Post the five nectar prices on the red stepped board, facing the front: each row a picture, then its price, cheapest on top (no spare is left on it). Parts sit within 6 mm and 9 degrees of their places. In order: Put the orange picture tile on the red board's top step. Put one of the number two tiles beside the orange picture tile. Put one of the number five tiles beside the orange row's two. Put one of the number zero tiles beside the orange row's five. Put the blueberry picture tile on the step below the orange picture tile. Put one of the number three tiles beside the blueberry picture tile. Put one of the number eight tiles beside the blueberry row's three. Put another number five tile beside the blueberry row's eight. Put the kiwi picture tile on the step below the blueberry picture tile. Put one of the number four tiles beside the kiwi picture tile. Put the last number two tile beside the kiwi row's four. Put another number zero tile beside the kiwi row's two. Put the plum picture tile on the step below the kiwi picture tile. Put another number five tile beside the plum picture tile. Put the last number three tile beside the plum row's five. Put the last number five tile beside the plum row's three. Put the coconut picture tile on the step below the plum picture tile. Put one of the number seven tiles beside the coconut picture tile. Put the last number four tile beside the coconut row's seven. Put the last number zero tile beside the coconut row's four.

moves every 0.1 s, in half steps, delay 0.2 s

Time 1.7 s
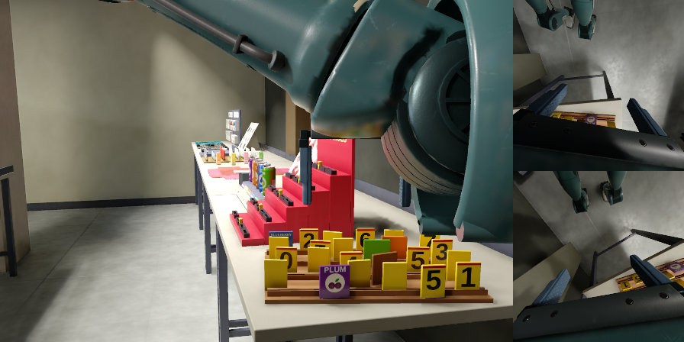C508 R609523385499600501401499516110e681482367 L528532389500600501401500516110e467467347

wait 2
B500502499
B499504497
B499506495
B498507494
B498509493
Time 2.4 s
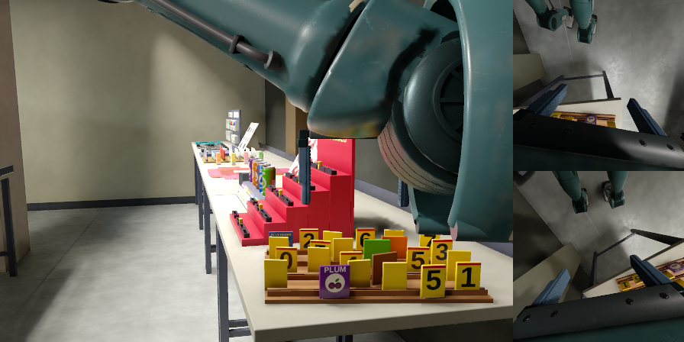C508 R609523385499600501401499516110e681482367 L527532389500600500401500517110e466467347

B497511492
B497512491
B497514489
B497516488
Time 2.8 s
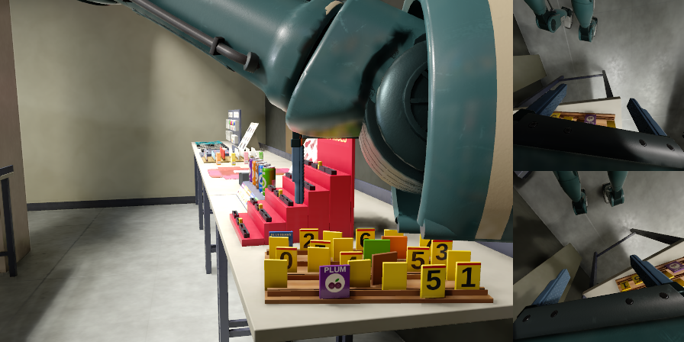C508 R606523384499600501402499519110e678482365 L525532390500600500402500519110e463467349

B496518487
B496519485
B496521484
B495523483
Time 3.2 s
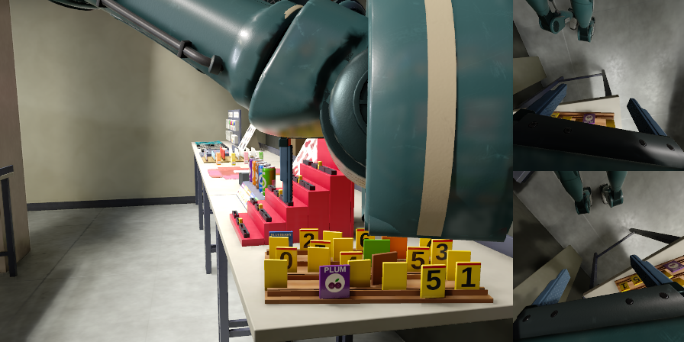C508 R602523383500600501403499522110e674482361 L521532392500600500403500523110e458467353

B495524482
B495525480
B494527479
B494528479
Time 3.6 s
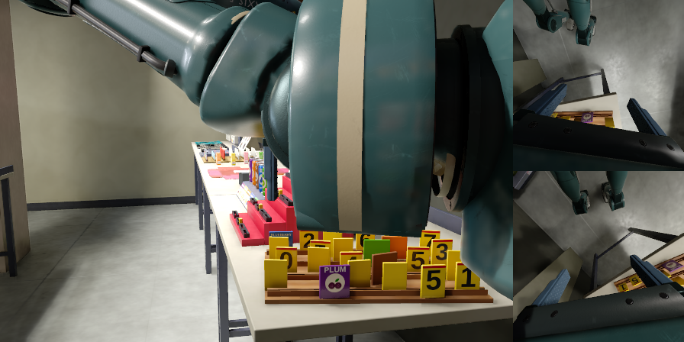C508 R595523382500600501404499528110e665482355 L515532395500600501404500529110e449467361

B494529478
B494531477
B493532475
B493533475
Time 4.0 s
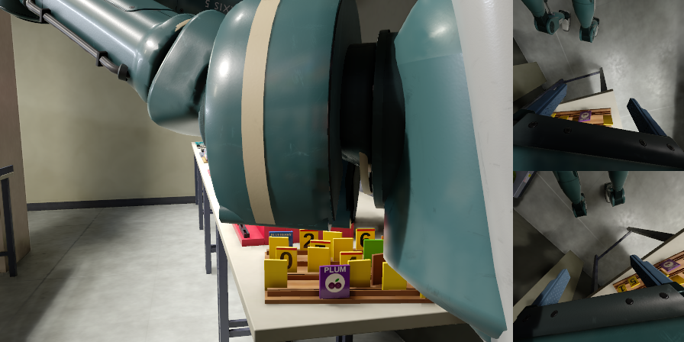C508 R588523380500600501406499535110e655482349 L509532400500600500406500535110e441467370

B493534474
B493536473
B493536473
B493537472
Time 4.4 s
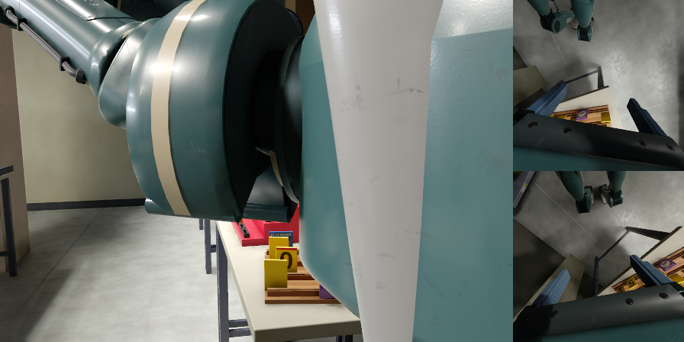C508 R580523379500600501409499541110e647482344 L503532404500600501409500541110e434467378

B492538471
B492538471
B492539470
B492540470
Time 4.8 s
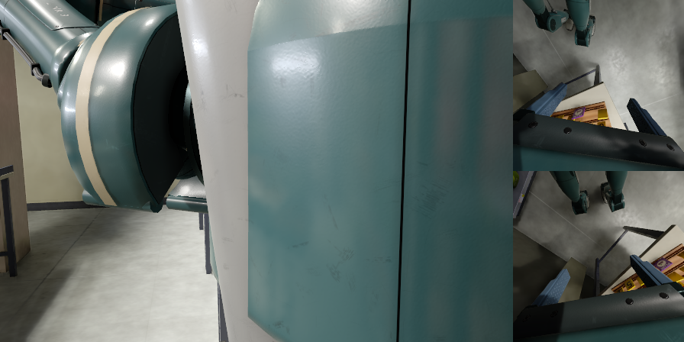C508 R571523379500600501413499549110e634482339 L496532410500600500413500549110e424467390

B492540469
B492540469
B492541469
B492541469
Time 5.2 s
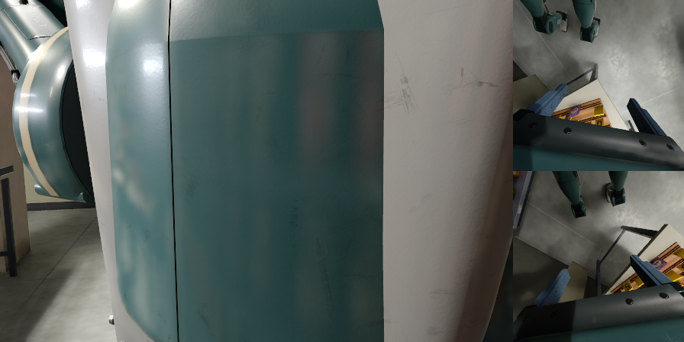C508 R560523380500600501417499556110e620482333 L488532418500600500418500557110e416467404

B492542468
B492542468
B492542469
B492541469
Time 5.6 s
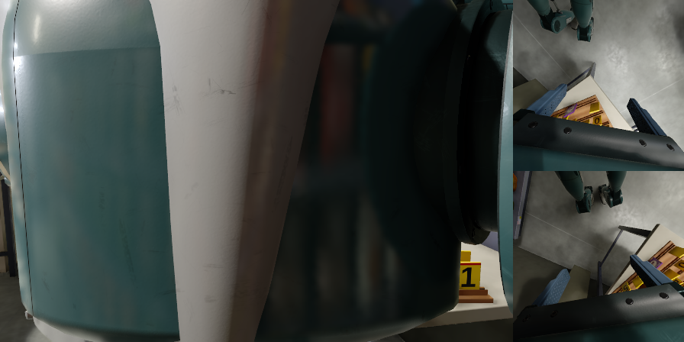C508 R548523382500600501424499565110e601482329 L481532427500600500424500565110e406467423

B492541469
B492541468
B492541469
B492540469
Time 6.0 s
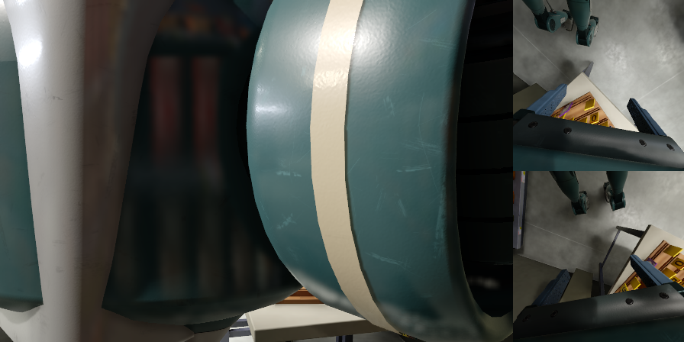C508 R539523384500600501430499571110e589482328 L476532435500600500430500571110e402467435

B492540470
B492539470
B492539470
B492538471
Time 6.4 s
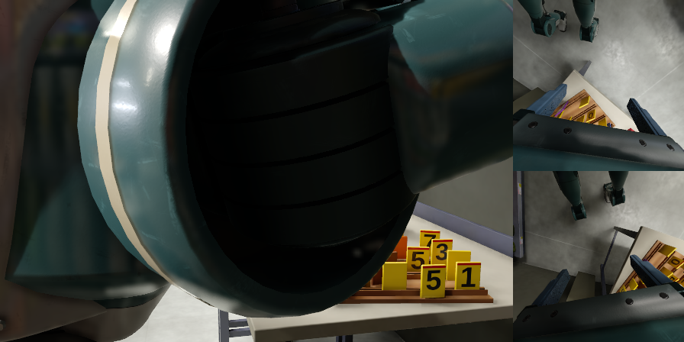C508 R529523388500600501436499577110e574482327 L471532444500600500437500577110e397467451

B492537472
B493536472
B493536473
B493535474
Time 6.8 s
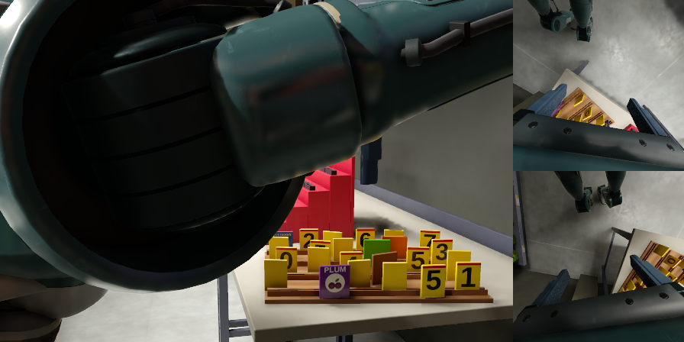C508 R520523392500600501443499582110e559482327 L467532453500600500444500583110e394467467

B493533475
B493532475
B493531476
B494530477
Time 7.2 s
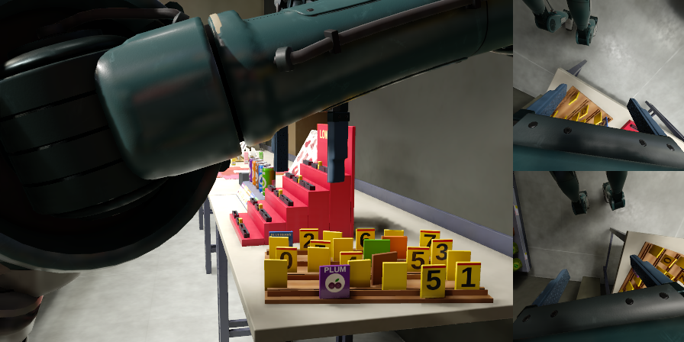C508 R513523397500600501450499587110e546482329 L464532462500600500450500587110e393467481

B494529478
B495528479
B495526480
B495524482
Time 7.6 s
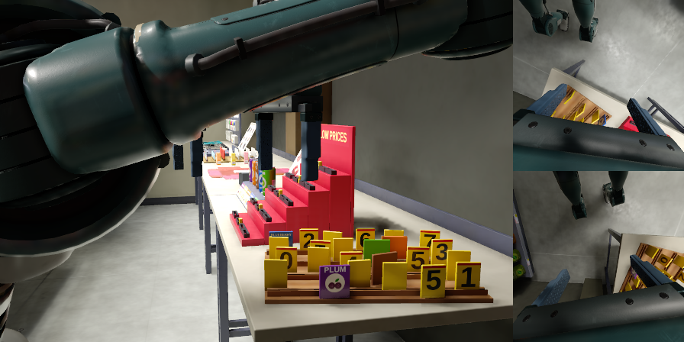C508 R506523401500600501456499590110e534482331 L462532469500600500457500590110e392467494

B495523483
B495522484
B495520484
B496518486
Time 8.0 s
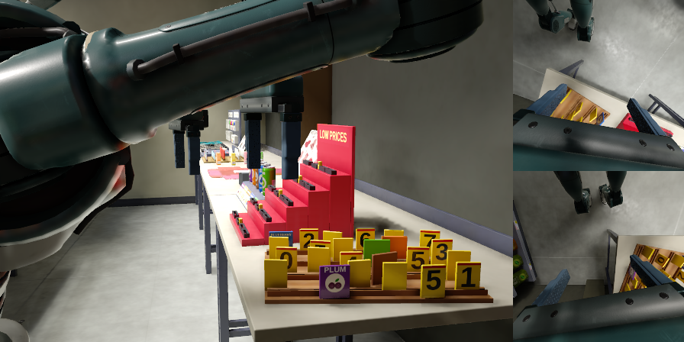C508 R501523405500600501461499592110e525482334 L461532475500600500462500592110e393467504

B497516487
B497515489
B497513490
B497512491
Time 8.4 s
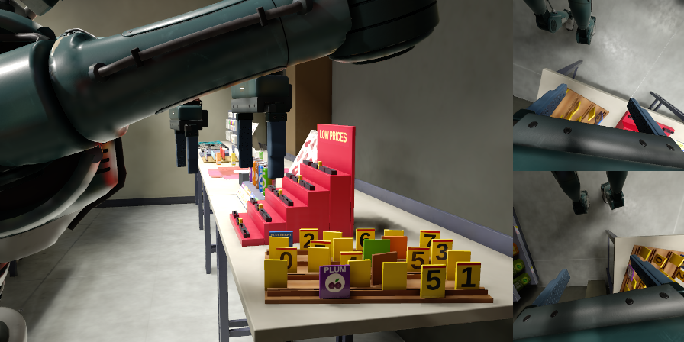C508 R498523408501600501465499594110e518482336 L461532480500600500465500594110e393467512

B498510492
B498508494
B499506496
B499504497
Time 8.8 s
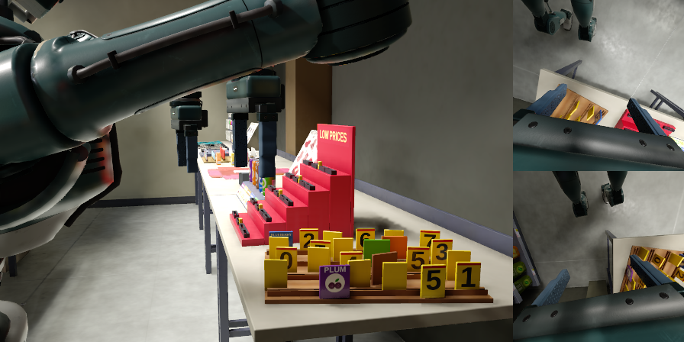C508 R496523410501600501467499595110e514482337 L460532483500600500468500595110e394467517

B499503498
B500501498
B501503496
B501506492
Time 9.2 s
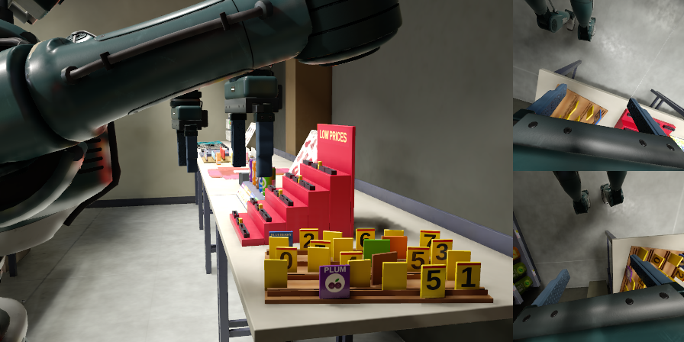C508 R495523410501600501468499595110e512482338 L460532484500600500469500595110e394467519

B501511487
B501516482
B502520478
B503523473
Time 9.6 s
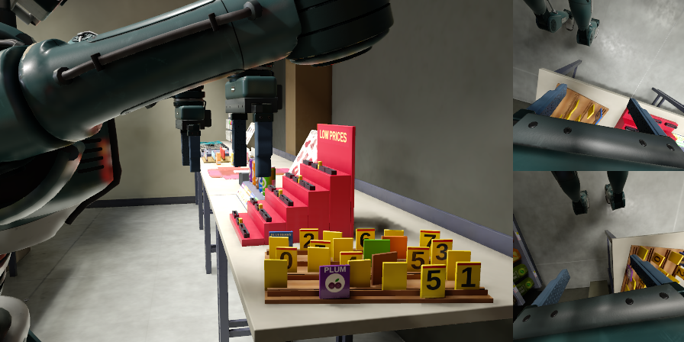C508 R495523411501600501471499596110e511482338 L462532486500600500471500596110e397467521

B503526469
B503529465
B504531462
B505534459
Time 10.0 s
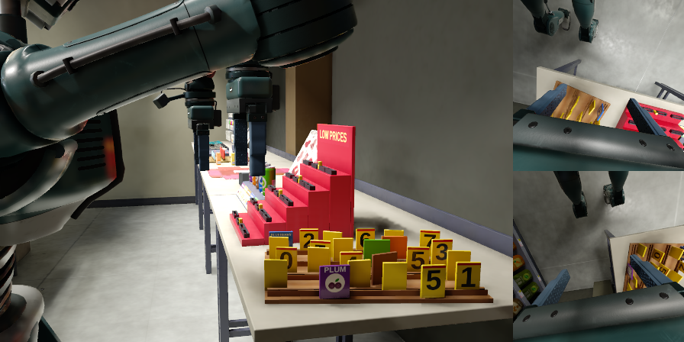C508 R494523414501600501479499598110e504482340 L468532491500600500480500598110e405467531

B505535457
B505537456
B505538455
B505538454
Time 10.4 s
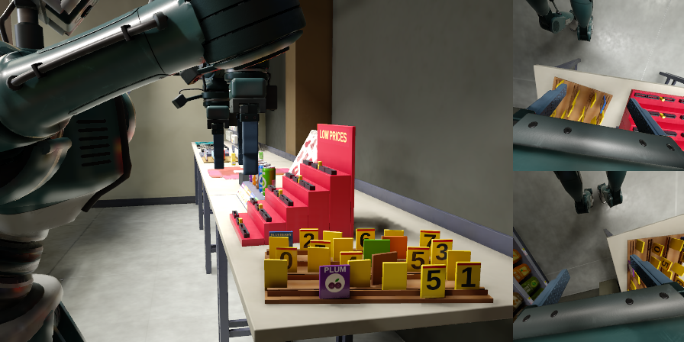C508 R493523418501600501493499600110e492482344 L479532498500600500494500600110e424467549

B505538454
B505537455
B505536456
B505535458
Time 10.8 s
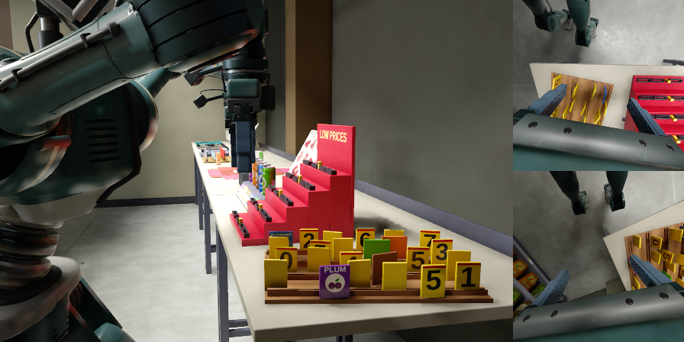C508 R493523423501600501507499600110e482482349 L490532504500600500507500600110e442467561

B504533460
B504530463
B503528467
B503525471
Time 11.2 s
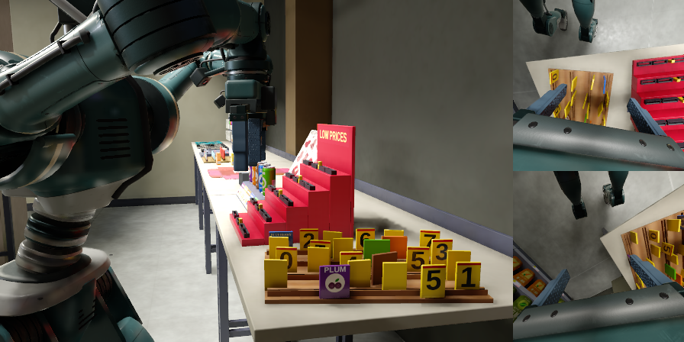C508 R494523426501600500518499598110e476482354 L499532507500600500518500598110e456467569

B502521475
B502517479
B502513484
B501510488
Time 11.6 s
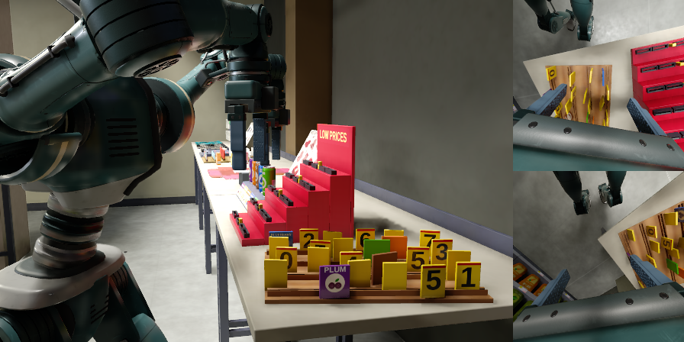C508 R495523429501600500526499597110e470482359 L507532510500600500526500596110e470467574

B500505493
hold
hold
hold
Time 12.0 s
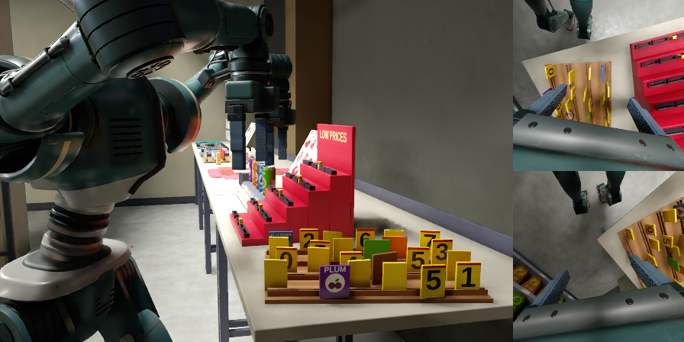C508 R495523430501600500529499596110e467482361 L509532510500600500529500596110e476467576

hold
hold
Le493482493
Le485464483
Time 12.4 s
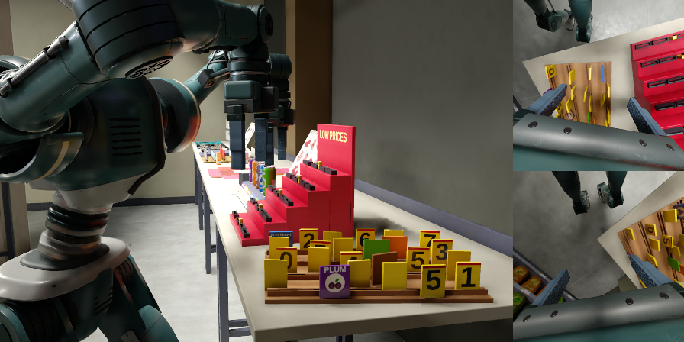C508 R495523430501600500529499596110e467482360 L509532510500600500529500596110e475467576

Le478454477
Le477452473
L497500506500500500460e479466484
L493502517500498500460e478494506
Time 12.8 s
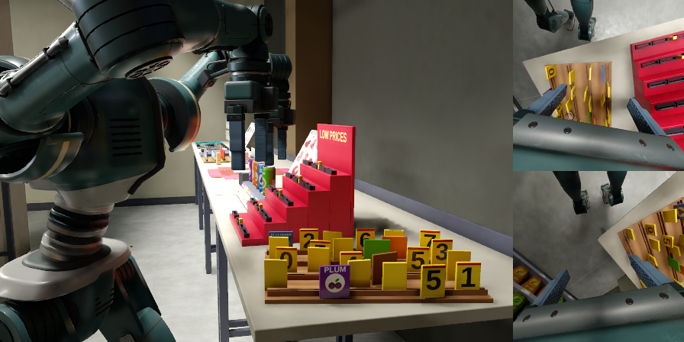C508 R495523430501600500529499596110e467482361 L509532510501600500529500596110e473461573

L482508541500492502460e467524533
L471512568502480502460e447546553
L464516581501466504460e428552556
L461518586500450508460e417540543
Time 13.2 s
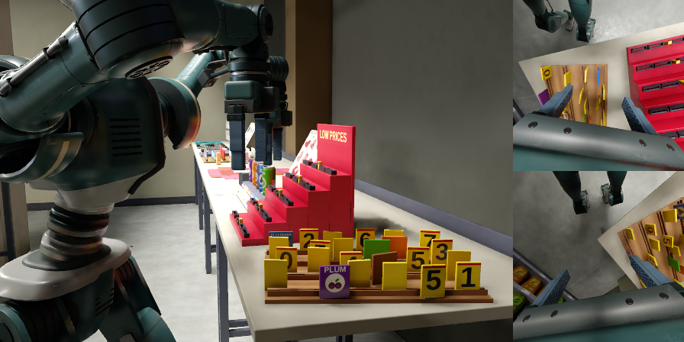C508 R495523430501600500529499596110e467482361 L507533516500600500525500597085e467459575

L459518588500440510460e408518523
L459516588502438511460
L459518586500438510466
L461518586498438510500
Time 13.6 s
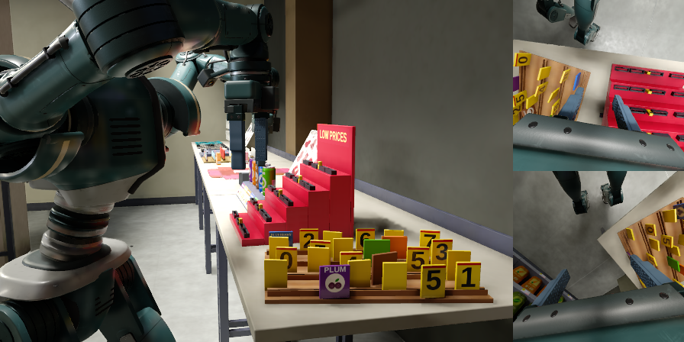C508 R495523430501600500529499596110e467481360 L499537535494600498488501599049e450467584

L461516586499438508500
L462516584497438507500e430502485
L464516585495438507500e436526496
L464516585495438507500e444528496
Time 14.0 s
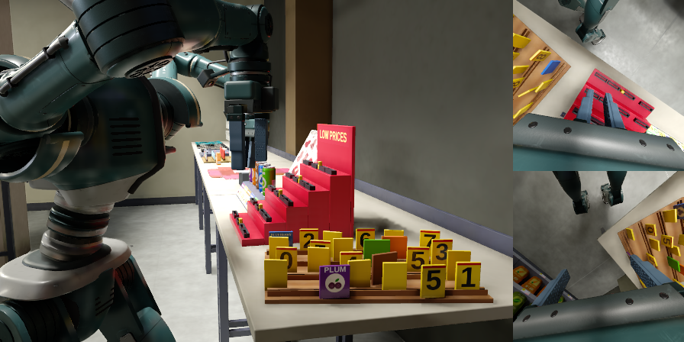C508 R495523430501600500529499596110e467482360 L490541553490599493445500583019e431463581

L464516585495438507500e453514489
L466516583493440507500
L466518583493440505500
L468518585493440503500
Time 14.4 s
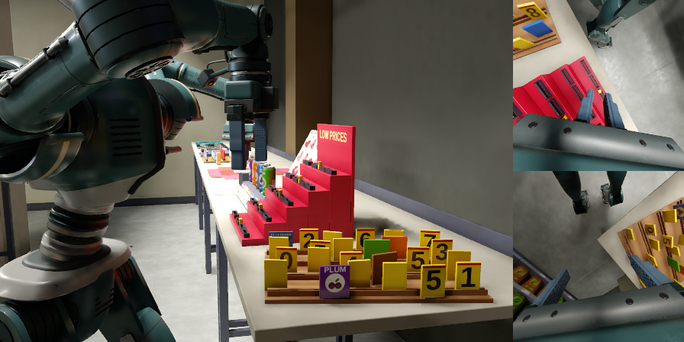C508 R495523430501600500529499596110e467482361 L483545572490598482413501550019e418467580

L468516584491440502500
L468516584491438502500
L470516586492438500500
L470518586492440499500e495510503
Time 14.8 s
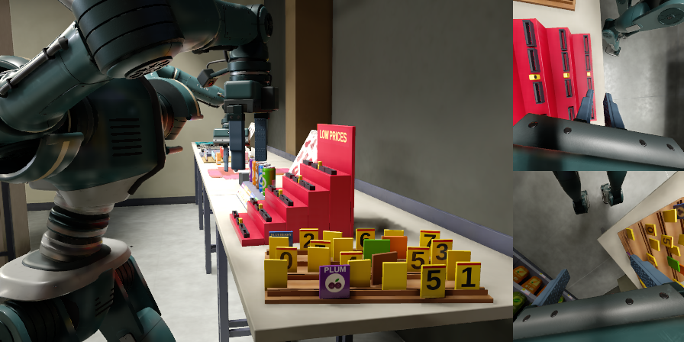C508 R495523430501600500529499596110e467482361 L476548590499596473400500506019e412468578

L470518586492440499500e499510506
L469516588493440497500
L471516590493440497500
L468518592494442497500
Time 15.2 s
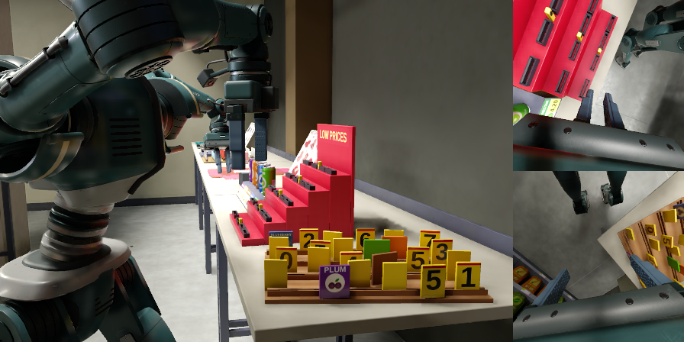C508 R495523430501600500529499596110e467482361 L469552609513594469408500461019e411471579

L469518588496452497500
L471516580499468496500
L476514561498484498500
L485510538
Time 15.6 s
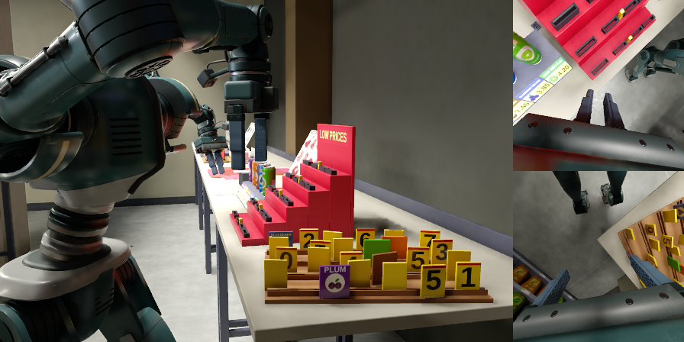C508 R495523430501600500529499596110e467482361 L462556628527592473430500429019e411478582

L492504519
L497502507502500500500
hold
hold
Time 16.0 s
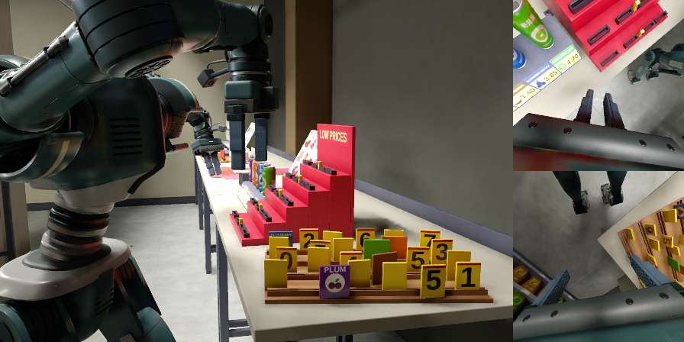C508 R495523430501600500529499596110e467482361 L460557636529592474433500426019e414484586

hold
Le496508501
Le484524499
Le478538500
L502500502e480542500
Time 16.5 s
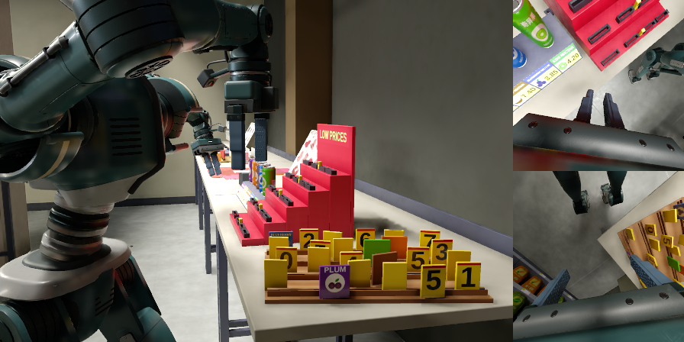C508 R495523430501600500529499596110e467482361 L459557636529592474433500426019e413484585

Le484544501
L500500500e482544497
L503498493e485530495
L510498481e485512493
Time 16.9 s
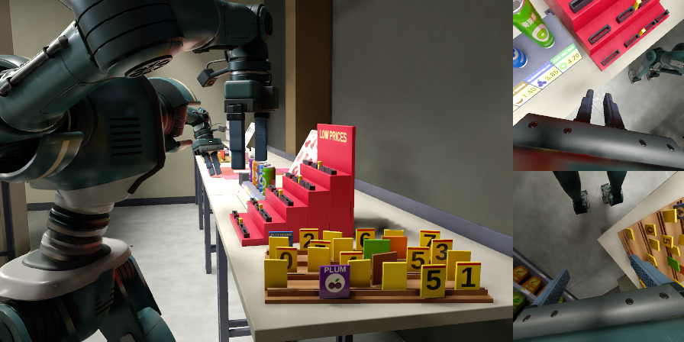C508 R495523430501600500529499596110e467481361 L460558636529592474433500425019e409493586

L522500459
L539502436502498502500
L549504414503494505500
L558504399503488505500
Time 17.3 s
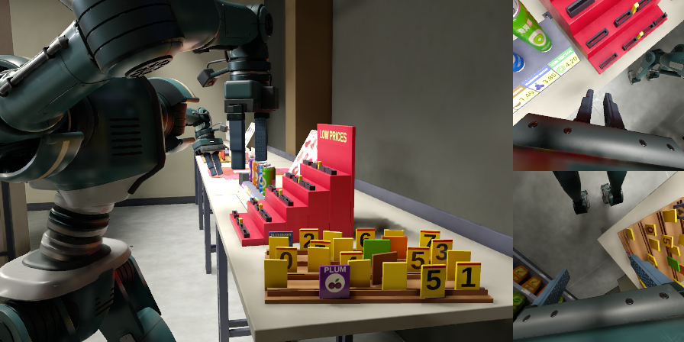C508 R495523430501600500529499596110e467481361 L462558632529592474433500425019e405496584

L561504391503486505500
L562504389505486507500
L564506388505484507500
L564506390503484507500
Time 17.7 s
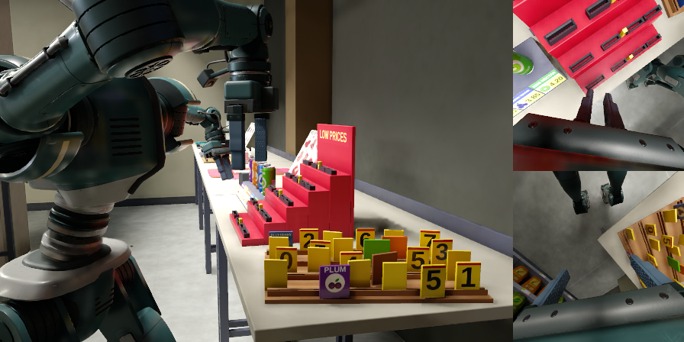C508 R495523430501600500529499596110e467481361 L475559608527594480440500420019e400487579

L562506389502484509500e541460512
L562506389504484509500e557462519
L565506392505484507500e574468526
L569506395503484507500
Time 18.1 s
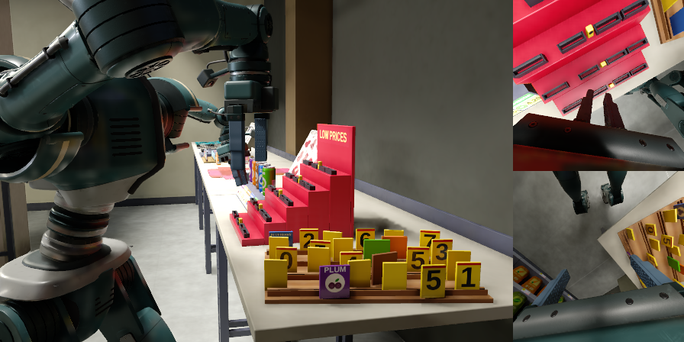C508 R495523430501600500529499596110e467482361 L487560587524596486448500414019e405480580

L572506400502484509500
L577506403502484509500
L584506408502482509500e629550541
L590506413502482509500
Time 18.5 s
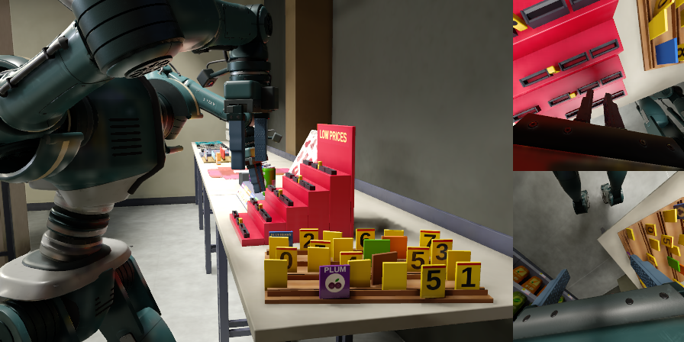C508 R495523430501600500529499596110e467482361 L501561564520598492458501409019e425475586

L595504418503484507500
L598504421501484506500
L600504423500484508500
L602504426500484508500
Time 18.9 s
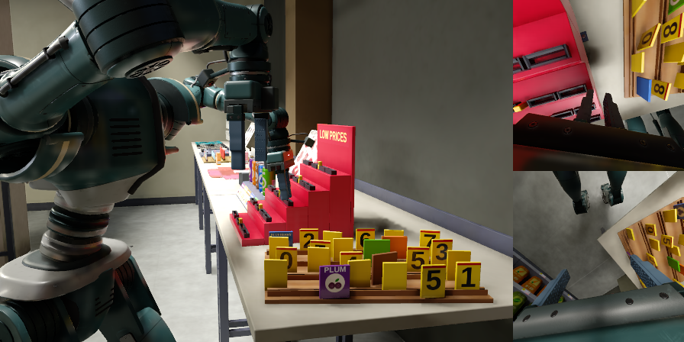C508 R495523430501600500529499596110e467482361 L520562544515599496469501405019e455490592

L604506426502484509500e630604427
L604506424502486509500e623576409
L604502422503486507500
L602504424500486508500
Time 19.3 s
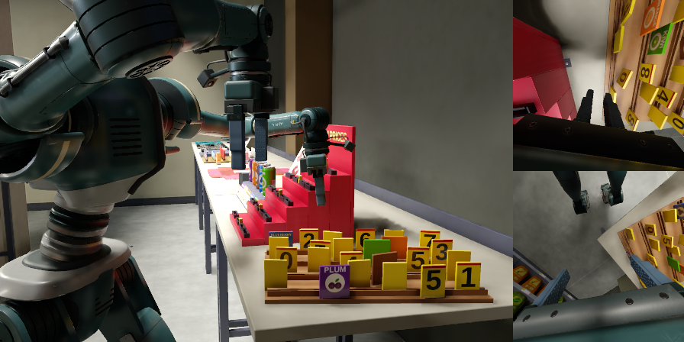C508 R495523430501600500529499596110e467482361 L542563528508600498482499402019e484517581

L602506426501488506500
L599512427501490504500
L585522439502492502500
L565534455500496500500
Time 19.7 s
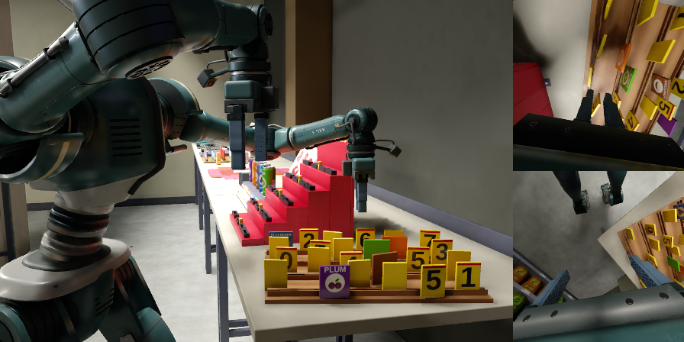C508 R495523430501600500529499596110e467482361 L566564509501600500493500400019e509525551

L542536473
L518532491
L506520501
L502510502
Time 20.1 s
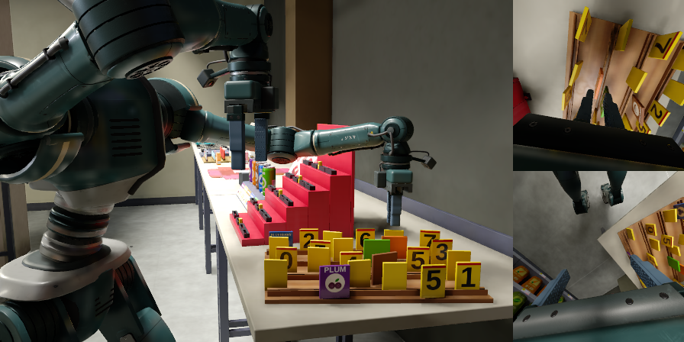C508 R495523430501600500529499596110e467482361 L577570501499600500496500400019e514525539

hold
L500502500
hold
hold
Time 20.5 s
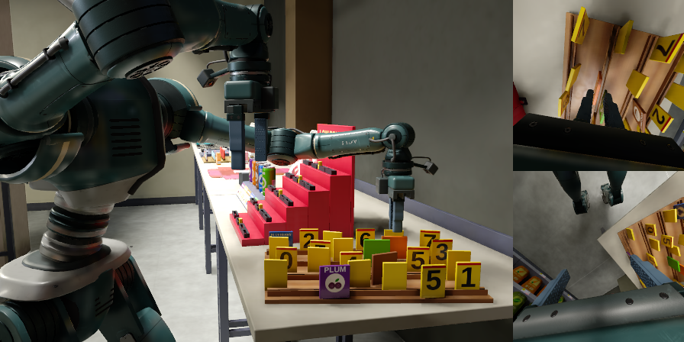C508 R495523430501600500529499596110e467482361 L578573501500600500496500400019e514526539

hold
L498506502
L498514502500498500500
L498522502
L498524502
L498522502
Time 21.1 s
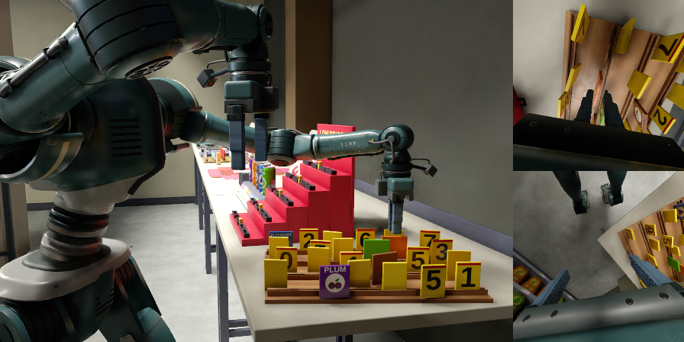C508 R495523430501600500529499596110e467482361 L578574501500600500497500400019e514526540

L500516500
L500508500
hold
L500500500
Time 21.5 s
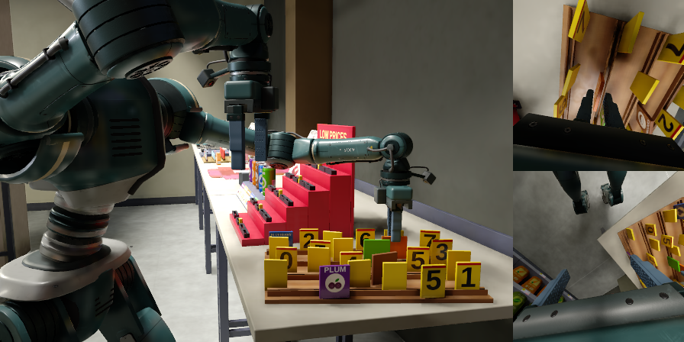C508 R495523430501600500529499596110e467482361 L577579501500600500497500400019e513528540

hold
L500500500500500500481
hold
hold
hold
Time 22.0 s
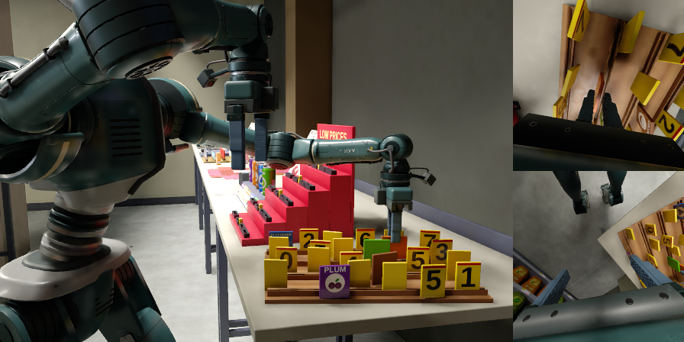C508 R495523430501600500529499596110e467482361 L577579501500600500497500400011e513528540

hold
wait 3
L500478500
L500452500
L499416504500494500500
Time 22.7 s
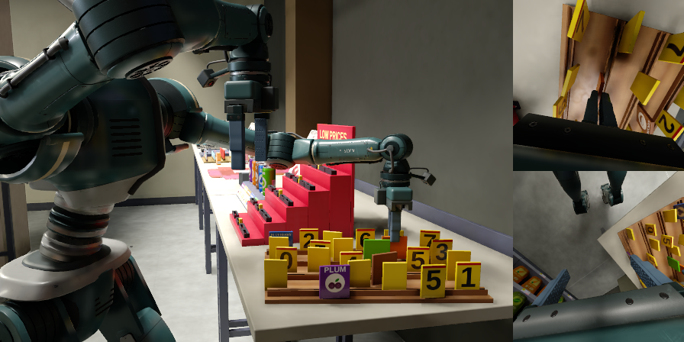C508 R495523430501600500529499596110e467482361 L577579501500600500497500400005e513528540

L496388509500484502500
L490374519500472502500
L485376528502462502500e501430525
L475382544502456502500e491416545
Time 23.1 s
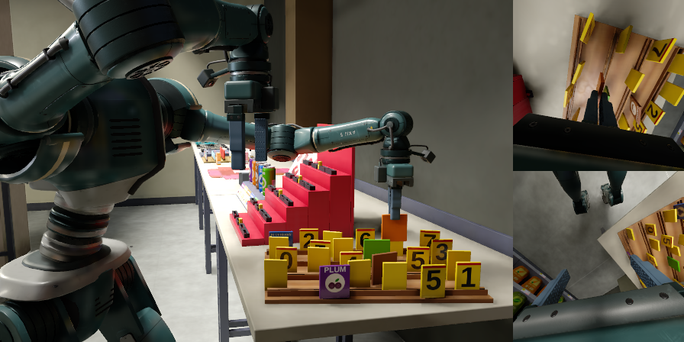C508 R495523430501600500529499596110e467482361 L577559502500600499505499400005e515519542

L468392561500454502500e480416561
L459412580500452502500e462426572
L452434595500452502500e446438583
L443460607499454504500e435464587
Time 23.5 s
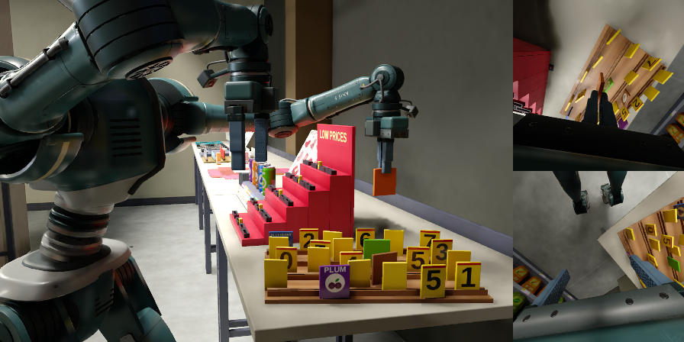C508 R495523430501600500529499596110e467482361 L572537511500600500533500406005e513506550

L442478613497454504500
L446488616498454502500
L447492618500454502500
L451492621500454502500
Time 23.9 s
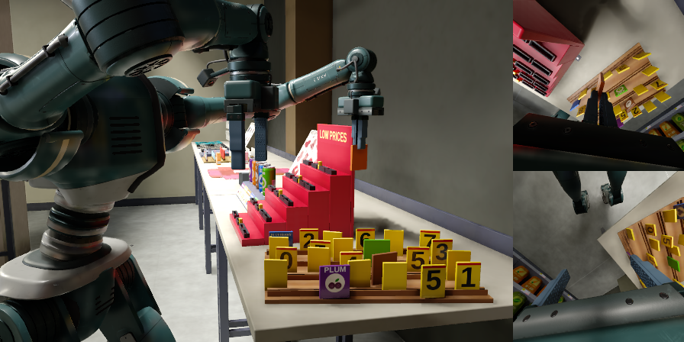C508 R495523430501600500529499596110e467481360 L561527533498600498564500423005e500497568

L457490620500454502500
L463490623500454500500
L466490624500454500500
L470490625500454500500
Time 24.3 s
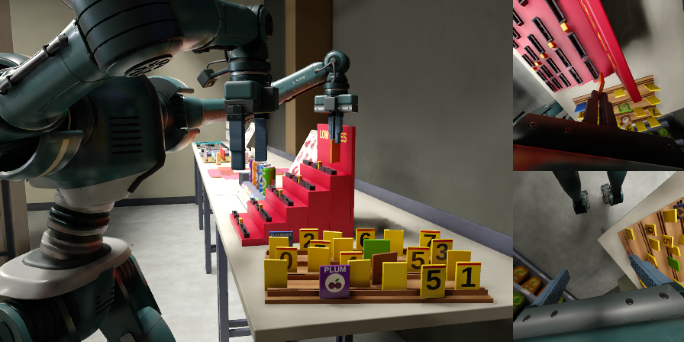C508 R495523430501600500529499596110e467481360 L551525560498600497586500450005e486499581

Re498500500 L474492625500454502500e471490513
L478492628500454502500e483486505
L480490637500452500500e494482499
L479494630500458500500
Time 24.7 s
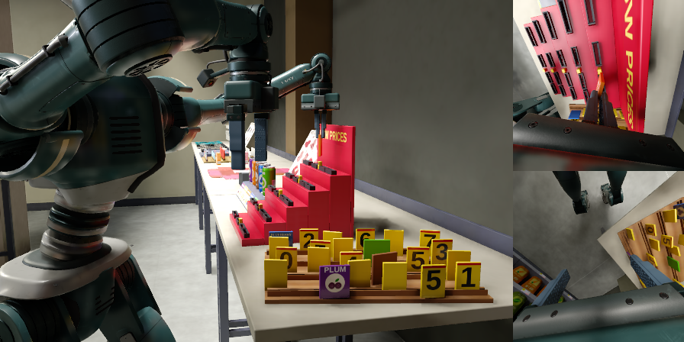C508 R495523430501600500529499596110e467481360 L545523586499600495598500481005e477499586

L484498619502466498500
L488514595502478498500
L491528568502490500500
L497532536
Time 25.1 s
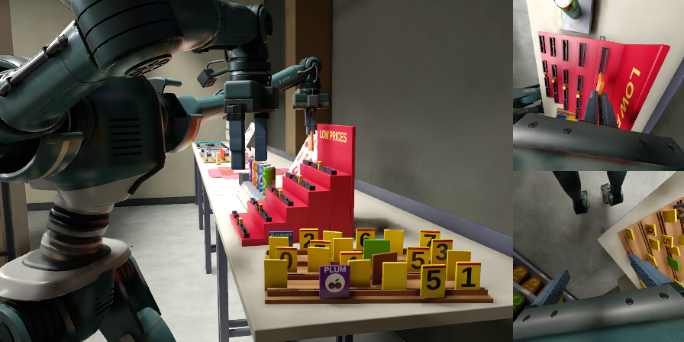C508 R495523430501600500529499596110e467481361 L541522614501600494599500513005e479495585

L502526511
L502514500
L500506500
hold
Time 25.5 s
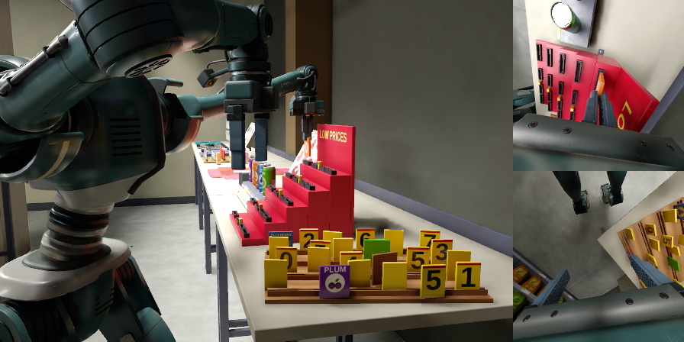C508 R495523430501600500529499596110e467481361 L540528623501600495599500517005e481495583

hold
hold
L502502498
L503506496
L503508494
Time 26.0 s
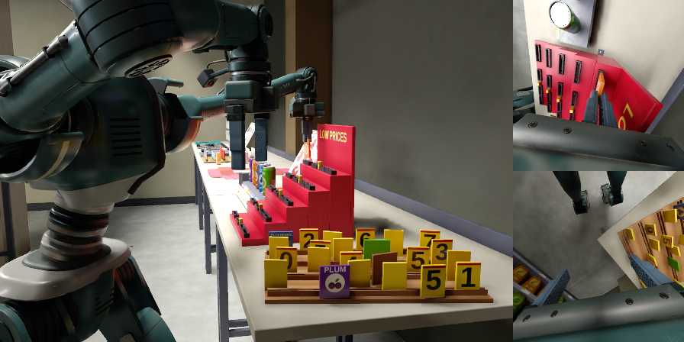C508 R495523430501600500529499596110e467481361 L539529623501600495599500517005e481495584

L501510496
L500512500
L500512500
L500510500
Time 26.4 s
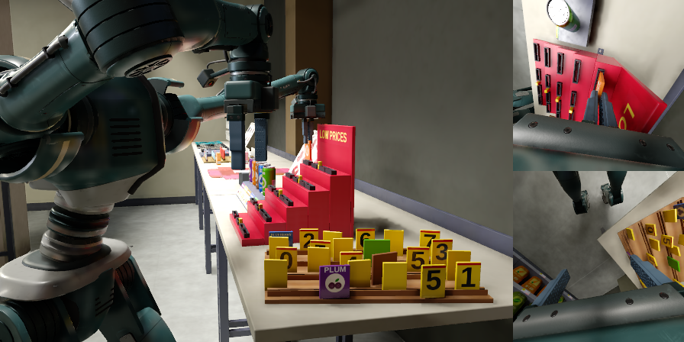C508 R495523430501600500529499596110e467481361 L540530622501600495599500517005e480496584

L500510498504500499500
L500510498508500500500
L500510498506500501500
L500508498504500501500
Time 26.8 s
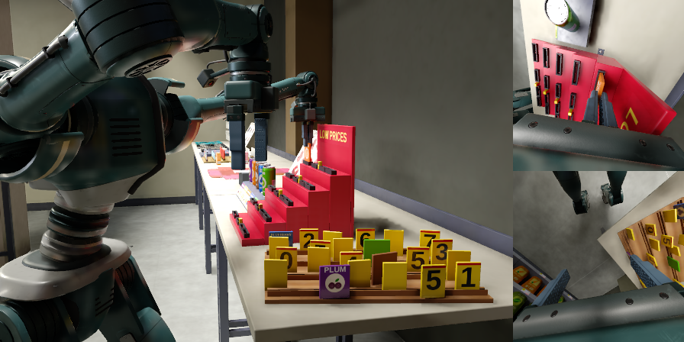C508 R495523430501600500529499596110e467481361 L540533622501600496599500517005e478498585

hold
L500502500
L500502500500500500500
hold
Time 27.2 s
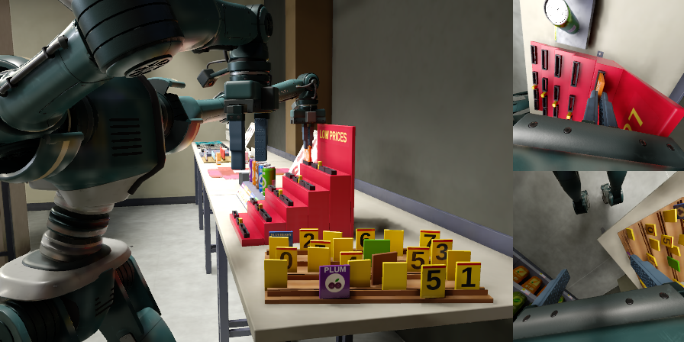C508 R495523430501600500529499596110e467481361 L540534622500600500599500517005e477499586

L500502500500500500514
hold
hold
hold
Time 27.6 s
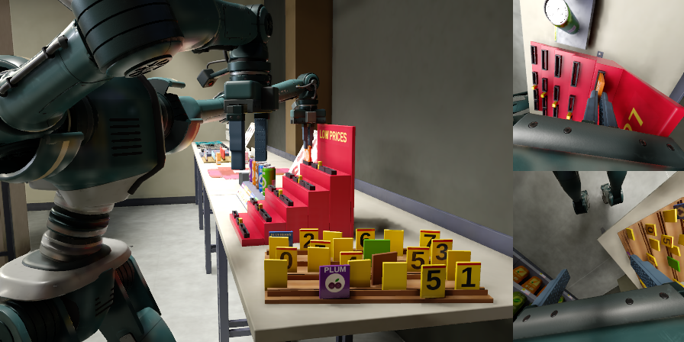C508 R495523430501600500529499596110e467481361 L540534622500600500599500517013e476499586

hold
hold
hold
L500482500
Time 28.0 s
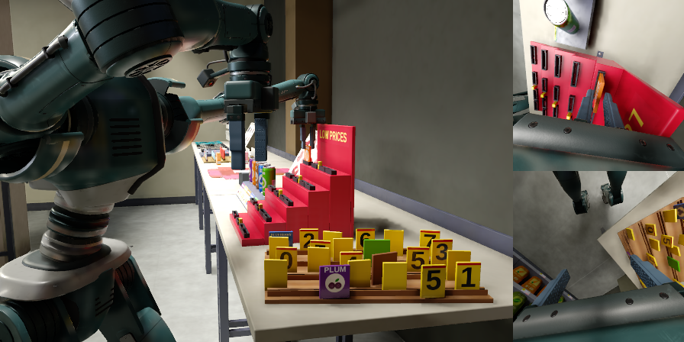C508 R495523430501600500529499596110e467481361 L540534622500600500599500517019e476499586

L500464498
L499460482500502500500
L497470461500508500500
L495494432500524500500
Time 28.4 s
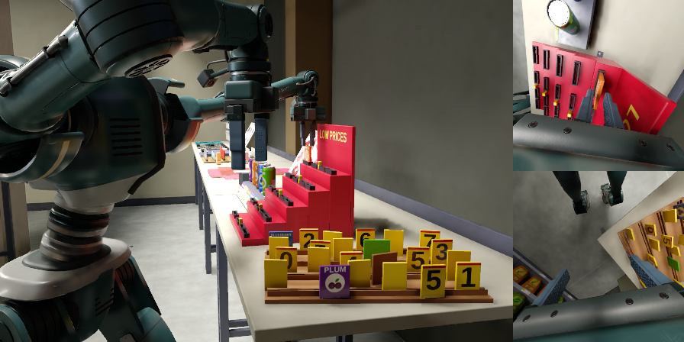C508 R495523430501600500529499596110e467481361 L540530621500600500599500517019e477498586

L490518404500540500500
L486534390500552502500
L487540384500558502500
L490542382500560502500
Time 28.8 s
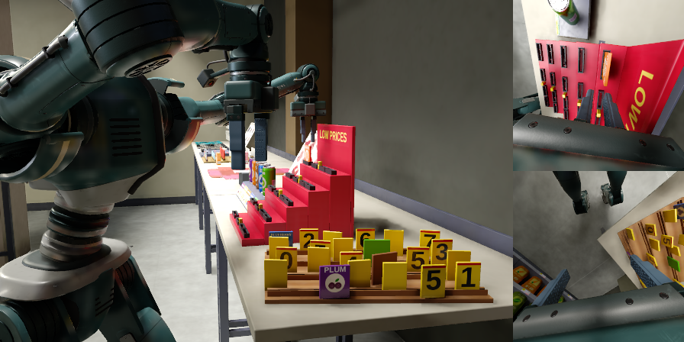C508 R495523430501600500529499596110e467481361 L538530605501600501600499496019e469503590

L489544384498560500500
L489544386498560502500
L489544386498560502500
L489542384498560502500
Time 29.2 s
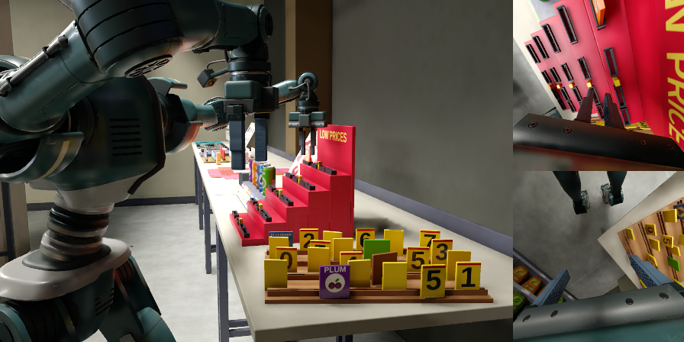C508 R495523430501600500529499596110e467481361 L536537583501600501591500458019e465505591

L489542384498560500500
L489544384498562500500
L489544384498560502500
L489544384498560502500
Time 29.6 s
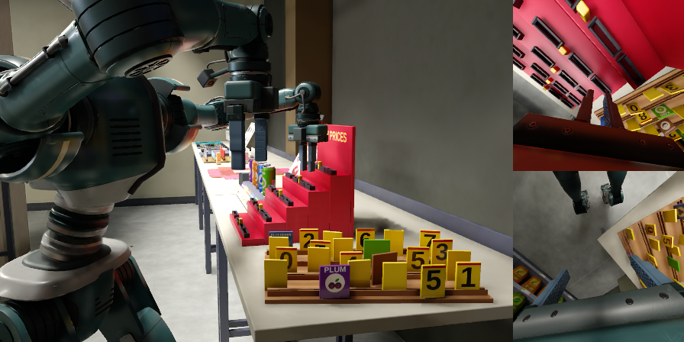C508 R495523430501600500529499596110e467481361 L533546559500600501564501423019e466505591

Re500502500 L491546388498560500500e557480476
L491554397498556500500
L493558407500548500500
L492566433500530502500
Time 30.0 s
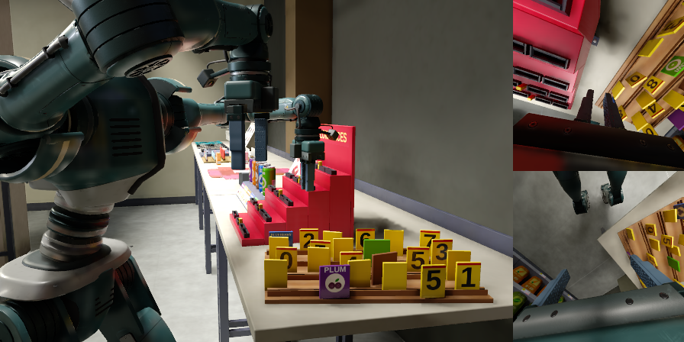C508 R495523430501600500529499596110e467482361 L530557532500600500520500402019e480501585

L497562463498514500500
L499546486498506500500
L501526496
L502514500
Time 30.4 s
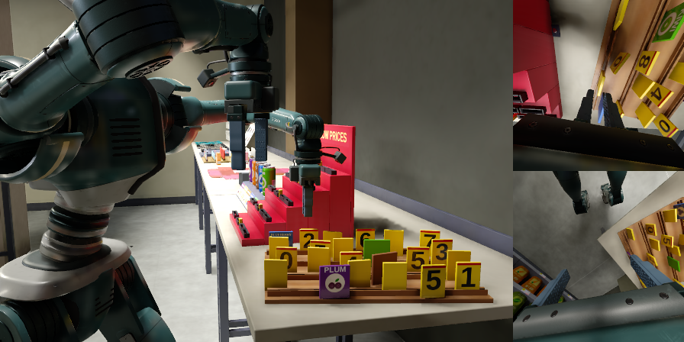C508 R495523430501600500529499596110e467482361 L529569520500600501500501400019e487500580

hold
hold
hold
L502506500
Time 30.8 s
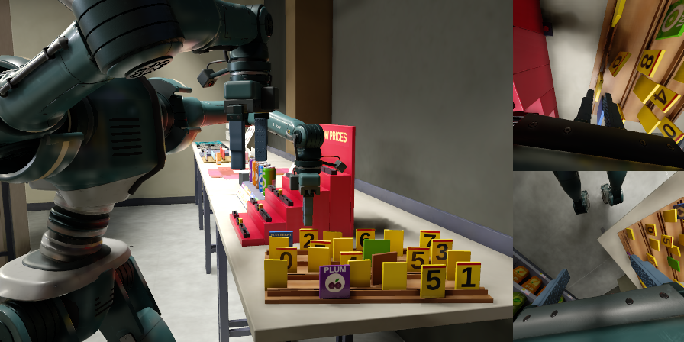C508 R495523430501600500529499596110e467482361 L529573519500600500499500400019e488501580

L504514499
L504522499
L502526500
L502522500
L502516500
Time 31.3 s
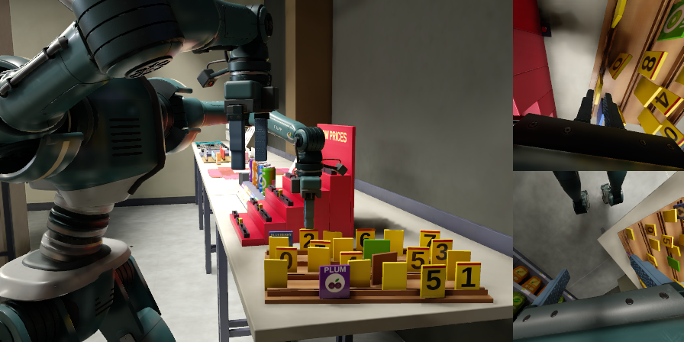C508 R495523430501600500529499596110e467482361 L530576519500600500499500400019e489502579

hold
hold
L498500500
hold
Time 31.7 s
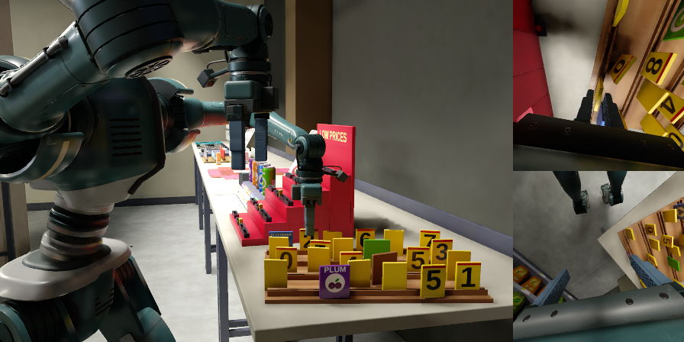C508 R495523430501600500529499596110e467482361 L530579519500600500499500400019e490503578

L500500500500500500481
hold
hold
hold
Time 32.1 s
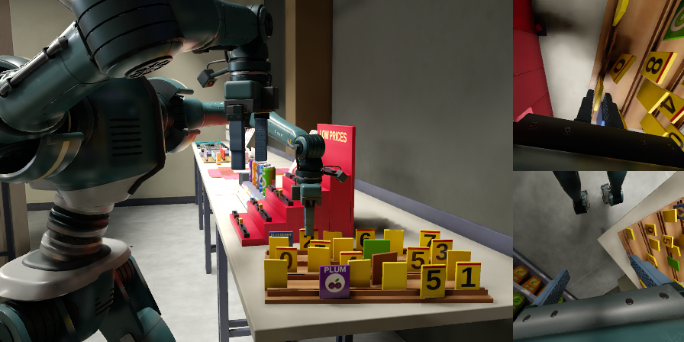C508 R495523430501600500529499596110e467482361 L530579519500600500499500400010e490503578

hold
hold
L500480500
L500452502500502500500
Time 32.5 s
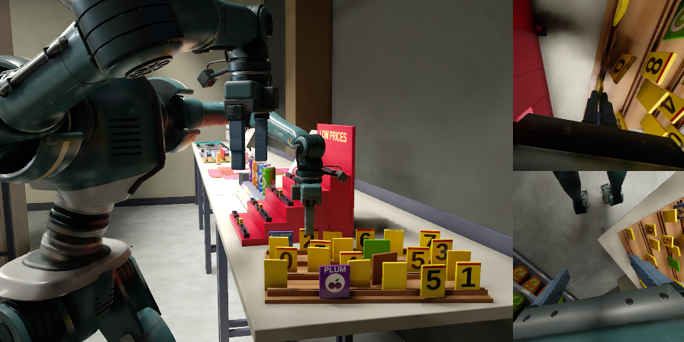C508 R495523430501600500529499596110e467482361 L530579519500600500499500400005e490503578

L502418511500512500500
L504392523500526500500
L506386544500542502500
L510394565502552502500
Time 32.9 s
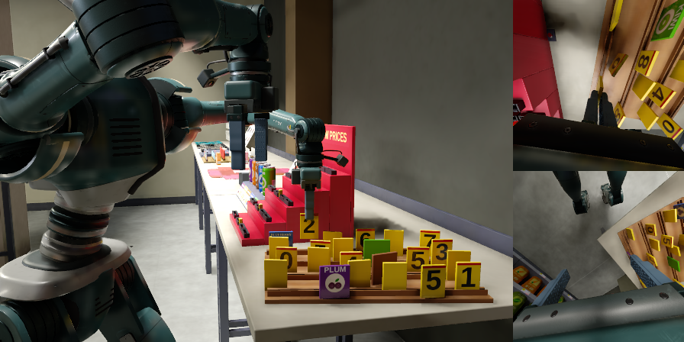C508 R495523430501600500529499596110e467482361 L530566521500600500493500400005e487501580

L514406586502558502500
L516420601502558502500
L518436611502558502500
L521448616504558503500
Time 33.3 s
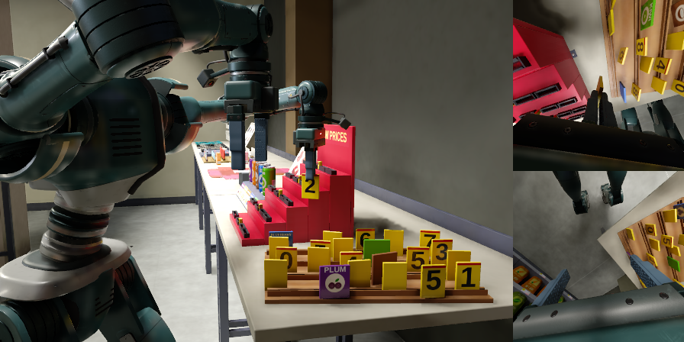C508 R495523430501600500529499596110e467482361 L533544536499600500455500410005e479500585

L522454620504558501500
L522458622504558501500
L521460624504556501500
L523462624504556501500
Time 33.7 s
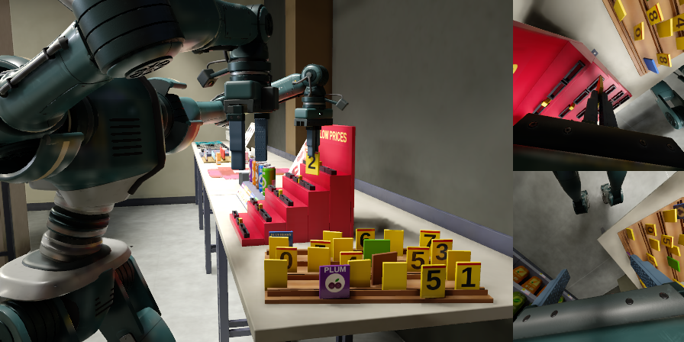C508 R495523430501600500529499596110e467482361 L537533561498600502422500437005e473501588

L522466618504552501500
L520474610504546499500
L518496589504530499500
L514516564502516498500e505492497
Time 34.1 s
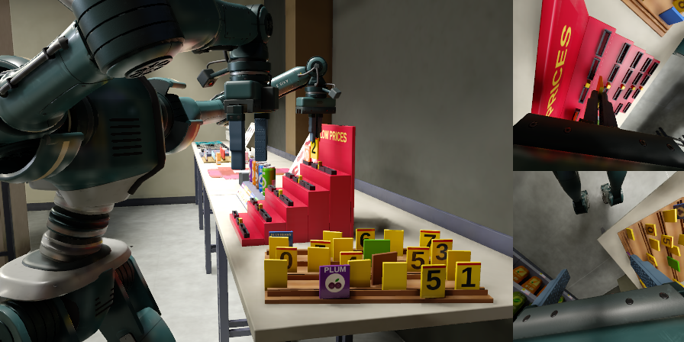C508 R495523430501600500529499596110e467482361 L542524589499600504403500475005e474500587

L508524534
L504522513
L502516502502500500500
hold
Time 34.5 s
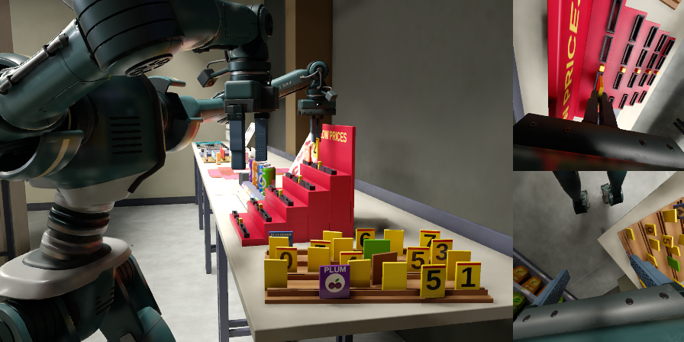C508 R495523430501600500529499596110e467481360 L544528598500600505402500482005e475499587

L500502498
hold
hold
hold
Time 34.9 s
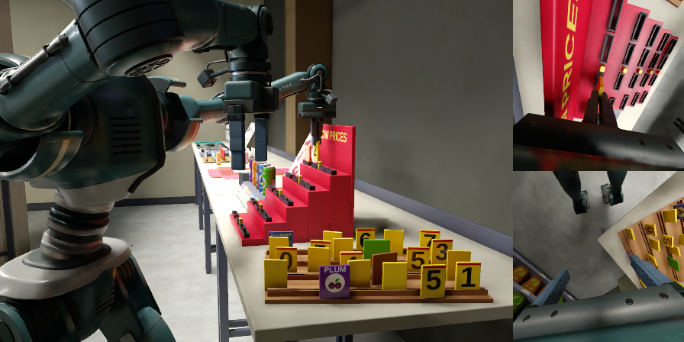C508 R495523430501600500529499596110e467481360 L544529598499600505402500483005e474500587

L502502500
L502508502
L502512502
L500512502
L500510500
L500510500
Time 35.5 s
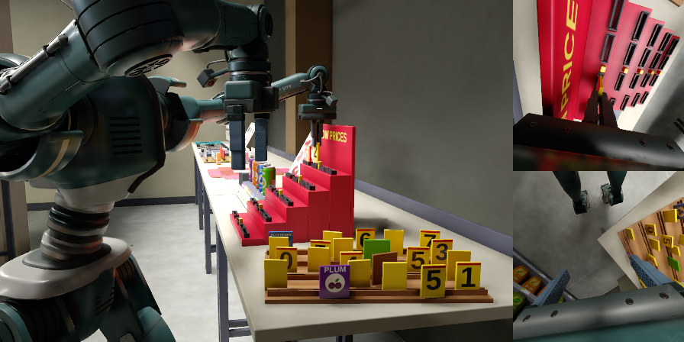C508 R495523430501600500529499596110e467481360 L544531598499600505402500482005e474500588

L500512500
L500512500496500499500
L500510502492500499500
L499508504492500499500
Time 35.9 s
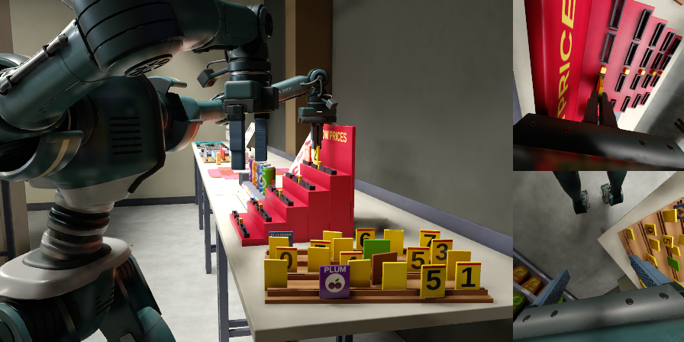C508 R495523430501600500529499596110e467481360 L544533598499600506402500483005e473500588

L500506502
L500504500498500500500
L500504500498500500500
hold
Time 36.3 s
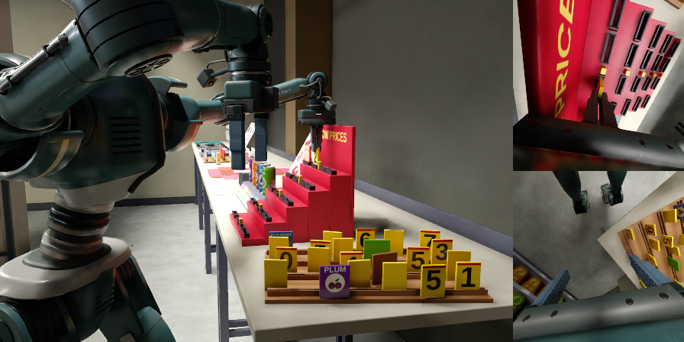C508 R495523430501600500529499596110e467481360 L544535599500600501402500483005e473501588

hold
L500504500498500500514
L500502500
hold
hold
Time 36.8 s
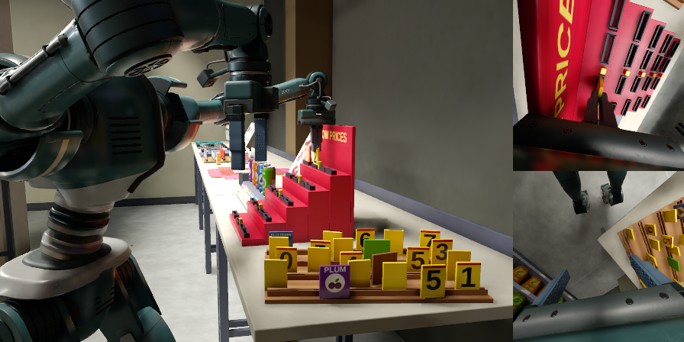C508 R495523430501600500529499596110e467481360 L544535599500600500402500483012e473501588

hold
hold
hold
L500482502
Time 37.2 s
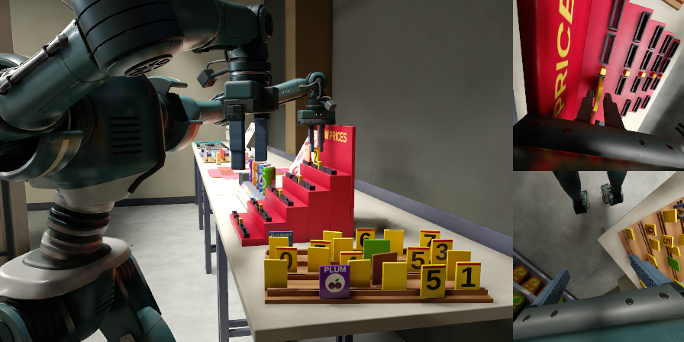C508 R495523430501600500529499596110e467481360 L544535599500600500402500483019e473501588

L500464498
L498460479500502500500
L496468457500506500500
L492492423502516500500
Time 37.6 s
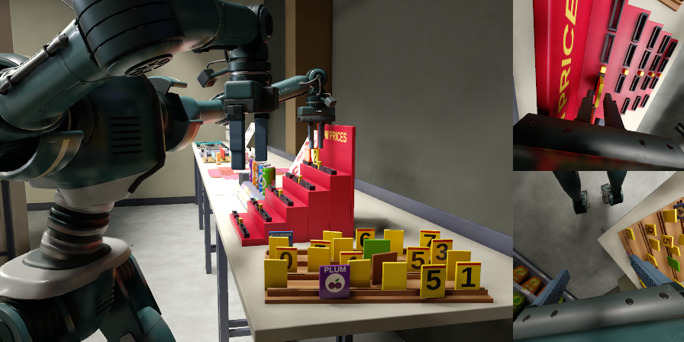C508 R495523430501600500529499596110e467481360 L544530598500600500402500483019e474500588

L489516396500528500500
L487532384500536502500
L486538381500542502500
L486540379498544500500
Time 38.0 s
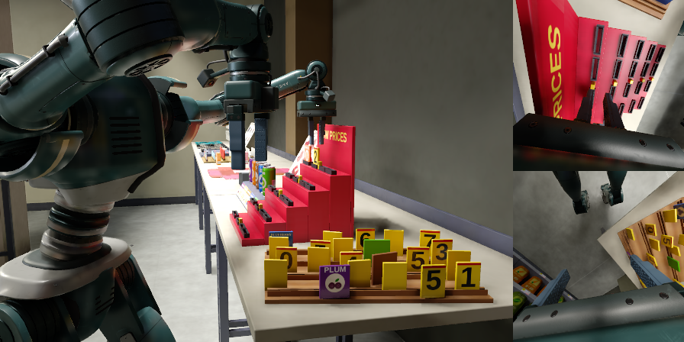C508 R495523430501600500529499596110e467481360 L543529583501600501400501494019e472501588

L488538380498544500500
L490538380498546502500
L492540380498546502500
Re500500500 L496540379498544500500e547484476
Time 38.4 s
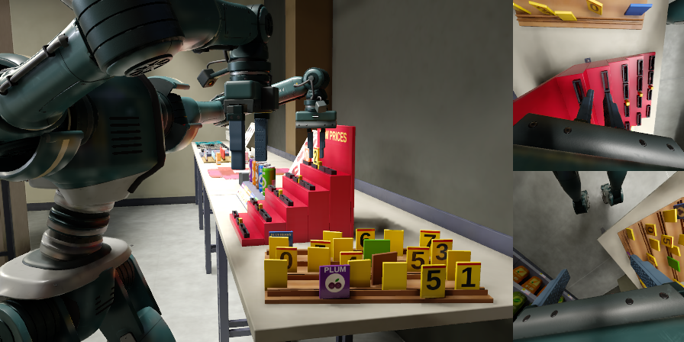C508 R495523430501600500529499596110e467481360 L539537558501600501403500526019e473501588

L498538380500544500500
L504536381500544500500
L506540381498544502500
L512538382498544502500
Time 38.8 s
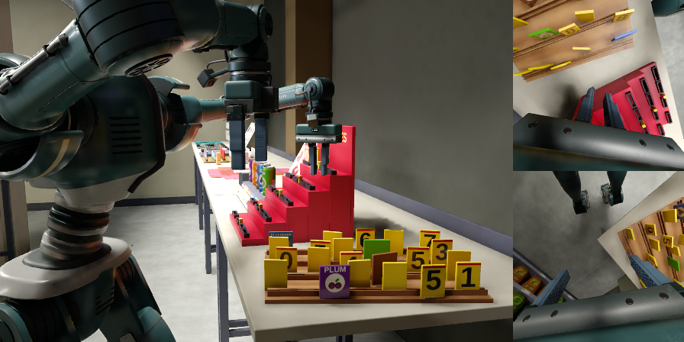C508 R495523430501600500529499596110e467481361 L538545532501600501417500556019e483498583

L516538383498544500500
L520538382498544500500e574494422
L520538382500544500500e572498412
L522536384500544498500e564500406
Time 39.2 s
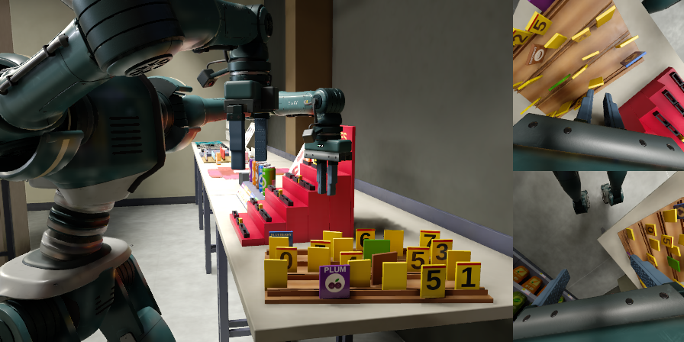C508 R495523430501600500529499596110e467481361 L540553506500600500440500580019e499497569

L522536384498544500500
L523536388498540500500
L520538394498532500500
L517538412500520498500
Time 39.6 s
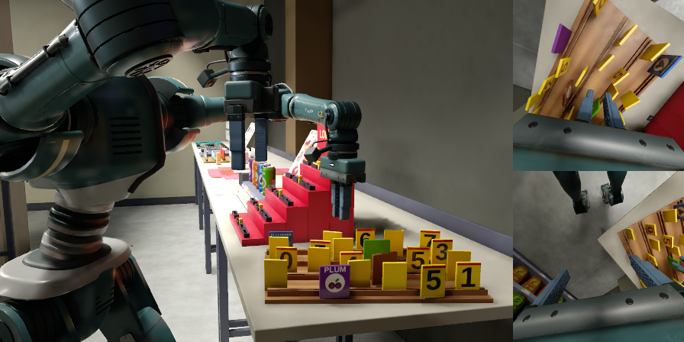C508 R495523430501600500529499596110e467481361 L544561481500600501470499595019e513497549

L514536436500510498500
L508530467
L504524491498500500500
L502514500
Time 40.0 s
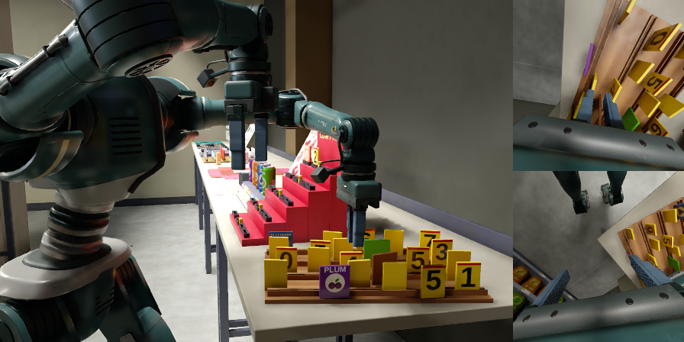C508 R495523430501600500529499596110e467481361 L547570461500600501487499599019e519502530

hold
hold
L500500500
hold
hold
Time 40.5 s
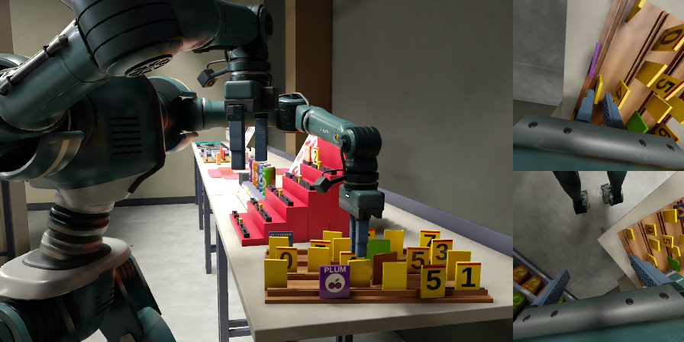C508 R495523430501600500529499596110e467481360 L547573460500600500487500599019e520504528

L502506500
L504514501500502500500
L504522501
L502524500500502500500
L502520500
L500514500
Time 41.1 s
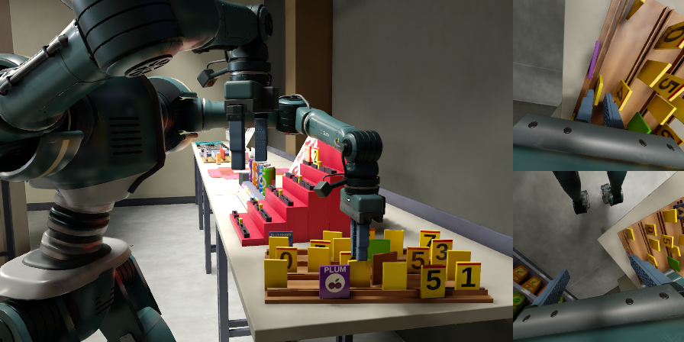C508 R495523430501600500529499596110e467481360 L548576460500600500488500599019e520506528

L500508500
hold
hold
hold
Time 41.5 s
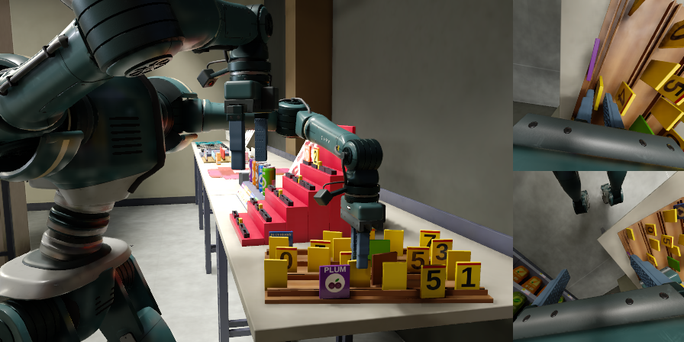C508 R495523430501600500529499596110e467481360 L548579460500600500488500599019e520507528

L500500500500500500481
hold
hold
hold
hold
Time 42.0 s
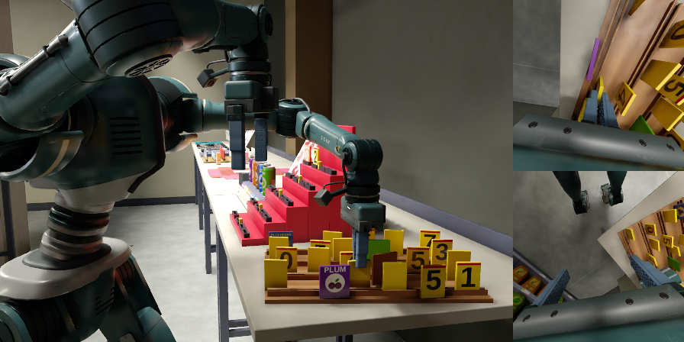C508 R495523430501600500529499596110e467481360 L548579460500600500488500599006e520507528

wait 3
L500480500
L500458502
L497430516500494500500
L493414535500484500500
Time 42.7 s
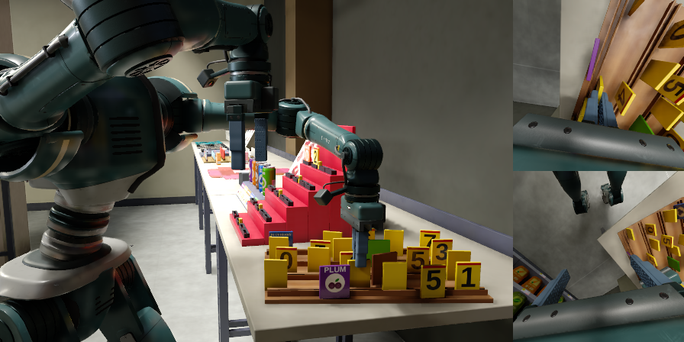C508 R495523430501600500529499596110e467481360 L548576460500600500488500599005e520505528

L488416565500472500500
L483428588502460498500e470458586
L480444604502454498500
L479456612502452500500
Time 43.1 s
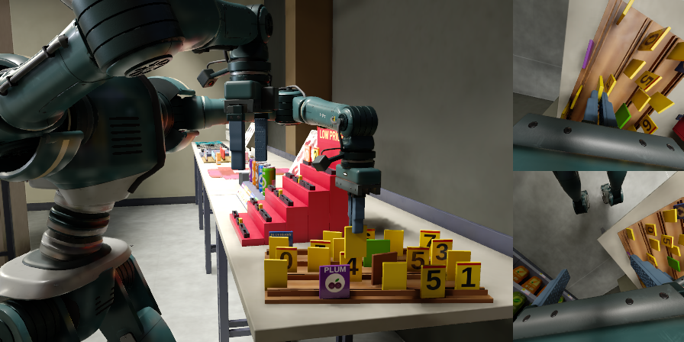C508 R495523430501600500529499596110e467481360 L547561468500600500477500597005e518499537

L479464614500450500500
L480466614502450500500
L484466617502452500500
L488464618502452500500
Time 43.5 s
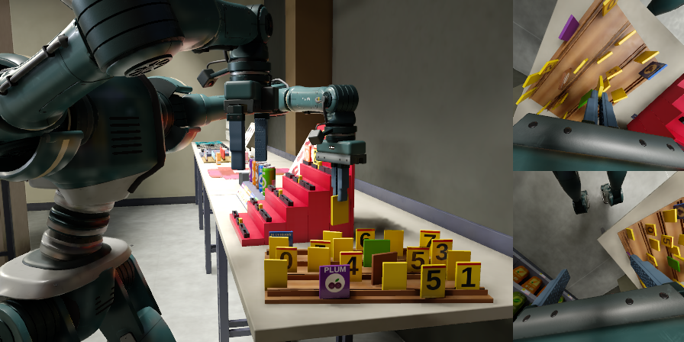C508 R495523430501600500529499596110e467481360 L543551491502600500444501583005e508494558

L492464617502450500500
L497464615502450500500
L502464616502452498500
L506464617502452498500
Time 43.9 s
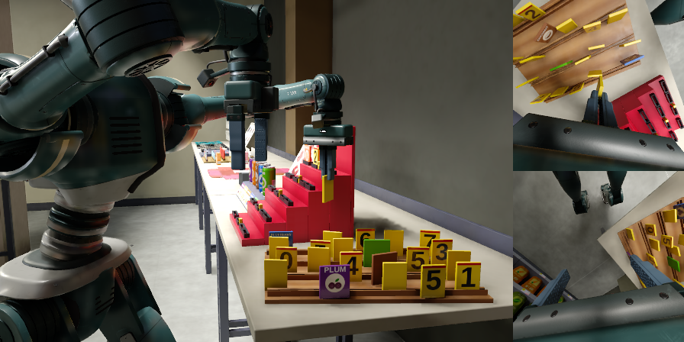C508 R495523430501600500529499596110e467481360 L540543516501600501418500558005e494495575

L510464618504452501500
L513466616504452501500
L517466615502452500500
L517466613502452500500
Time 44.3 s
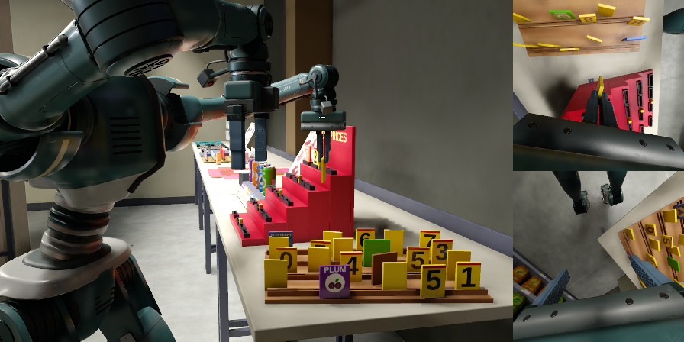C508 R495523430501600500529499596110e467481360 L542535542501600503403500524005e482498583

L516468607502460498500
L514474596502472498500
L514486578502484500500e498490498
L510498555502492500500
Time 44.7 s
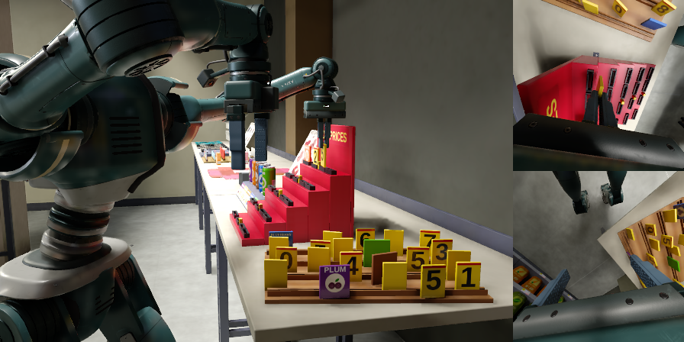C508 R495523430501600500529499596110e467481360 L546527569500600504401500488005e478498585

L507508528
L502516511
L502514500
L502508498
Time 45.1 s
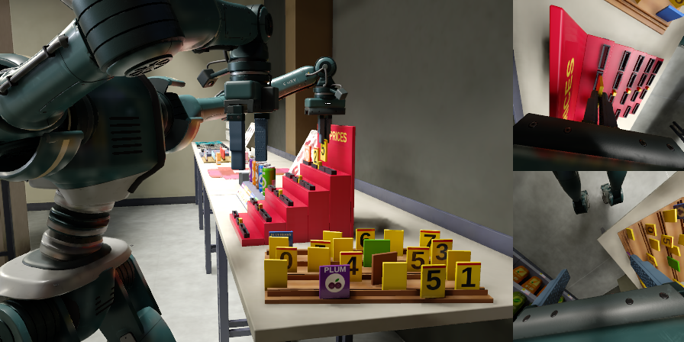C508 R495523430501600500529499596110e467481360 L547527579499600504402500482005e478498585

hold
hold
hold
L500502500
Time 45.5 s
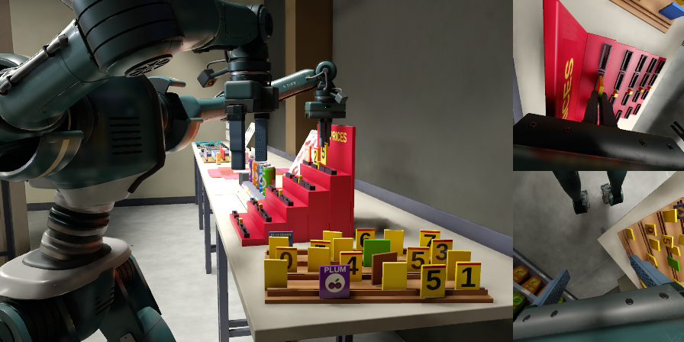C508 R495523430501600500529499596110e467481360 L548529579499600505402500482005e478498586

L500506500
L500510500
L500510500
L500510500498502500500
L500512500
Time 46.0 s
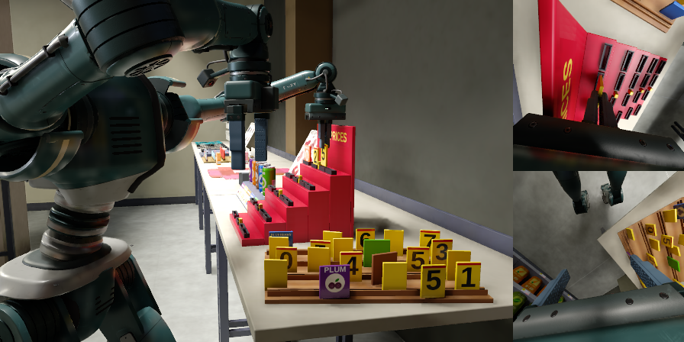C508 R495523430501600500529499596110e467481360 L548531579499600505402500482005e477498586

L500512500498500500500
L500510502496500499500
L500510502494500499500
L500508502494500499500
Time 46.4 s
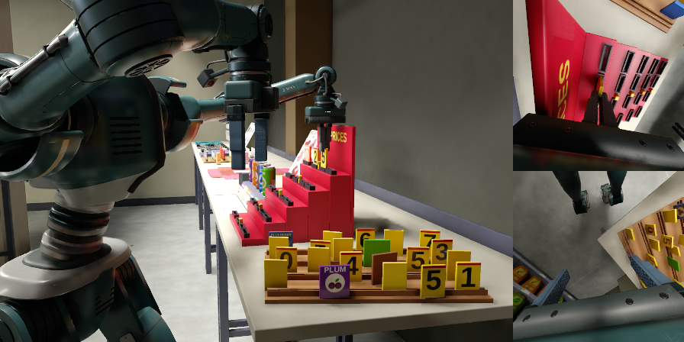C508 R495523430501600500529499596110e467481360 L548533579499600503401500483005e477499586

L500506502494500499500
hold
hold
hold
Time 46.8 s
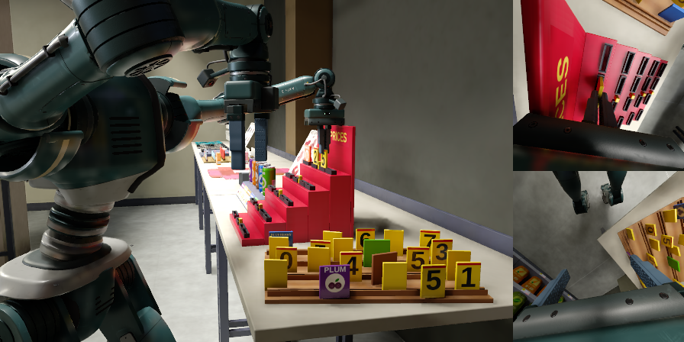C508 R495523430501600500529499596110e467481360 L548534579500600499401500483005e476500587

L500502500500500500514
hold
hold
hold
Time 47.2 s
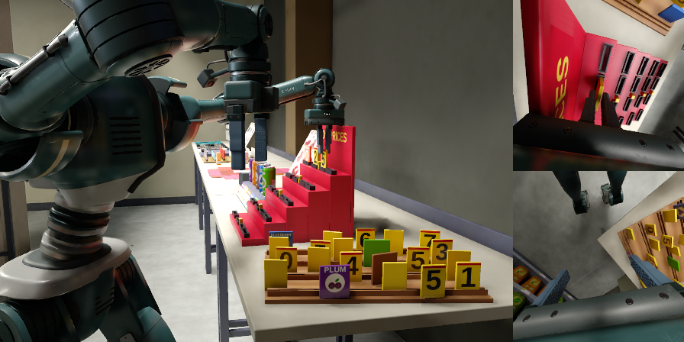C508 R495523430501600500529499596110e467481360 L548535579500600499401500483016e476500587

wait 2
L500482500
L500466498
L499460484500498500500
L499466463500492500500
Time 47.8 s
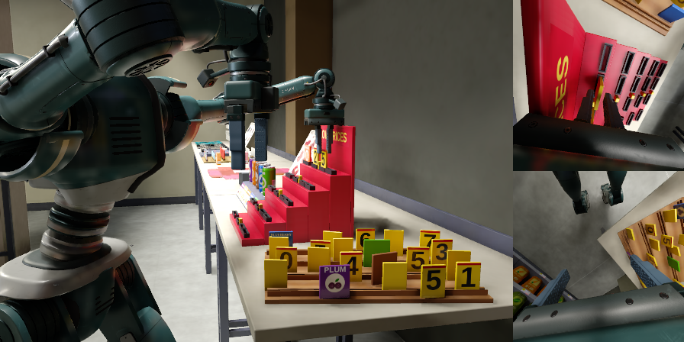C508 R495523430501600500529499596110e467481360 L548532579500600499401500483019e476499586

L497488430502480500500
L496510402502466500500
L495526387500458500500
L493534385500454500500
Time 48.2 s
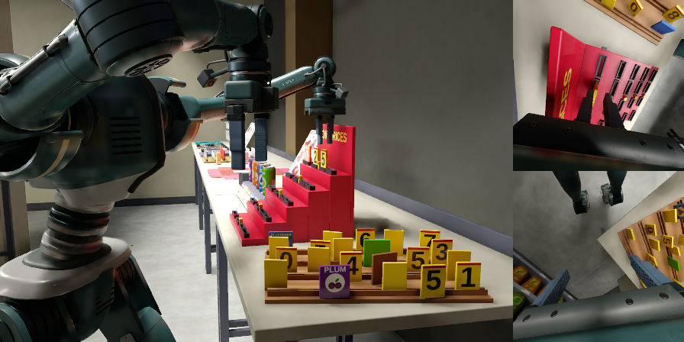C508 R495523430501600500529499596110e467481360 L547527571500600499403500476019e478498586

L493538385500454502500
L495540385498454502500e532486480
L494548389498452500500
L494556393500452500500
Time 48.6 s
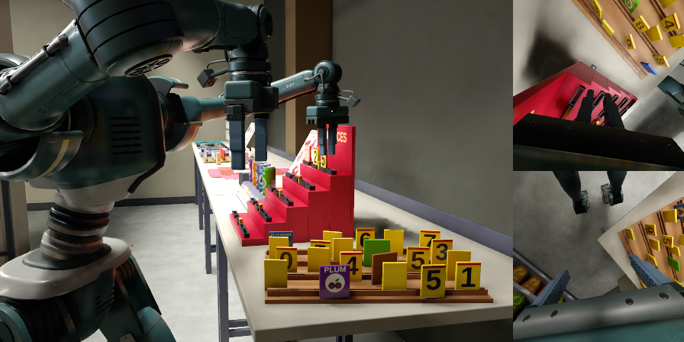C508 R495523430501600500529499596110e467481361 L545535544500600500418500443019e484497582

L494570403500454502500
L498582416500454500500
L498594435498454500500
L497598453498460500500
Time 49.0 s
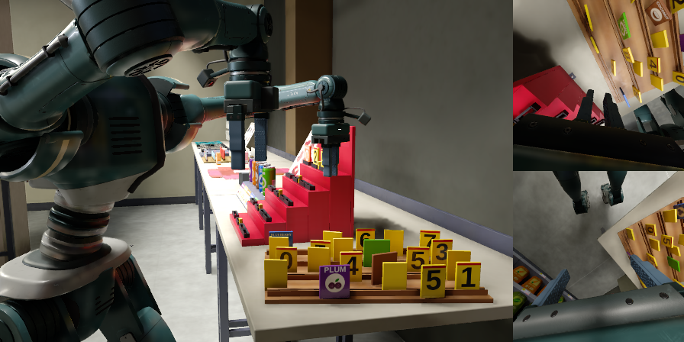C508 R495523430501600500529499596110e467481361 L544546524500600501439500421019e491496577

L499588473500472500500
L500570488500486500500
L501548496498494500500
L500528500e503500496
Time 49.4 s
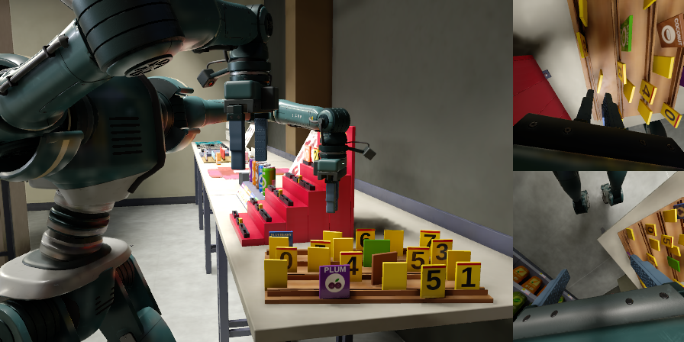C508 R495523430501600500529499596110e467481361 L543566513500600501463500407019e498500571

L500512500e500494500
L500504500
hold
hold
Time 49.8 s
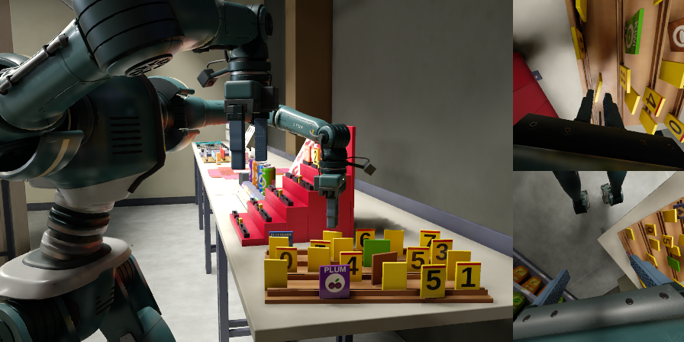C508 R495523430501600500529499596110e467481360 L543573512500600500466500406019e499501570

hold
L500506500
L500512502
L500520502
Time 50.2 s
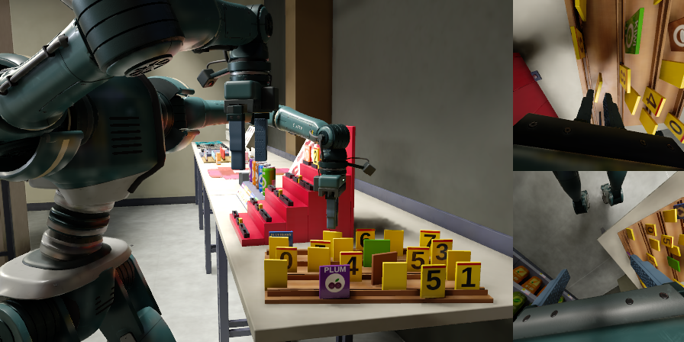C508 R495523430501600500529499596110e467481360 L543573512500600500466500406019e499501570

L502522502
L502520500
L500514500
L500508500
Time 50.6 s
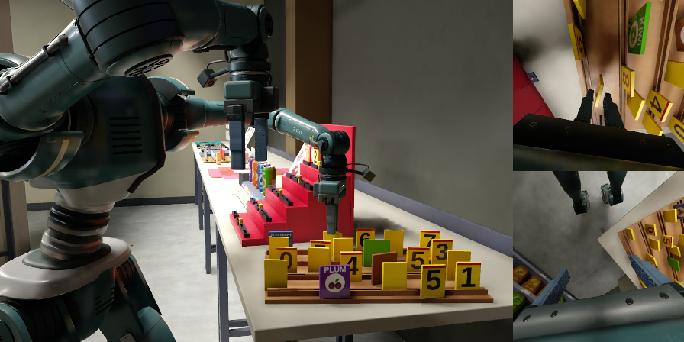C508 R495523430501600500529499596110e467481360 L543577513500600500466500406019e499503570

L500502500
hold
hold
L500500500500500500481
hold
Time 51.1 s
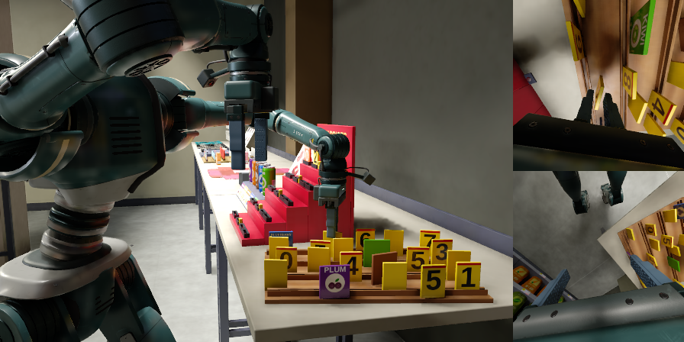C508 R495523430501600500529499596110e467481360 L543579513500600500466500406019e499503570

hold
hold
hold
hold
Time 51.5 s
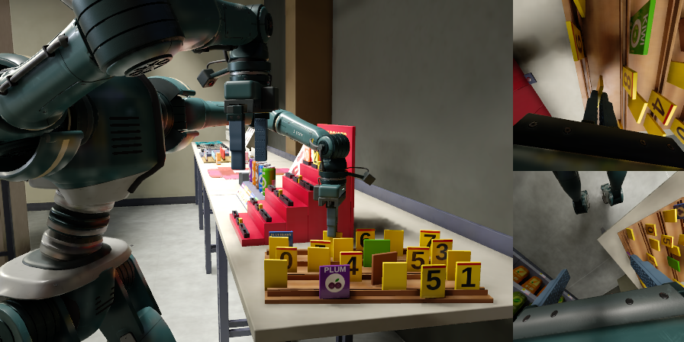C508 R495523430501600500529499596110e467481360 L543579513500600500466500406005e499503570

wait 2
L500478500
L500454500500496500500
L500430502500482500500
L501418506502464500500
L500416510502450502500
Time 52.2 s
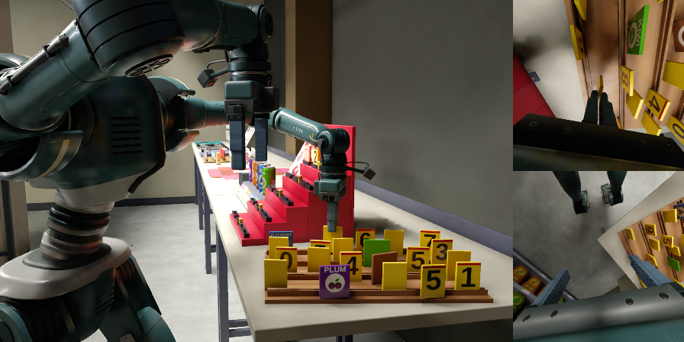C508 R495523430501600500529499596110e467481360 L543574513500600500467500406005e499502571

L501424514500440502500
L502428521500436502500
L503430527502438502500
L504434533500438502500e484480511
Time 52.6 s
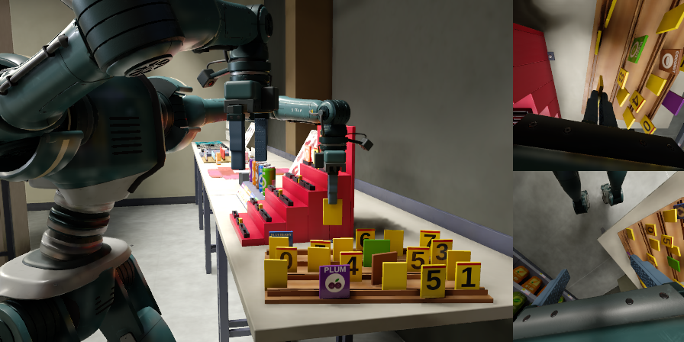C508 R495523430501600500529499596110e467481360 L544555515499600500507500400005e495497573

L505440540500436502500
L505444548500436502500
L506450554500436502500
L507458558500438502500
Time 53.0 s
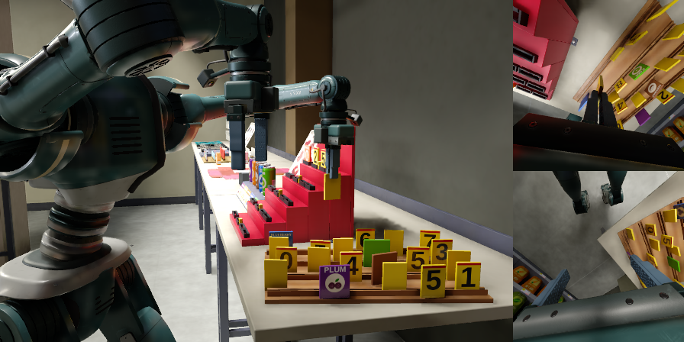C508 R495523430501600500529499596110e467481360 L544543522498600499546500411005e493494575

L508466565500438502500
L510472567500438500500
L509476571500436500500
L509478571500436500500
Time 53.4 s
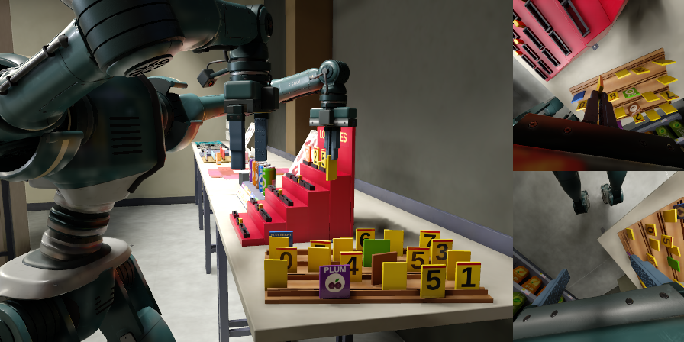C508 R495523430501600500529499596110e467481360 L546533534498600497582500442005e488494579

L509480571500438500500
L509482569500442500500
L508484567498448500500
L509492563498462500500
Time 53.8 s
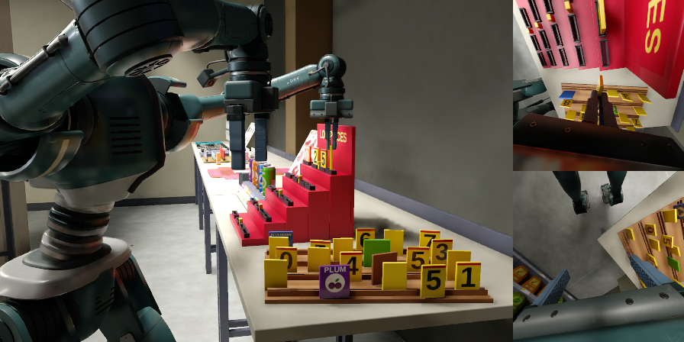C508 R495523430501600500529499596110e467481360 L548528550500600496599500486005e483495582

L508500556500478500500
L504510533502490500500
L502518513
L500514502
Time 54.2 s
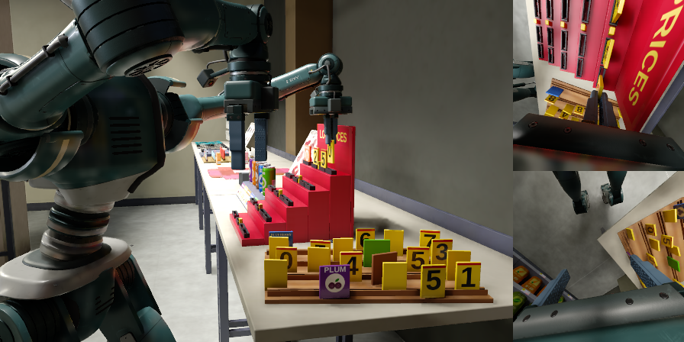C508 R495523430501600500529499596110e467481360 L550526563501600495599500516005e481496584

L500506500
L500502498
hold
hold
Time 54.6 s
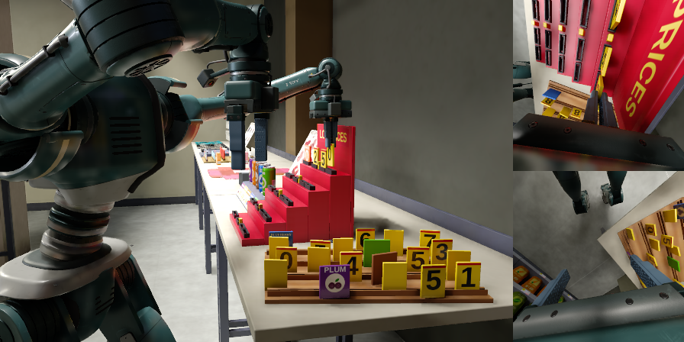C508 R495523430501600500529499596110e467481360 L550529565501600496598500517005e480497584

L500500500
hold
L500504498
L501508496
L501510496
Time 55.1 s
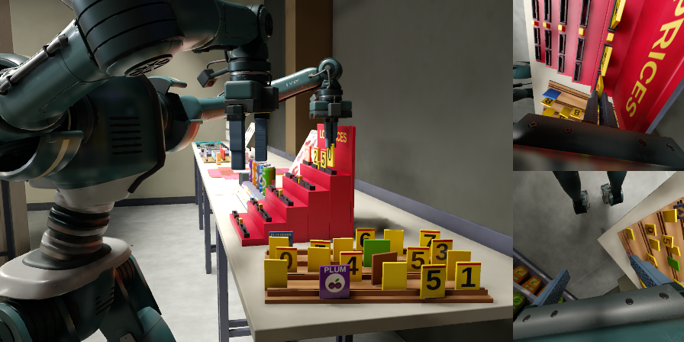C508 R495523430501600500529499596110e467481360 L550529565501600496599500517005e480497584

L500510498
L500512498
L500512498
L500512498504500501500
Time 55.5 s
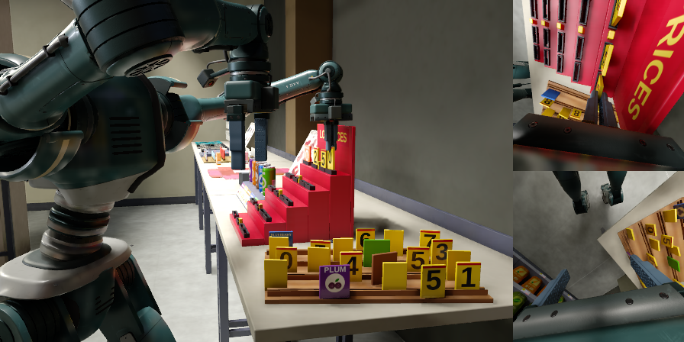C508 R495523430501600500529499596110e467481360 L550531564501600496599500517005e480498584

L501514496506500501500
L501510496506500501500
L501506496504500501500
L501504496504500501500
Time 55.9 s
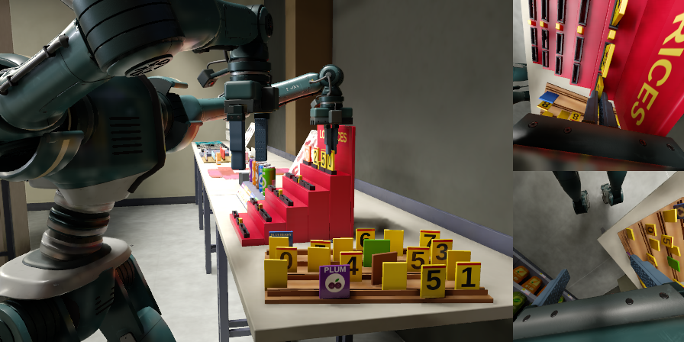C508 R495523430501600500529499596110e467481360 L550534564500600500598500517005e481498584

L500504498
hold
hold
L500500500500500500500
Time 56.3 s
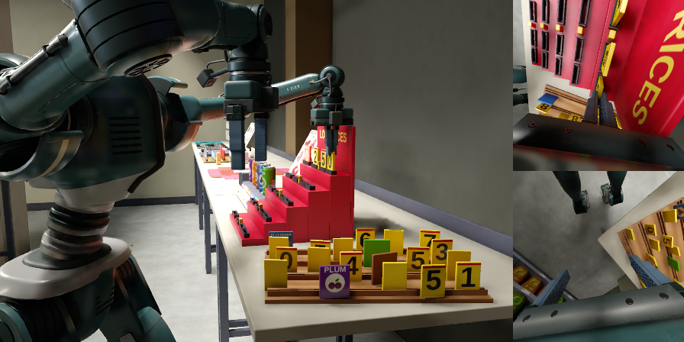C508 R495523430501600500529499596110e467481360 L550534564500600502598500517005e481498584

hold
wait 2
L500500500500500500514
L500502500
L500502498498500500500
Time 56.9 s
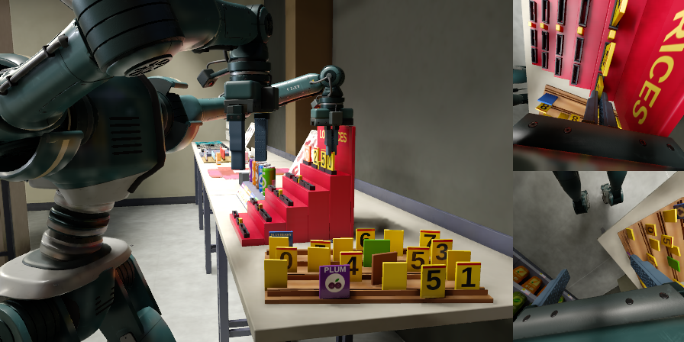C508 R495523430501600500529499596110e467481360 L550534564500600502598500517006e481498584

hold
hold
hold
hold
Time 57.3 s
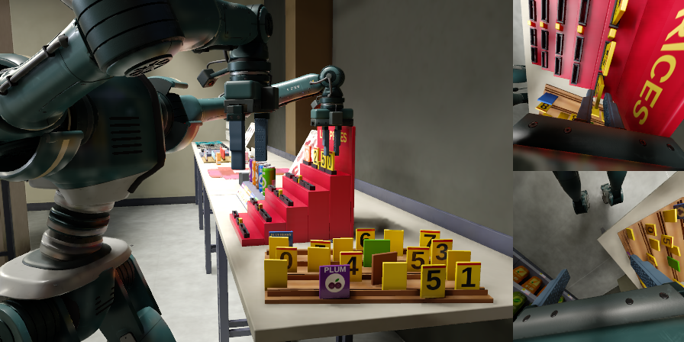C508 R495523430501600500529499596110e467481360 L551534563500600501598500517019e481498584

hold
hold
hold
L500482500
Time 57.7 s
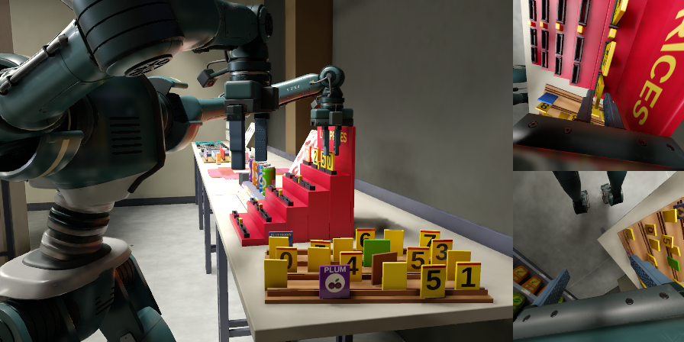C508 R495523430501600500529499596110e467481360 L551534563500600501598500517019e481498584

L498464498
L489462484500506500500
L474474467500516502500
L461496450500534500500
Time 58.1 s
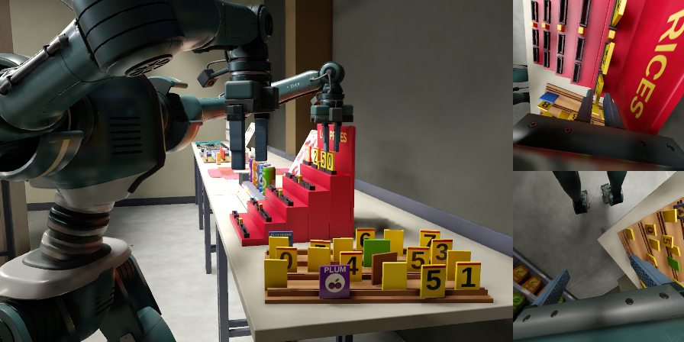C508 R495523430501600500529499596110e467481360 L550531563500600501598500517019e482497584

L454518440500550500500
L451532436500558500500
L449536433500562502500
L449538433500564502500
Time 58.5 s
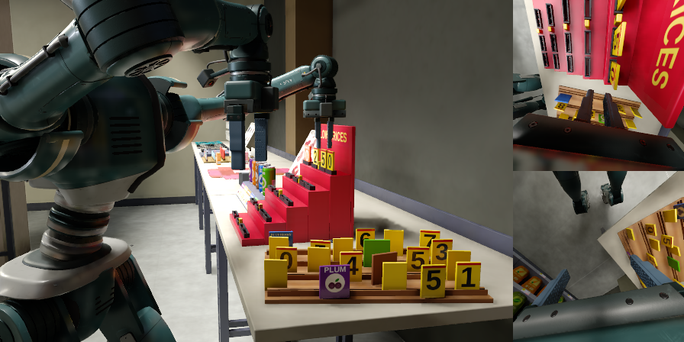C508 R495523430501600500529499596110e467481360 L541530552500600501599500488019e478499586

L449538433498564502500
L449538435498564502500
L449540435498564500500
L453542436500562500500
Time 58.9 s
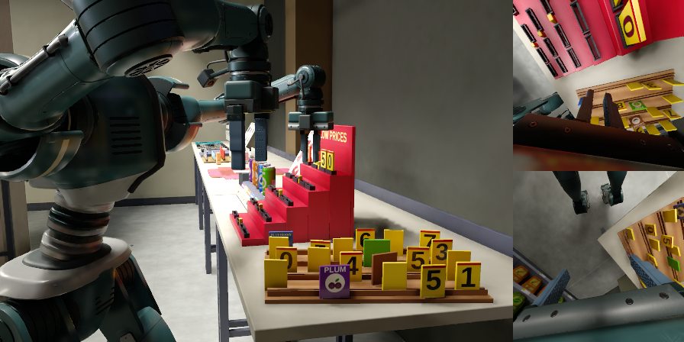C508 R495523430501600500529499596110e467481360 L532537539500600501586500449019e476500586

L455548439500562502500
L458554443498562502500
L461560450498562502500
L467566457500560500500e516500489
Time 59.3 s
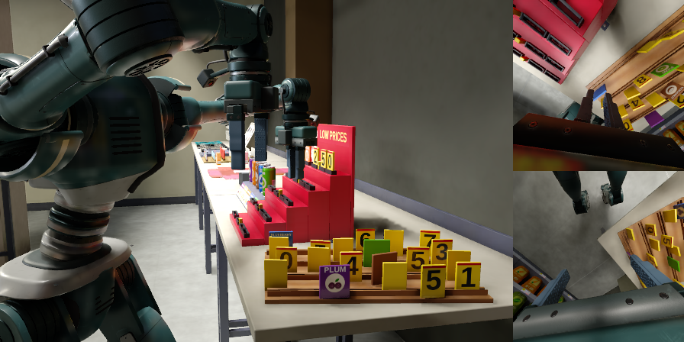C508 R495523430501600500529499596110e467481360 L521546526500600501553501415019e478501586

L474570465500554500500e520500490
L482572476498542500500
L488572486498528502500
L495552493
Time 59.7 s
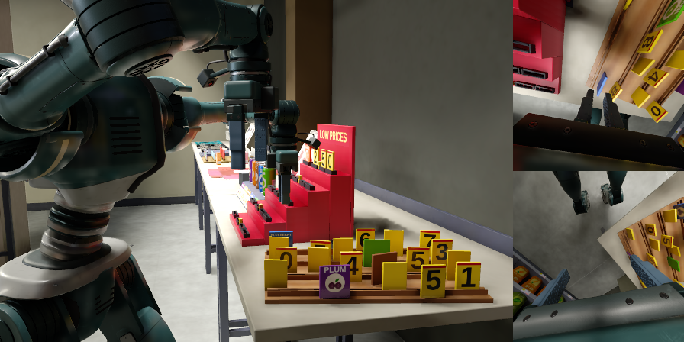C508 R495523430501600500529499596110e467481360 L513563515500600501507501400019e482502583

L498530498500502500500
L500516500
hold
hold
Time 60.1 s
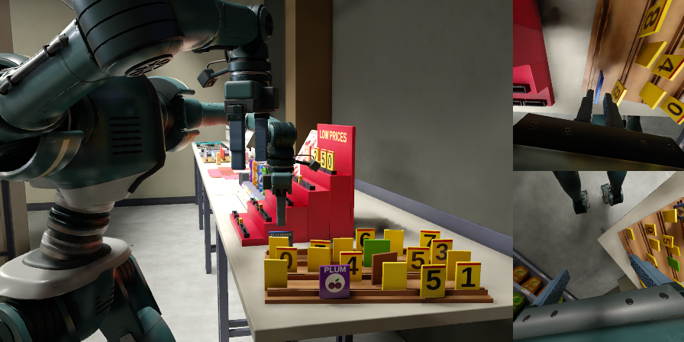C508 R495523430501600500529499596110e467481360 L512572514500600500498500400019e484503582

hold
L500508500
L500516500500498500500
L500524500500496500500
L500528498
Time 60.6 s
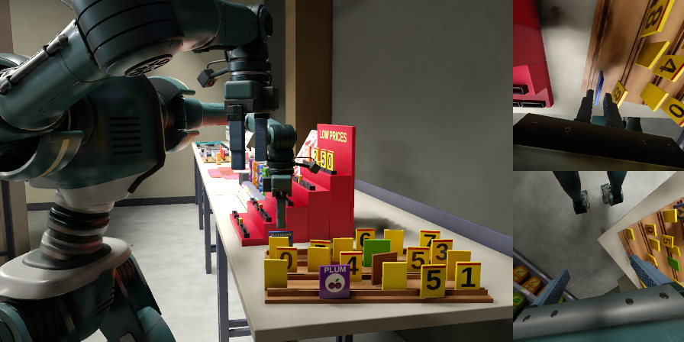C508 R495523430501600500529499596110e467481360 L512574514500600500499500400019e484504582

L500526498
L500518500
L500510500
hold
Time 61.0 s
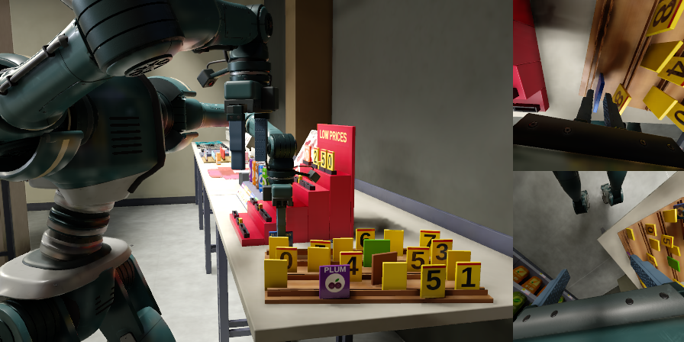C508 R495523430501600500529499596110e467481360 L512579514500600500500500400019e485505582

hold
hold
L500500500500500500481
hold
hold
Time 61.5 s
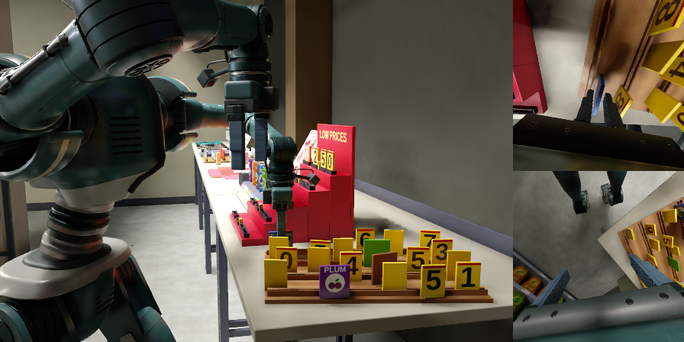C508 R495523430501600500529499596110e467481360 L512580514500600500500500400019e486505581

hold
hold
hold
hold
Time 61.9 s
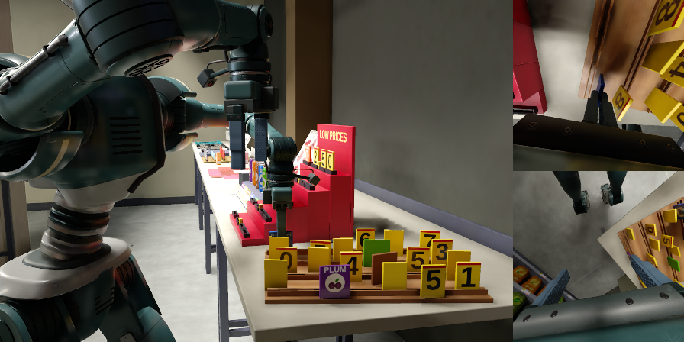C508 R495523430501600500529499596110e467481360 L512580514500600500500500400005e486505581

hold
L500478500
L501452504500502500500
L503422519500510500500
L503404539500520500500
L505408568502534502500
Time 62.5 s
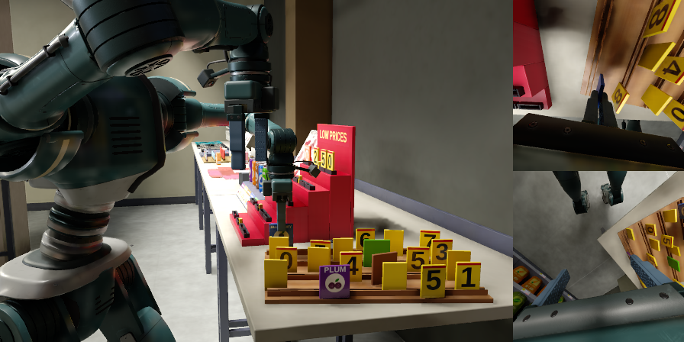C508 R495523430501600500529499596110e467481360 L512571516500600500497500400005e482504584

L509426595502546502500
L513446614502552502500
L513460625502552502500
L512468629502552502500e430522513
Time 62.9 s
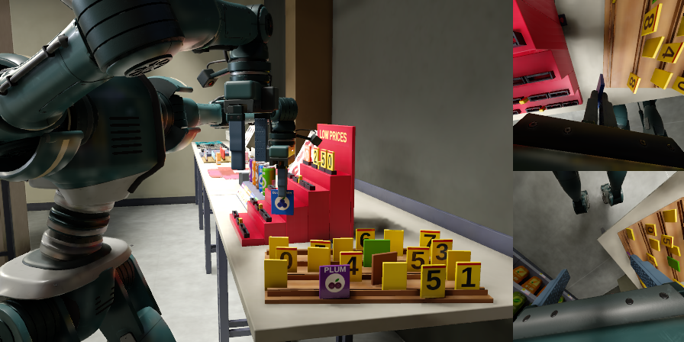C508 R495523430501600500529499596110e467481360 L514555531499600500472500404005e470503589

L514472629502552502500e441526509
L514474629502552502500
L514474629504550501500
L514476629504550501500
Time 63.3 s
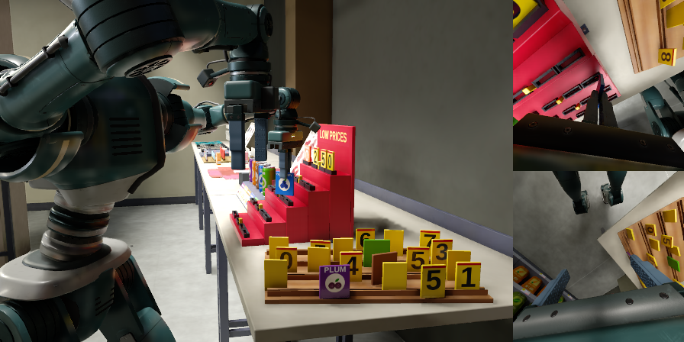C508 R495523430501600500529499596110e467481360 L517548558498600501438499422005e455508593

L516474629504552501500
L516474631504552501500
L516474629504552501500
L515476625504546501500
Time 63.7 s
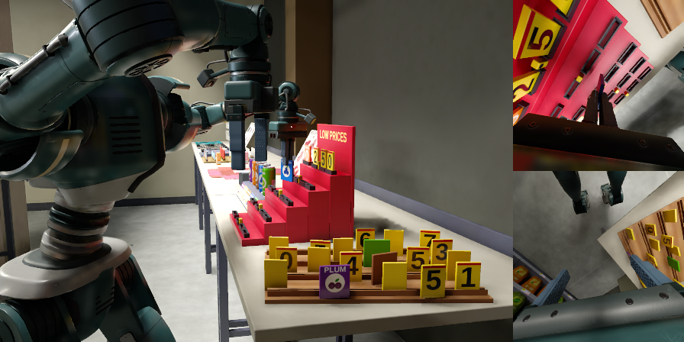C508 R495523430501600500529499596110e467481360 L521543586498600503413499450005e450508594

L515480615504540499500
L513490594504526499500
L511502571504512499500
L507512540504504501500
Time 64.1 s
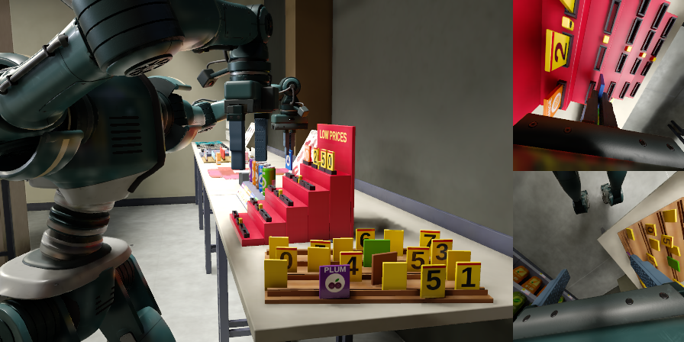C508 R495523430501600500529499596110e467481360 L523538611499600504402500479005e454506593

L503518515
L504514503
L502508500
hold
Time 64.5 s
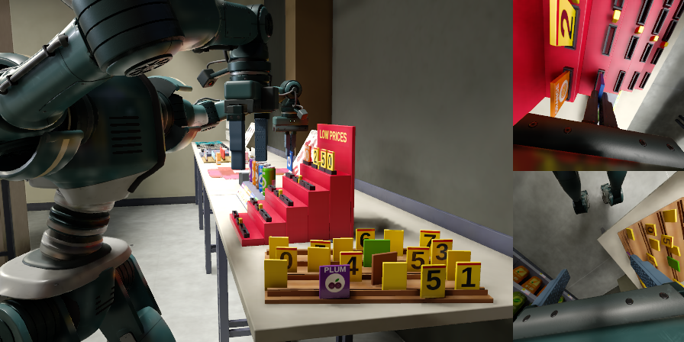C508 R495523430501600500529499596110e467481360 L525541618499600506402500483005e456505593

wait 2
L500502500
L500506502498502500500
L500510502
L498512500
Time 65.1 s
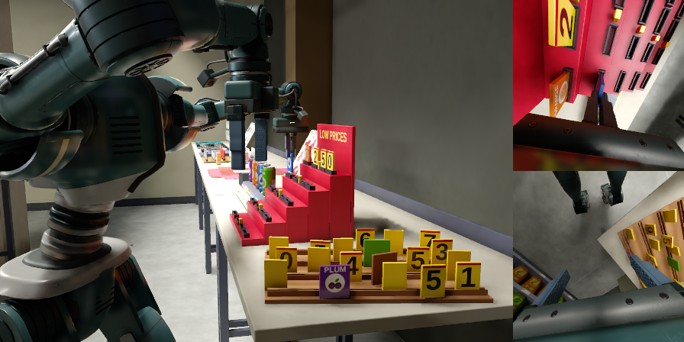C508 R495523430501600500529499596110e467481360 L525541618499600506402500483005e456505593

L498512500
L500510500
L502510500498500500500
L500510502496500499500
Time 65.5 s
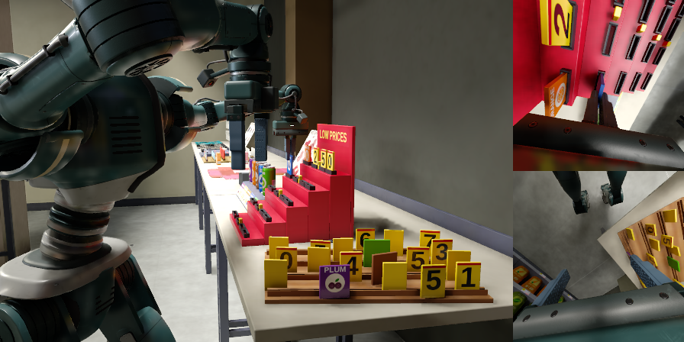C508 R495523430501600500529499596110e467481360 L524544619499600505401500483005e455505593

L500510502494500497500
L500510502494500497500
L500506502494500499500
hold
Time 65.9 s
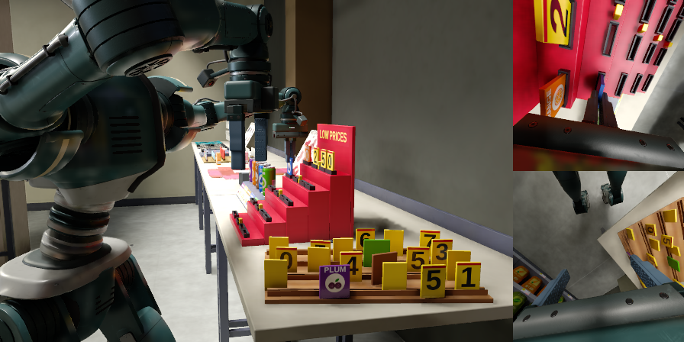C508 R495523430501600500529499596110e467481360 L524546619500600503401500483005e455505593

hold
L500504500500500500514
hold
hold
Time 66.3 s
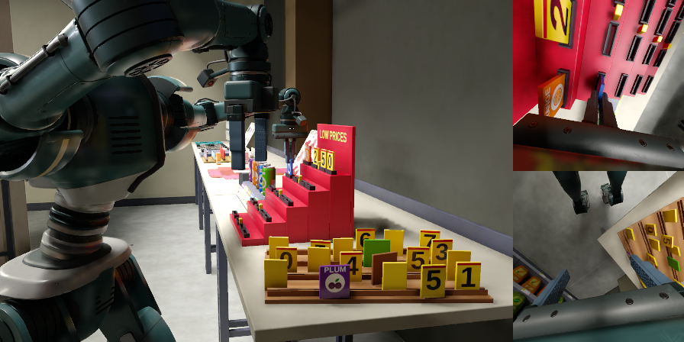C508 R495523430501600500529499596110e467481360 L524546619500600500401500483006e455505593

L500498500
hold
hold
hold
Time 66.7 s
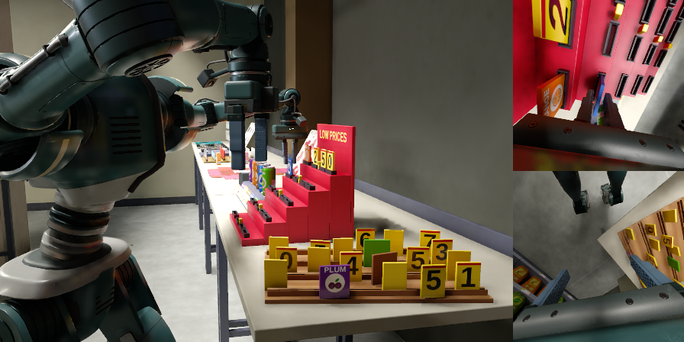C508 R495523430501600500529499596110e467481360 L524547619500600500401500483019e455505593

hold
L500480500
L501462496
L501458476500498500500
L499466451500494500500e494508499
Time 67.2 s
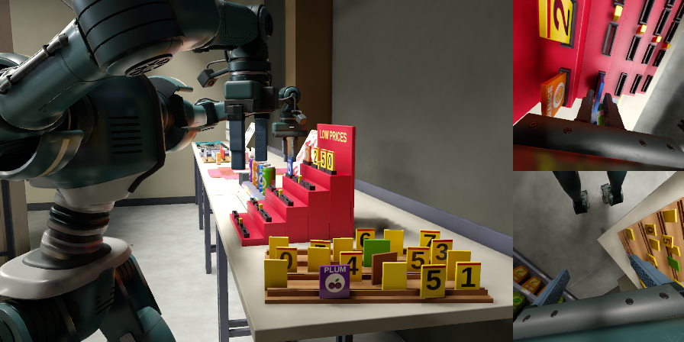C508 R495523430501600500529499596110e467481360 L524544619500600500401500483019e455505593

L498488416500484500500e484516501
L496508389500474502500
L497522375500468502500
L497528373498466502500
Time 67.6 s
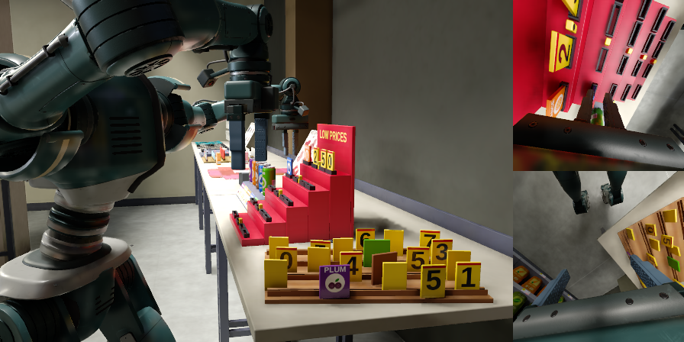C508 R495523430501600500529499596110e467481360 L524539606501600500403501475019e454506593

L497528373498464500500
L502530372498462500500
L512530374498462500500
L525532377498464502500
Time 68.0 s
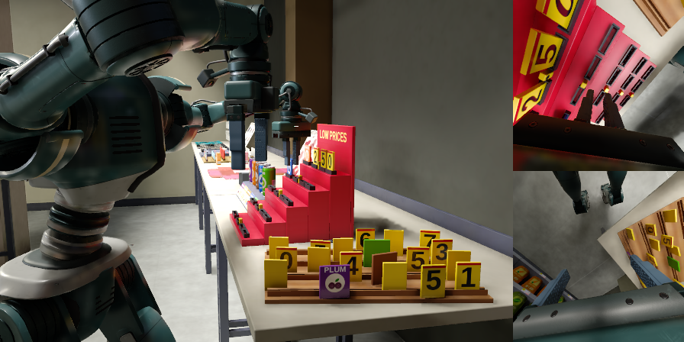C508 R495523430501600500529499596110e467481360 L523544579501600501413501451019e451507594

L543532382498464502500
L559532391498464500500
L574530400498464500500
L586530412498462500500
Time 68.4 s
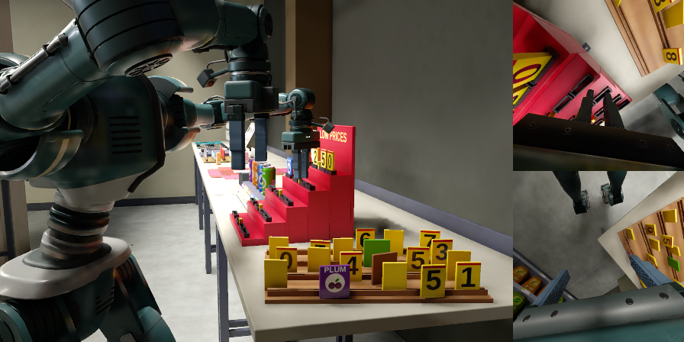C508 R495523430501600500529499596110e467481360 L532551550500600500431500428019e469503590

L598528423500462500500e607486439
L606528433500464500500e605484430
L612524436500464498500e598494423
L611526438498464498500e592504413
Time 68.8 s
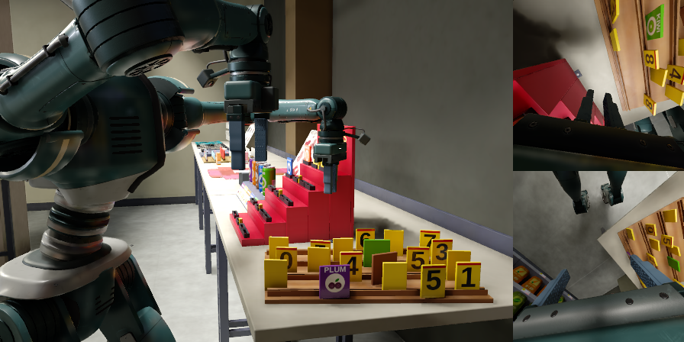C508 R495523430501600500529499596110e467481361 L552558532499600500453500412019e492500577

L607532441498466500500e583504406
L602536446500472498500e573514402
L580542456500482498500e555520413
L555548470500490498500
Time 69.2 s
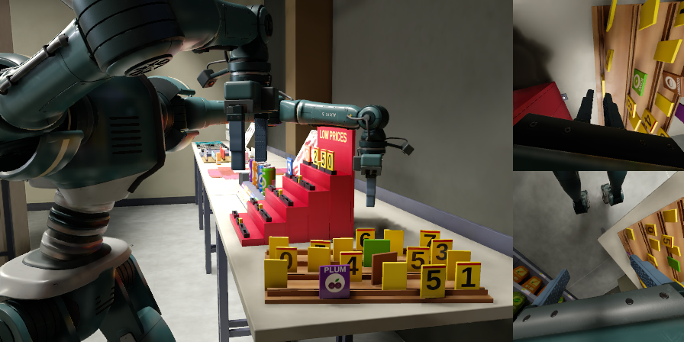C508 R495523430501600500529499596110e467481360 L571563520499600500474500403019e506501562

L531538487
L511526498
L502514502
L500508502
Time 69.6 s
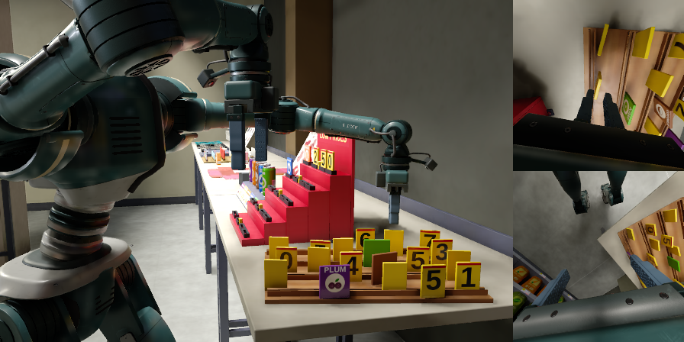C508 R495523430501600500529499596110e467481360 L581572514500600500480500402019e514505547

hold
hold
hold
L502506502
L502516502
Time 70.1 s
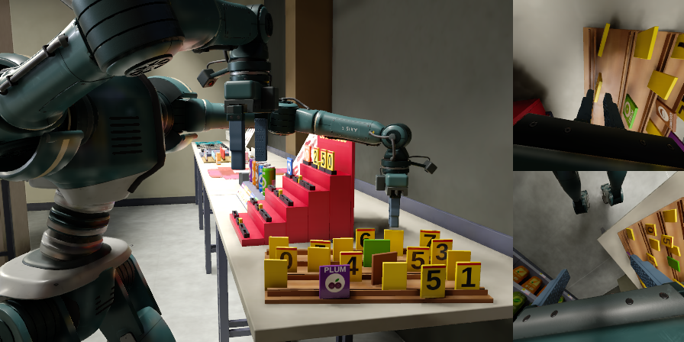C508 R495523430501600500529499596110e467481360 L581573515500600500480500402019e514506547

L500526502
L500530500
L500526500
L500518500
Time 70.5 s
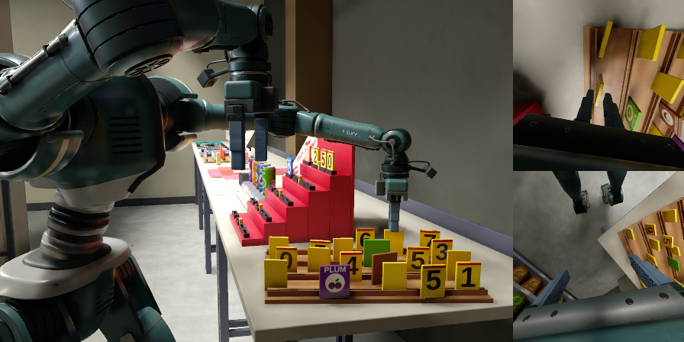C508 R495523430501600500529499596110e467481360 L581578515500600500480500402019e514509546

L500510500
L500504500
hold
hold
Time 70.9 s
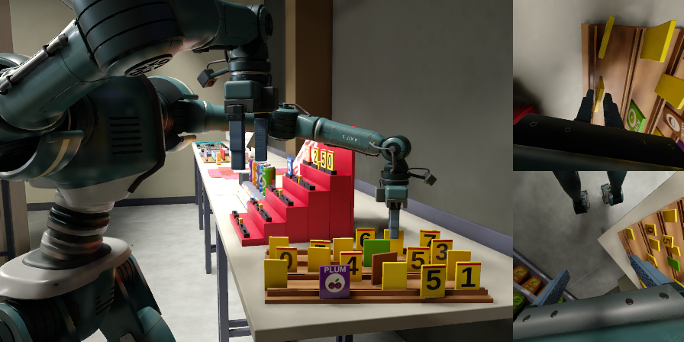C508 R495523430501600500529499596110e467481360 L581581515500600500480500402019e515510546

L500500500500500500481
hold
hold
hold
hold
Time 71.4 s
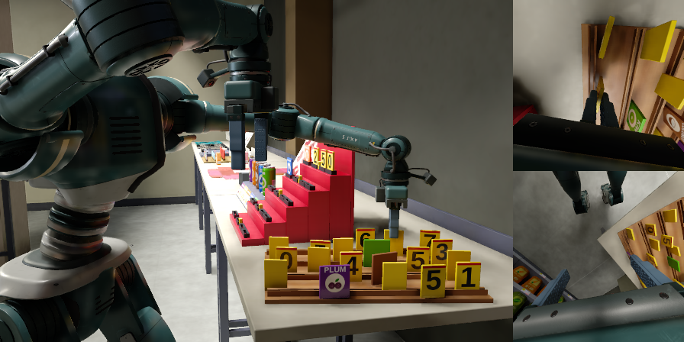C508 R495523430501600500529499596110e467481360 L581581515500600500480500402006e515510546

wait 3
L500478500
L500454502500498500500
L495418503500488500500
L489392506500476502500
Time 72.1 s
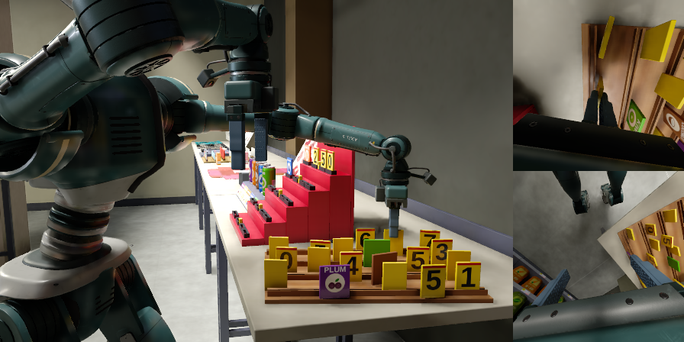C508 R495523430501600500529499596110e467481360 L581579515500600500480500402005e515509546

L479380514500460502500
L465384524500446502500
L444398538500438502500
L426418549499438504500
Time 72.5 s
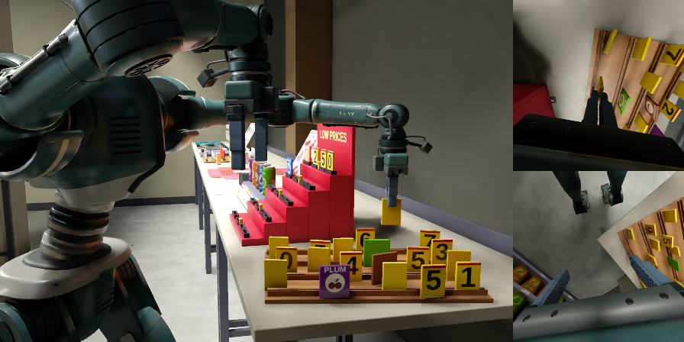C508 R495523430501600500529499596110e467481360 L578555517500600500503500400005e511498554

L411444561499438504500
L402468567499438504500
L402482575499438504500
L407488582499438504500
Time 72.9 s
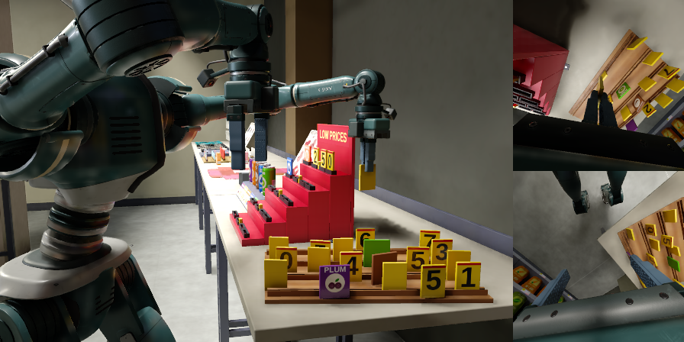C508 R495523430501600500529499596110e467481360 L564540527499600499542499409005e502495567

L416492592500438502500
L424494602500438502500
L437492608498438502500
L450492613498438502500
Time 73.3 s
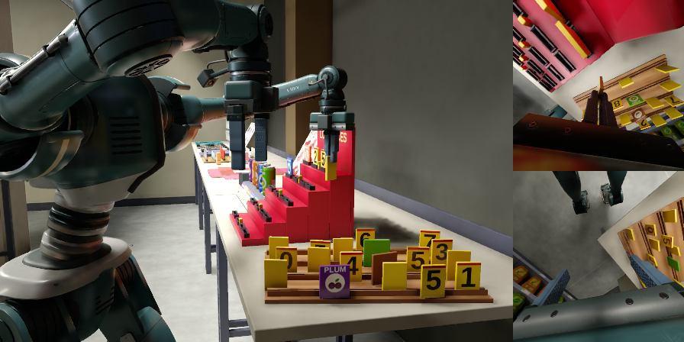C508 R495523430501600500529499596110e467481360 L545537545499600498578499438005e483498583

L462490617500438502500
L469492620500438502500
L475494620500444502500e462518507
L479502612500452500500e473518503
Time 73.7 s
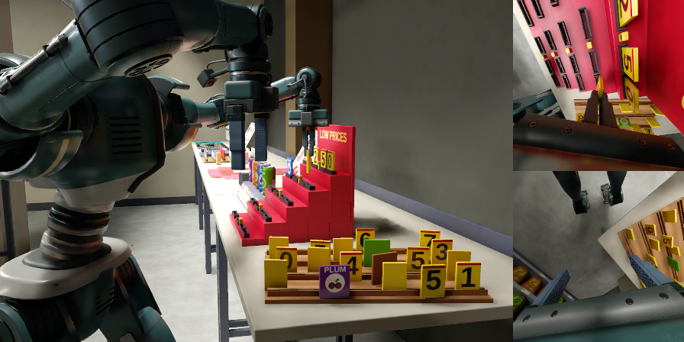C508 R495523430501600500529499596110e467481360 L534535569500600496598499480005e466503591

L483516588500468500500
L488530563500486500500
L496532534502496500500
L500524510
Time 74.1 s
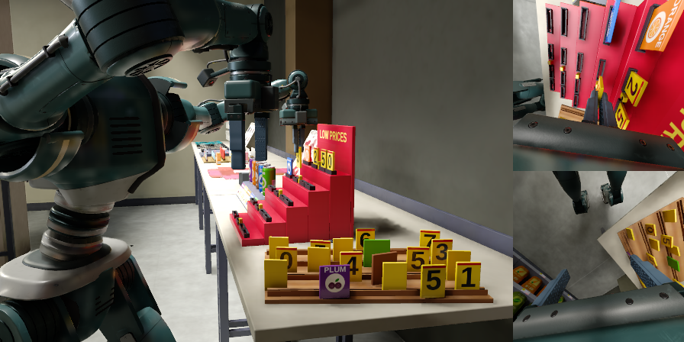C508 R495523430501600500529499596110e467481360 L529535592501600494599500515005e459507593

L502514500
L500506498
hold
hold
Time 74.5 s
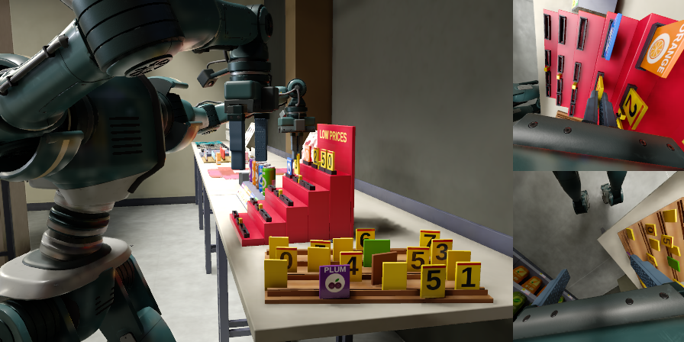C508 R495523430501600500529499596110e467481360 L529541597501600495599500517005e457507593

hold
L500502500
L500508498
L500512498
L500510498
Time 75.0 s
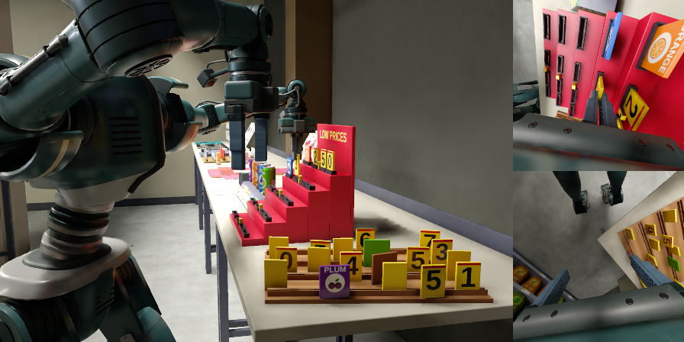C508 R495523430501600500529499596110e467481360 L529541596501600495599500517005e457507593

L500510500
L500512500
L500512500
L500512498504500501500
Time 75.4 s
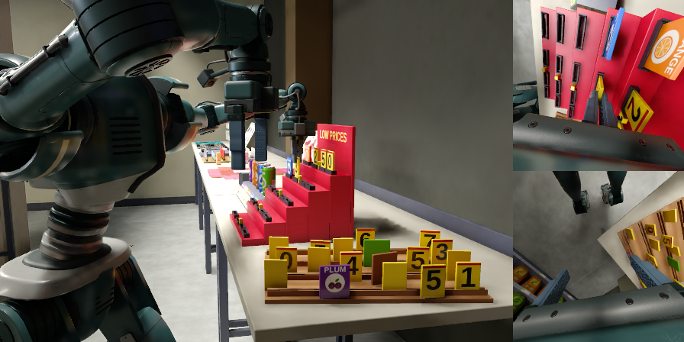C508 R495523430501600500529499596110e467481360 L529544596501600495599500517005e456508593

L501510496508500501500
L501508496
L500506498504500501500
hold
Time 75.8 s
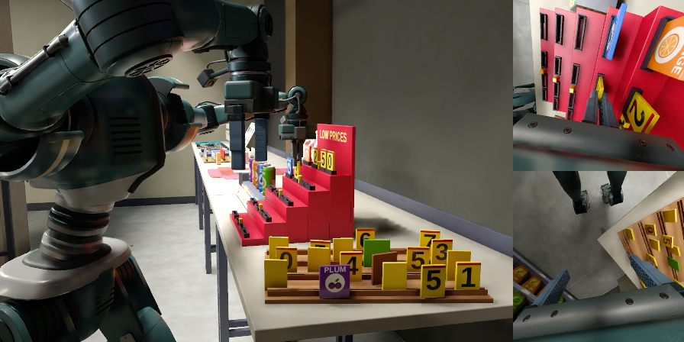C508 R495523430501600500529499596110e467481360 L529546596500600499599500517005e456508593

hold
L500502500498500500514
L500502500500500500500
hold
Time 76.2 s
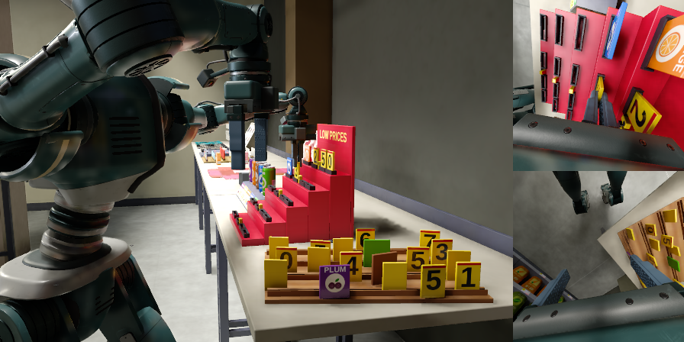C508 R495523430501600500529499596110e467481360 L529546596500600500599500517008e456507593

hold
hold
hold
L500480500
L501462496
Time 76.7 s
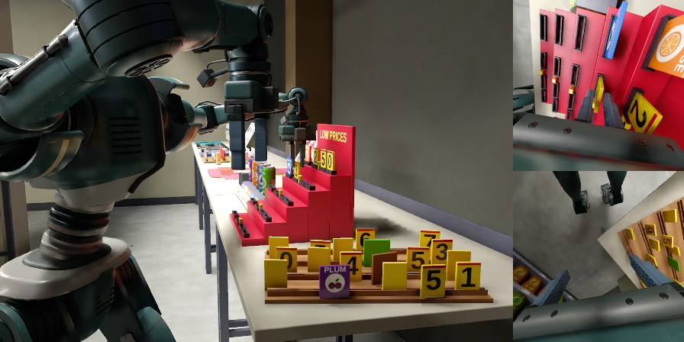C508 R495523430501600500529499596110e467481360 L529547596500600501599500517019e456508593

L504460476500504500500
L509472453500512500500
L517496422500532500500
L521518398500552500500
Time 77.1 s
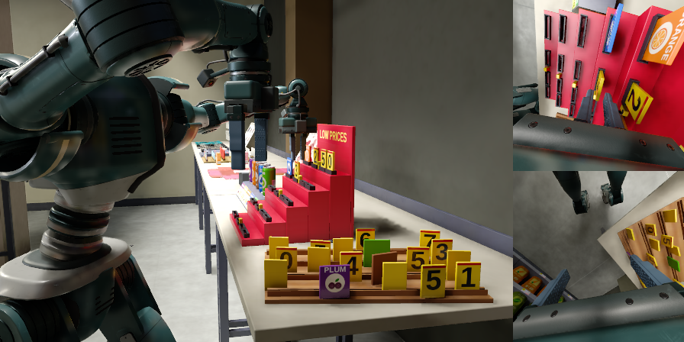C508 R495523430501600500529499596110e467481360 L530539591500600501599500513019e458506593

L523532388500560500500
L521536388498562500500
L521538388498564500500
L523538388500564500500
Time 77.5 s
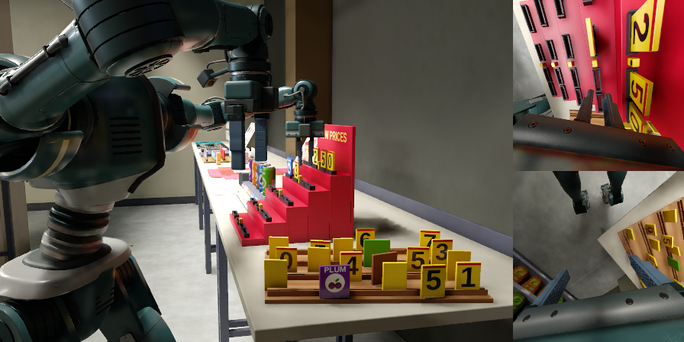C508 R495523430501600500529499596110e467481361 L534545568500600501596500472019e464504591

L523536390500564500500
Re500500500 L523536390498564500500e566484472
L523536390498562500500e569482466
L523534390498562500500e575484457
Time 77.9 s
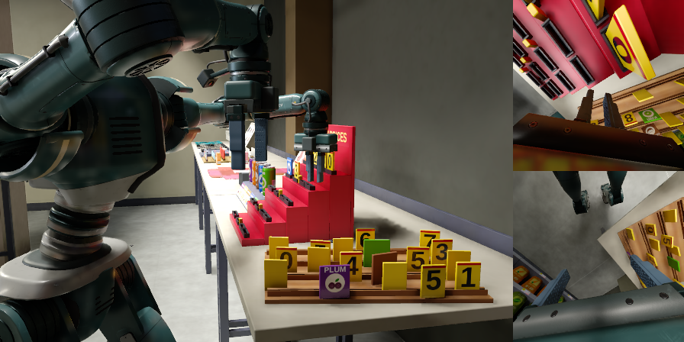C508 R495523430501600500529499596110e467481361 L538552546500600501576500435019e473503588

L521538390500564502500e576490451
L523536390500564500500e575492445
L523538390498560500500
L522538394498554500500
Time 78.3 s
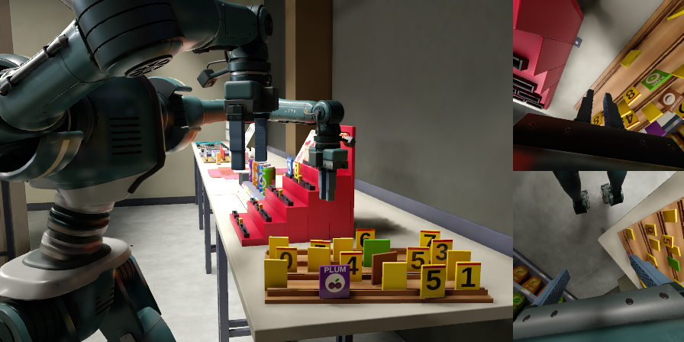C508 R495523430501600500529499596110e467481361 L543561519500600501531501405019e494499575

L519538412498538500500
L515538432498522498500
L509532463
L503524486500502500500
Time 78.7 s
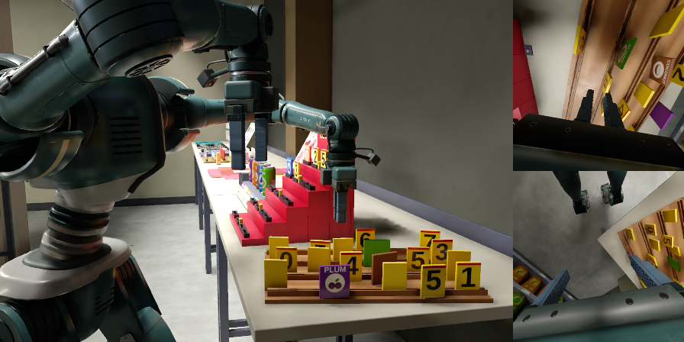C508 R495523430501600500529499596110e467481361 L547569500500600500502500400019e506501562

L502514500
L500508500
L500502500
hold
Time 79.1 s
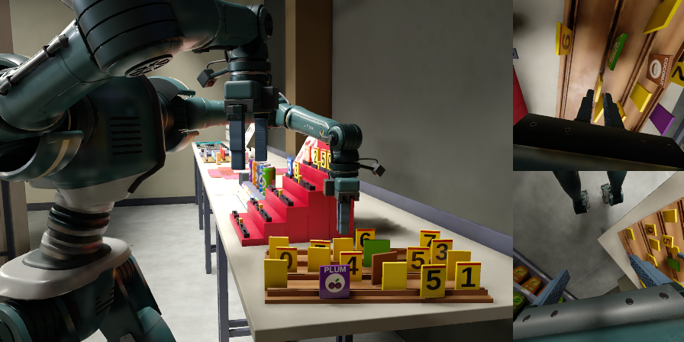C508 R495523430501600500529499596110e467481361 L547573498500600500501500400019e507502560

hold
L500506500
L500516500
L500526500500502500500
L500528500
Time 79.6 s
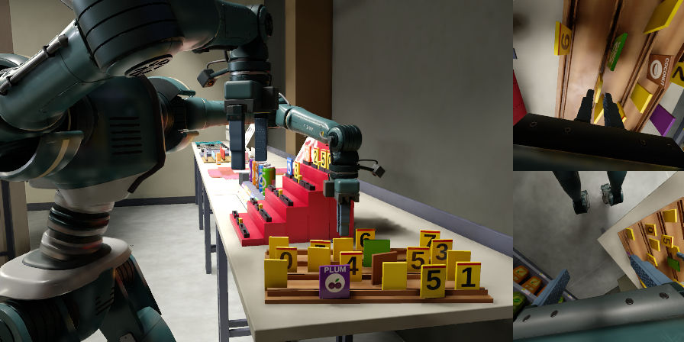C508 R495523430501600500529499596110e467481360 L547575498500600500501500400019e507503560

L500526500
L500518500
L500510500
hold
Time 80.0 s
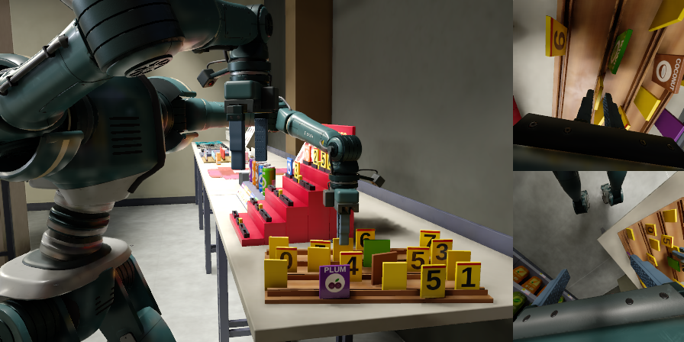C508 R495523430501600500529499596110e467481360 L547580498500600500500500400019e508504559

hold
hold
L500500500500500500481
hold
hold
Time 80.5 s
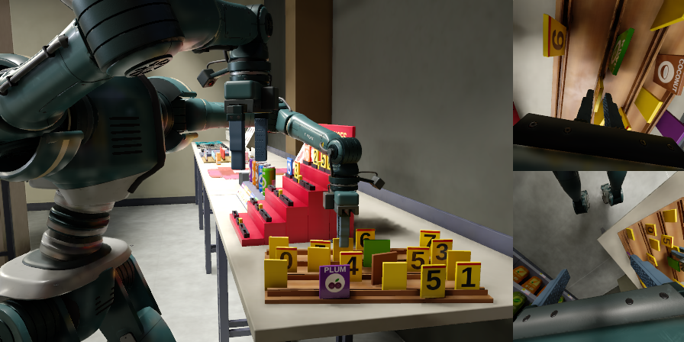C508 R495523430501600500529499596110e467481360 L547580498500600500500500400014e508505559

hold
hold
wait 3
L500480500
L500454502500498500500e495478505
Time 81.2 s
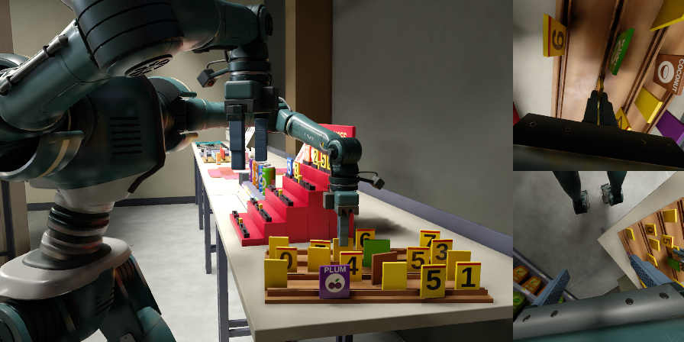C508 R495523430501600500529499596110e467481360 L547580498500600500500500400005e508505559

L498424510500486500500e489468514
L496406524500470500500e479464527
L490404543500454502500e469468537
L487414559499444504500e459474545
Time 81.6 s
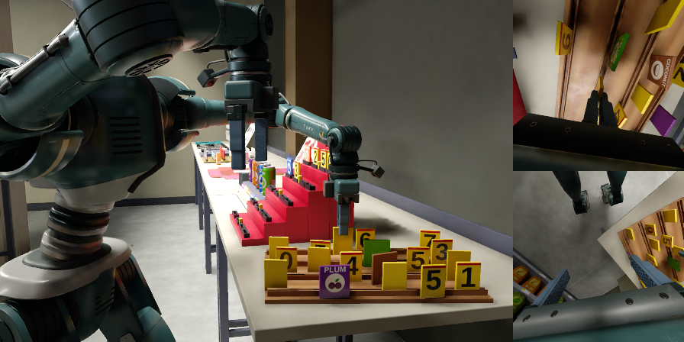C508 R495523430501600500529499596110e467481360 L547568499500600500507500400005e505499562

L484430574499440504500
L482444586500438502500
L481456592500440502500
L480464596500440502500
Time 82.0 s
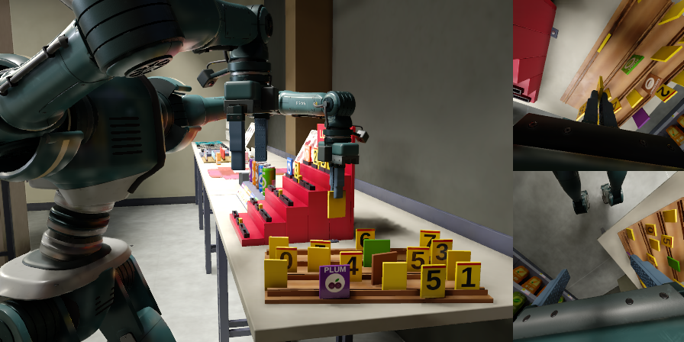C508 R495523430501600500529499596110e467481360 L544551513499600499547499412005e495496574

L480470598500440502500
L479472600500438502500
L479474600500438502500
L481474600500440502500
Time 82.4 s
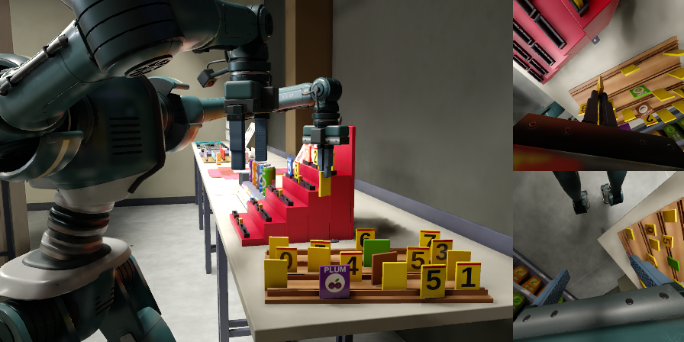C508 R495523430501600500529499596110e467481360 L541544532499600497578499437005e485498582

L481476600500440502500
L479476600500440502500
L480478598500444500500
L483486592498450500500
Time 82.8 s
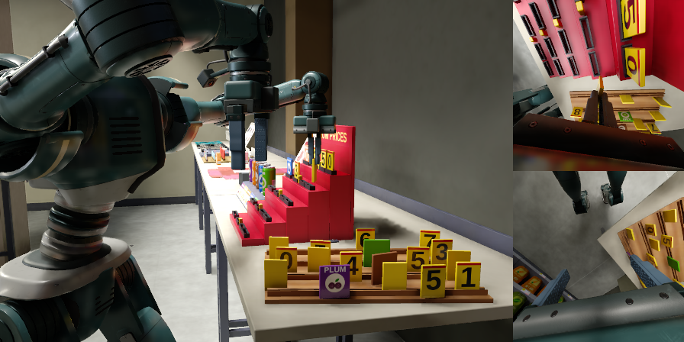C508 R495523430501600500529499596110e467481360 L536538554499600495598500479005e472502589

L486504577500466500500
L489520557500482500500
L494524529
L498522510
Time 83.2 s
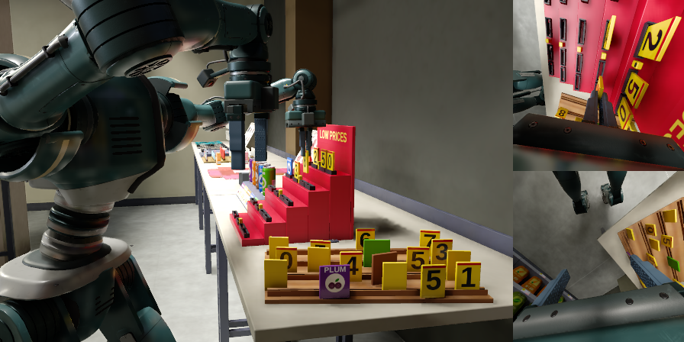C508 R495523430501600500529499596110e467481360 L533536573501600494599500514005e463505592

L500514500
L500506498
L500502498
hold
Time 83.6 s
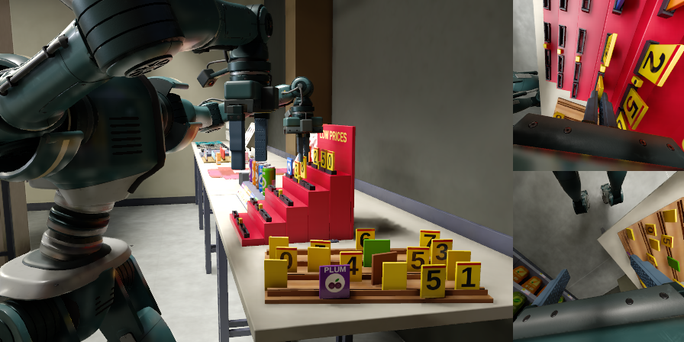C508 R495523430501600500529499596110e467481360 L532540577501600495599500517005e460506592

hold
L500500500
L500502500502498500500
L500506500
L500510498
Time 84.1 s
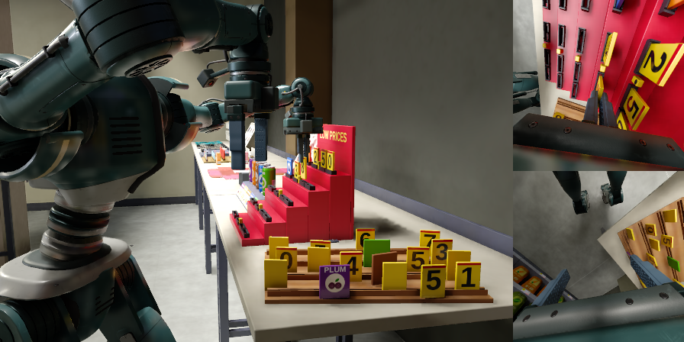C508 R495523430501600500529499596110e467481360 L532541577501600495598500518005e460506592

L500510500
L500512500
L500512500
L500510498504500501500
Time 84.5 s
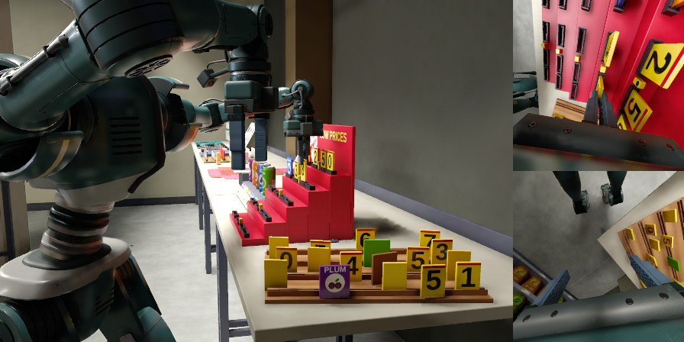C508 R495523430501600500529499596110e467481360 L532543577501600495598500518005e460506592

L500510498506500501500
L500510498508500501500
L500508498
L500506498504500501500
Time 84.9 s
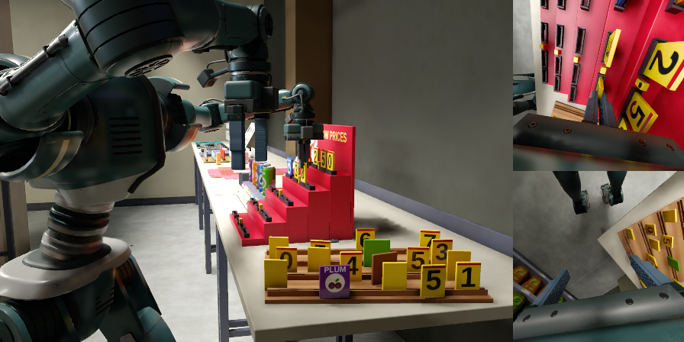C508 R495523430501600500529499596110e467481361 L532545577500600498598500518005e460506592

hold
hold
hold
L500502500500500500514
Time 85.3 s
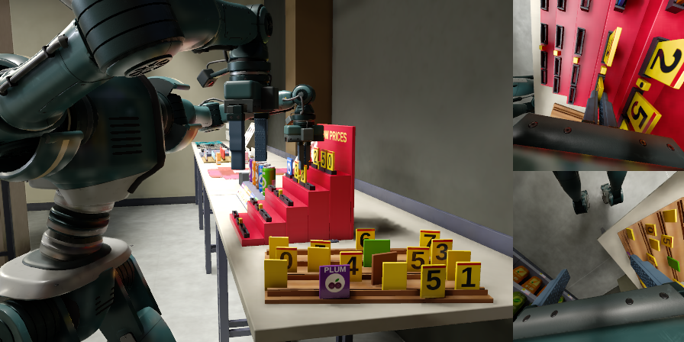C508 R495523430501600500529499596110e467481360 L532546576500600501598500518005e460506592

hold
hold
hold
hold
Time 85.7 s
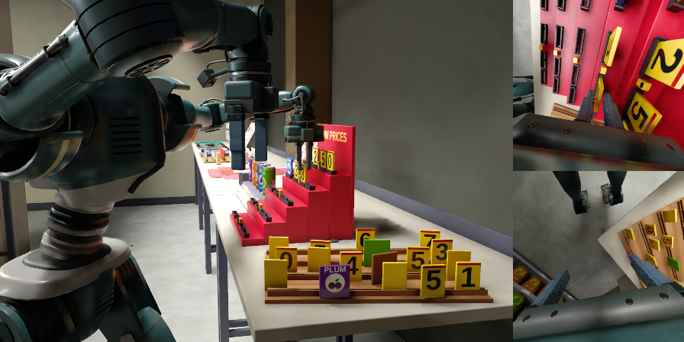C508 R495523430501600500529499596110e467481360 L532546576500600501598500518019e460506592

hold
L500480500
L503462496
L510458479500502500500
L518468457500508500500
L531490424502522500500
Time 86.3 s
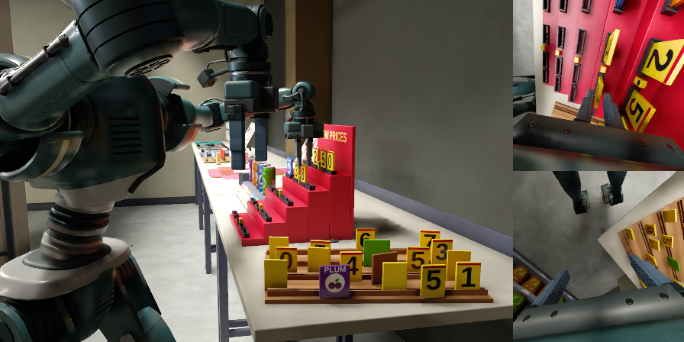C508 R495523430501600500529499596110e467481360 L532542576500600501598500518019e461505592

L542512398502536502500
L548524387502544500500e573476469
L548530385502548500500e576474463
L548530385502550498500e577472458
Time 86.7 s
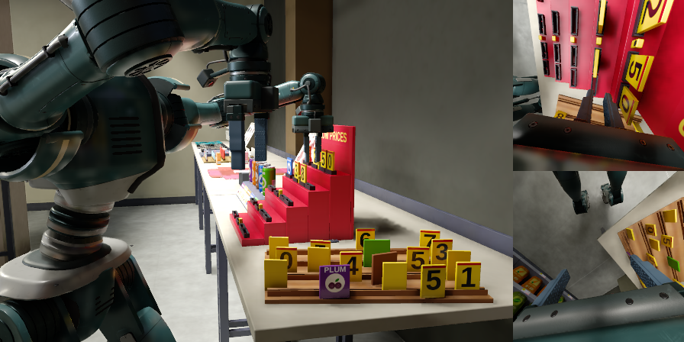C508 R495523430501600500529499596110e467481361 L538539561500600502600500503019e471502589

L548530387502550498500
L548530385502550498500
L548532387502550498500
L548530385500552498500
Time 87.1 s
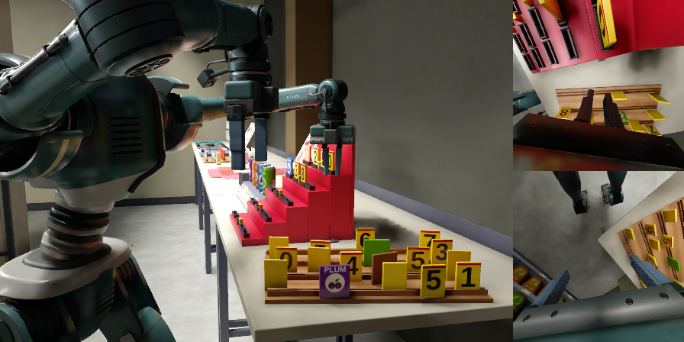C508 R495523430501600500529499596110e467481360 L550547533501600504592501462019e493496576

L548530385500550498500
L550530385501550496500e565494413
L550530385501550496500
L550528385501550496500
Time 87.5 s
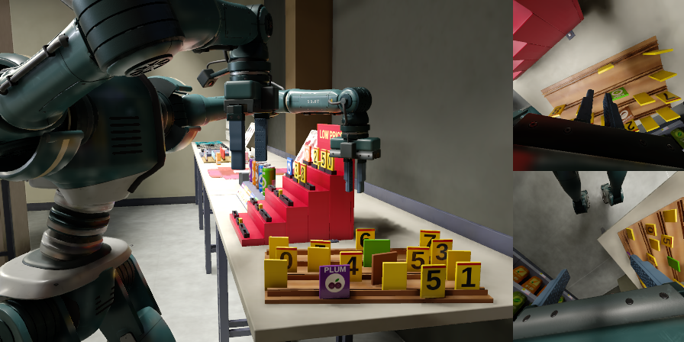C508 R495523430501600500529499596110e467481361 L560554508504600505572501430019e508495557

L550530385501550496500
L550530385501550496500
L550530385499550496500
L550530387499546496500
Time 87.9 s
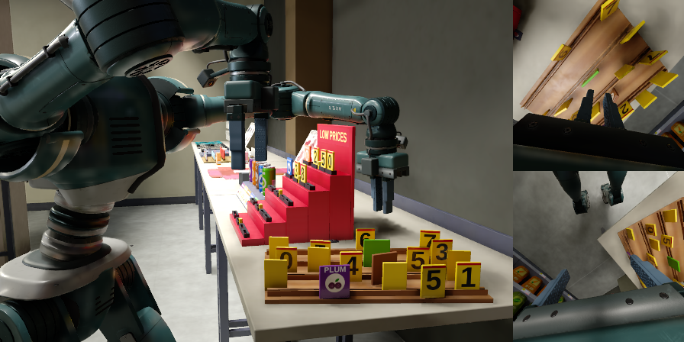C508 R495523430501600500529499596110e467481361 L570560483507600504541500409019e518498534

L546530395501538496500
L539532414500526498500
L530532437498512498500
L518530467498504498500
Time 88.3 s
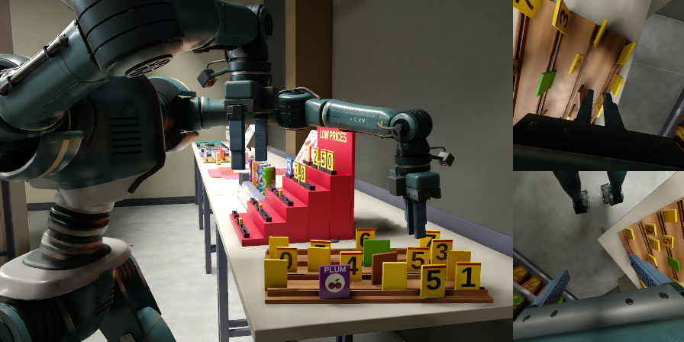C508 R495523430501600500529499596110e467481361 L578566461510600502513500401019e520503513

L508522491
L504514503
L502506502
hold
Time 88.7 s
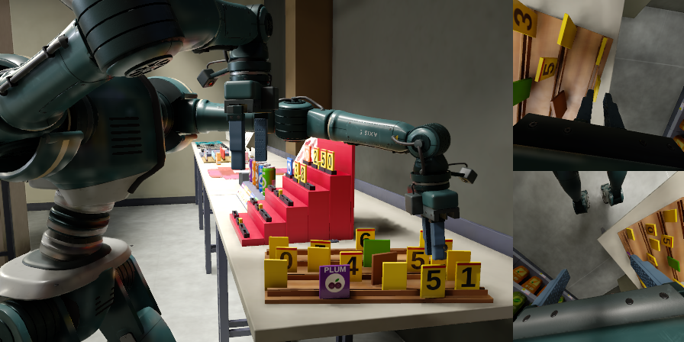C508 R495523430501600500529499596110e467481361 L582572452510599501507500400019e518508499

hold
hold
L500508502
L499518504500502500500
L499526504
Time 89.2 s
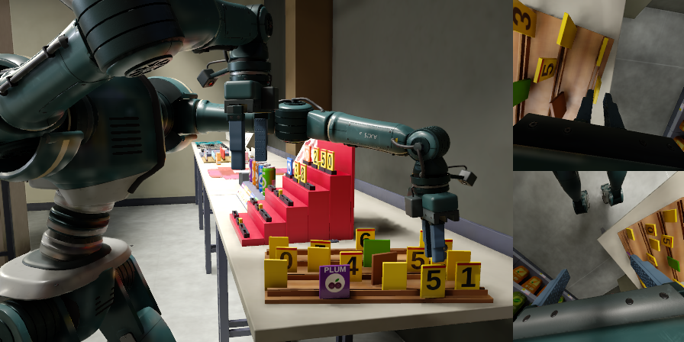C508 R495523430501600500529499596110e467481360 L582573452511599501507500400019e518508499

L500530502500502500500
L500526500
L500518500
L500510500
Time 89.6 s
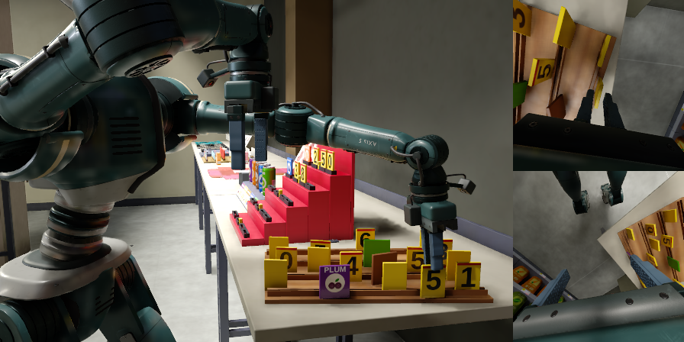C508 R495523430501600500529499596110e467481360 L582578453510599501506500400019e518511499

hold
hold
L500500500
L500500500500500500481
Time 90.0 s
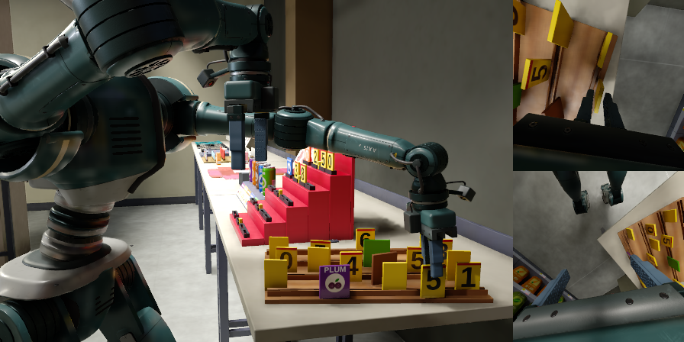C508 R495523430501600500529499596110e467481360 L582580453511599500505500400019e518512499

hold
hold
hold
hold
hold
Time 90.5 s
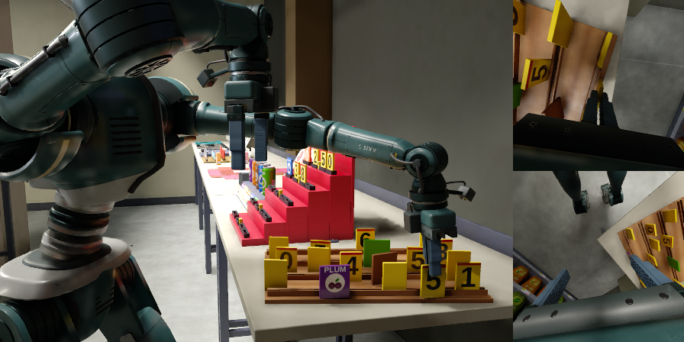C508 R495523430501600500529499596110e467481360 L582581453511599501505500400005e518512499

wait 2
L500480500
L499456504500502500500
L492434521500506500500
L479424545500514500500
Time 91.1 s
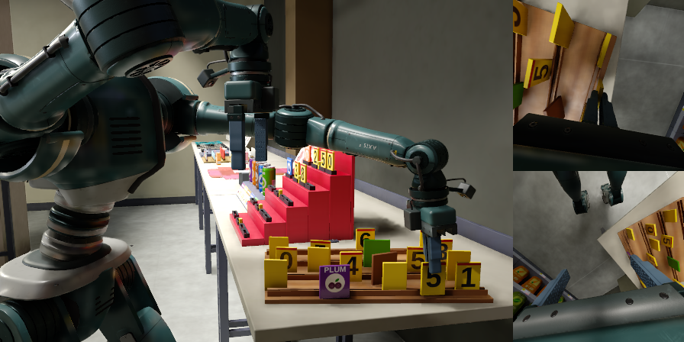C508 R495523430501600500529499596110e467481360 L582576453511599501505500400005e519510500

L466430575500528502500
L455444597500540502500
L451458611502546502500
L448466614501548504500
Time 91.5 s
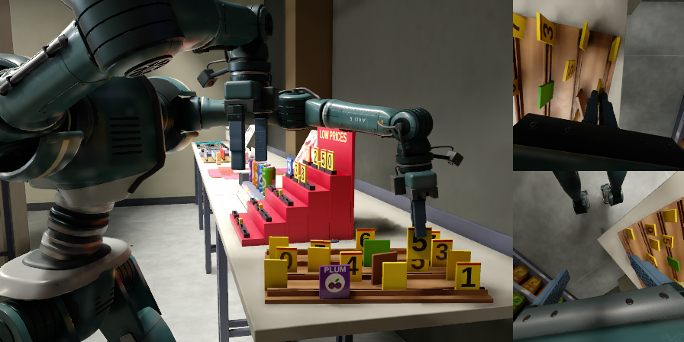C508 R495523430501600500529499596110e467481360 L577563465511599499490500401005e520502517

L446470614501550504500
L448470614502550502500e445484618
L448468614502548502500
L448468616502548502500
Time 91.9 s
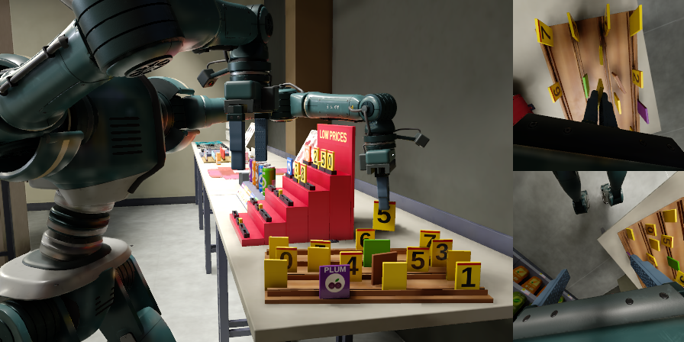C508 R495523430501600500529499596110e467481360 L565555492509600496452500412005e512497552

L448470616502550502500
L448470616502550502500
L448470614502550502500
L448470614502548502500
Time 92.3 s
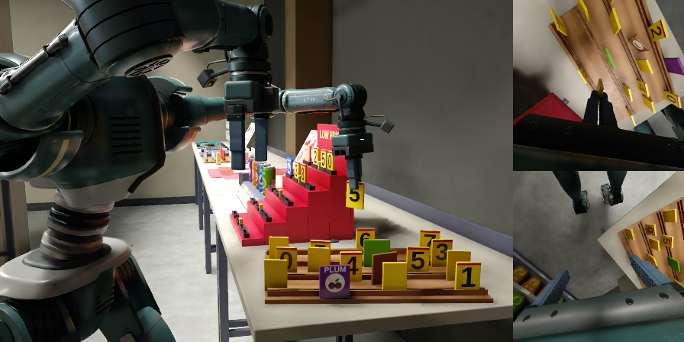C508 R495523430501600500529499596110e467481360 L554548517506600494424501435005e497497572

L448470616502548502500
L450470615502548502500
L453472609504542503500
L457476600504534501500
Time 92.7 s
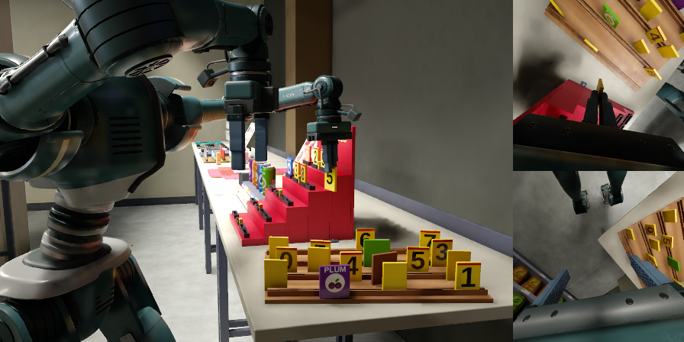C508 R495523430501600500529499596110e467481360 L544542538503600493408500461005e484499582

L464486583502522500500
L472500562500510500500
L485512534
L496518511
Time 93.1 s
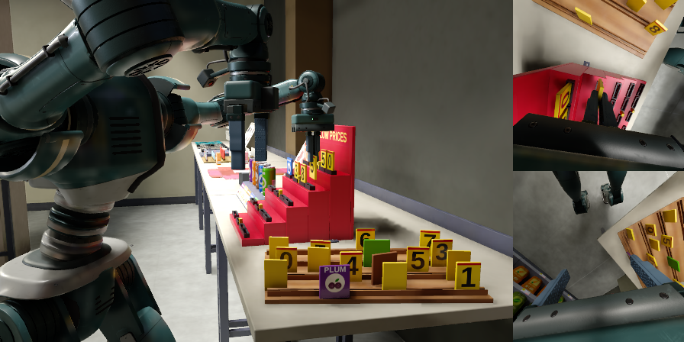C508 R495523430501600500529499596110e467481360 L536538558502600494402500482005e470502589

L500514502
hold
L500502500500502500500
hold
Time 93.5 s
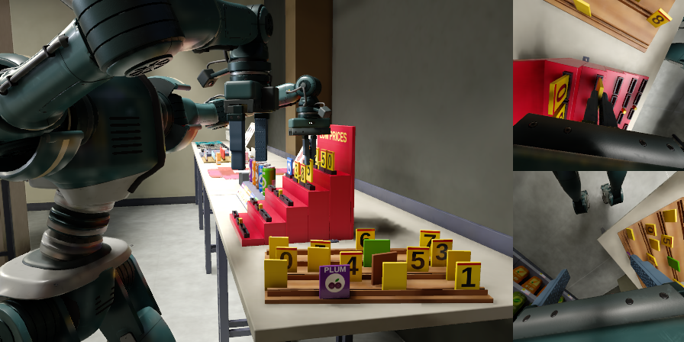C508 R495523430501600500529499596110e467481360 L535541561501600494402500482005e466504591

hold
hold
L500502500
L502506502
L502510502
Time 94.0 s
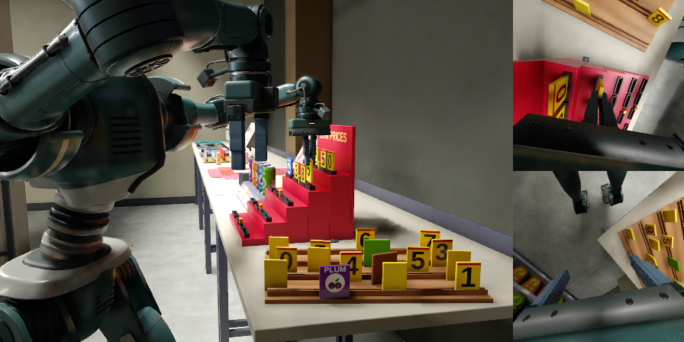C508 R495523430501600500529499596110e467481360 L535541561501600494401500483005e466504591

L500512502
L500512500
L500510500
L500510500
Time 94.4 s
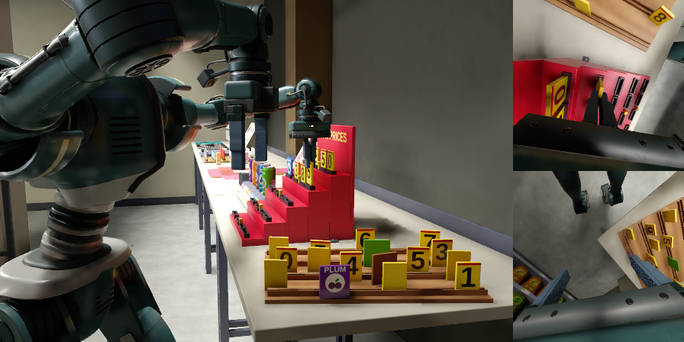C508 R495523430501600500529499596110e467481360 L535543561501600494401500483005e466504591

L500510502496500499500
L500510502492500499500
L500510502492500499500
L500506502
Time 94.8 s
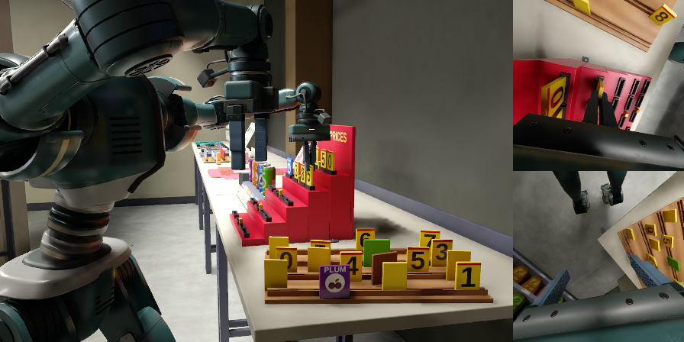C508 R495523430501600500529499596110e467481360 L535545561502600492401500483005e465504591

L500504502498500500500
L500502500
hold
hold
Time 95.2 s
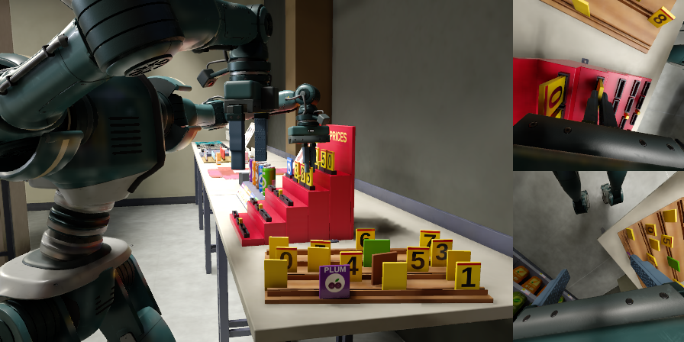C508 R495523430501600500529499596110e467481360 L535546562502599489401500483005e464504591

L500502500500500500514
hold
hold
hold
hold
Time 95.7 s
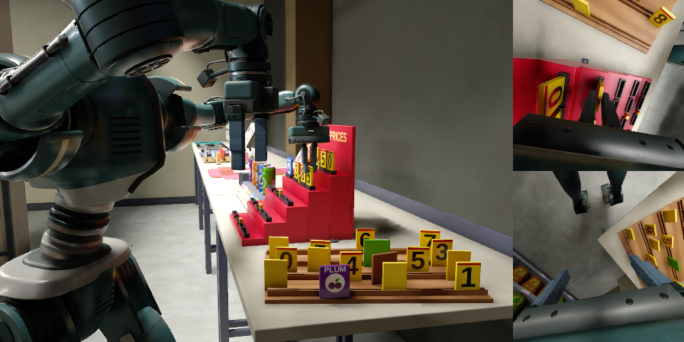C508 R495523430501600500529499596110e467481360 L535547562502599489401500483016e464504591

hold
L500484500
L500466498
L507460485500496500500
L516466468500490500500
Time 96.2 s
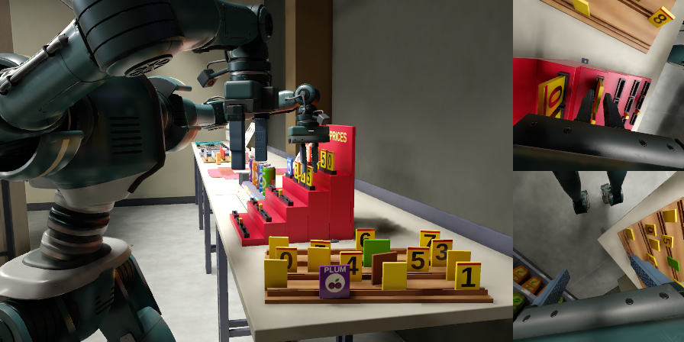C508 R495523430501600500529499596110e467481360 L535545562502599489401500483019e464504591

L532486439502474502500
L543506414504456503500
L549522401506446503500e571480467
L548530399504444503500e574476461
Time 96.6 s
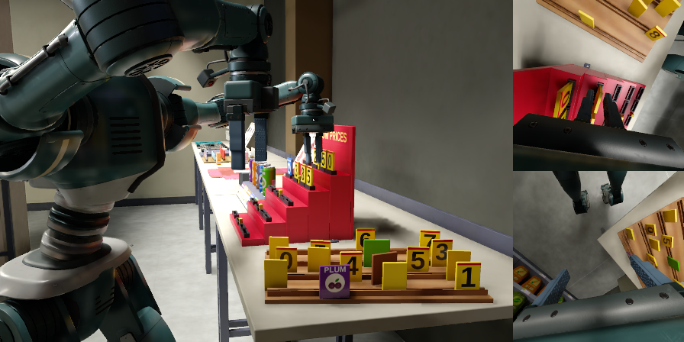C508 R495523430501600500529499596110e467481360 L538539555503599490404500474019e470502589

L549530399504442501500
L549530399504440503500
L548532399503440505500
L547532401501440504500
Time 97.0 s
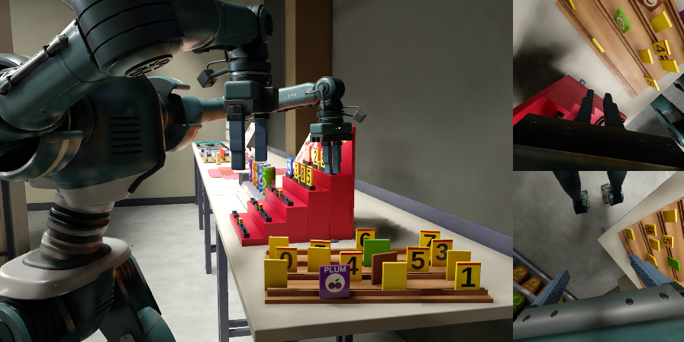C508 R495523430501600500529499596110e467481361 L550545530504600496426500433019e491497577

L547538401502442502500
L544546405502442502500
L538558416501444504500
L533568431499450504500
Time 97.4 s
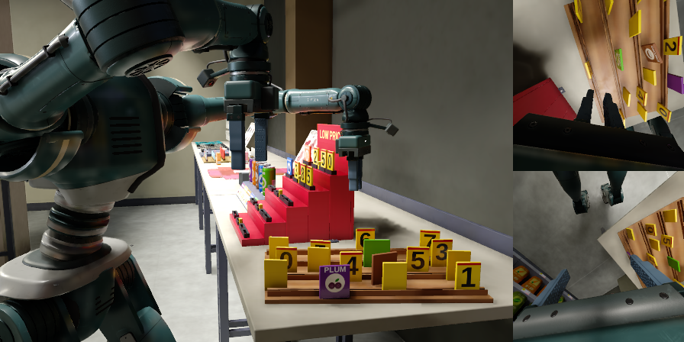C508 R495523430501600500529499596110e467481361 L559552511502600499456500410019e504496564

L523572455500464502500
L512566478500482500500
L503546493500494498500
L500526498
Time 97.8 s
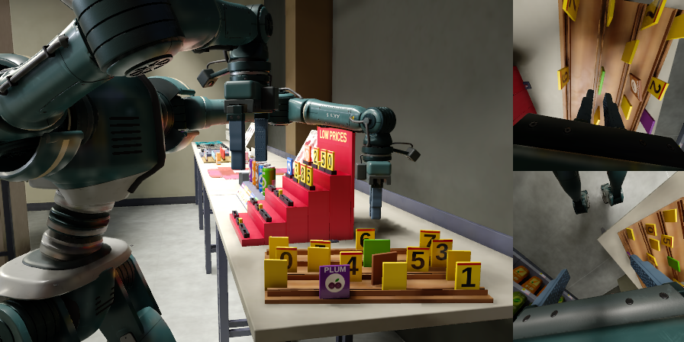C508 R495523430501600500529499596110e467481361 L565566496500600500490500401019e513501549

L500512500
L500506502500500500500
L500502502
hold
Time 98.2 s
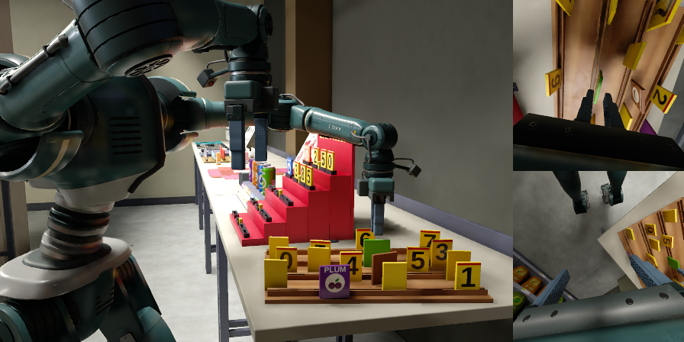C508 R495523430501600500529499596110e467481360 L566573494500600500493500400019e514504547

hold
L502508500500498500500
L502516502
L500526502500498500500e503502496
L500528500
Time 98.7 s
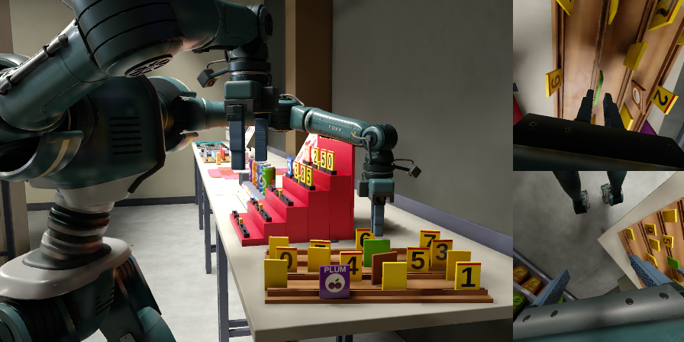C508 R495523430501600500529499596110e467481360 L566574495500600500494500400019e514505547

L500524498
L500520500
L500512500
hold
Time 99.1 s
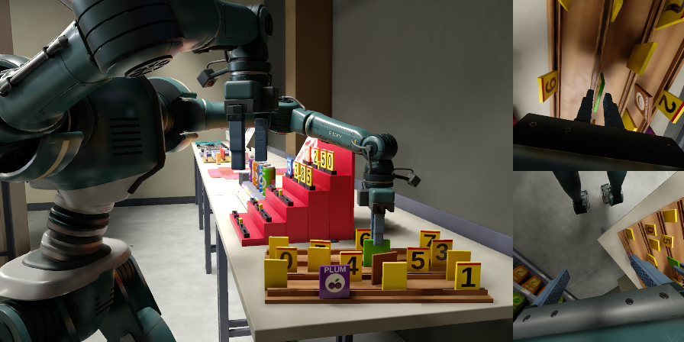C508 R495523430501600500529499596110e467481360 L566579495500600500494500400019e514506546

hold
hold
L500500500500500500481
hold
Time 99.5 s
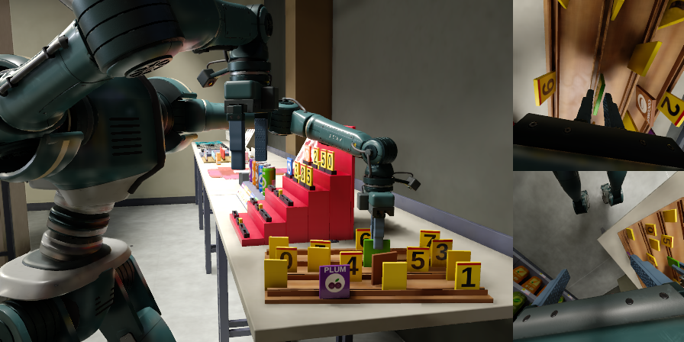C508 R495523430501600500529499596110e467481361 L566580495500600500494500400019e515506546

hold
hold
hold
hold
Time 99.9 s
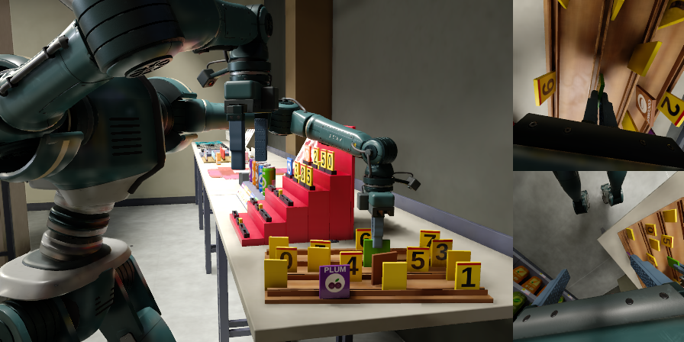C508 R495523430501600500529499596110e467481361 L566580495500600500494500400005e515506546

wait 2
L500478500
L500454502500498500500
L492420509500492500500
L483396517500484502500
L467392536500472502500
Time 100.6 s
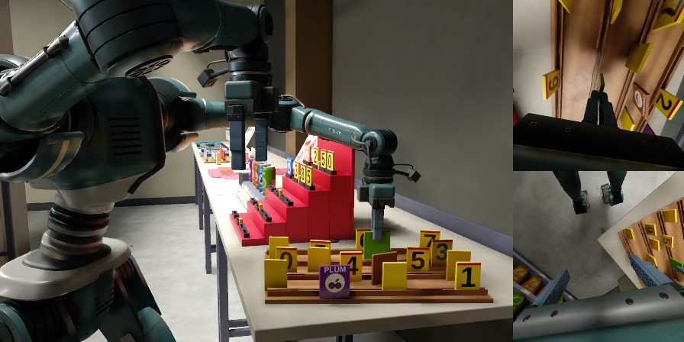C508 R495523430501600500529499596110e467481361 L566574495500600500495500400005e514504547

L449406555500462502500
L433430573500456502500
L423452585502452502500
L418472590501452504500
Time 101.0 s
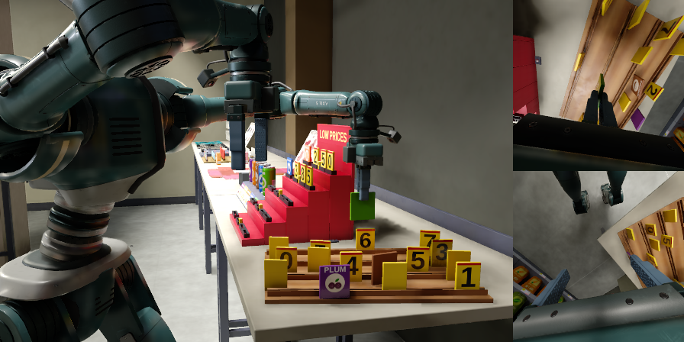C508 R495523430501600500529499596110e467481361 L557552504500600499518499402005e508496558

L416484592499452504500
L415492596500452502500
L418496599500452502500
L424498602500452502500
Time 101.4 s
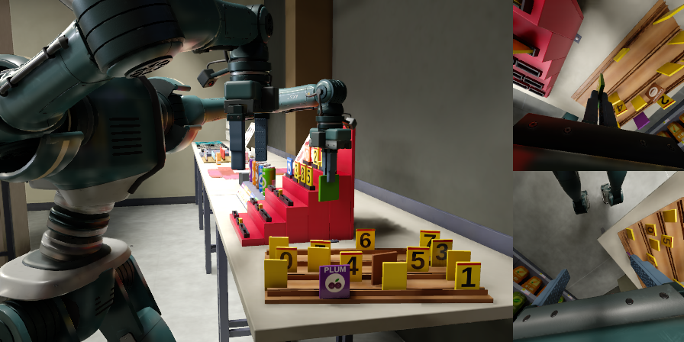C508 R495523430501600500529499596110e467481360 L538546527499600499555499417005e486498581

L431498605499452504500
L438498611499452504500
L446496614500452502500
L455496618500452502500e410534514
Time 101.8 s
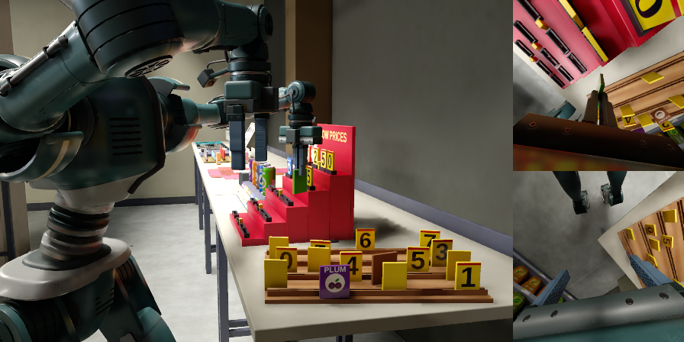C508 R495523430501600500529499596110e467481360 L523545549499600497581499441005e463505592

L463496621500452502500e419526507
L471498623500452502500e434498504
L477498624500452502500e440474503
L481496625500452500500e455466502
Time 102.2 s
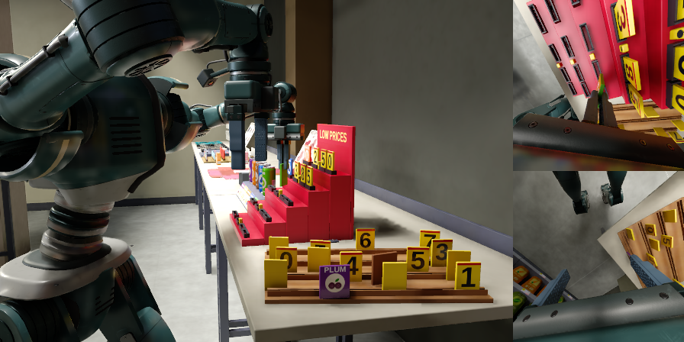C508 R495523430501600500529499596110e467481360 L515544575499600495596500474005e445509594

L483496625500454500500
L483500623500460500500
L485506613500466500500
L487520589502478498500
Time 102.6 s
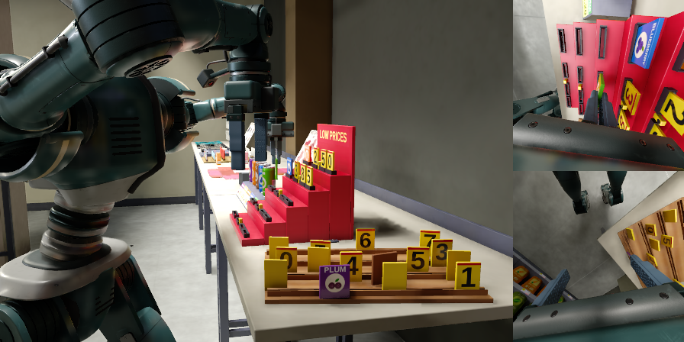C508 R495523430501600500529499596110e467481360 L512544599500600494600500504005e439505594

L492532564502490498500
Re500498500 L498534534e502508500
L500526510
L502514500
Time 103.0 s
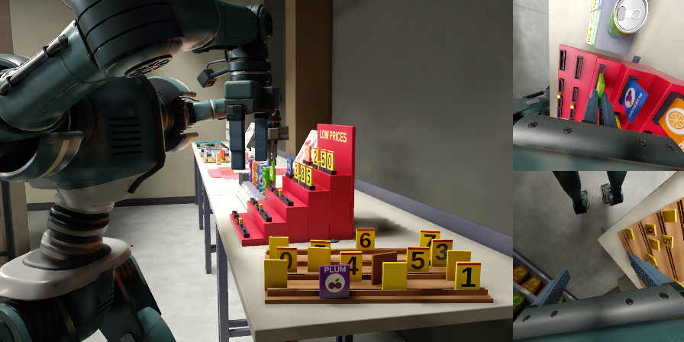C508 R495523430501600500529499596110e467481360 L509549616501600494598500518005e438504594

L500506498
hold
L500500500
hold
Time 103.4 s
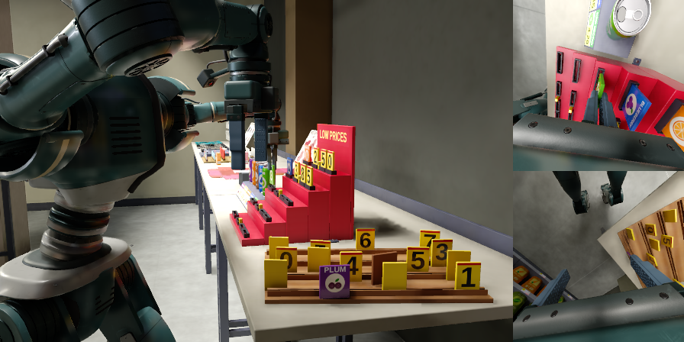C508 R495523430501600500529499596110e467481360 L509551617501600495598500518005e438505594

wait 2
L500504502
L497508504
L498512502
L500512502502498500500
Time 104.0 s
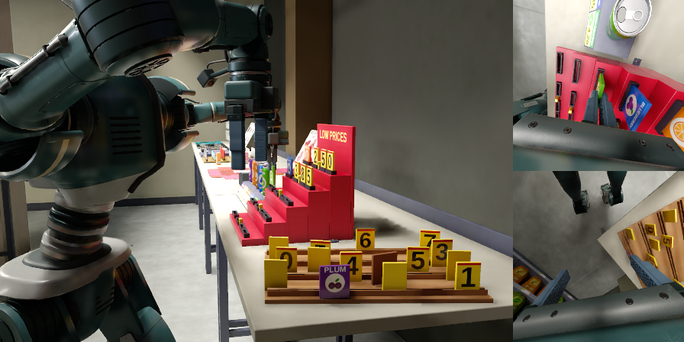C508 R495523430501600500529499596110e467481360 L509552617501600495598500517005e438505594

L500512500
L500510500
L500510500502500500500
L500510498506500501500
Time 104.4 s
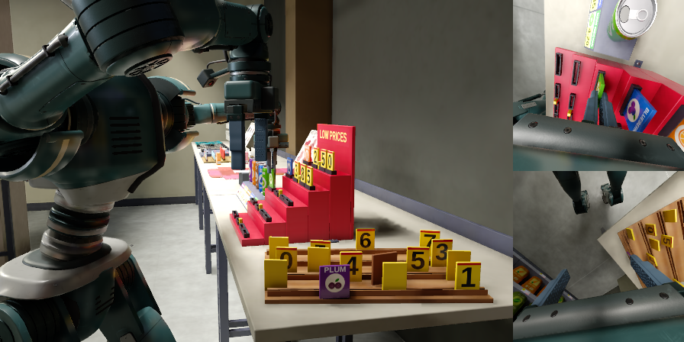C508 R495523430501600500529499596110e467481360 L509554617501600496598500518005e438505594

L501510496506500501500
L500508498506500501500
L500506500
hold
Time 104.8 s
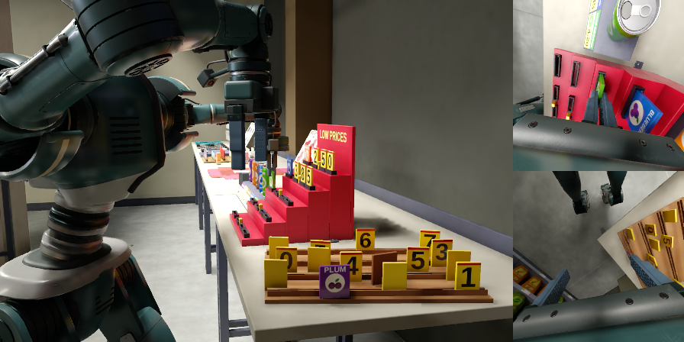C508 R495523430501600500529499596110e467481360 L509557617500600499598500518005e437505594

hold
L500500500
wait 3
L500502500500500500514
hold
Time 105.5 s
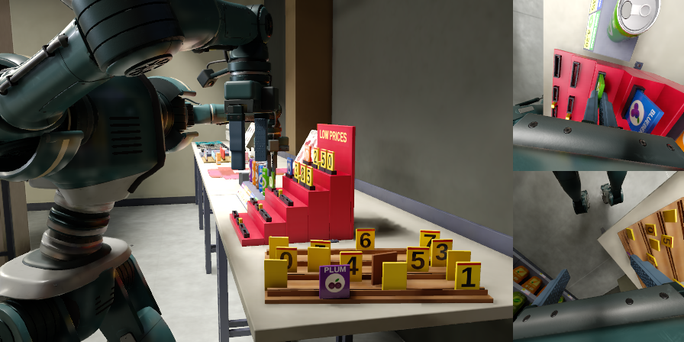C508 R495523430501600500529499596110e467481360 L509557617500600500598500518005e437504594

hold
hold
hold
hold
hold
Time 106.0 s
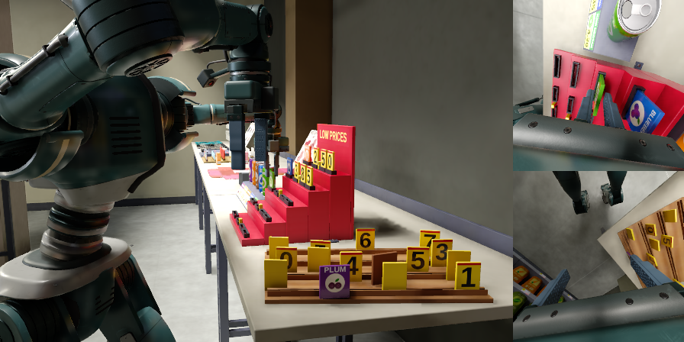C508 R495523430501600500529499596110e467481360 L509557617500600500598500518019e437504594

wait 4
L500482500
L501462496
L506456477500502500500
L513462452500508500500
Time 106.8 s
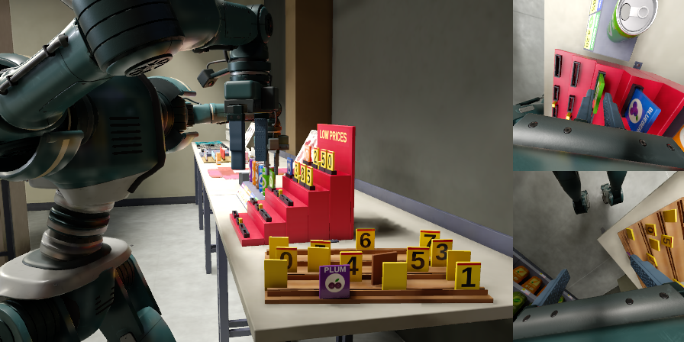C508 R495523430501600500529499596110e467481360 L509553616500600500598500518019e437504594

L523480419500520500500
L531498392500532500500e516502503
L533510378500542500500e526504503
L534516376500546502500e536502503
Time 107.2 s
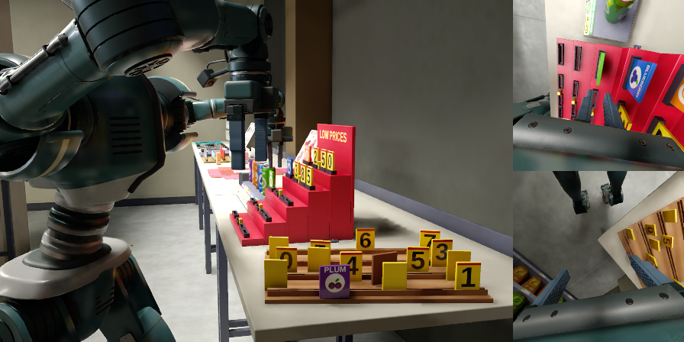C508 R495523430501600500529499596110e467481360 L512548603500600501600500508019e438503594

L533518378500546502500e546500503
L535516380498546500500e557498499
L535516378498548500500e564498498
L533516378498548500500e575500492
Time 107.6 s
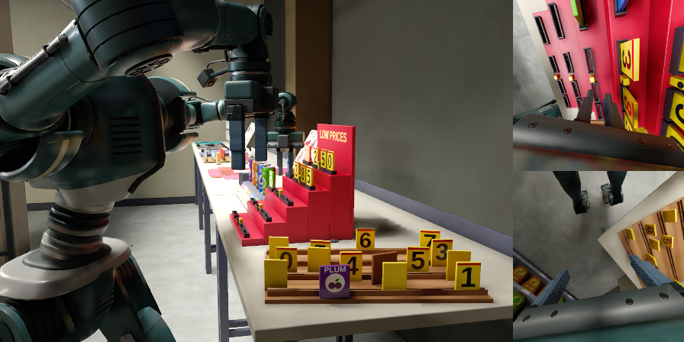C508 R495523430501600500529499596110e467481360 L519551577500600501597500474019e445504594

L533516378500546500500
L535516378500546500500
L535516378498546500500
L535516380498546500500
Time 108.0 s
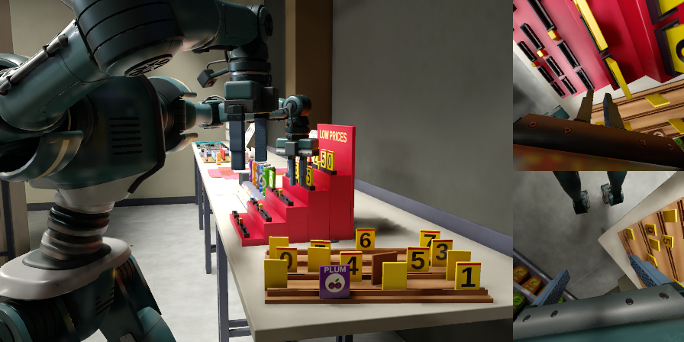C508 R495523430501600500529499596110e467481360 L527555547500600501579501439019e467503590

L535514380498548500500
L535514378498548500500e601500442
L533516378500546500500e598500431
L533516380500546500500e592500424
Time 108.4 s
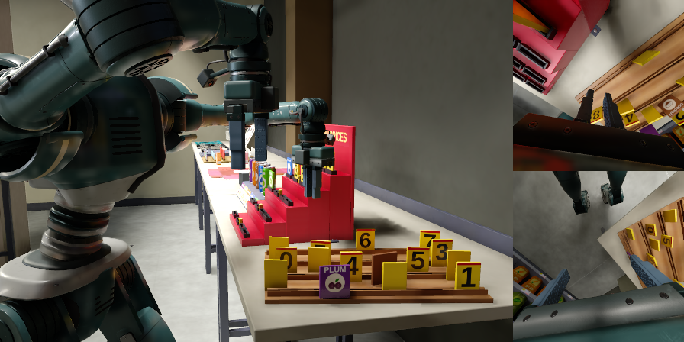C508 R495523430501600500529499596110e467481361 L534558524500600500556500417019e483504583

L535516378498546500500
L535514378498546500500
L532518382498542500500
L531524390498534498500
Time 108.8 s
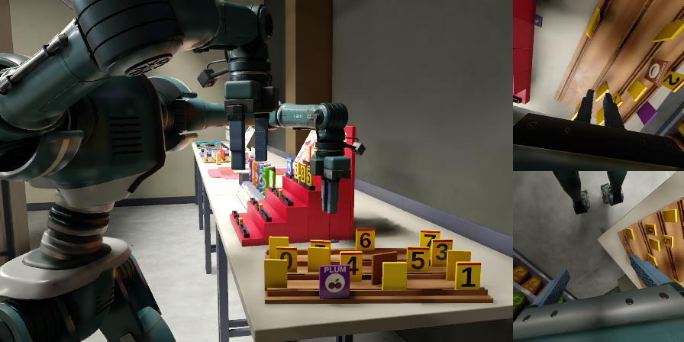C508 R495523430501600500529499596110e467481361 L541562494499600500520500402019e507505560

L525534413500522498500
L517542440500510500500
L510538469
L504526491
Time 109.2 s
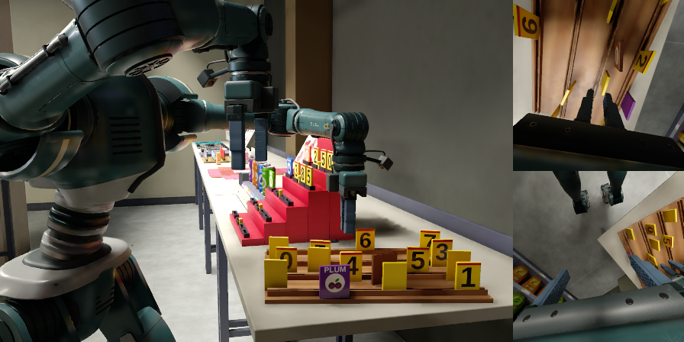C508 R495523430501600500529499596110e467481361 L546568476500600501503501400019e515508545

L500514500
L502506502
hold
hold
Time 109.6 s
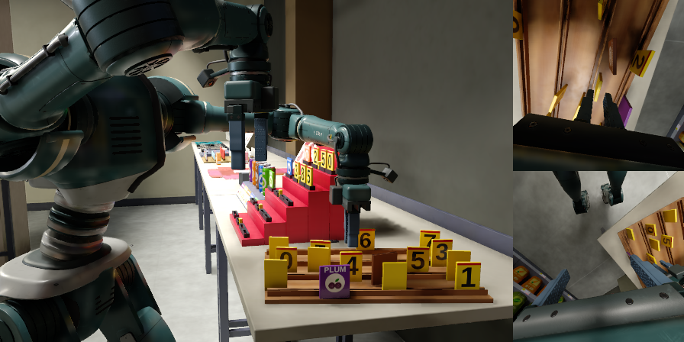C508 R495523430501600500529499596110e467481360 L546573473500600500503500400019e516510541

hold
L500508500500502500500
L500518500500504500500
L498526502500504500500
L498530502
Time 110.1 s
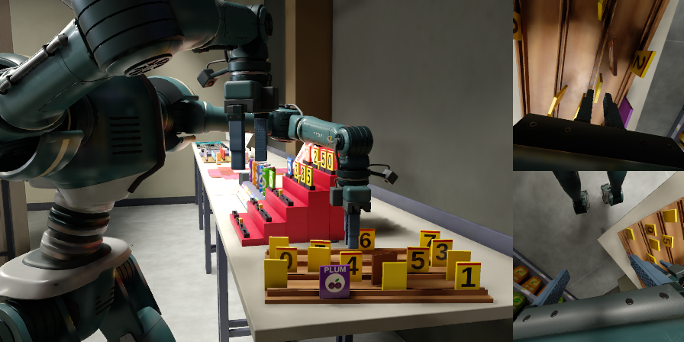C508 R495523430501600500529499596110e467481360 L547574473500600500502500400019e516511541

L500526500
L502520500
L500512500
hold
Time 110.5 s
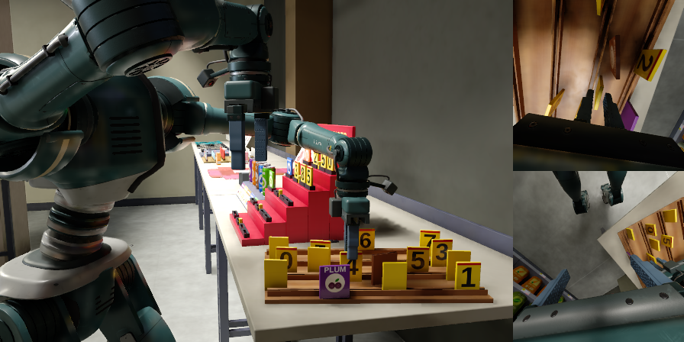C508 R495523430501600500529499596110e467481360 L547579473500600500500500400019e516513541

hold
L500498500
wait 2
L500500500500500500481
hold
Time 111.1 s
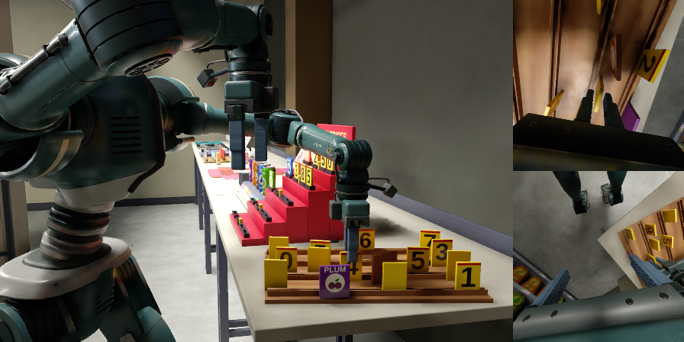C508 R495523430501600500529499596110e467481360 L546580473500600500500500400019e516514541

hold
hold
hold
hold
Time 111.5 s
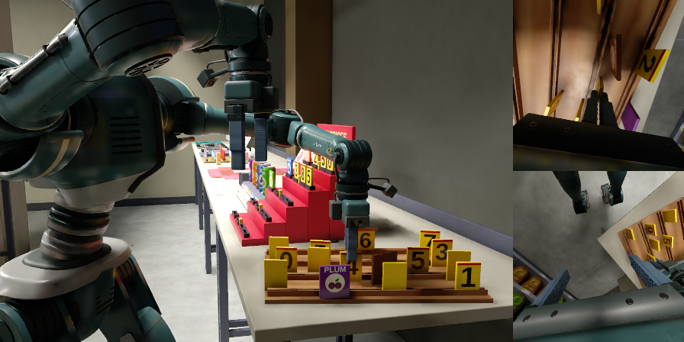C508 R495523430501600500529499596110e467481360 L546580473500600500500500400005e516514541

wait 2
L500482500
L499460504500502500500
L497434516500506500500
L490420533500512500500
L480424563500522500500e474460564
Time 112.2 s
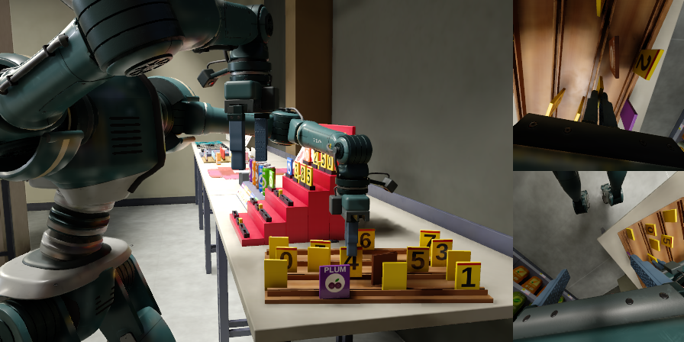C508 R495523430501600500529499596110e467481360 L546576474500600500500500400005e516512542

L473440591500532502500
L467458608502538502500
L466474614502542502500
L464480615502542502500
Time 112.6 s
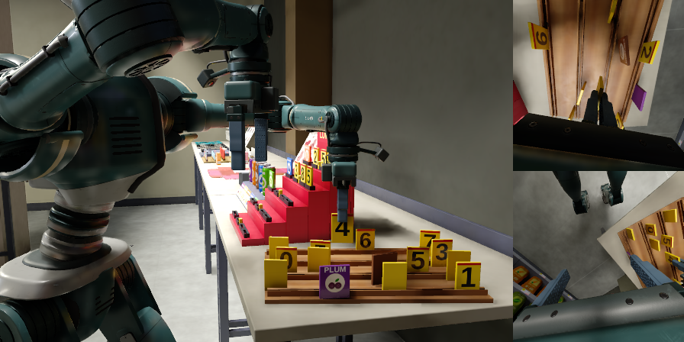C508 R495523430501600500529499596110e467481360 L543561486500600500484500401005e511505554

L464482615502542502500
L466482616502542502500
L466482616502542502500
L466482616502542502500
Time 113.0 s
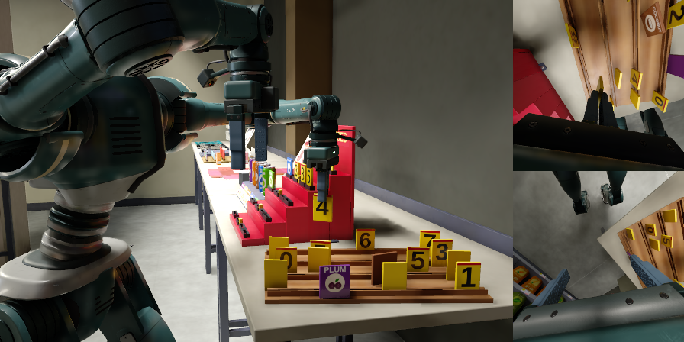C508 R495523430501600500529499596110e467481360 L536556511499600501455500411005e495504574

L466482614502542502500
L466482616502542500500
L466484616502542500500
L466482616502542502500
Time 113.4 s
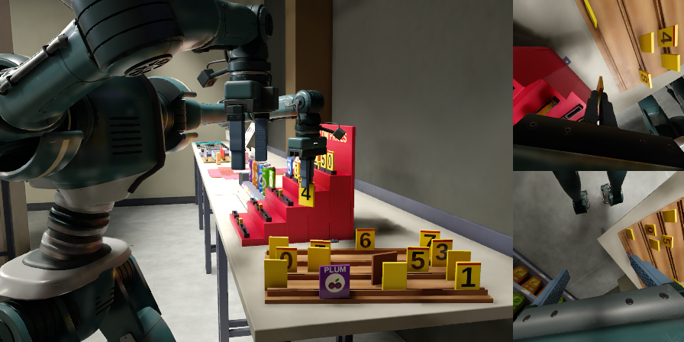C508 R495523430501600500529499596110e467481360 L528551540498600502427500432005e470503589

L466482616502542502500e419506517
L466482614502542500500e424510512
Re502502500 L468482614502542500500e431510507
L469486610502536500500
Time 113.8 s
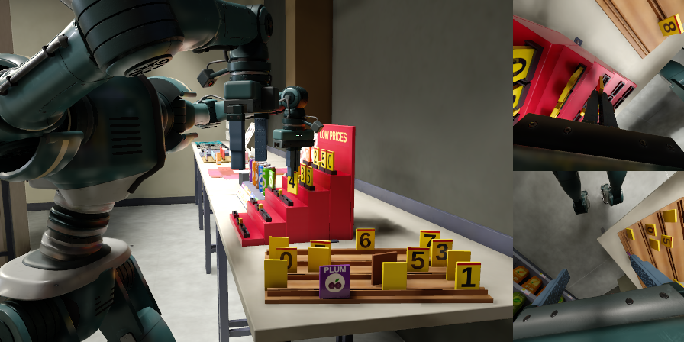C508 R495523430501600500529499596110e467482361 L521547565498600503410500457005e452504594

L471496600502530500500
L477514577502520500500
L486526552
L493528527502502500500
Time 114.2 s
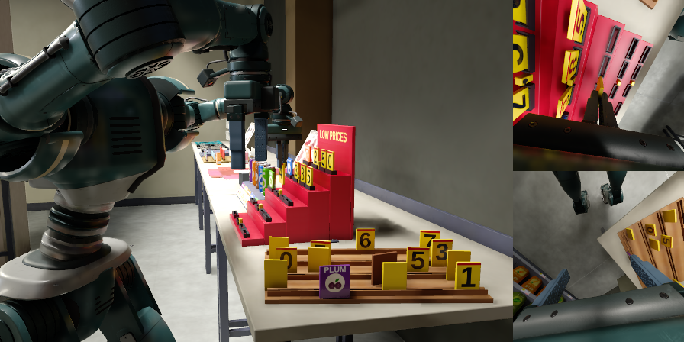C508 R495523430501600500529499596110e467482360 L515545588499600504402500480005e441505594

L499522508
L500514500
L500506498
hold
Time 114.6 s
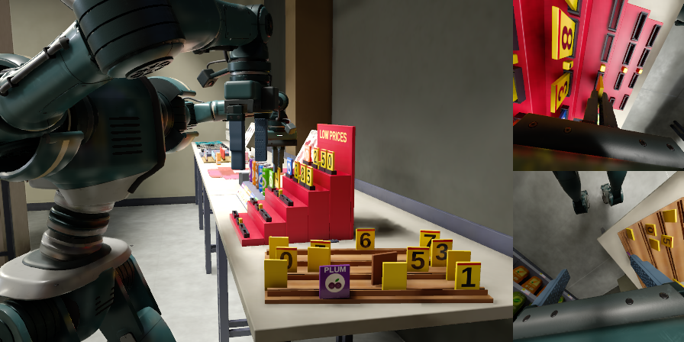C508 R495523430501600500529499596110e467482360 L513550593499600505402500482005e439504594

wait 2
L500502500
L500506502500502500500
L500510502e498506500
L500512502e496506499
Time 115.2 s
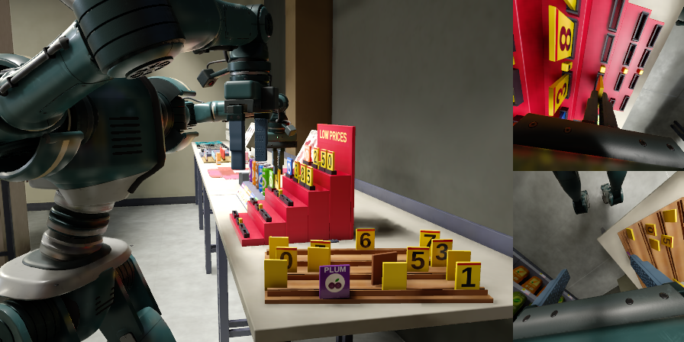C508 R495523430501600500529499596110e467482360 L513552593499600505402500482005e439504594

L500512500e496506499
L500510500
L500512500
L500512502496500499500
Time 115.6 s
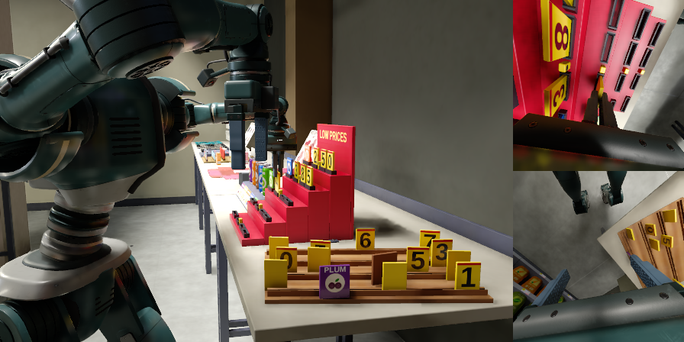C508 R495523430501600500529499596110e467482361 L513554593499600505401500483005e439505594

L500510502492500499500
L500508502492500499500
L500506500
L500504500498500500500
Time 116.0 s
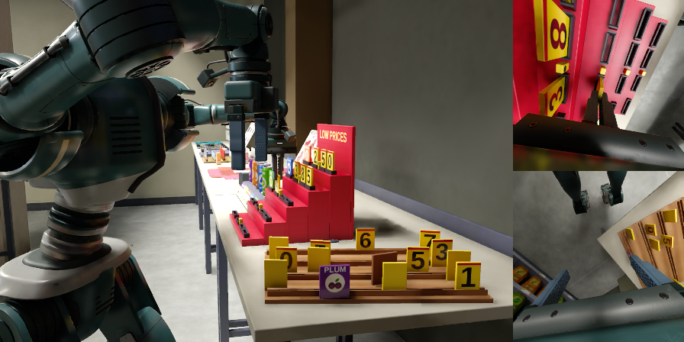C508 R495523430501600500529499596110e467482360 L513556593499600502401500483005e438506594

hold
hold
L500500500500500500500
hold
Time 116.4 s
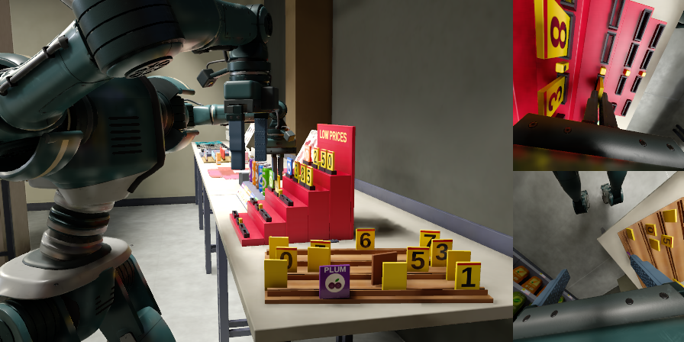C508 R495523430501600500529499596110e467482360 L513556593500600501401500483005e438506594

hold
hold
L500502500500500500514
hold
L500504500498500500500
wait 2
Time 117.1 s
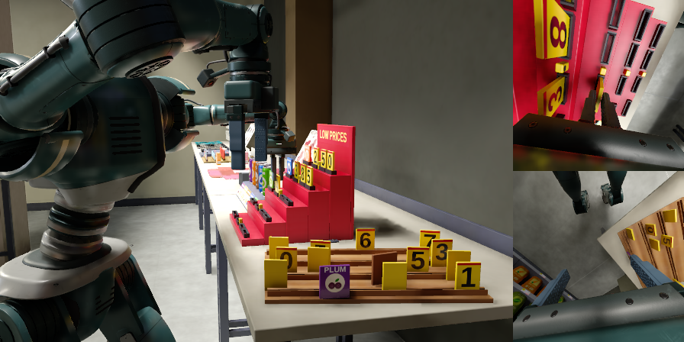C508 R495523430501600500529499596110e467482360 L513557593500600501401500483016e438506594

hold
L500480500
L501462496
L506456477500502500500
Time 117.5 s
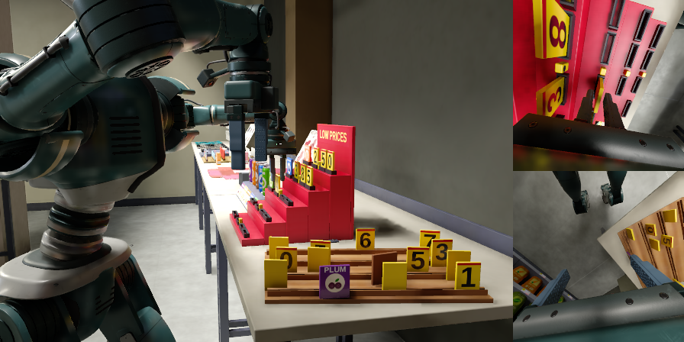C508 R495523430501600500529499596110e467482360 L513557593500600500401500483019e438506594

L511464453500508500500
L519482418500520500500
L526500393500532500500
L529512379500542500500e558500497
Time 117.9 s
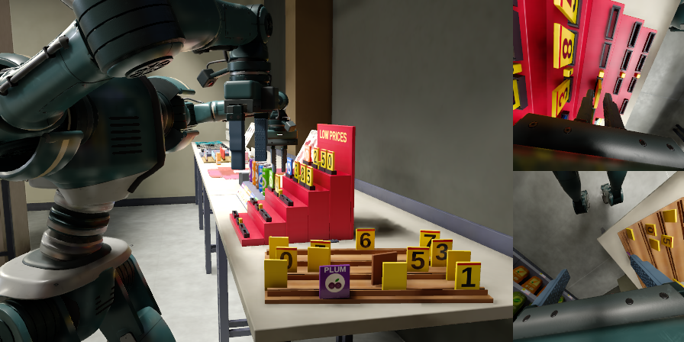C508 R495523430501600500529499596110e467482360 L515548586501600500401501487019e442505594

L529518377500546500500e570500495
L531518380500548500500e577496492
L529520379500548502500
L531520378500548500500
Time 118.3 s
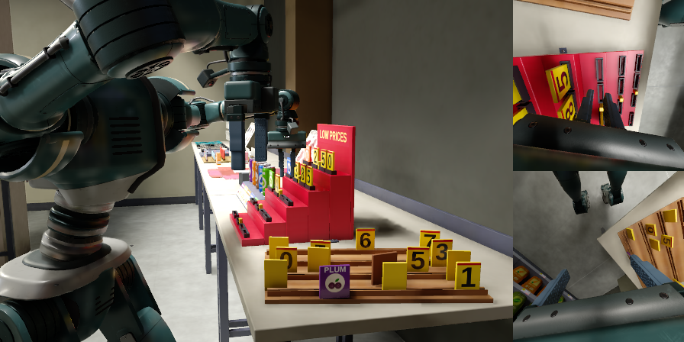C508 R495523430501600500529499596110e467482361 L520550564501600500401500514019e452504594

L535518380498548500500
L539518381498548500500
L542518384498548500500
Re500500500 L546518385498548500500e606496436
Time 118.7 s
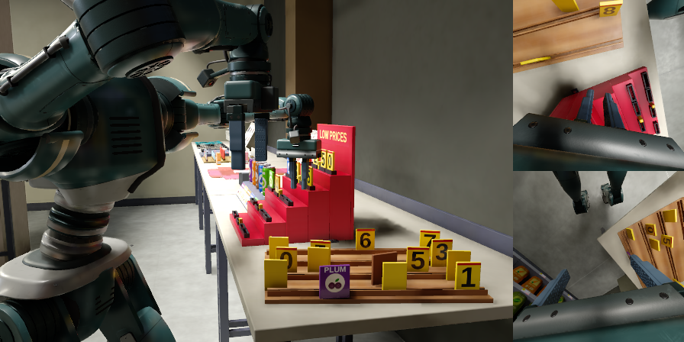C508 R495523430501600500529499596110e467482361 L527555534500600500415500552019e478503586

L548518385500548500500e601494427
L552518386500548498500
L556518388498548500500
L559518391498546500500
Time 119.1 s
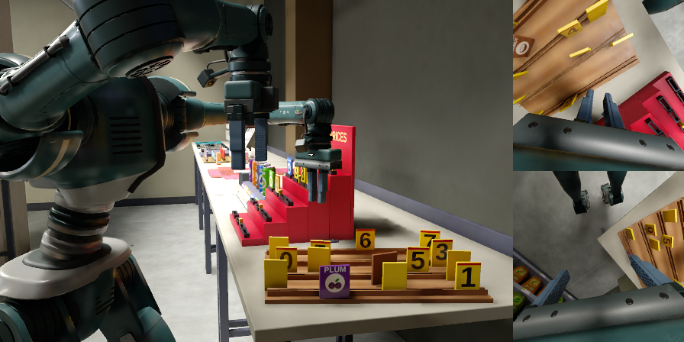C508 R495523430501600500529499596110e467481361 L536558512500600500435500576019e495503574

L562518389498546500500
L562518389498548498500
L563518392498548498500
L562518396500542498500
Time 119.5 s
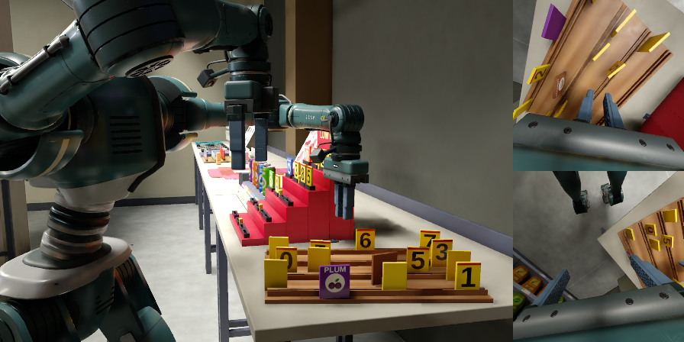C508 R495523430501600500529499596110e468481360 L548563488499600500466500594019e511505553

L557520401500534500500
L546524419498522500500
L535526442498510498500
L522526472
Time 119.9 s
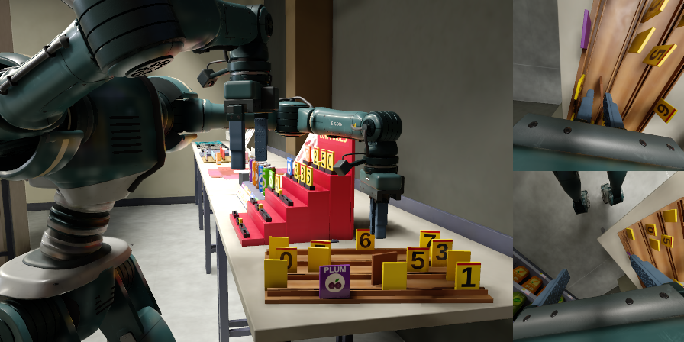C508 R495523430501600500529499596110e467481360 L560567464499600501497499600019e520507527

L508522491
L502514500
hold
hold
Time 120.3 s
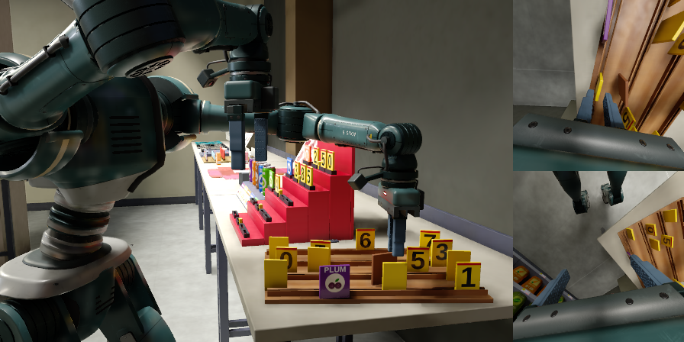C508 R495523430501600500529499596110e467481360 L564572456500600500501500600019e520510516

hold
L502510502
L500518502
L500526502
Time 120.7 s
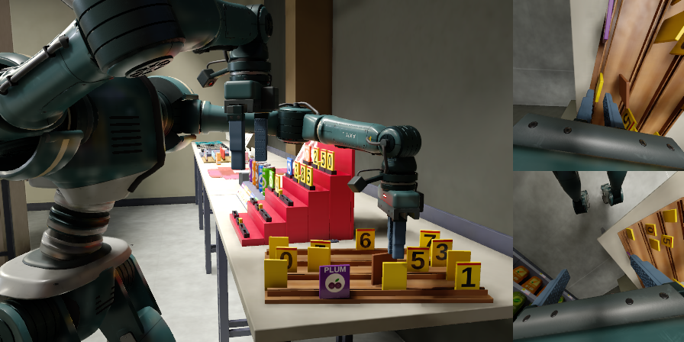C508 R495523430501600500529499596110e467481360 L565573456500600500501500600019e520511517

L500528500
L500528500
L500520500
L500510500
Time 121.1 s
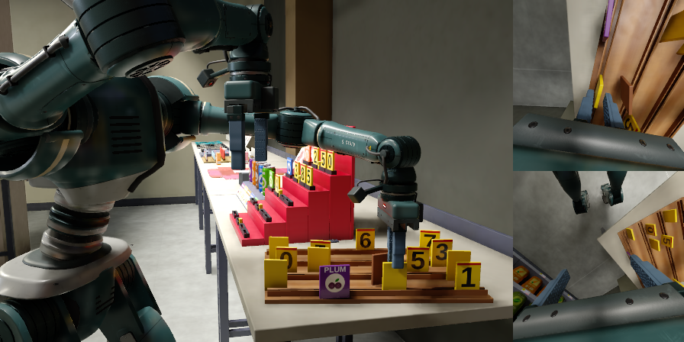C508 R495523430501600500529499596110e467481360 L564578457500600500501500600019e520513516

L500504500500502500500
hold
hold
L500498500500500500481
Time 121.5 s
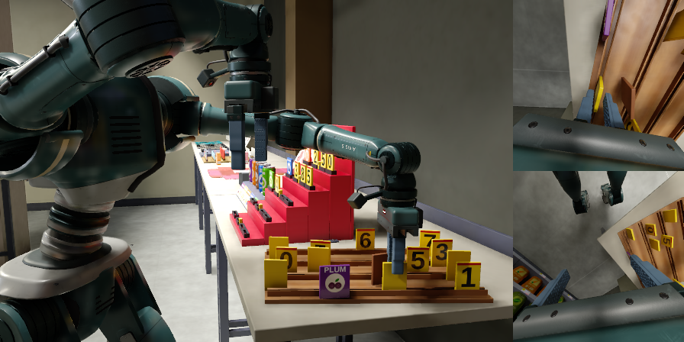C508 R495523430501600500529499596110e467481360 L565581457500600500502500600019e520514516

hold
hold
L500500500
hold
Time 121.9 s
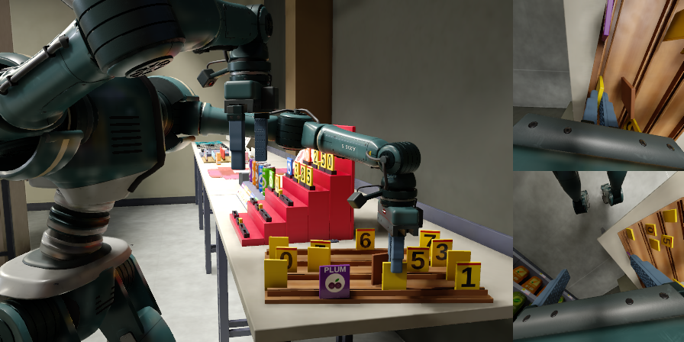C508 R495523430501600500529499596110e467481360 L565580457500600500502500600006e520514516

hold
L500480500
L498458502500498500500
L490432512500492500500
L476418530500486500500
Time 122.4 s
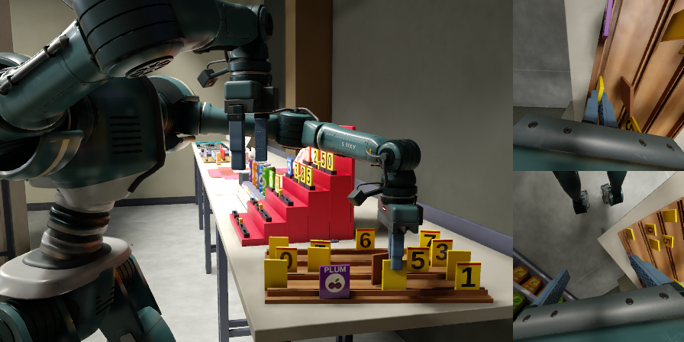C508 R495523430501600500529499596110e467481360 L564576457500600500501500600005e520512517

L459424555500472500500e493454582
L440444578500458500500e485466603
L432464593502450500500
L430478601502448500500
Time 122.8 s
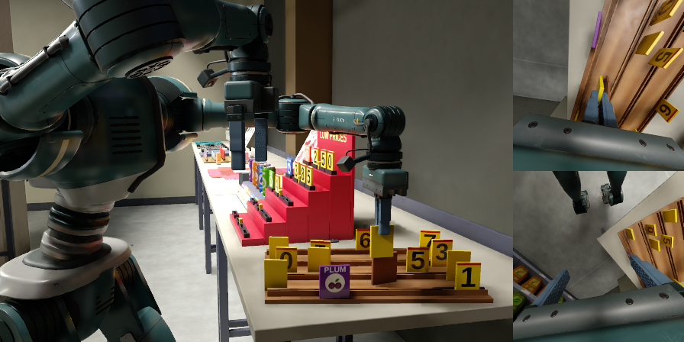C508 R495523430501600500529499596110e467482360 L558562465501600500486500599005e520505527

L433486605502446500500
L438486611500446500500
L446486614500446502500
L452486615502446502500
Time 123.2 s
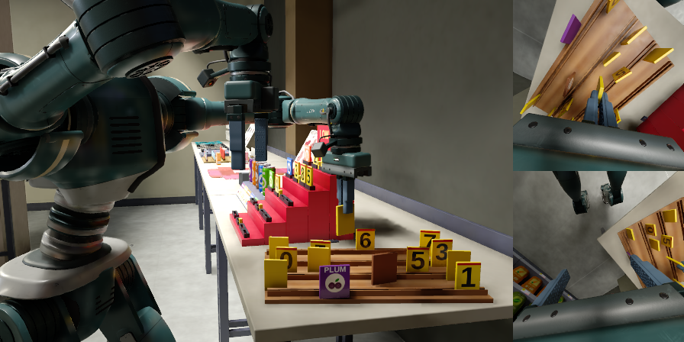C508 R495523430501600500529499596110e467482360 L544557487502600501450501586005e512502551

L456486616502446500500
L459486619502448500500
L463486619502446500500
L464486617502446500500
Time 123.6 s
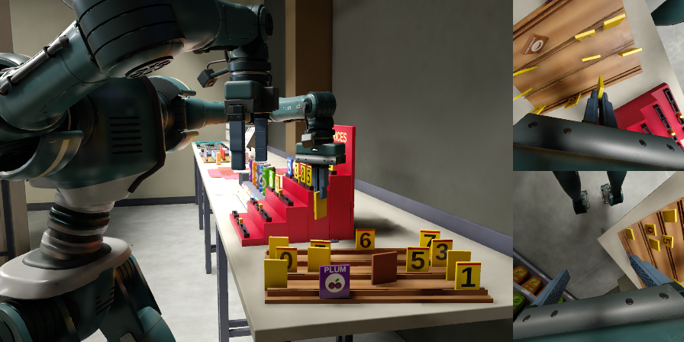C508 R495523430501600501529499596110e467482360 L534554512502600502420501560005e496502573

L463486619504448501500
L465486620504448501500
L466486618502448500500
L464486615502450500500
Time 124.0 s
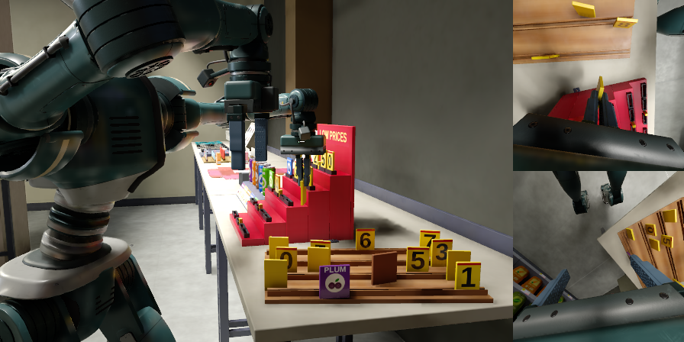C508 R495523430501600500529499596110e467482360 L527551538501600504403500525005e476503587

Re500500500 L467486612502456500500e419514517
L471490602502464500500
L477500581502478500500
L481510559
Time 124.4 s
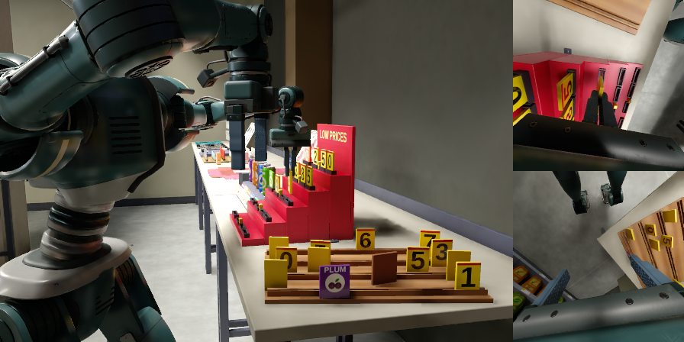C508 R495523430501600500529499596110e467482360 L520548563500600504401500490005e456504593

L490516533500498500500
L498518512
L502512500
L500506498
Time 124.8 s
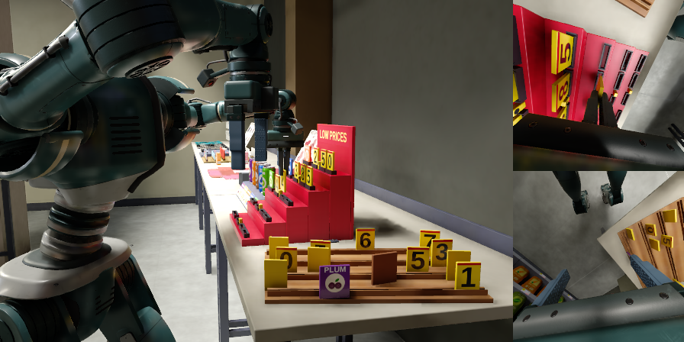C508 R495523430501600500529499596110e467482360 L517550574499600504402500482005e447505594

hold
L500500500
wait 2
L500500500
L500506500
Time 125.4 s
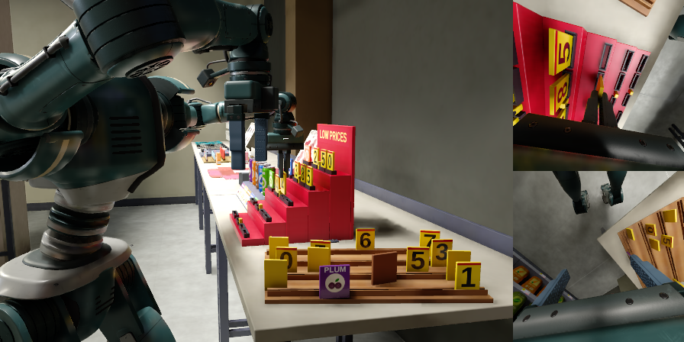C508 R495523430501600500529499596110e467482360 L517551574499600505402500483005e446505594

L500510500
L500512500
L500510500
L500510500
L500512500
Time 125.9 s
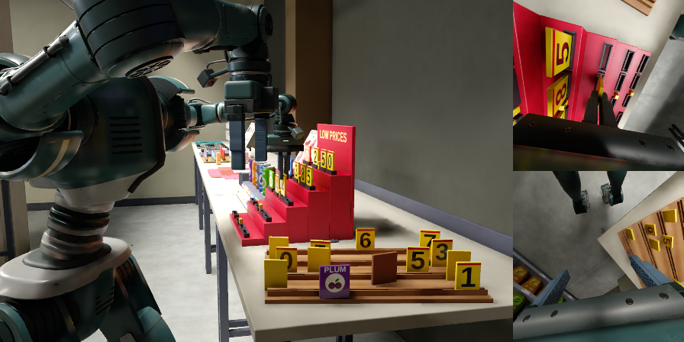C508 R495523430501600500529499596110e467482360 L517553574499600505402500483005e446505594

L500512502498500500500
L500510502494500499500
L500508502492500499500
L500508502494500499500
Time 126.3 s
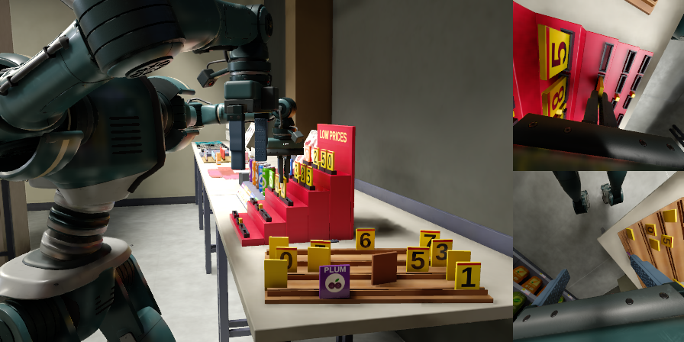C508 R495523430501600500529499596110e467482360 L517555574499600504402500483005e446505594

L500506502496500499500
hold
hold
L500500500
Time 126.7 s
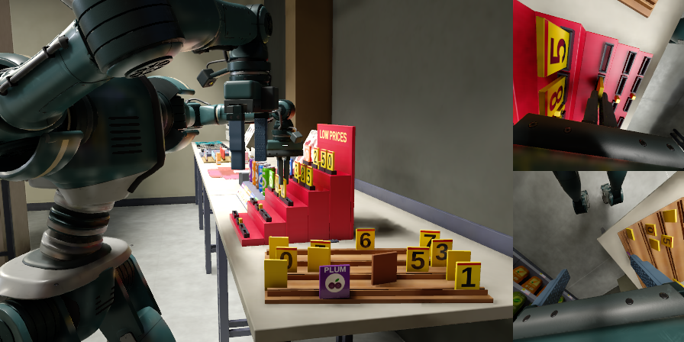C508 R495523430501600500529499596110e467481360 L517557574500600500402500483005e444505594

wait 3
L500500500500500500514
L500502500
hold
L500502500
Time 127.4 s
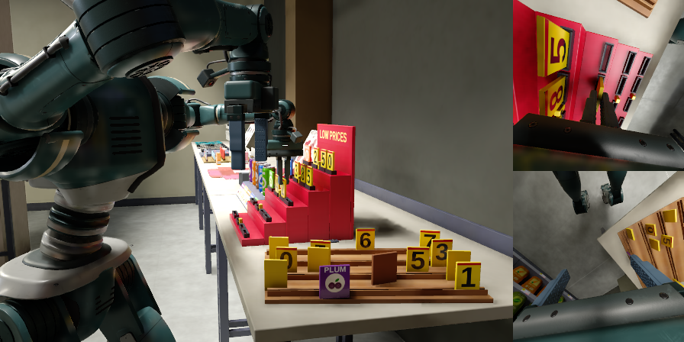C508 R495523430501600500529499596110e467482360 L517557574500600499402500483013e444505594

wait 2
L500496500
L500482500
L499464496
L500460480500496500500
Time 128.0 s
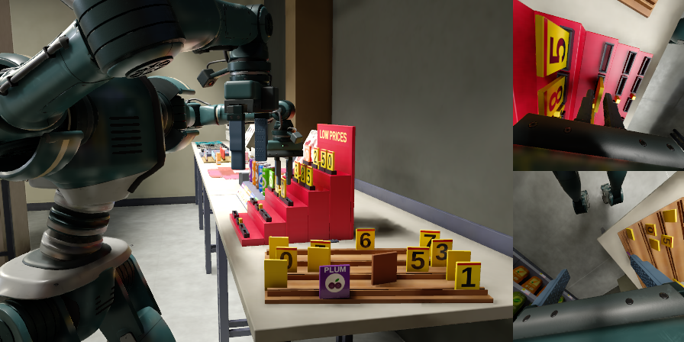C508 R495523430501600500529499596110e467482360 L517557574500600499402500483019e444505594

L500466455500490500500
L499488420500474500500
L498510392500458500500
L496524379500448502500
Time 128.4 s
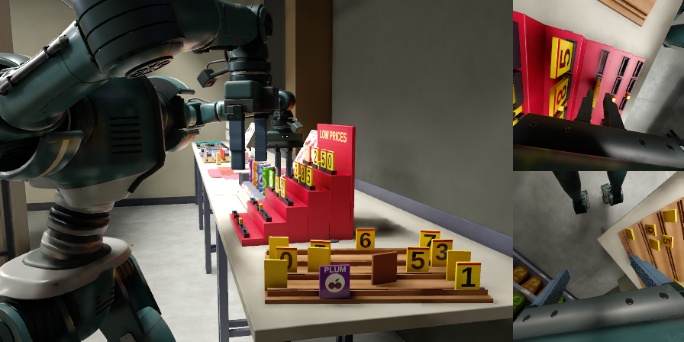C508 R495523430501600500529499596110e467482360 L517549569500600499402500479019e446505594

L497528377500444502500
L497530375500444500500
L497530375500444500500
L497530377500444500500
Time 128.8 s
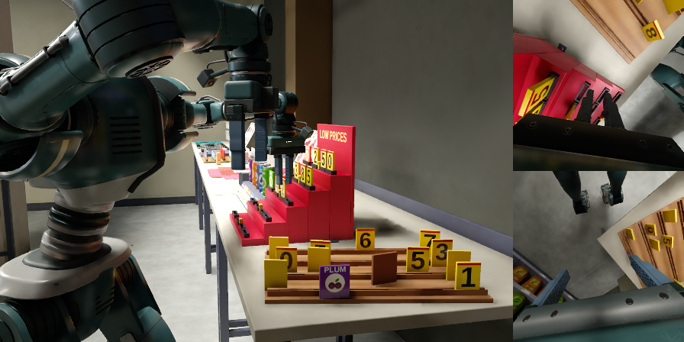C508 R495523430501600500529499596110e467481360 L516553545500600500415500447019e458503593

Re500500500 L497530377500442500500e611500452
L499530378498442500500e613498438
L499528378498444500500
L498528382498446500500
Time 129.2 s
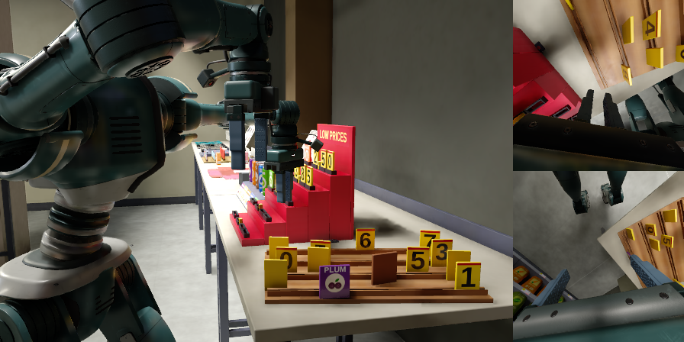C508 R495523430501600500529499596110e467481361 L514560518500600501444500417019e481504584

L499528388500452500500
L499530408500466500500
L498532433498482500500
L498530465
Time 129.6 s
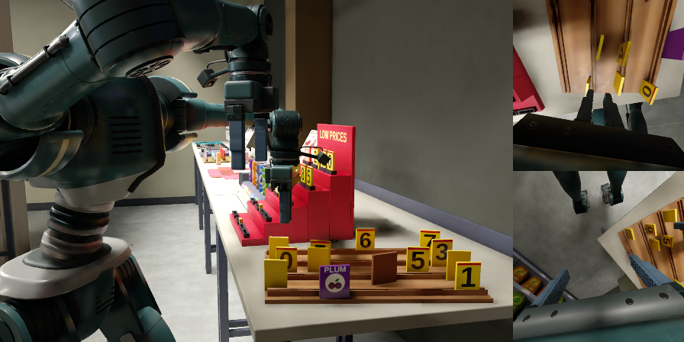C508 R495523430501600500529499596110e467481360 L514567489500600501482501402019e506507562

L500522488
L500514498
L500506500500500500500
hold
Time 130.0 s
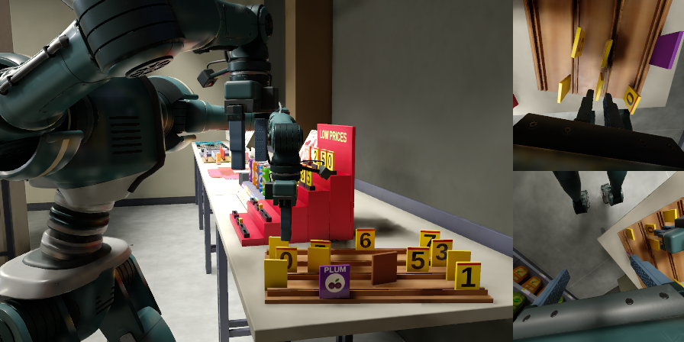C508 R495523430501600500529499596110e467481360 L513572483500600500487500401019e509509557

hold
L500508500
L500516498e503500496
L500526498500502500500
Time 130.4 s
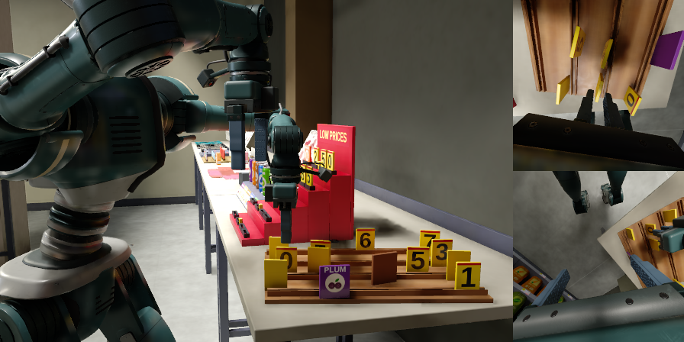C508 R495523430501600500529499596110e467481360 L513573483500600500487500401019e509510557

L500528498
L500526500
L500520500
L500510500
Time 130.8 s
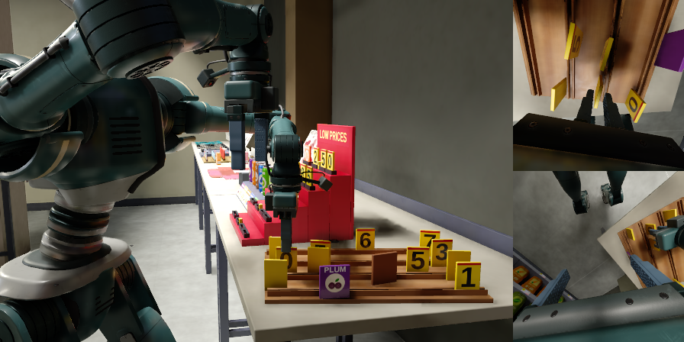C508 R495523430501600500529499596110e467482360 L513579482500600500486500401019e509511556

hold
hold
L500500500500500500481
hold
hold
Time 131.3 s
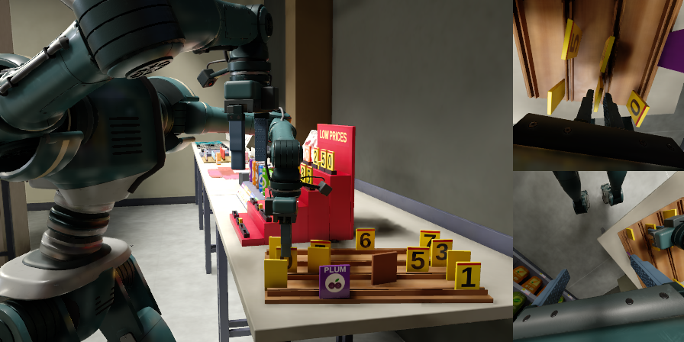C508 R495523430501600500529499596110e467482360 L513580482500600500486500401019e509512556

hold
hold
hold
hold
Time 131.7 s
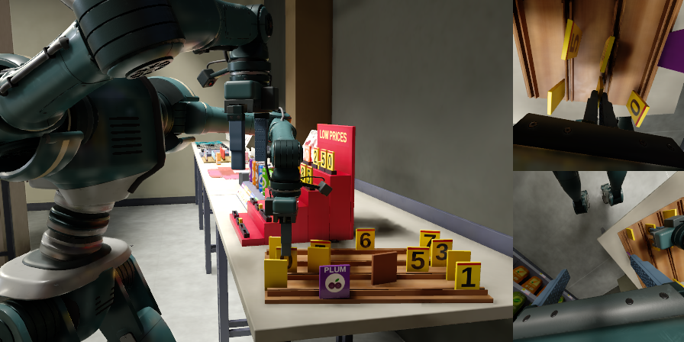C508 R495523430501600500529499596110e467482361 L513580482500600500486500401005e509512556

hold
L500480500
L499456504500502500500
L501430518500512500500
L501418539500526502500
L505422572502542502500
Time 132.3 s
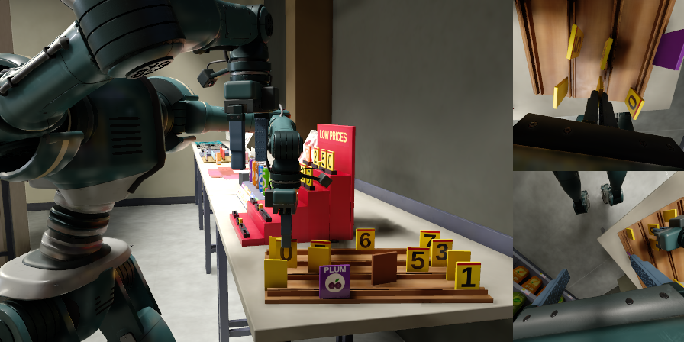C508 R495523430501600500529499596110e467482360 L513572484500600500483500402005e508508558

L505438601502554502500
L506454617502560502500
L507466623502564502500
L509474624502564502500
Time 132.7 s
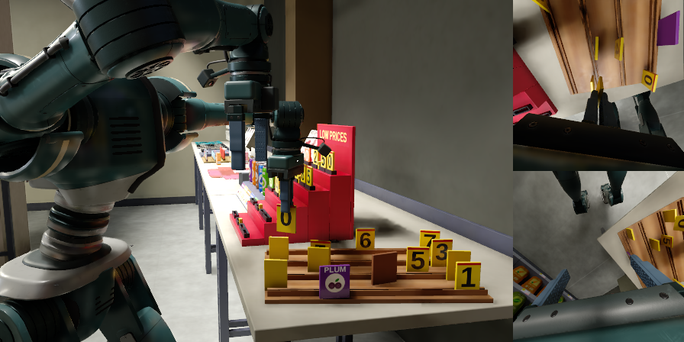C508 R495523430501600500529499596110e467482360 L515557504499600500448500414005e494503575

L511474626504564503500
L508476628504564501500
L509476626504562501500
L508478618504558501500
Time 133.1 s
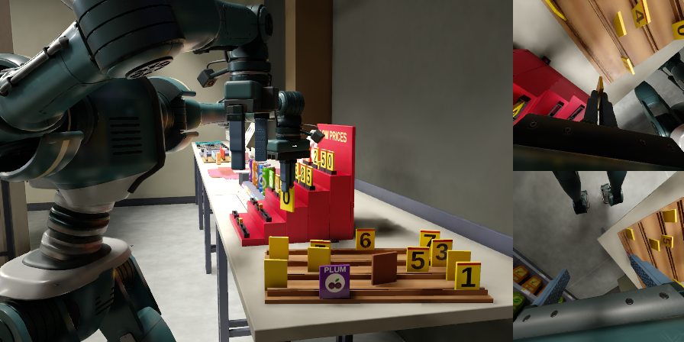C508 R495523430501600500529499596110e467482360 L517552527498600502418500442005e478503586

L508480607504550501500
Re500498500 L508492589502534500500e453508510
L506504564502518500500
L504514533
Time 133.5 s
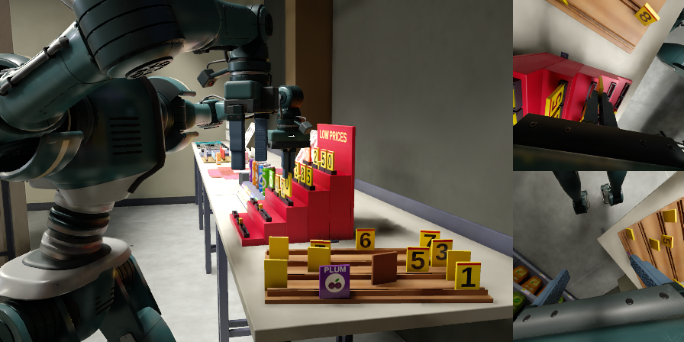C508 R495523430501600500529499596110e467482360 L519548552499600505403500477005e460503592

L500518512500502500500
L502512502
L500506500
hold
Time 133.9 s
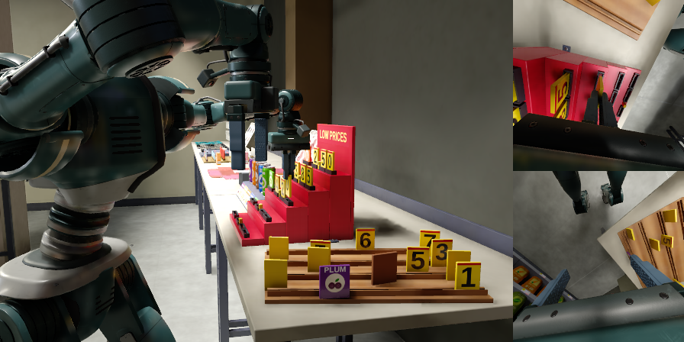C508 R495523430501600500529499596110e467481360 L519551559499600505402500482005e455504593

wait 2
L500502498
L500508498
L500512498502502500500
L500512498
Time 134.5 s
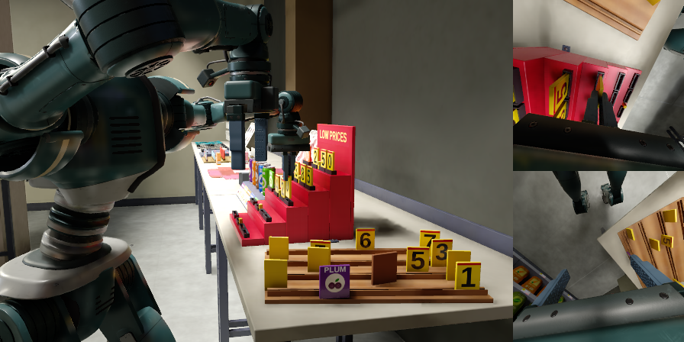C508 R495523430501600500529499596110e467481360 L519551558499600505402500482005e455504593

L500510500
L500510500
L500512500498500500500
L500512500496500499500
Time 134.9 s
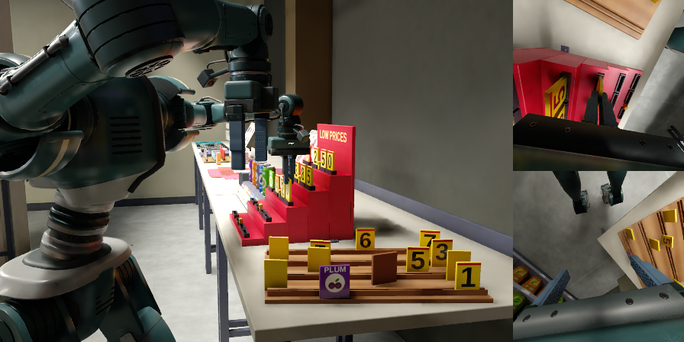C508 R495523430501600500529499596110e467481360 L520554558499600506401500483005e456504593

L500510502492500499500
L500508502492500499500
L500506502
L500504500498500500500
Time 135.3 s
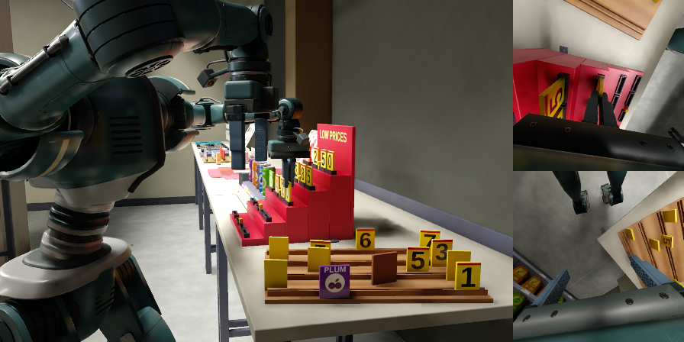C508 R495523430501600500529499596110e467481360 L519556559500600502401500483005e453504593

hold
hold
L500500500
hold
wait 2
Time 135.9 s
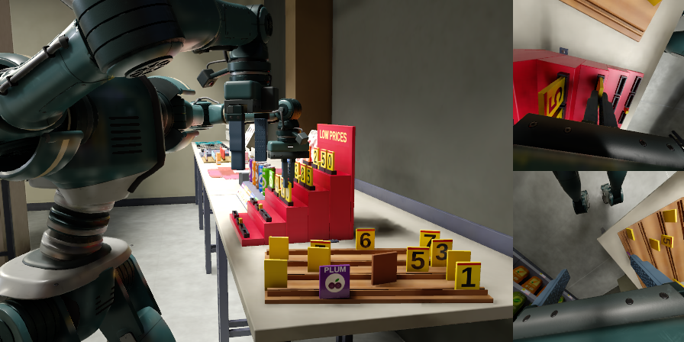C508 R495523430501600500529499596110e467481360 L519556559500600500401500483005e453504594

L500502500500500500514
hold
L500502500
hold
hold
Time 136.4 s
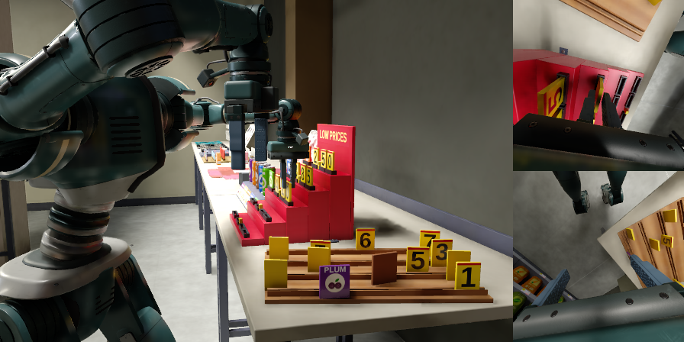C508 R495523430501600500529499596110e467481360 L519557559500600500401500483018e453504594

hold
L500482500
L501462496
L504458478500496500500
L507466452500488500500
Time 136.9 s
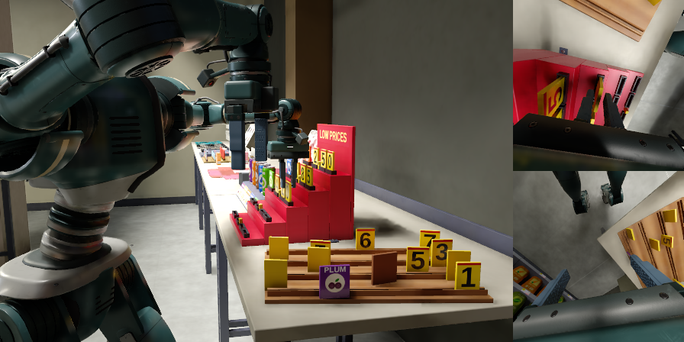C508 R495523430501600500529499596110e467481360 L519555559500600500401500483019e453504594

L513486419500472500500
L518508392500458502500
L521520378500448502500
L519524375500444500500
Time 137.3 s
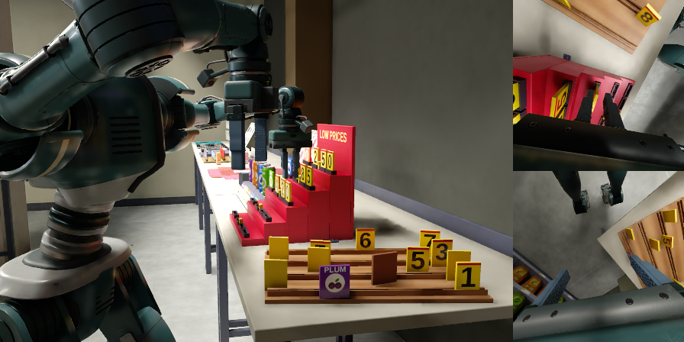C508 R495523430501600500529499596110e467481360 L521549549500600500404500473019e461504592

L519526375500442500500
Re500500500 L519526377500442500500e603496440
L521526378498442500500e598494431
L521524378498442498500
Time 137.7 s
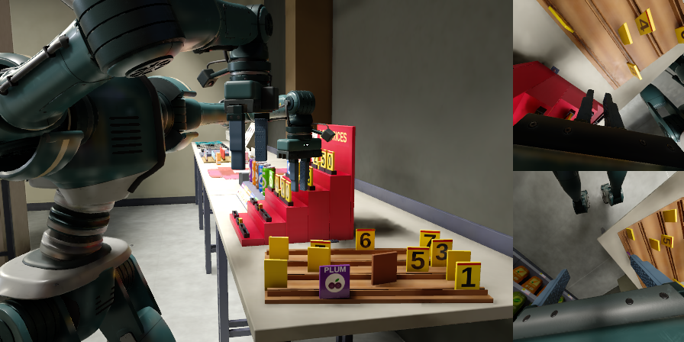C508 R495523430501600500529499596110e467481360 L525553522499600501422500438019e483503583

L519526377500442500500
L521526376500442500500
L521526378500442500500
L519526377498444498500
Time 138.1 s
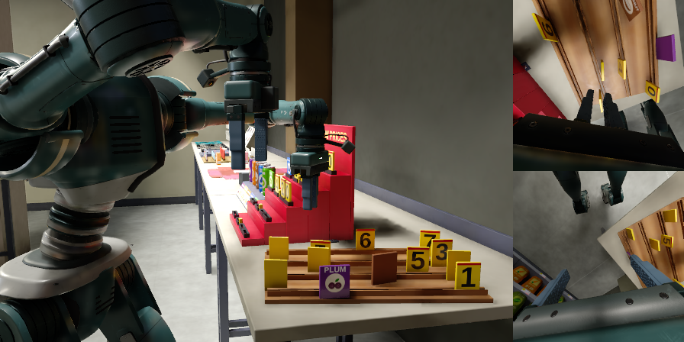C508 R495523430501600500529499596110e467481360 L529559495500600500454500411019e503503565

L518526381498446498500e549508391
L519526390498452500500
L517526408500468500500
L511528433500484500500
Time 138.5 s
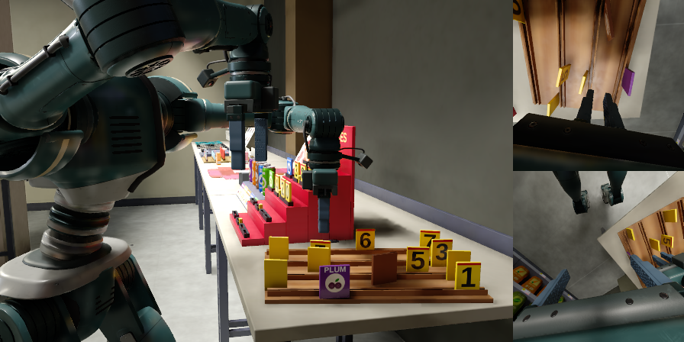C508 R495523430501600500529499596110e467481360 L532565469500600500494500400019e516506542

L507528465
L504524489
L502514498
hold
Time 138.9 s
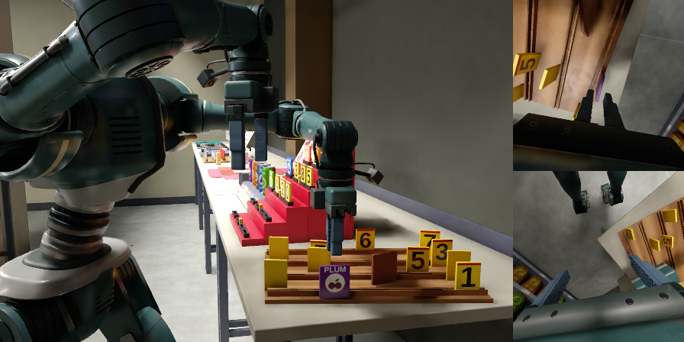C508 R495523430501600500529499596110e467481361 L534571453499600501510501400019e520509526

hold
L500500502
hold
hold
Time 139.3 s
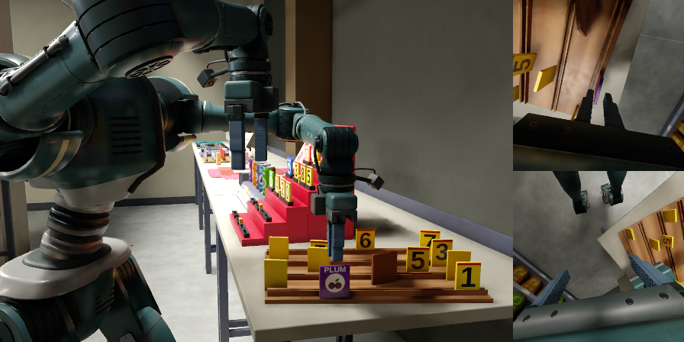C508 R495523430501600500529499596110e467481360 L535573453500600500510500400019e520510526

L500508500
L498518500
L498528500
L498530500
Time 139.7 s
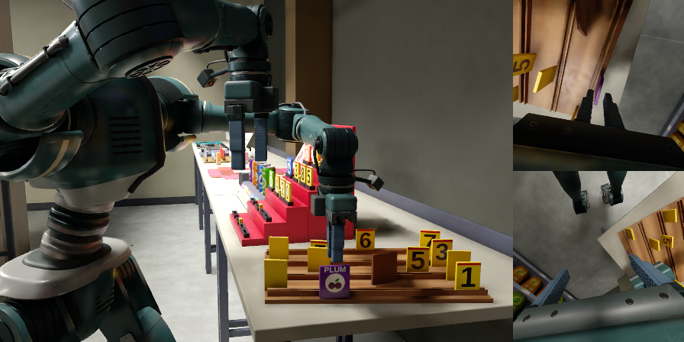C508 R495523430501600500529499596110e467481360 L534575453500600500510500400019e520511526

L498526500
L500518500
L500510500
hold
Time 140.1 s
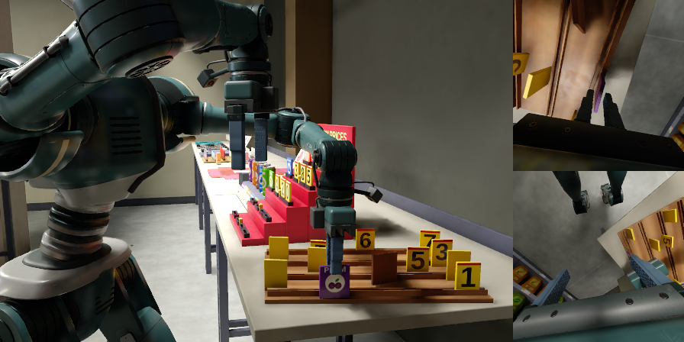C508 R495523430501600500529499596110e467481360 L534580453500600500510500400019e519513526

hold
hold
L500500500500500500481
hold
hold
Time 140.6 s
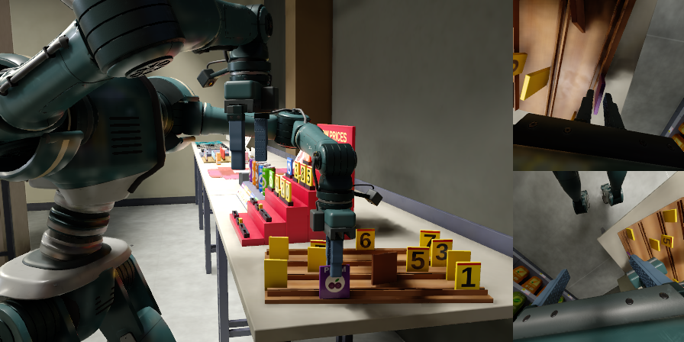C508 R495523430501600500529499596110e467481360 L534580453500600500510500400019e519514526

L500500500
hold
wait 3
L500478500
L499454504
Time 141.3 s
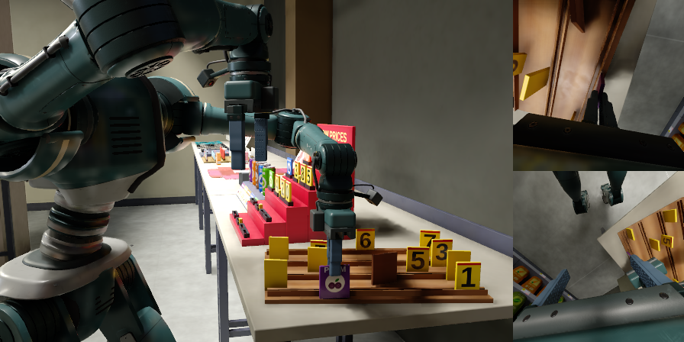C508 R495523430501600500529499596110e467481360 L534580453500600500509500400005e519514526

L496432522500504500500
L488422544500508500500
L479432578500518500500
L472452605500528502500
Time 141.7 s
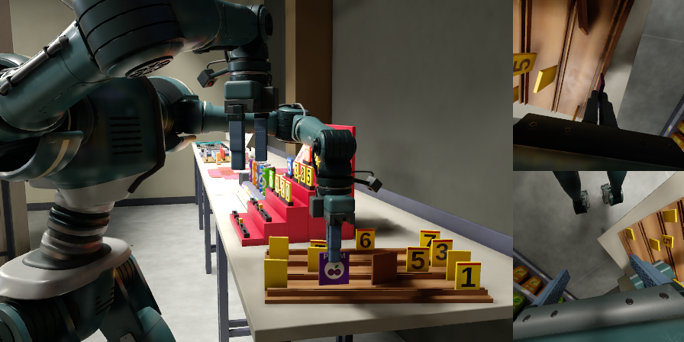C508 R495523430501600500529499596110e467481360 L534572455500600500508500400005e519510528

L467472622500534502500
L464486626502536502500
L464494626502536502500e432492611
L464494626502538502500e415488608
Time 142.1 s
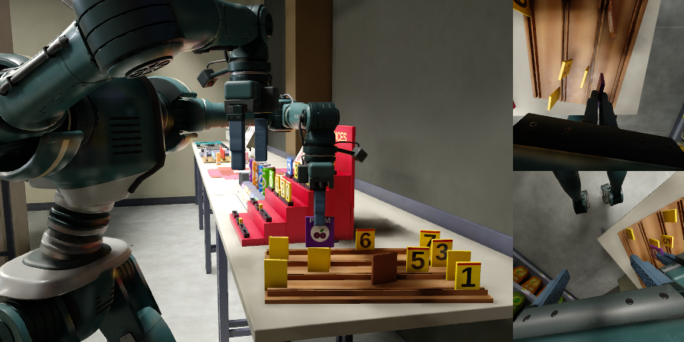C508 R495523430501600500529499596110e467482360 L528560479500600499487499401005e510504556

L464494626502538502500
L464496626502536502500
L466496628502536502500
L466494626502536502500
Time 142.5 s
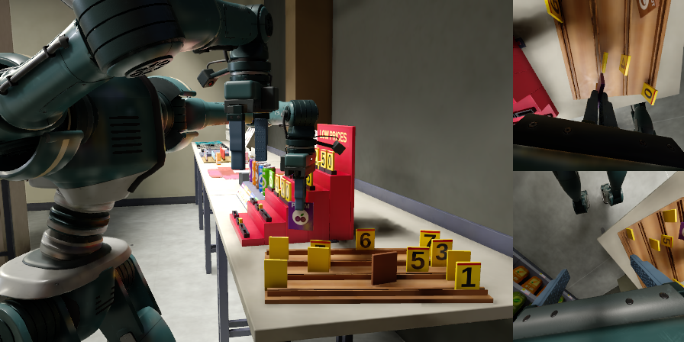C508 R495523430501600500529499596110e467481360 L521559506499600500461500408005e490503578

L466494626502538500500
L466494626502538500500
L466494626502536502500
L466494624502536502500e381504518
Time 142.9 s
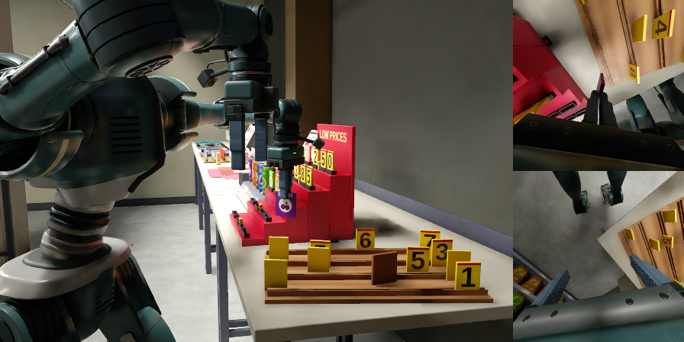C508 R495523430501600500529499596110e467481360 L515558530498600501440500420005e470503589

L466494624502538500500e388508509
L468492626502538500500e399508497
L468492624502538500500e416504492
L466494624502538500500e425500490
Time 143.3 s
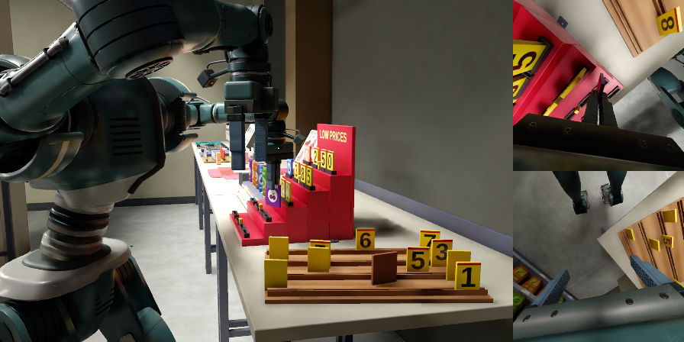C508 R495523430501600501529499596110e467482361 L507556561498600503419500442005e439505594

L466494624502538500500e439500489
L466494626502536500500e451500489
L469496622502532500500e465498491
L470502614502526500500e479498494
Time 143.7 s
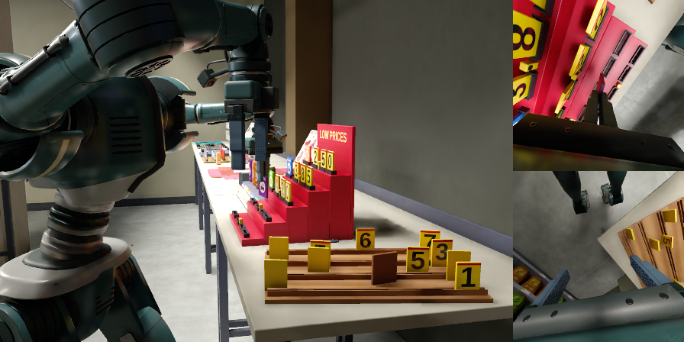C508 R495523430501600500529499596110e467481360 L500555588499600504406500466005e425505592

L477516591502518500500e489502496
L485530566e498502500
Re502502500 L493532535502504500500e500504500
L498526512
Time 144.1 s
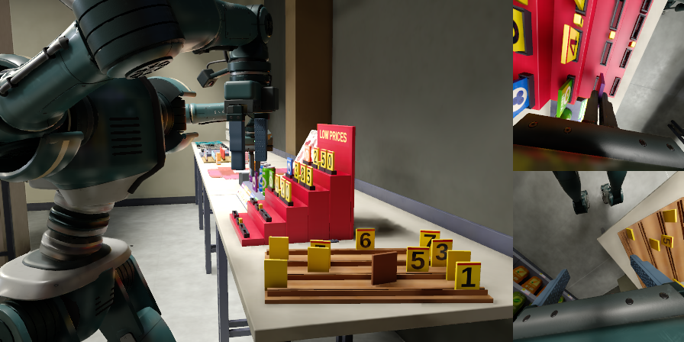C508 R495523430501600500529499596110e467482360 L494557611499600504402500481005e422505591

L502514500
L500508498
hold
hold
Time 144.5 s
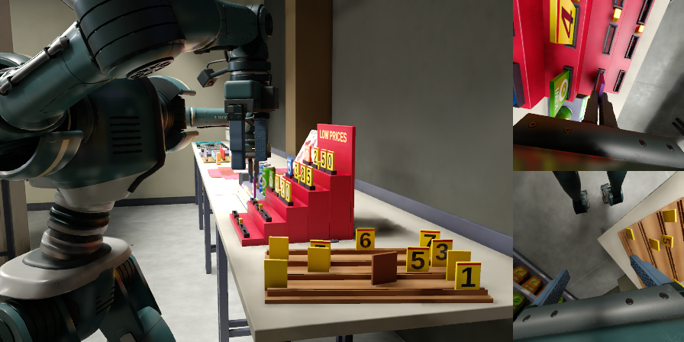C508 R495523430501600500529499596110e468482360 L493561614499600505402500482005e422505591

hold
L502500500
L502504500
L500510500502500500500
L500512500
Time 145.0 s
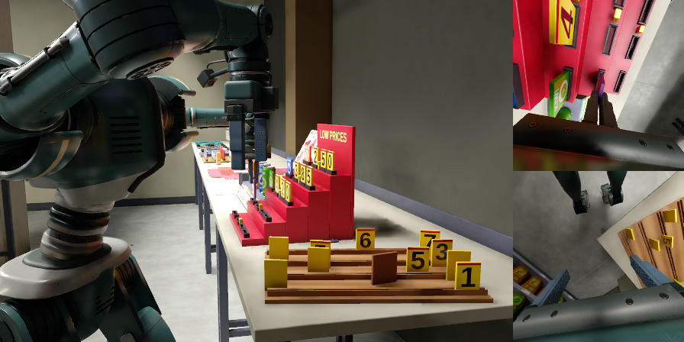C508 R495523430501600500529499596110e468482360 L494562613499600505402500482005e422505591

L500512500
L500510500
L500510500498500500500
L500510502494500497500
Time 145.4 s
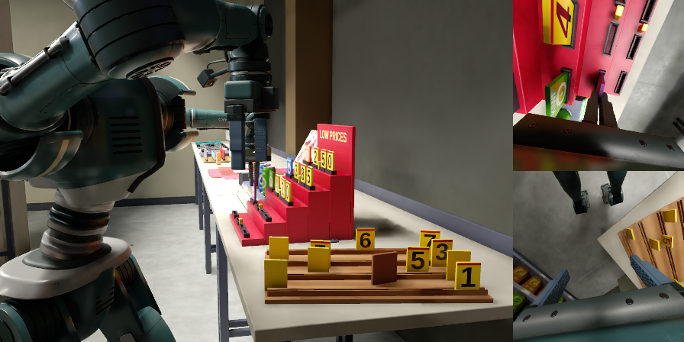C508 R495523430501600500529499596110e468482360 L493564614499600506402500482005e422505591

L500510502493500497500
L502508502494500499500
L502506500496500499500
hold
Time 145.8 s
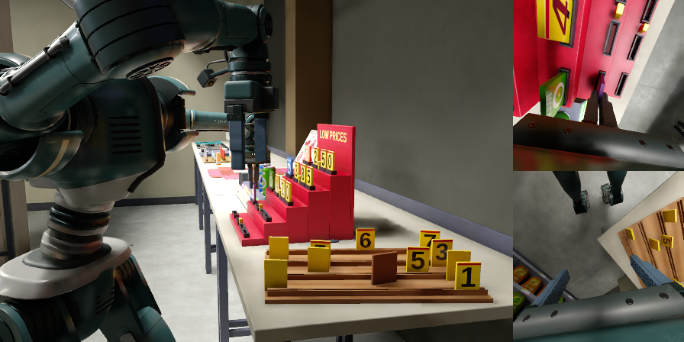C508 R495523430501600500529499596110e468482360 L493566614500600502402500482005e422506591

hold
hold
L500500500498500500514
hold
hold
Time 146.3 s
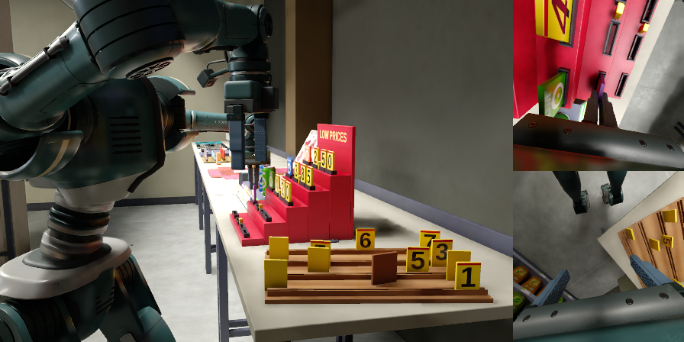C508 R495523430501600500529499596110e468482360 L493567614500600501402500483005e422506591

L500500500
hold
hold
L500484500
L501466496e498500500
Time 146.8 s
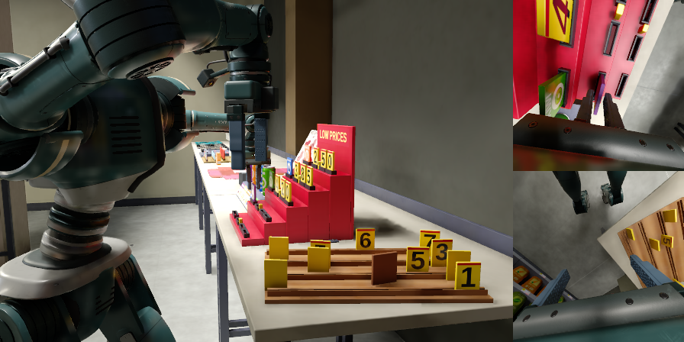C508 R495523430501600500529499596110e468482360 L493567614500600500402500483019e422506591

L505464474e498498500
L510474449502498500500e498496500
L516488417502490500500e498498500
L520498392500482500500e504502501
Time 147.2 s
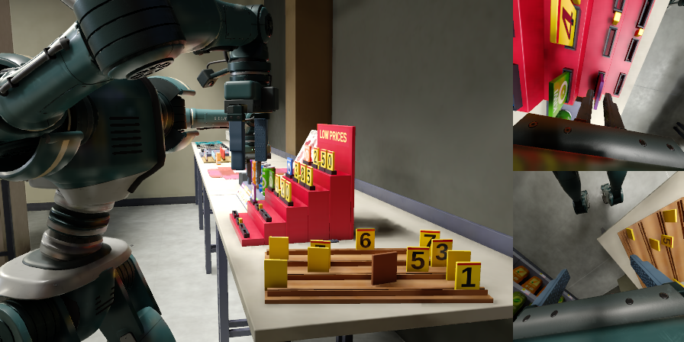C508 R495523430501600500529499596110e468482361 L494561610500600501402500482019e421506591

L525504380498476500500e515502505
L525506379498472502500e531504508
L525508379498470502500
L527506379500470500500
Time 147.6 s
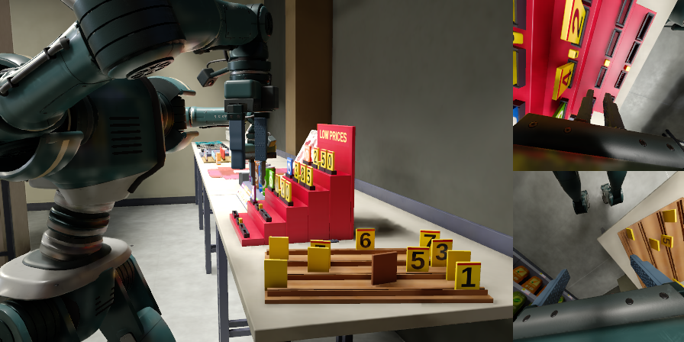C508 R495523430501600500529499596110e468482361 L498560591500600501404501471019e423506592

L525508380500470500500
L525506379498468500500e580500509
L530506382498468500500e599500504
L538506385498470500500e617496496
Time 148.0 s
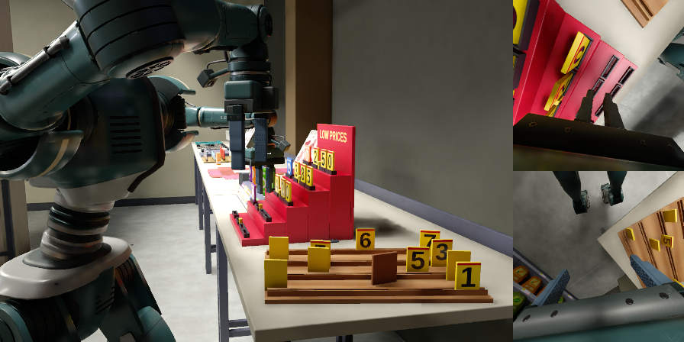C508 R495523430501600500529499596110e468482360 L504562561500600501414500448019e439505594

L548506387498470500500e631494486
L557506391500468500500
L570506399500468500500
L581506407498468500500
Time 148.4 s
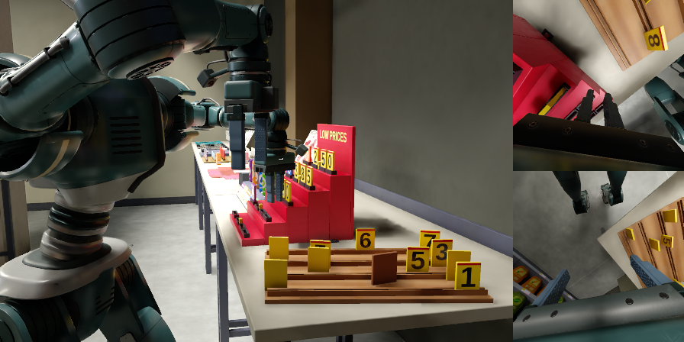C508 R495523430501600500529499596110e468482361 L512563536500600501428500431019e467504590

L589506415498470500500e615492438
L596506422498470500500e604492432
L603506430500470498500e593496426
L606506435500470498500e584500420
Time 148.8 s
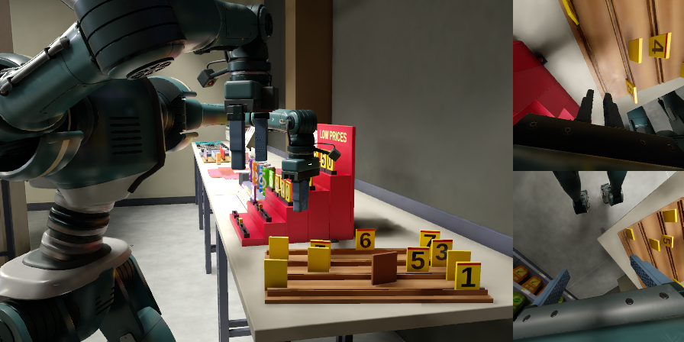C508 R495523430501600500529499596110e468482360 L527565518499600500443500418019e487503581

L608506437498470498500e574500418
L608506437498470498500e568504411
L608506437500470498500e563504402
L608504437500470498500
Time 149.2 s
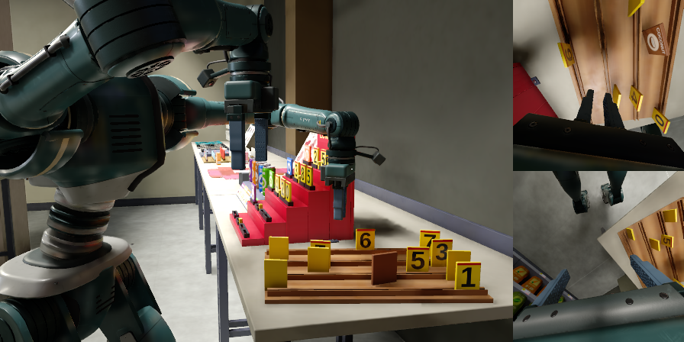C508 R495523430501600500529499596110e468481360 L549566503499600500463500407019e505503563

L605506440500476498500
L598508445500482500500
L580514456498488498500
L559520468
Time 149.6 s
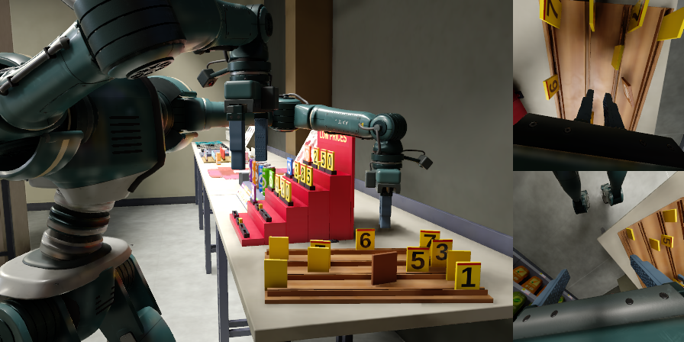C508 R495523430501600500529499596110e468482360 L571567488499600500483500401019e517504539

L533522486500498498500
L514520499
L505514505
L501506504
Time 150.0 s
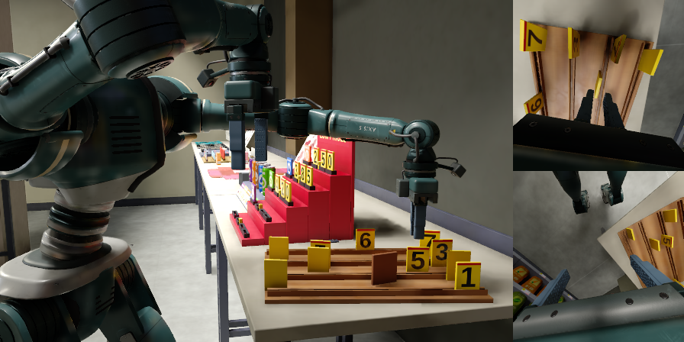C508 R495523430501600500529499596110e468482360 L584571480499600500489500401019e520508520

hold
hold
hold
hold
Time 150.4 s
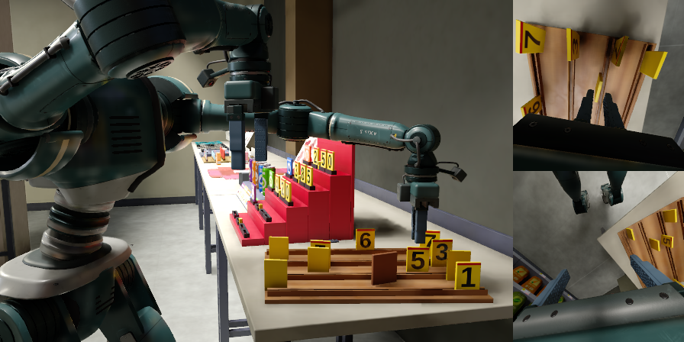C508 R495523430501600500529499596110e468482360 L584573481500600500489500401019e520509519

L500508500
L500518500
L500526500
L500528500
L500526500
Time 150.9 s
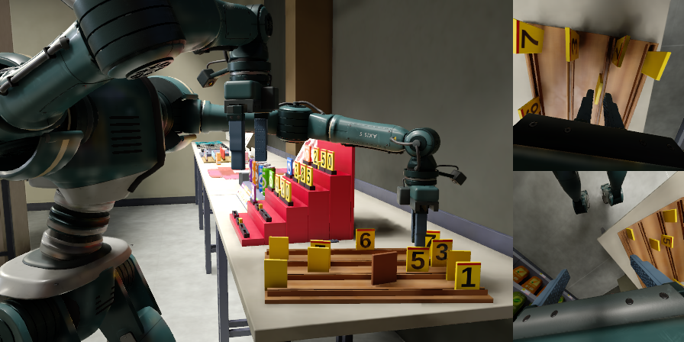C508 R495523430501600500529499596110e468482360 L584576481500600500489500401019e520510519

L500520500
L500510500
hold
hold
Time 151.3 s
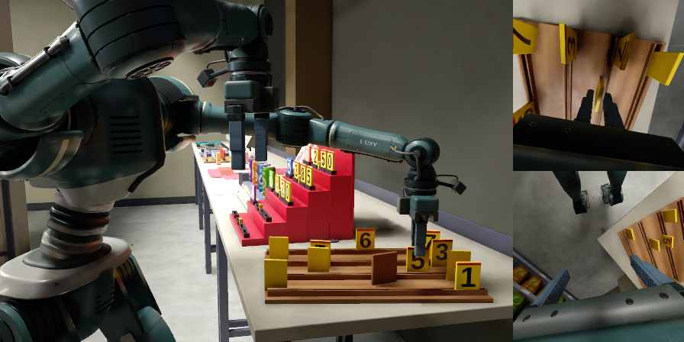C508 R495523430501600500529499596110e468482360 L584580481500600500489500401019e520512518

L500500500500500500481
hold
hold
hold
hold
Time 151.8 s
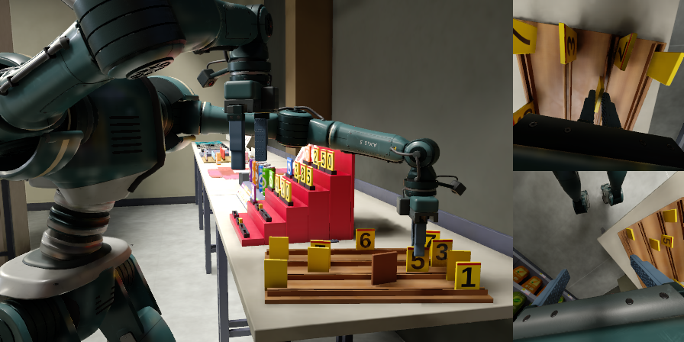C508 R495523430501600500529499596110e468482360 L584580481500600500489500401006e520513518

hold
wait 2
L500482500
L498462502
L483448515500502500500
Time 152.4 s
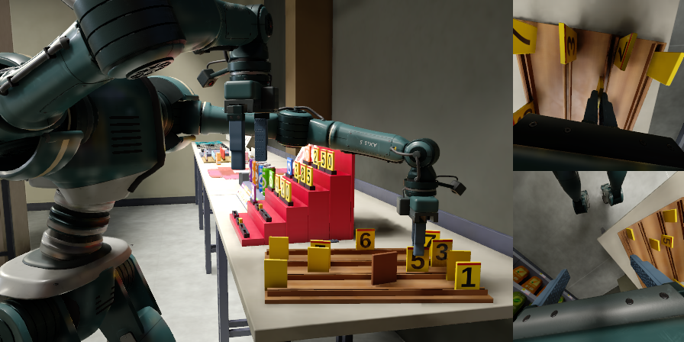C508 R495523430501600500529499596110e468482360 L584580481500600500489500401005e520513518

L464448530500506500500
L437460551500514502500
L418474568500524502500
L406484576500530502500
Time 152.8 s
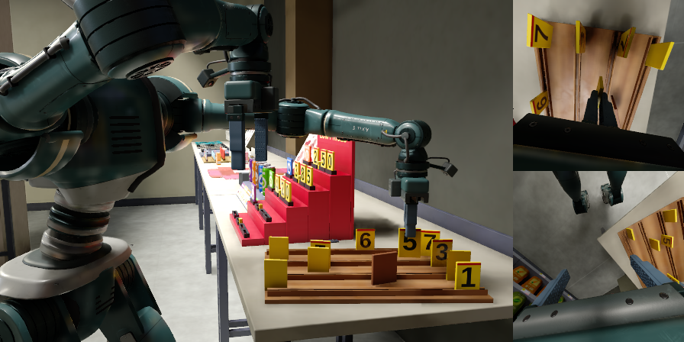C508 R495523430501600500529499596110e468482360 L579570485500600500486500401005e520507527

L402488579499534504500
L402490579501536504500e439488607
L402490579502536502500e429488595
L402490579502536502500
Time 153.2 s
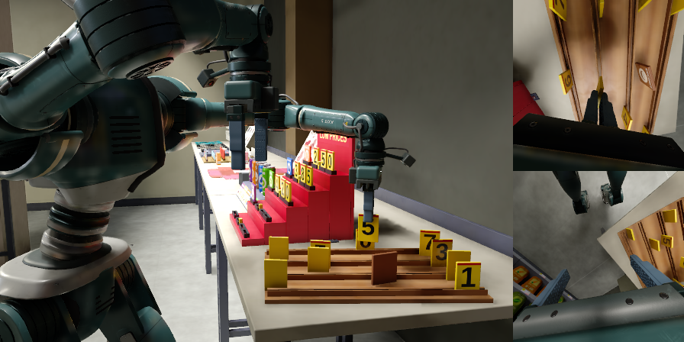C508 R495523430501600500529499596110e468482360 L557566504499600500461500408005e508503560

L402490579501536504500
L404490580501536504500
L404490580502536502500
L405490582502536502500
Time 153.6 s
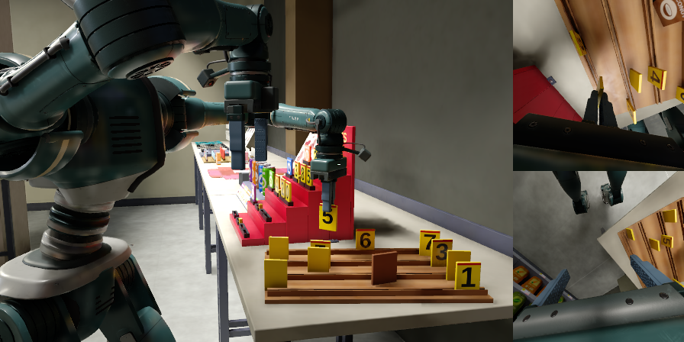C508 R495523430501600500529499596110e468482360 L539564519499600501441500420005e495503574

L409490585502536502500
L416490592502536502500
L423490597502536502500e366512532
L429490605502536502500
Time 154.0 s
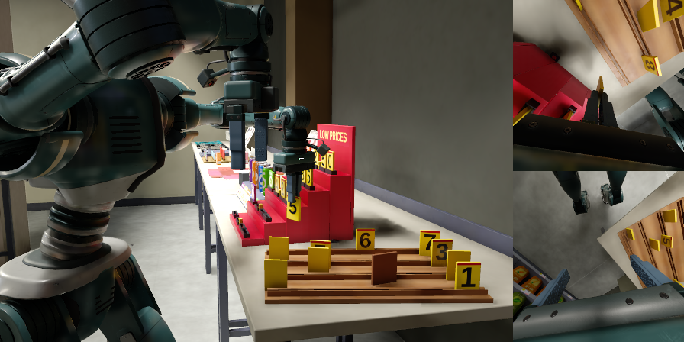C508 R495523430501600500529499596110e468482360 L519562537499600502422500438005e472504589

L439490607502536502500
L452490613502536502500
L464490617502536500500e408512491
L468490614502530500500
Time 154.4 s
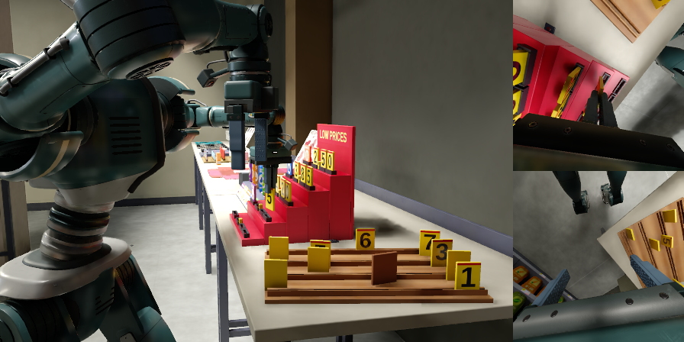C508 R495523430501600500529499596110e468482360 L505559560498600504408500461005e444506594

L474494605502524500500
L480502586502516500500
L486510564502508500500
L493516537e491508496
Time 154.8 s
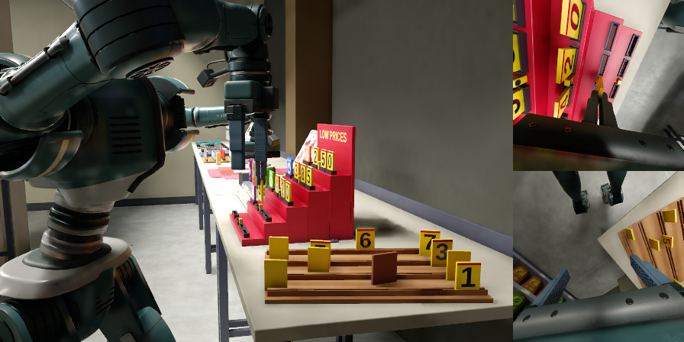C508 R495523430501600500529499596110e468482360 L499558583499600505402500480005e427507592

L497518514e494506499
L502514502e500504500
L500506498e502502500
hold
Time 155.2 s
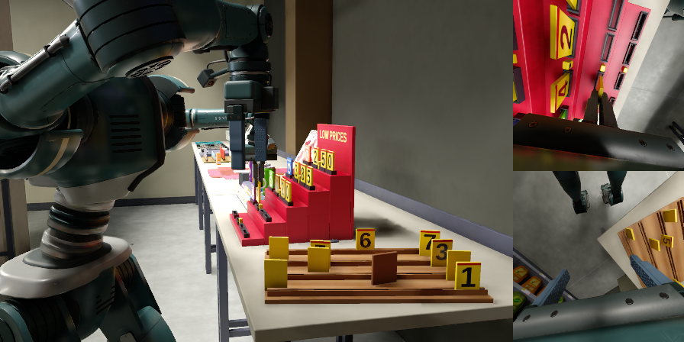C508 R495523430501600500529499596110e468481360 L497561590499600505402500482005e423507592

hold
hold
L500504500
L502508500
L502510500500502500500
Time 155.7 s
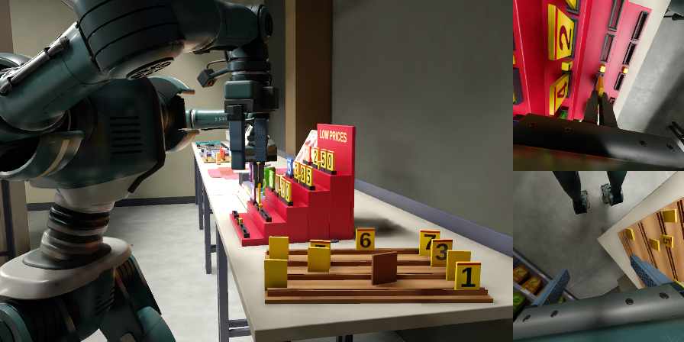C508 R495523430501600500529499596110e468482360 L498562590499600505402500482005e423508592

L500510500
L500512500
L500512500
L500510500
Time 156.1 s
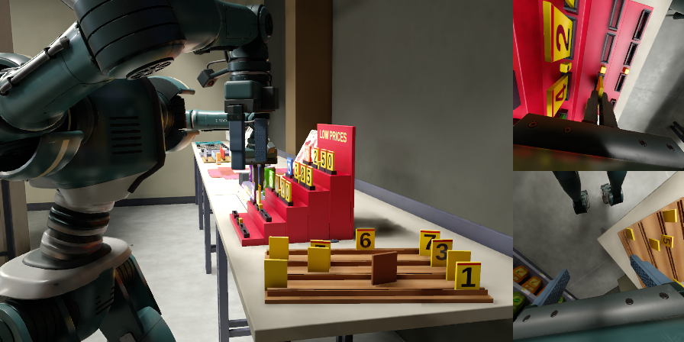C508 R495523430501600500529499596110e468482360 L498564590499600505401500483005e424507592

L500510500496500497500
L500510502494500497500
L500510502492500499500
L502508502
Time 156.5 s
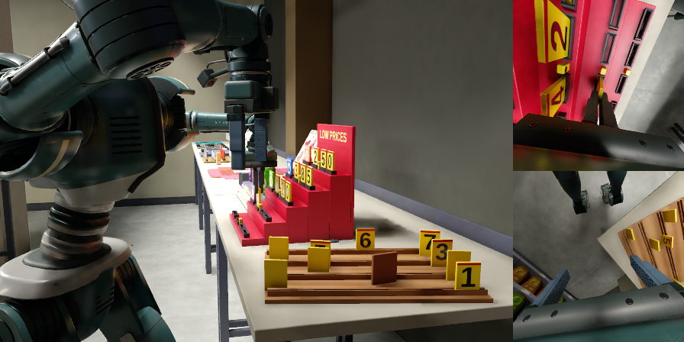C508 R495523430501600500529499596110e468482360 L498566590500600504401500483005e423508592

L502504500496500499500
hold
hold
L500500500500500500500
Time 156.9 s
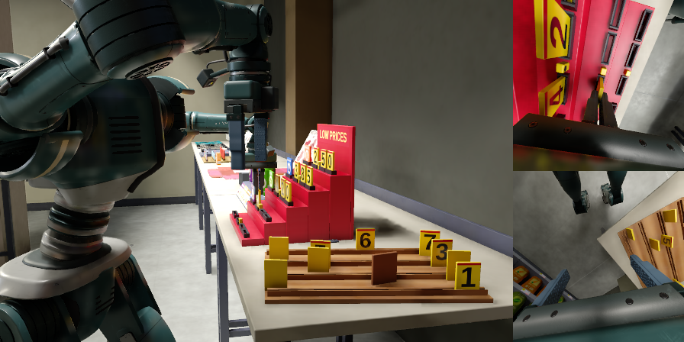C508 R495523430501600500529499596110e468482360 L498567591500600501401500483005e423508592

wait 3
L502500500500500500514
L502502500
hold
L500502500
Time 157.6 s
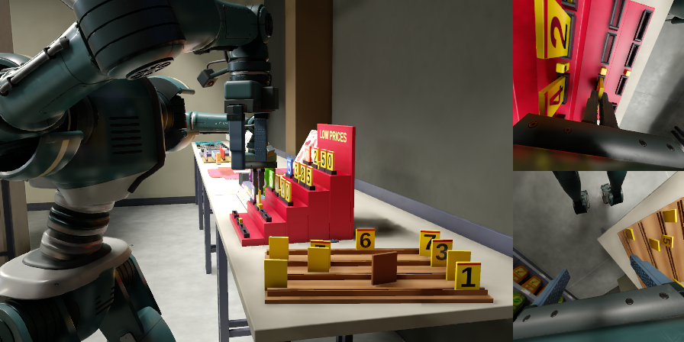C508 R495523430501600500529499596110e468482360 L498567591500600501401500483015e423508592

hold
hold
hold
hold
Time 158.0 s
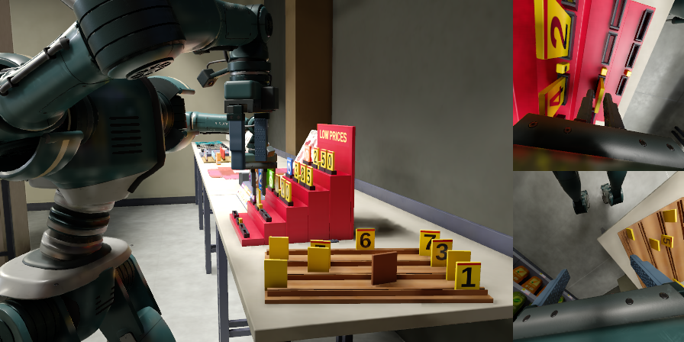C508 R495523430501600500529499596110e468482360 L498567591500600501401500483019e423508592

L498482500
L499464496
L503464472498498500500
L509476441498494500500e514504503
L513490407498486500500e521504506
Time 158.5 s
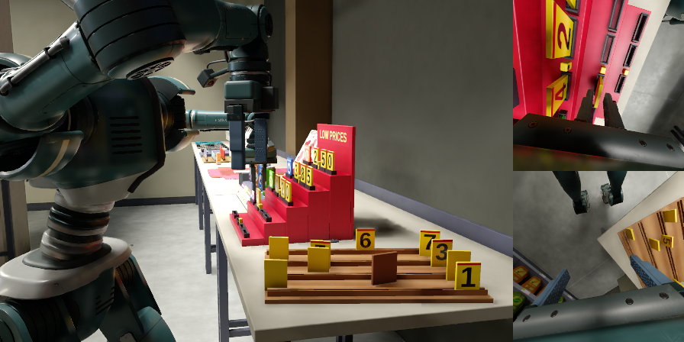C508 R495523430501600500529499596110e468482360 L498563590500600500402500483019e423507591

L518500383496476499500e537504509
L520506373494466499500e553504510
L526506373492462499500
L537508377493462497500
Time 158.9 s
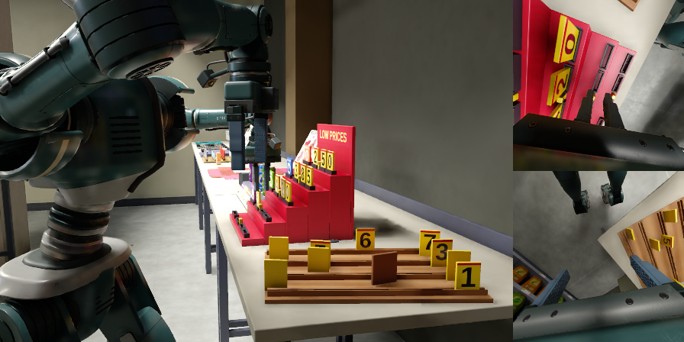C508 R495523430501600500529499596110e468482360 L501561565501600498406500466019e431508593

L551508379493460497500
L569508391493460497500
L588508403494460497500
L601508417495460495500
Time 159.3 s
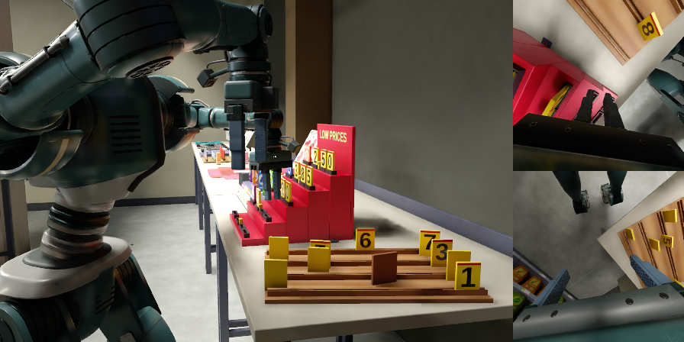C508 R495523430501600500529499596110e468482360 L510562542504600494417500444019e447506594

L611506429495460495500
L619506441495460495500
L624506448495460493500
Re500500502 L625506450496460491500e593490438
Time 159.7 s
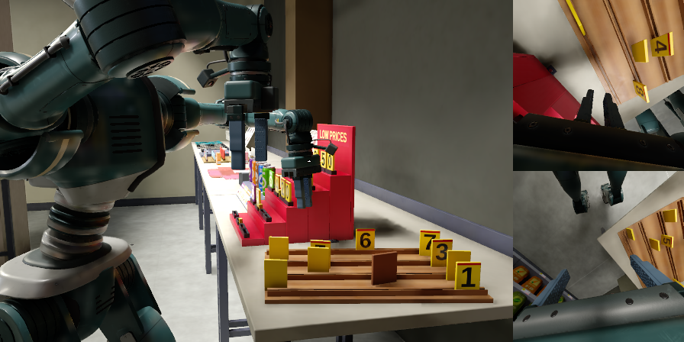C508 R495523430501600500529499596110e468482360 L531564524509599493437500423019e475503587

L627506453496460491500
L629504455498460491500
L627506455497462493500
L627508453498462491500
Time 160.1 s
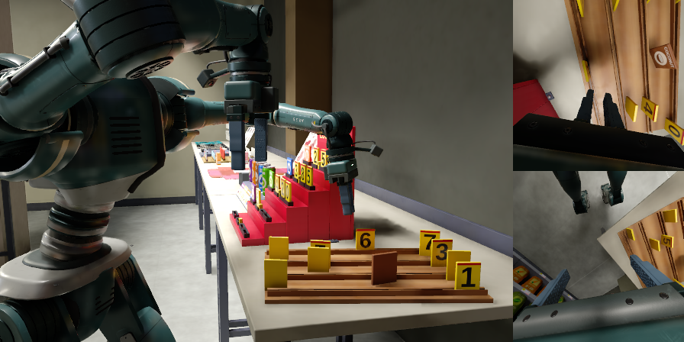C508 R495523430501600500529499596110e468482361 L561566512516598494465500406019e500502569

L625506454500462492500
L618506457500466492500
L609506462499472494500
L593512469501480496500
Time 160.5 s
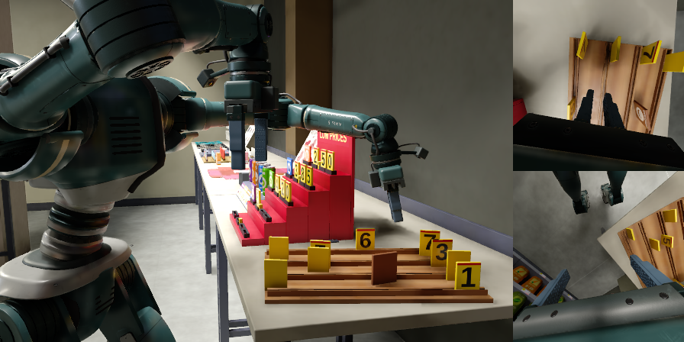C508 R495523430501600500529499596110e468482360 L583567502521598497488500401019e512503553

L576518476501490496500
L547522487501496496500
L521522498
L507516505
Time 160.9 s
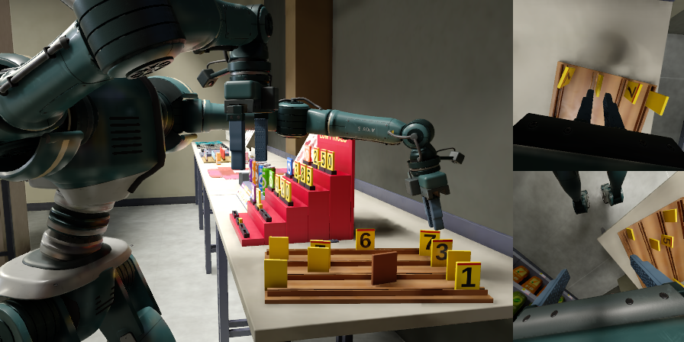C508 R495523430501600500529499596110e468482360 L601570494523597500500500400019e520507527

L503508505
hold
hold
hold
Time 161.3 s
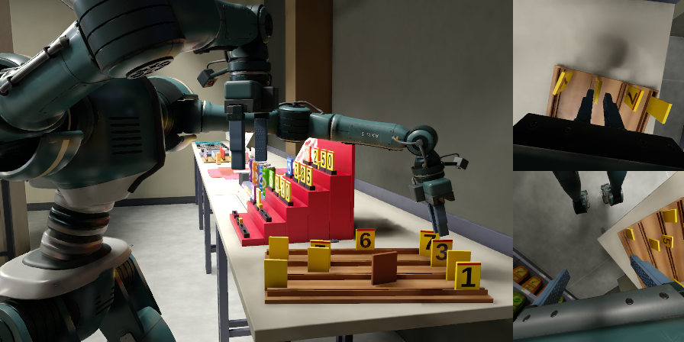C508 R495523430501600500529499596110e468482361 L602573494524597500500500400019e520510523

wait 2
L500508500
L500518500
L500528500
L500530500
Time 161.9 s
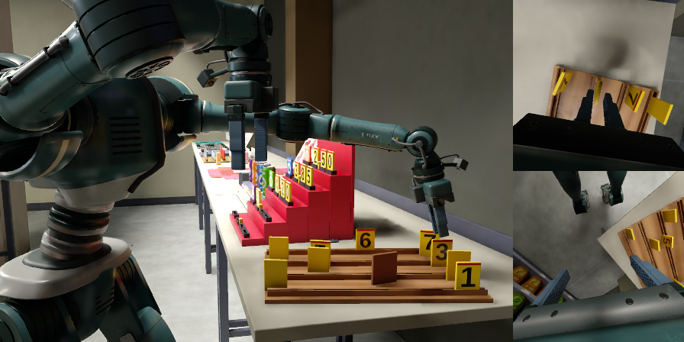C508 R495523430501600500529499596110e468482360 L602574495524597500501500400019e520510523

L500526502
L500518500
L500510500
hold
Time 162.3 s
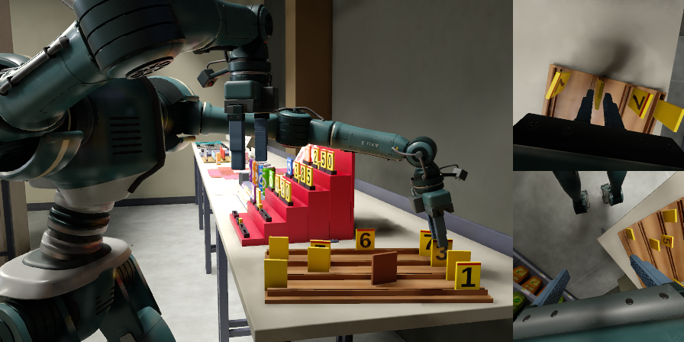C508 R495523430501600500529499596110e467482360 L602580495524597500501500400019e520513521

hold
hold
L500500500500500500481
hold
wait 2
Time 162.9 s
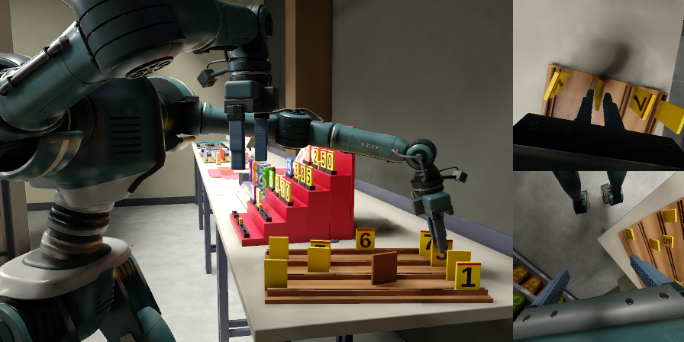C508 R495523430501600500529499596110e467482360 L602580495524597500500500400014e520514521

hold
hold
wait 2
L500480500
L498458502
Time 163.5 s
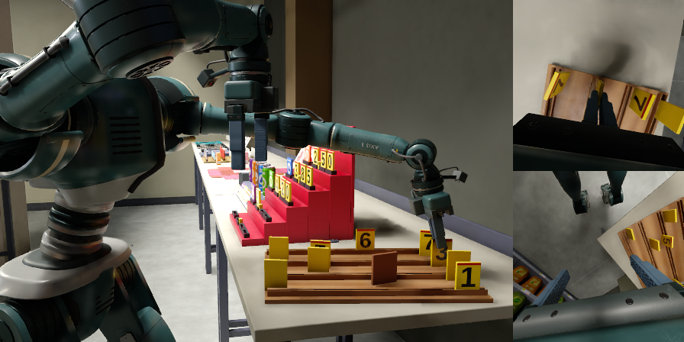C508 R495523430501600500529499596110e468482360 L602580495524597500500500400005e520514521

L482440509500504500500
L460434519500508500500
L435448531500518502500e475454611
L416466537500528502500e462466617
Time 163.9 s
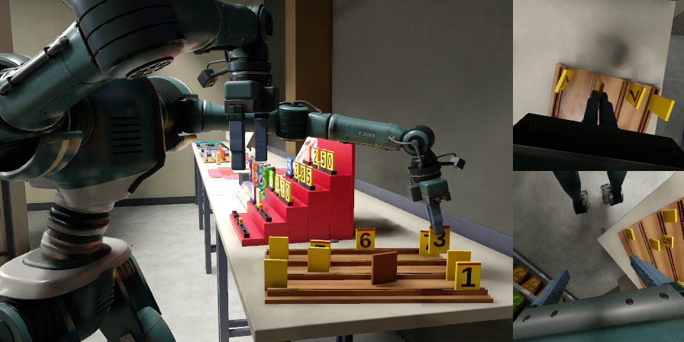C508 R495523430501600500529499596110e467482360 L600571496525597500498500400005e520509526

L400480542499534504500
L390486546499540504500
L383490549499542504500
L381492551502542502500
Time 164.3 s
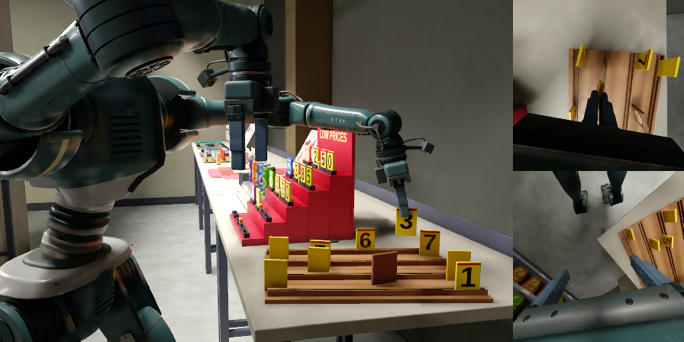C508 R495523430501600500529499596110e468482360 L581564504523597495478500403005e512502551

L383492549502542502500
L383494549501544504500
L384494551501544504500
L384494555502544502500
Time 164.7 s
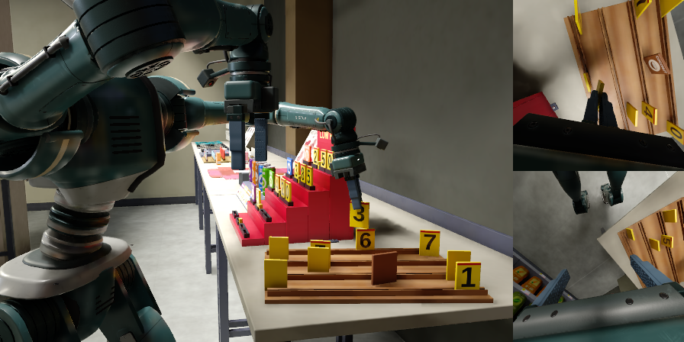C508 R495523430501600500529499596110e468482360 L556562515520597489449500414005e496502573

L387492560500544502500
L390492565502542502500
L396492574502542502500e375512536
L405492584502544502500e371518525
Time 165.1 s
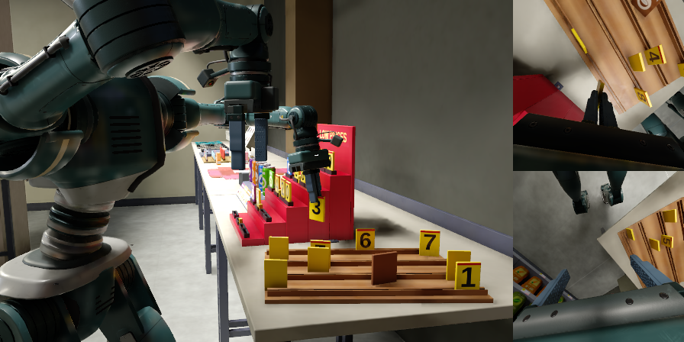C508 R495523430501600500529499596110e468482360 L532560528514598484425501434005e474503588

L415492594502544502500e373520513
L426492602502544502500e384516502
L438494604502540502500e403514494
L448496604502532502500e418510491
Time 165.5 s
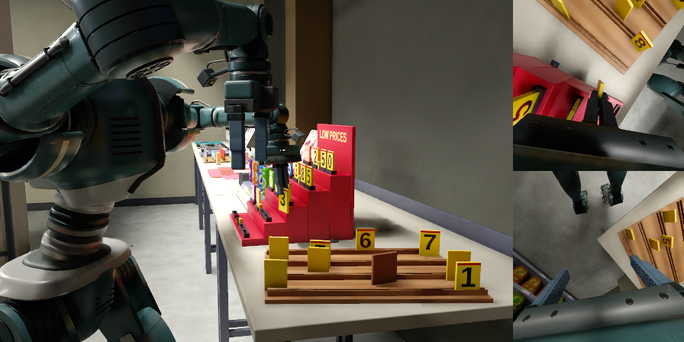C508 R495523430501600500529499596110e467482361 L513558547508598482408501461005e447507594

L458502592502522502500e437508490
L468510573502512500500
L480516543502506500500
L490518519
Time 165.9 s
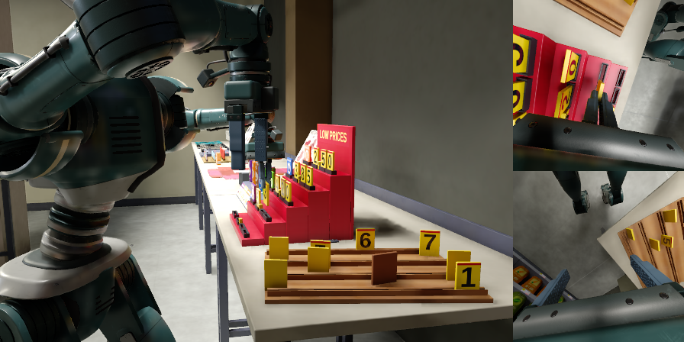C508 R495523430501600500529499596110e467482360 L502559569504598481402500481005e426509592

L499516506
L502510500
hold
hold
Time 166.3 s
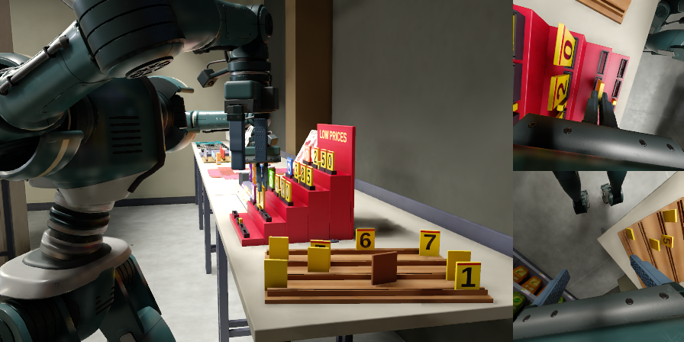C508 R495523430501600500529499596110e467482360 L501562571503598482402500482005e425509592

L500500500
L500502500
L502508500498500500500
L502512500
L500512500
L500510500
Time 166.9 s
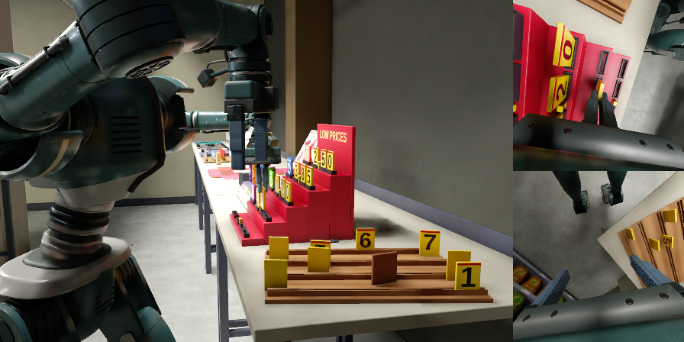C508 R495523430501600500529499596110e468482360 L501563571503598482402500482005e425509592

L500510500
L500510500498500500500
L500510502496500499500
L499510504494500499500
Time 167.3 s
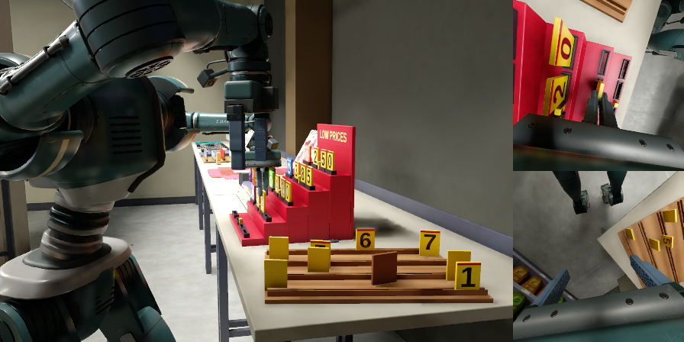C508 R495523430501600500529499596110e468482360 L501565571503598481402500483005e425509592

L502508502494500499500
L502506500494500499500
L500504500
hold
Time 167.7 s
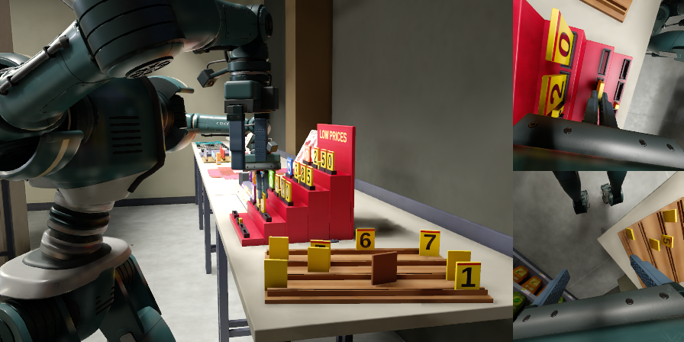C508 R495523430501600500529499596110e468482360 L501567572504597478402500483005e425509592

hold
L500500500
hold
hold
hold
L500500500500500500514
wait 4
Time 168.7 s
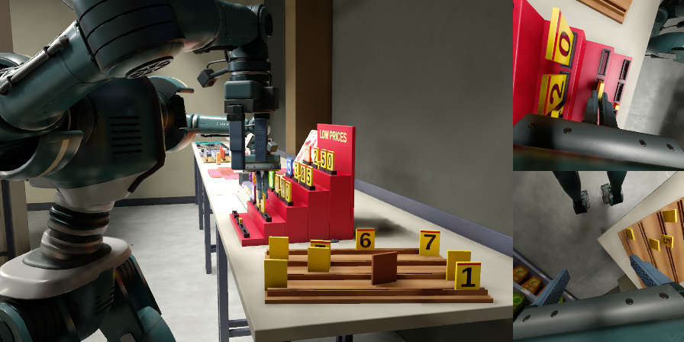C508 R495523430501600500529499596110e468482360 L501567572504597476402500483005e425510592

hold
hold
hold
hold
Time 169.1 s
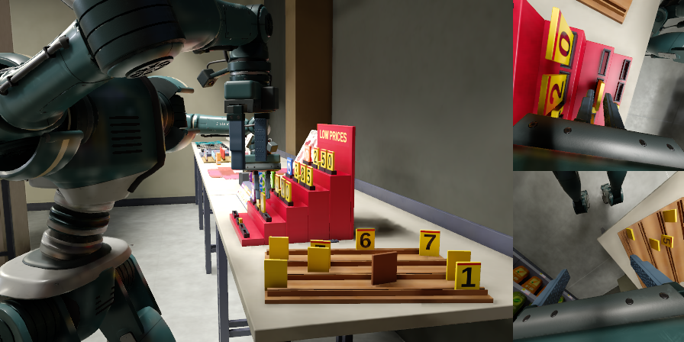C508 R495523430501600500529499596110e468482360 L501567572504597476402500483019e424510592

hold
hold
L500484500
L500468498
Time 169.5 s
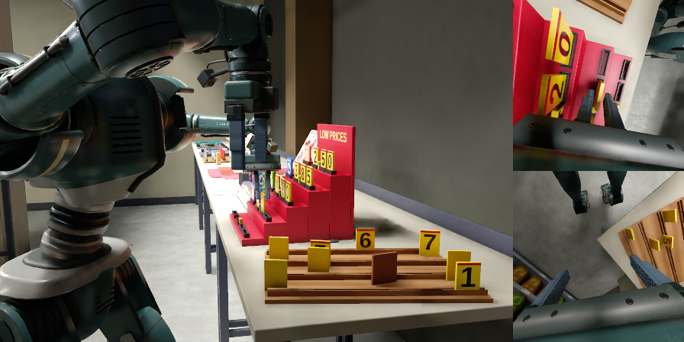C508 R495523430501600500529499596110e468482360 L501567572504597476402500483019e424510592

L507460485500496500500
L517460465502490500500
L531474435506476501500e537496509
L541492410507462503500e563494512
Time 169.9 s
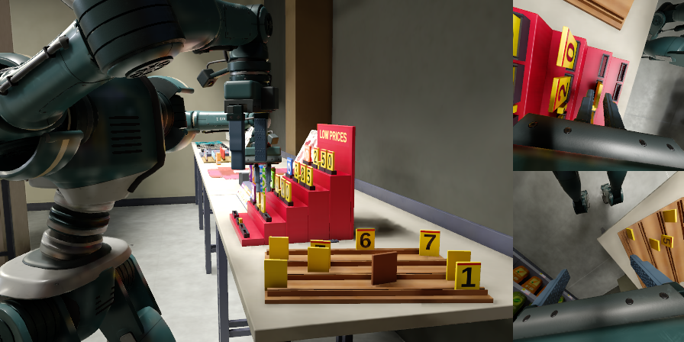C508 R495523430501600500529499596110e468482360 L502561570504597477402500480019e425509592

L546504397509454504500e585490512
L549510393509450504500
L549510393509448506500
L547512393507448507500
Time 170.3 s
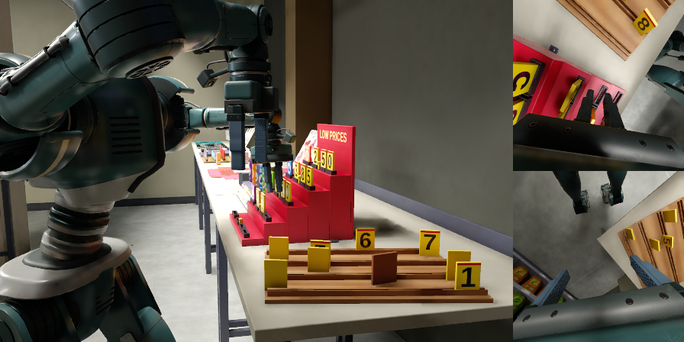C508 R495523430501600500529499596110e468482360 L512559547508599486413500450019e444506594

L546510395507448507500
L546510395507448507500
L547510393507448507500
Re500500500 L545512392504448509500e630490425
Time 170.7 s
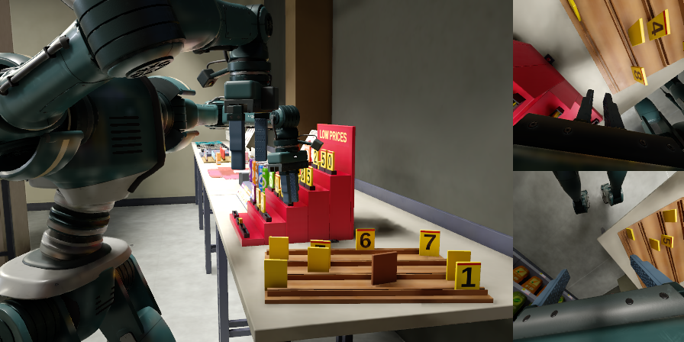C508 R495523430501600500529499596110e468482360 L521561527507600494435500424019e467504590

L542516396502452509500e613490420
L541520404503458507500
L531530424501470504500
L520538449500484502500
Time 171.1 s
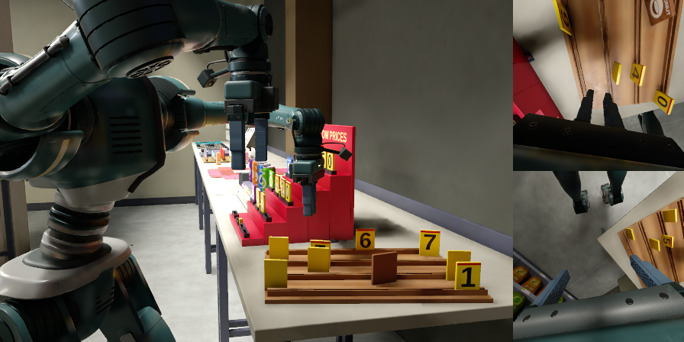C508 R495523430501600500529499596110e468481360 L530565504502600499466500406019e495502574

L511534476
L503524494
L500514500
hold
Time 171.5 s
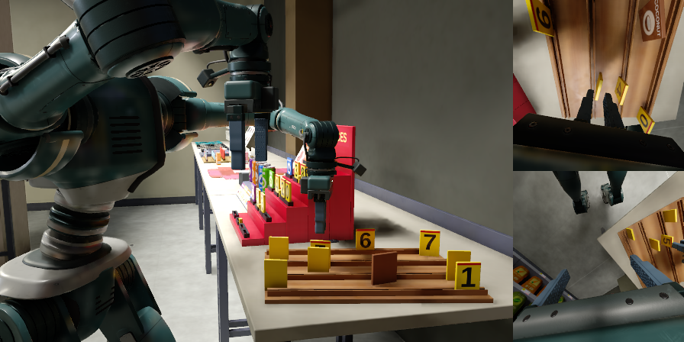C508 R495523430501600500529499596110e468482360 L534572494500600500476500403019e505504563

hold
hold
L500508502
L498518502500498500500
L498526500
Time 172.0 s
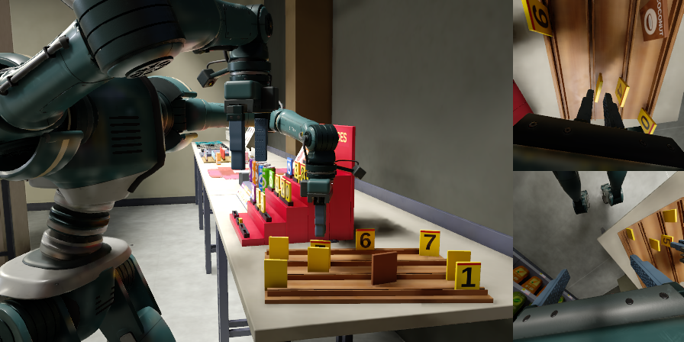C508 R495523430501600500529499596110e468482360 L533573494500600500476500403019e505505563

L500528498
L500526500
L500520500
L500510500
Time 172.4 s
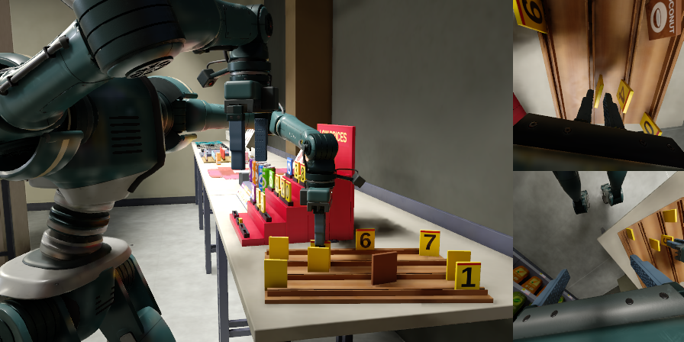C508 R495523430501600500529499596110e467482360 L533578494500600500477500403019e505507562

hold
hold
L500500500500500500481
hold
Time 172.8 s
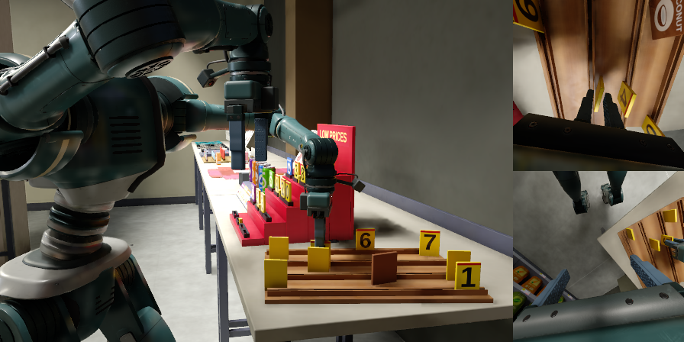C508 R495523430501600500529499596110e467482360 L533580494500600500477500403019e506508562

hold
hold
hold
hold
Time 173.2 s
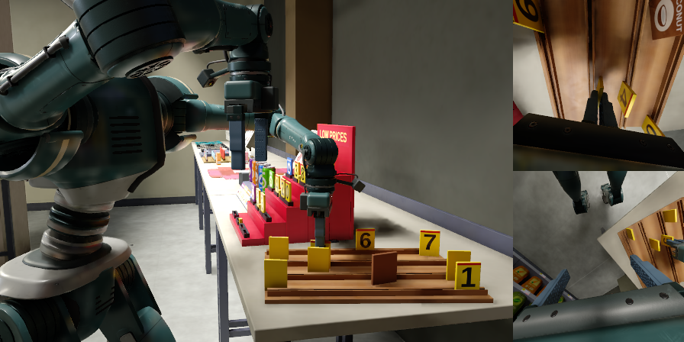C508 R495523430501600500529499596110e467482360 L533580494500600500477500403005e506508562

L500482500
L497466504
L490458519500506500500
L480460539500514500500
L467464565502532502500
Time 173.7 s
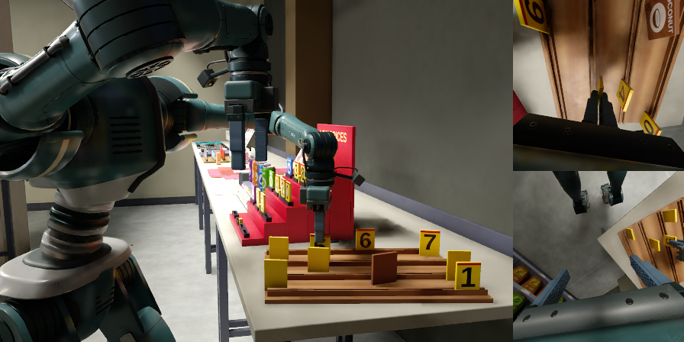C508 R495523430501600500529499596110e468482360 L533576495500600500476500403005e505507563

L457470588502550502500
L452472595502558502500
L449474596502560502500
L451476597503560505500
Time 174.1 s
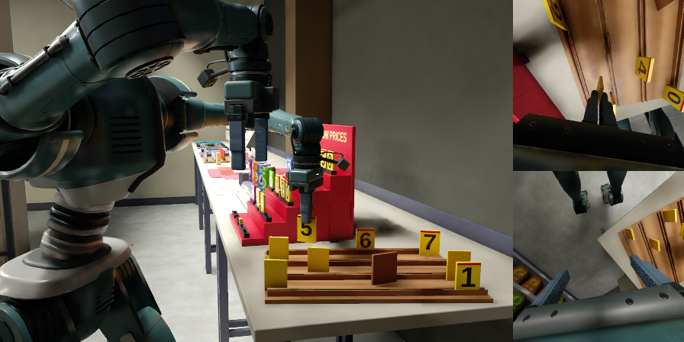C508 R495523430501600500529499596110e467482360 L526568511500600500450500413005e495504575

L451476599504562503500
L451476599504562503500
L451476597504560503500
L456478591502556502500e390512520
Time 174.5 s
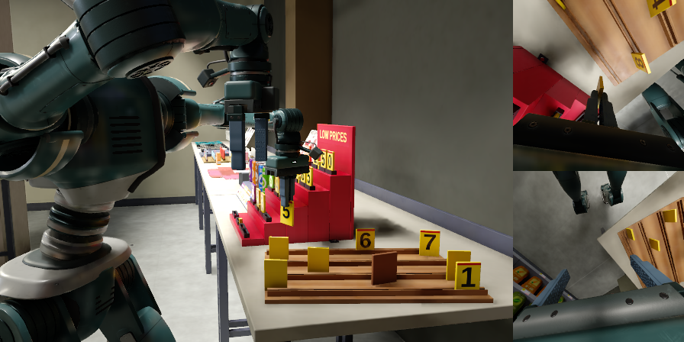C508 R495523430501600500529499596110e467482360 L515563532499600503417500444005e473504588

L460482582502548500500e398516513
L467494565502532500500
L475504548502516500500
L489514528502506500500
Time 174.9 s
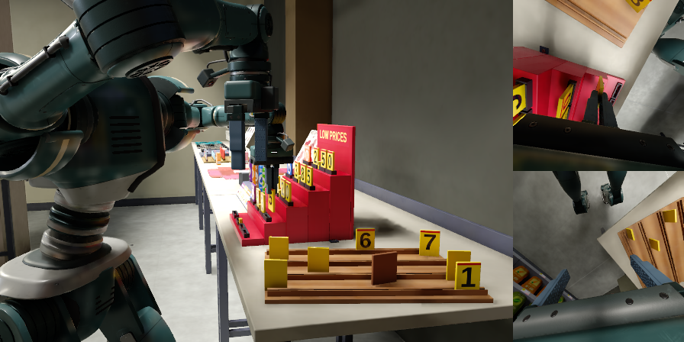C508 R495523430501600500529499596110e467482360 L506558551499600504402500478005e449506594

L496516509
L500512500
L500506498
hold
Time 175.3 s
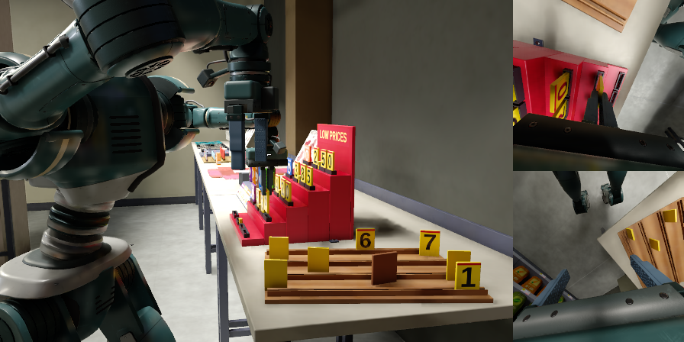C508 R495523430501600500529499596110e467481360 L504561556499600505402500482005e441506594

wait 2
L502502500
L502508502500502500500
L500512502
L500512500
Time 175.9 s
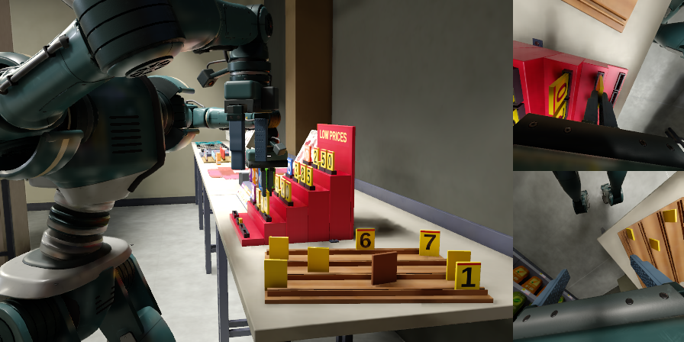C508 R495523430501600500529499596110e468481360 L504562556499600505402500482005e442506594

L500510498
L500510500
L500510500498500500500
L500510502494500499500
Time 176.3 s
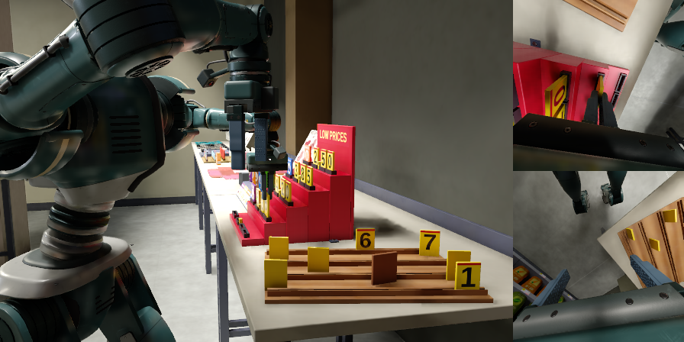C508 R495523430501600500529499596110e468481360 L504564556499600505401500483005e442506594

L500510502492500499500
L500510502494500499500
L500508502496500499500
hold
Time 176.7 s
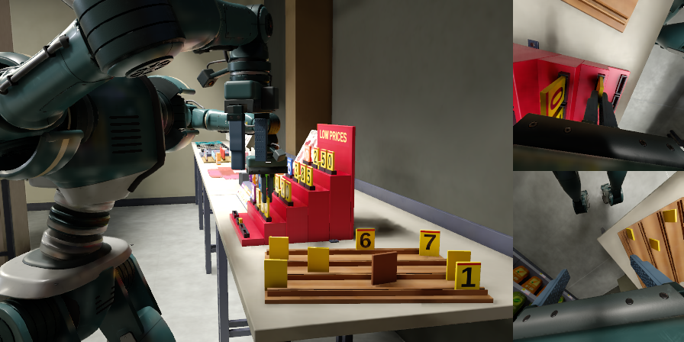C508 R495523430501600500529499596110e468481360 L504567556500600502401500483005e440506594

hold
hold
L500500500
hold
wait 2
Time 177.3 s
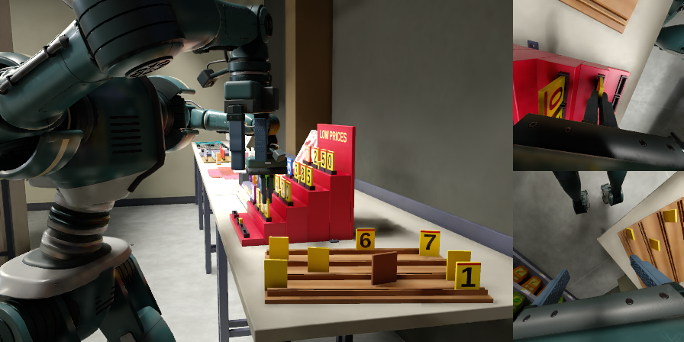C508 R495523430501600500529499596110e468481360 L504567556500600500401500483005e439506594

L500502500500500500514
hold
L500504500
hold
hold
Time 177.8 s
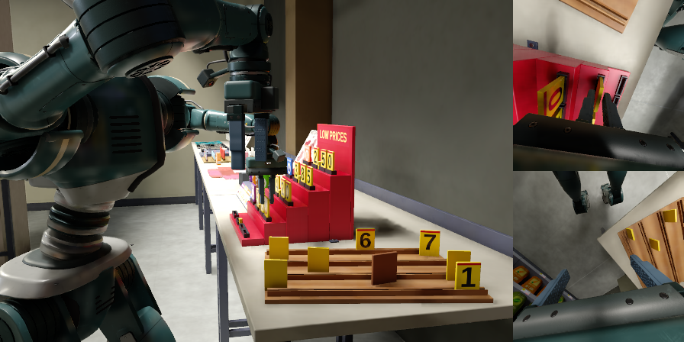C508 R495523430501600500529499596110e468481360 L504567556500600500401500483019e439506594

hold
hold
hold
L500482500
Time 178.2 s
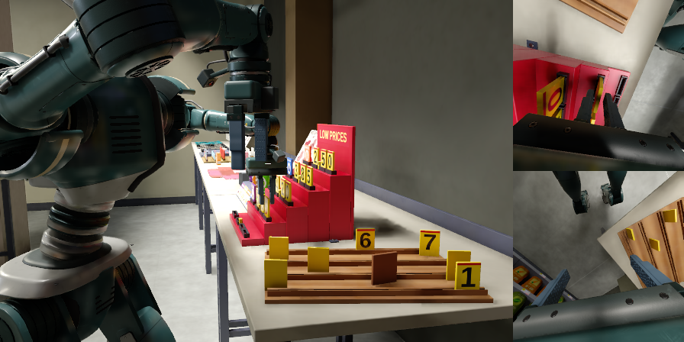C508 R495523430501600500529499596110e468481360 L504568556500600500401500483019e439506594

L502462498
L511456484500504500500
L527462464500510500500
L549478436500526500500
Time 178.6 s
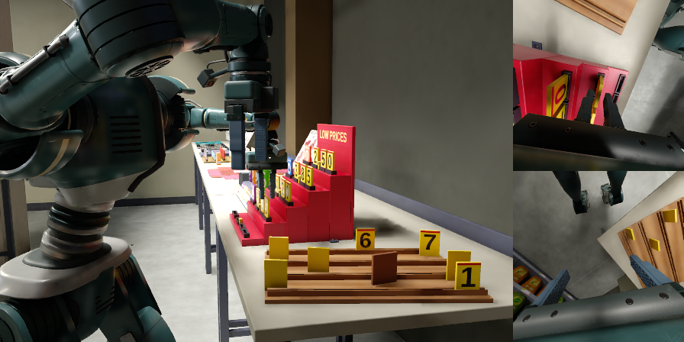C508 R495523430501600500529499596110e468481360 L504562556500600500401501483019e439506594

L565494413500542502500
L571508402500550502500
L572512400500552500500
L572514400498552500500
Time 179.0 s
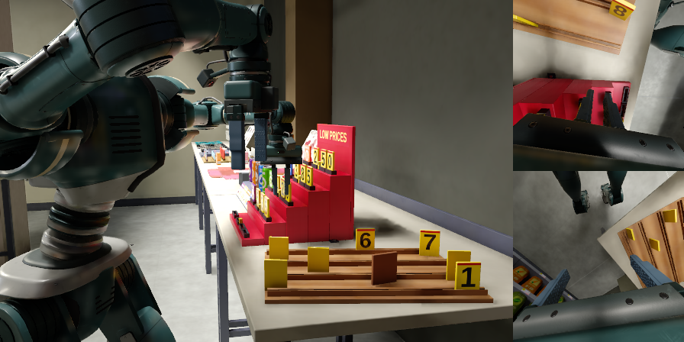C508 R495523430501600500529499596110e468481360 L515559540500600500400500506019e457504593

Re500500500 L572514400498552500500e619490439
L572514400498554498500
L574512398498554498500
L572514400500552500500
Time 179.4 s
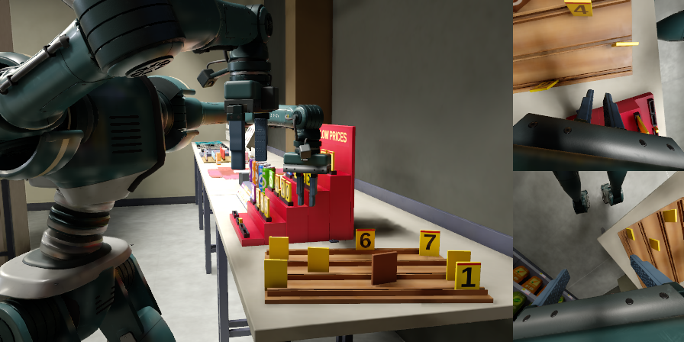C508 R495523430501600500529499596110e468481360 L530562518499600500410499544019e485503582

L572514400500552500500
L574512400498554498500
L574512400498552498500
L571514404498548498500e554504396
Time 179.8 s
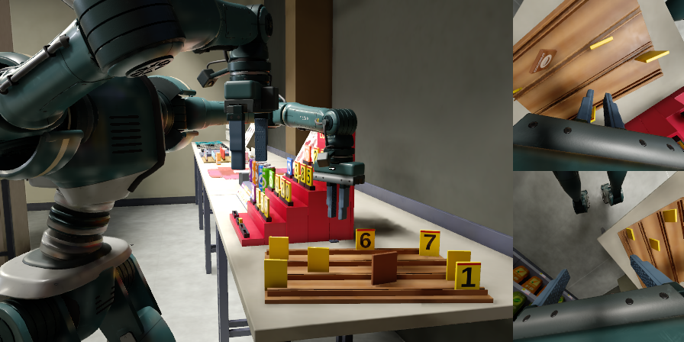C508 R495523430501600500529499596110e468481360 L548565493499600500438499579019e509503557

L564516410498542500500
L552520428498528500500
L540524449500514498500
L523524474
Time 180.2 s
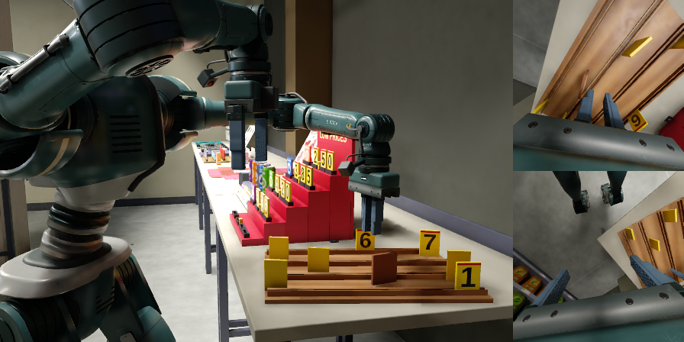C508 R495523430501600500529499596110e468481360 L561568474499600500465500593019e518505535

L508522491
L502514500
L502506502498500500500
hold
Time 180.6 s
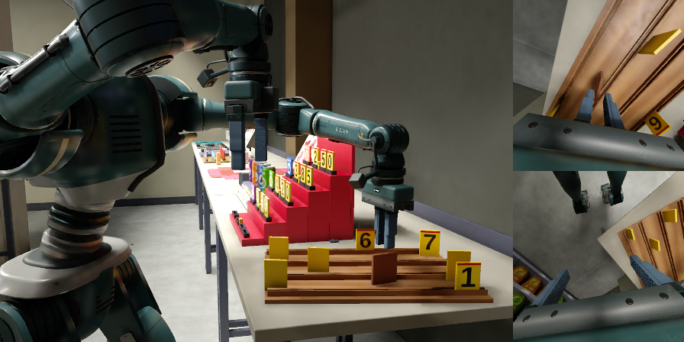C508 R495523430501600500529499596110e468481360 L563573471500600501466499594019e519507530

hold
hold
L500508500
L500516500500502500500
L500524500500504500500
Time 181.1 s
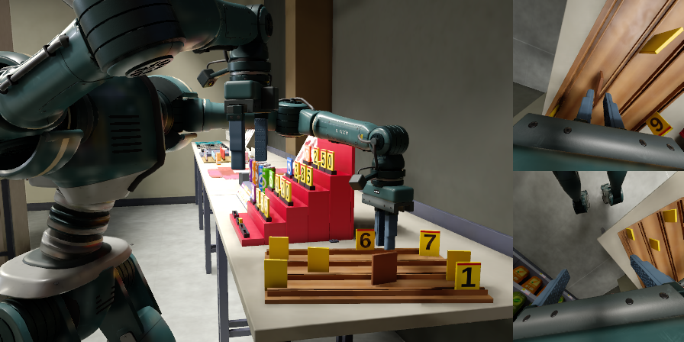C508 R495523430501600500529499596110e468481360 L564573471500600500467500594019e519507530

L500528500
L498526500
L500520500
L500510500
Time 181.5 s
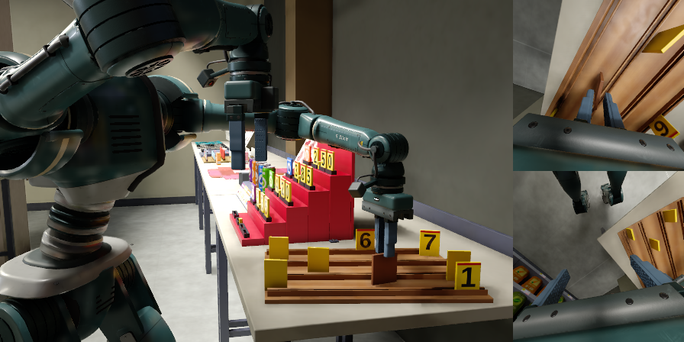C508 R495523430501600500529499596110e468481360 L564578471500600500468500595019e519509530

hold
hold
L500500500500500500481
hold
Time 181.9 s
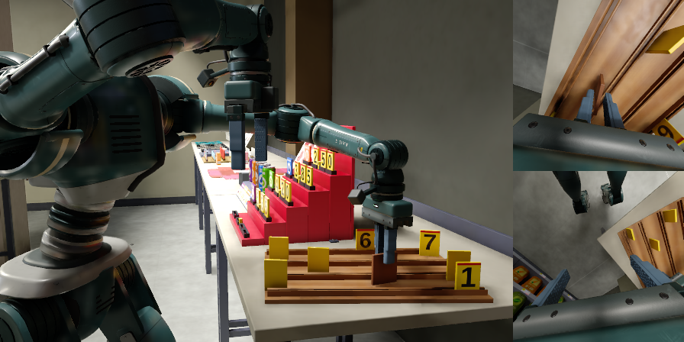C508 R495523430501600500529499596110e468481360 L563580471500600500468500595019e519510530

hold
hold
hold
hold
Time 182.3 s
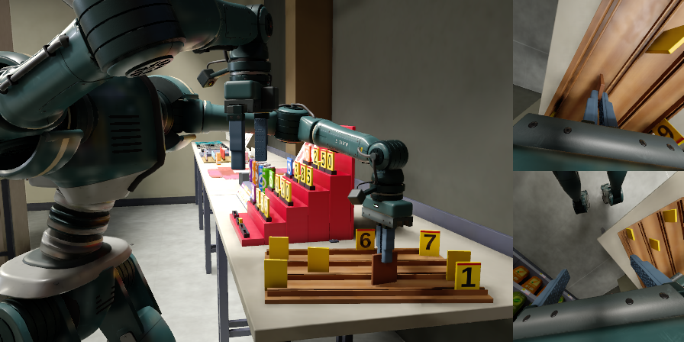C508 R495523430501600500529499596110e468481360 L563580471500600500468500595005e519511529

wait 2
L500478502
L497454504
L484432519500498500500
L466426540500492500500
L446436569500484500500
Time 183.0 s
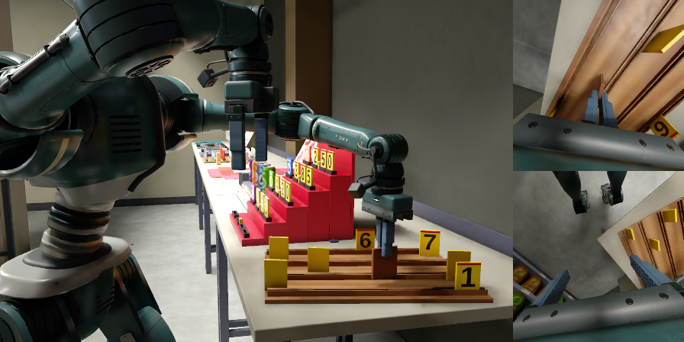C508 R495523430501600500529499596110e468481360 L563576471500600500468500595005e519508531

L428454588502478500500
L420468599502472500500
L418474601502468500500e433486609
L416478600502468502500e424486602
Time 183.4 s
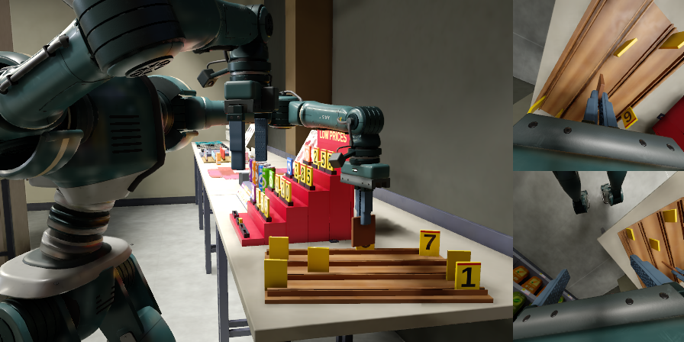C508 R495523430501600500529499596110e468481360 L553562485501600500458500591005e514502549

L416478600502468502500
L418478601502466500500
L420476603502466500500
L422478603500468500500
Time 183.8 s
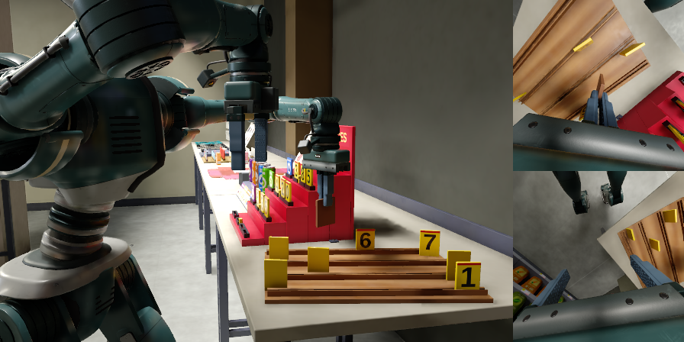C508 R495523430501600501529499596110e467482360 L533556509501600501436500577005e493500576

L423478604500468502500
L427478608502468502500
L430478611502468500500
L434476612502466500500
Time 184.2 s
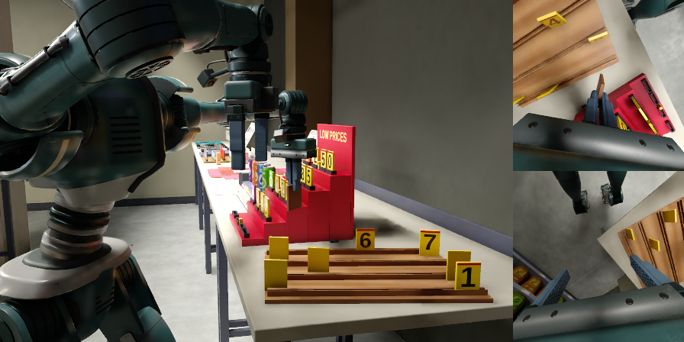C508 R495523430501600500529499596110e467482360 L519552528502600501421501562005e473502588

L436476612502466500500
L440478613502468502500e380506498
L441480617502468502500e380478490
Re500500500 L443480619502468500500e386450480
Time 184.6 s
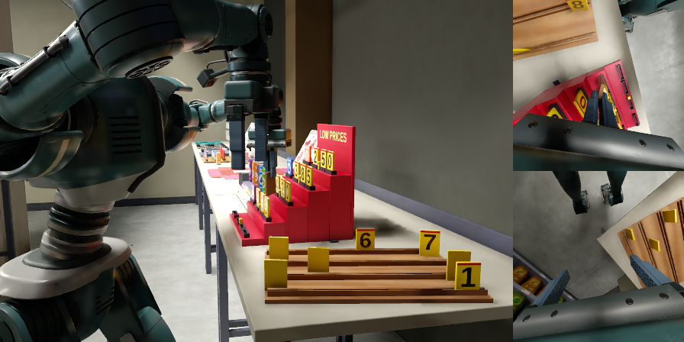C508 R495523430501600500529499596110e467482360 L505547552502600502409501541005e444507594

L443480618502468500500e399456475
L445488618502468500500
L447504618502468500500
L448530612502468500500
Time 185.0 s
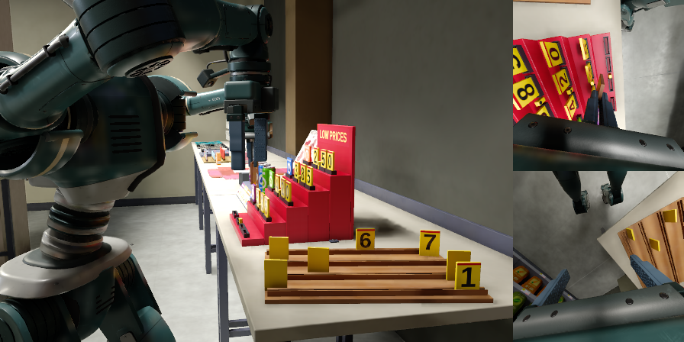C508 R495523430501600500529499596110e468481360 L491542581501600502401500515005e416500589

L452554603502468500500e465514483
L462580580502472500500e478522490
L475600558502478500500e487522495
Re500500500 L486598532502486500500e496520497
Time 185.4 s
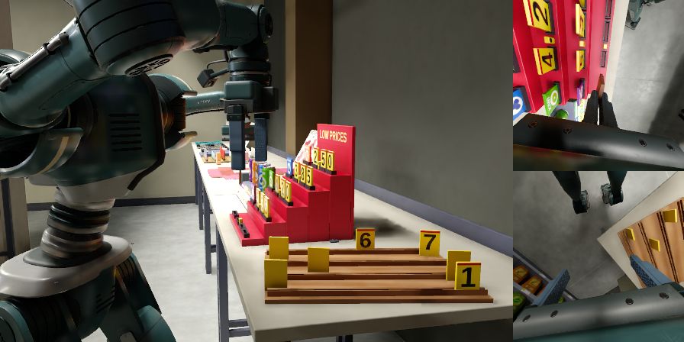C508 R495523430501600500529499596110e468481360 L482548602500600503400500494005e409500586

L493582513e502520500
L499554504502498500500e500516500
L502532500e500512500
L502516498e500506500
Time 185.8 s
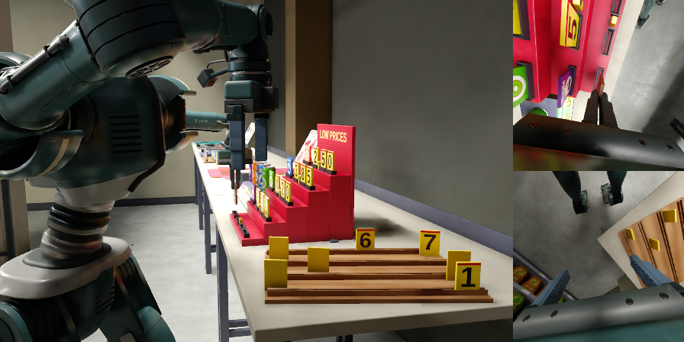C508 R495523430501600500529499596110e468482360 L478568611499600504401499483005e408505586

hold
hold
hold
L500500500
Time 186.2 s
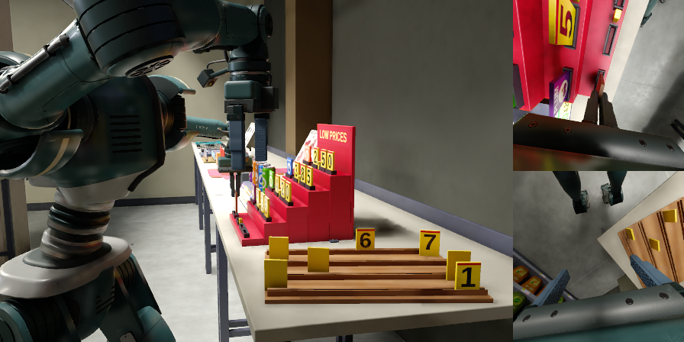C508 R495523430501600500529499596110e468481360 L478572611499600505402500483005e408507586

L500502500
L500506500
L500508502
L500510502498500498500
L500510500
L500510500500500500500
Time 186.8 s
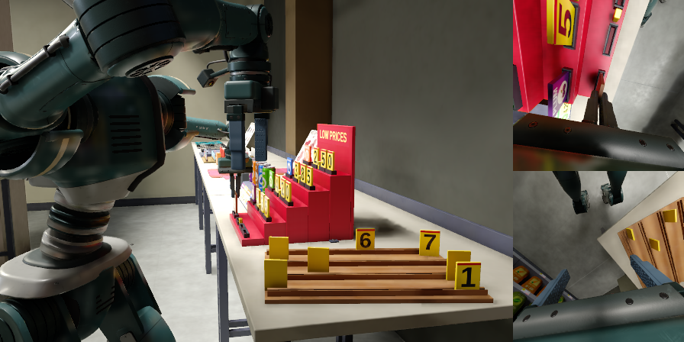C508 R495523430501600500529499596110e468481360 L478573611498600505402499483005e408507586

L500512500
L500512500498500500500
L500510502494500499500
L499510504492500499500
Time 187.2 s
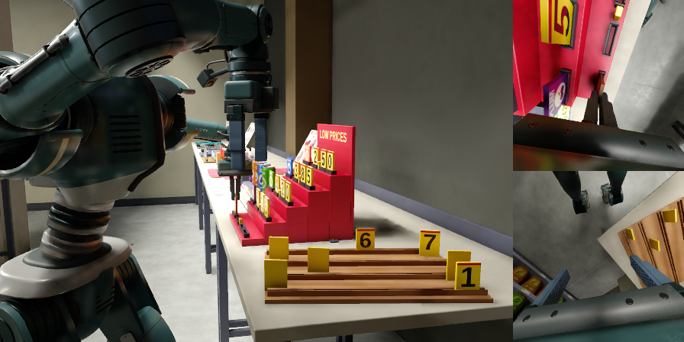C508 R495523430501600500529499596110e468481360 L478576611499600504401500483005e408507586

L502508502494500499500
L500506502496500499500
L500506500
hold
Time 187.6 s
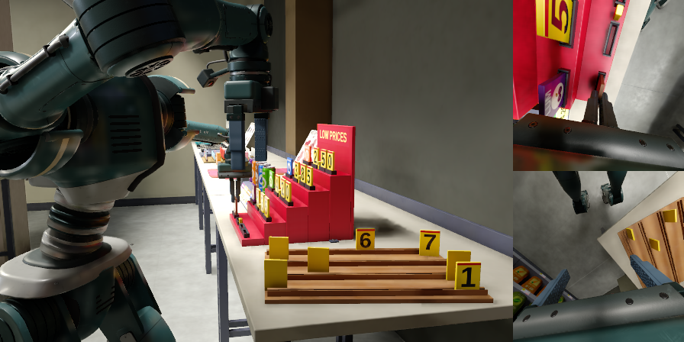C508 R495523430501600500529499596110e468481360 L478577611500600499401500483005e409508586

hold
L500502502500500500500
hold
hold
hold
L500500500
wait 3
L500500500500500500514
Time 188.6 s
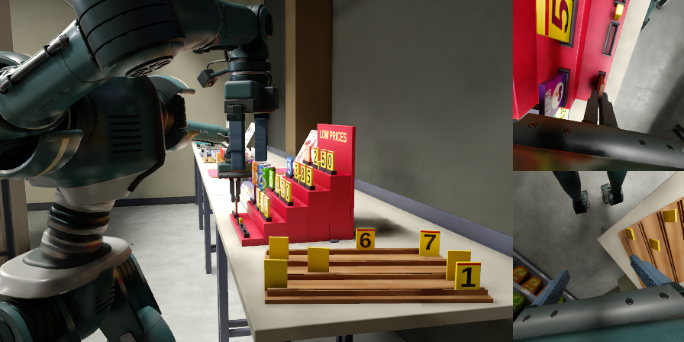C508 R495523430501600500529499596110e468481360 L478577611500600499401500483005e409508586

L500502500
L500504498
hold
hold
hold
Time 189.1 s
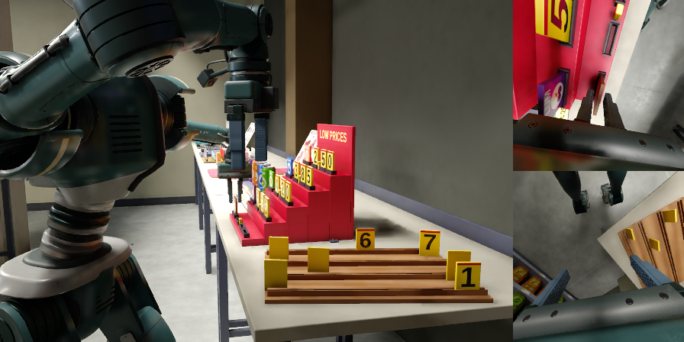C508 R495523430501600500529499596110e468481360 L478578611500600499401500483019e409508586

hold
hold
hold
hold
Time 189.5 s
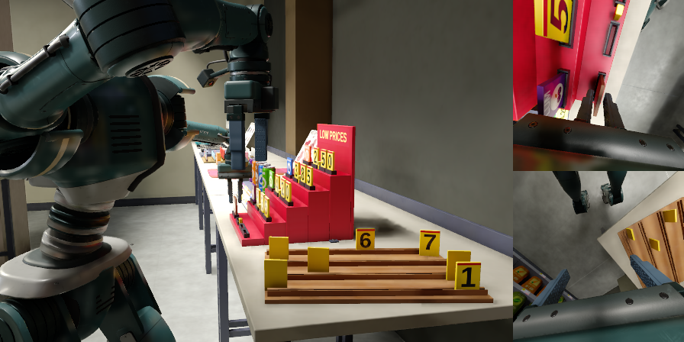C508 R495523430501600500529499596110e468481360 L478578611500600499401500483019e409508586

hold
hold
L500480500
L502456498
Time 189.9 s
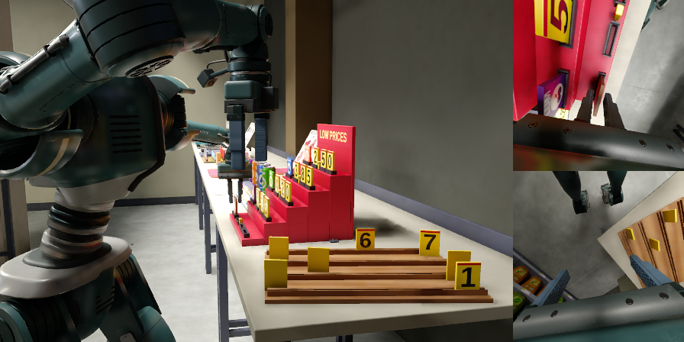C508 R495523430501600500529499596110e468481360 L478578611500600499401500483019e409508586

L509428485498498500500e498486500
Re500500500 L519414465498494500500e500484500
L535424435498486500500e509484506
L548444409496480499500e522488512
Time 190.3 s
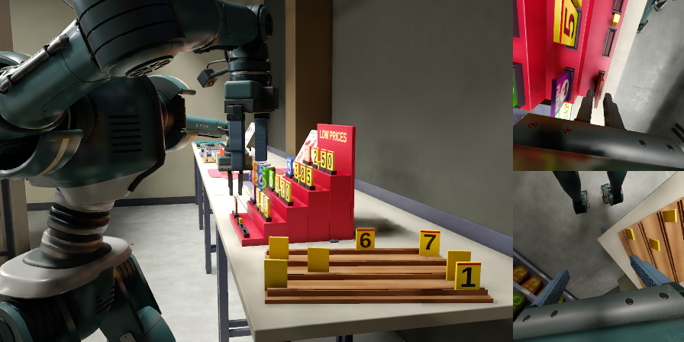C508 R495523430501600500529499596110e468481360 L479569610500600499402500482019e408506586

L558468395494476499500e535498517
L560486389494474499500e545500521
L562496388494474499500e557500523
L562500388494474499500e567502523
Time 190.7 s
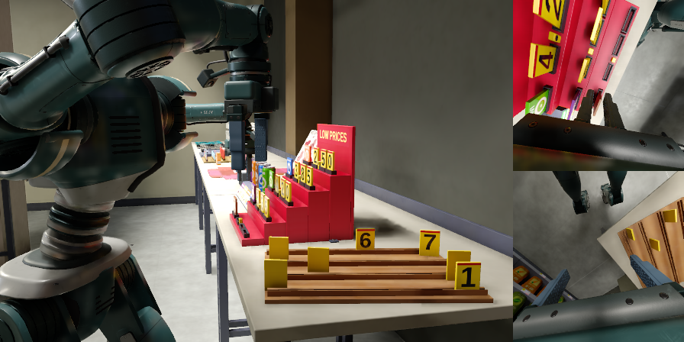C508 R495523430501600500529499596110e468481360 L488556592501600497405500469019e413504588

L562500388494474497500e579502521
L564500388494472497500e590502519
L569500391494472497500e603500515
L575500396494474497500e615498507
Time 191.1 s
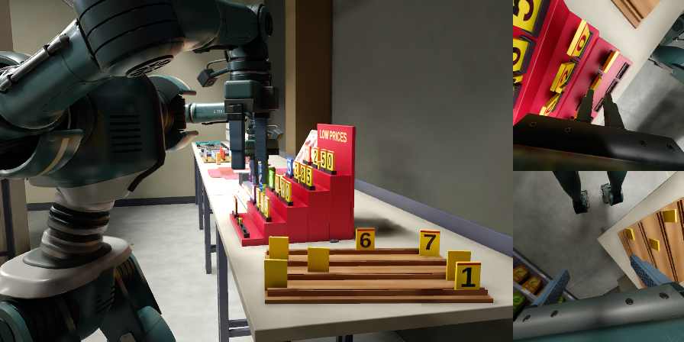C508 R495523430501600500529499596110e468481360 L501556568503600494412500452019e427504593

L583500406495474495500e623498497
L594500414495472495500
L604500424495472495500
L610500435497474495500
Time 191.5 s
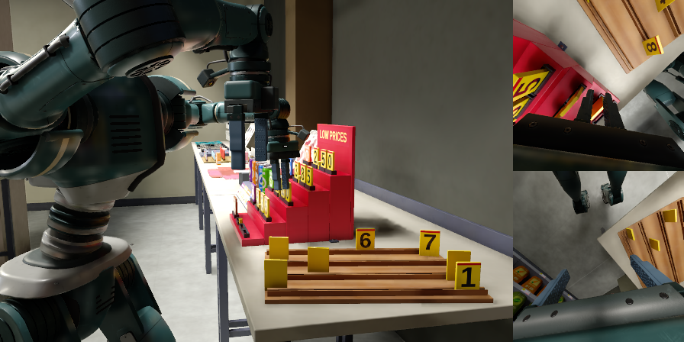C508 R495523430501600500529499596110e468481360 L517556545507599491423500436019e452503594

L618500449497474495500
L622500458497472495500
L626500467497472495500e594496446
L628500471497474495500e589496439
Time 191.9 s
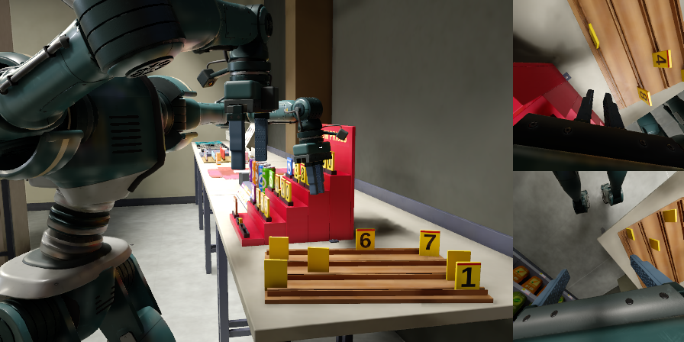C508 R495523430501600500529499596110e468481360 L540556530512599490438500422019e478503586

L627500473497474493500e584498432
L627502475499474494500e577502425
L629502475499474494500e575500414
L624508477499474494500e571502405
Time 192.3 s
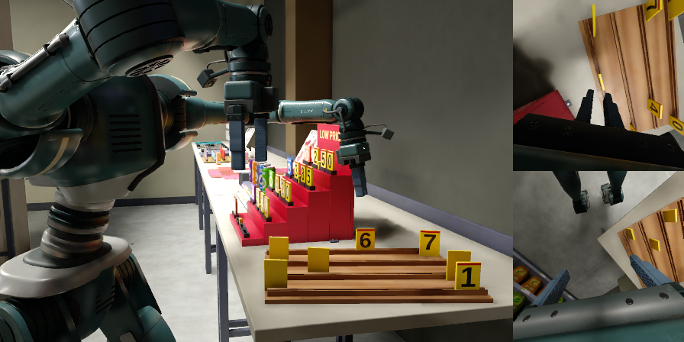C508 R495523430501600500529499596110e468481360 L567556522516598491454499411019e498503572

L610522480499478494500
L594536485499484494500
L573548491501488496500
L548562495
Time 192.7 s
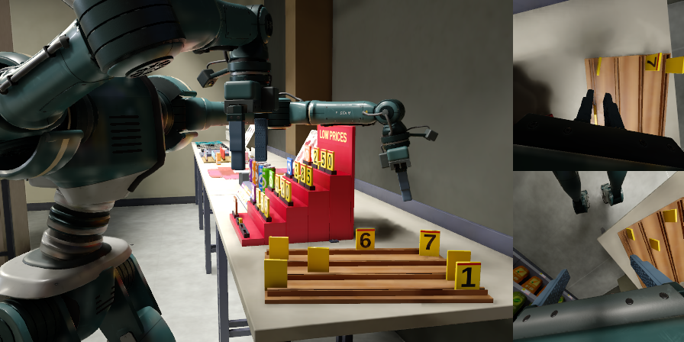C508 R495523430501600500529499596110e468481360 L595559515521597493472499404019e515505545

L525558499500496498500
L509540504
L503522505500500498500
L501510504
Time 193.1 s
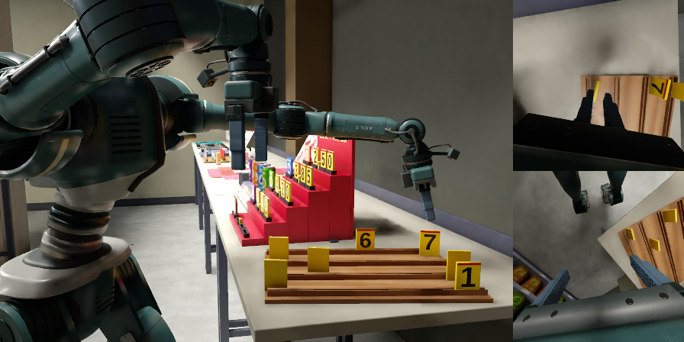C508 R495523430501600500529499596110e468481360 L603570513522597494477500403019e518510534

hold
hold
hold
hold
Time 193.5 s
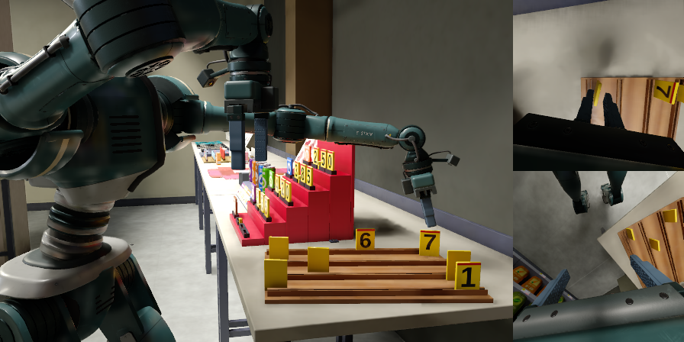C508 R495523430501600500529499596110e468481360 L604573513523597494477500403019e518511534

L500508500
L500518500
L498526500
L500528500
L500526500
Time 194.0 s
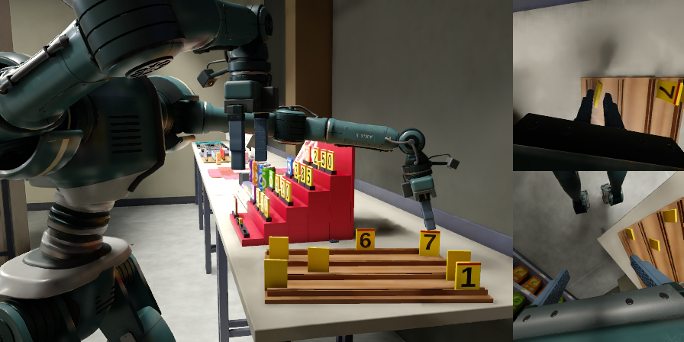C508 R495523430501600500529499596110e468481360 L603575514523597494477500403019e518512533

L500520500
L500510500
hold
hold
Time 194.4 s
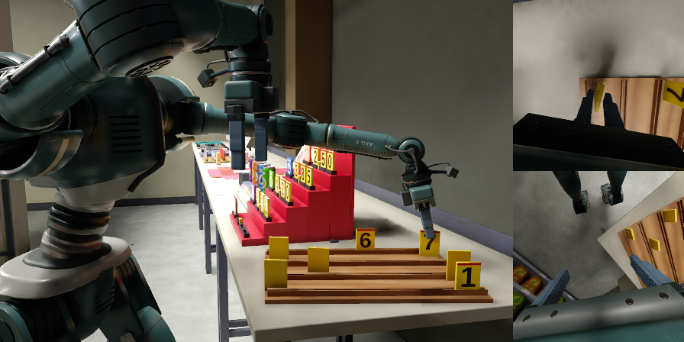C508 R495523430501600500529499596110e468481360 L603580514523597494477500403019e518515532

hold
L500500500500498500481
hold
hold
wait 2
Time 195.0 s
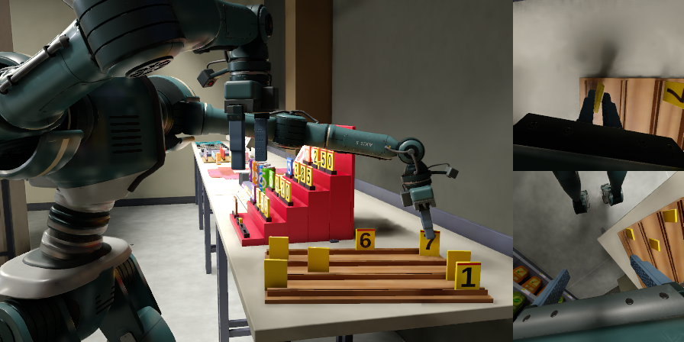C508 R495523430501600500529499596110e468481360 L603580513523597495477500403010e518515532

hold
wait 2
L500478500
L498454502500502500500
L482430507500504500500
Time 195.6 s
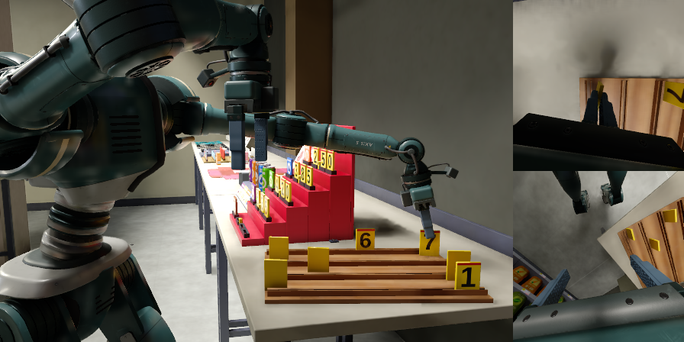C508 R495523430501600500529499596110e468481360 L603580514523597495477500403005e518515532

L459418515500506500500
L432428526500514500500
L411446532500520502500
L396464535499524504500
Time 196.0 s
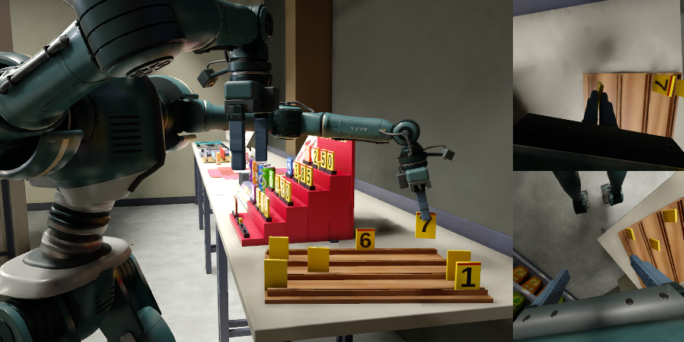C508 R495523430501600500529499596110e468481360 L599567515524597494475500403005e516508543

L385474537499526504500
L378482540500528502500
L376484542500530502500
L376486542501530504500
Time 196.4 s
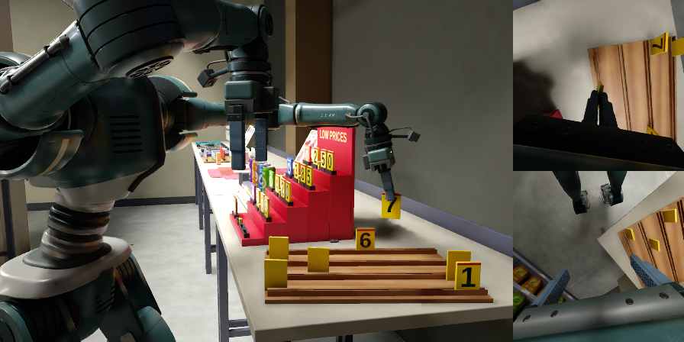C508 R495523430501600500529499596110e468482360 L578558523522597491459500409005e502504567

L376486542501530504500
L376486542502530502500
L376484542502530502500
L380484544499530504500
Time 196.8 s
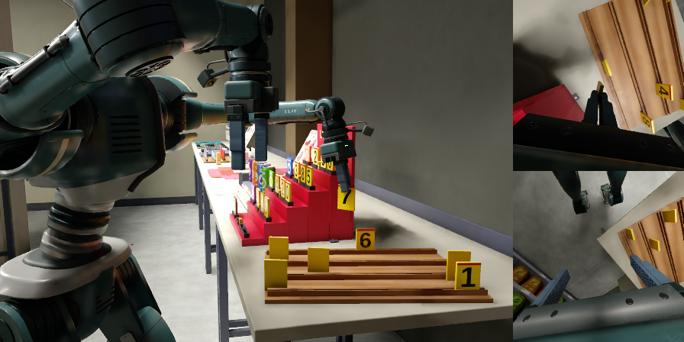C508 R495523430501600500529499596110e468482360 L552555532518597487441500420005e482503584

Re500498500 L381484549499530504500e376504530
L384484555502528502500
L389486560502530502500
L395484572502530502500
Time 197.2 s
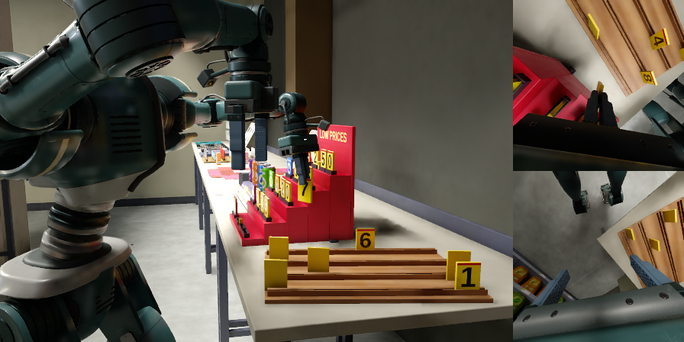C508 R495523430501600500529499596110e468481360 L523550544514598483423500436005e449504594

L399484581500530502500e377514483
L408484590500530502500e391516475
L418486599502530502500e409516473
L428504600502528500500
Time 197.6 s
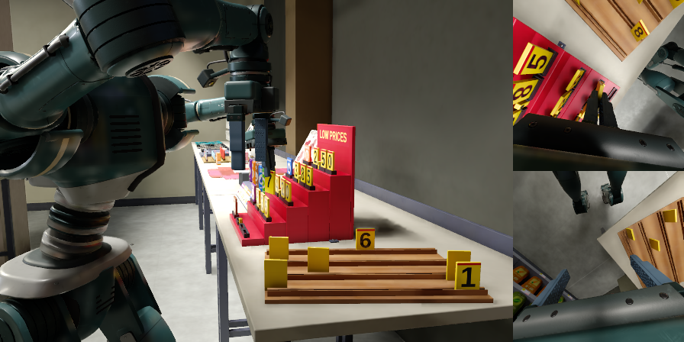C508 R495523430501600500529499596110e468481360 L504547557510598482413500452005e429505593

L435528596502528500500
L446558579502526502500
L463584558502520500500e471520482
L477592536502514500500e482522488
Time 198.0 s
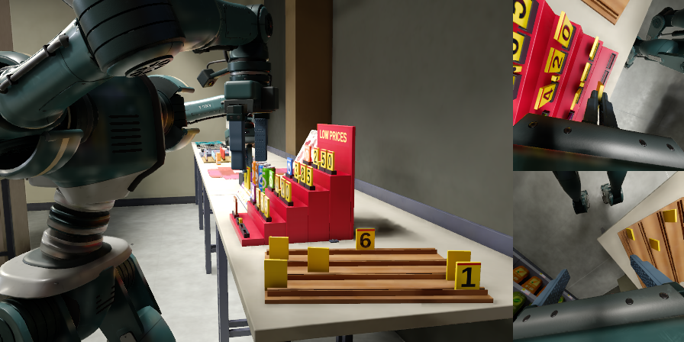C508 R495523430501600500529499596110e468481360 L487550580505598481404500473005e409508586

L488584518502508500500e493516495
L497560507e496512497
L500536502
L500518500
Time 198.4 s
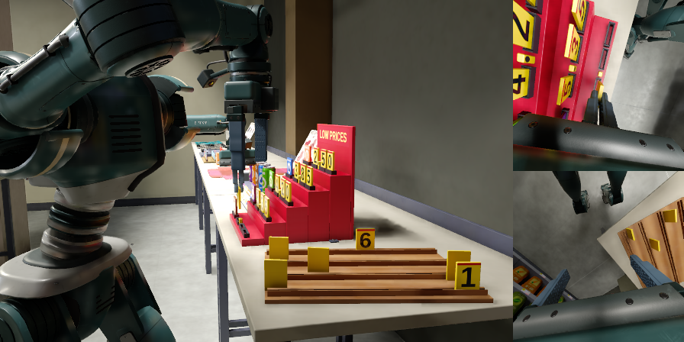C508 R495523430501600500529499596110e468481360 L482567587503598481402499482005e407512585

L500508500
hold
hold
hold
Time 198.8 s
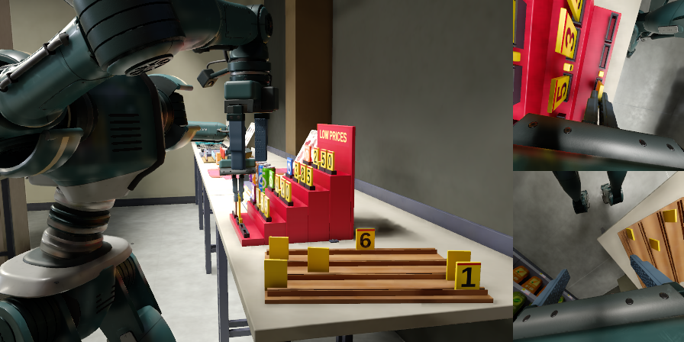C508 R495523430501600500529499596110e468481360 L482572587503598482402500482005e407513585

L500504498
L502508500
L502510500
L500510500
L500512500
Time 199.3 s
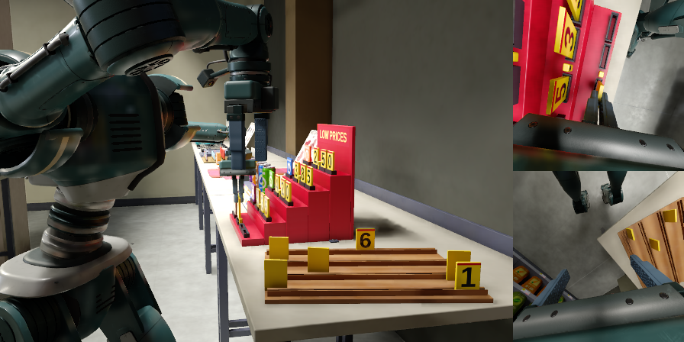C508 R495523430501600500529499596110e468481360 L482573587503598482402500482005e407513585

L500512500
L500510500498502500500
L500510502494502497500
L500510502492500499500
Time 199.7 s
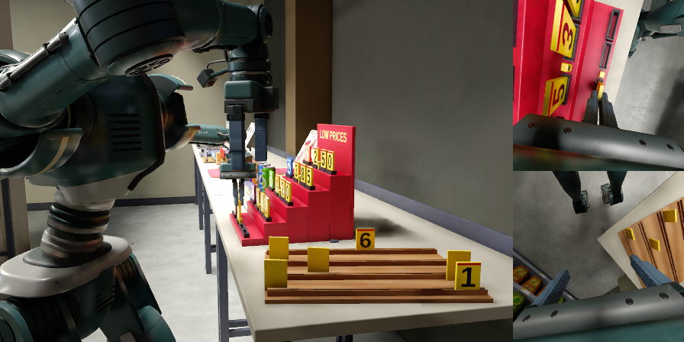C508 R495523430501600500529499596110e468481360 L482576587503598482402499482005e407513585

L500508502494500499500
L502506502496500499500
hold
hold
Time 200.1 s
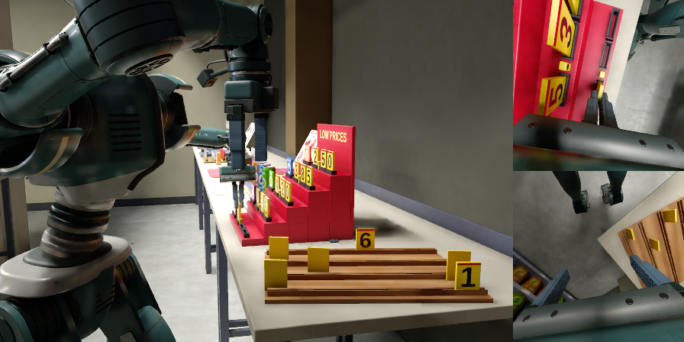C508 R495523430501600500529499596110e468481360 L482578588504597477401500483005e407514585

L500500500
hold
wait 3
L500500500500500500514
hold
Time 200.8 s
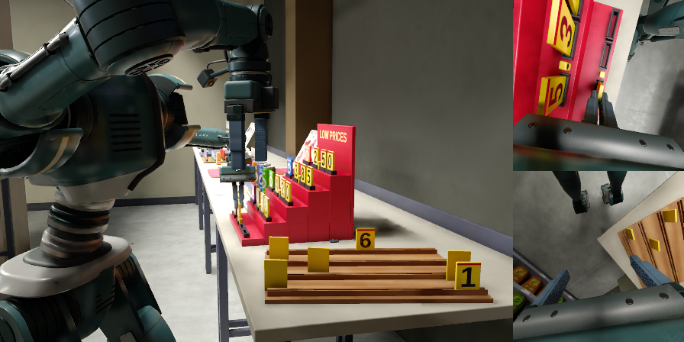C508 R495523430501600500529499596110e468481360 L482578588504597477401500483005e407514585

hold
hold
hold
hold
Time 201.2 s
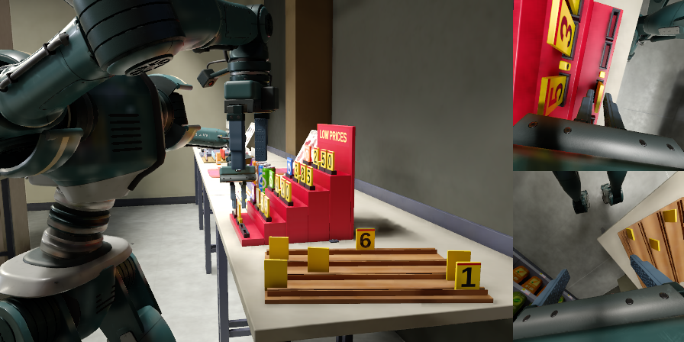C508 R495523430501600500529499596110e468481360 L482578588504597477401500483019e407514585

hold
L500480500
L502458498
L509432483502494500500e500484502
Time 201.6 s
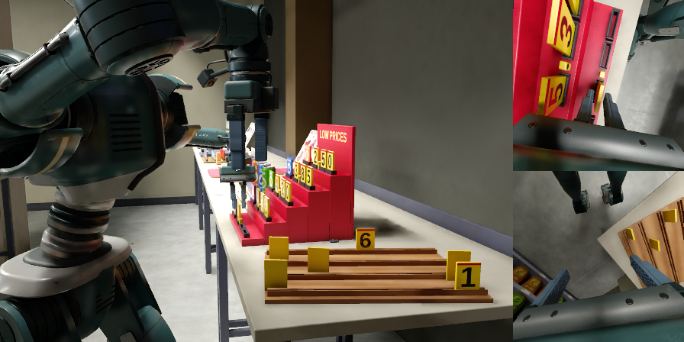C508 R495523430501600500529499596110e468481360 L482576588504597477401500483019e407513585

L517418465502488500500e500488502
L530428437504476503500e515490509
L543452410506468503500
L551478394507462503500
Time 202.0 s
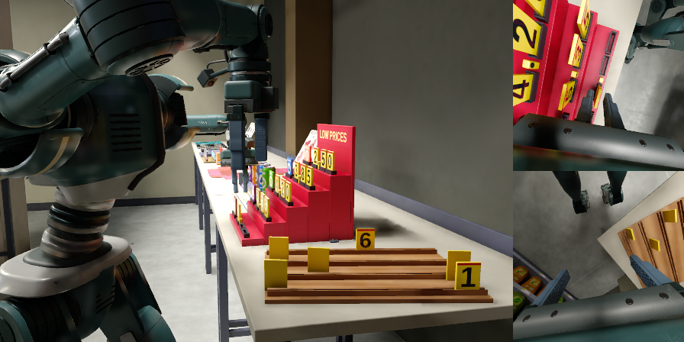C508 R495523430501600500529499596110e468481360 L486561580506598479404500473019e408511586

L554496388507460503500e570492529
L554506388506460503500
L556508388506460503500
L554510388505460505500
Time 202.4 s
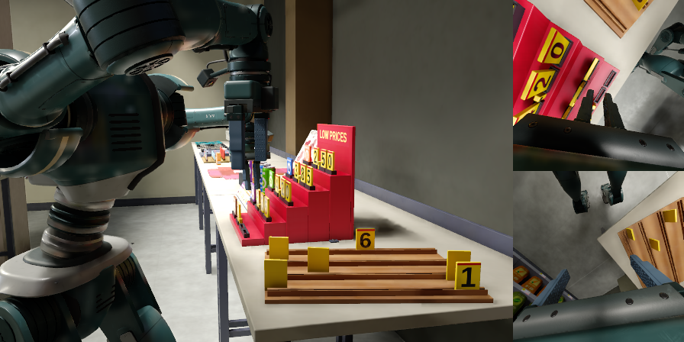C508 R495523430501600500529499596110e468481360 L497559557508599487415500448019e423508591

L554510388505460505500
L554510388503458505500
L554508386503458505500
L552508388503460507500
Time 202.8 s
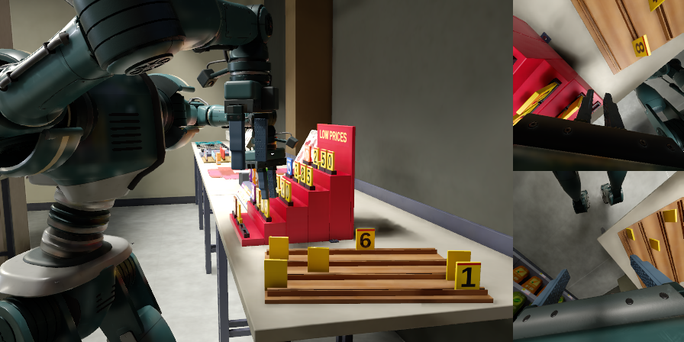C508 R495523430501600500529499596110e468481360 L507560535508599493431500428019e447504594

L552508388503460507500
Re500502500 L552510386503460507500e647488414
L552510386503460507500
L554510388503464507500
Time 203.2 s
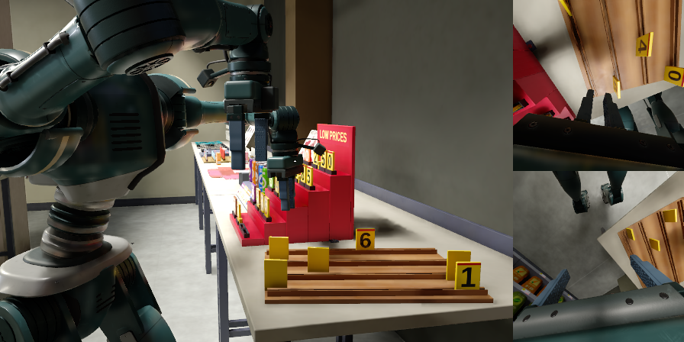C508 R495523430501600500529499596110e468481360 L518562510504600497455500411019e483502583

L549516393501468504500
L536530415500478502500
L525540442498488502500
L513536472
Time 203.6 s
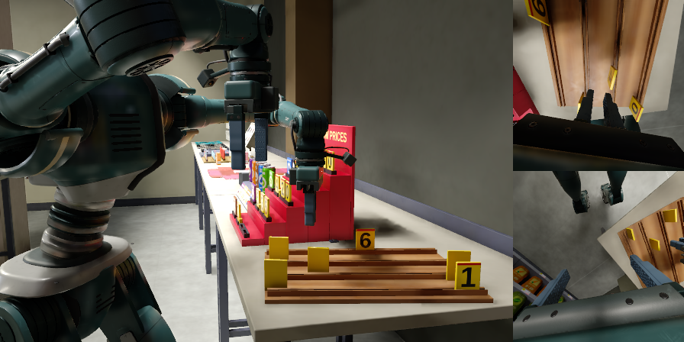C508 R495523430501600500529499596110e468481360 L528566487500600501479501402019e507501561

L506526491
L500514500
L500506502
hold
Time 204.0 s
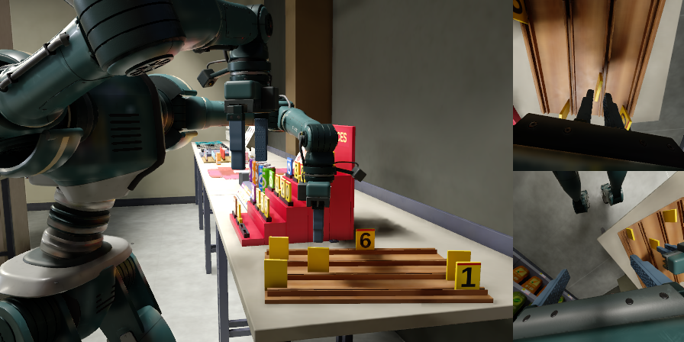C508 R495523430501600500529499596110e468481360 L530573481500600500482500402019e512504553

hold
hold
Re500510502 L500508500e502512498
L498518498
L498524498
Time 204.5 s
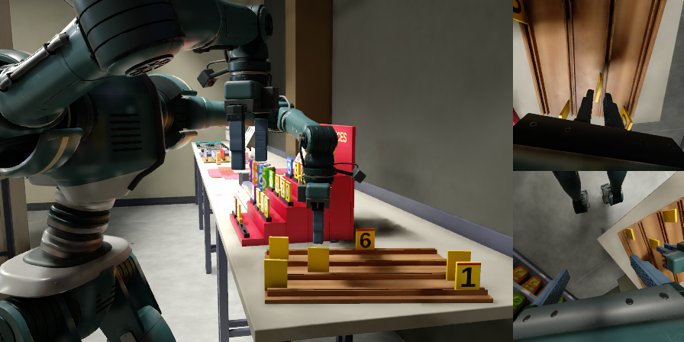C508 R495523430501600500529499596110e468481360 L530573481500600500482500402019e511505553

L500526500
L500526500
L500520500
hold
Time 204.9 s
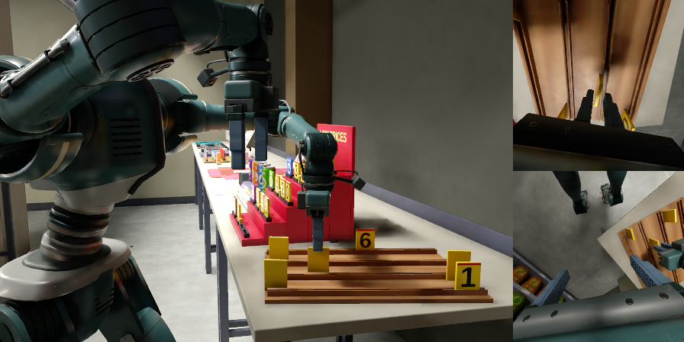C508 R495523430501600500529499596110e468482361 L530578481500600500482500402019e512508552

hold
L500500500
hold
L500500500500500500481
hold
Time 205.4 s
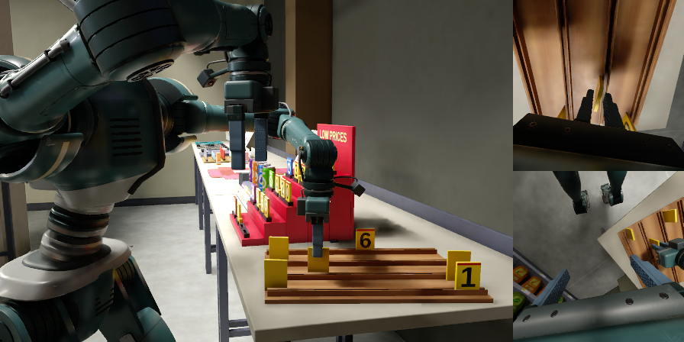C508 R495523430501600500529499596110e468482361 L530580481500600500482500402019e512509552

hold
hold
hold
hold
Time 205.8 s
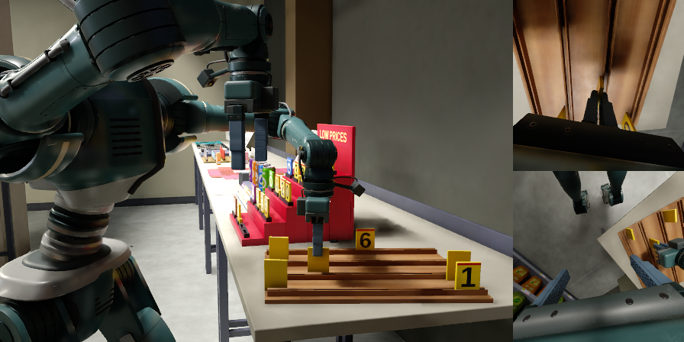C508 R495523430501600500529499596110e468482361 L530580481500600500482500402005e512509552

L500480500
L500456502
L493430513500490500500
L484418530502478500500
L472428552502462502500
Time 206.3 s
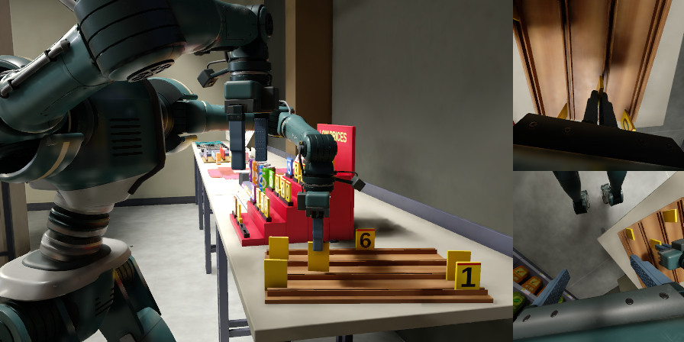C508 R495523430501600500529499596110e468482361 L530576481500600500482500402005e511507553

L462446572500448502500
L455468585500442502500
L450484592502440502500
L448494594501440504500
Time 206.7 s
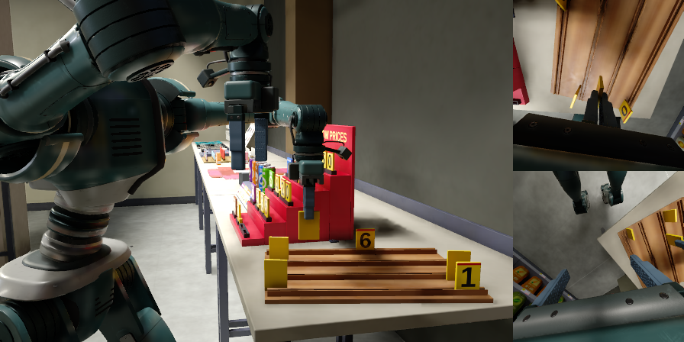C508 R495523430501600500529499596110e468482361 L524560494500600499514499401005e500502569

L448500594499440504500
L450504594500438502500
L450504594500438502500
L450502594500440502500
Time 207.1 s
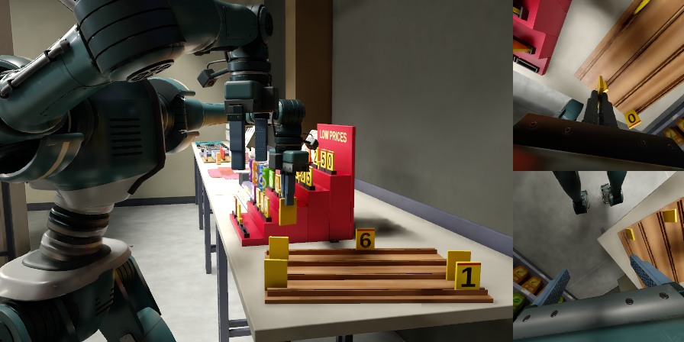C508 R495523430501600501529499596110e468482361 L514558512498600498551499414005e485503582

L450502594500440502500e366516532
L450502594500440502500e364518519
L450504592500440502500e364518507
L450504592500440502500e369516494
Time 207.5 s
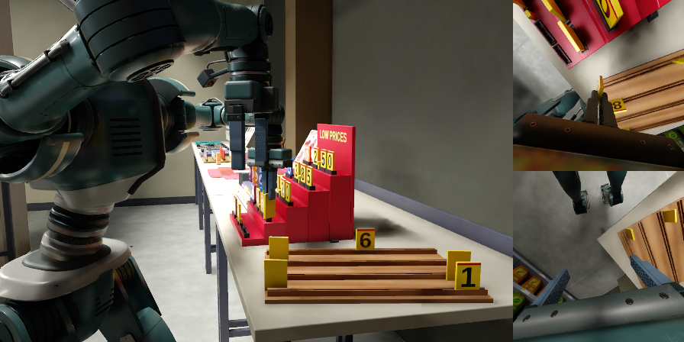C508 R495523430501600500529499596110e468483361 L504559533499600497584499446005e457506593

L450506594500440502500
L452514593500442500500
L457526588500448500500
L467540565500464500500e431510475
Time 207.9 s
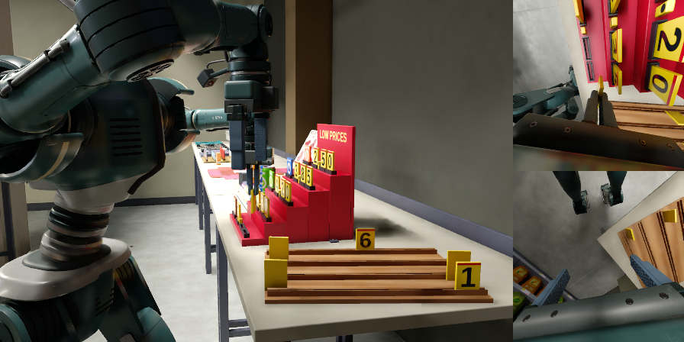C508 R495523430501600500529499596110e468482361 L492560556500600495600500494005e422509591

L478550543500482500500
L490542521500494500500
L497528506
L500514500
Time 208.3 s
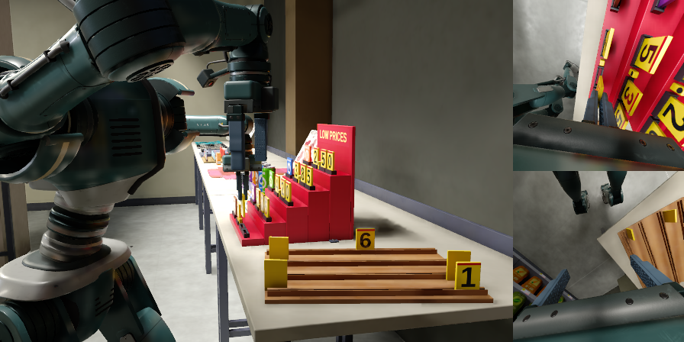C508 R495523430501600500529499596110e468482361 L486568568501600494599500517005e412511588

L502506500
hold
hold
hold
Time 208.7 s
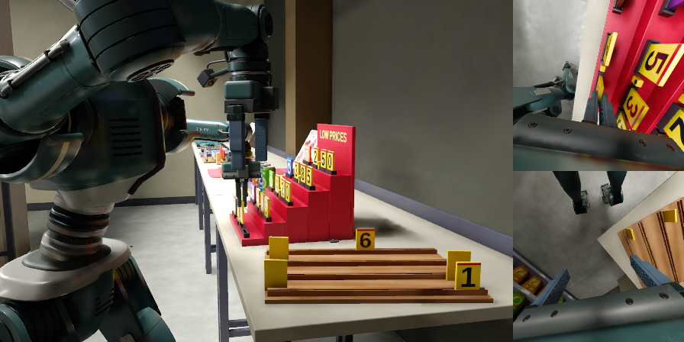C508 R495523430501600500529499596110e468482361 L486572569501600495599500517005e412510588

L500502498
L500506498502500500500
L500510498
L500510498
L500512498
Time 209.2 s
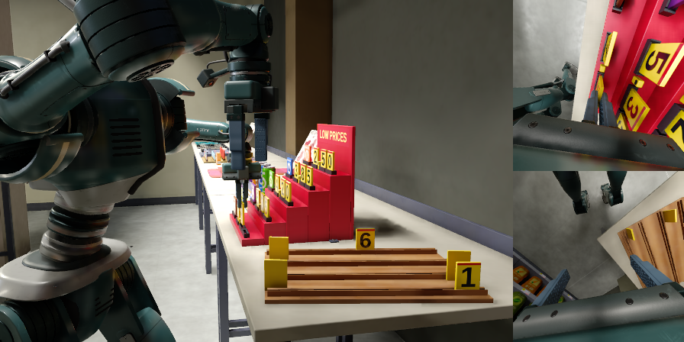C508 R495523430501600500529499596110e468482361 L486573569501600495599500517005e412510588

L500512500
L500510500502500500500
L500510498504500501500
L501510496506500501500
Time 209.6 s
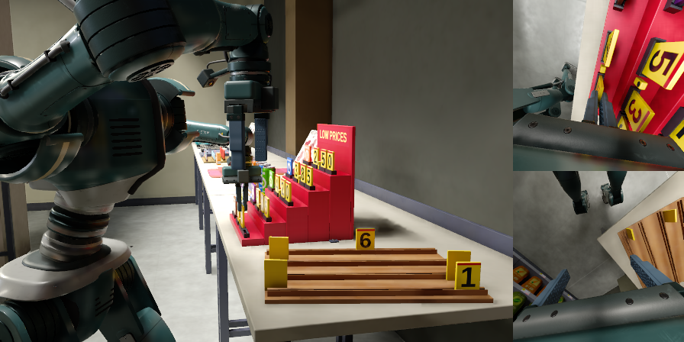C508 R495523430501600500529499596110e468482361 L486576569501600496599500517005e413510588

L500508498506500501500
L500506498504500501500
L500504500
L500504500502500500500
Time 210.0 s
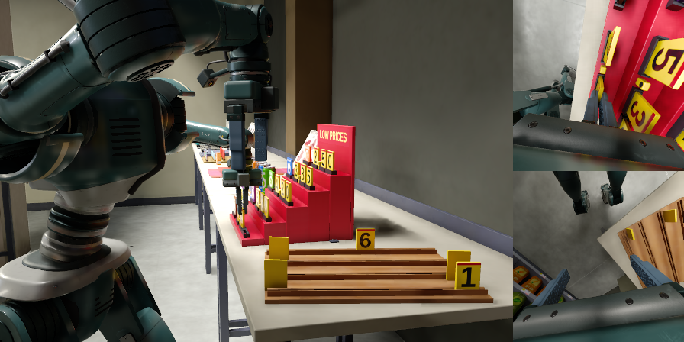C508 R495523430501600500529499596110e468482361 L486577568500600500599500517005e415509589

Le498508500
hold
hold
L500500500
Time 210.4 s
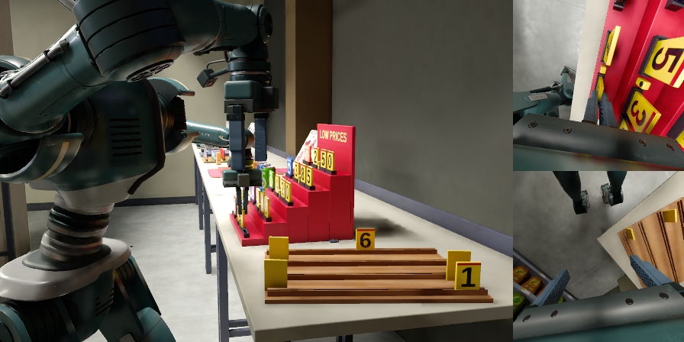C508 R495523430501600500529499596110e468482361 L486577568500600501599500517005e415510589

hold
hold
hold
L500500500500500500514
hold
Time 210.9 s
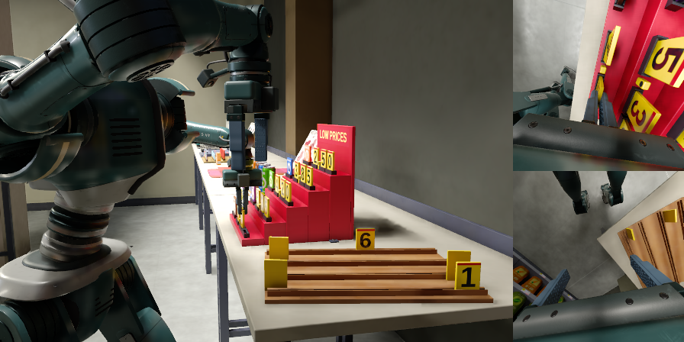C508 R495523430501600500529499596110e468482361 L486577568500600501599500517005e415510589

hold
hold
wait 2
L500484500
L503468496
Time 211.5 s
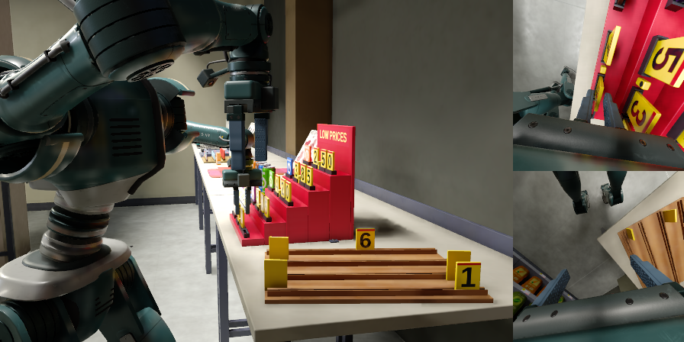C508 R495523430501600500529499596110e468482361 L486577568500600501599500517019e415510589

L508466477500504500500
L519472453500512500500
L531482424498530500500e569500521
L541492404498548500500e601504525
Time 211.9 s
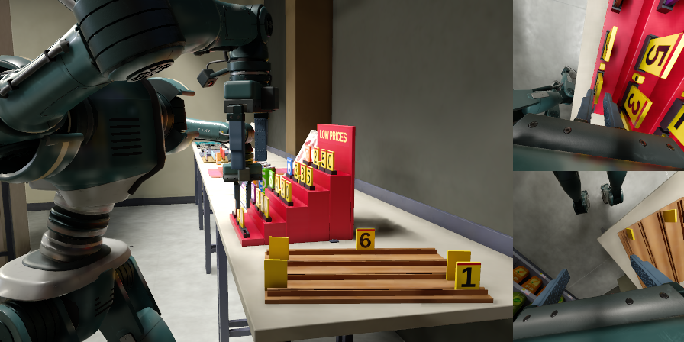C508 R495523430501600500529499596110e468482361 L487571565500600501599500515019e418509590

L544498396498558502500
L542498398498562502500
L538498397498562500500
L536498397498562500500
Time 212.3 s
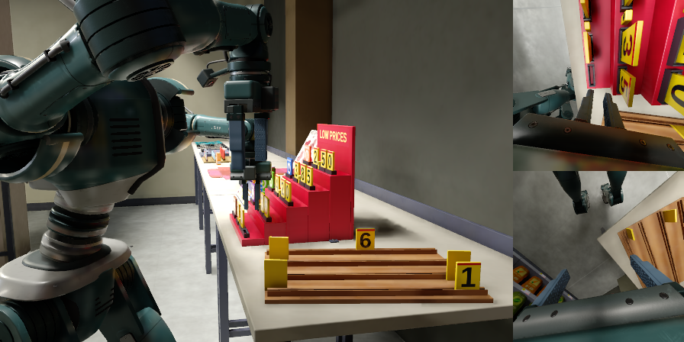C508 R495523430501600500529499596110e468482361 L494570547500600500599500485019e436509594

L532498394498562500500
L528498393498562500500
L524496393498562502500
L520496392498560502500e626480428
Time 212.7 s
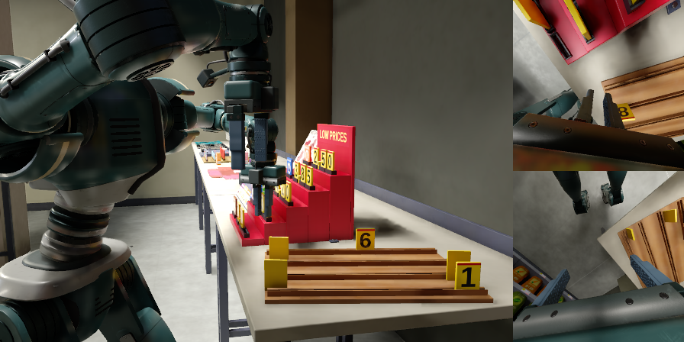C508 R495523430501600500529499596110e468482361 L502569521499600500578500437019e475505587

L514498391498560502500
L511498390498562500500
L506498391498562502500
L504498391498560502500
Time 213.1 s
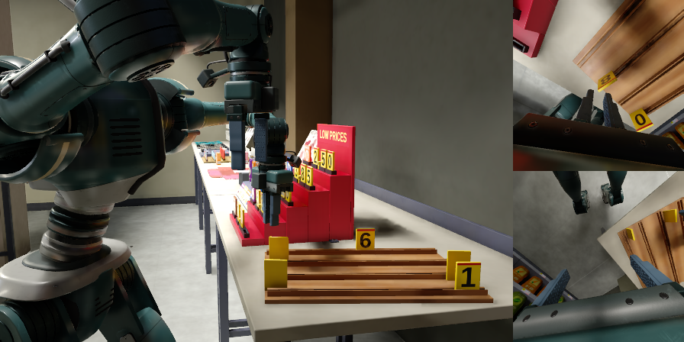C508 R495523430501600500529499596110e468482361 L506569498498600499542500409019e500501569

L504498393498556502500e567490391
L503500399500550500500
L502506415500534500500
L500514435498516500500
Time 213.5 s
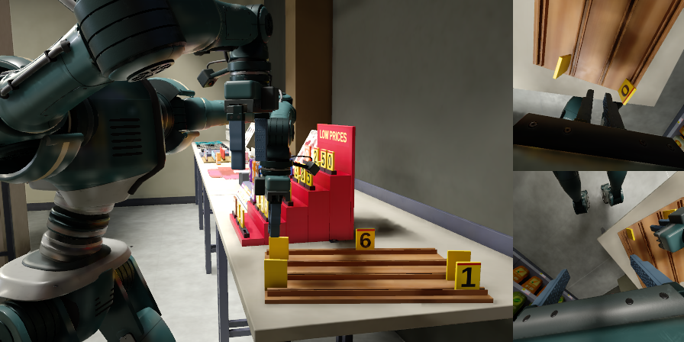C508 R495523430501600500529499596110e468482361 L506568477496600500504500400019e512500551

L501520464
L500520488
L500514500500500500500
L502506500
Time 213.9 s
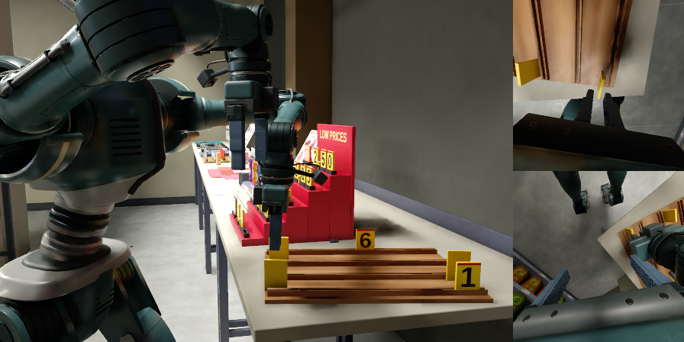C508 R495523430501600500529499596110e468482361 L506571463496600501488500401019e518501535

hold
hold
hold
L498508500
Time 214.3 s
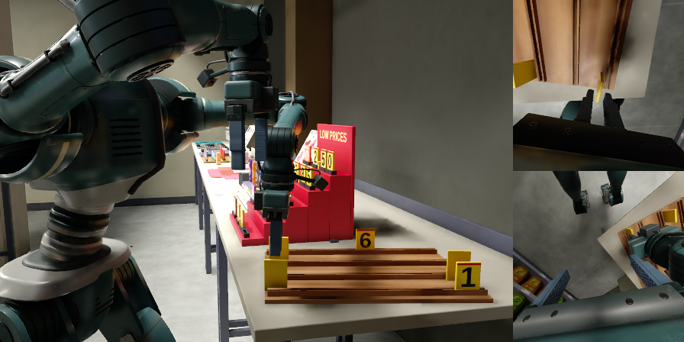C508 R495523430501600500529499596110e468482361 L507573462496600501487500401019e518502535

L498518498
L498526498
L500528498
L500526498
L500520500
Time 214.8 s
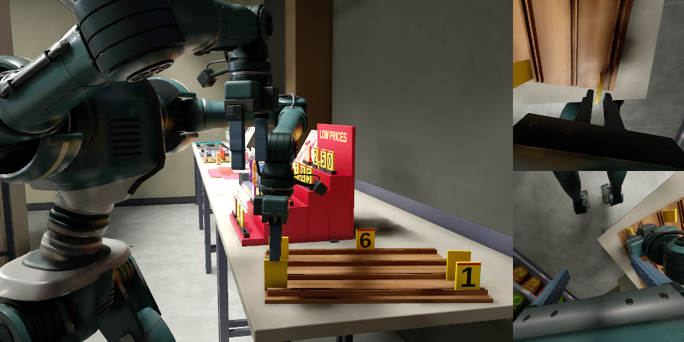C508 R495523430501600500529499596110e468482361 L506576462496600501487500401019e518504534

L500510500
hold
hold
L500500500500500500481
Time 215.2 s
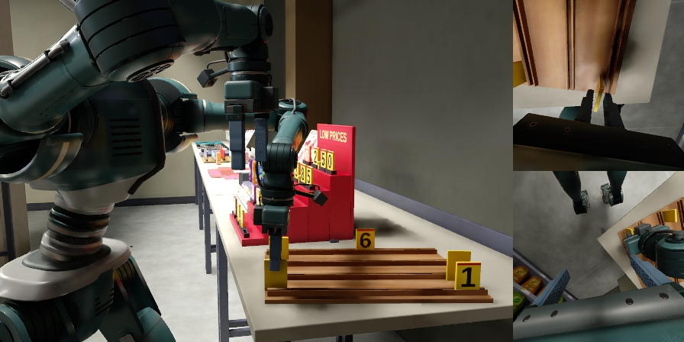C508 R495523430501600500529499596110e468482361 L506580462496600501487500401019e519507534

hold
hold
hold
hold
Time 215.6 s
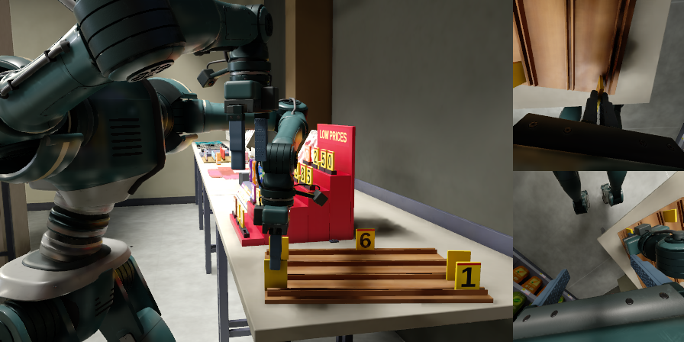C508 R495523430501600500529499596110e468482361 L506580462496600501487500401006e519507534

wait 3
L500480500
L500458502
L499434514500490500500e494460523
L498422530500478502500e486454540
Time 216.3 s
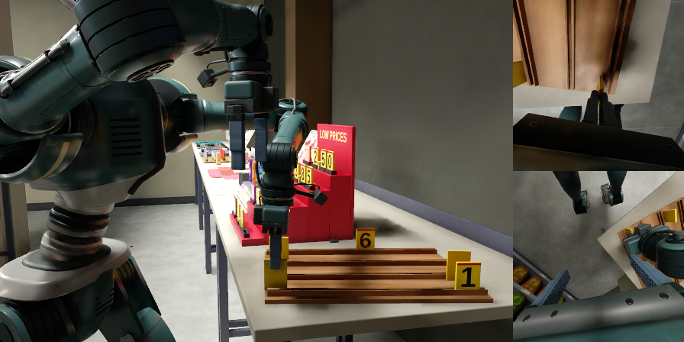C508 R495523430501600500529499596110e468482361 L506579462496600501487500401005e519506534

L496428552500464502500
L494448576502452502500
L493470592502444502500
L494486599502442502500
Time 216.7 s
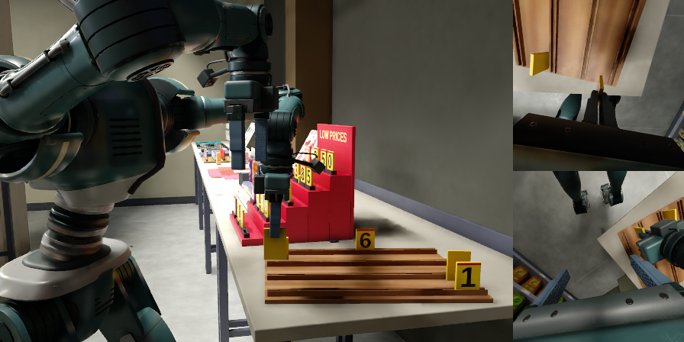C508 R495523430501600500529499596110e468482361 L506563470496600499508499400005e514497548

L493496600500440502500
L493504602500440502500
L493506602500442502500
L491508602502442502500
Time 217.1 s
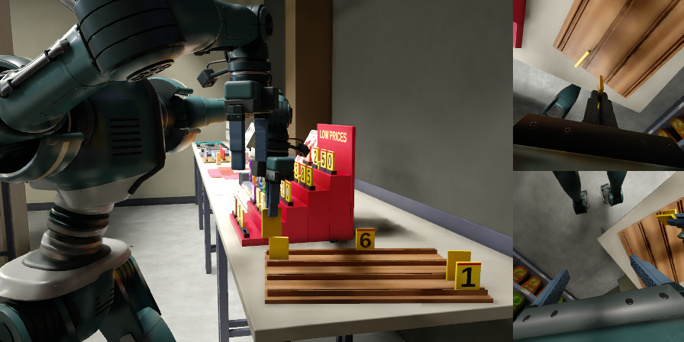C508 R495523430501600500529499596110e468482361 L505560489495600497545499411005e503498565

L489508602502440502500
L487506601500440500500
L483506601500442500500
L477506599500442502500e363528535
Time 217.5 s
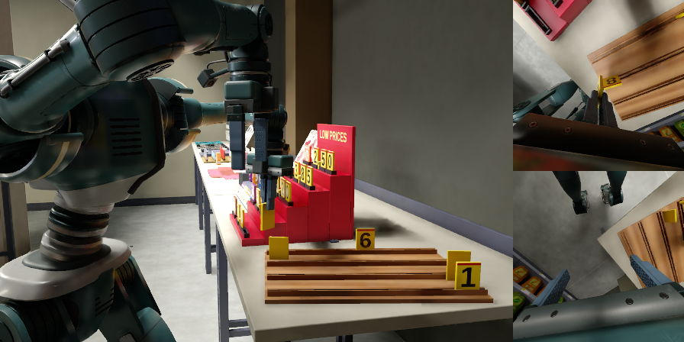C508 R495523430501600500529499596110e468482361 L503561514496600494583500443005e473504588

L471506598500440502500e362534521
L464508593500440500500e360530508
L455512589500444500500e363522492
L453516585500450500500e369518481
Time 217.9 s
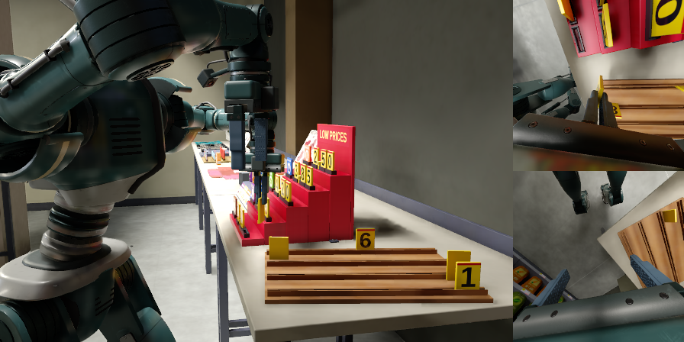C508 R495523430501600500529499596110e468482361 L499562533498600492598500479005e450509594

L461526568500466500500
L471538545500482500500
L485536524
L496524509
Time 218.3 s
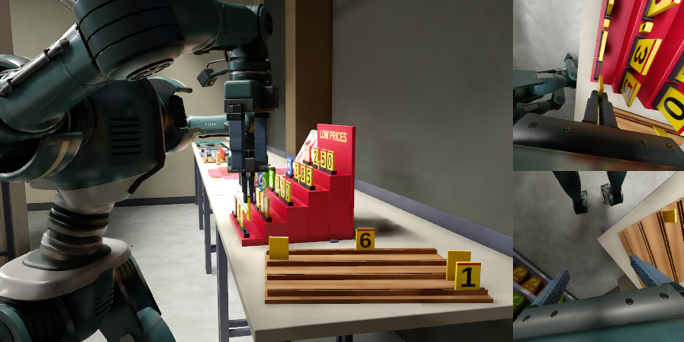C508 R495523430501600500529499596110e468482361 L490566551501600491599500514005e423513591

L502512502500500500500
L500506498
L500502498
hold
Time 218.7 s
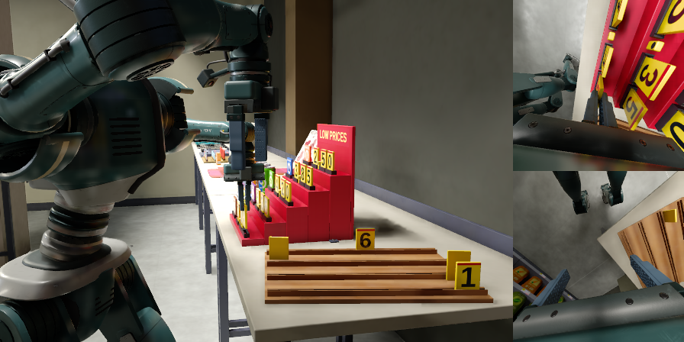C508 R495523430501600500529499596110e468482361 L488572554501600491598500518005e419512590

hold
L500502498
L500506498502500500500
L500510498
L500510498
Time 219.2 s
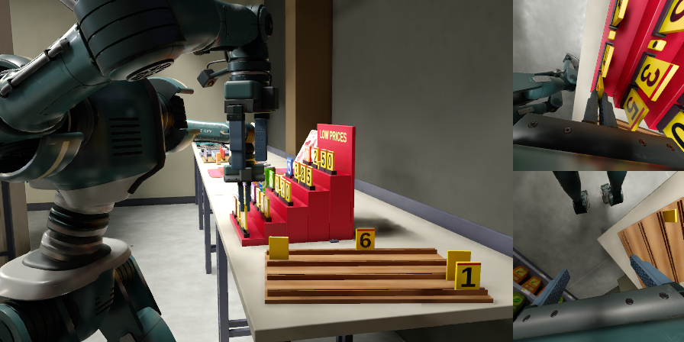C508 R495523430501600500529499596110e468482361 L488573554501600491598500518005e419512590

L500510498
L500510500
L500512500502500500500
L500512498506500501500e509504504
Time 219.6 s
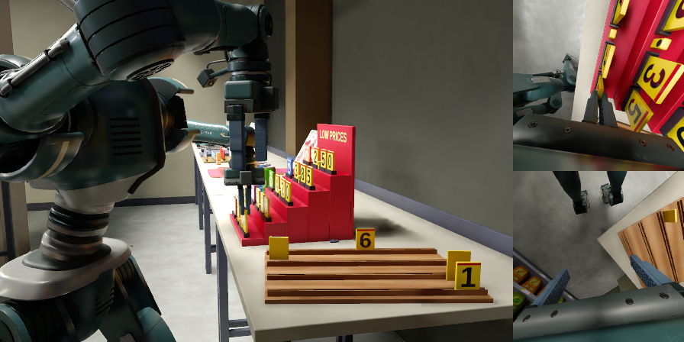C508 R495523430501600500529499596110e468482361 L488575554501600492598500517005e421512591

L501510496506500501500
L500508498506500501500
L500506498504500501500
L500502500502500500500
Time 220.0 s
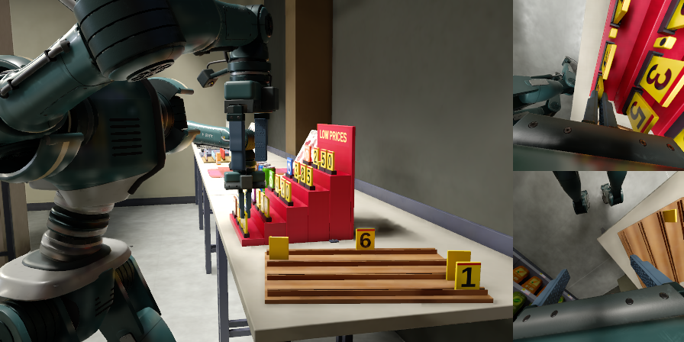C508 R495523430501600500529499596110e468482361 L488577553501600496598500518005e422512591

L500502500
hold
hold
L500502500500500500514
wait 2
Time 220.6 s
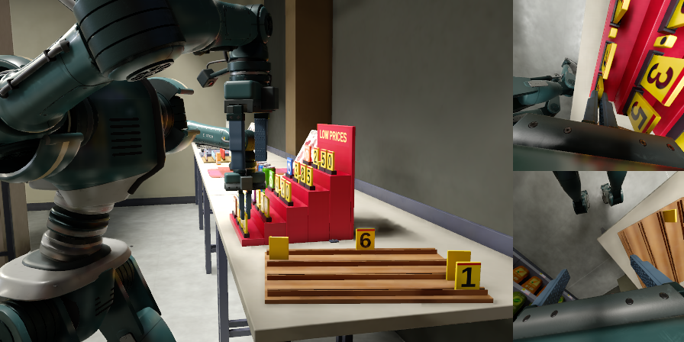C508 R495523430501600500529499596110e468482361 L488578553500600497598500517005e424512591

hold
hold
hold
L500488500500500500531
L500472500
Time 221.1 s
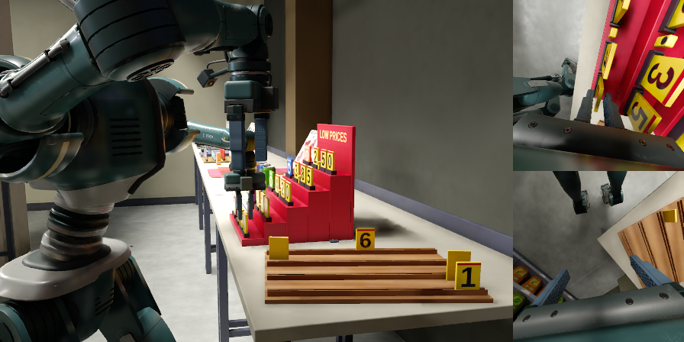C508 R495523430501600500529499596110e468482361 L488578553500600497598500517019e424512591

L500448500
L503430494e506504499
L514424480e533506506
L529430463e571500513
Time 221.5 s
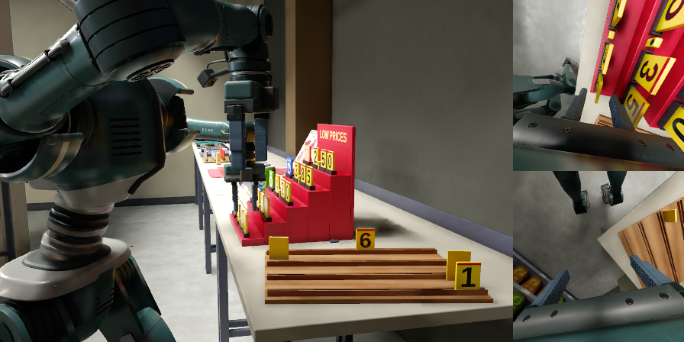C508 R495523430501600500529499596110e468482361 L488570553501600497598500517046e423511591

L548454440502500502500e610488521
L562476420e642478515
L570492409
L572498408
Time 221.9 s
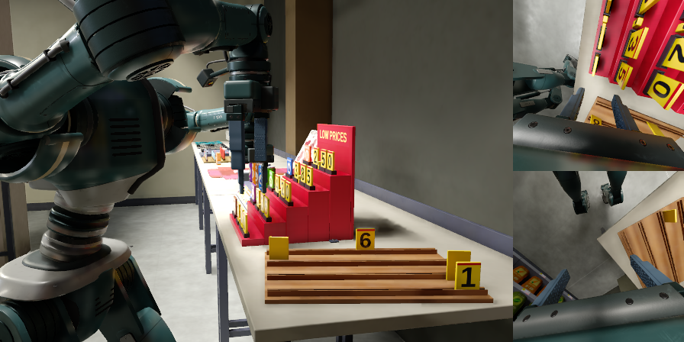C508 R495523430501600500529499596110e468482361 L498557540500600498598501517050e445510594

L567500413
L562500420
L551500434
L540500451
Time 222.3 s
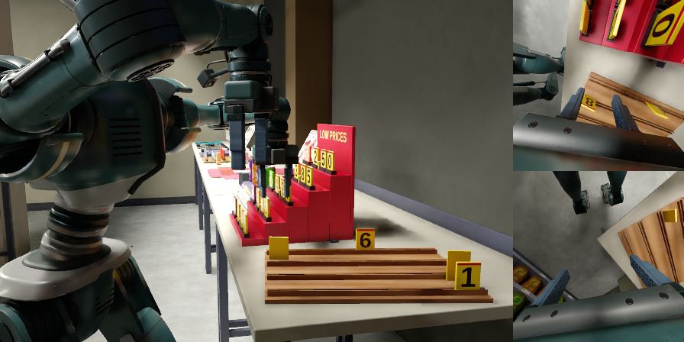C508 R495523430501600500529499596110e468482361 L511557523499600498598501518050e469504590

L526500468
L516500481
L506500491
L503500496
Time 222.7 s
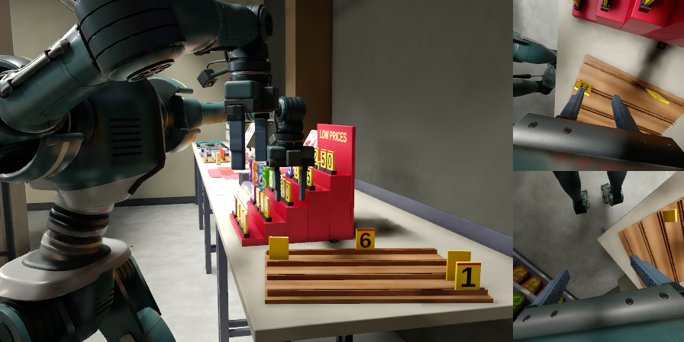C508 R495523430501600500529499596110e468482361 L518557513500600498598501518050e484502582

hold
L500500500
hold
hold
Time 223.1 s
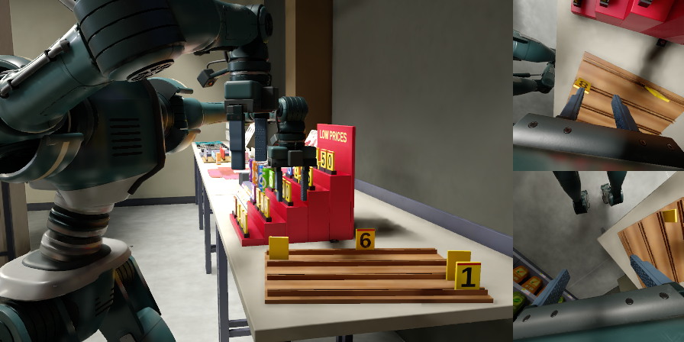C508 R495523430501600500529499596110e468482361 L519557513500600497598501518050e486501581

hold
hold
hold
hold
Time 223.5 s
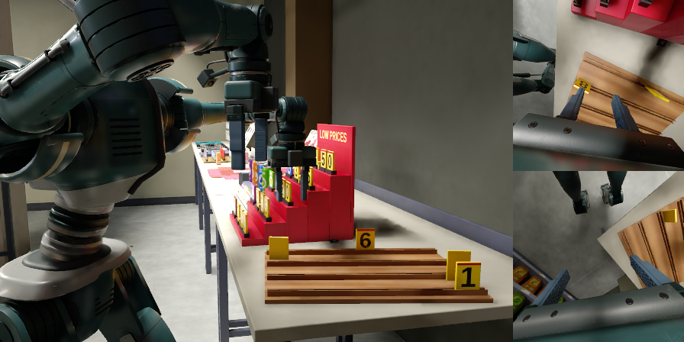C508 R495523430501600500529499596110e468482361 L518557513500600497598501518050e485501581

hold
hold
hold
hold
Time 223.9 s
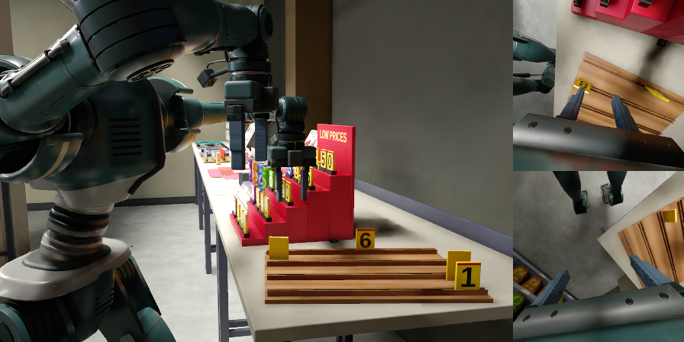C508 R495523430501600500529499596110e468482361 L518557513500600497598501518050e485501581

done
